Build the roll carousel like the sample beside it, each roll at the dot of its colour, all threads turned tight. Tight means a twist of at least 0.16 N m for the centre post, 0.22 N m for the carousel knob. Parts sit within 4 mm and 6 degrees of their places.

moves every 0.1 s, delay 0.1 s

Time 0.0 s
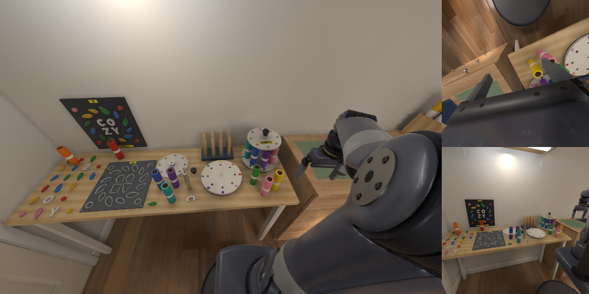C544 R592618327500600500400500505110e550530261

hold
B503504503
B509514509
B518526517
B526537525
B530545530
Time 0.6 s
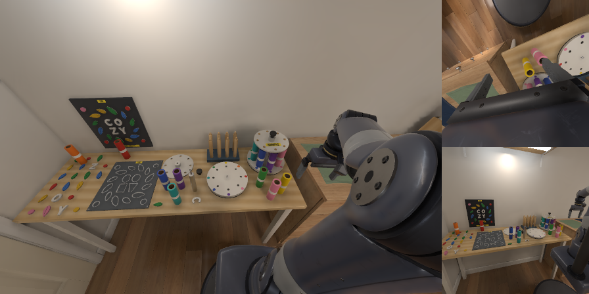C544 R592618327499600500400499505110e549530261

B531547532
B529544530
B525538525
B519528518
B510515510
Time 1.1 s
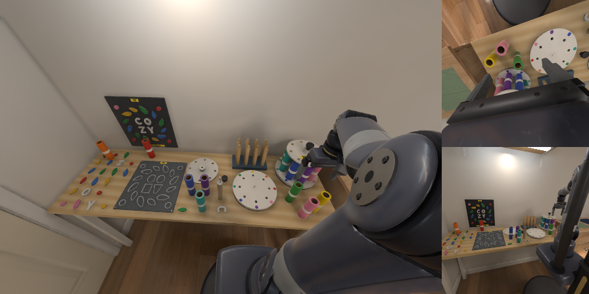C544 R592618327500600499400500505110e550530260

hold
hold
hold
hold
hold
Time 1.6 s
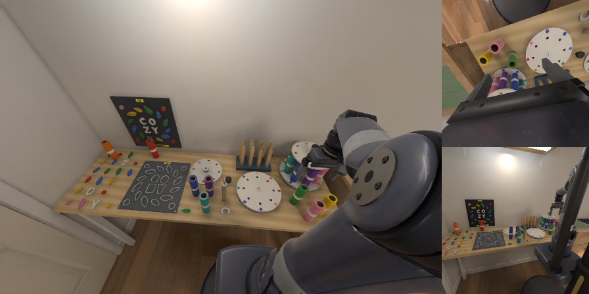C544 R592618327500600500400500505110e550530261

hold
R499500500500499500460
R491501501500497500460
R481503503500493500460
R470504505500489500460
R461506507500486500460
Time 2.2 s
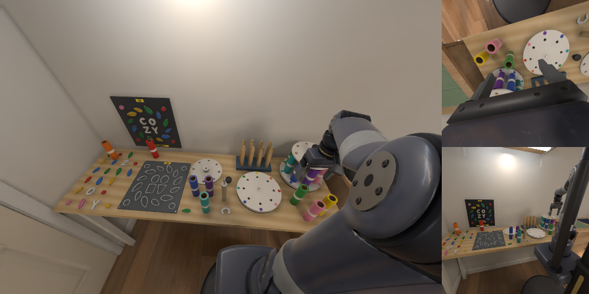C544 R586619328500600499400500498087e548530259

R455507508500483500465
R451507508500482500500
R451507508501482501500
R450507509501481501500
R451507509500482501500
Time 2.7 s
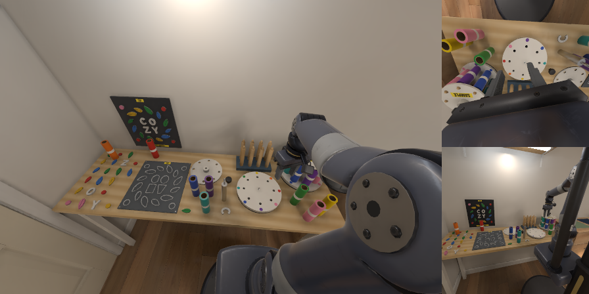C544 R562623332500600500406500466048e546530257

R450507509500482501500
R450507508500481501500
R451507508500482501500
R450508509500482501500
R450508509500482501500
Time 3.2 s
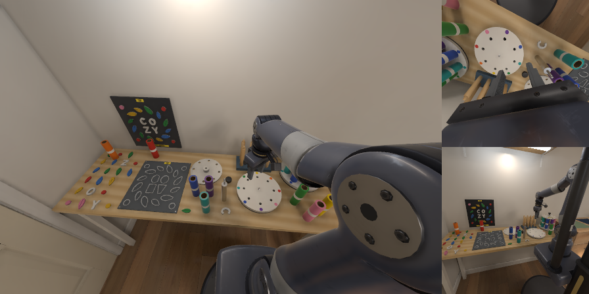C544 R535627336500600499423500437048e545530263

R454506508501483501500
R459506507501484501500
R468505506500488500500
R478503504500492500500
R489501502500496501500
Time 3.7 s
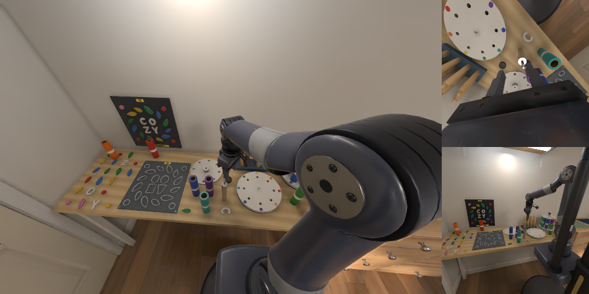C544 R513630340501600500443500418048e540531271

hold
hold
hold
hold
hold
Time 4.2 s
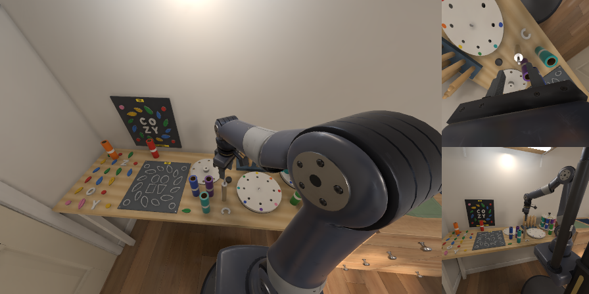C544 R511630340500600500445500417048e540531272

R502499499
hold
hold
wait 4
R499508497
R497518495
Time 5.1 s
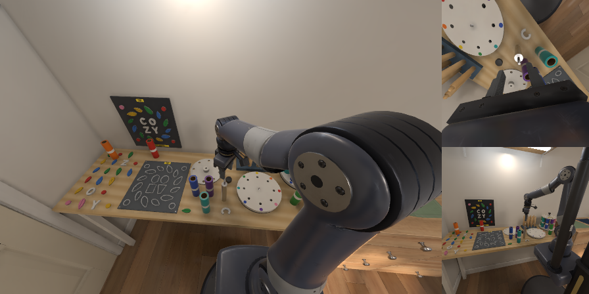C544 R511631340500600500445500417048e539531272

R497528495
R498535496
R500538498
R500538499
R501530500
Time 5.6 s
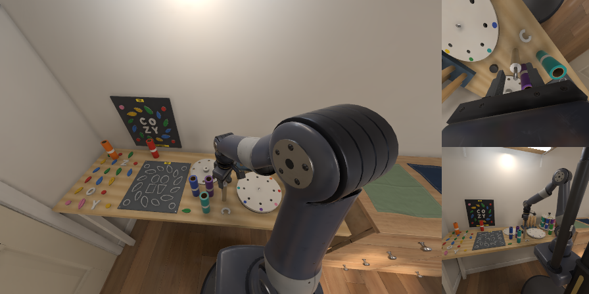C544 R510650338500600500445500417048e535534281

R501520500500500500460
R501510499500500500460
R500504499501500500460
R500501500501500500464
R501499500
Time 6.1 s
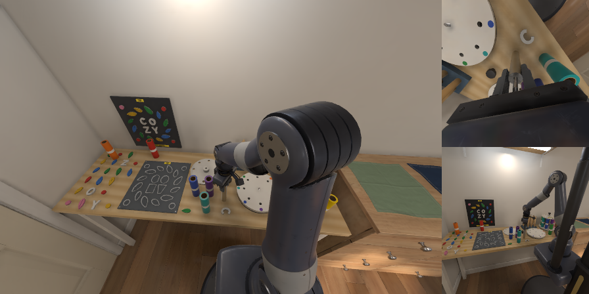C544 R510656338500600500445500417026e533536285

hold
hold
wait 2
R502489500500498500500
R506479500500496500500
R519476503500493500500
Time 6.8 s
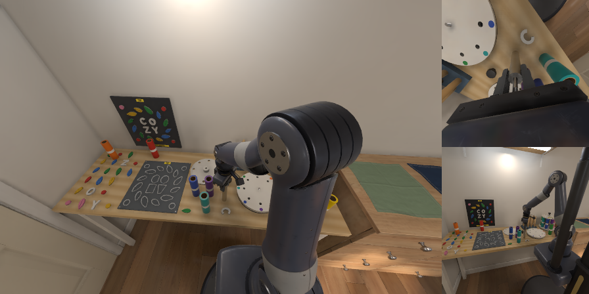C544 R511653339500600500446500416026e535534282

R533479507500489500500
R544483510500485500500
R549487511500483500500
R553490511500483500500
R554492512501484499500
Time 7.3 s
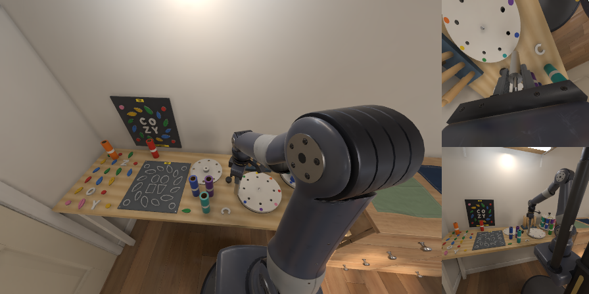C544 R531644343499600500469500405026e543533278

R552494511501485499500
R547494510500487499500
R537495508500490499500
R526496506500493499500
R513498503501496500500
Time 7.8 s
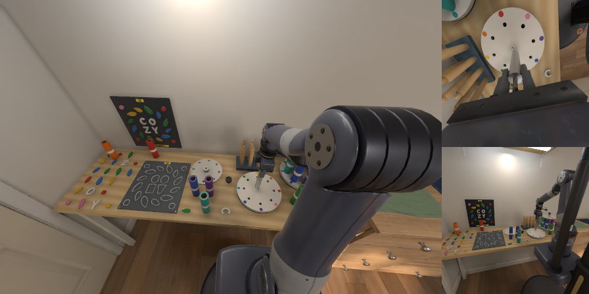C544 R555641349500600500492500400026e549533280

hold
hold
R500499499
hold
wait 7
R499504499499500500500
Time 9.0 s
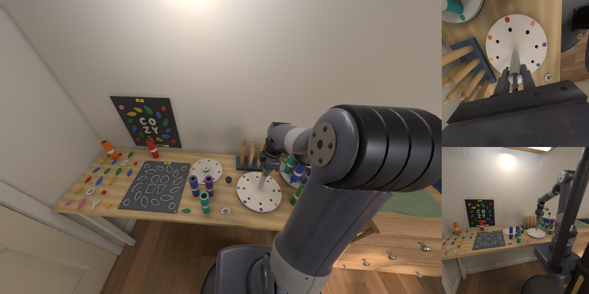C544 R556641349500600501494501400026e549533280

R498509499
R498511499499500499500
R498509499
R499508500
R500506500
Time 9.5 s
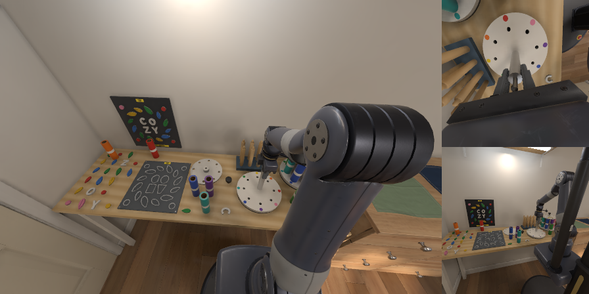C544 R555646349501600500494500400026e549534284

hold
R501500499
hold
hold
R500501500
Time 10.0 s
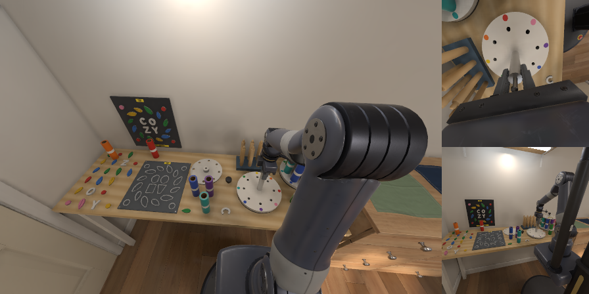C544 R556647349500600500494500400026e549535284

R500503500
R500504499
R499504499500504500500
R500504499500523500500
R500504499500543500500
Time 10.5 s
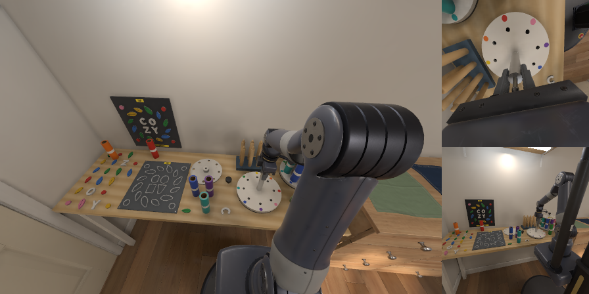C544 R556648349500600500480500402026e549535285

R499504499500552500500
R499504499500554500500
R499504499500555500500
R499504499500556500500
R499504499501556500500
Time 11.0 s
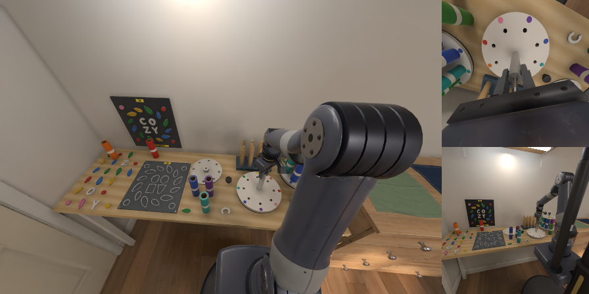C544 R556648349500600499407500464026e549535286

R499504499501555500500
R499504499500555500500
R499504499500556500500
R499504499500556500500
R499504499500556500500
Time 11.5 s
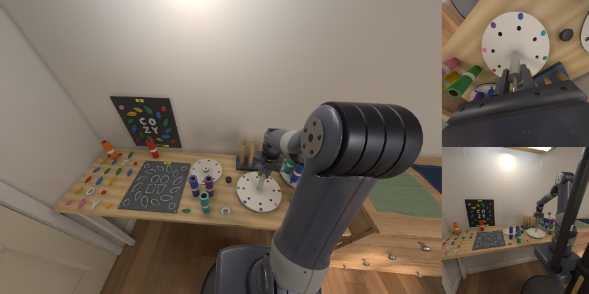C544 R556648349500600499420501561026e549535286

R499504499500555500500
R499504499500556500500
R499504499500554500500
R499503499500555500500
R499503499500555499500
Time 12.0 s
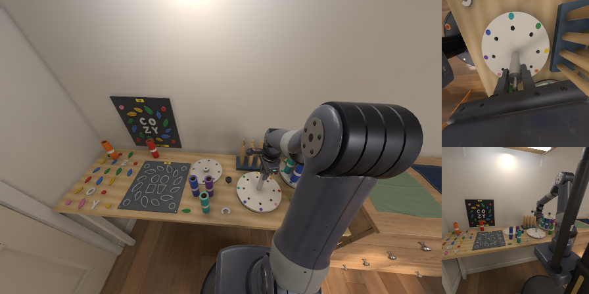C544 R556648349500600499509501600026e549535286

R499503500500555499500
R499503500500556500500
R499503500500556500500
R499503500500555500500
R499503500500551500500
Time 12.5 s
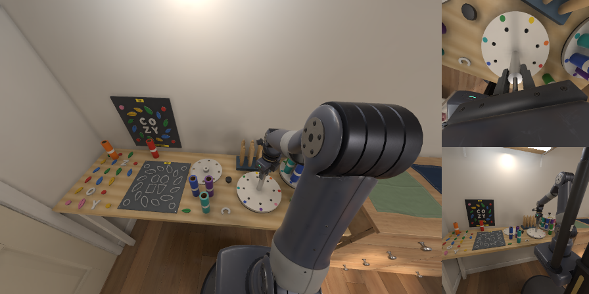C544 R556648349500600499589501545026e549535286

R499503500500534500500
hold
hold
hold
R499504500500500500510
R499504500500500500508
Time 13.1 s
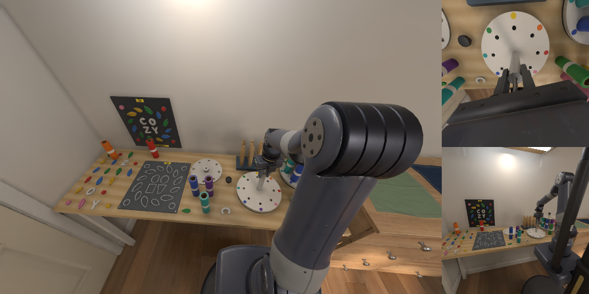C544 R556648349500600499599500517026e549535286

hold
hold
hold
R501499500
R500499501500488500500
R500500500500466500500
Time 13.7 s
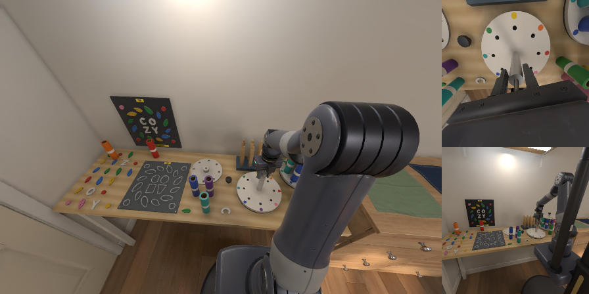C544 R556649349500600499598500519034e549535286

R500500499500450500500
R501499499500445500500
R501499500500445500500
R500500500500445500500
R500500500500445500500
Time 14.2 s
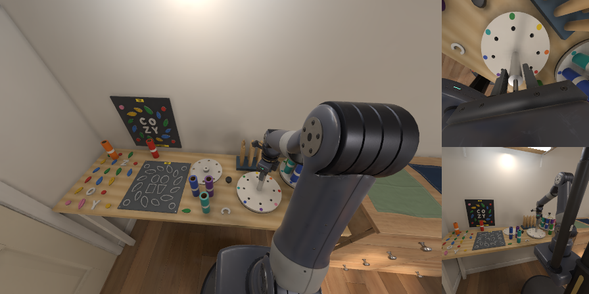C544 R556649349500600499544501590034e549535286

R500500499500444500500
R501500499500444501500
R501500499500444501500
R500499500500445500500
R500499500500444500500
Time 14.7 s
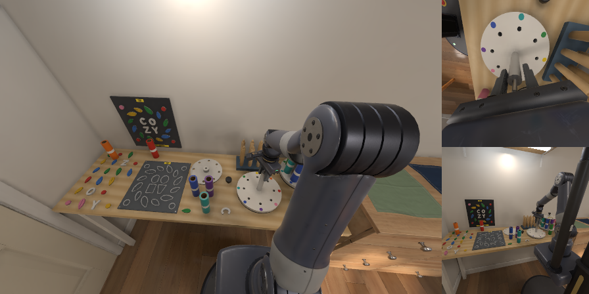C544 R556649349500600499445500583034e549535286

R500500500500444500500
R501500499500445500500
R500500499500445500500
R500500499500445500500
R500500500500444500500
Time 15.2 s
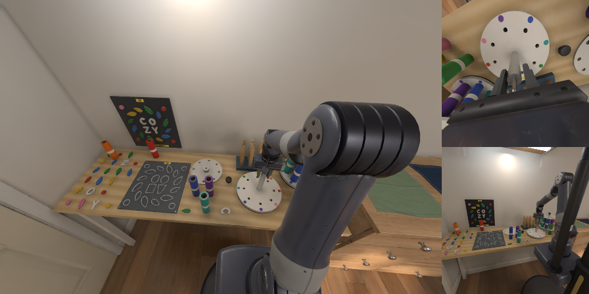C544 R555649349500600500400500494034e549535286

R501499500500445500500
R501499499500445500500
R501500499500444500500
R500500499500445499500
R500500500500445499500
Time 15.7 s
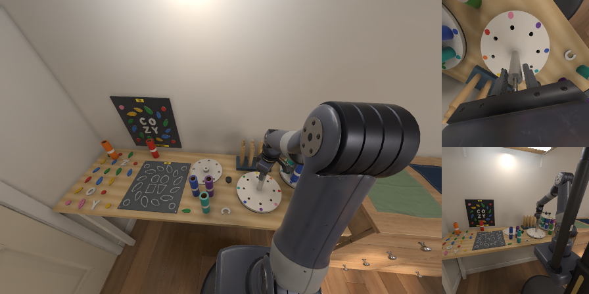C544 R556649349500600499454499411034e549535286

R500499500500444500500
R501499500500444500500
R501500499500445500500
R500500499500444500500
R500500499500445500500
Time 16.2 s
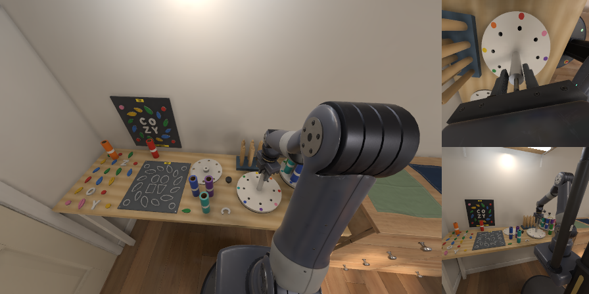C544 R556649349500600500553499415034e549535286

R500499500500444500500
R500499500500456500500
R500500499500478500500
hold
hold
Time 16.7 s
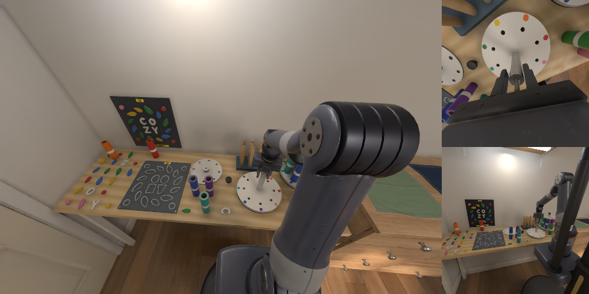C544 R555649349500600500596500471034e549535286

R501499500500500500466
hold
hold
R499500500
R499500500500504500500
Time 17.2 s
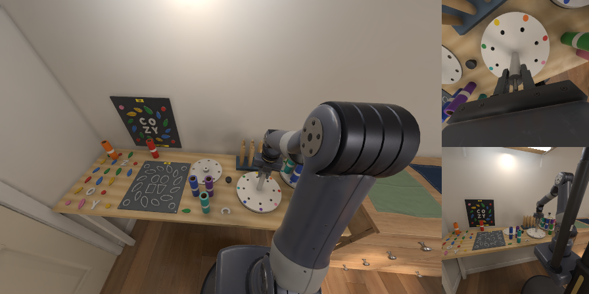C544 R556649349500600499596500471025e549535286

R499500500500523500500
R499500500500544500500
R499500500500555500500
R499500500500557500500
R499500500500556500500
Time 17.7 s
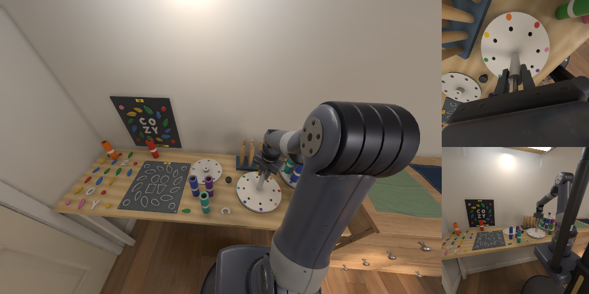C544 R556649349500600499559499419025e549535286

R499500500500557500500
R498500500500557500500
R498500501500557500500
R498500501501557500500
R499500501501557500500
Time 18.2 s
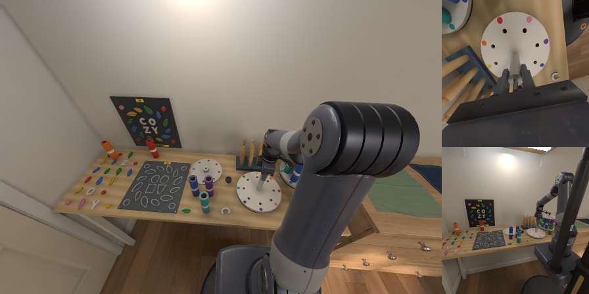C544 R556649349500600499460499408025e549535286

R499499501500556500500
R499499501500556500500
R499499501500556500500
R499499501500557500500
R499499501500557500500
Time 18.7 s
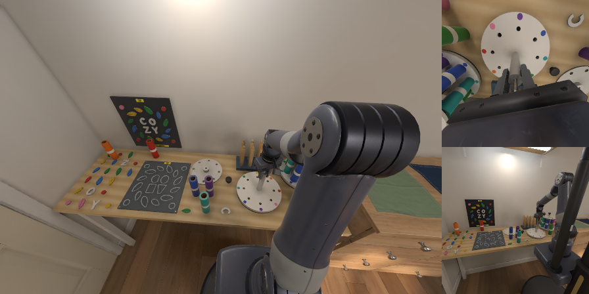C544 R556649349500600499401500488025e549535286

R499499501500556499500
R499499501500557499500
R499499501500556500500
R499499501500556500500
R500499501500556499500
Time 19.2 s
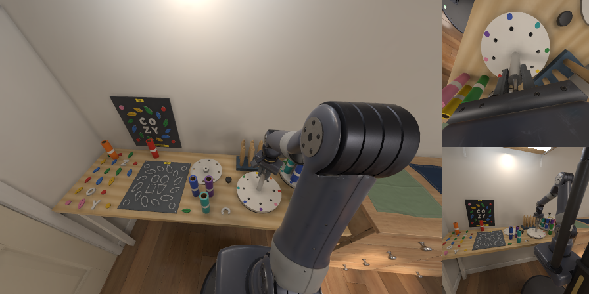C544 R556649349500600499439500580025e549535286

R500499501500556499500
R500499501500556499500
R500499501500556499500
R500499501500556500500
R500499500500557500500
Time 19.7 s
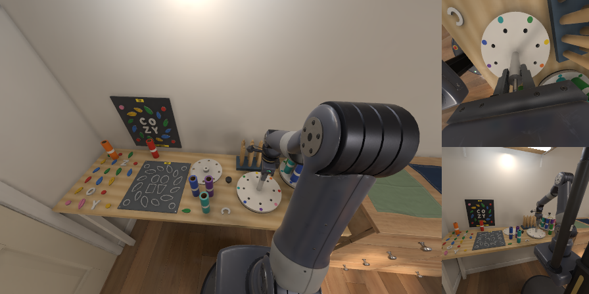C544 R556649349500600499538501593025e549535286

R500499500500556499500
R500499500500556500500
R499499500500553500500
R499499500500532500500
R499499500500512500500
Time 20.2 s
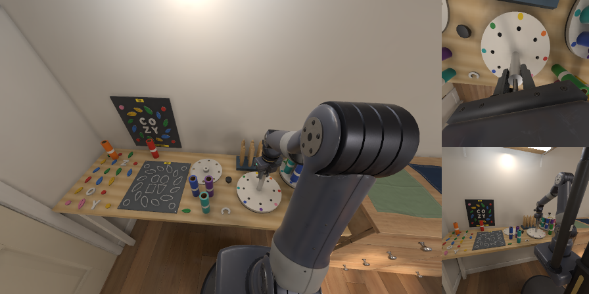C544 R556650349500600499598500519025e549535286

hold
hold
R499499500500500500510
R499499500500500500509
hold
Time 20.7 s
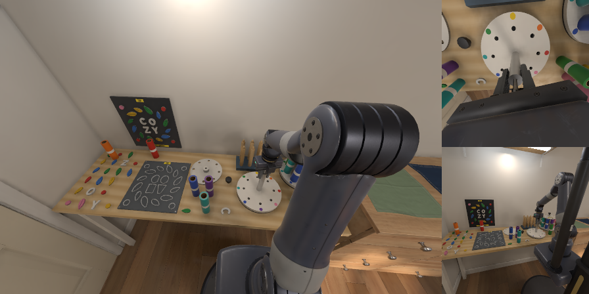C544 R555649349500600499599500514030e549535286

hold
R501499499500496500500
R501499499500476500500
R501500500500456500500
R500500500500446500500
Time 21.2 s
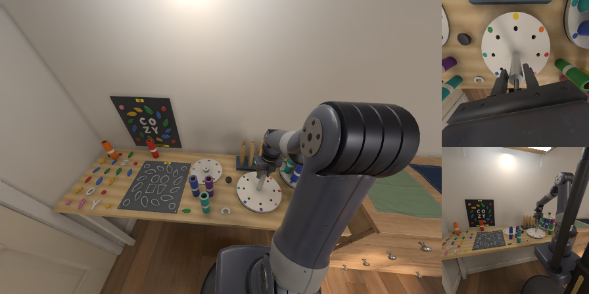C544 R555649349500600499593500538034e549535286

R500500499500445500500
R500499499500444500500
R501499500500444500500
R501500500500444500500
R500500499500444500500
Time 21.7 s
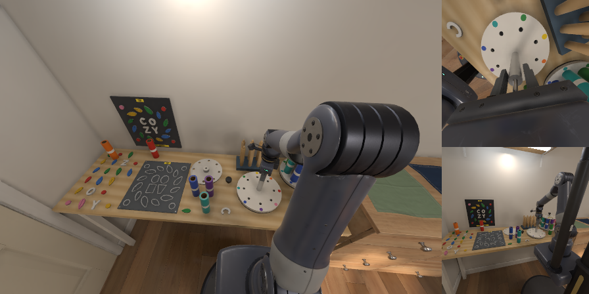C544 R556649350500600500514500599034e549535286

R500500499500445500500
R500499499500445500500
R501500499499444500500
R501500500499445500500
R500500500500444500500
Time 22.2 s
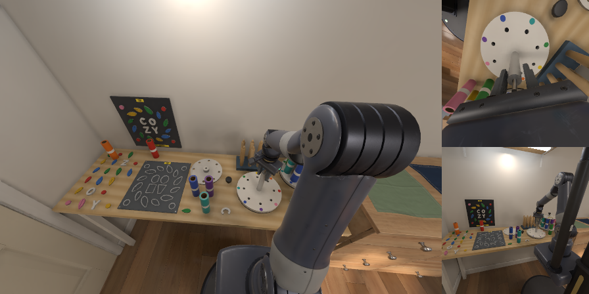C544 R556649349500600499422501563034e549535286

R500499499500444500500
R500499499500445500500
R500499500500444500500
R501500500500445500500
R501500500500444500500
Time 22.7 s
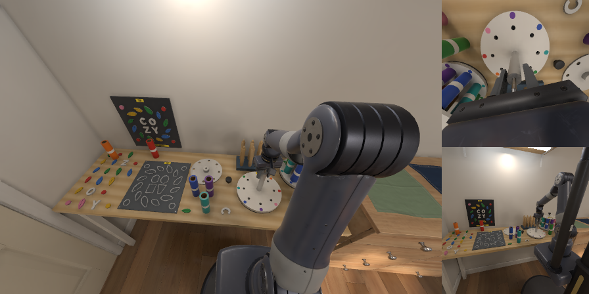C544 R555649349500600500407500463034e549535286

R500500499500445500500
R500499499500443500500
R500499499500443500500
R501500500500444500500
R501500500500445500500
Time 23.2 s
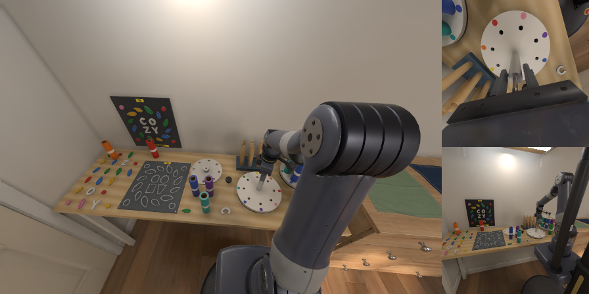C544 R555649349500600500485500401034e549535286

R500500499500445500500
R500499499500444500500
R500499499500444500500
R501499500500444500500
R500500500500448500500
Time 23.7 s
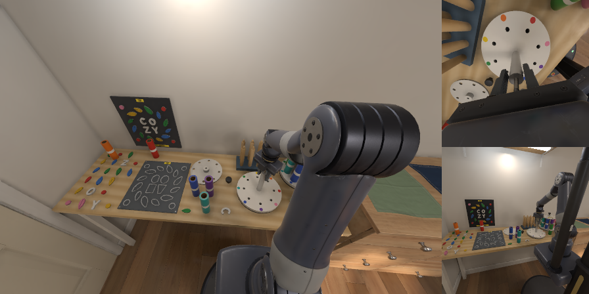C544 R555649349500600499577500436034e549535286

R500500500500467500500
hold
hold
R501500499500500500500
R501500499500500500466
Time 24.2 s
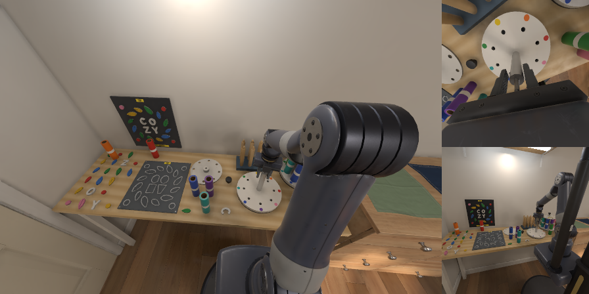C544 R555649349500600499596500471034e549535286

hold
hold
R499499500
R499499500500512500500
R499499500500534500500
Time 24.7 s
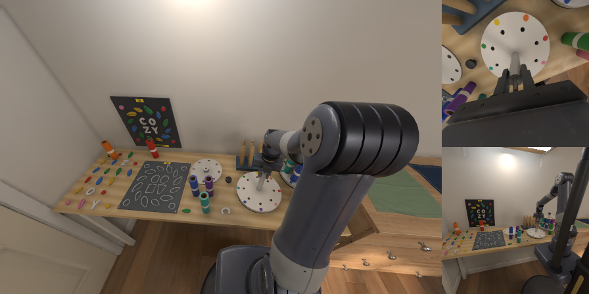C544 R556649349500600499594500465026e549535286

R499499500500550500500
R499499500500556500500
R499499500500558500500
R499499500500557500500
R498499500500556500500
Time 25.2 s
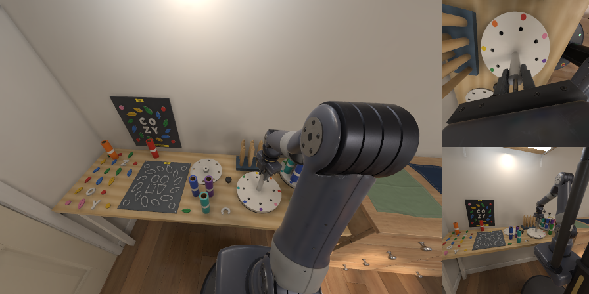C544 R556649349500600499523499403026e549535286

R498499500500557499500
R498499501500556499500
R498499501500556500500
R498499501500557500500
R498499501500556500500
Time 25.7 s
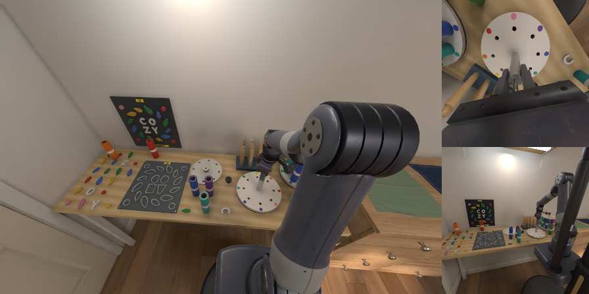C544 R556650349500600499427499432026e549535286

R499499501500556500500
R499499501500557500500
R499499502500556500500
R499499502500556500500
R499499502500557499500
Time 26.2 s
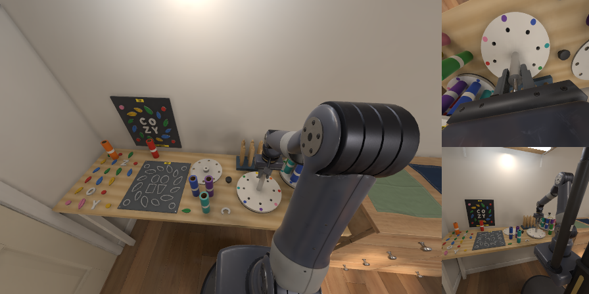C544 R556650349500600499404500528026e549535286

R499499502500557499500
R499498501500556500500
R500498501500557500500
R500498501500556499500
R500498501500556499500
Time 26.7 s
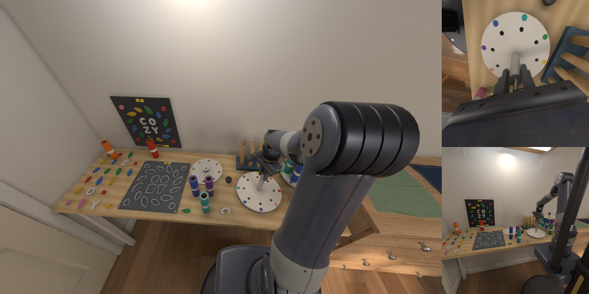C544 R556650349500600499477501597026e549535286

R500498501500556500500
R500498501500557500500
R500498501500556499500
R500498500500557499500
R500498500500557500500
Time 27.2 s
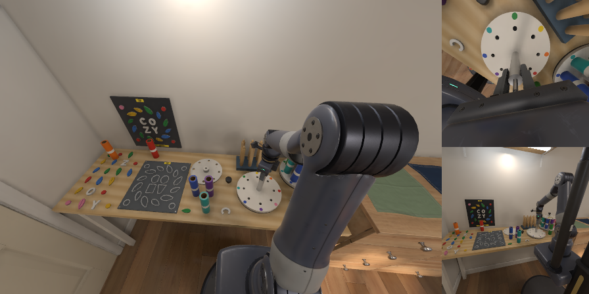C544 R555650349500600499572501570026e549535286

R500498500500556500500
R500498500500543500500
R499498500500521500500
hold
hold
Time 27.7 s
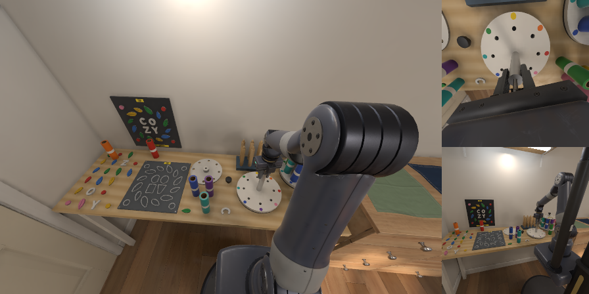C544 R556650349500600499599500516026e549535286

R499498500500500500510
R499498500500500500508
hold
hold
R501500499500496500500
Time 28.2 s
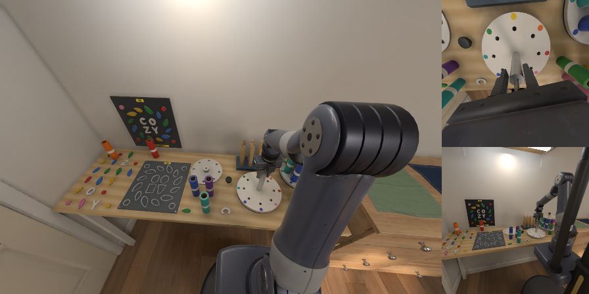C544 R555649350500600499599500515034e549535286

R501500499500476500500
R501500499500456500500
R500499500500446500500
R500499500500445500500
R500500499500444500500
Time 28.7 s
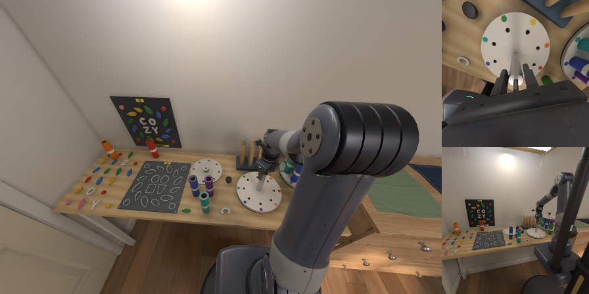C544 R555649350500600499561501579034e549535286

R501500499500445500500
R501499499500444500500
R500499500500444500500
R500500500500444500500
R500500500500444500500
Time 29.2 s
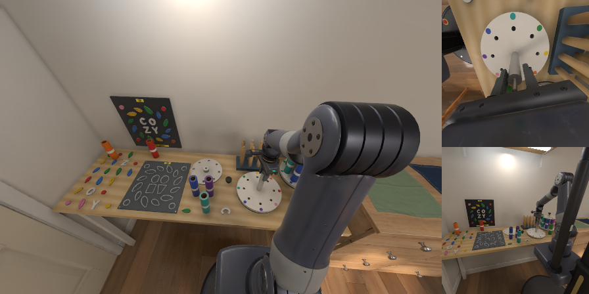C544 R555649350500600500463500593034e549535286

R501500499499445500500
R501499499499444500500
R500499499500444500500
R500499499500444500500
R500500499500443500500
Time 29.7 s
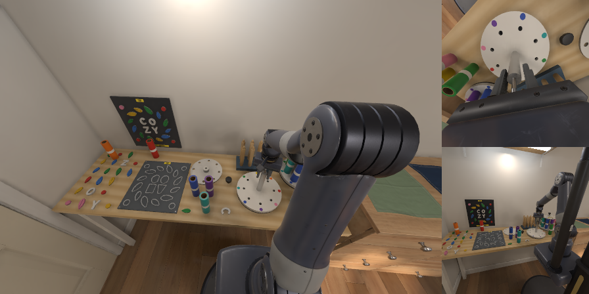C544 R555649349500600499401500514034e549535286

R500500500500445500500
R501500500500445500500
R501500500500444500500
R500500499499445500500
R500499499499445500500
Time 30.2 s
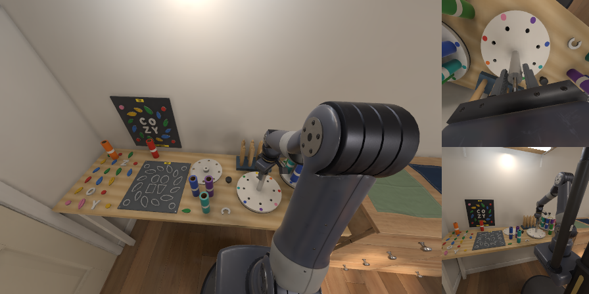C544 R555649349500600499438499422034e549535286

R500499500500445500500
R501499500500444500500
R501500499500445500500
R500500499500445500500
R500500499500444500500
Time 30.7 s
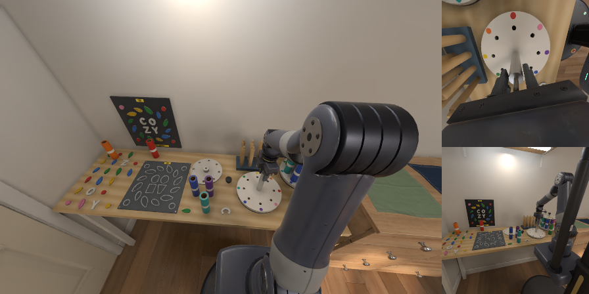C544 R555649349500600499536499407034e549535286

R500499500500445500500
R501499500500444500500
R501499500500449500500
R500500499500468500500
R500500499500488500500
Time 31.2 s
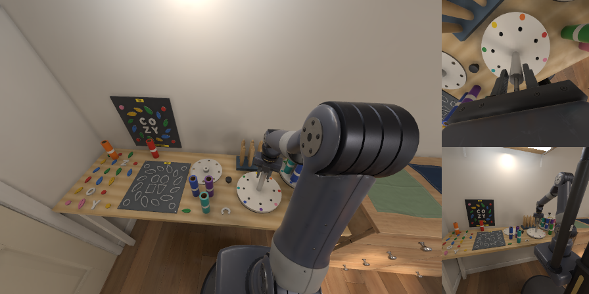C544 R555649349500600499595499469034e549535286

hold
hold
R500500500500500500466
hold
hold
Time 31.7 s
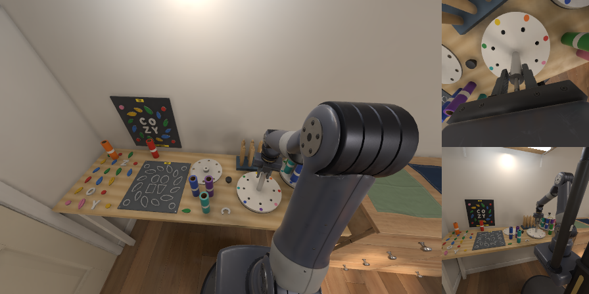C544 R556649349501600499596499472026e549535286

R499499500
R499499500500504501500
R499499500500524500500
R499499500500545500500
R499499500500554500500
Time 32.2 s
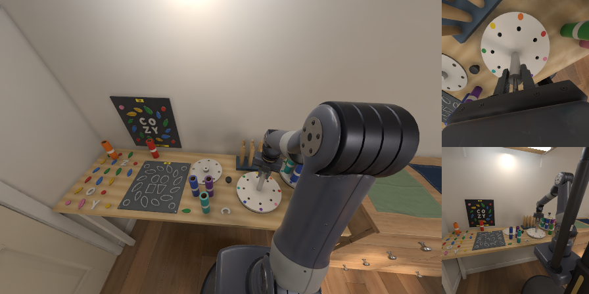C544 R556649349500600499581499441025e549535286

R499499500500556500500
R498499500500556500500
R498499500500557500500
R498499500500558500500
R498499501500556500500
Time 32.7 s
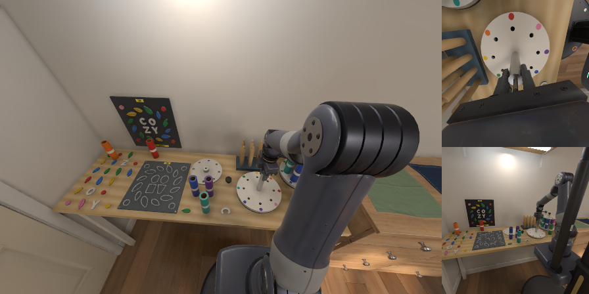C544 R556649349500600499491499400025e549535286

R498499501500557500500
R498499501500556500500
R498499501500557500500
R498499501500556500500
R499499501500557500500
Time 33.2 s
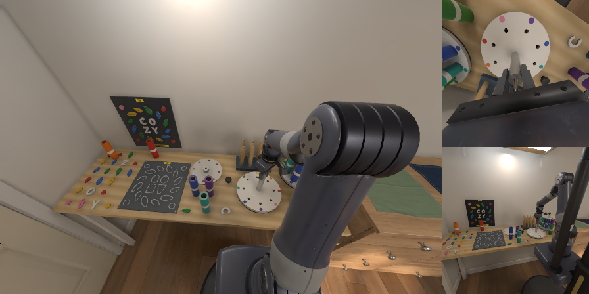C544 R556649349500600499410499457025e549535286

R499499501500557500500
R499499502500557499500
R499499502500556499500
R499499502501557500500
R499499502501556500500
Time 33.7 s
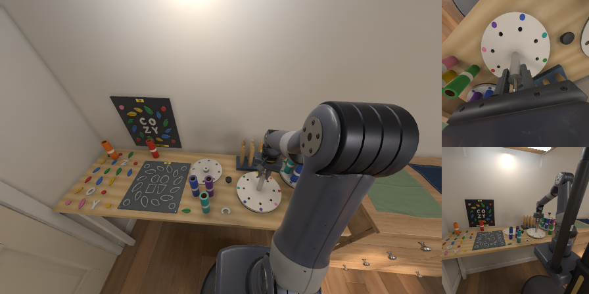C544 R556650349500600499418500557025e549535286

R500499501501556499500
R500499501500556499500
R500499501500557499500
R500498501500556499500
R500498501500556499500
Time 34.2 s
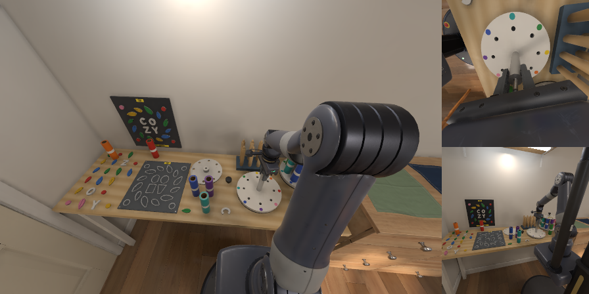C544 R555650349500600499507501600025e549535286

R500498501500557499500
R500498500500557500500
R500498500500557500500
R500498500500556500500
R500498500500553500500
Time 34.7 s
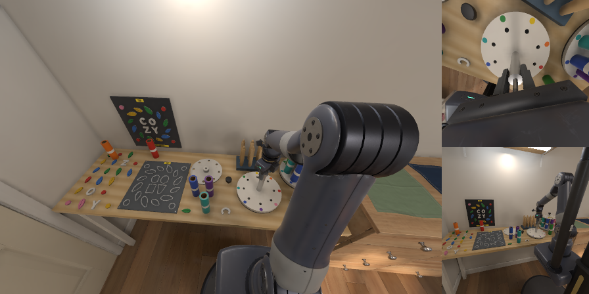C544 R556650349500600499590501543025e549535286

R499498500500532500500
R499498500500511500500
hold
hold
R499498500500500500510
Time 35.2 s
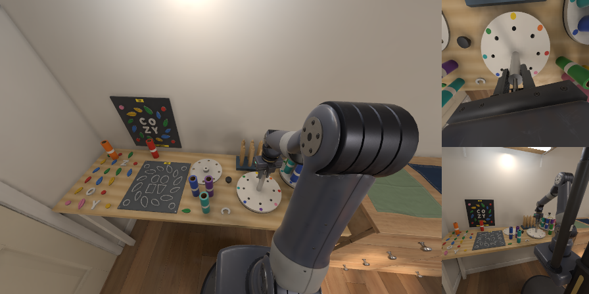C544 R556650349500600499599500516025e549535286

R499498500500500500509
hold
hold
R501500499500496500500
R501500499500479500500
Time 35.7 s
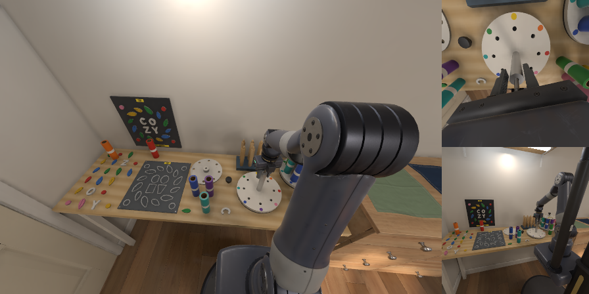C544 R555649349500600499598500518034e549535286

R501500499500460500500
R500500500500452500500
R500499500500450500500
R500499499500450500500
R501499499500450500500
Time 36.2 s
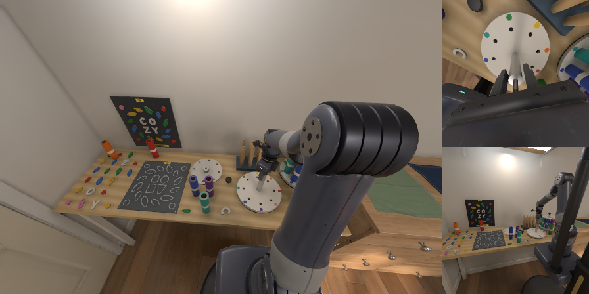C544 R555649349500600499551501586034e549535286

R501500499500450500500
R500500500500450500500
R500500500500449500500
R500500500500450500500
R501499499500451500500
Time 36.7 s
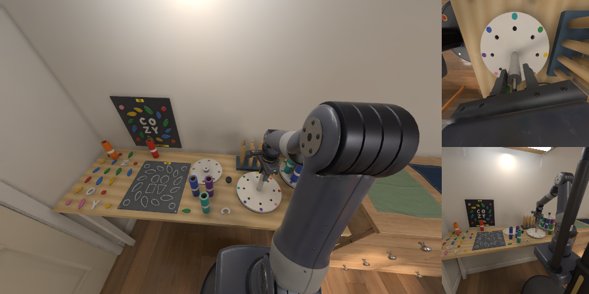C544 R555649350500600500460500592034e549535286

R500499499499451500500
R500500499499449500500
R500500500500449500500
R501499499500450500500
R501499499500450500500
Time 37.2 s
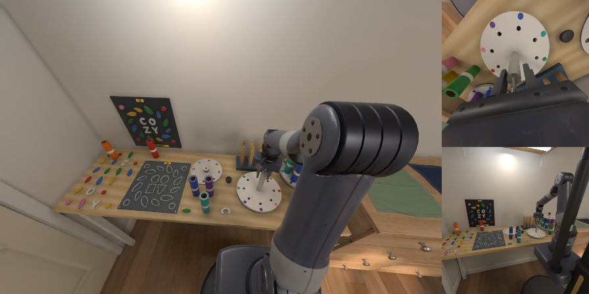C544 R555649349500600499403500524034e549535286

R500500499500449500500
R500500500500450500500
R500500500500450500500
R501500500500453500500
R501499499500470500500
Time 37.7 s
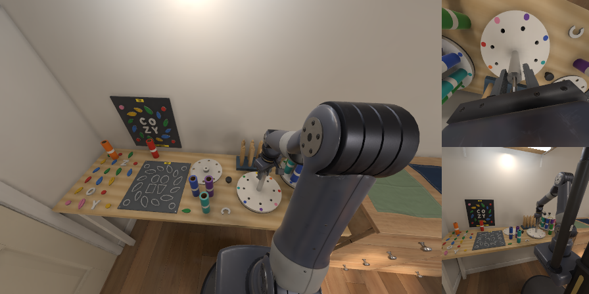C544 R555649350500600500423500437034e549535286

hold
hold
hold
R500500500500500500466
hold
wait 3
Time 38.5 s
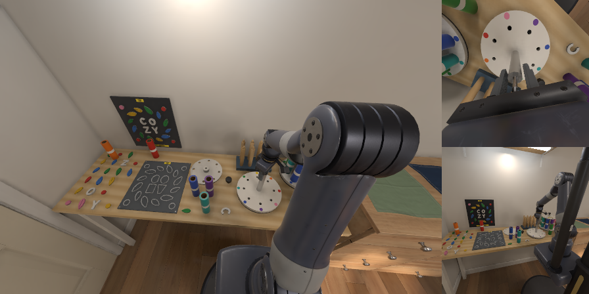C544 R555649350500600500429500430034e549535286

hold
hold
hold
R500500499500511500500
R500500499500531500500
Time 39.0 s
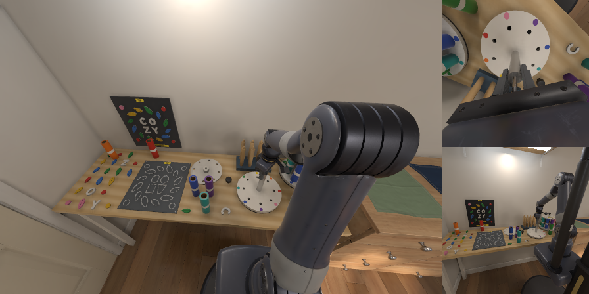C544 R555649350500600500428500431025e549535286

R500500499500546500500
R500500499500550500500
R500500499500550500500
R500499499500551500500
R499499499500551500500
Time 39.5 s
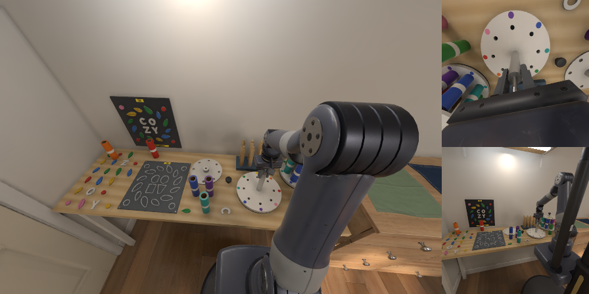C544 R556649350500600499400500508025e549535286

R499499499500551500500
R498499499500550500500
R498499499500550500500
R498499499500551500500
R498499499501552500500
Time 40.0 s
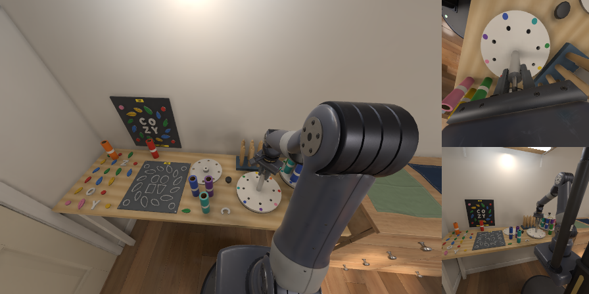C544 R556649349500600499448501585025e549535286

R497499500501550500500
R497499500500550500500
R497499501500550500500
R497499501500551500500
R497499501500551500500
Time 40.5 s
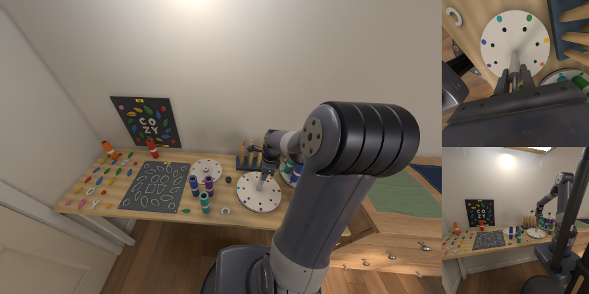C544 R556649349500600499538501592025e549535286

R497499502500551500500
R498499502500552500500
R498499502501551500500
R499499500501541500500
R499499499500521500500
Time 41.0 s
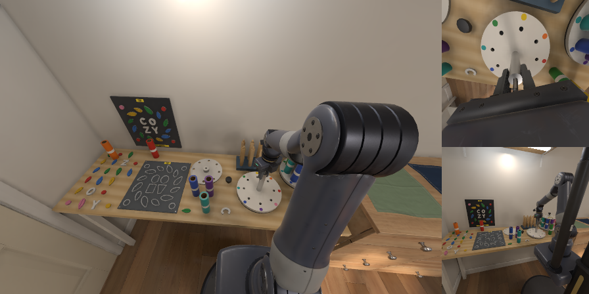C544 R556649350500600499596500527026e549535286

hold
hold
hold
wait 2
R499499499500504500500
R499499499500506500500
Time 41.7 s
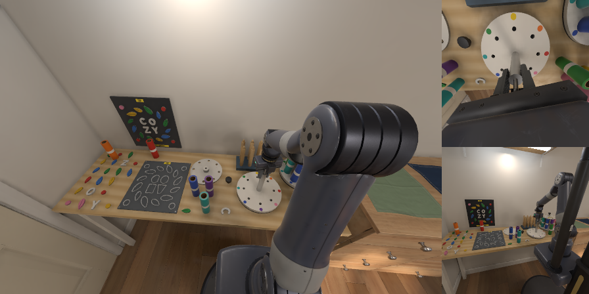C544 R556649350500600499599500514026e549535286

hold
R499499498500502500500
hold
hold
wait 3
R499499498500501500510
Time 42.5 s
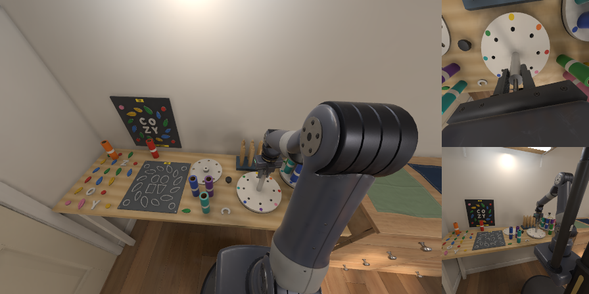C544 R556649350500600499599500511025e549535286

R499499498500501500509
hold
hold
hold
hold
R501500500500479500500
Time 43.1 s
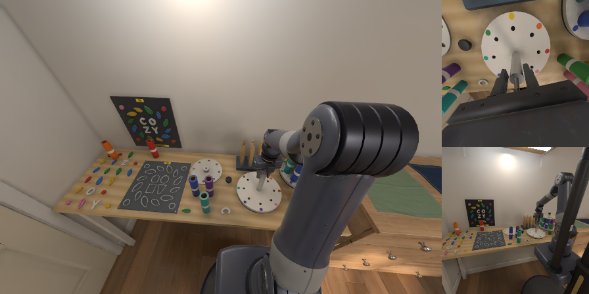C544 R555649349500600499599500510034e549535286

R501500500500459500500
R501499500500452500500
R500499499500451500500
R500500499500452500500
R500500499500452500500
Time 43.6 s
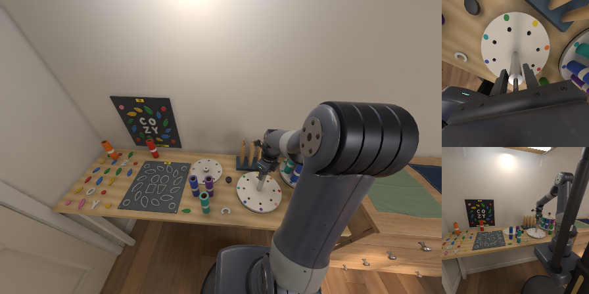C544 R555649349500600499558500582034e549535286

R501500500500452500500
R501499500500451500500
R500499499500450500500
R500499499500454500500
R500500499499471500500
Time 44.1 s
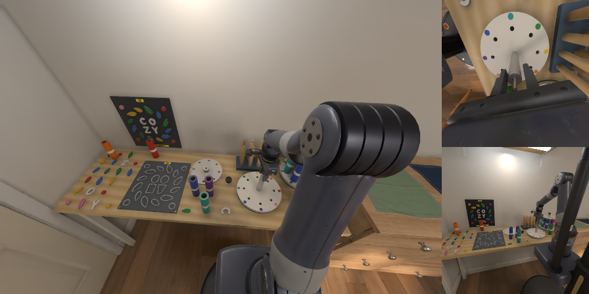C544 R555649349501600500473500596034e549535286

hold
hold
hold
R501500500500500501466
hold
hold
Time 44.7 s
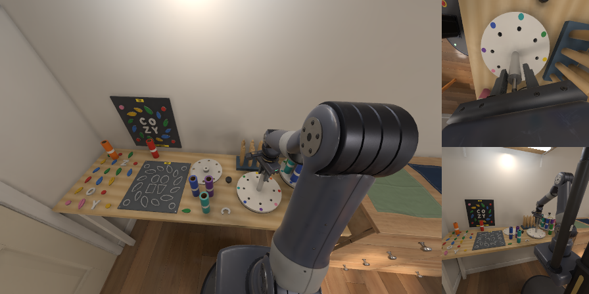C544 R556649349500600499464501593030e549535286

hold
hold
hold
R500499501501513500500
R500499501501535499500
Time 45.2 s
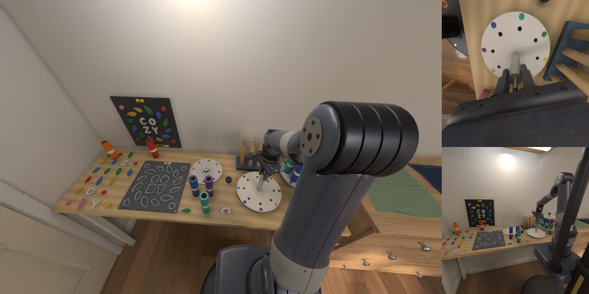C544 R556649349500600499469501595026e549535286

R499499501500551499500
R499499501500556500500
R500499501500558500500
R500499500500557500500
R500499500500558500500
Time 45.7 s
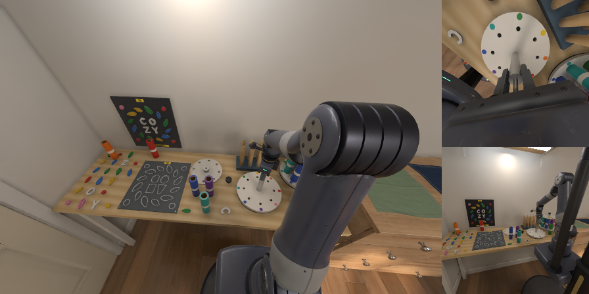C544 R555649349500600499563501578026e549535286

R500499500500557500500
R500500499500544500500
R500500498500522500500
R500500498500506500500
hold
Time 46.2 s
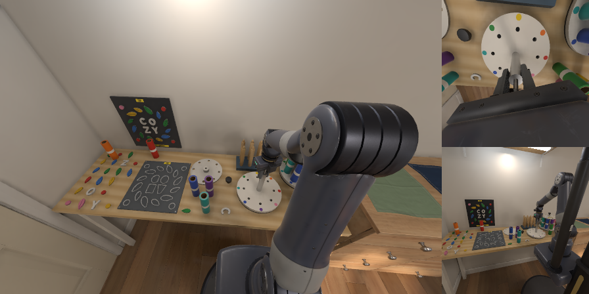C544 R555649350500600499596500529026e549535286

hold
R500500498500501500510
R500500498500501500508
hold
hold
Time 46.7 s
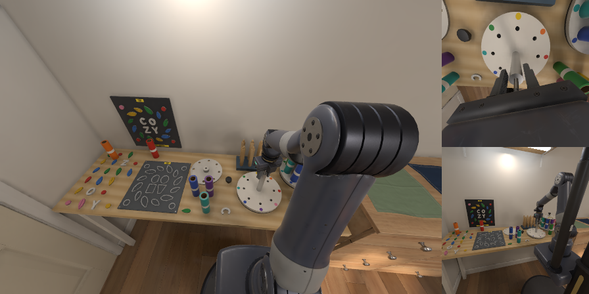C544 R555649349500600499596500528034e549535286

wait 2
R500490500
R500478500
R500466499
R501459500
R502458510500496500500
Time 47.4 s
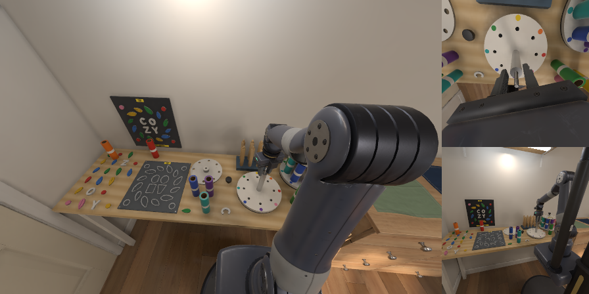C544 R555639350500600499596500528034e549533279

R504465521500492500500
R505481532500487500500
R507498540500484500503
R508509546500483500500
R508513548500485500500
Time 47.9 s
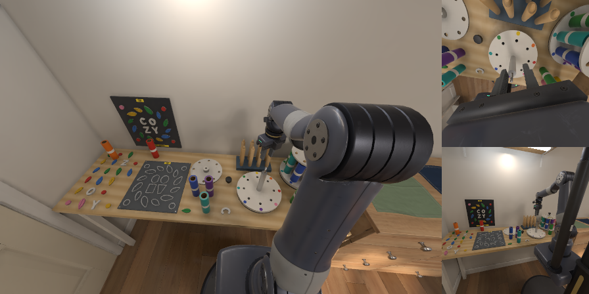C544 R558628365500600499588500547037e550537291

R508513547500487500500
R507512542501488500500
R505510533501490500500
R504506522501494500500
R502503510501497500500
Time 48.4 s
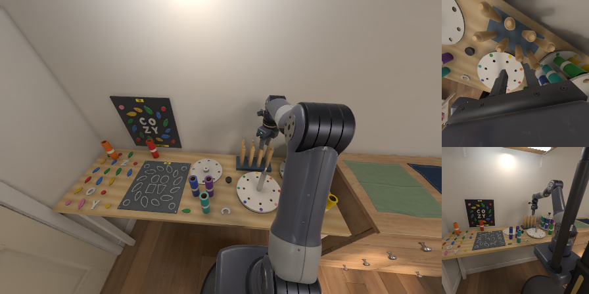C544 R561634387500600499576501565037e553548309

R501500502
R500499499
hold
hold
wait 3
R500508499
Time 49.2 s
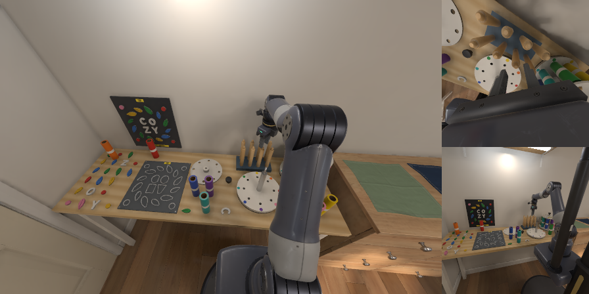C544 R561635389500600500575500567037e553548309

R501517499
R501526500
R501530500
R501526499
R501518499500500500476
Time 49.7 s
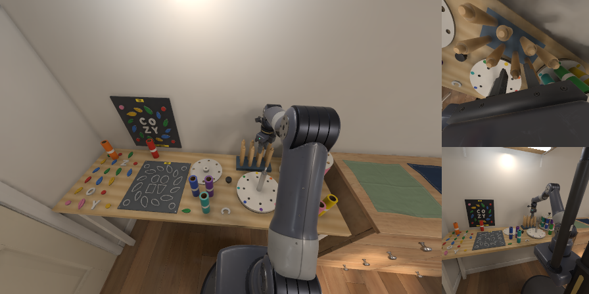C544 R562648389500600500575500566037e553552314

R500509499
R500504499
hold
hold
hold
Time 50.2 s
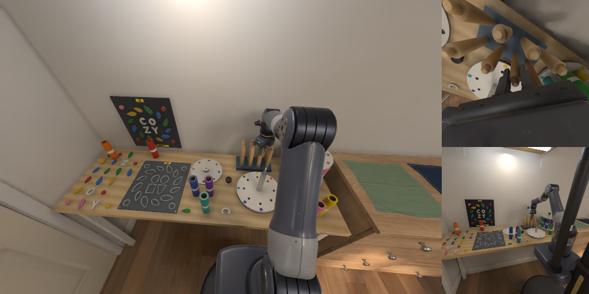C544 R562650389500600500575500566021e553552315

hold
R500490499
R498480497
R488479484
R478485469500499500500
R471492460500498500500
R467496457500498500500
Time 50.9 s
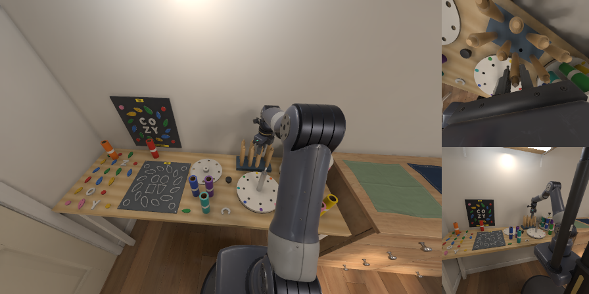C544 R555643380500600500574500567021e549544304

R467498457500498500500
R469499456500498500500
R477500453500498501500
R487499450500498501500
R505499451500498500500
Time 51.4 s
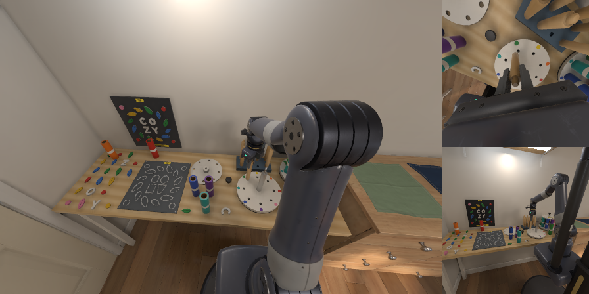C544 R540643356500600501571499570021e544535284

R520500453500498500500
R528500458
R529499464499499500500
R524499472
R517499480500499499500
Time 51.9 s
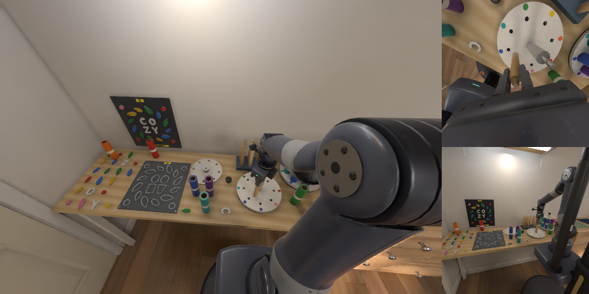C544 R551643333500600501569500572021e547530266

R509500490500499499500
hold
hold
hold
hold
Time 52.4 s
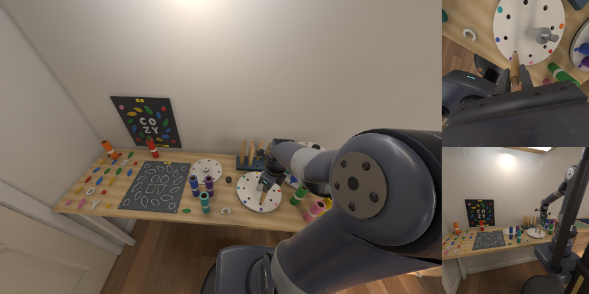C544 R554643330501600501569499573021e547530264

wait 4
R501505500500500501500
R501510501499500501500
R501511501
R500510500
R500510499
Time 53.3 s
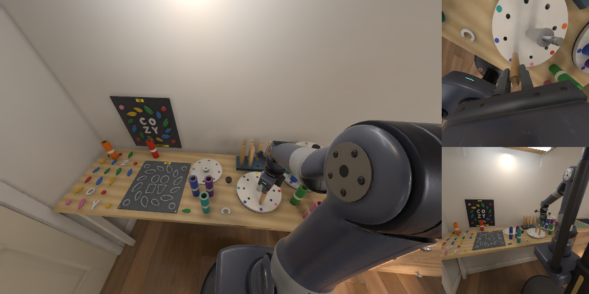C544 R554647330500600500569500573021e548531269

R500510500
R501506500
hold
hold
hold
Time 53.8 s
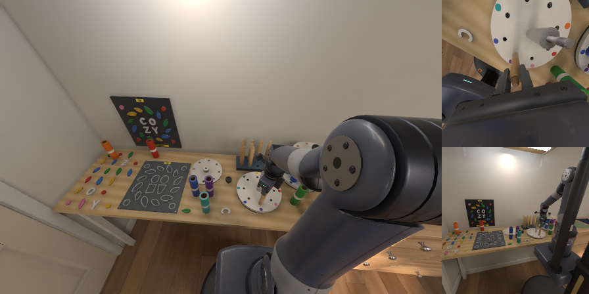C544 R554650330500600500569500573021e548531271

R500500500500500500513
hold
hold
hold
hold
hold
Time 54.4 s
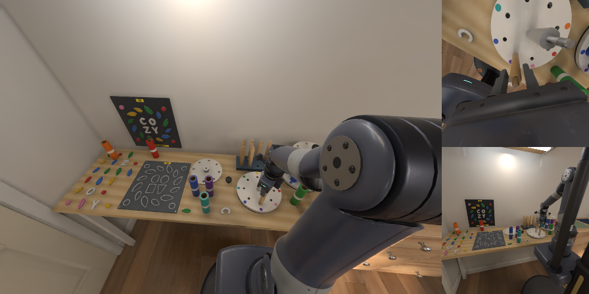C544 R554650330500600500569500573034e548531271

R500489499
R500477499
R501464500
R500456504
R499455517500501500500
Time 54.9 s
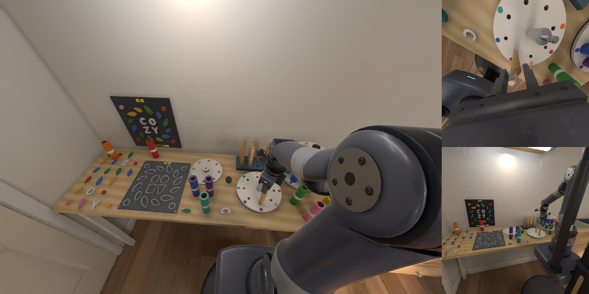C544 R554638330500600500569500573034e547530261

R498464532500503500503
R497481546
R496496554500502500500
R495506556500502500500
R496510555500502500500
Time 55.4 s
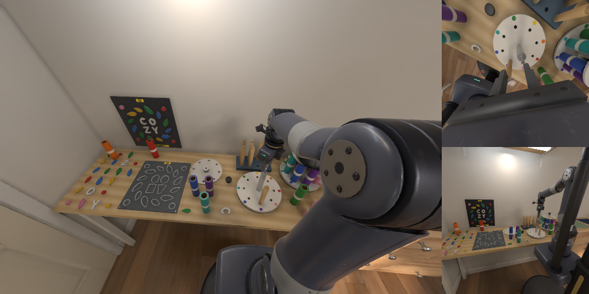C544 R552626351500600500571500570037e548533278

R496512555500502500500
R496512554501502500500
R496511552501502500500
R497510548
R497508537501501500500
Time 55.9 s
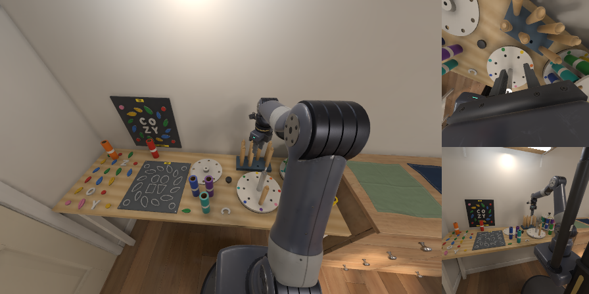C544 R550632380500600499574500567037e548544304

R498505525501501500500
R499502511
R500501503
hold
hold
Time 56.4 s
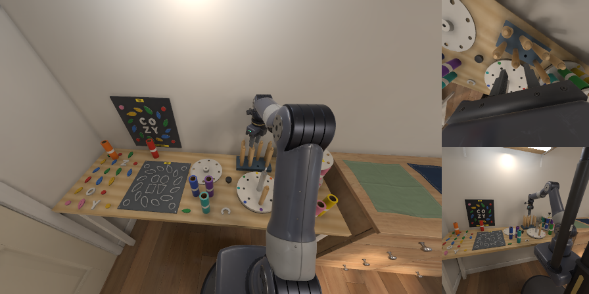C544 R549635390500600500575500567037e548548310

hold
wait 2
R501507499
R501517499
R501526499
R501530500
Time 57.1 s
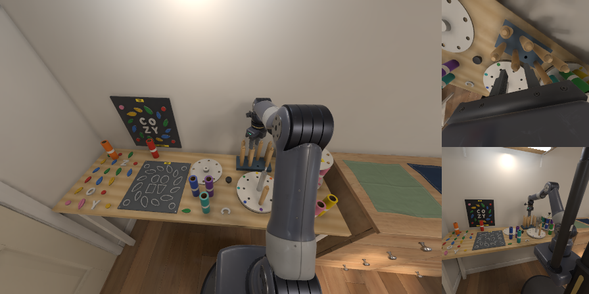C544 R549641390500600500575500567037e548550312

R501527500
R501520499500500500476
R500509499
R500503499
hold
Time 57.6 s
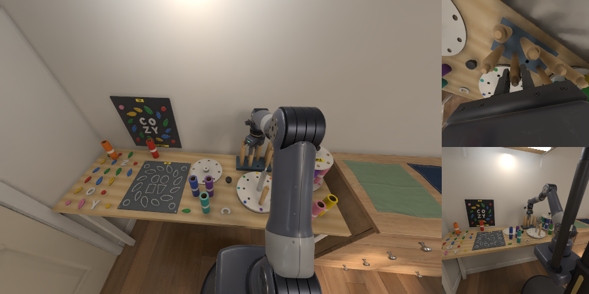C544 R549650390500600500575500567022e548552315

hold
R501490499
R502480496
R511479482
R520485467500499500500
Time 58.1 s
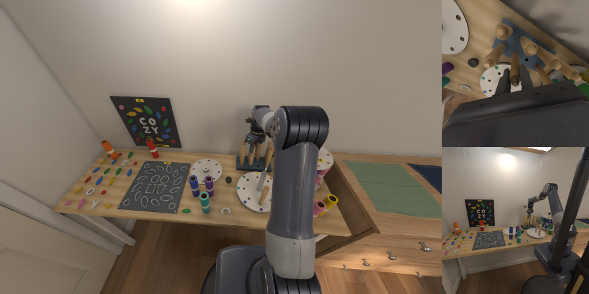C544 R551645387500600500574500567021e549549311

R526491457500498500500
R529496453500497500500
R529498452500497500500
R526499452
R520499449500498499500
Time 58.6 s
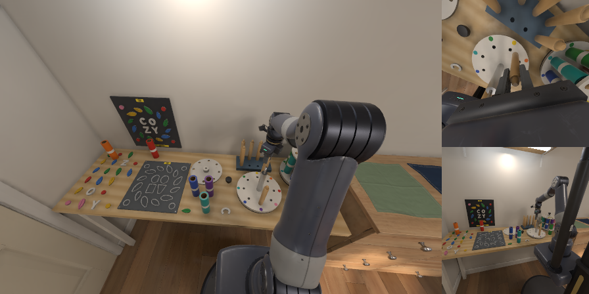C544 R565642363500600501572500570021e553538292

R513499447500498499500
R506498449499498500500
R501499453499498500500
R499499463
R498499474500499500500
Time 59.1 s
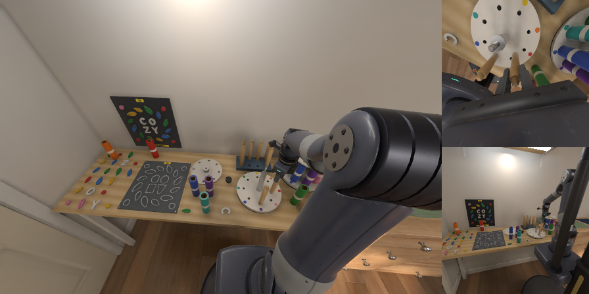C544 R569642338500600501569499572021e551532273

R499500487
R500500496
hold
hold
hold
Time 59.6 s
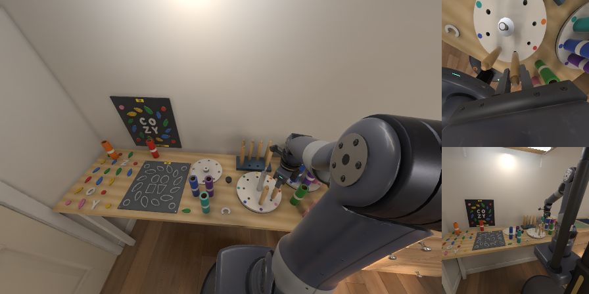C544 R568642334500600501569499573021e550531270

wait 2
R500505500
R500511500499500500500
R500512500
R500511500
R500511500
R500510500
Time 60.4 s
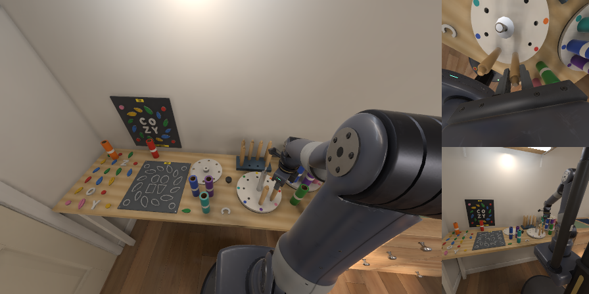C544 R568647334500600500569500573021e552532275

R500506500
hold
hold
hold
R501500499500500500513
hold
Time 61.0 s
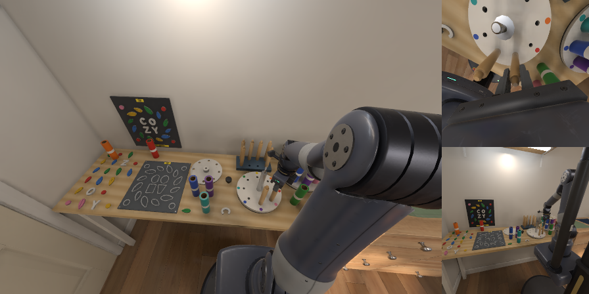C544 R568650335500600500569500573021e552532276

hold
R500500500
hold
hold
hold
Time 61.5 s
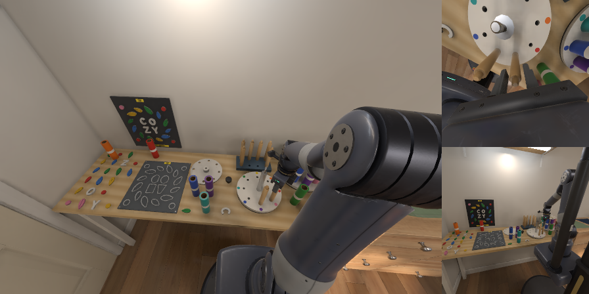C544 R568650335500600500569500573034e552532276

hold
hold
hold
R500491500
R500480500
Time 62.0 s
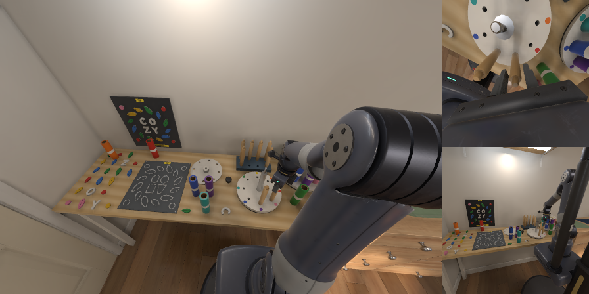C544 R568650334500600500569500573034e552532275

R500469499
R501463503
R503467518500501500500
R504477534500502500503
R505487545500502501500
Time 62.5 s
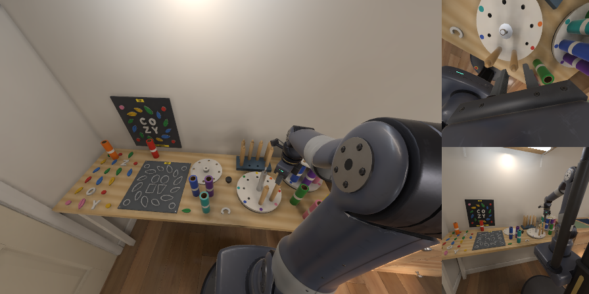C544 R569633340500600500569500572035e551531272

R506493549500502501500
R506498549500502500500
R505500549500502500500
R505501548501502500500
R506501547501502500500
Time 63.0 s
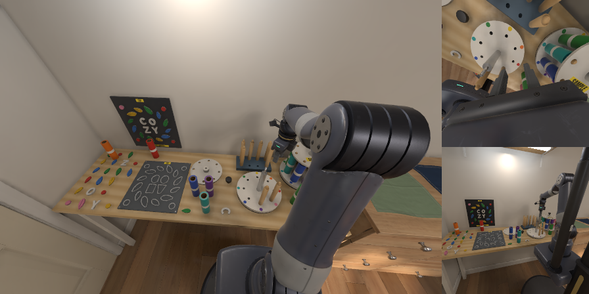C544 R572631366500600499572501569037e555539294

R506502544501503500500
R505504539
R503506528
R502508518500501500500
R501505508
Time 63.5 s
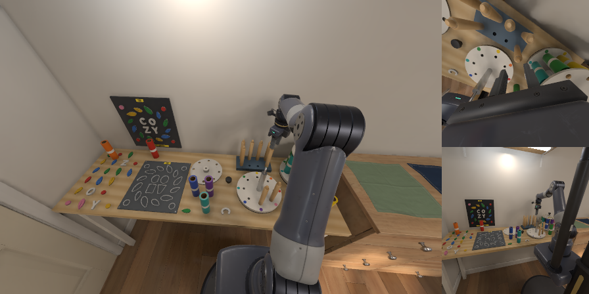C544 R574633387500600500574500567037e558549309

hold
hold
hold
hold
hold
hold
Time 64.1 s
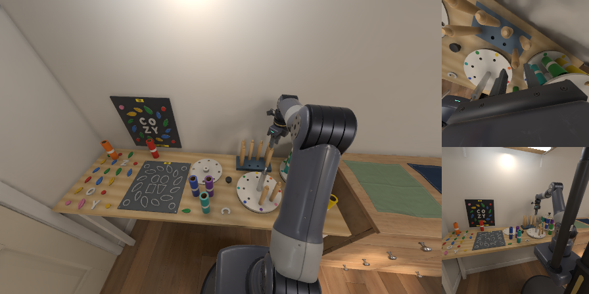C544 R574634388500600500575500566037e558549310

R500499498
hold
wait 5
R501508499
R501517499
R501526500
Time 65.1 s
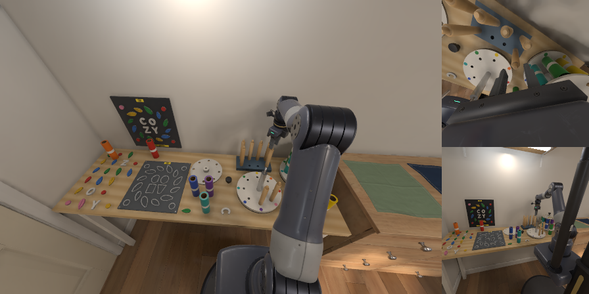C544 R574638388500600500575501566037e558550311

R500530500
R500527500
R500518500501500500476
R500510499
R500504499
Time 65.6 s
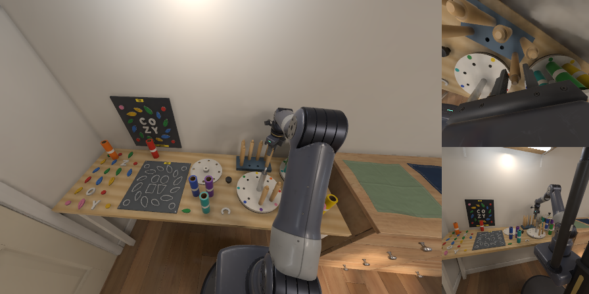C544 R574650388500600500575500566025e559553314

hold
hold
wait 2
R500491499
R499483497
R490480488500499500500
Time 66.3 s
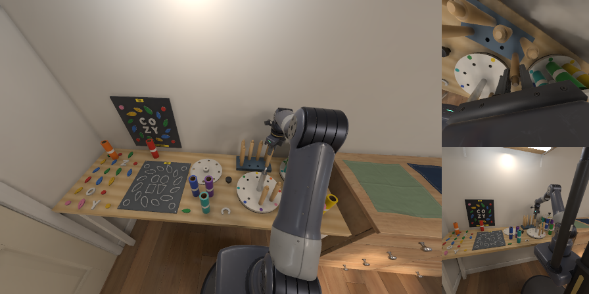C544 R574647388500600500575500566021e559552313

R479484478
R470490470500498500500
R466495466500498500500
R465497464500498500500
R466499464500498500500
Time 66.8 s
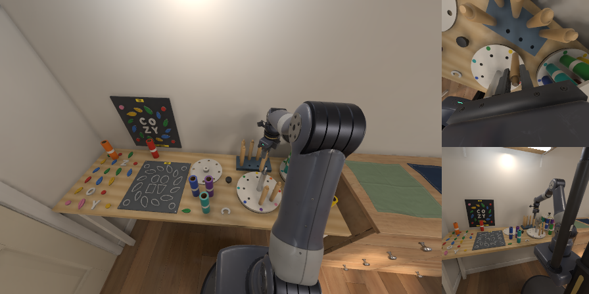C544 R558642373500600501573499569021e551541299

R468499463500498500500
R470499460500498500500
R475499457500498501500
R481500455499498501500
R487499457
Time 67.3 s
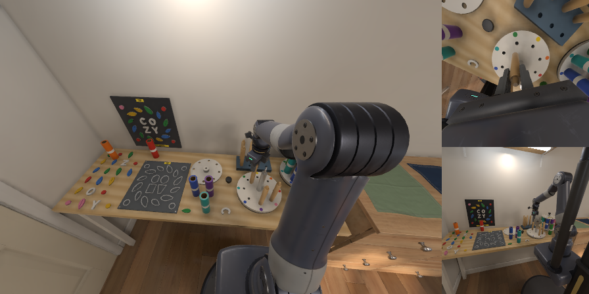C544 R544642351500600501570499572021e546534282

R492499460500499500500
R495499470500499500500
R497499479
R498500489499499500500
hold
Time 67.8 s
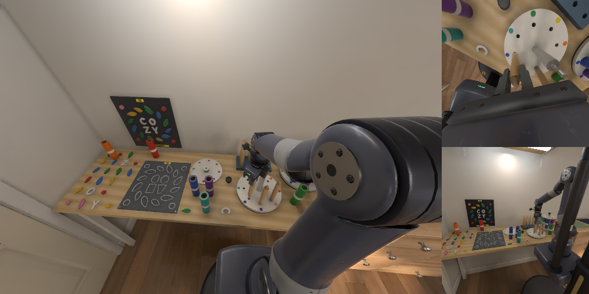C544 R541642336500600501569499573021e545531270

hold
hold
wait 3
R501500501
hold
hold
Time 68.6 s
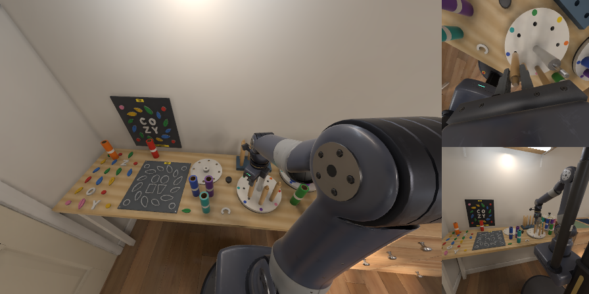C544 R541642337500600500568500573021e545531271

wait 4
R501505499
R501510499501500501500
R501511500
R500509500
R500510500
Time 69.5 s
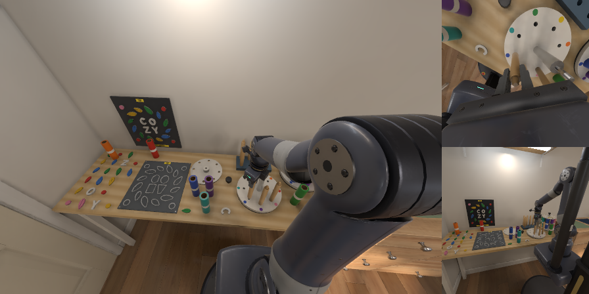C544 R541646337500600501568500573021e545532273

R500510500
R501506500
hold
hold
hold
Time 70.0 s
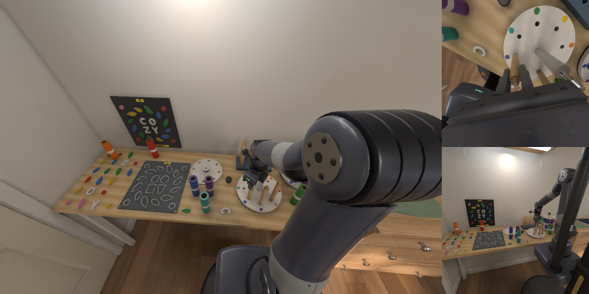C544 R541650337499600501568500573021e545532276

R500500500500500500513
hold
hold
R501499499
hold
hold
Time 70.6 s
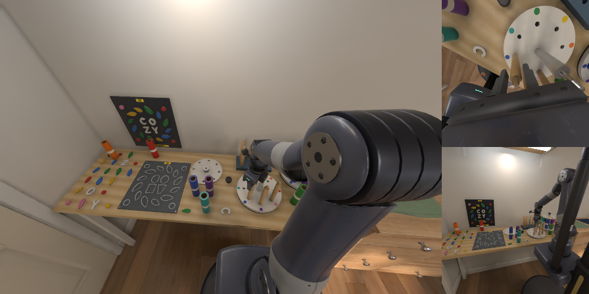C544 R541649337499600501568500573034e545532276

hold
R500491500
R500481500
R500470500
R500464503
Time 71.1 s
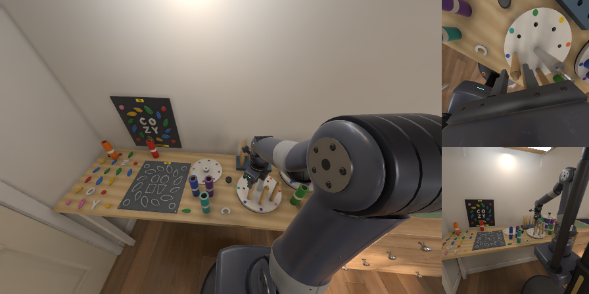C544 R541642337499600501568500573034e545531270

R499471519500501500500
R498483537499502500503
R497493548499503500500
R497497550
R497497549500502500500
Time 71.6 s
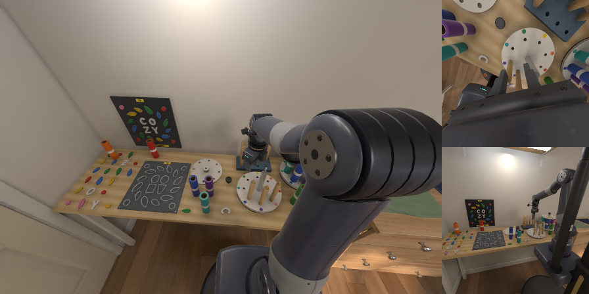C544 R539633356500600500571500571037e545534282

R497497549500502500500
R497497549501502500500
R497498548501502500500
R497498545501502500500
R497500539501502500500
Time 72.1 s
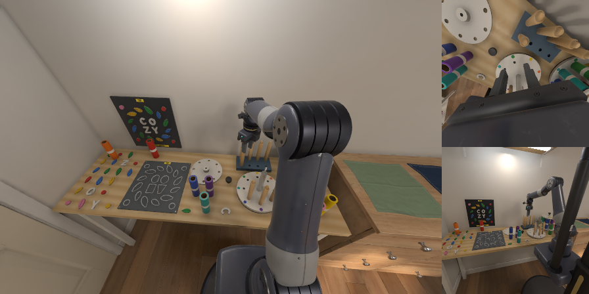C544 R537632382500600500573500568037e543543303

R498504528
R499508516500501500500
R500505506
R501501501
R501499499
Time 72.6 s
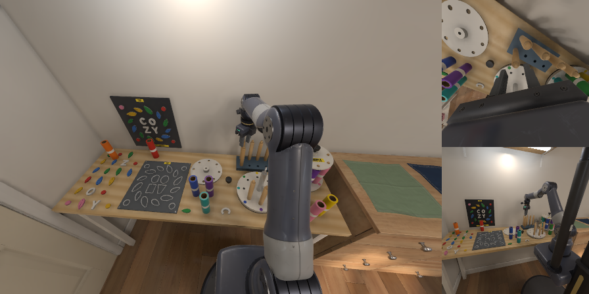C544 R537634391500600500575500567037e543549311

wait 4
R500499498
hold
hold
R501499499
hold
hold
hold
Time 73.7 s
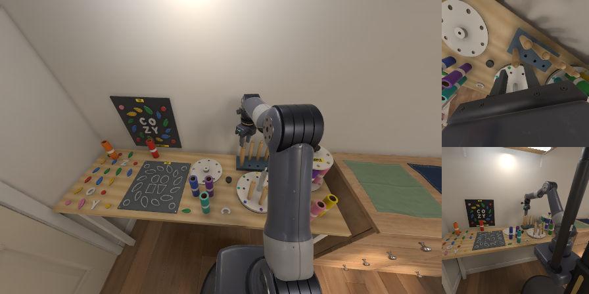C544 R537634390500600500575500567037e543549310

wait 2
R501508500
R501517501
R501527501
R501530500
R501527499
R500518499501500500476
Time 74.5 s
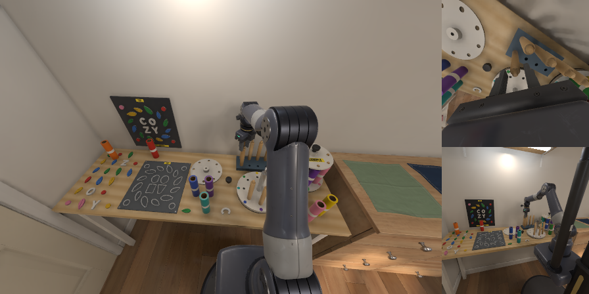C544 R537646391500600500575500567037e542552315

R500510498
R500503499500500500500
R501500499
hold
hold
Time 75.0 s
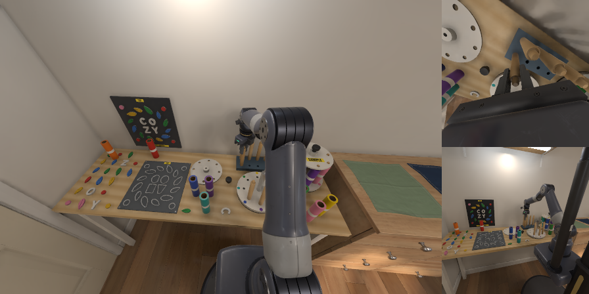C544 R537650391500600500575500567021e542553316

R501490499
R502481497
R512480485
R524485472500499500500
R532490463500498500500
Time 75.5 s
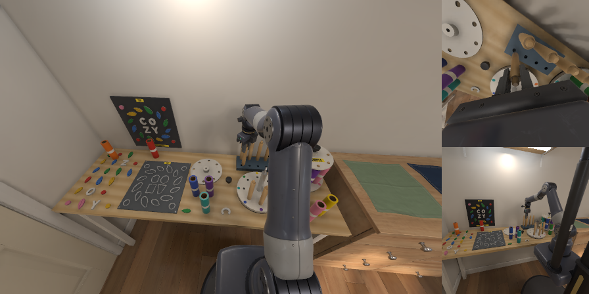C544 R542643385500600500574500567021e545547309

R534495461500497500500
R535498460500497500500
R536499459
R535499459500498499500
R535499459500497499500
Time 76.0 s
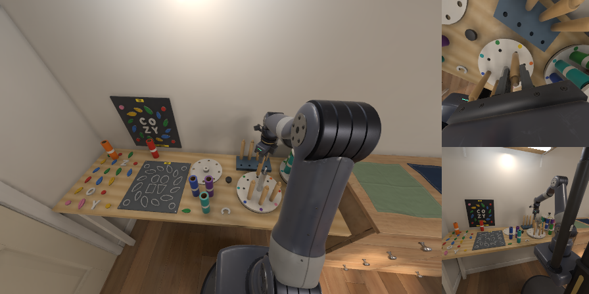C544 R561642364500600501571499570021e551538293

R533499461
R530499466500499500500
R524499473500499500500
R516500482
R508500491500499499500
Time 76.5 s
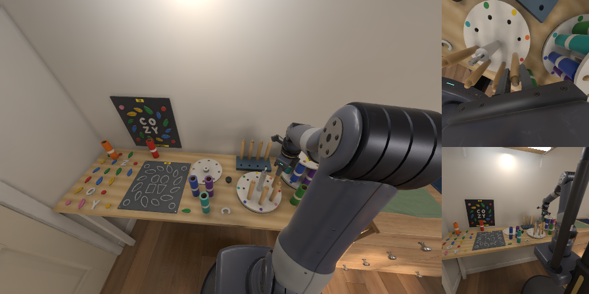C544 R574642348499600502569499572021e554534282

R503500496
hold
R500499500
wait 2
R500500501
hold
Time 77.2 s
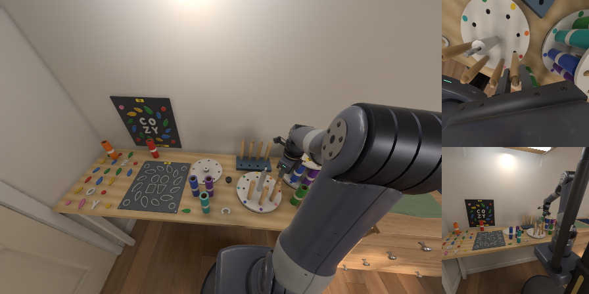C544 R575642347500600502569499573021e554534281

hold
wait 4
R499505500499500501500
R499511500
R499512500499500500500
R500510500
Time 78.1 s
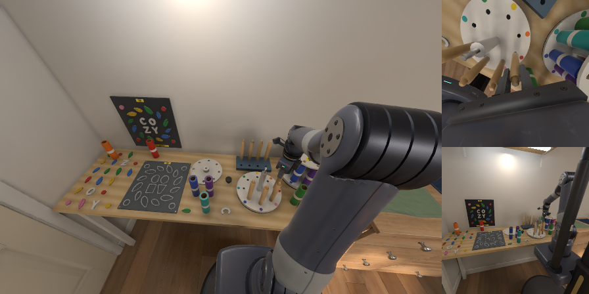C544 R575645348499600500569500573021e555535284

R500511500
R500511500
R500506499
hold
hold
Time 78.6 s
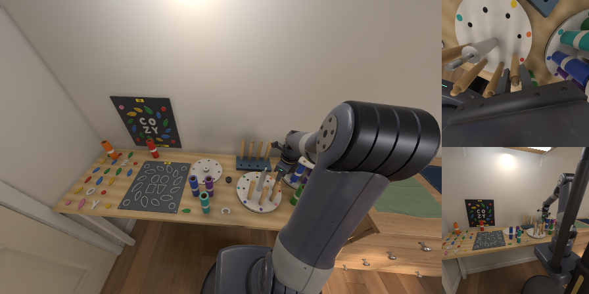C544 R575650348500600500569500573021e556536286

hold
hold
R500501500500500500513
hold
hold
R501499499
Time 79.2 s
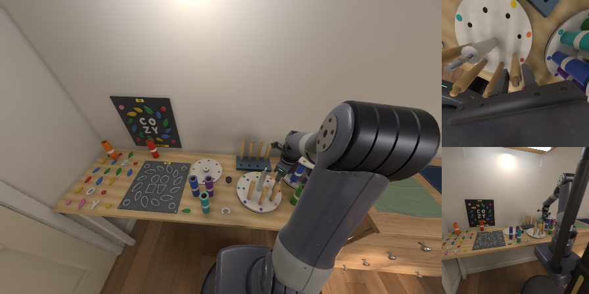C544 R575650348500600500569500573034e556536287

hold
hold
hold
hold
hold
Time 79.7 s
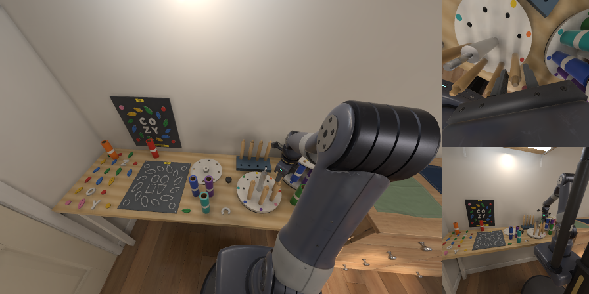C544 R575650348500600500569500573034e556536287

hold
R500489499
R500478499
R500468500500498500500
R500465501499494500500
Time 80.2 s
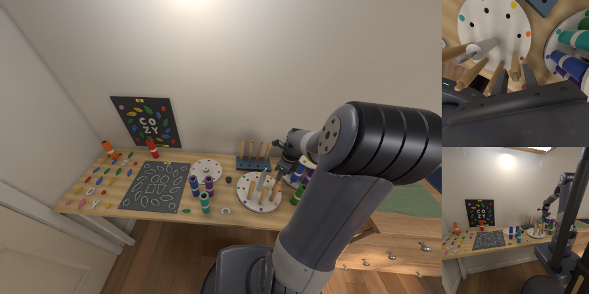C544 R575644348500600500568500573034e555534282

R499472505499489499500
R498481510499484498503
R497489514499482498500
R497493516499481498500
R498496514500481498500
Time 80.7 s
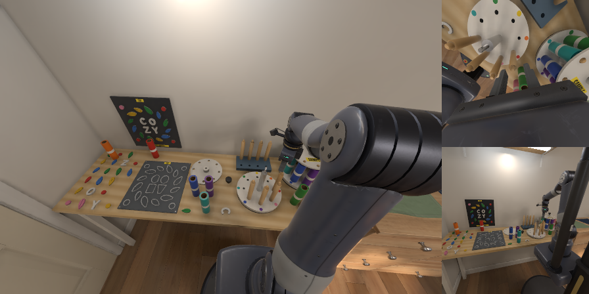C544 R574632353502600499548500588037e553534282

R498498512501481498500
R498498512502481498500
R498499513502481497500
R498499515501481497500
R497500515501481498500
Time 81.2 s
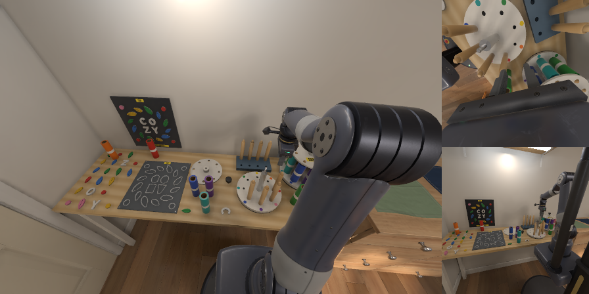C544 R573631360507600503513497599037e553535285

R497500516501482498500
R497500516501482497500
R496501518501481497500
R496501518502481498500
R496501519502481498500
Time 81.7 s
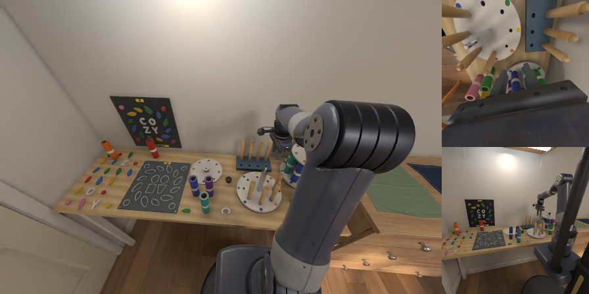C544 R570632370510599507477495597037e552537291

R496501519501482498500
R496501520501481498500
R496501519501481498500
R495501519502481497500
R495501519502482497500
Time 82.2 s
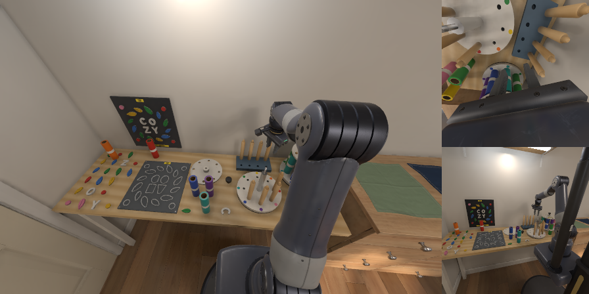C544 R568633380510599512445495583037e552540297

R496501519501482498500
R496501519501481498500
R496501519501481498500
R495501519501481497500
R496501519502481497500
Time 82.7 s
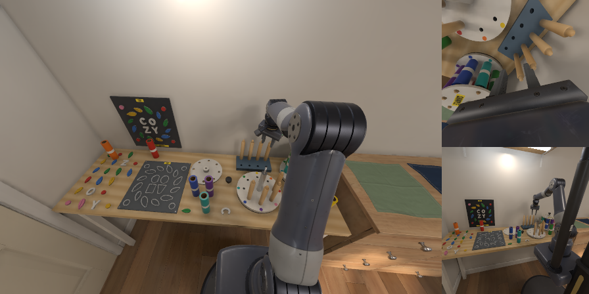C544 R566633391509598518419497558037e552544304

R496501518502482498500
R496500517501483498500
R496500516501484498500
R497500513501487498500
R498500508501491499500
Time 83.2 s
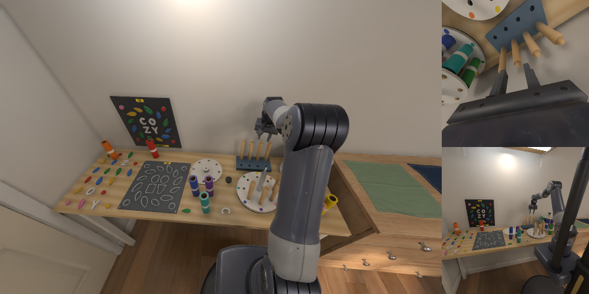C544 R563634401506597522404500529037e552548309

R499500503
hold
hold
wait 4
R500498498
hold
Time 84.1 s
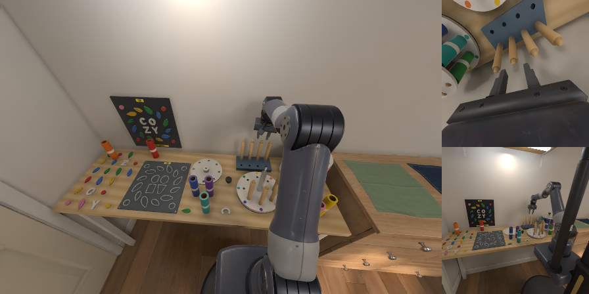C544 R563634403506597523403500524037e552548310

hold
R501500499
hold
hold
R500499499
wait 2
R500508499
R500517499
R500526499
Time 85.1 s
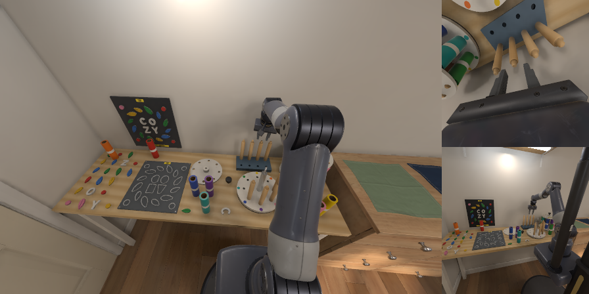C544 R563638403506597523403500524037e552549311

R500530499
R501527500
R501519499500500500476
R500509499
R500503499
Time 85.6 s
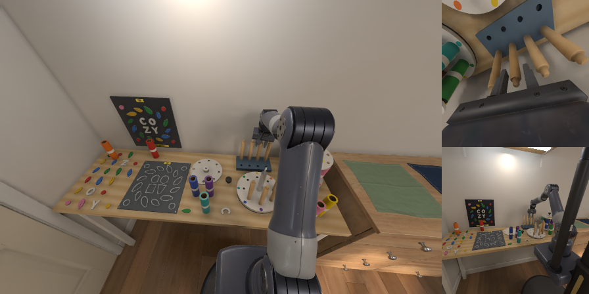C544 R563650403506597523403500524025e552553315

R500500499
hold
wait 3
R500490499
R500481496
R496479481
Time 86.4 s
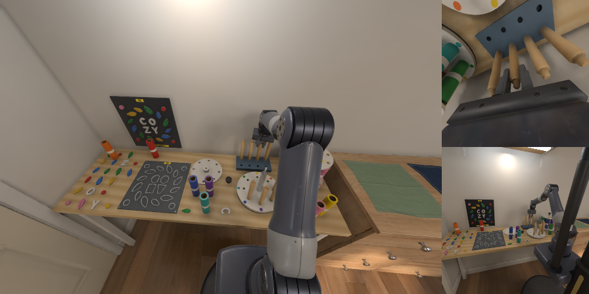C544 R563648402506597523403500524021e552551313

R491484463
R488490452
R487496448500499500500
R486499447
R484499448
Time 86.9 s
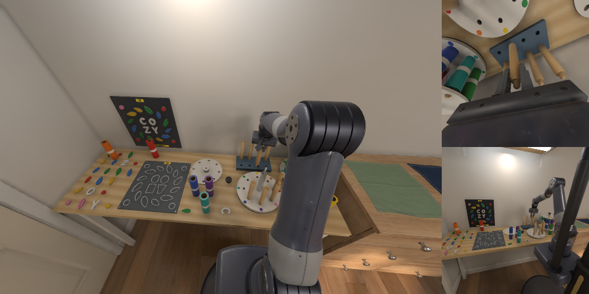C544 R557642381506597524403500523021e549538294

R478499452
R472499455
R468499460
R468499467
R474500476
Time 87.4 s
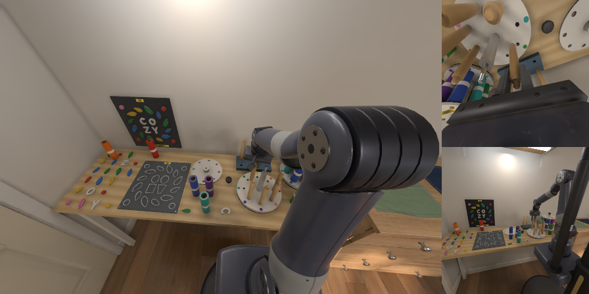C544 R543642357506597524403500523021e544532276

R481500484
R491500492
hold
hold
hold
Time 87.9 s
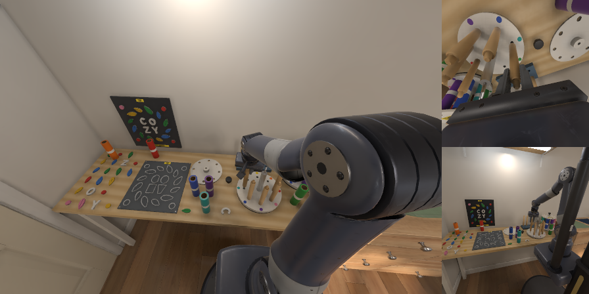C544 R536642351506597524403500523021e543531273

R500499500
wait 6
R501500500
hold
hold
R500500500
hold
R501500500
R502505501500500501500
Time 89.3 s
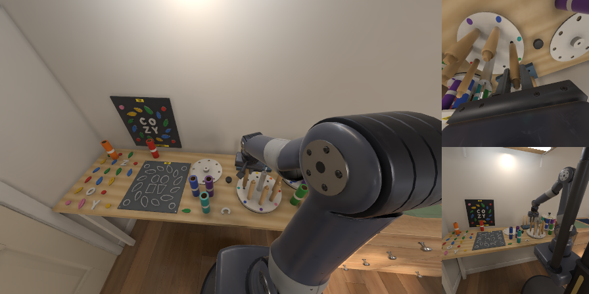C544 R536642351506597524403500523021e543532273

R502510501
R502512501
R501511500
R500511499
R500510499
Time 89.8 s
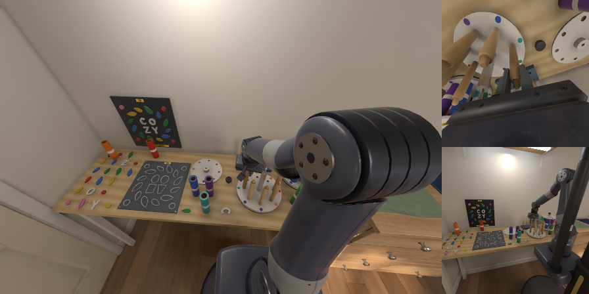C544 R537648352505597523403499523021e543533278

R501507500
hold
hold
R500501500500500500513
hold
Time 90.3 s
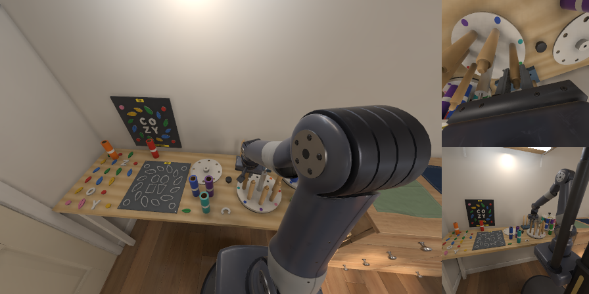C544 R537650352505597523403499523025e543533279

hold
R501499499
hold
hold
hold
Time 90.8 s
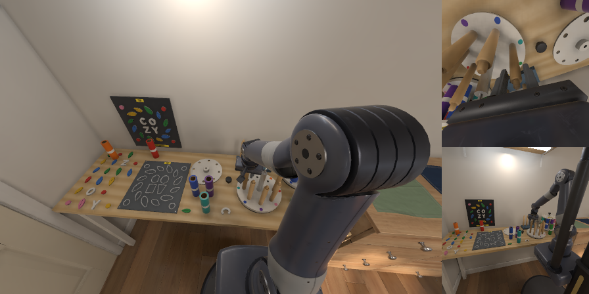C544 R537650352505597523403499523034e543533279

hold
hold
hold
R501490500
R501478500
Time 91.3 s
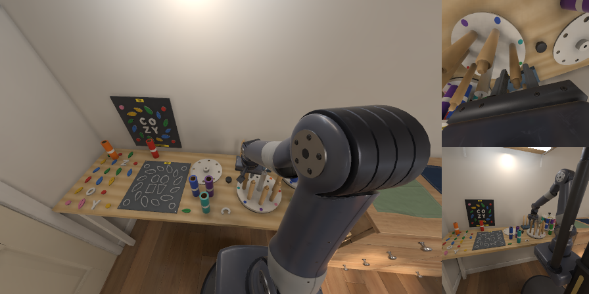C544 R537649352505597523403499523034e543533278

R502466502
R506462506
R517473521
R528487535500500500503
R533498542
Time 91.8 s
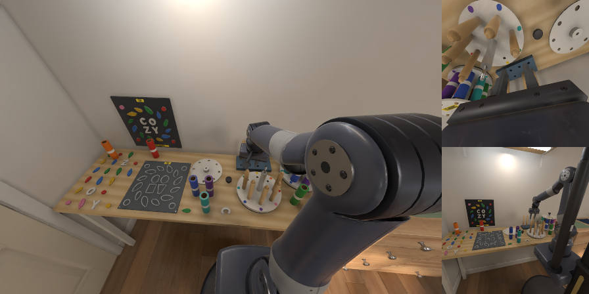C544 R543634360505597523403499523036e545532275

R535500544
R534500543
R534499543
R533500541
R533500541
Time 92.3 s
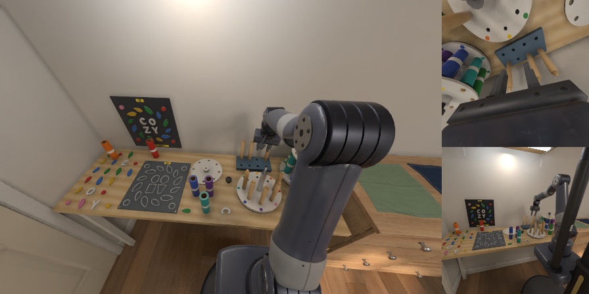C544 R561634384504597523403499523037e551539295

R531500539501500499500
R528499536
R522499527
R516500519
R508500509
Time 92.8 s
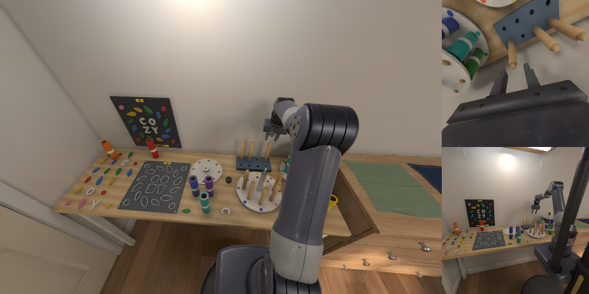C544 R575634401505597523403500523037e557549309

hold
R500499499
hold
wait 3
R500499498
hold
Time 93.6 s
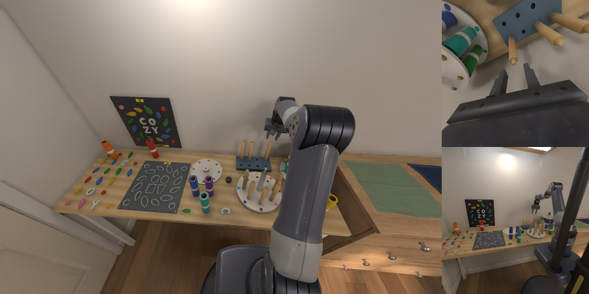C544 R575634402505597524403500523037e557549310

hold
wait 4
R500508499
R500517499
R500527499
R500530499
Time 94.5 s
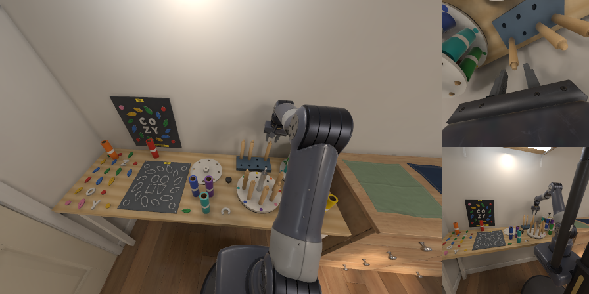C544 R575641402505597524403500523037e557551312

R500527499
R500517499500501500476
R500510498
R500504499500500500500
hold
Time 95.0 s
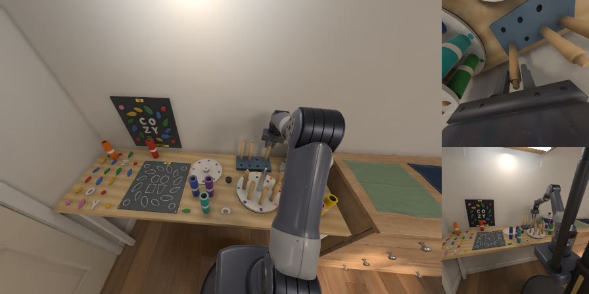C544 R575650402505597523403500524021e558553315

hold
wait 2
R500491499
R500483497
R499481486
R497485472
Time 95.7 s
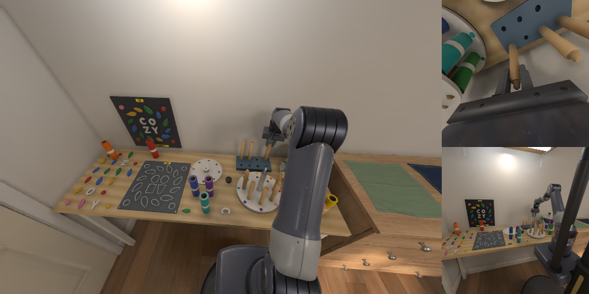C544 R575645399505597523403500524021e557550311

R496488461
R495494455
R495498453
R495498453
R496499457
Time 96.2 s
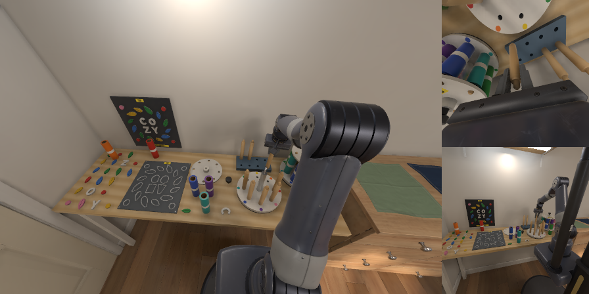C544 R572642377505597524403500524021e554539293

R496499461500499500500
R497499471
R498499480
R499500489
hold
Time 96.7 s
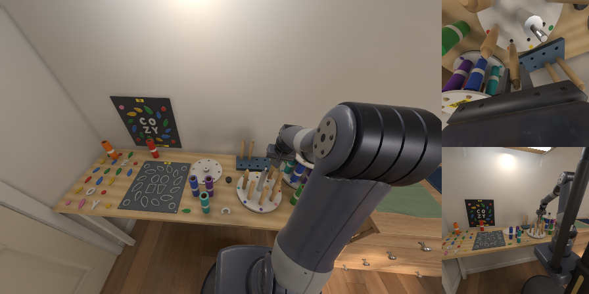C544 R571642363505597524403500523021e553534283

hold
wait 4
R501500500
hold
hold
R500499500
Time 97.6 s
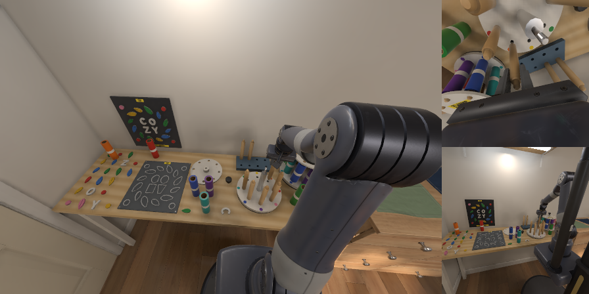C544 R571642363505597524403500523021e553534283

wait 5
R500505498
R500511498499500501500
R500512498
R501511499
R501511499
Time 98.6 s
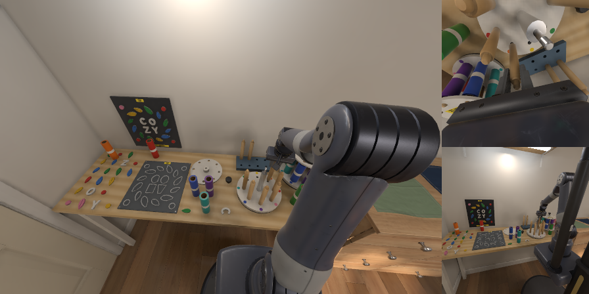C544 R571646362504597523403499523021e553535286

R500511499
hold
R500502499
hold
hold
R500500500500500500513
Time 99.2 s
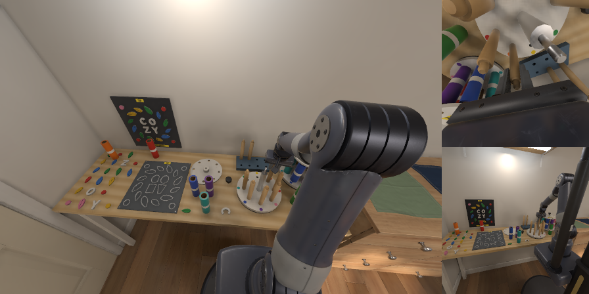C544 R571650362505597523403499523021e554536288

hold
hold
R501500499
hold
hold
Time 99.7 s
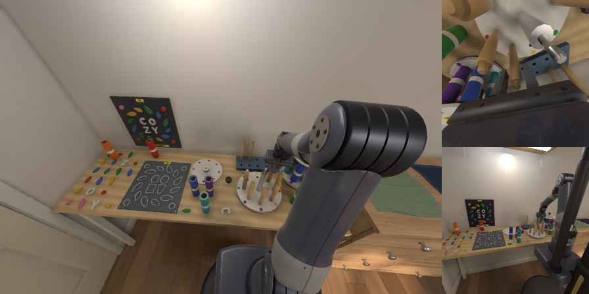C544 R571650362505597523403499523034e554536288

hold
hold
hold
R500490500
R500479500
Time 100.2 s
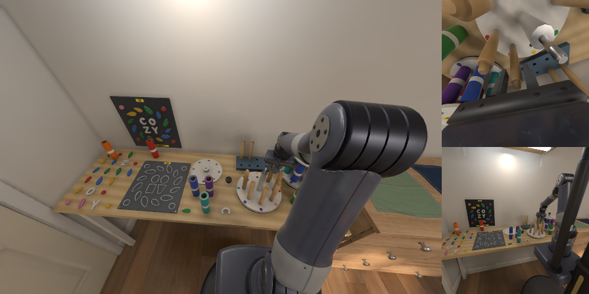C544 R571649362505597523403499523034e554536287

R500467500
R498461502500499500500
R491466517500497500500
R484477533500494500503
R479490542500493500500
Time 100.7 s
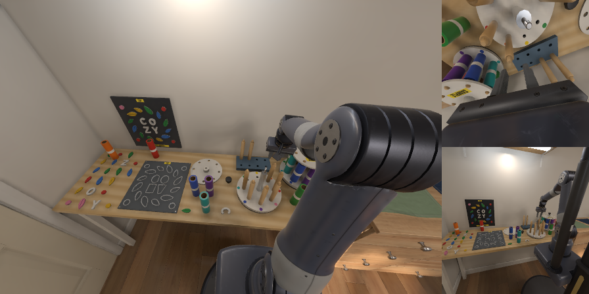C544 R567632370504597524402499518034e551534283

R478498545500493500500
R478503545500494500500
R477505545500494500500
R479505542501495500500
R481504539501495500500
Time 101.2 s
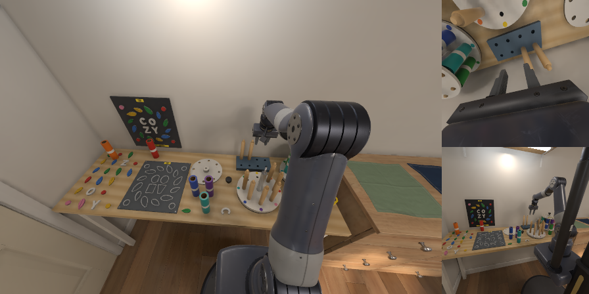C544 R555633394502597523400500507037e549543303

R486502528501496500500
R490501519
R495500509501499500500
hold
R501499499
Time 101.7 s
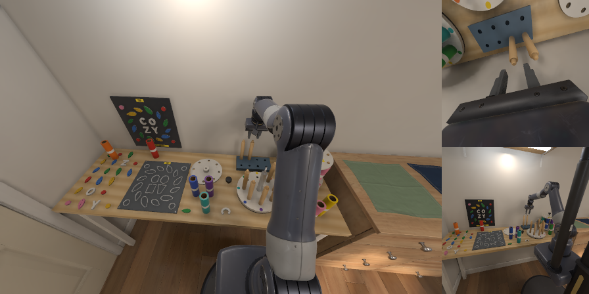C544 R550634404501597524400500503037e548548310

hold
hold
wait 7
R500507498
R500517498
R500526499
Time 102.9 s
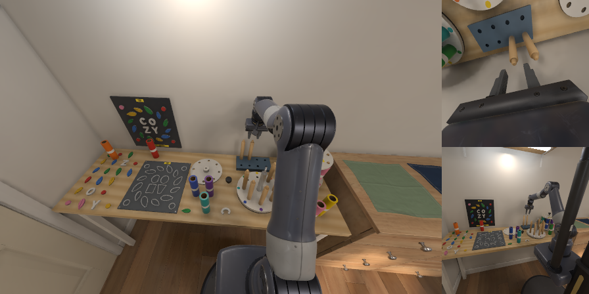C544 R550637404501597524400500503037e548549311

R501531499
R501526498
R500519498500500500476
R500510499
R500504499
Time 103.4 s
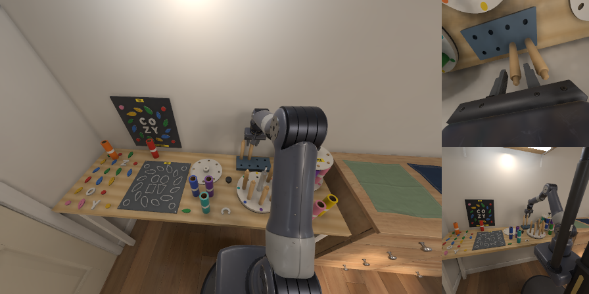C544 R550650403501597524400500503031e548552315

hold
hold
hold
hold
R501491499
R500483497
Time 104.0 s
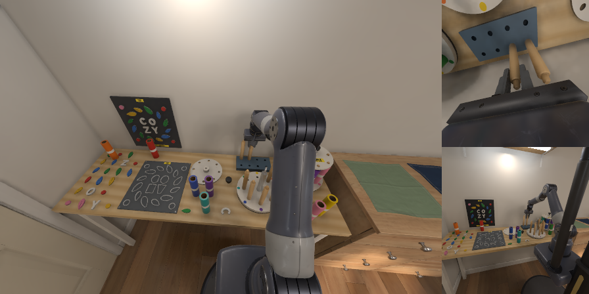C544 R550649403501597524400500503021e548552314

R498481486500499500500
R495484472500498500500
R493489461500496500500
R492494456500494501500
R492497453500494501500
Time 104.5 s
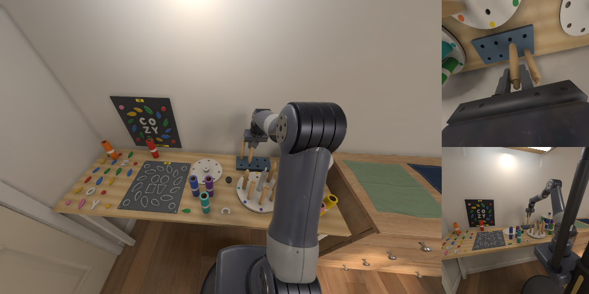C544 R547642388499597525400500497021e547542301

R492498453500495500500
R492499457499496500500
R494499463499496500500
R495499471
R496499479500498500500
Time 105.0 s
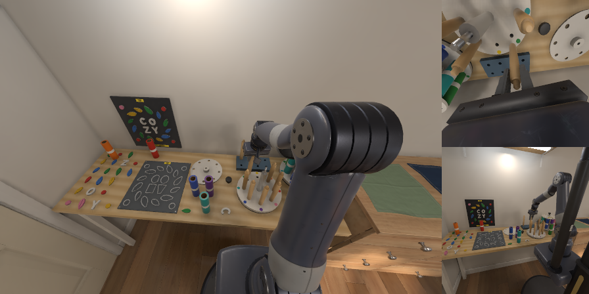C544 R543642367497597524401500490021e546535285

R498500489
hold
hold
hold
hold
R501499499
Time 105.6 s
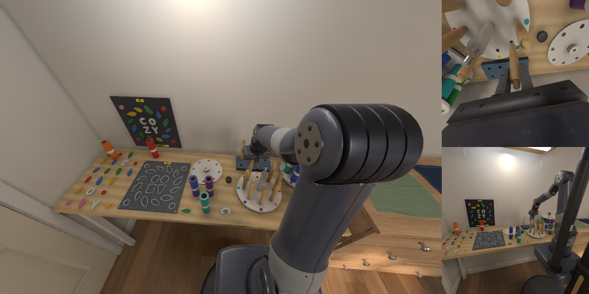C544 R543642364497597524401500488021e546534283

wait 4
R501506501
R501512501
R501513501
R501510500
R501511499
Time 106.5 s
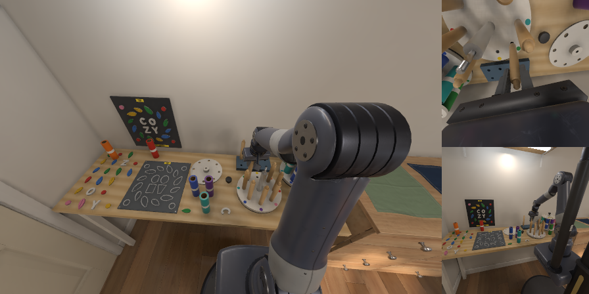C544 R543646365497597524401500488021e546535286

R501511499
R500507500
hold
hold
R501501499500500501513
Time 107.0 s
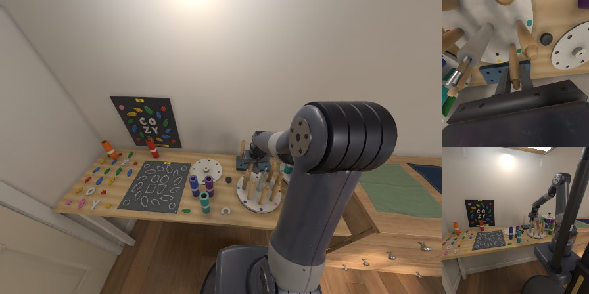C544 R543650365497597524401500488021e546536288

hold
hold
hold
hold
hold
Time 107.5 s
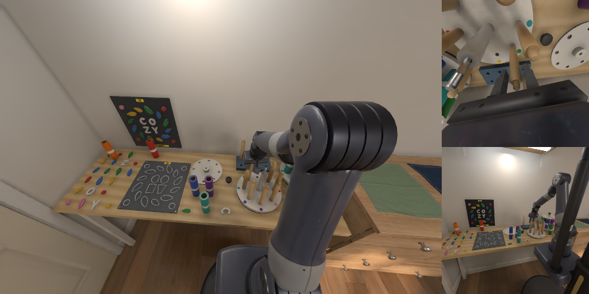C544 R543650365496597524401499488034e546536288

hold
hold
R500500500
hold
hold
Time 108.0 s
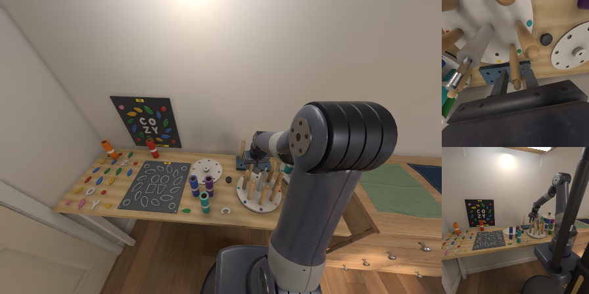C544 R543650365496597524401499488034e546536289

R500499500
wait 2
R501490499
R501478500
R500466503
R499462509
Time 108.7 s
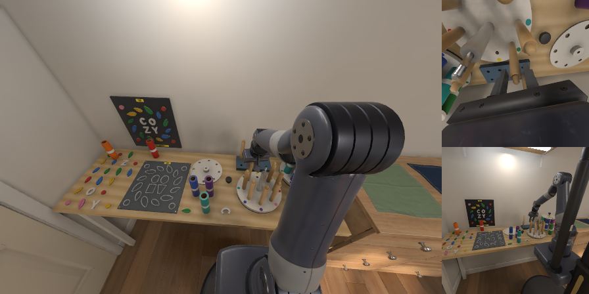C544 R543644365496597524401499488034e546534284

R496472526
R494487544499500500503
R493497553
R493499554500501500500
R493499550
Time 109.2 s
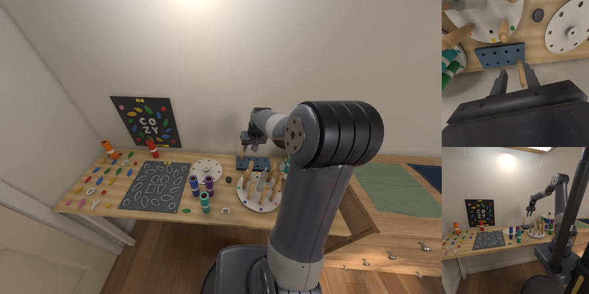C544 R540634385497597523401499489037e545541298

R494500544
R496500534501500499500
R497499523
R499499512501500500500
hold
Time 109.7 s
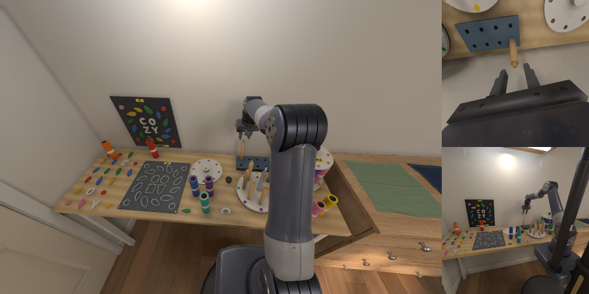C544 R537634404498597523401500489037e543549311

R501499499
hold
hold
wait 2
R501499498
hold
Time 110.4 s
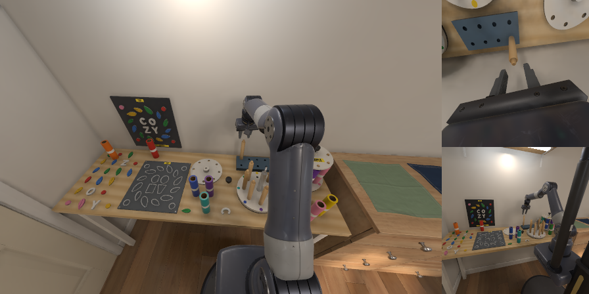C544 R538634405497597524401500489037e544549311

hold
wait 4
R500508499
R500517499
R501526499
R501529499
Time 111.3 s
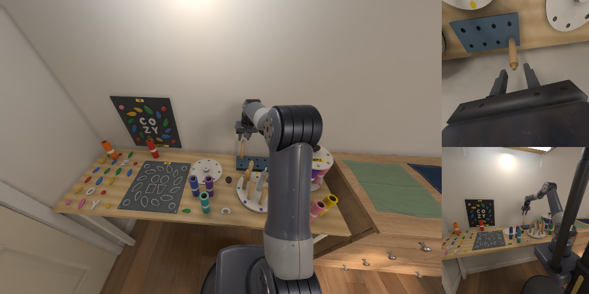C544 R538641404497597524401500489037e543551313

R501527499
R500519499500500500476
R501510499
R501504499
hold
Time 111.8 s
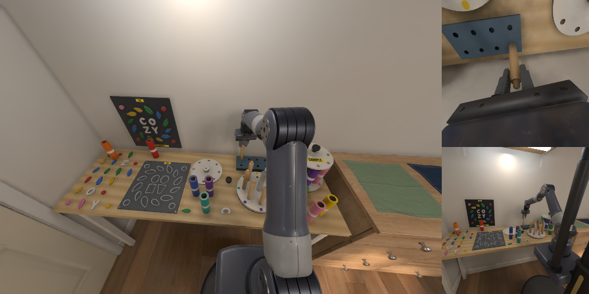C544 R538650404497597524401500489021e543553316

hold
R500491499
R501483497
R507480486
R514484474
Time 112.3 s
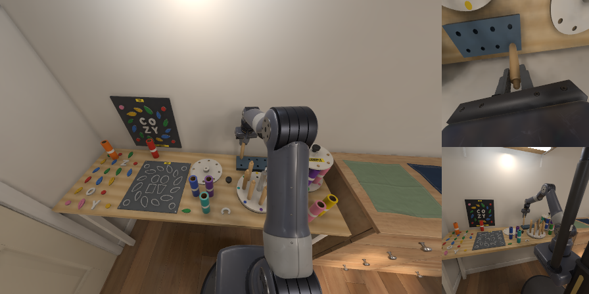C544 R539645402497597524401500489021e544550312

R520489465
R523494460
R524497458500499500500
R523498457
R521499460
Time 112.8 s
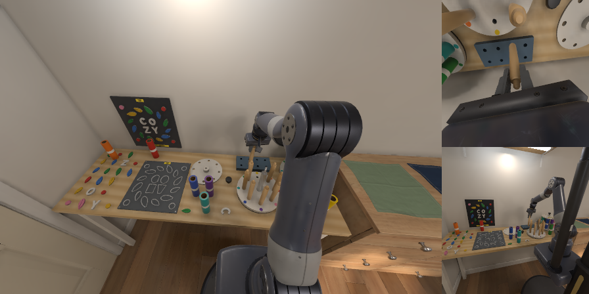C544 R550642381497597524401500488021e549540296

R519500466
R515500474
R511499481
R506499490
hold
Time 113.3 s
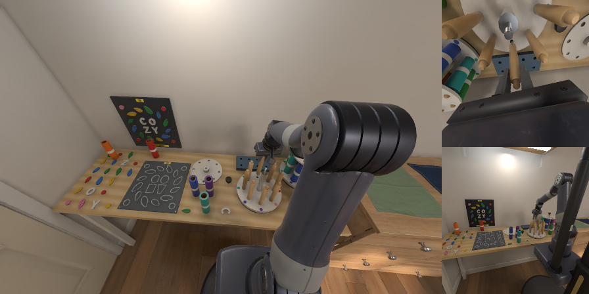C544 R557642369497597524401500488021e550536287

hold
hold
hold
hold
R500500500
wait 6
R501505500500500501500
R501511501
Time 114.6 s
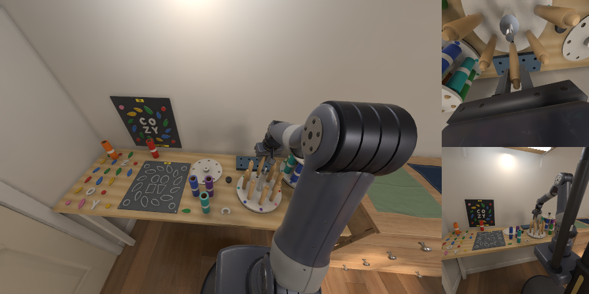C544 R557642369497597524401500488021e551536288

R501512500
R500511499
R500511499
R500511500
R500506500
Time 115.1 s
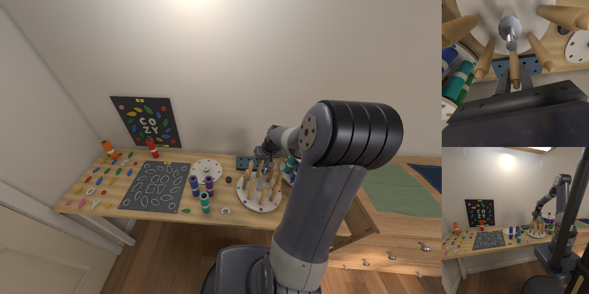C544 R557649370496597524401499488021e551538292

hold
R500501499
hold
R500501499500500500513
hold
hold
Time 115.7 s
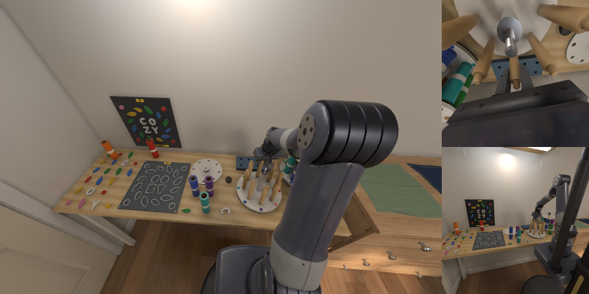C544 R557650370497597524401499488029e551538292

hold
hold
hold
R501489499
R501478499
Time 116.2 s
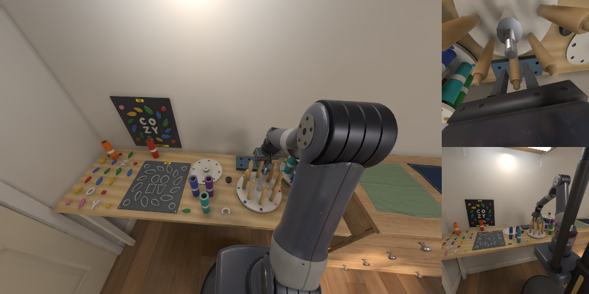C544 R557649370496597524401499488034e551537291

R502466498
R505459495499501500500
R518465485496502500500
R533478473494504500526
R541488467494504500500
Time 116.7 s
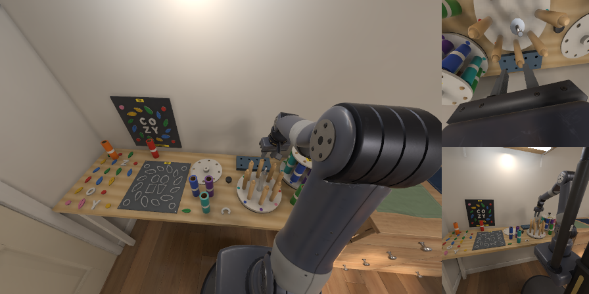C544 R565632364497598519400499491034e552533280

R543495464494504499500
R543499465494504499500
R544502464494504499500
R543507465494504499500
R540513467494505499500
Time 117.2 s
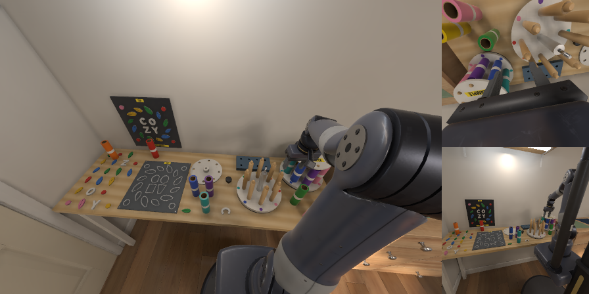C544 R588632345499600509400499499060e555532274

R533522472494505499500
R525530479494504499500
R515529487495502500500
R507523494497502500500
R502512498
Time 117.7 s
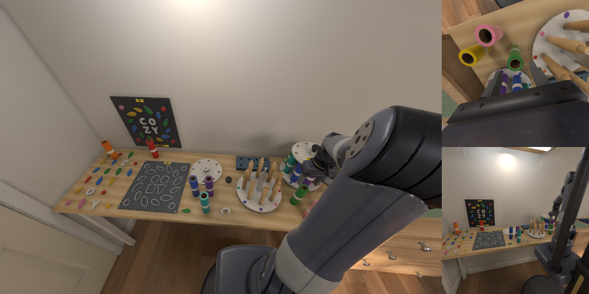C544 R599645335499600500400499505060e562535279

hold
hold
hold
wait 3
R499506500
R498513500
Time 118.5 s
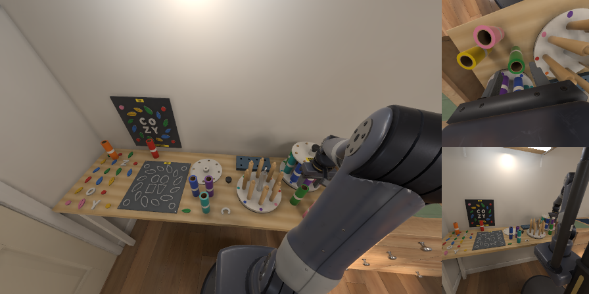C544 R599647335500600500400500506060e563535280

R498519500
R498521500
R499518500
R500513500500500500474
R500507499
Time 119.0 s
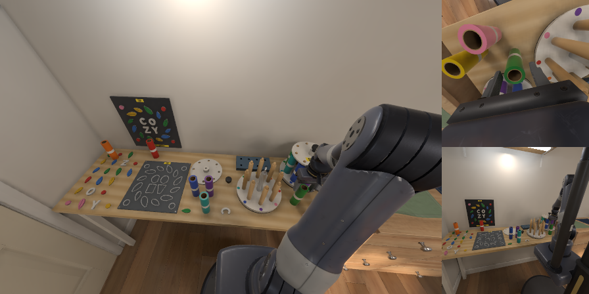C544 R598656335500600500400500506058e566537286

R500503499
hold
hold
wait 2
R500490500
R500479500
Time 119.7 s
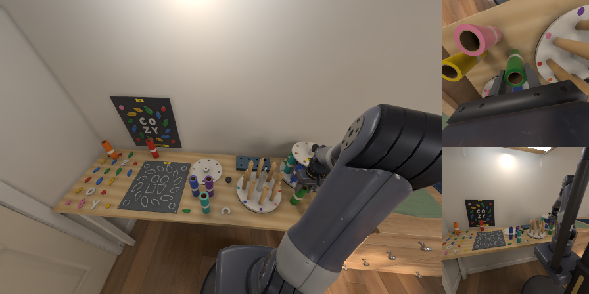C544 R598657335500600500400500506040e566537285

R500468499500501500500
R499458500500502500500
R498452501500502500500
R496450502500503500500
R494448504500503500500
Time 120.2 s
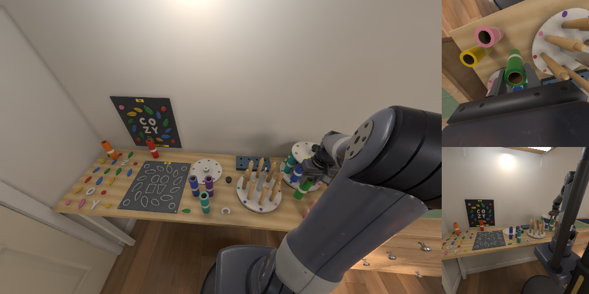C544 R598636336500600500400500509040e558533274

R492450506500503500500
R488452510500503500500
R483454514500503500500
R476462519500502500500
R471471524500502500500
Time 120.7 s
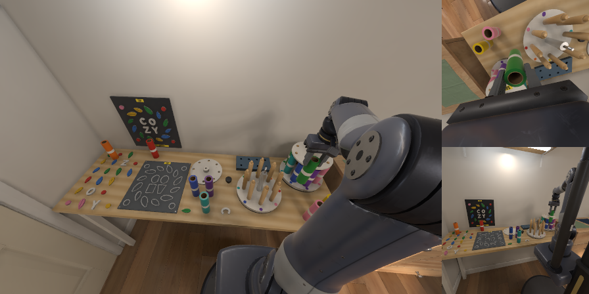C544 R591610342500600500401500514040e553531269

R465483529500502501500
R461493531500502501500
R459499530501502500500
R458500527501502500500
R454500522501502501500
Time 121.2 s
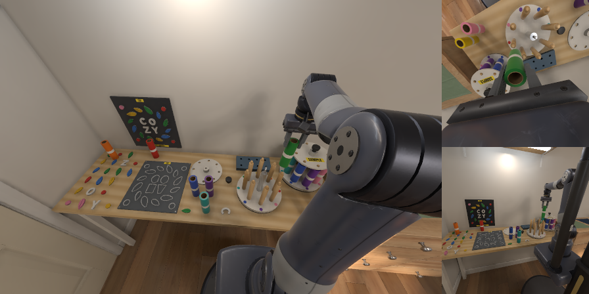C544 R571604357501600500402501518040e551532276

R452500516500503501500
R453500509
R458500505501502500500
R468503503
R479504501500501501500
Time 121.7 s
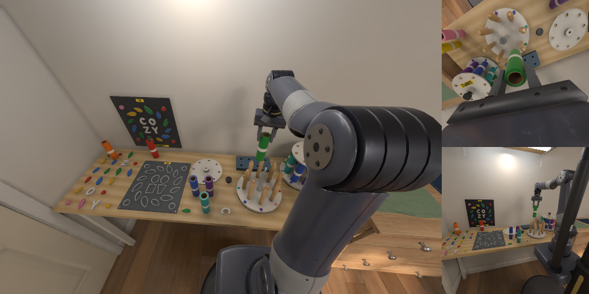C544 R547604364501600501403501522040e546533280

R490503500
hold
hold
hold
hold
hold
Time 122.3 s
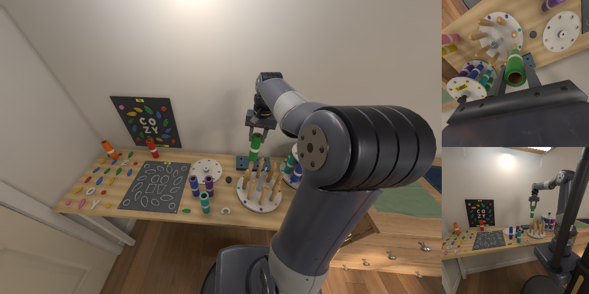C544 R543606364500600500403500523040e546533280

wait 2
R501507500
R502515501
R502518501
R501518500
R500518499
R500519499
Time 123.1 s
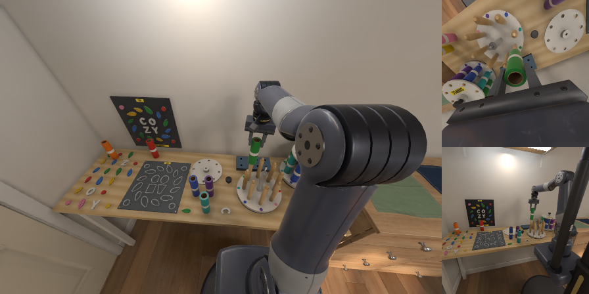C544 R543614364500600500403500523040e546534283

R500526500
R501533500
R501540499
R501542499
R500542499
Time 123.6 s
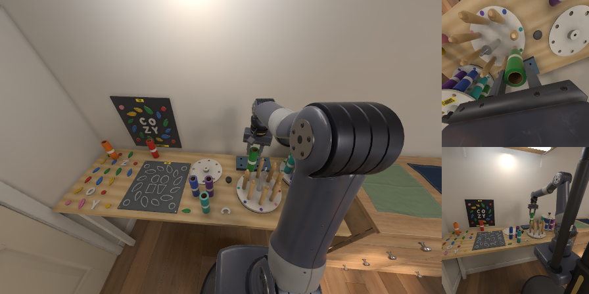C544 R543632364500600500403500523040e545536289

R500539499
R500530500
R501521500
R501514499
R500511499
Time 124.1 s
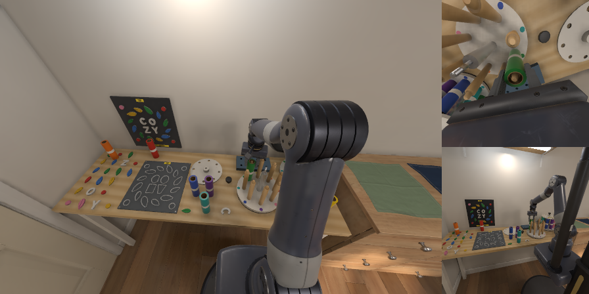C544 R543649364500600500403500523040e545540296

R500506499
hold
hold
R500502499499500500510
R500502499499500500508
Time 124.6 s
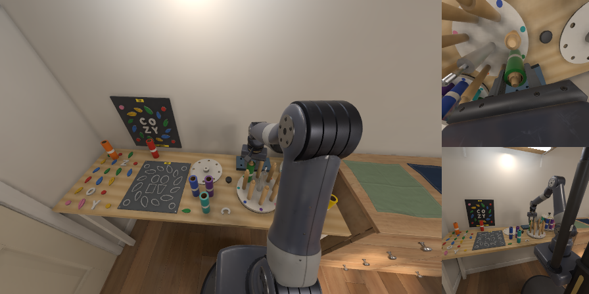C544 R543651364500600501403500523040e545540297

hold
hold
hold
hold
R501489499
R501477499
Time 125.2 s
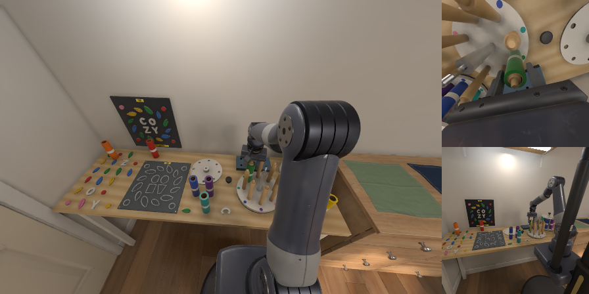C544 R543650364500600500403500523048e545540297

R501465499
R503457497500501500500
R513456490501503500500
R524463481500505500512
R535474473500506500500
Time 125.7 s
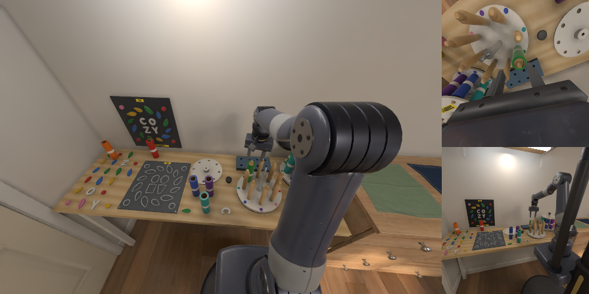C544 R549629360500600501404500527051e547534284

R541486468500506500500
R543494467500506500500
R544498467499505500500
R543500467499505500500
R544500467500505499500
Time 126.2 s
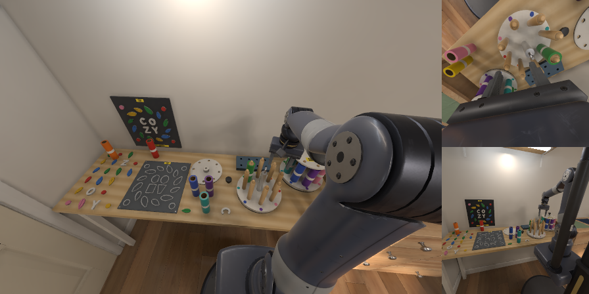C544 R571625343499600500407499537060e550531269

R544500467500505499500
R544501466499505500500
R544502466499505500500
R544505467499505499500
R542513469500506499500
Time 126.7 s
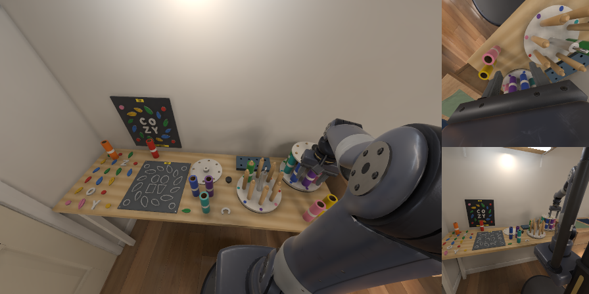C544 R594626325499600500411499545060e552530263

R537523472500506499500
R528532479499506499500
R519538486499505499500
R510534493500504499500
R504525497
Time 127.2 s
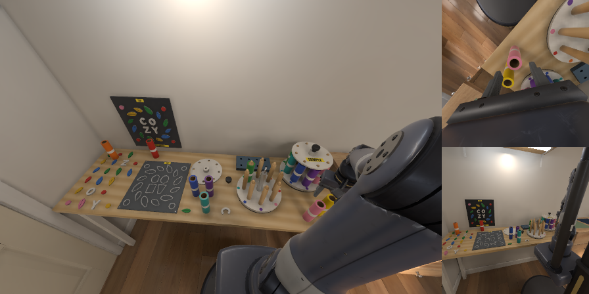C544 R607642316500600500416500554060e560532269

R501512500500501500500
R501504500
hold
hold
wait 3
R499505501
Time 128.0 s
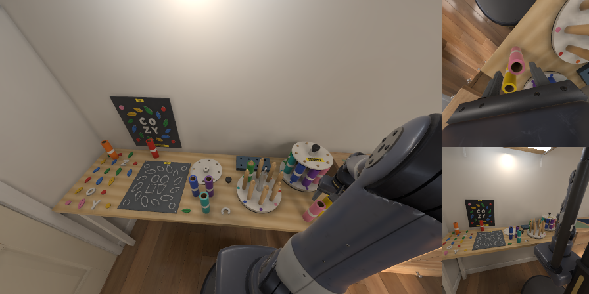C544 R608646315500600500416500555060e562532270

R498512502
R498518501
R499520500
R499518500
R500512500500500500474
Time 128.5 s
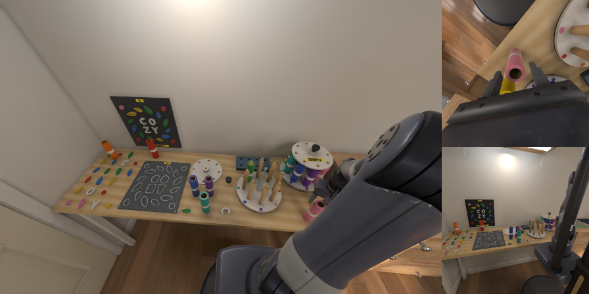C544 R607654316500600500416500555060e566534275

R500507500
R500503500
hold
hold
hold
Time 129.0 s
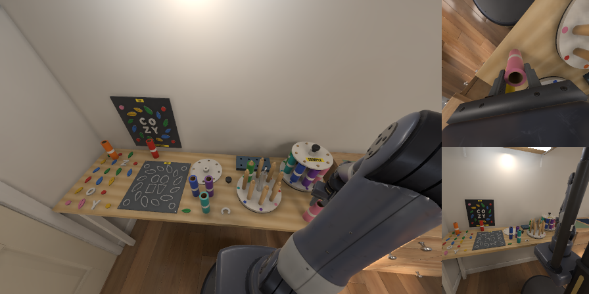C544 R607656316500600500416500555040e567535276

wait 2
R500490500
R499479500
R495468501
R491460504
R485455507
R478455510
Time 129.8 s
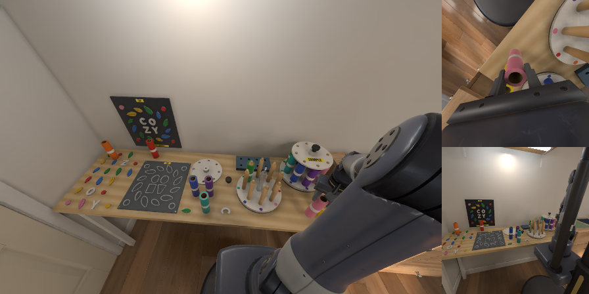C544 R604641317500600500416500555040e557531267

R473458513
R470461514
R468463515
R466464516
R465465517
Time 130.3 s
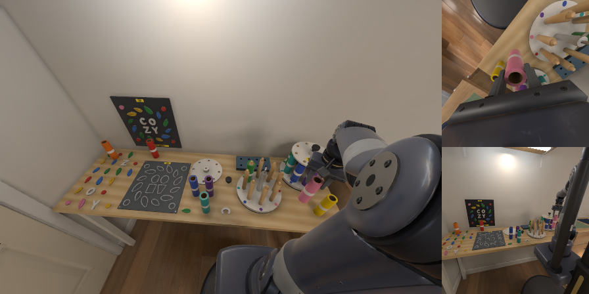C544 R589619325500600500416500555040e547530257

R466466517
R466470517
R468476516
R476491512
R486504507
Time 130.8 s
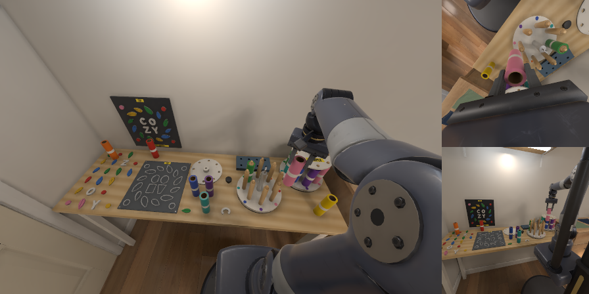C544 R571604333501600500416501555040e546530254

R494506503
R499502501501500500500
hold
hold
hold
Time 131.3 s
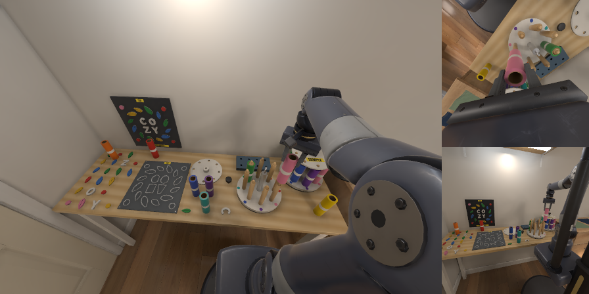C544 R569606335500600501416500555040e546530255

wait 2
R500507500
R499515500499500501500
R499518500
R500517500
R501519500
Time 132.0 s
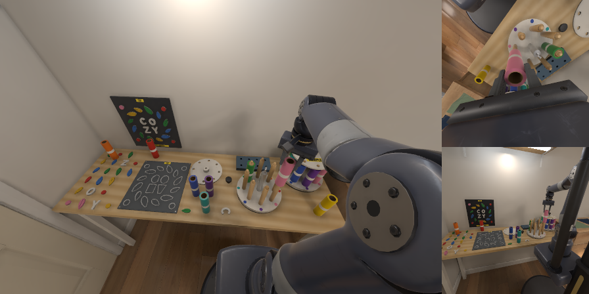C544 R568613335499600500416500555040e547530257

R501520500
R500527500
R500534500
R500540500
R501542500
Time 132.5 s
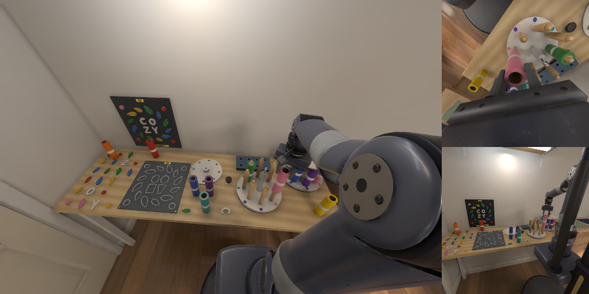C544 R568630335499600500416500555040e549530264

R501541500
R500536500
R500529499
R500521499
R500515499
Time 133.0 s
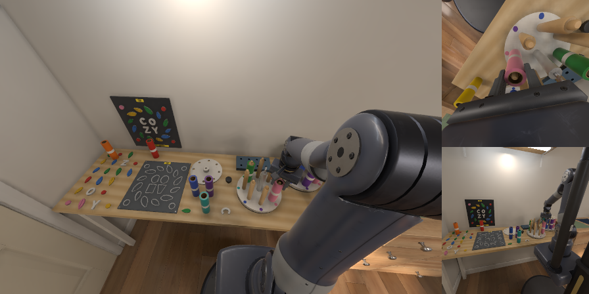C544 R568648335499600500416500555040e552532275

R500511500
R500506500
hold
hold
R500503500500500500510
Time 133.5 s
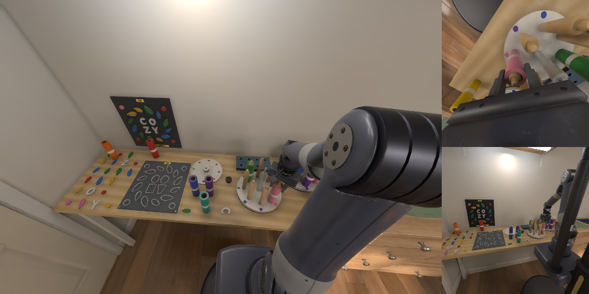C544 R568650335500600500416500555040e552532277

R500503500500500500508
hold
R501499499
hold
hold
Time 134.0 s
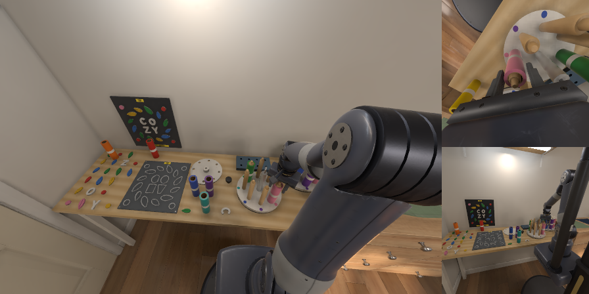C544 R568651335500600500416500555048e552533277

hold
R500490500
R500478500
R499466500
R496460500500502500500
R480466502500505500500
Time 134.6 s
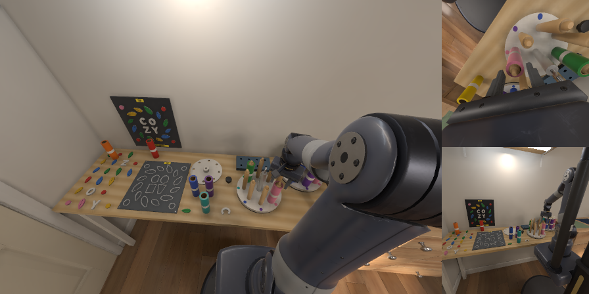C544 R567638335500600500417500556048e550531268

R462478505500509501512
R451490508500510501500
R448499508500510500500
R447504508500509500500
R448505508500509501500
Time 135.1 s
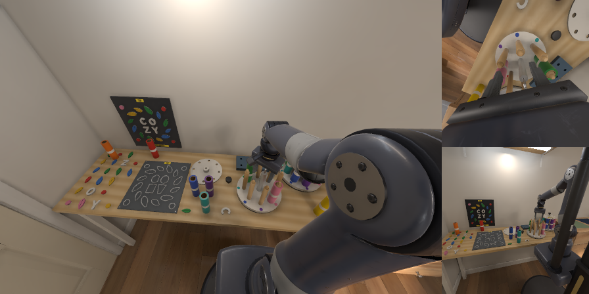C544 R543632339501600500428500569060e546530266

R448506508500509501500
R447506507500509501500
R446507508500509501500
R447507508500509501500
R448507508500509501500
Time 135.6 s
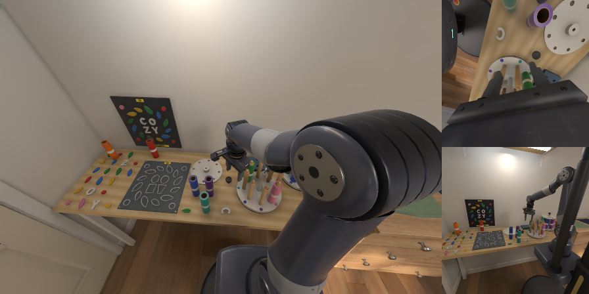C544 R515635343501600500440501580060e539532275

R448509507500509501500
R453513507500509501500
R461517506501509501500
R474519504501506501500
R486517502500504501500
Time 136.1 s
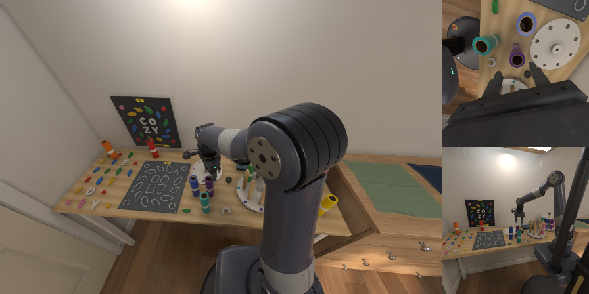C544 R492643346500600500453500588060e528537286

R495510501
hold
R501500499
hold
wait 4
R504505500
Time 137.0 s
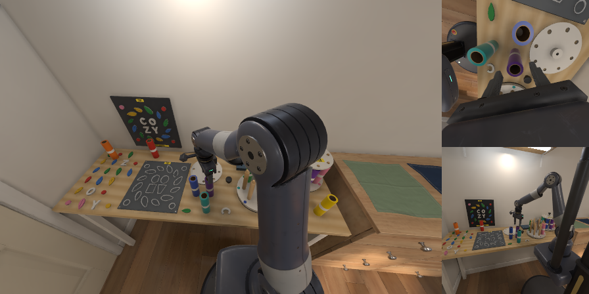C544 R491646346500600500455500589060e527538287

R506512500
R505519500
R503521500
R502518499
R501513499500500500474
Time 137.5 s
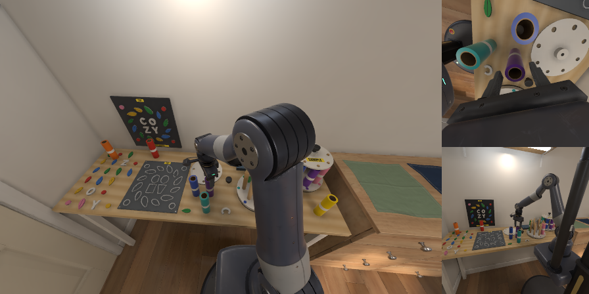C544 R492655346500600500455500589060e525540292

R501507500
R501503500
hold
hold
hold
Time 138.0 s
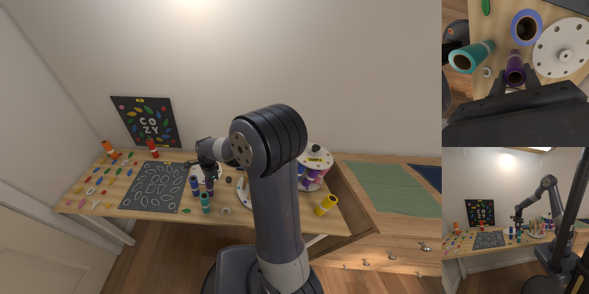C544 R492657346500600500455500589039e524541293

hold
R502489498
R504477497500501500500
R513467491
R524464484500502500500
R533465477500503500500
R538467473500503500500
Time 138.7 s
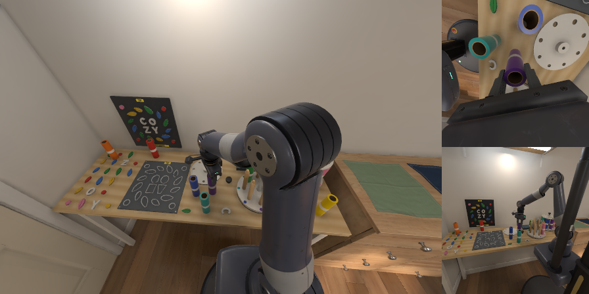C544 R499643342500600500457500590039e534534279

R541470472500503500500
R541472472500503499500
R541472473500503499500
R543470475500503499500
R543468482500503500500
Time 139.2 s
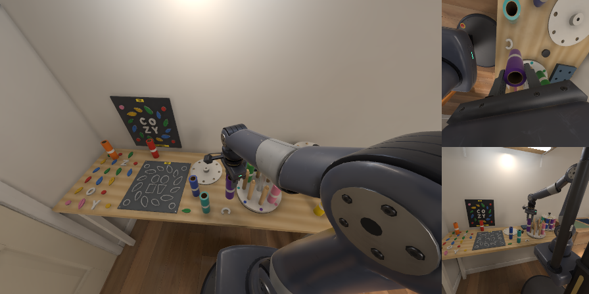C544 R521627327500600500462499593039e547530253

R543466491499503500500
R544463501499503499500
R543463509500503499500
R541466513500503499500
R539473514500504499500
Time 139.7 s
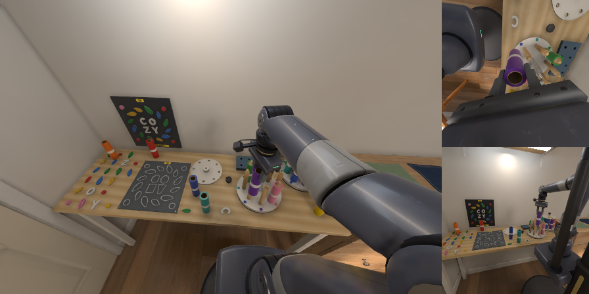C544 R543608326499600500468499595039e546530244

R530489511
R519503507500502500500
R509506503
R503503501
hold
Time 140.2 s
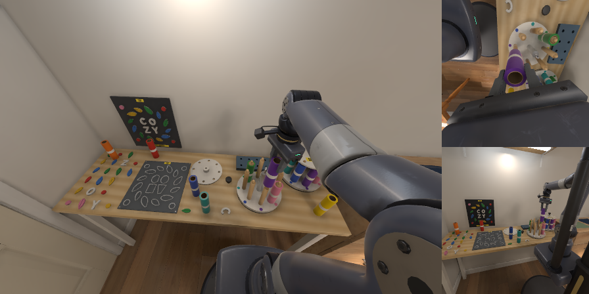C544 R554605330499600500471500596039e545530248

hold
hold
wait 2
R501507500
R502514501
R502518501
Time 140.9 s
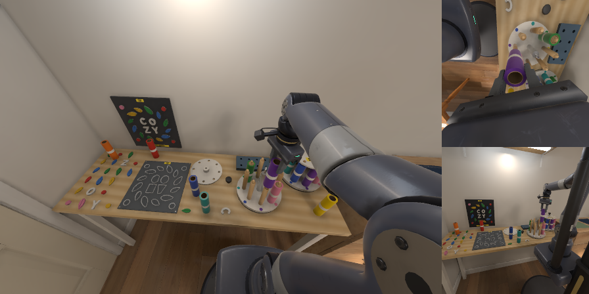C544 R554609330500600500471500596039e545530249

R501518501
R500519500
R500520499
R500526500
R501534500
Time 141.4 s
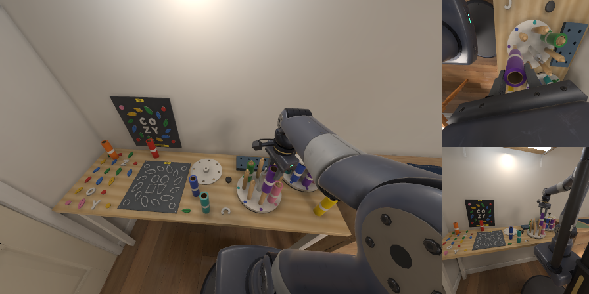C544 R554620330500600500471500596039e546530253

R501540500
R500543500
R500541500
R500537500
R501530500
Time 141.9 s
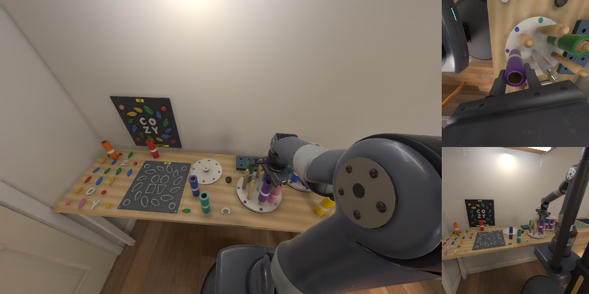C544 R554642330500600500471500596039e547530265

R501521500
R500514499
R500512499
hold
hold
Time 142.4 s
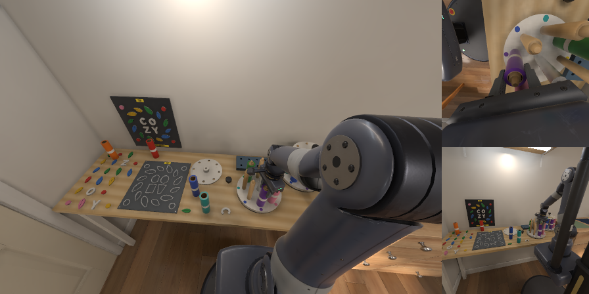C544 R554651330500600500471500596039e548531272

R500500500
hold
hold
R501500500500500500510
R501500500500500500509
hold
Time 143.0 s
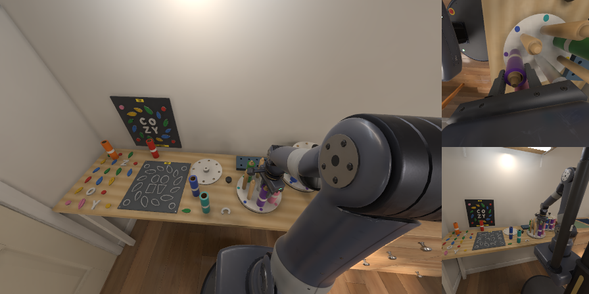C544 R555651330500600500471500596048e548531272

R500500499
hold
hold
hold
R500490500
R500479500
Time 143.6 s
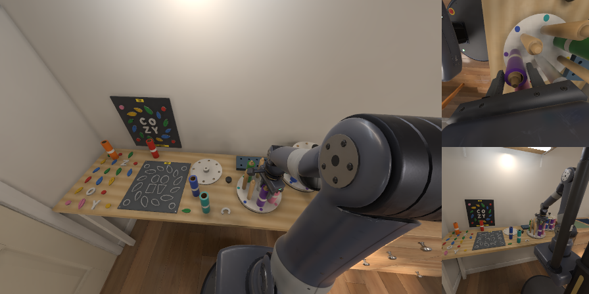C544 R554649330500600500471500596048e548531270

R500466499500499500500
R497460499500498500500
R483467498500493500500
R467481497499487500512
R456495497499484500500
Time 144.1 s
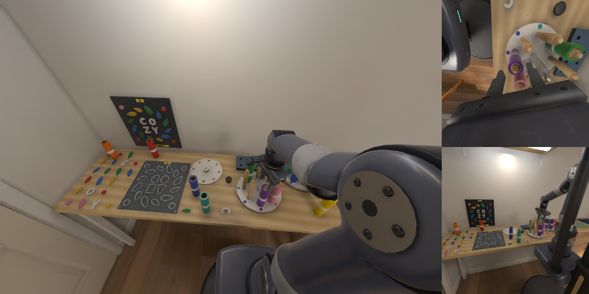C544 R547633330500600500461500592051e546530258

R451504497500484500500
R449510496500485501500
R449512496500486501500
R448513496500485501500
R448513496500486501500
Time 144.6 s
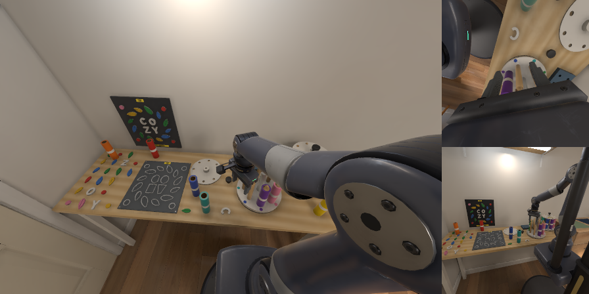C544 R520637328501600500437500577060e543530263

R449513496500486501500
R450513496500486500500
R452512496500487500500
R456511497500489501500
R466509497500491501500
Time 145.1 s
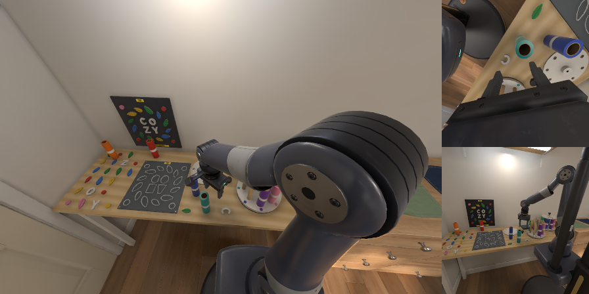C544 R494644326501600500420501560060e533532273

R477506498500493501500
R489503499
R497501499
hold
hold
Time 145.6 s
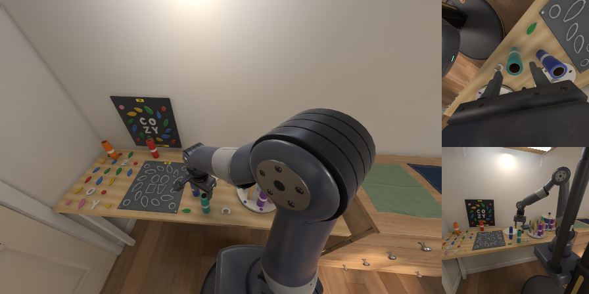C544 R488646325500600500416500555060e530533275

hold
hold
R502500500
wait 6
R502505500
R503512500
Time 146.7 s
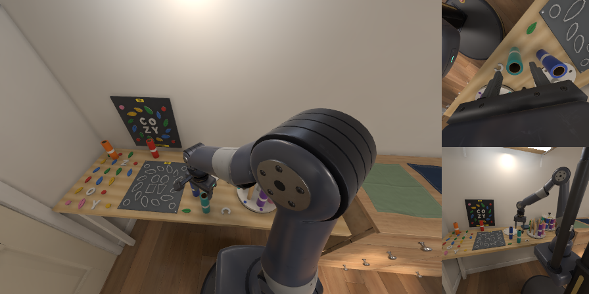C544 R488646325500600500416500555060e530534275

R503519500
R502521500
R501518500
R501513500500500500473
R501507500
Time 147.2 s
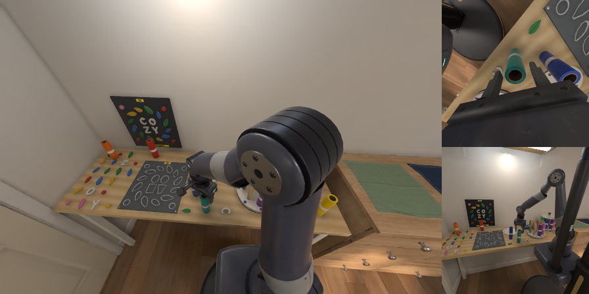C544 R489656325500600500416500555056e526536281

R501503500
hold
hold
R501489500
R504477501500499500500
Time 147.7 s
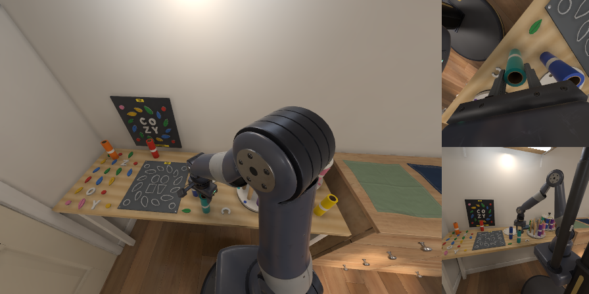C544 R489655325501600500416501555040e526536280

R512465505
R521460510500498500500
R529457515500497500500
R534459517500496500500
R537459519500496500500
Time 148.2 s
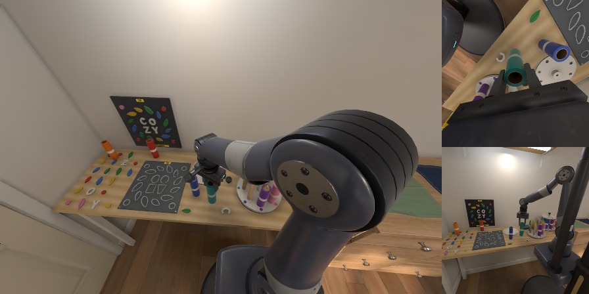C544 R500635331500600500414500551040e537531270

R538461519500497500500
R539462520501497499500
R539463520501497499500
R538462520500497499500
R538463520500496500500
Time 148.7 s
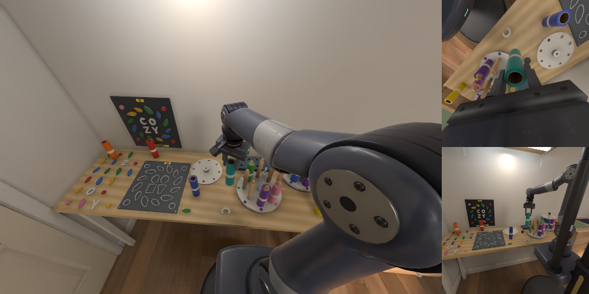C544 R520614342500600500411500546040e543530265

R538467520500496500500
R536474518500496499500
R528489514500497499500
R517503509501498500500
R508505504501499500500
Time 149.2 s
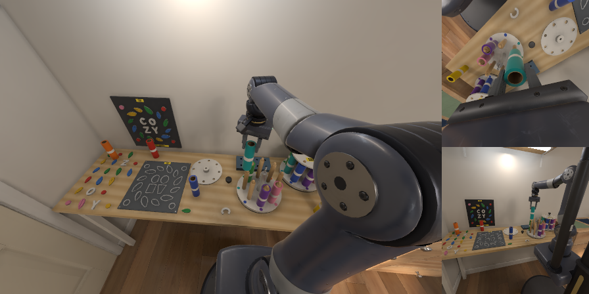C544 R536605351500600500408499540040e545531268

R503502500
hold
R500499500
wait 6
R500500499
hold
hold
hold
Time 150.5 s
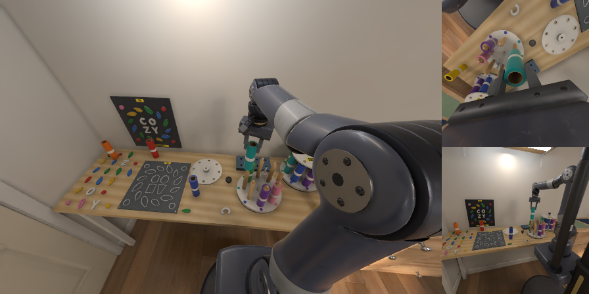C544 R536606351500600501408500540040e545531268

R501507500
R501514500499500500500
R501518500
R501518500
R501519499
R500520499
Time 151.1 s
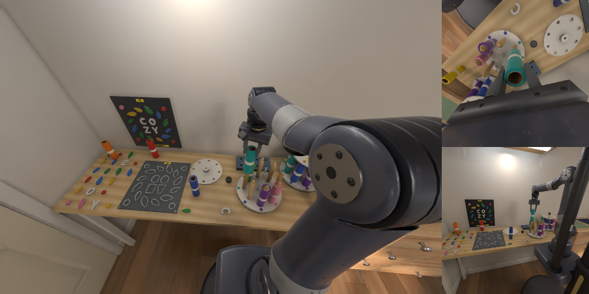C544 R536614351500600500408500540040e545531271

R500526500
R501533500
R501539500
R500542500
R500543499
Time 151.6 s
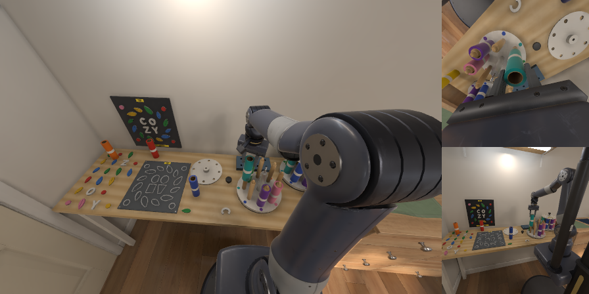C544 R536631351500600500408500540040e544533279

R501539499
R501530499
R501521500
R500515499
R500512499
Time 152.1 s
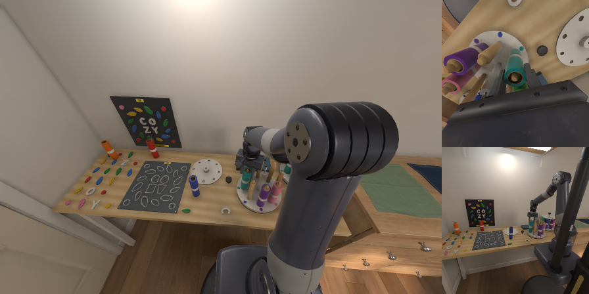C544 R536649351500600500408500540040e543536287

hold
R501501499
hold
hold
R501502500500500500510
R501502500500500500508
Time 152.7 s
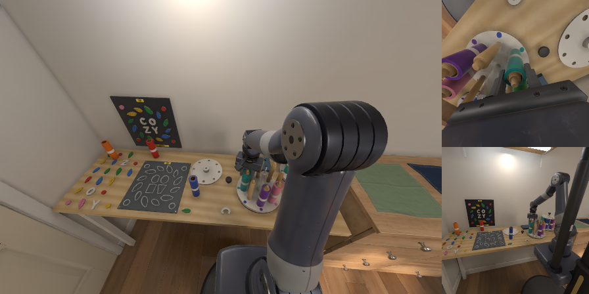C544 R536651351500600500408500540040e543536288

hold
R500499499
hold
hold
hold
R501488499
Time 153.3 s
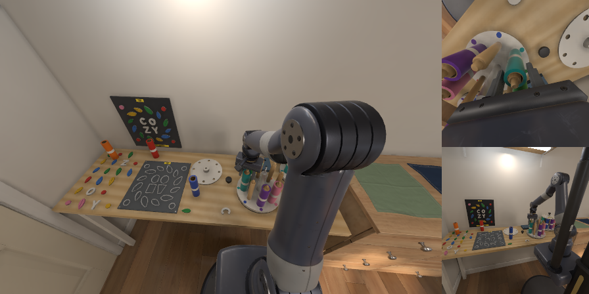C544 R536651351500600500408500540048e543536288

R501476499
R501463499500501500500
R503455499500502500500
R513454495500506500500
R526459491500510500512
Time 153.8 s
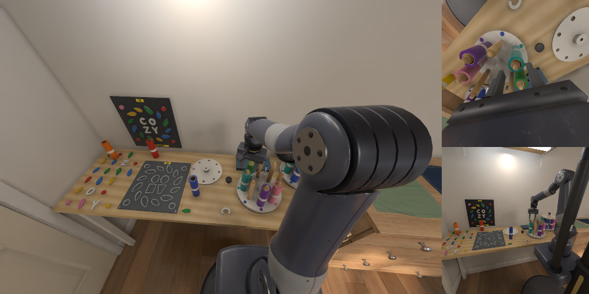C544 R539632350500600500410500544048e545532276

R540475487500511500500
R549491484499510500500
R553499482499509500500
R555500481500509499500
R554501482500508499500
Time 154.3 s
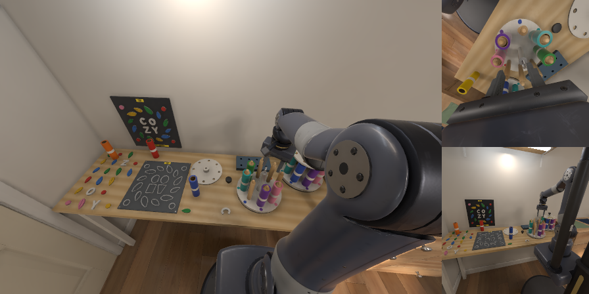C544 R564625342500600500420500560058e549531267

R555500482500509499500
R555500482500509499500
R554500482500509499500
R555501482500509500500
R554501482500509500500
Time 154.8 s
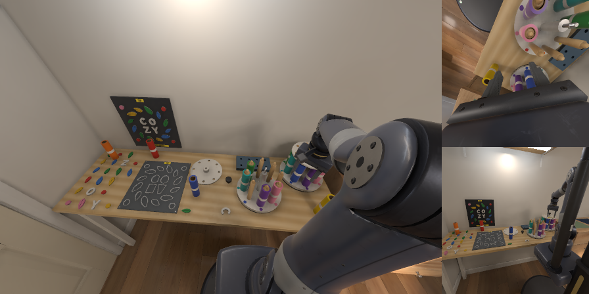C544 R592625333499600500431499572060e553531267

R555501482499509499500
R553502483499509499500
R550509483500509499500
R544519485500509499500
R531533490500510499500
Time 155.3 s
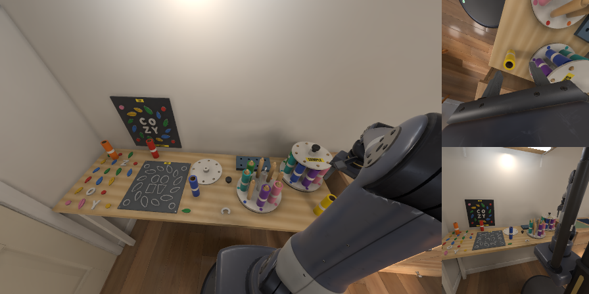C544 R620629324499600500444499583060e564533272

R516542496500510499500
R506537499500508499500
R502527499500505500500
R500514499
R500504500500501499500
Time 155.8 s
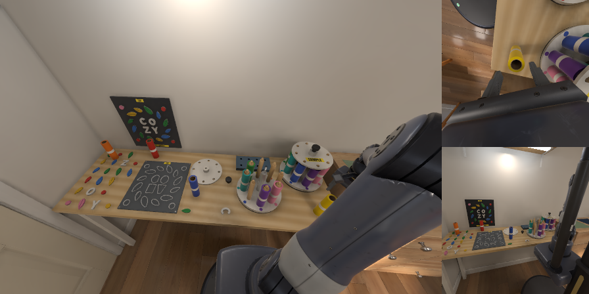C544 R624645322499600500455500589060e573537278

hold
R499499500500500500500
hold
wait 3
R499506500
R497513501
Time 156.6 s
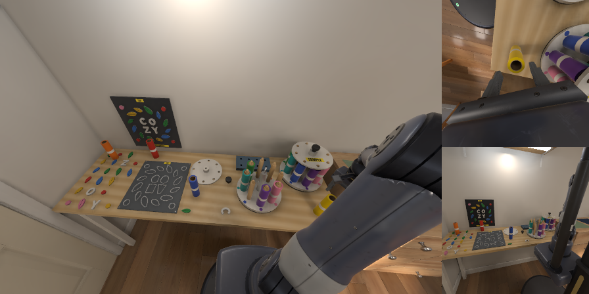C544 R624646323500600500455500589060e573537278

R497519501
R498521500
R499518500
R499513500500500500474
R500507500
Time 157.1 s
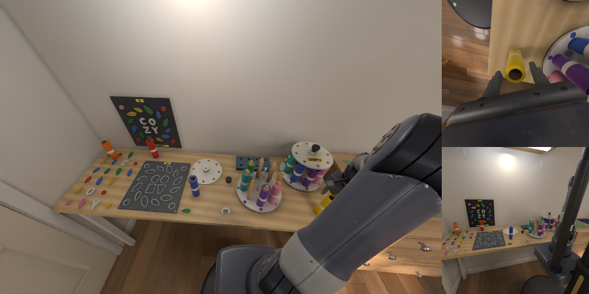C544 R623655323500600500455500589059e577539282

R500503500
hold
hold
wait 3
R499500499
hold
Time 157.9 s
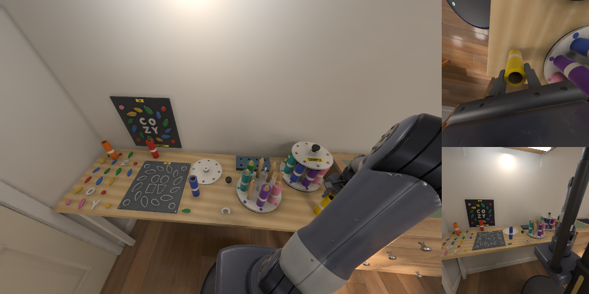C544 R623657323500600500455500589039e577540282

hold
hold
R499490500
R499479500
R499466500
R499456500
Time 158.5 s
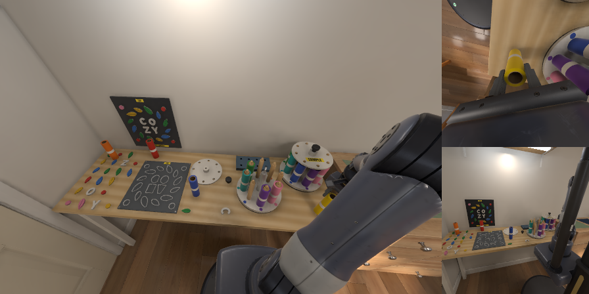C544 R623651323500600500455500589039e573537279

R497449502
R495448503
R492448505
R489449507
R484450510
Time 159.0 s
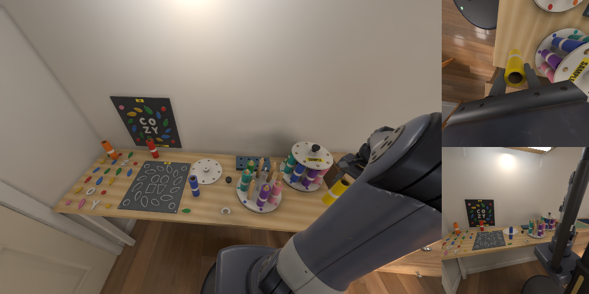C544 R620624325500600500455500589039e562533271

R479455514
R472465519
R465473524
R460485528
R458496530501500500500
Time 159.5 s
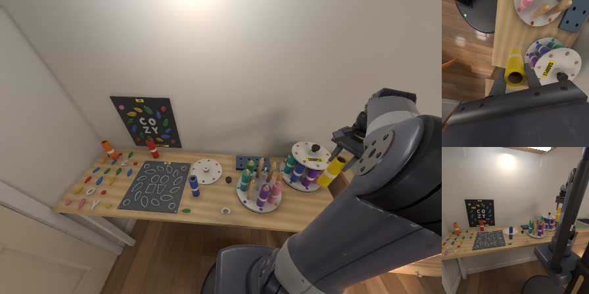C544 R605604335500600500455501589039e555531268

R457500530
R457500530
R456500531
R457500530
R457500530
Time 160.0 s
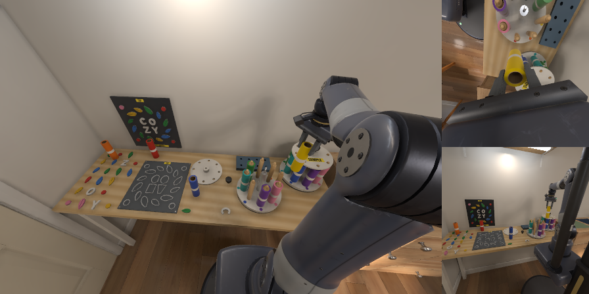C544 R582604351501600500455500589039e552532274

R457500530
R460501528
R464502525
R472504519
R482505512
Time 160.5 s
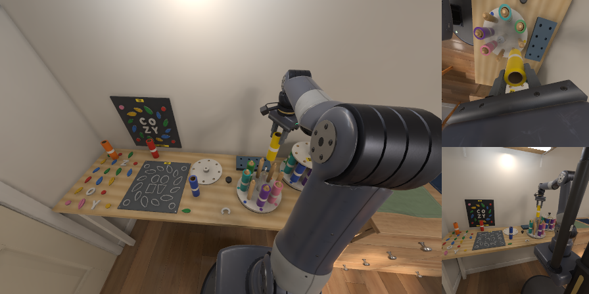C544 R560604366501600500455500589039e549534284

R492503506
hold
hold
hold
hold
hold
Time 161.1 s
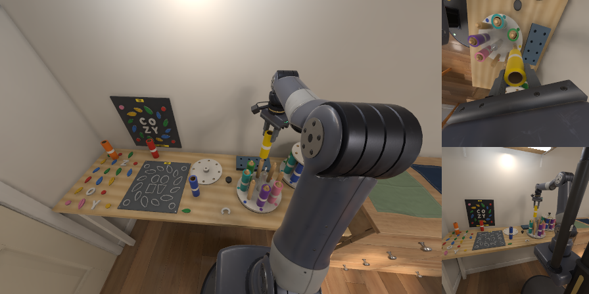C544 R557606369501600500455500589039e549535285

R501499498
hold
R501499499
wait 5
R501507500
R502515501
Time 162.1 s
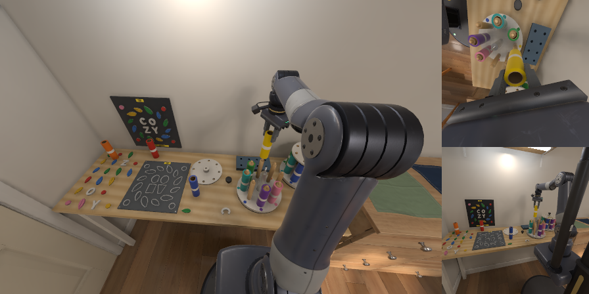C544 R557607369501600500455500589039e549535285

R502518500
R501517500500500501500
R500518499
R500520499500500500500
R500526499
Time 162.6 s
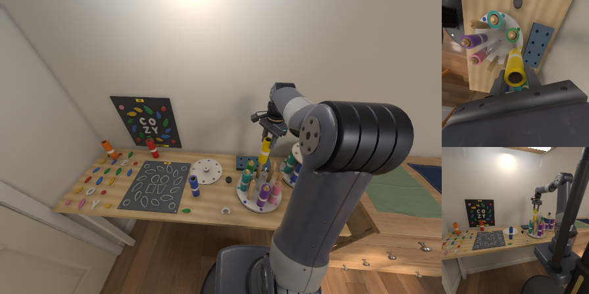C544 R558617369500600500455500589039e550536288

R501533500
R501539500
R500542499
R500542499
R500538499
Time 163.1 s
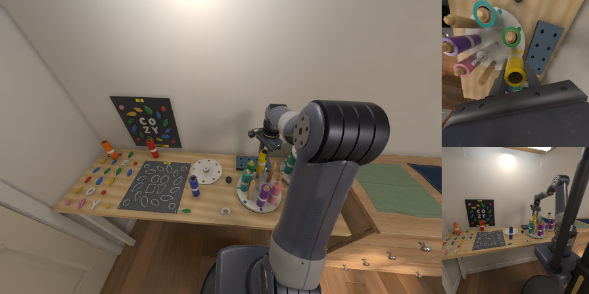C544 R558639369500600500455500589039e550539295

R501530499
R501521499
R500515500
R500511499
R500506499
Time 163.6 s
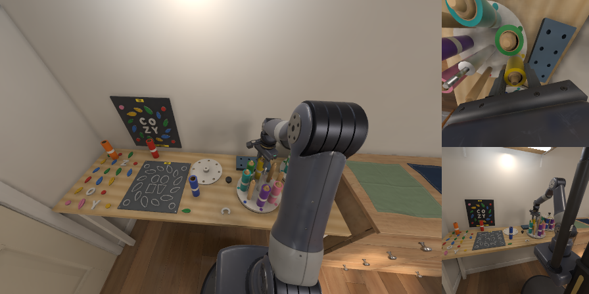C544 R558650369500600500455500589039e551542301

hold
hold
R500503499500500500510
R500503499500500500509
hold
hold
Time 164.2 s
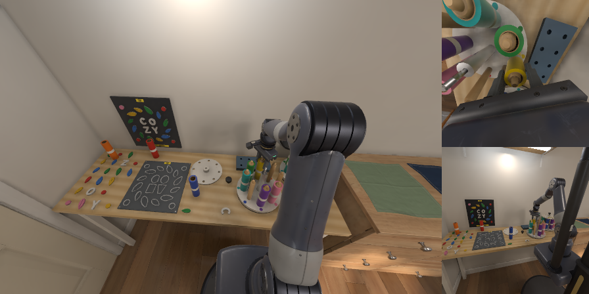C544 R558651369500600500455500589048e551543301

R501499499
hold
hold
R500499499
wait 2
R500490499
R500478499
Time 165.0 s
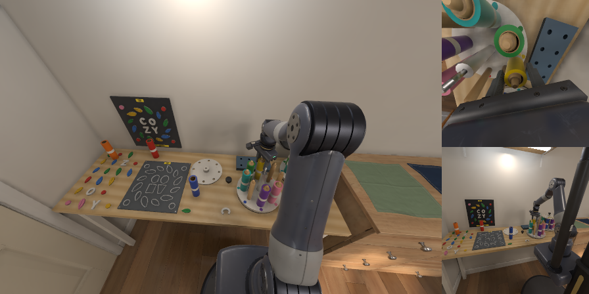C544 R558650369500600500455500589048e551542300

R500465499500499500500
R496458498500496500500
R483466495500491500500
R468479491500486500512
R459492489500483500500
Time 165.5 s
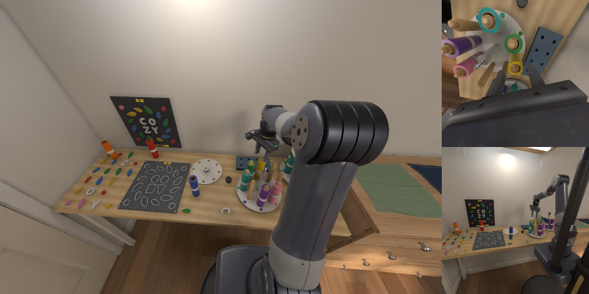C544 R550633367500600500444500583051e547537291

R455499488500482500500
R452504487500483501500
R449506486500483501500
R449507486500484500500
R448507486500484500500
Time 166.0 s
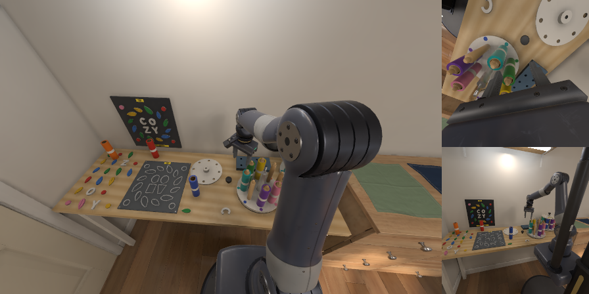C544 R524635360501600501421500561060e539536287

R449507486499484501500
R449507486499484501500
R449507487500484501500
R449507486500483501500
R451507486500483501500
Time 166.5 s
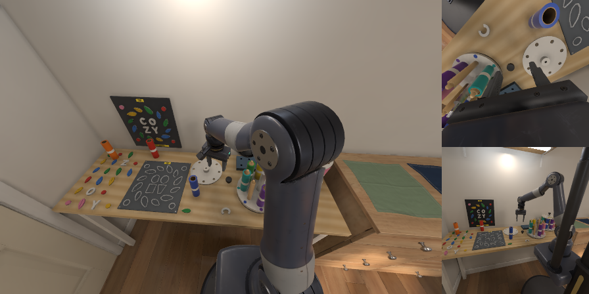C544 R496639353500600500406500533060e529538288

R453507488500483500500
R459507489500484500500
R467508491500487501500
R476509493500491501500
R483509495500495501500
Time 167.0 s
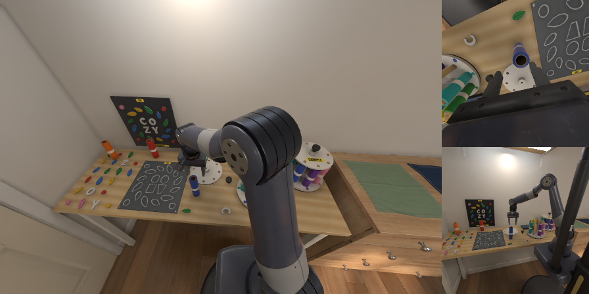C544 R475644348501600500400501508060e519541290

R491506497
hold
R501499499500500500500
hold
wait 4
R502506500
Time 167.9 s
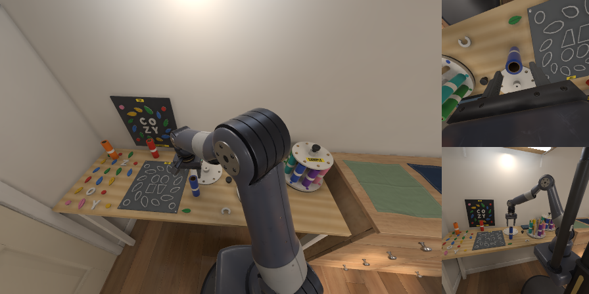C544 R473645347500600500400500506060e518542291

R503513500
R503519499
R502521499
R502518500
R502513500500500500474
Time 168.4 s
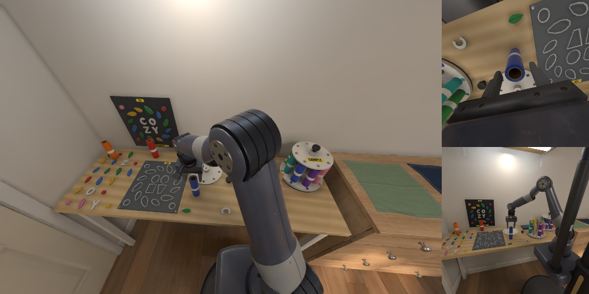C544 R474655347500600500400500506060e515545294

R501507500
hold
R500500499
hold
hold
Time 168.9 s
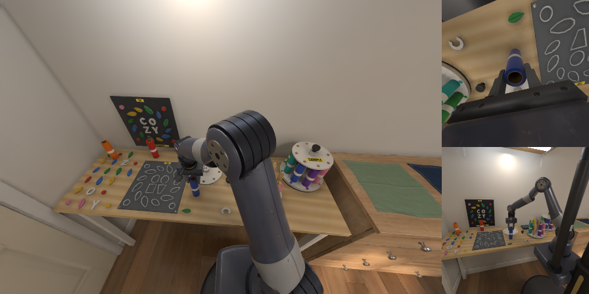C544 R473657347501600500400501506040e515545295

hold
R503490499500499501500
R507479498
R519470497500496500500
R531467495500493500500
R540465493500492500500
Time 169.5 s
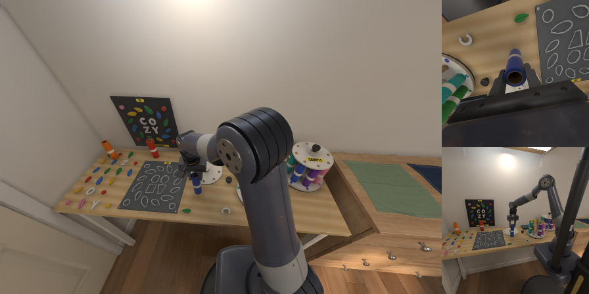C544 R481646346500600500400500500040e522540289

R542465493500491499500
R544464493501491499500
R545465493500491500500
R545466493500491500500
R544467493500491499500
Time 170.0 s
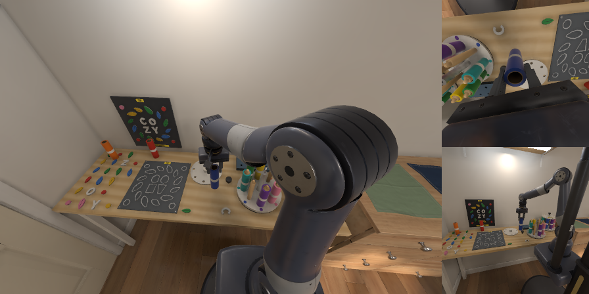C544 R504627342499600500401499483040e537532274

R544466493500492499500
R545465493500492499500
R544466493500491499500
R545467493500490500500
R544472494500490500500
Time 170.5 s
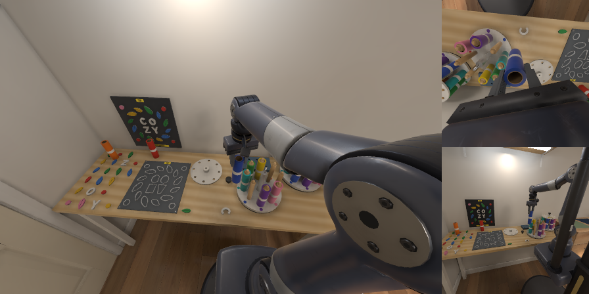C544 R527609339499600500406499467040e545530259

R542478494500490499500
R531492495500492499500
R519504498500494499500
R509506500
R503502500
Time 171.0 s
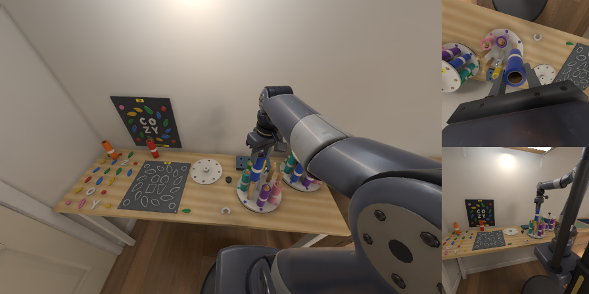C544 R541606337500600500411500455040e546530254

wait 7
R500500500
hold
hold
hold
R500507501
R500515502
R500518502499500500500
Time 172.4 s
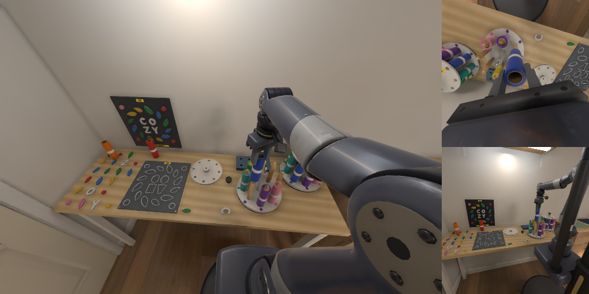C544 R541608337500600500411500455040e546530256

R501517500
R501518500
R501520500
R500527500
R500534500
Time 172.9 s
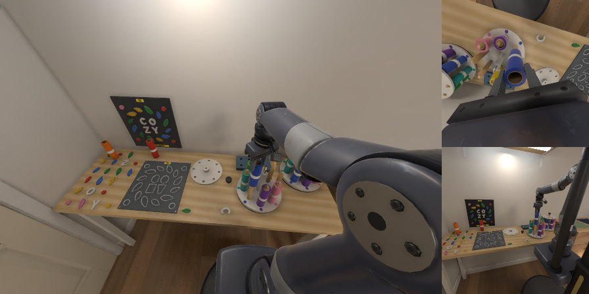C544 R541619338500600500411500455040e546530260

R500539500
R501542500
R501542500
R500539500
R500529500
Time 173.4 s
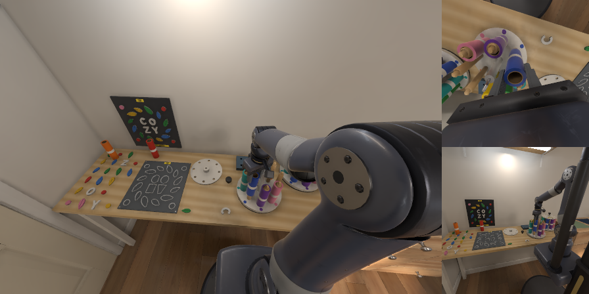C544 R541641338500600499411500455040e545531272

R500521499
R501515499
R501511500
R500506499
hold
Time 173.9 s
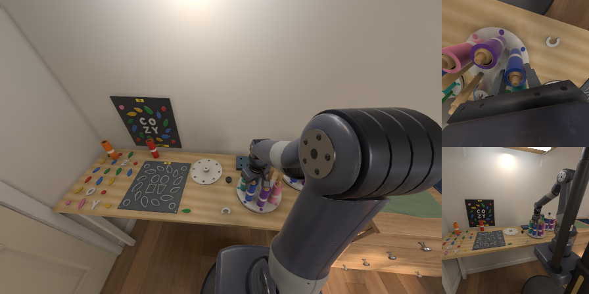C544 R541651338500600499411500455040e545533278

hold
hold
R501503500500500501510
R501503500500500501508
R500503500500500500500
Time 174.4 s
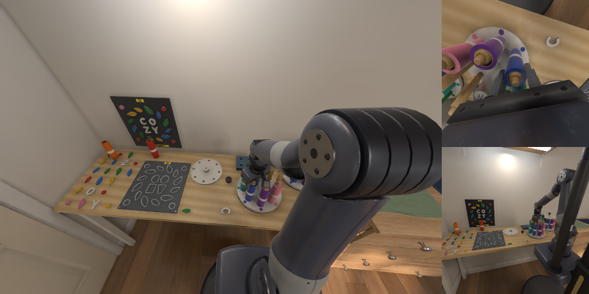C544 R541651338499600500411499455049e545533278

hold
hold
hold
R501489499
R501478499
R500468499
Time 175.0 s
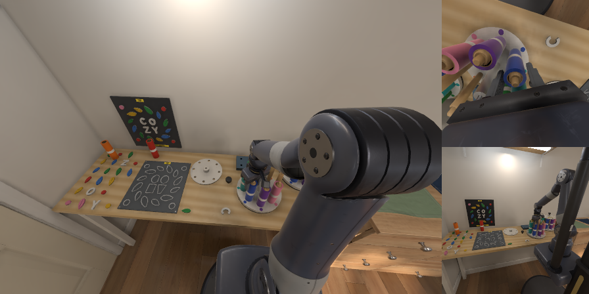C544 R541648337500600500411500455048e545532275

R500463500
R501468500
R501476500
R500488500
R500496499
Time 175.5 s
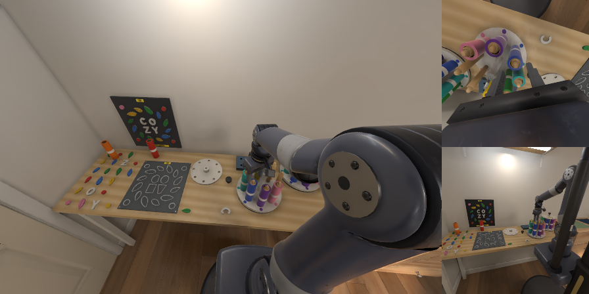C544 R541633338500600500411500455048e546530265

hold
hold
R501500500
B500505500
B499513500
B499524500
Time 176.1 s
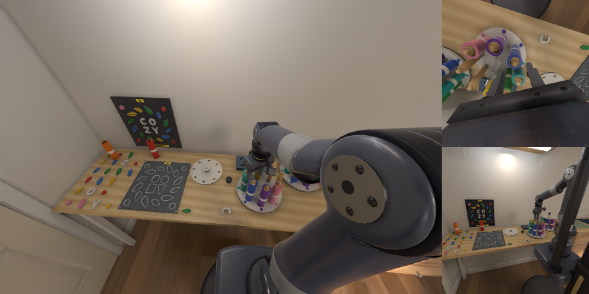C544 R541633337499600500411499455048e545530265

B499533499
B499541499
B499548499
B499555500
B499561499
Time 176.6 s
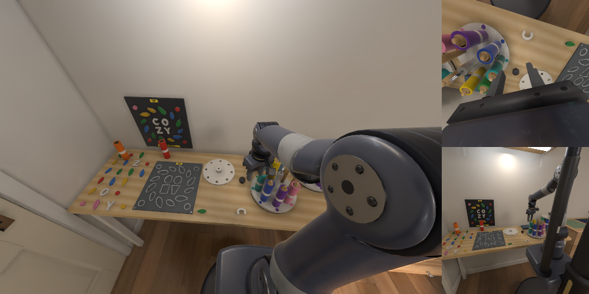C544 R541633338499600500411499455048e545530265

B498565499
B498566499
B498568499
B498570499
B498568499
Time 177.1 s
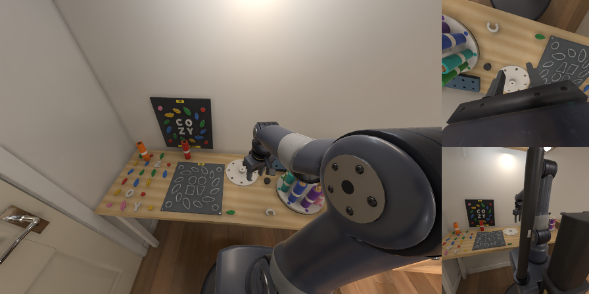C544 R541633337499600500411499455048e546530265

B499564499
B499561499
B499554499
B498548499
B499540500
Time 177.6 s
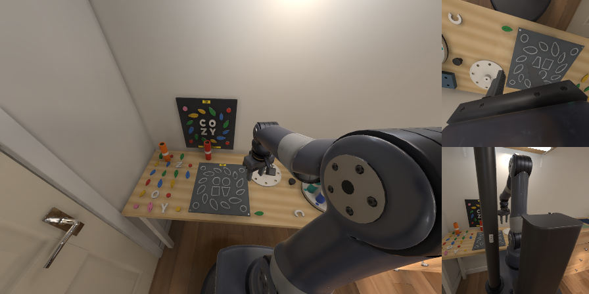C544 R541633337500600500411500455048e546530265

B499532500
B499524500
B499514500
hold
hold
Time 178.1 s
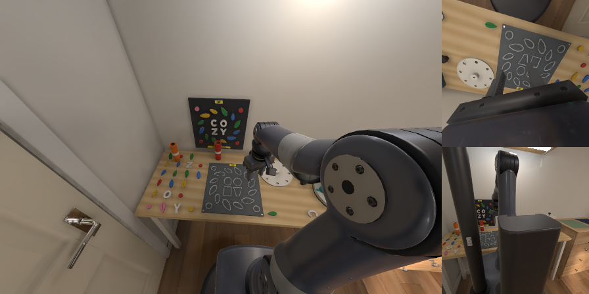C544 R541633337500600500411500455048e546530265

R496501508501502500512 B500500500
R490502517502503500500
R484503528502505501500
R481504536503507501500
R478505541504508501500
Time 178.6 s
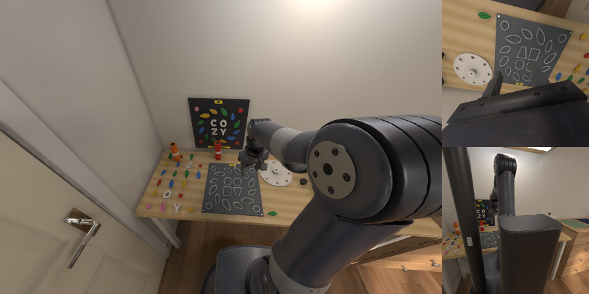C544 R535634349499600503408500462060e544532275

R475505544505509501500
R475506545505509501500
R475506545505509501500
R476505544505509502500
R476505545505509502500
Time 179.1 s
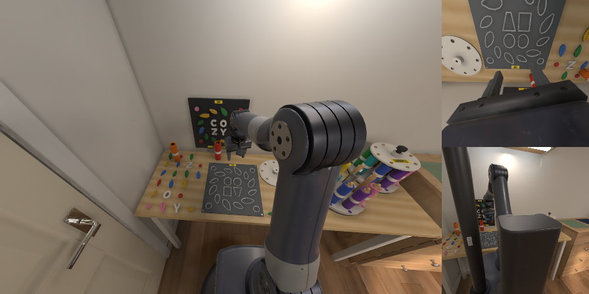C544 R521637373499599511402501478060e538539294

R476505545504509501500
R475505545505509501500
R476505545505509501500
R477505543505510501500
R479506540505510501500
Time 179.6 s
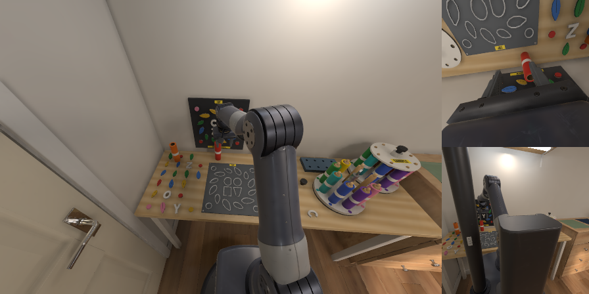C544 R508641398500598519400501496060e530551311

R481507535505509501500
R486508526504506501500
R492508516
R497505507
R499501501501500500500
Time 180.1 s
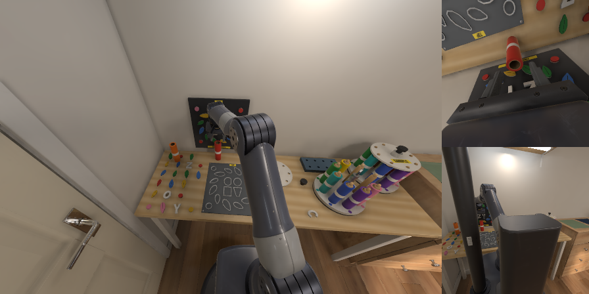C544 R501645410501597523400500505060e525561320

hold
hold
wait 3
R502498499
hold
hold
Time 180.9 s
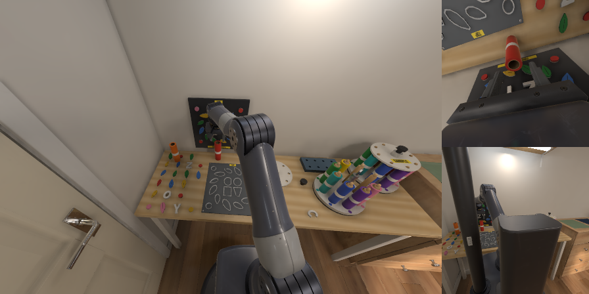C544 R501645410502597524400500505060e525561320

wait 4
R501505499
R501512499
R501519499
R501521499
R501518499
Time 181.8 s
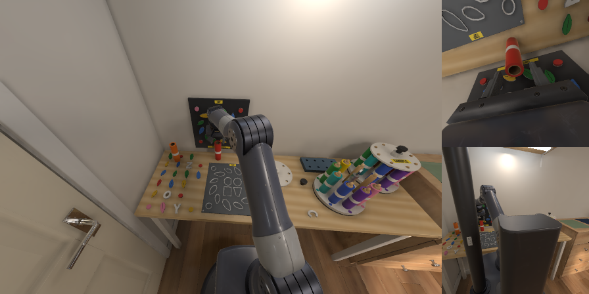C544 R501652410502597524400500505060e525563322

R501512500500500500474
R501506500
R501503499
hold
hold
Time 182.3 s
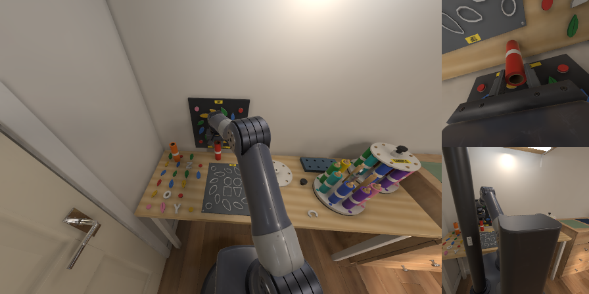C544 R501656410502597524400500505039e524565323

hold
R501489499
R501476499
R502462499501501501500
R503452498
R505447498500502500500
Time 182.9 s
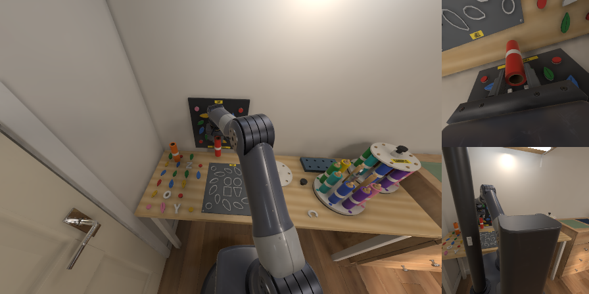C544 R501642410501597525400500506039e526560319

R508445498
R512445497500502500500
R516446496500502500500
R523449495
R530456494500501500500
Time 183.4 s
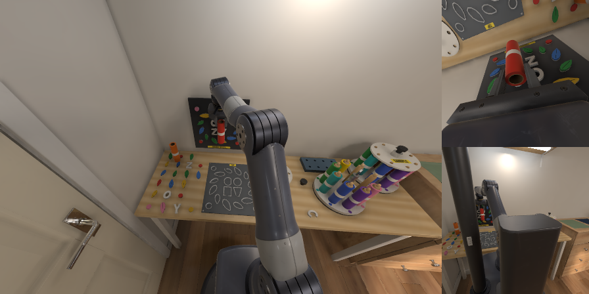C544 R509614409502597524400500509039e530553314

R540466492500502500500
R548477490
R553489490500501500500
R554497490500501500500
R555500490500501500500
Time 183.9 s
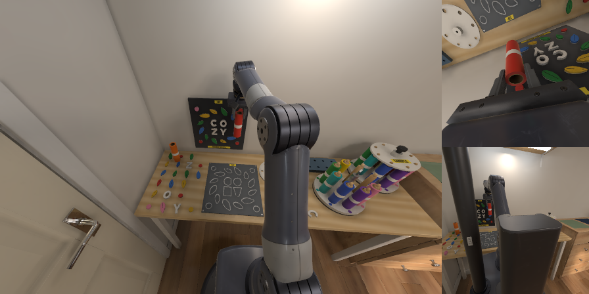C544 R533603405502597524401500511039e541546307

R556499489
R555499489500502500500
R554499490
R556499489500501499500
R556499489500501499500
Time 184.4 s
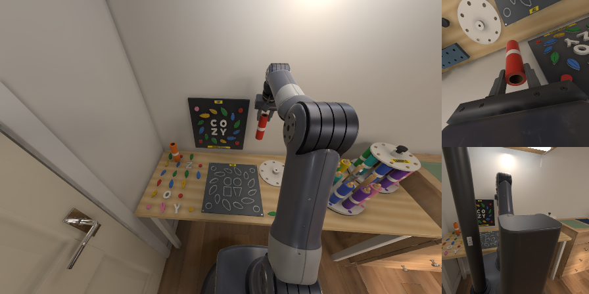C544 R564604400503597524401500514039e552543302

R554499489
R555499489500502500500
R555499489
R554500490
R556499490500501499500
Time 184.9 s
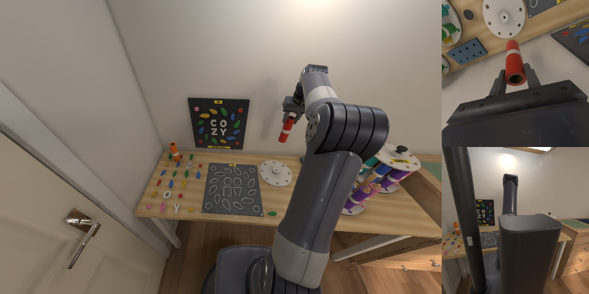C544 R593604395503597524401499516039e563544301

R555499489500502499500
R553499488
R553500487500501500500
R552499483500502500500
R551499477
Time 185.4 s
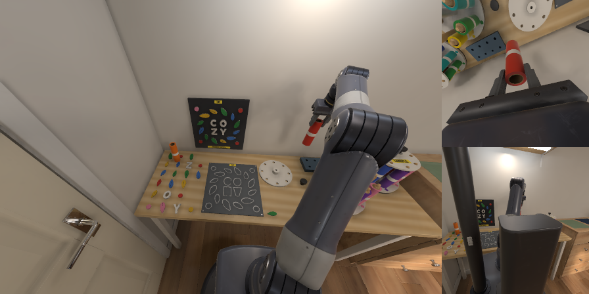C544 R622604388504597524402499518039e576549302

R546499471
R544499467500501499500
R543499465500502499500
R542499465
R543499464500501500500
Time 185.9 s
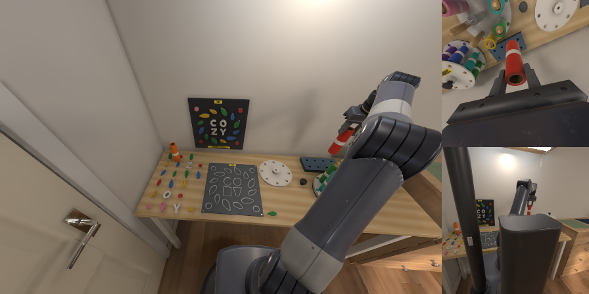C544 R647604371505597524402500520039e586550296

R543499464500501500500
R543500463500502500500
R541500465
R540501466
R536502470500501499500
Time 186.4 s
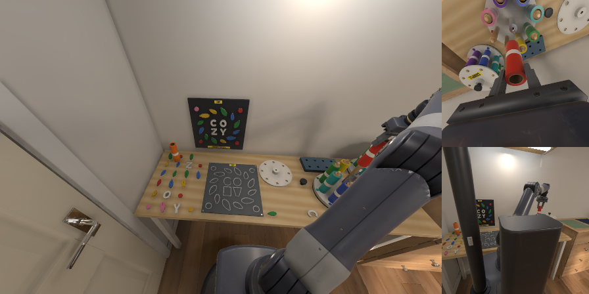C544 R670604353505597524403499522039e598555291

R527504476
R517505484499501500500
R509503492
hold
hold
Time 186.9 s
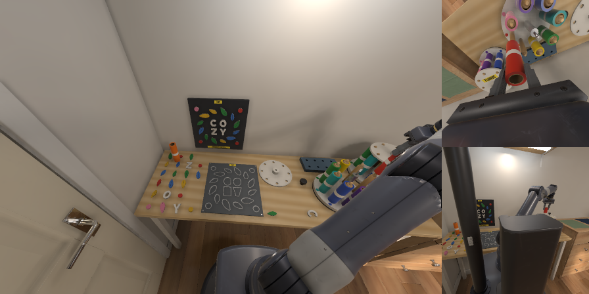C544 R679606346505597523403499524039e604559289

hold
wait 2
R497499500
hold
hold
R499499499
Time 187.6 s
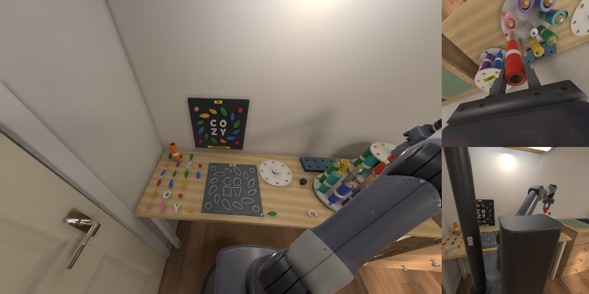C544 R678606346505597523403500524039e603559289

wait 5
R499504502501500500500
R500510504
R500514503
R500515501
R499513499
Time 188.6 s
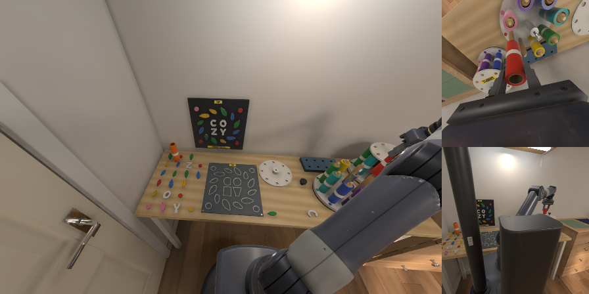C544 R679611347505597524403499524039e603559289

R499511499
R499506499
hold
hold
R499507500
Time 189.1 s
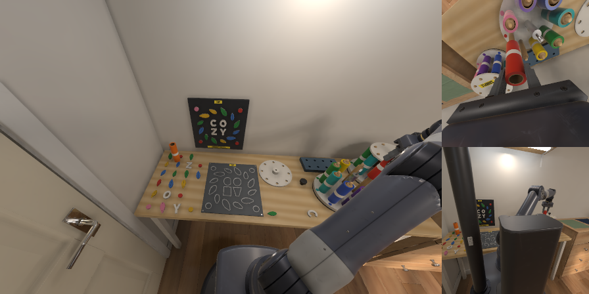C544 R679616347505597524403499524039e603559289

R499516500
R499526500
R499533499
R499538499
R500539499
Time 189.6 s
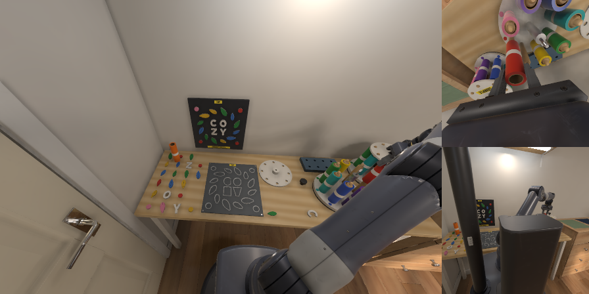C544 R678629347505597524403499524039e604560290

R500538500
R499534500
R499525500
R499517499
R499512499
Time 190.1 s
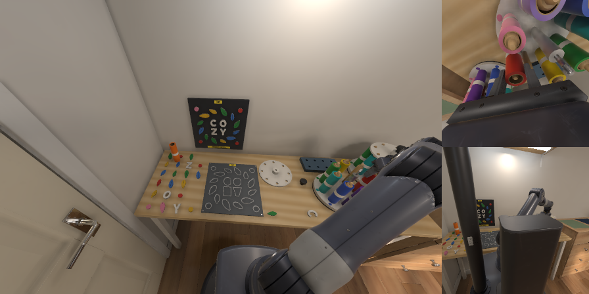C544 R679647347505597524403499524039e607564291

R499510499
R499505500
hold
hold
R499500499500500500510
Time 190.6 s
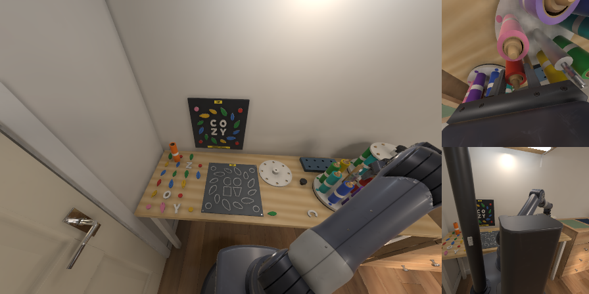C544 R679650347505597524403500524039e607565292

hold
hold
hold
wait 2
R499489500
R499477500
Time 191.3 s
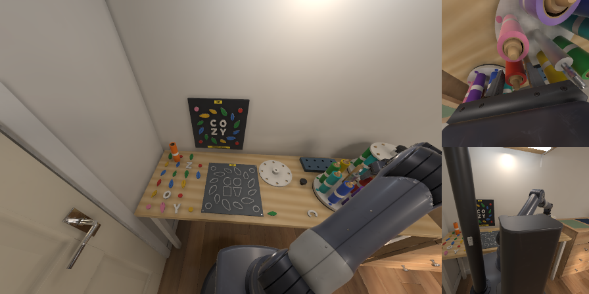C544 R678650347505597524403499524049e607564291

R498463500
R496454500500499500500
R484452503501497500500
R471460507502496500511
R458473510502495500500
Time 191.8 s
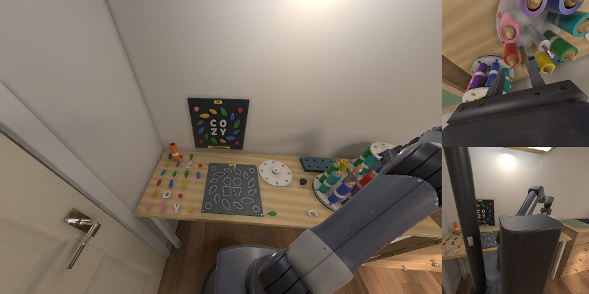C544 R674629348505597525402499521049e599555289

R450486512501495500500
R445496513501496500500
R445502513501496500500
R446503513502496500500
R446503513502496501500
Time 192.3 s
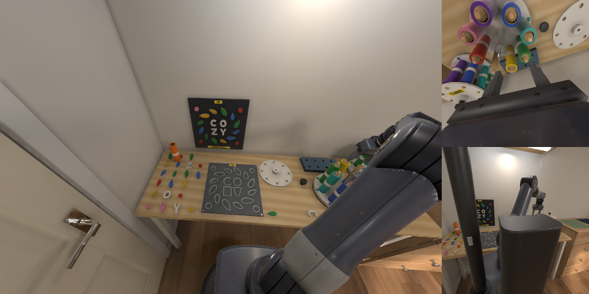C544 R647625355503596528401500513060e582543286

R446504513501497501500
R446504513501497501500
R446504513501496500500
R445504513501496500500
R445504513502496501500
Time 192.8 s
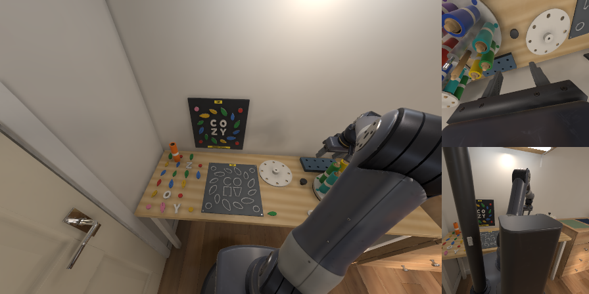C544 R617627362501595530400499506060e568537283

R445503513502496501500
R447503513501496500500
R447504513501496500500
R447504513502496501500
R445504513502496501500
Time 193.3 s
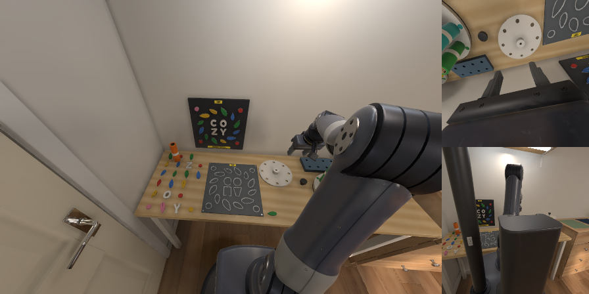C544 R588629369499595532400499499060e557535282

R446503513501497501500
R446503514501496501500
R446504513501496501500
R446504513502496500500
R445504513502496500500
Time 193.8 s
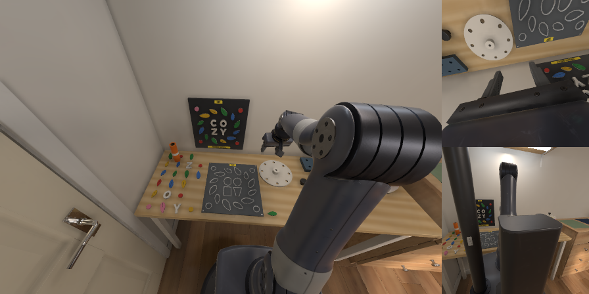C544 R559632377496594534400499493060e550535284

R446504513501496501500
R446504513501496501500
R447503513502497501500
R447503512502497501500
R447504513501496501500
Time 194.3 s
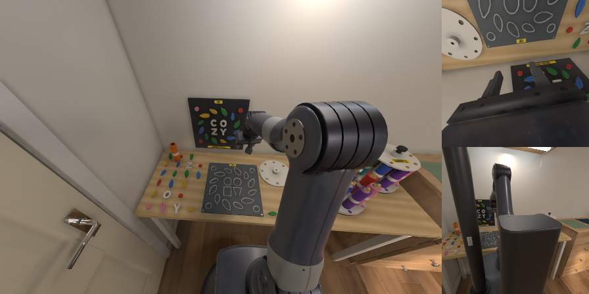C544 R529634384494593536401499486060e541537291

R447504513501496500500
R446503513502496500500
R446503512502496501500
R447504512501496501500
R447504513501496501500
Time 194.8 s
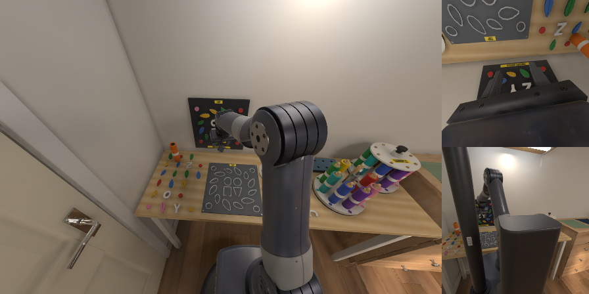C544 R500636391491592538402499479060e529543300

R447503512502496501500
R446503512502496501500
R447503512501497500500
R446503513502496500500
R447503513502496501500
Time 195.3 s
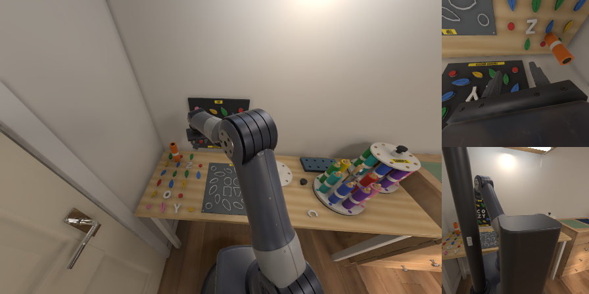C544 R470639398489591539404500472060e515554308

R448503512502496501500
R448504512502496501500
R451505511502496501500
R455507510501496500500
R467507508501497500500
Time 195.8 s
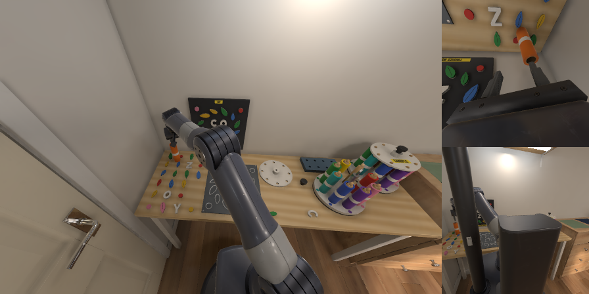C544 R442642405485590540406500465060e500572316

R479508505
R490504502
hold
hold
hold
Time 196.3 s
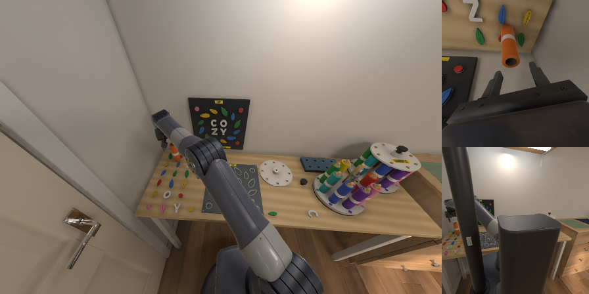C544 R434645407484590541407500463060e496579318

hold
hold
R503498499
R504498499
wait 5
R501506499
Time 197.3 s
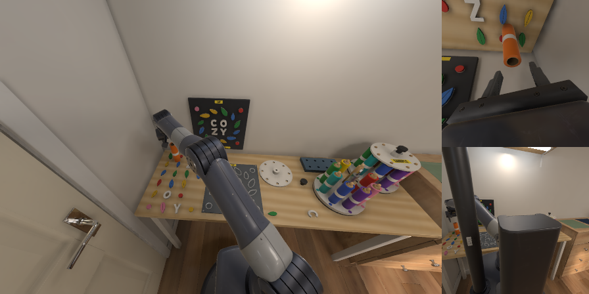C544 R434644407484590541407500463060e496579318

R501513499
R501519499
R501521499
R502519499
R501512499500500501474
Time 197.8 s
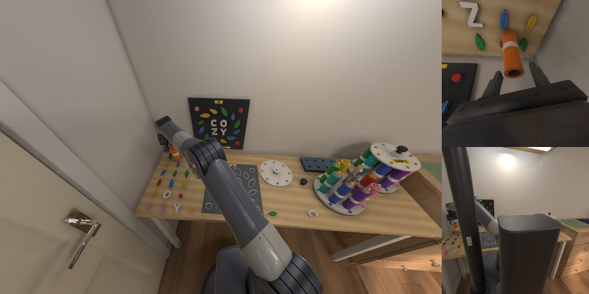C544 R434654407484590541407500463060e496581319

R501507499
R501503499
hold
hold
hold
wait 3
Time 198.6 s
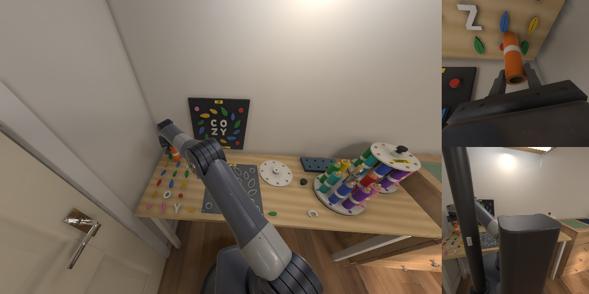C544 R435656407484590541407500463040e496582320

R500499498
hold
R500499499500500500500
hold
R502497499
R504490498
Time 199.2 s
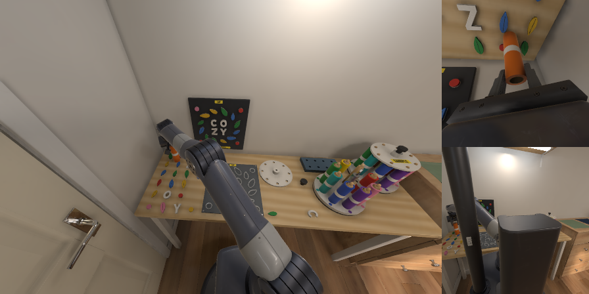C544 R434656407484590540407500463040e495582319

R509481498
R523479495501502500500
R538481492500503500500
R549483490500504500500
R552485490500504500500
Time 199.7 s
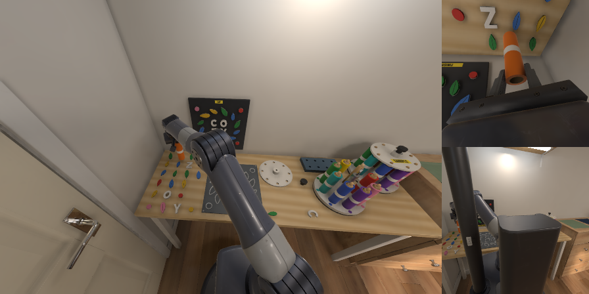C544 R449647405485590542406500467040e504567315

R553486489500504500500
R553487489500504500500
R553488489500504499500
R553487489499504499500
R553487489499504500500
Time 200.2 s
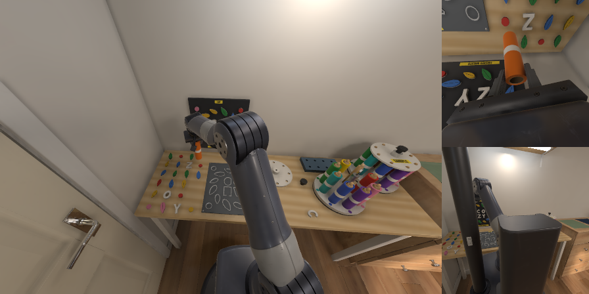C544 R477641399489590542403500474040e520551307

R554487490500504500500
R553488490500503500500
R553488489500503499500
R553488489500504499500
R553487489500504500500
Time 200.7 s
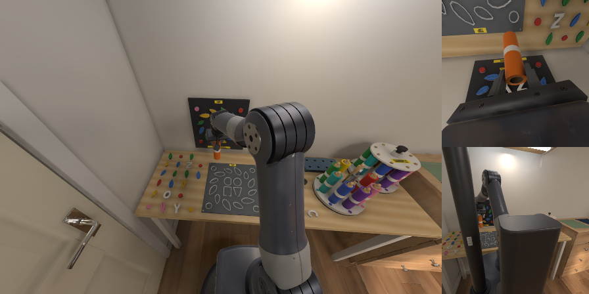C544 R506635394492590543402500480040e533541298

R553487489500504500500
R554487489500504500500
R552488490500504500500
R554488490500504499500
R554488489500504499500
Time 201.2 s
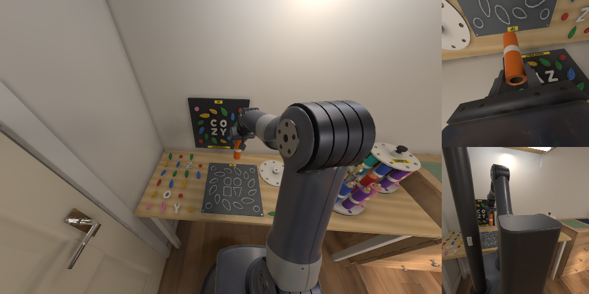C544 R535628389494590544401500488040e544536288

R553488489500504500500
R554488489500504500500
R554487489500504499500
R553487489500504499500
R553487489500504500500
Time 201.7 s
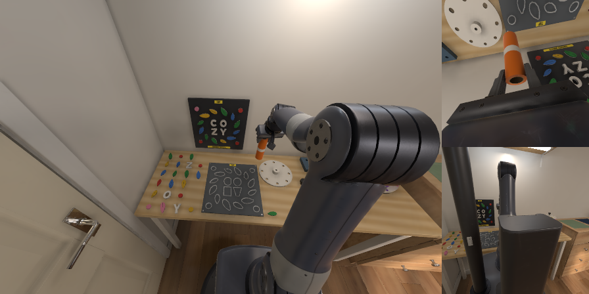C544 R563622383498590544400500495040e551534282

R553488489500504500500
R553488489500504500500
R553488490500504499500
R553488490500504499500
R553488489500504500500
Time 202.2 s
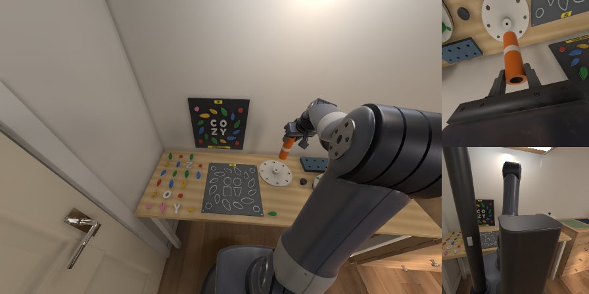C544 R592616378501590544400500502040e558534280

R552488489500504500500
R552488489500504499500
R554488489500504499500
R553488489500504500500
R552488490500504500500
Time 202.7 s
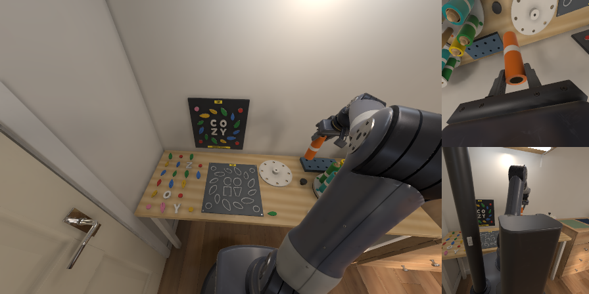C544 R620610372503590544400500509040e567536282

R552488489500504499500
R553488489500504499500
R551488489500504500500
R553488489500504500500
R551489490500504499500
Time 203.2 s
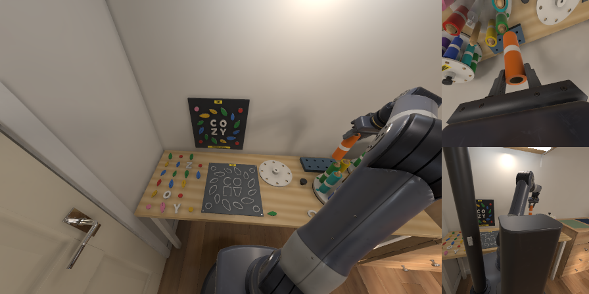C544 R649603367506590543401499516040e582543286

R551490490500504499500
R549495490500504499500
R544501490501504500500
R530508493501503500500
R516512496500502499500
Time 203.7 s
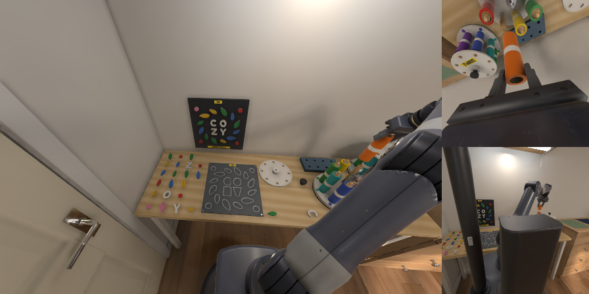C544 R673603362509590543403500522040e597554289

R505508499
R501502499500501500500
R499499499
hold
hold
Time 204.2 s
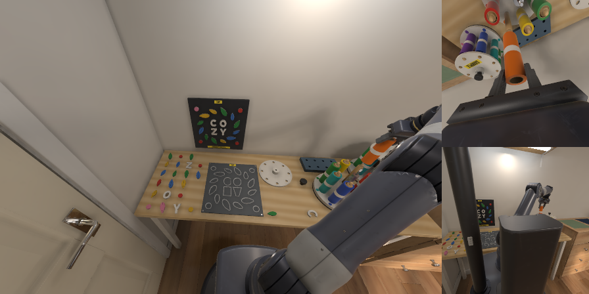C544 R674605362510590542403500524040e598555290

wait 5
R498499500
hold
hold
hold
R499506499
R499513500
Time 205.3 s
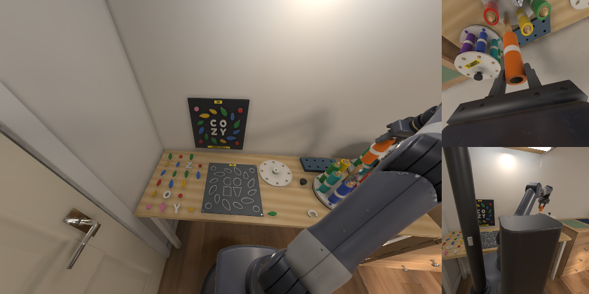C544 R674606362510590542403500524040e598555290

R499515500
R499515500
R500514499
R499513499
R499507499
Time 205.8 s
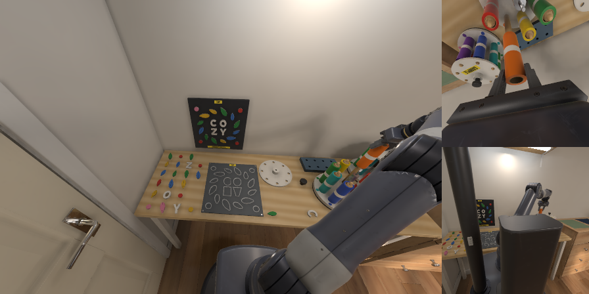C544 R674615362510590543403500524040e598555290

hold
hold
R500507499
R500516500
R499527500
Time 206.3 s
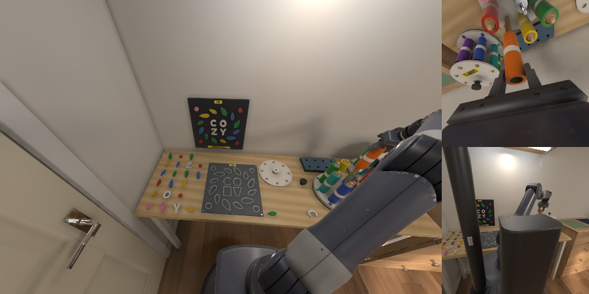C544 R674619362510590542403500524040e599556290

R499533499
R499538499
R500539499
R499538500
R499533500
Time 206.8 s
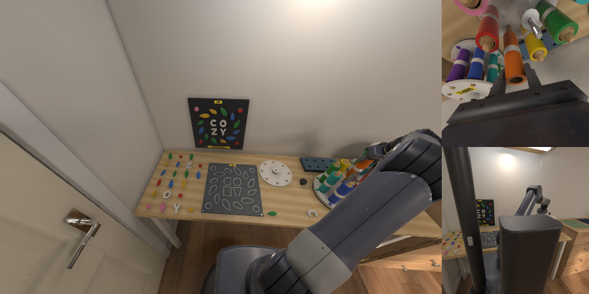C544 R674639362510590542403500524040e602559292

R499525499
R499517499
R499513499
R500510499
R500505499
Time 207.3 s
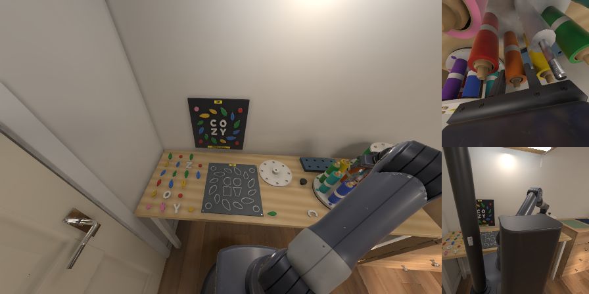C544 R674650362511590542403500524040e604563294

hold
hold
R499500500500500500510
R499500500500500500508
hold
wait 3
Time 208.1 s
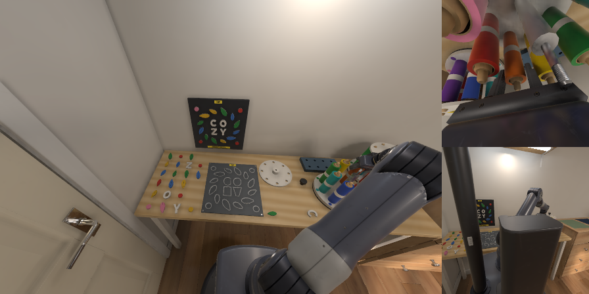C544 R674650362510590543403500524048e604563294

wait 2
R499489499
R499477499
R498465499
R494459500499500500500
R478464504497502501500
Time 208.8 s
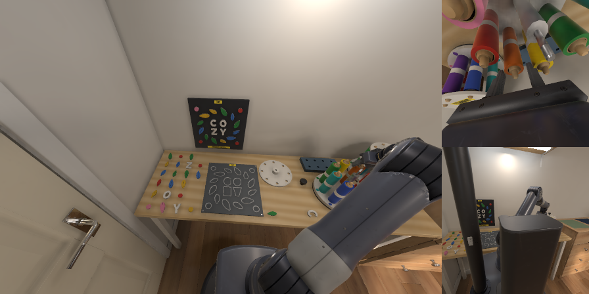C544 R674639362510590543403500524048e601558292

R460476508495503501510
R449487510494504502500
R447494510494504502500
R447498511495503502500
R446500511495503502500
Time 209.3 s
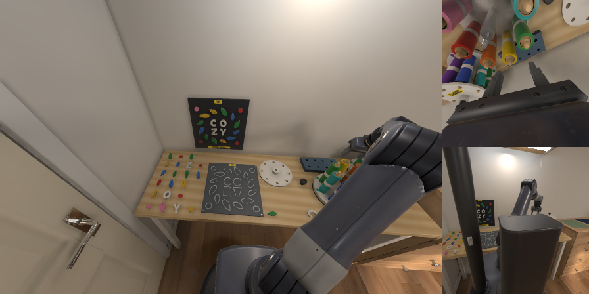C544 R651630367510594533405500530058e585547292

R447500510495503502500
R445500511495503502500
R446500511495503502500
R446500511495503503500
R447500510496503503500
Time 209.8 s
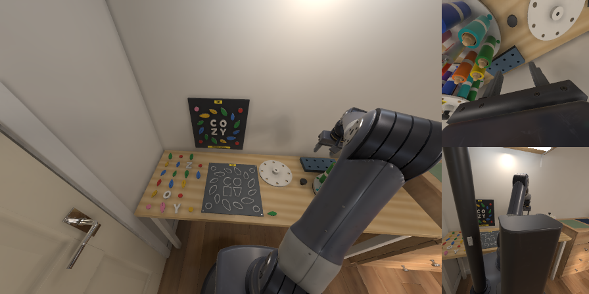C544 R622630373509597524406500535058e571543294

R448502510496503502500
R450511510495503502500
R453523509494503503500
R463535507494504503500
R471544505494504503500
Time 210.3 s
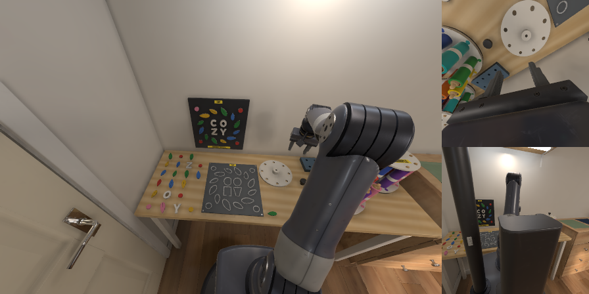C544 R595638378506599514409500541058e564544300

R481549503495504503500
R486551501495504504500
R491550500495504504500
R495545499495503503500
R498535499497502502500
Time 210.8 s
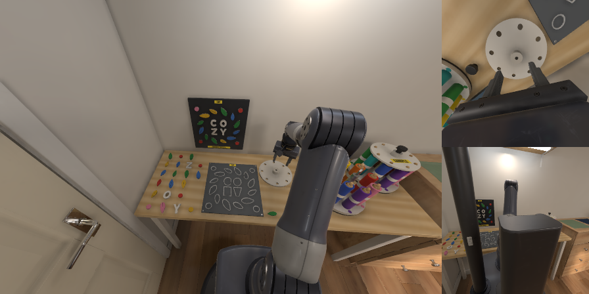C544 R587664379501600503412500548058e566555315

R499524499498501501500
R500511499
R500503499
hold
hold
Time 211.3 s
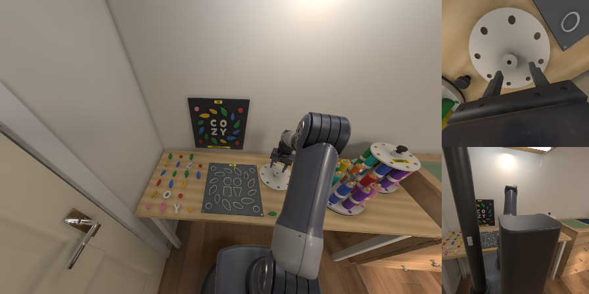C544 R586673379500600500413500549058e567559318

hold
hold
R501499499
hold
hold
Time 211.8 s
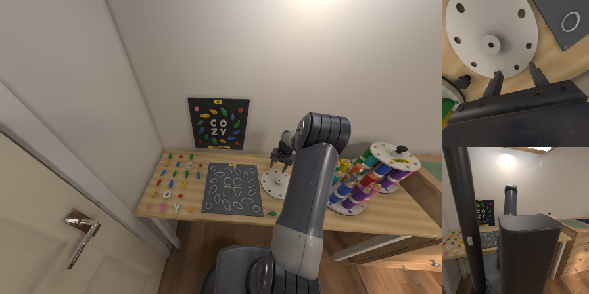C544 R587673379500600500413500549058e567559318

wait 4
R499496491
R499494481
R498496469500499500500
R497501464500498500500
R497503468500498500500
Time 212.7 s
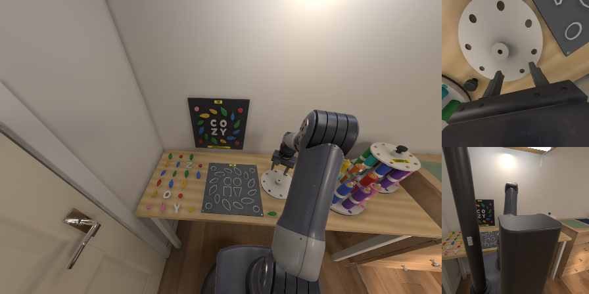C544 R586672370500600500412500548058e566553312

R498502476
R499501487
R500500495
hold
hold
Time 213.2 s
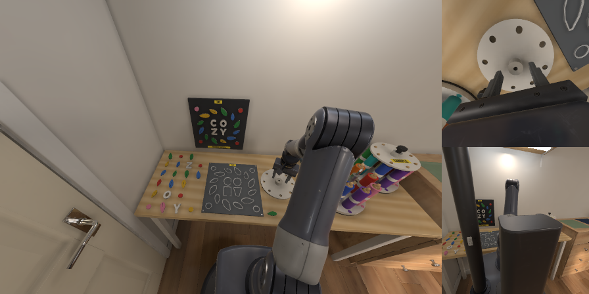C544 R585673361500600500412500547058e566550309

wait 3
R500508500
R500516500500499500500
R500518500
R500515499500500500465
R500509499
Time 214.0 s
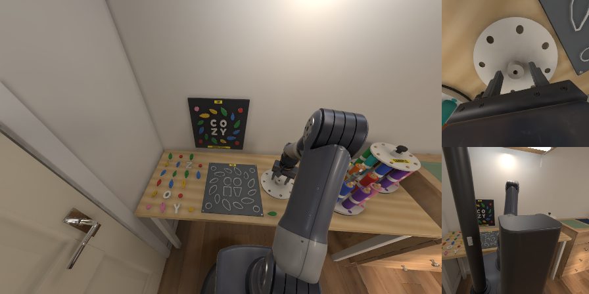C544 R585679361500600500411500546057e568554313

R500504499
hold
hold
hold
R500489499
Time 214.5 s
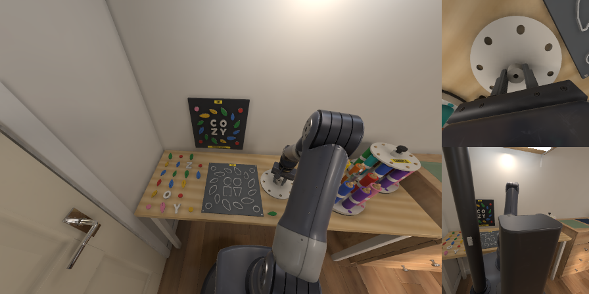C544 R585681361500600500412500547033e568555314

R500477499
R501464499
R502454499
R503447499
R504446498500499500500
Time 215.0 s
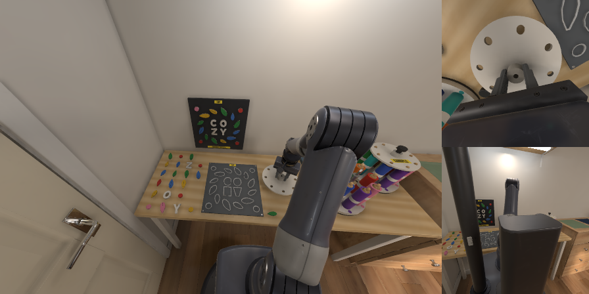C544 R586664361500600500412500547033e564546303

R507445497
R509445497
R513447496
R518450495
R526454494
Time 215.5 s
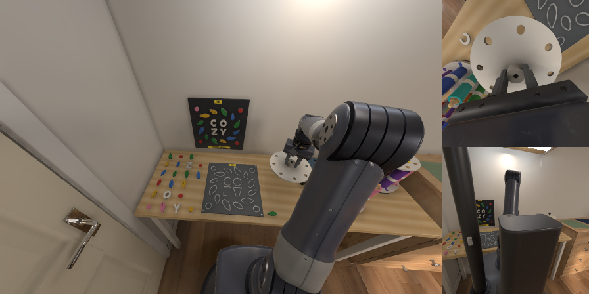C544 R591635360500600500411500546033e562538290

R533460493
R542473491
R549486489
R552495489
R553499489500499499500
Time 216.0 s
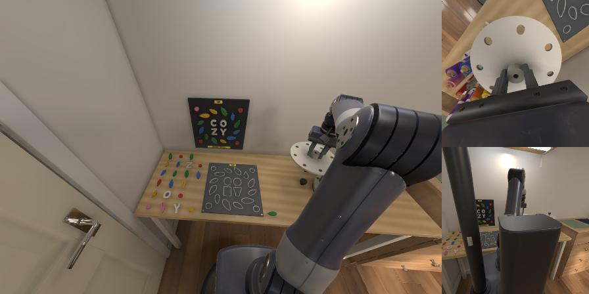C544 R612620356500600500411500546033e569539288

R554500489
R552500488
R552500488
R551501489
R550503490
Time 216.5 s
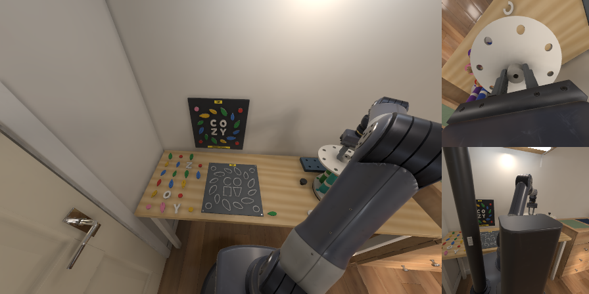C544 R641621350500600500411500545033e584547292

R544505490
R532508492
R520510495
R508507498
hold
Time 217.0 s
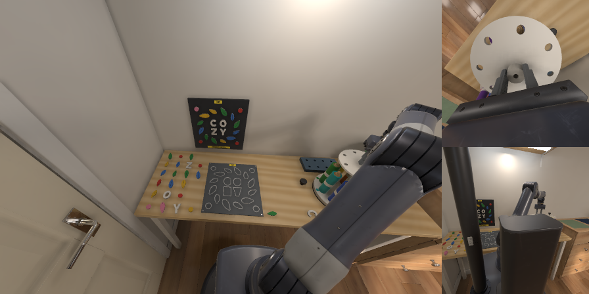C544 R659625347500600500411500545033e594554294

hold
hold
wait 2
R498499500
hold
hold
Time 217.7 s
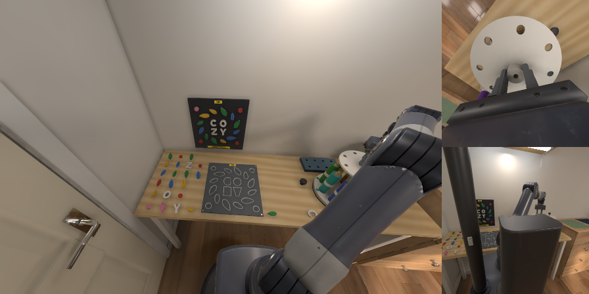C544 R659625347500600500411500545033e594554294

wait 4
R499502499
R498505500500499500500
R498506500
R499506500
R500506499
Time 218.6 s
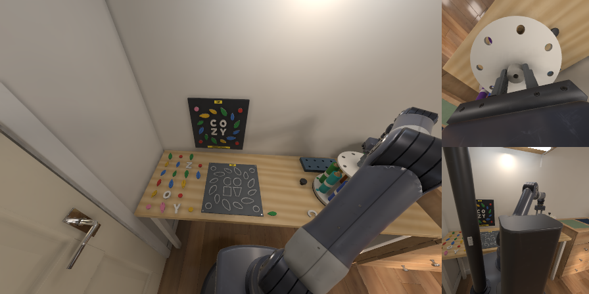C544 R659628347500600500410500544033e594554294

R499505499
R499503499
hold
hold
hold
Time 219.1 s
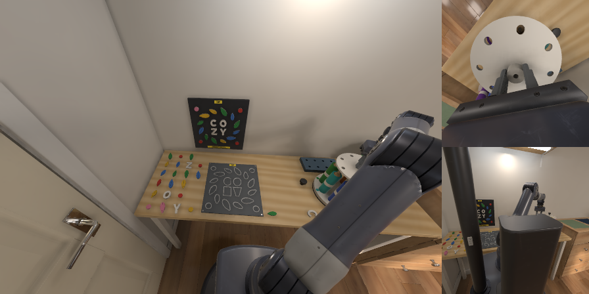C544 R659630347500600500410500544033e594555294

R499503499
R499509499
R500511500
R500510500
R499509499
R499508499
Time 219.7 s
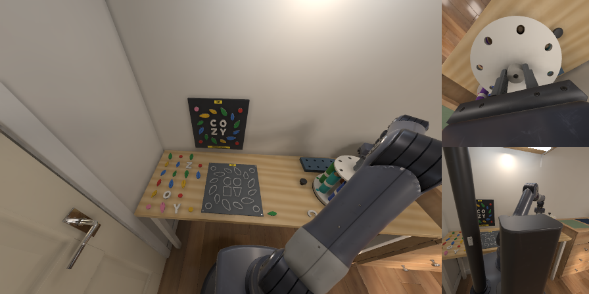C544 R659635347500600500410500544033e595556295

R499507500
R500507500
hold
R499501499
hold
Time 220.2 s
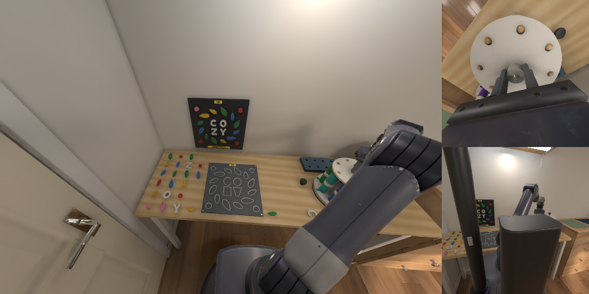C544 R659638347500600500410500544033e596556295

hold
R499501500500500500513
hold
hold
R500500499
hold
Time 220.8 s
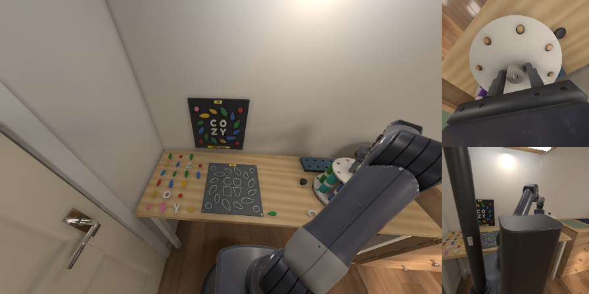C544 R659639347500600500410500544046e596556295

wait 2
R499490499
R498479499500499500500
R492470502500494500500
R485467505500489500500
R476473508500486500500
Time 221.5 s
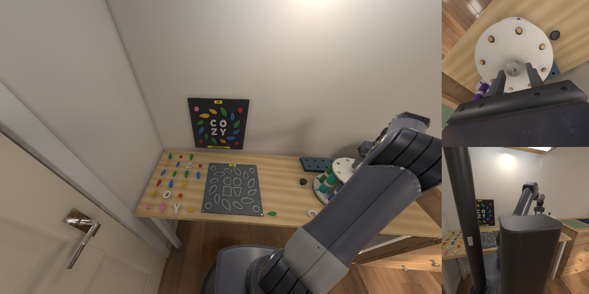C544 R656628348500600500407500537046e592553294

R469482510500483500510
R463491512500482500500
R458496515500482500500
R456506516500483500500
R460516514500483500500
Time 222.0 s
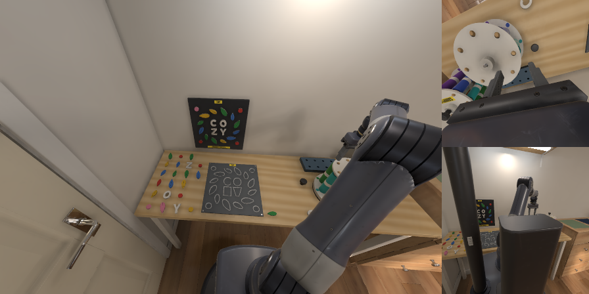C544 R636624355501600500400501505056e581546294

R466528512500484500500
R473536509500484500500
R483536506500484501500
R489533504500483501500
R493531502500483500500
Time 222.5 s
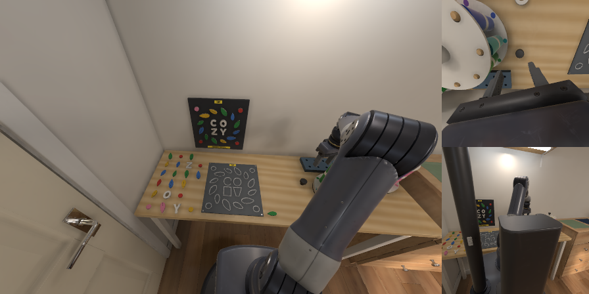C544 R623642360500600500404500473056e578547298

R493534502500482500500
R494538502501482500500
R495541501500483500500
R497540500500484500500
R498538500500485500500
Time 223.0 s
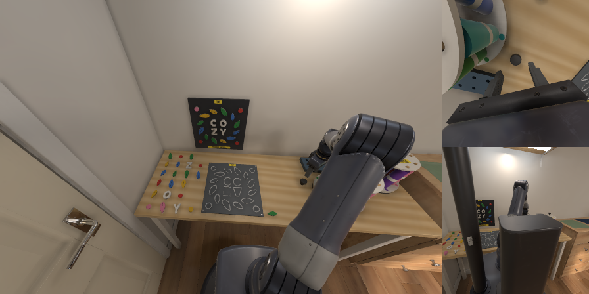C544 R620663361500600500417500444056e581554305

R499530500501489500500
R500522499501493500500
R500510499500496500500
hold
hold
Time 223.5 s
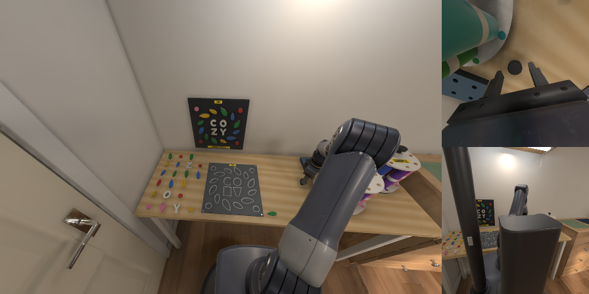C544 R620673361500600500425500433056e584558309

R500499499
hold
hold
hold
R501500499
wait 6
R498508502
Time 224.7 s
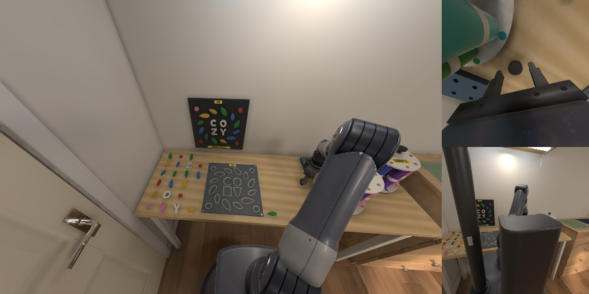C544 R620673361500600500425500434056e584558309

R497517505
R498521504
R499519501500500499460
R499512499500500500460
R499504499501500500460
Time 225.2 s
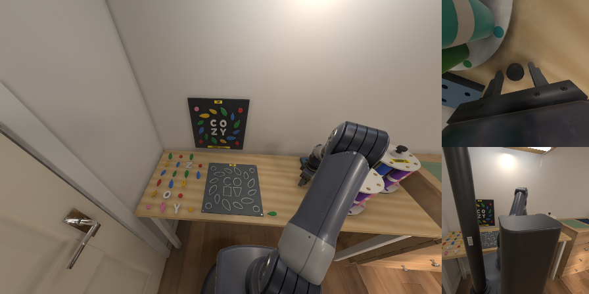C544 R619682362500600500425500434046e586563313

R500500499501500500460
R500499500500500500463
R500499500
hold
hold
hold
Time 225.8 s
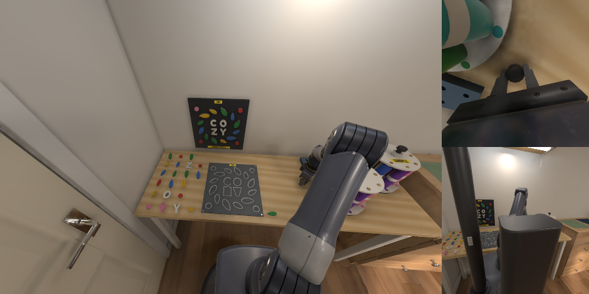C544 R619682362500600500425500434034e586563313

R500489499
R500478499500499500500
R500466499500496500500
R500457499500494500500
R499451498500493500500
R499448498500492500500
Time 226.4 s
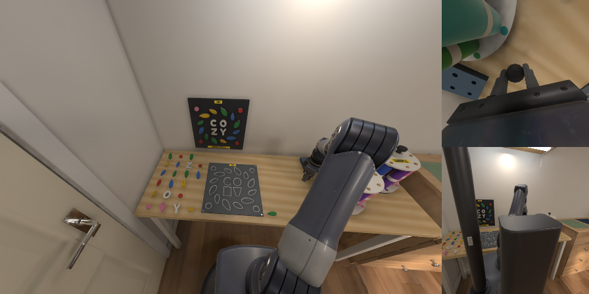C544 R619666362500600500430500429034e581554306

R500446498500491500500
R500447497500490500500
R500446497500489500500
R500447496500489500500
R501448495499489500500
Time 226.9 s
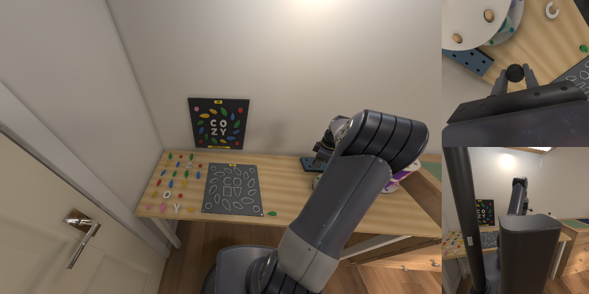C544 R619637361500600501444501417034e575545296

R501448494499489500500
R501447492500493500500
R502450488500496500500
R505458478500496500500
R508471468500495500500
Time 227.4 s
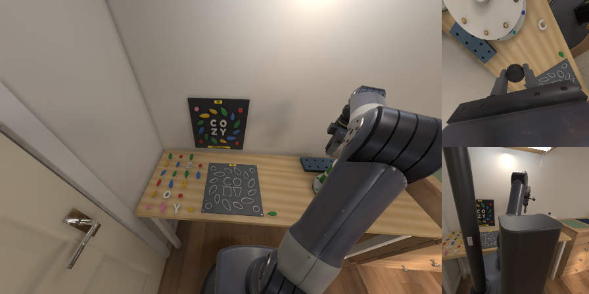C544 R621610357500600500457500410034e571539288

R515484459500493500500
R523495459499491500500
R536500474499491500500
R546500494500491500500
R551501507500492500500
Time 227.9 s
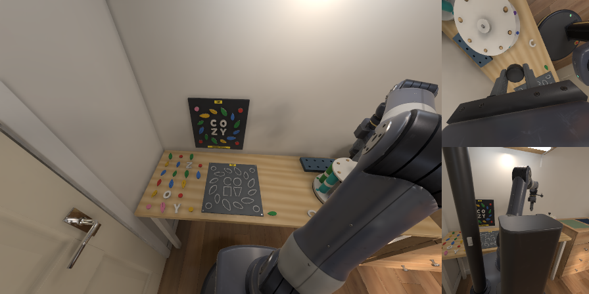C544 R634604340500600500470500405034e576539283

R550502514500492499500
R545512515500492499500
R536525512500492499500
R523535508500492499500
R512539504500492499500
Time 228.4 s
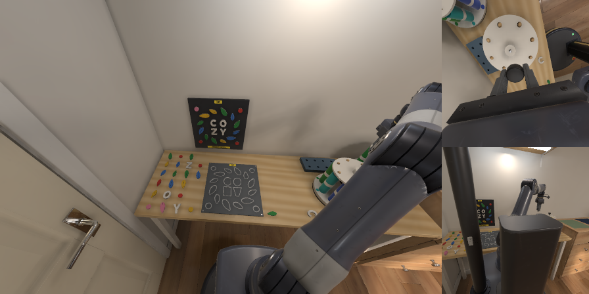C544 R657611347500600500485500401034e592553293

R504533501500494500500
R500522500501496500500
R499511500
R499503499
hold
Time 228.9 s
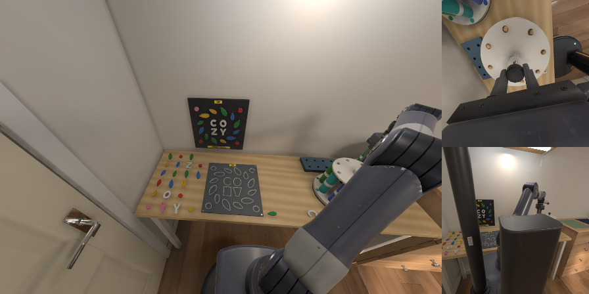C544 R659625348500600500494500400034e594554294

hold
hold
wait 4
R499504500499500500500
R499508500
R499509500
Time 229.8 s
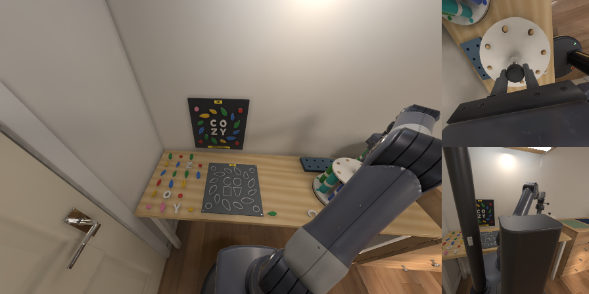C544 R659627348500600499493499400034e594555295

R499507499
R499506499
R499505499
hold
hold
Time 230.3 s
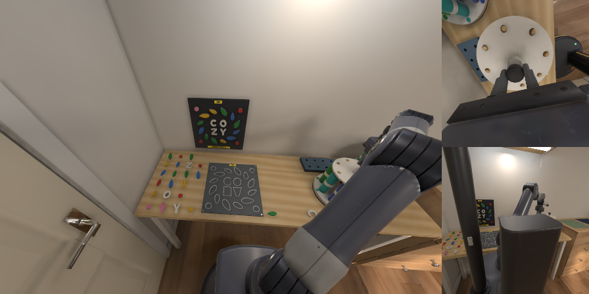C544 R659630348500600499493499400034e595555295

hold
hold
R499501499
R499502499
R500503500
R500503500500504500500
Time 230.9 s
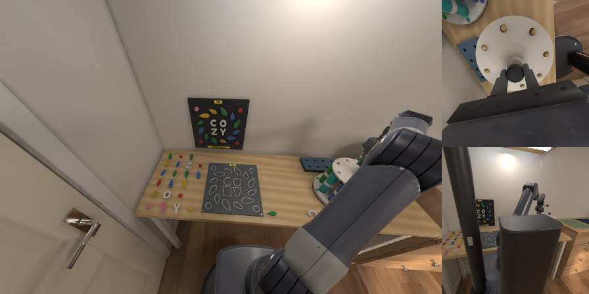C544 R659631348500600500493500400034e595555295

R500502500500522500500
R500502500500542500500
R500502500500553500500
R499502499500555500500
R499502499500554500500
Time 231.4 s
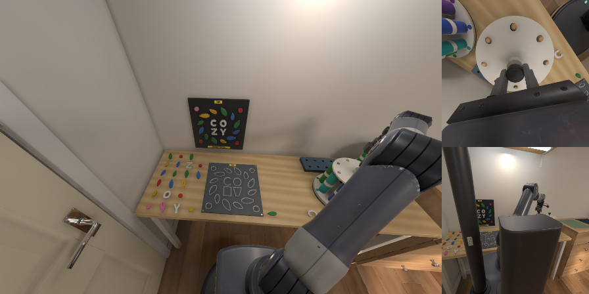C544 R659631348500600500429500430034e595555295

R499502499500555500500
R499502499500556500500
R499502499500555500500
R499502499500555500500
R498502498500555499500
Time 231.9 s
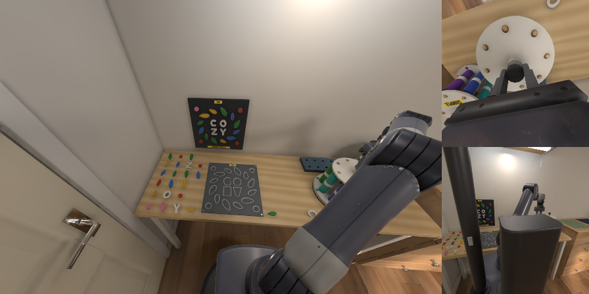C544 R659631348500600499403500523034e595556295

R498502498500555499500
R498502499500554500500
R497502499500555500500
R497502499500555500500
R497502499500556500500
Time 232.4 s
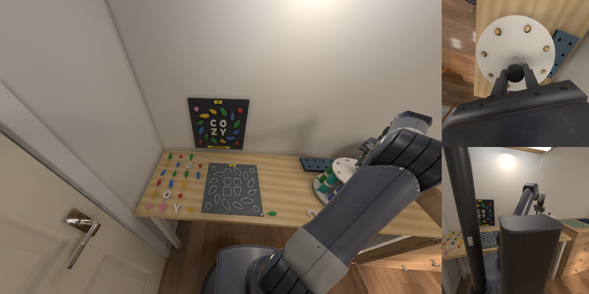C544 R659631348500600500468501595034e595556295

R497502499500555500500
R497502500500554500500
R497501500501554500500
R497501500501556500500
R497501501501555500500
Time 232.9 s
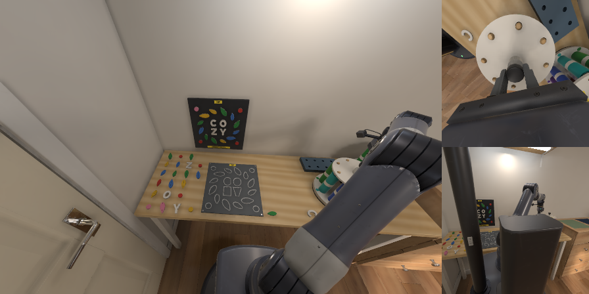C544 R659631347500600499563501577034e595556295

R497501501501555500500
R497501501501555500500
R498501501501555499500
R498501501501555499500
R498501502501555499500
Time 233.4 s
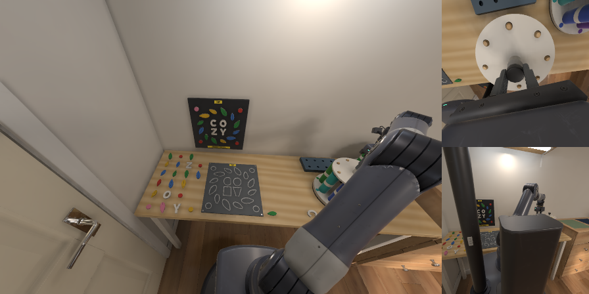C544 R659631347499600499599501487034e595556295

R499501502501551499500
R499501501501533499500
R499501501500512499500
hold
hold
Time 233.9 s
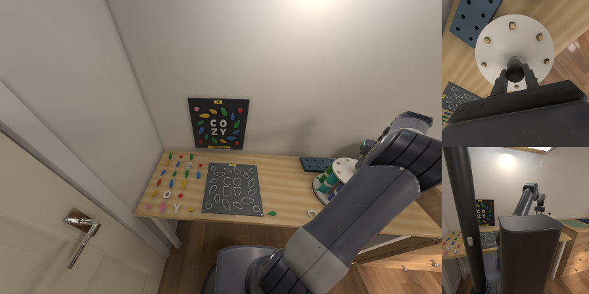C544 R659631347499600499582500442034e595556295

R499501501500500499510
hold
hold
hold
hold
R500499499
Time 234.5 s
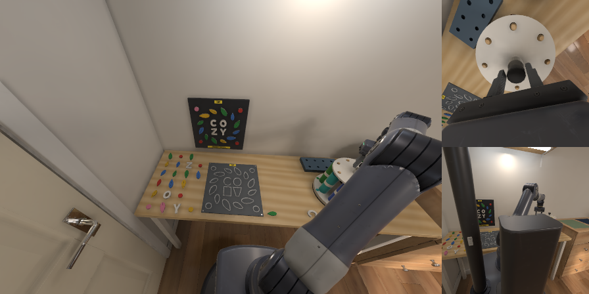C544 R659631347500600499582500442044e595555295

R501499499500497500500
R501499499500477500500
R500500499500456500500
R499500499500446500500
R499499499500445500500
R500499500500444500500
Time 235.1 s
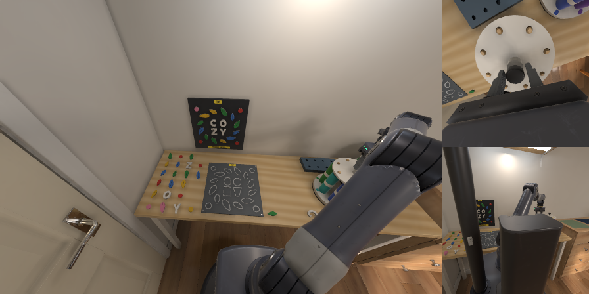C544 R659631347500600500600500503044e595555295

R500499500499445500500
R499500499499445500500
R499500499500445500500
R499499499500444500500
R500499499500445500500
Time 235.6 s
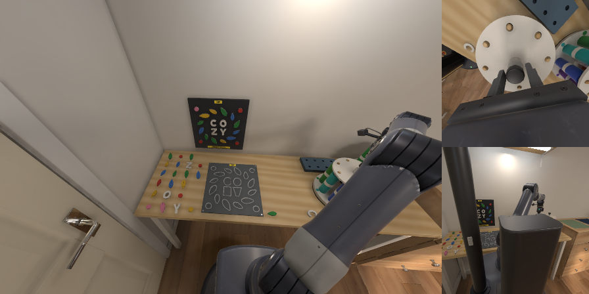C544 R659631347500600500549500587044e595555295

R500499500499444500500
R500499500499444500500
R499499500500444501500
R499500499500445501500
R499500499499445500500
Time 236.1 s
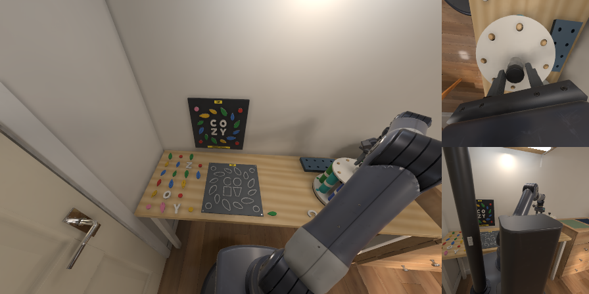C544 R659631348500600500449500586044e595556295

R499499499499445500500
R499499499500444500500
R500500499500444500500
R499499499500444500500
R499499500500445500500
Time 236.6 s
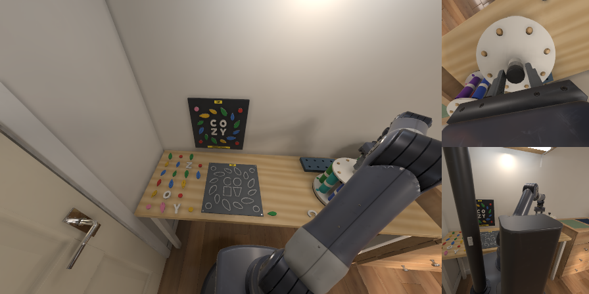C544 R659631347500600499400500499044e595556295

R499499500500445500500
R500500499499443500500
R500500499499445500500
R499499500500445500500
R499499500500445500500
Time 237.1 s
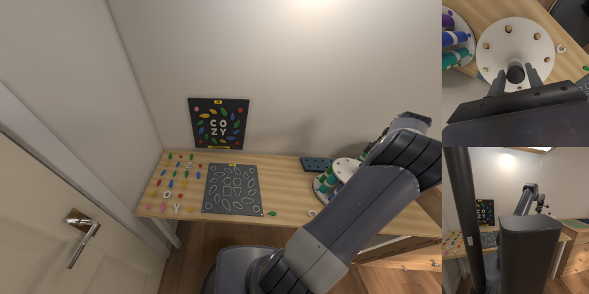C544 R659631347500600499450499414044e595556295

R499499499500444500500
R499499499500444500500
R500499499500449500500
R500499499500468500500
R499500499500488500500
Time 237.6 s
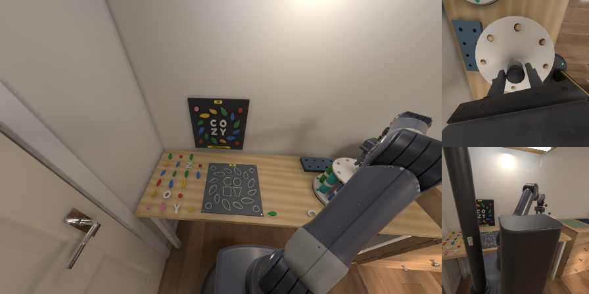C544 R659631347500600500543500410044e595556295

hold
hold
R500499500500500500460
R500499500500500500460
R500499499500500500460
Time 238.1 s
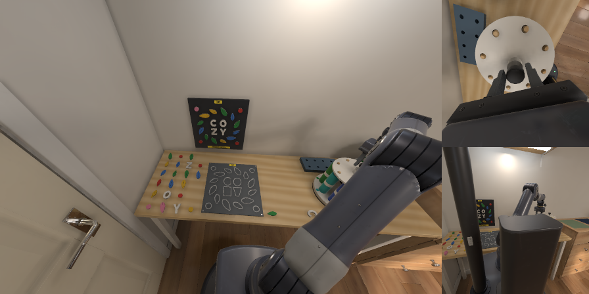C544 R659631347500600499547500412036e595556295

R499499499500500500464
R499499499500504500500
R499499499500523500500
R499499499500544500500
R499499499500554500500
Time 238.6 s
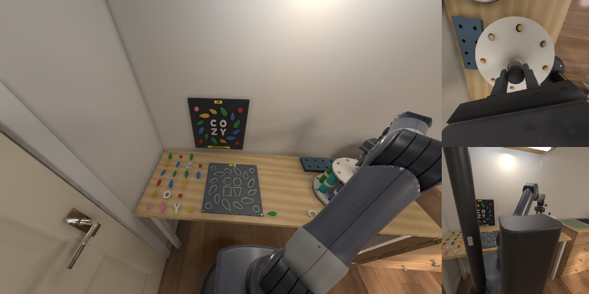C544 R659631347500600499516499401034e595556295

R499499499500557500500
R499499500500556499500
R499499500500556499500
R499499500501555500500
R499499500501556500500
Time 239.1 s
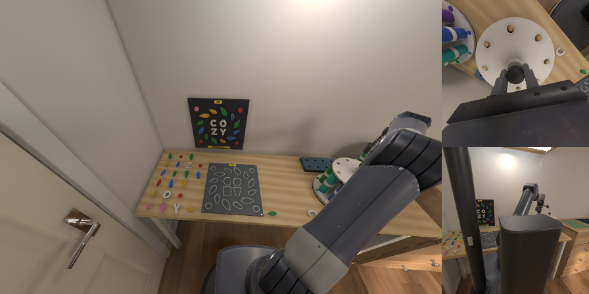C544 R659631347500600499423499437034e595556295

R499499500501555499500
R500499500501556499500
R500499500501557499500
R500499500500557499500
R500499500500555499500
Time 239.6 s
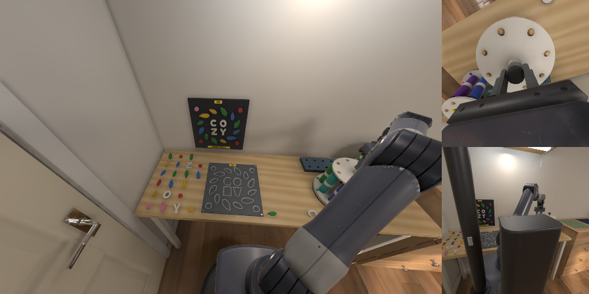C544 R659632347499600499406499535034e596556295

R500499500500555499500
R500499500500555499500
R500499500500557498500
R500499500500556498500
R500499500500555499500
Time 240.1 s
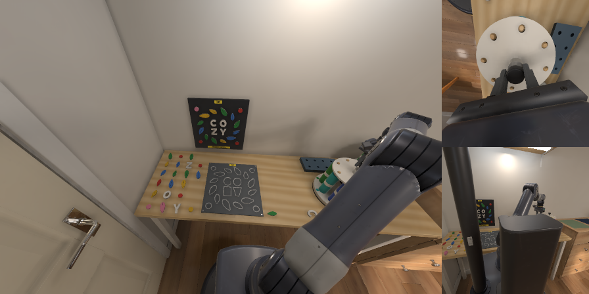C544 R659632347500600500482500598034e595556295

R500499500500556500500
R500498499500555500500
R500498499500556499500
R500498499500556499500
R500498499500555500500
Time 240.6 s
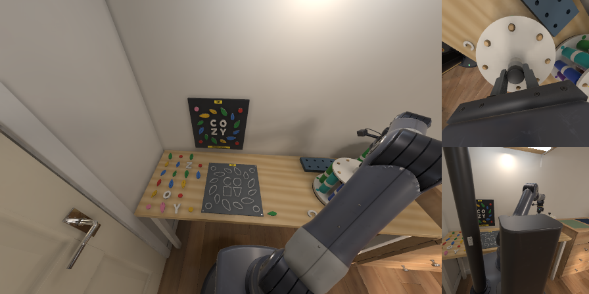C544 R659632347500600499576500565034e595556295

R500498499501556500500
R500498499500555499500
R500498499500556499500
R500498499500557499500
R500498499501552499500
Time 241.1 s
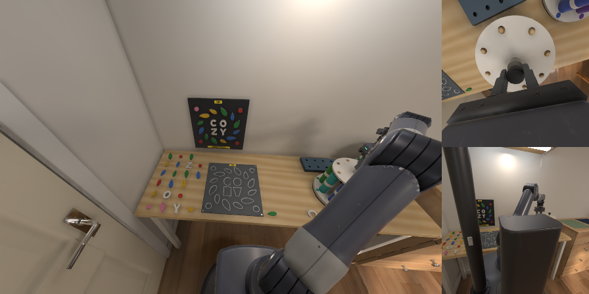C544 R659632347500600499594500467034e595556295

R500498499500532499500
R499498499500511499500
hold
hold
R500498499500500500510
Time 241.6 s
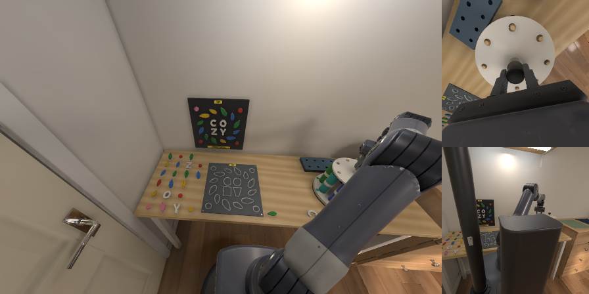C544 R659632347500600500581500441034e595556295

hold
R499499499
hold
R499500499500496500500
R499499499500477500500
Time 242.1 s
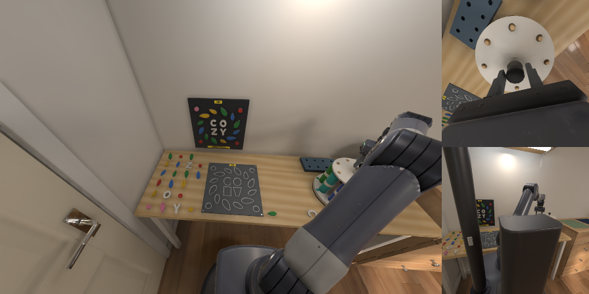C544 R659631347500600500582500443044e595556295

R499499499500456500500
R499499500499446500500
R500500500499445500500
R500500499500445500500
R499499499500445500500
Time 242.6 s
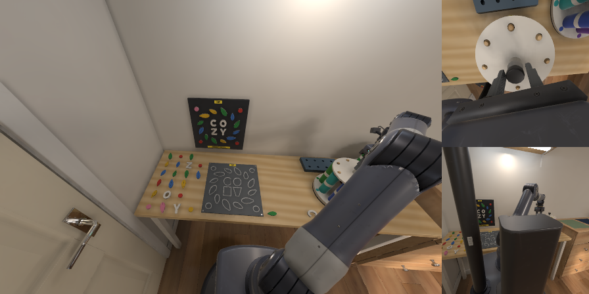C544 R659632347500600499595500532044e595556295

R499499499500444500500
R499499500500444500500
R500499499500445500500
R499499499500445500500
R499500499499443500500
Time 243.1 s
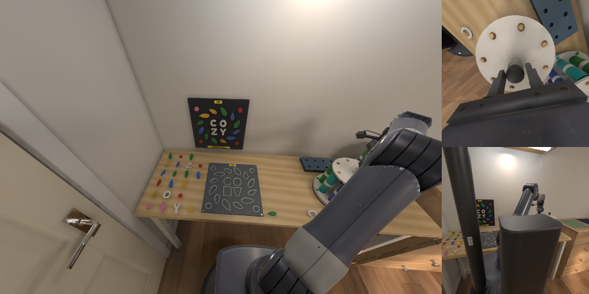C544 R659631347500600500520500598044e595555295

R500499500499444500500
R500499500500444500500
R499499499500444500500
R499499499499444500500
R499499500499444500500
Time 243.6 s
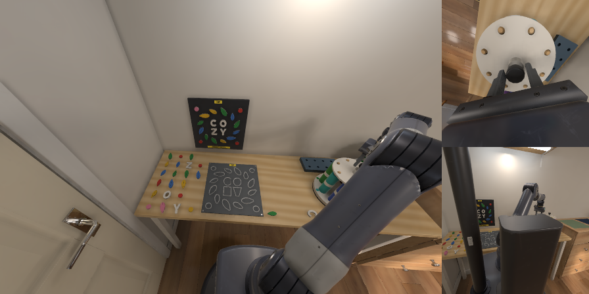C544 R659631347500600499425501567044e595555295

R499500500500444500500
R499500499500445500500
R500499499499445500500
R500499499499444500500
R499499499500445500500
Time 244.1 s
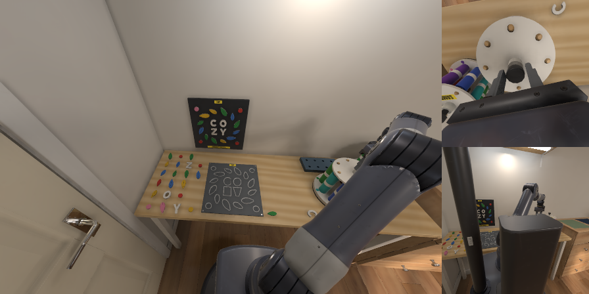C544 R659631347500600499405500469044e595556295

R499499499500445500500
R500499499499444500500
R500500500499444500500
R499500500500443500500
R499499499500444500500
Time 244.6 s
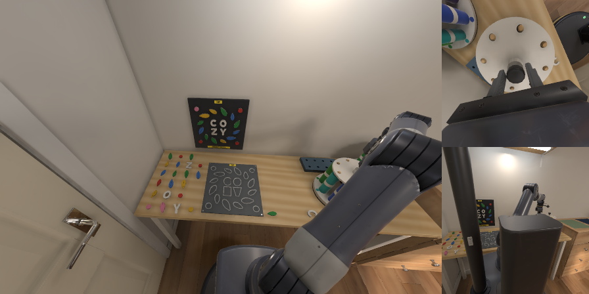C544 R659631348500600499478500402044e595556295

R499499499500444500500
R500499499499448500500
R500499499500468500500
R499499500500489500500
hold
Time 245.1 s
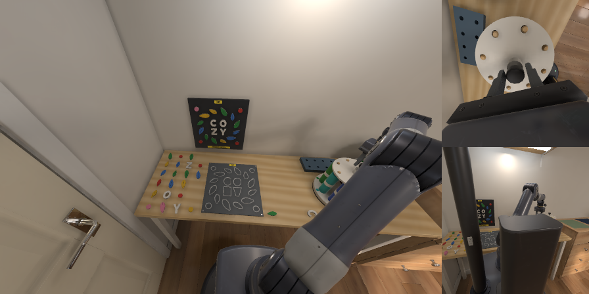C544 R659631347500600499547499412044e595556295

hold
R500500499500500500460
R500500499500500500460
R499499499500500500460
R499499499
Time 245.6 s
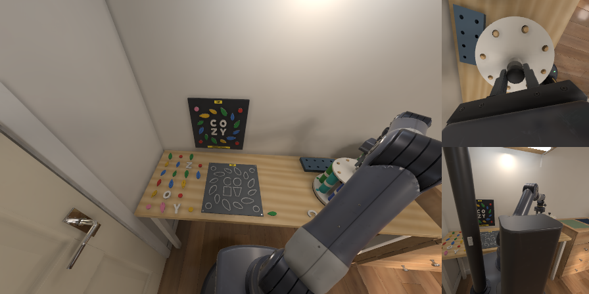C544 R659631347500600499547499412034e595556295

R499499499500504500500
R499499499500524500500
R499499499501544500500
R499499499501554500500
R499499500501555500500
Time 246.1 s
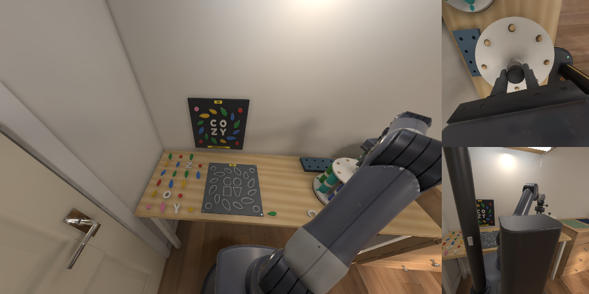C544 R659631347500600499495499400034e595556295

R499499500501556500500
R499499500501556499500
R499499500501556499500
R499499500501555499500
R500499500501556499500
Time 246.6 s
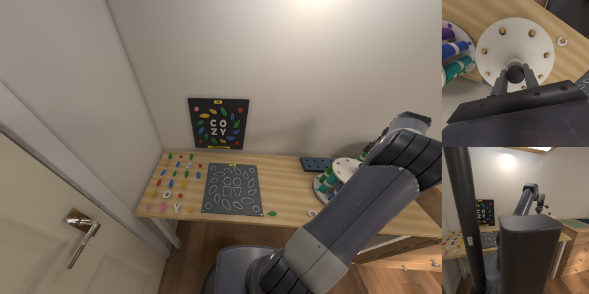C544 R659632347499600499411499454034e595556295

R500499500501555499500
R500499500501555498500
R500499500501556498500
R500499500501556498500
R500499500500556498500
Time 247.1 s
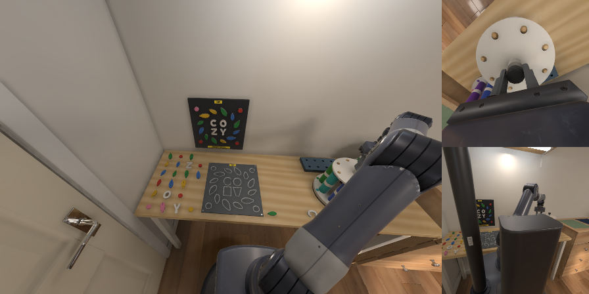C544 R659632347499600500415499553034e595556295

R500499500500556499500
R500499500500555499500
R500499500500555499500
R501498500499555499500
R501498500499556499500
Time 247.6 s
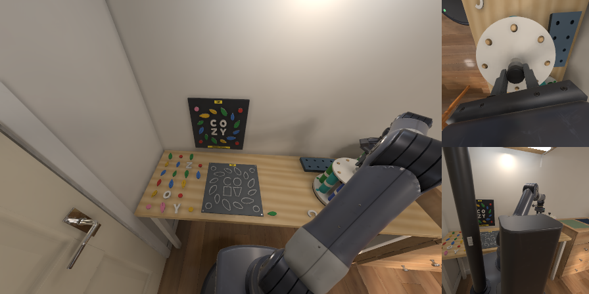C544 R659632348499600500504500600034e595556295

R500498499499555499500
R500498499499556499500
R500498499500556499500
R500498499500556500500
R500498499500556500500
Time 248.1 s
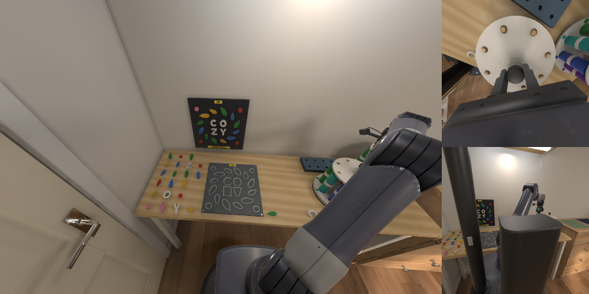C544 R659632347500600500588500548034e595556295

R500498499500556500500
R500498499500557500500
R500498499500557499500
R500498499500552499500
R499498499500533499500
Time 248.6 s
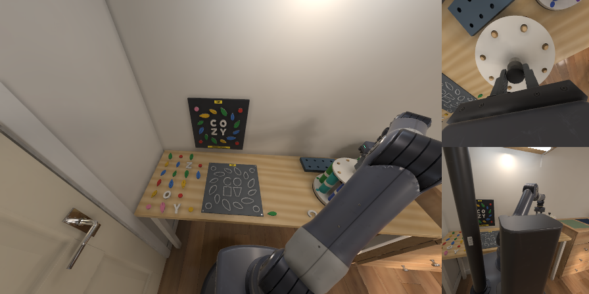C544 R659632347500600499586500450034e595556295

hold
hold
R500498499500500500500
hold
hold
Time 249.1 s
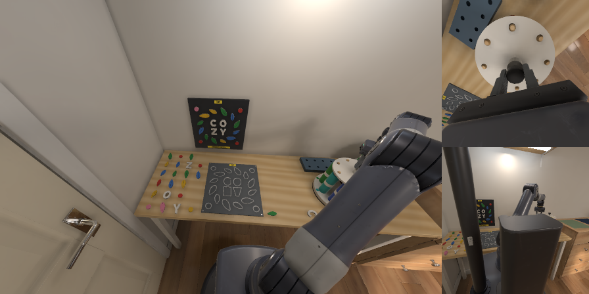C544 R659632347500600499581500441034e595556295

R499498499500500499510
hold
hold
hold
R499500499500496500500
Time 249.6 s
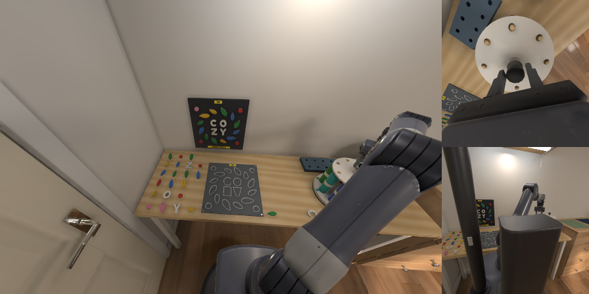C544 R659631347500600499581499441044e595556295

R499500499500477500500
R500499499500456500500
R500499500500447500500
R499499500500445500500
R499499499499444500500
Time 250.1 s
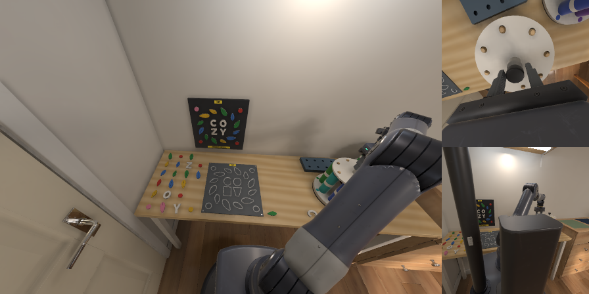C544 R659631347500600500599500512044e595555295

R499499499499444500500
R500500500500444501500
R500500500500444501500
R500499499500444500500
R499499499500443500500
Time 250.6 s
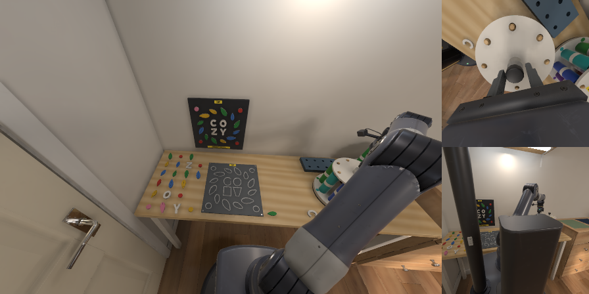C544 R659631348500600500540500592044e595556295

R499499499499443500500
R499499499499444500500
R499499499500445500500
R499499499500444500500
R499500499500444500500
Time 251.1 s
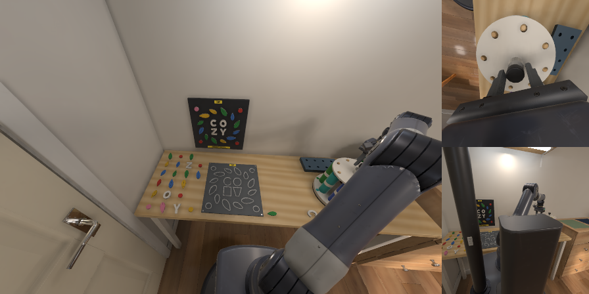C544 R659631347500600500441500581044e595555295

R499500500499444500500
R500499500499445500500
R500499500500444500500
R500499499500444500500
R499499499500445500500
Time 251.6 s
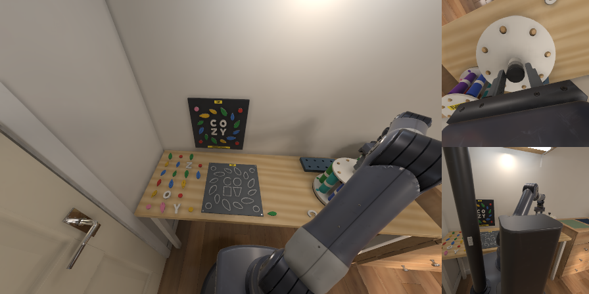C544 R659631347500600500401500489044e595556295

R499499499499445500500
R499499499499444500500
R499500500500445500500
R499500500500445500500
R500499499500445500500
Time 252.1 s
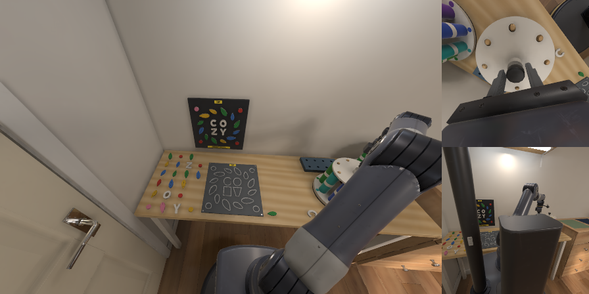C544 R659632347500600500460500409044e595556295

R500499499500445500500
R500499499499444500500
R499499499499448500500
R499499500500467500500
hold
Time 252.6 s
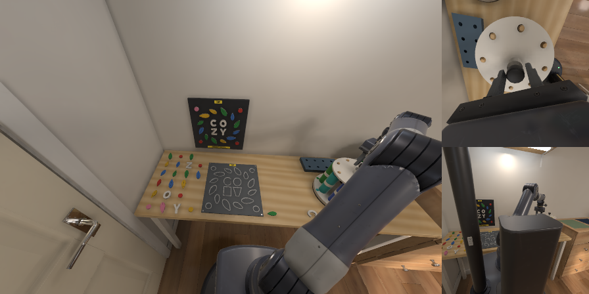C544 R659631347500600499546499411044e595556295

hold
R499500499500500500500
R499500499500500500460
R499499499500500500460
R500499499500500500460
hold
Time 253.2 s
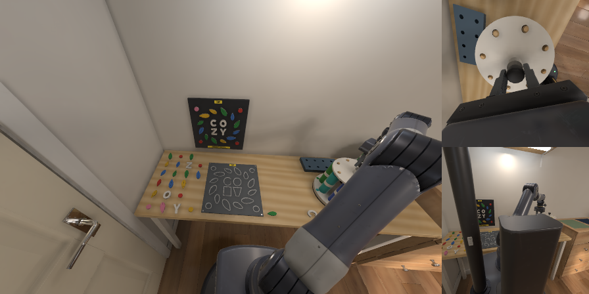C544 R659631347500600499547499412035e595556295

hold
hold
R499499500500513500500
R499499500500535500500
R499499499501550500500
R500499499501555500500
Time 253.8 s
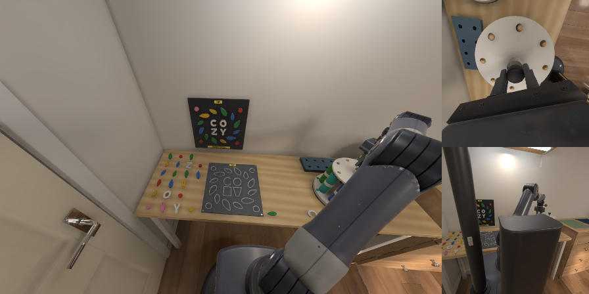C544 R659631347500600499515499401034e595556295

R500499500500555500500
R499499500501555499500
R499499500501556499500
R500499500501556499500
R500499500501555499500
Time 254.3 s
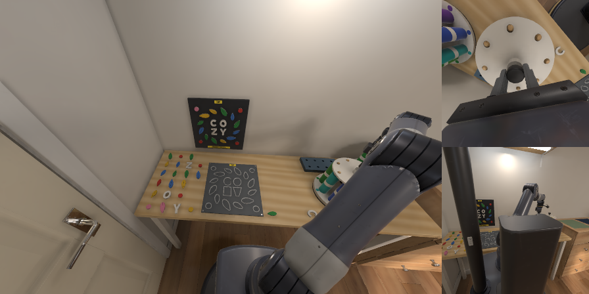C544 R659632347499600499423499436034e595556295

R500499500501557499500
R500499500501556499500
R500499500501556499500
R500498500500556499500
R500498500500556499500
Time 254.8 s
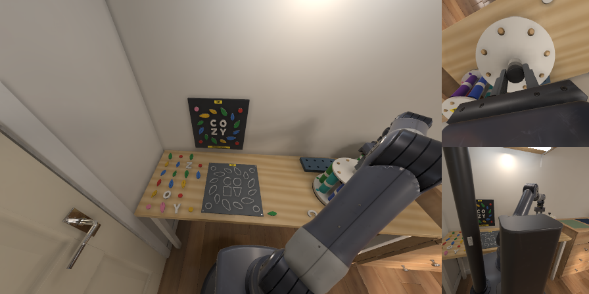C544 R659632347499600500406499534034e596556295

R500498500500556498500
R500498500500556498500
R500498499500556499500
R500498499500555499500
R500498499500556499500
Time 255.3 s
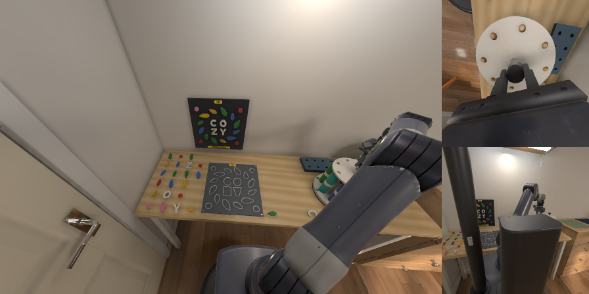C544 R659632347499600500482500598034e595556295

R500498500500556499500
R500498500500556500500
R500498499500556500500
R500498499500555500500
R500498499500555500500
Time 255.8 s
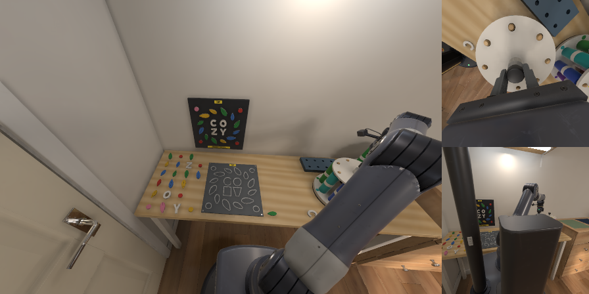C544 R659632347500600500576500565034e595556295

R500498499500557499500
R500498499500556499500
R500498499500556499500
R500498499500556499500
R500498499500543499500
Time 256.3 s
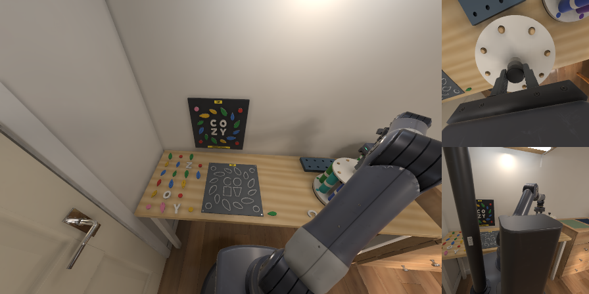C544 R659632347500600499594500467034e595556295

R500498499500521499500
hold
hold
R500498499500500499510
hold
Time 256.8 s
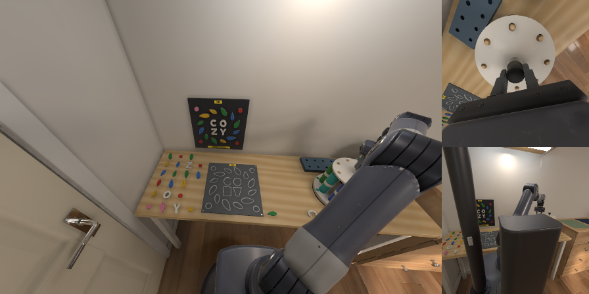C544 R659632347499600499581500442034e595556295

hold
hold
R499500500500496500500
R499499500500479500500
R499499499500461500500
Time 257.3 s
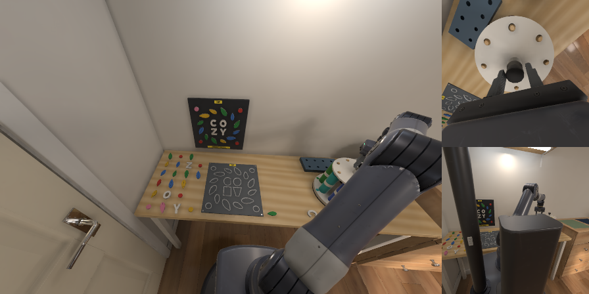C544 R659631347500600499585500447044e595556295

R499499499500452500500
R499500499500450500500
R499500500500449500500
R499499500499450500500
R500499499499450500500
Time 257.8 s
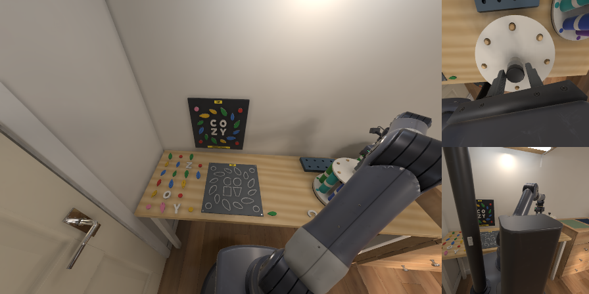C544 R659631347500600500594500533044e595556295

R500499499500450500500
R499499499500449501500
R499499499500449500500
R499500500500450500500
R499499499499450500500
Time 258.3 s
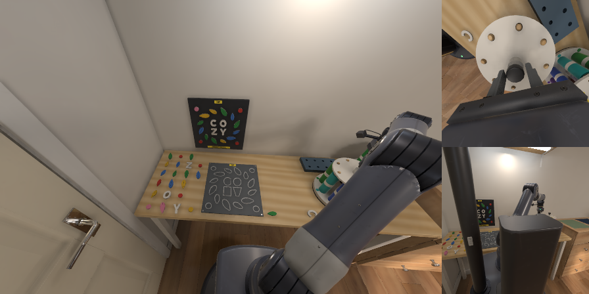C544 R659631347500600500528500596044e595555295

R500499500499450500500
R500499500500449500500
R499500499500449500500
R499499499500450500500
R499499499499450500500
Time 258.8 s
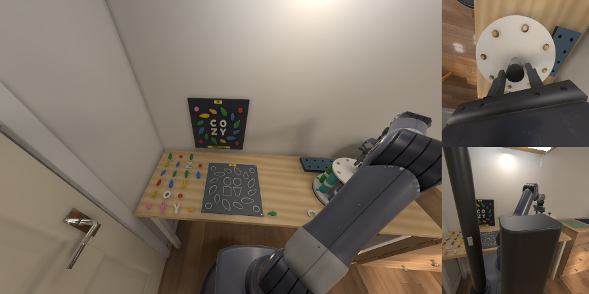C544 R659632347500600500439500579044e595555295

R500499499499450500500
R500499500500450500500
R499499499500453500500
R499500499500470500500
hold
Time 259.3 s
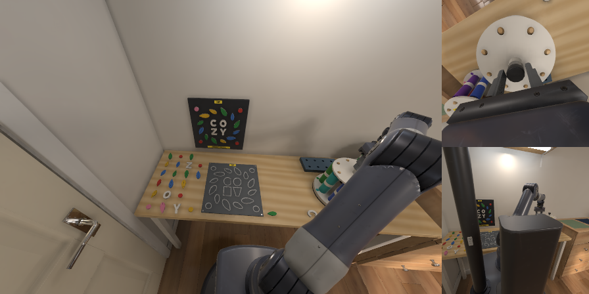C544 R659631347500600500400500503044e595555295

hold
hold
R499499499500500500460
R499499499500500500460
R499499500500500500460
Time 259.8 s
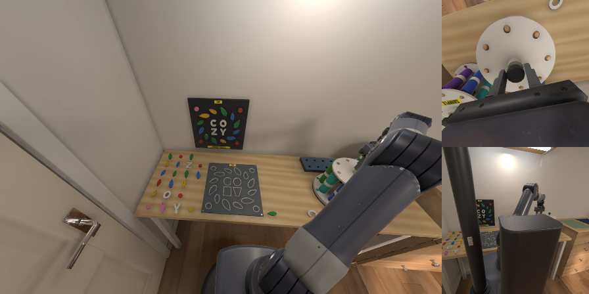C544 R659631347500600500400500499035e595555295

R500499500
hold
hold
R500499500500511500500
R500499500500531500500
R500499500500546500500
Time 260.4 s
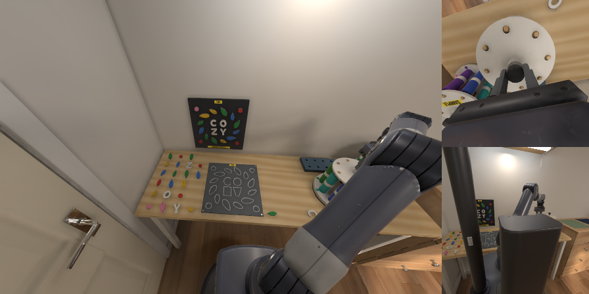C544 R659631347500600499401500511034e595556295

R500499500500551500500
R500499500500552500500
R500499500501551499500
R500499500501551499500
R500499500501551500500
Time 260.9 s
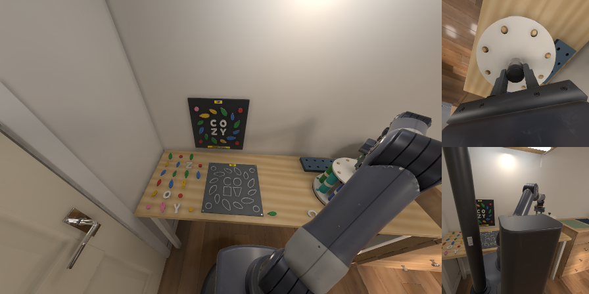C544 R659632347500600499450501587034e595556295

R500499500501551500500
R500499500501551500500
R500499500501551499500
R500499500501551499500
R500499500501551499500
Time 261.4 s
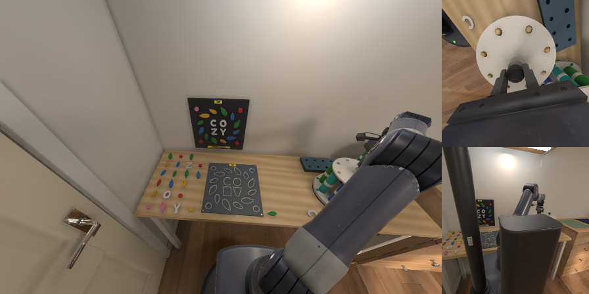C544 R659632347500600499541501591034e595556295

R500499499501550499500
R500499500501550499500
R500499500501551499500
R500499500501552499500
R500499499501552499500
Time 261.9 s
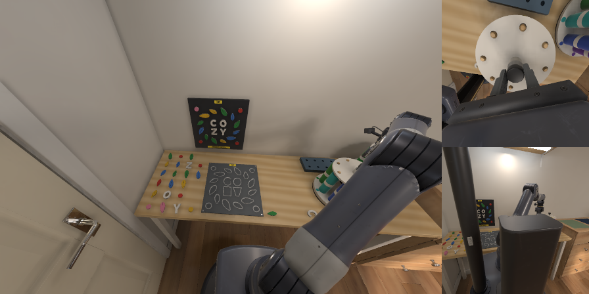C544 R659632347500600499598500522035e595556295

R500499499500553499500
R500499500500553500500
R500499500500542500500
R500499499500522500500
R499499499
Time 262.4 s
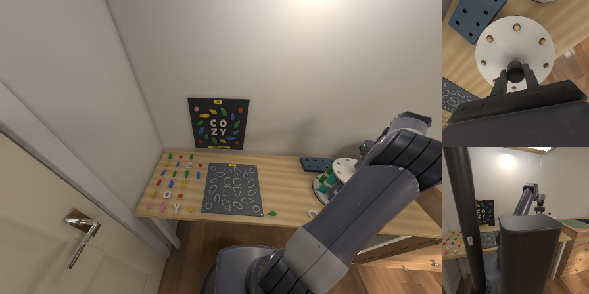C544 R659631347500600499583500444035e595556295

hold
hold
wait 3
R499499499500504500500
R499499499500507500500
hold
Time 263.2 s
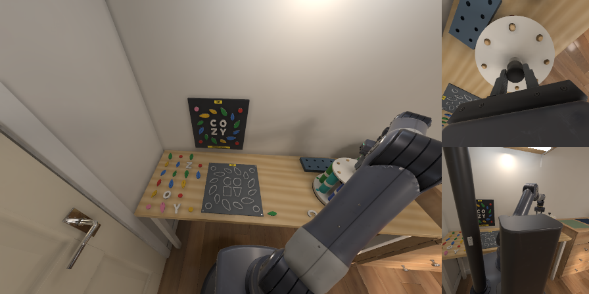C544 R659631347500600499580500439034e595556295

hold
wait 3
R500499500501502500510
hold
R500499499500501500500
hold
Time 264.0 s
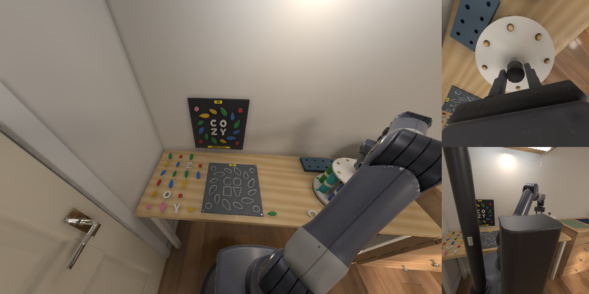C544 R659631348500600500578500438044e595556295

hold
hold
R499489499
R499477498500500500526
R498466490
R498461480
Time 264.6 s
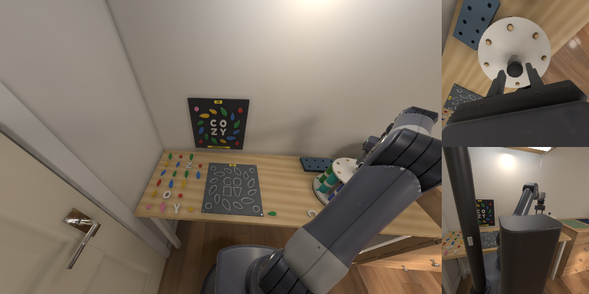C544 R659623346500600499578500438054e594554293

R497462470
R497469465
R497477468
R498485477
R499492488
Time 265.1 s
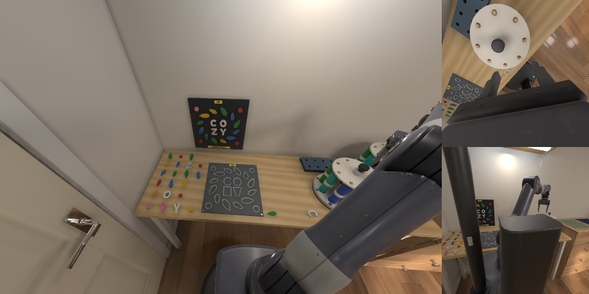C544 R658608331500600500578500438070e588546284

hold
hold
hold
hold
hold
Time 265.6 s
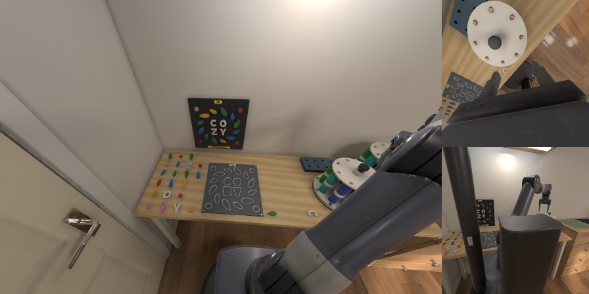C544 R658608330500600499578500438070e588545283

hold
hold
hold
hold
hold
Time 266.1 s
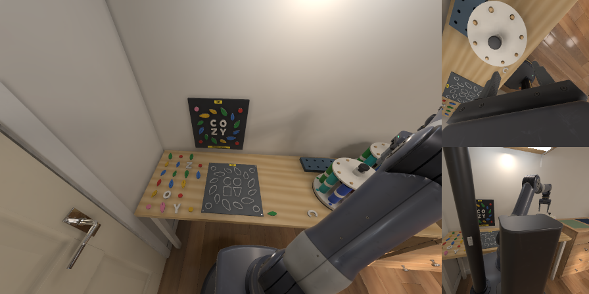C544 R658608330500600499578500438070e588545283

done
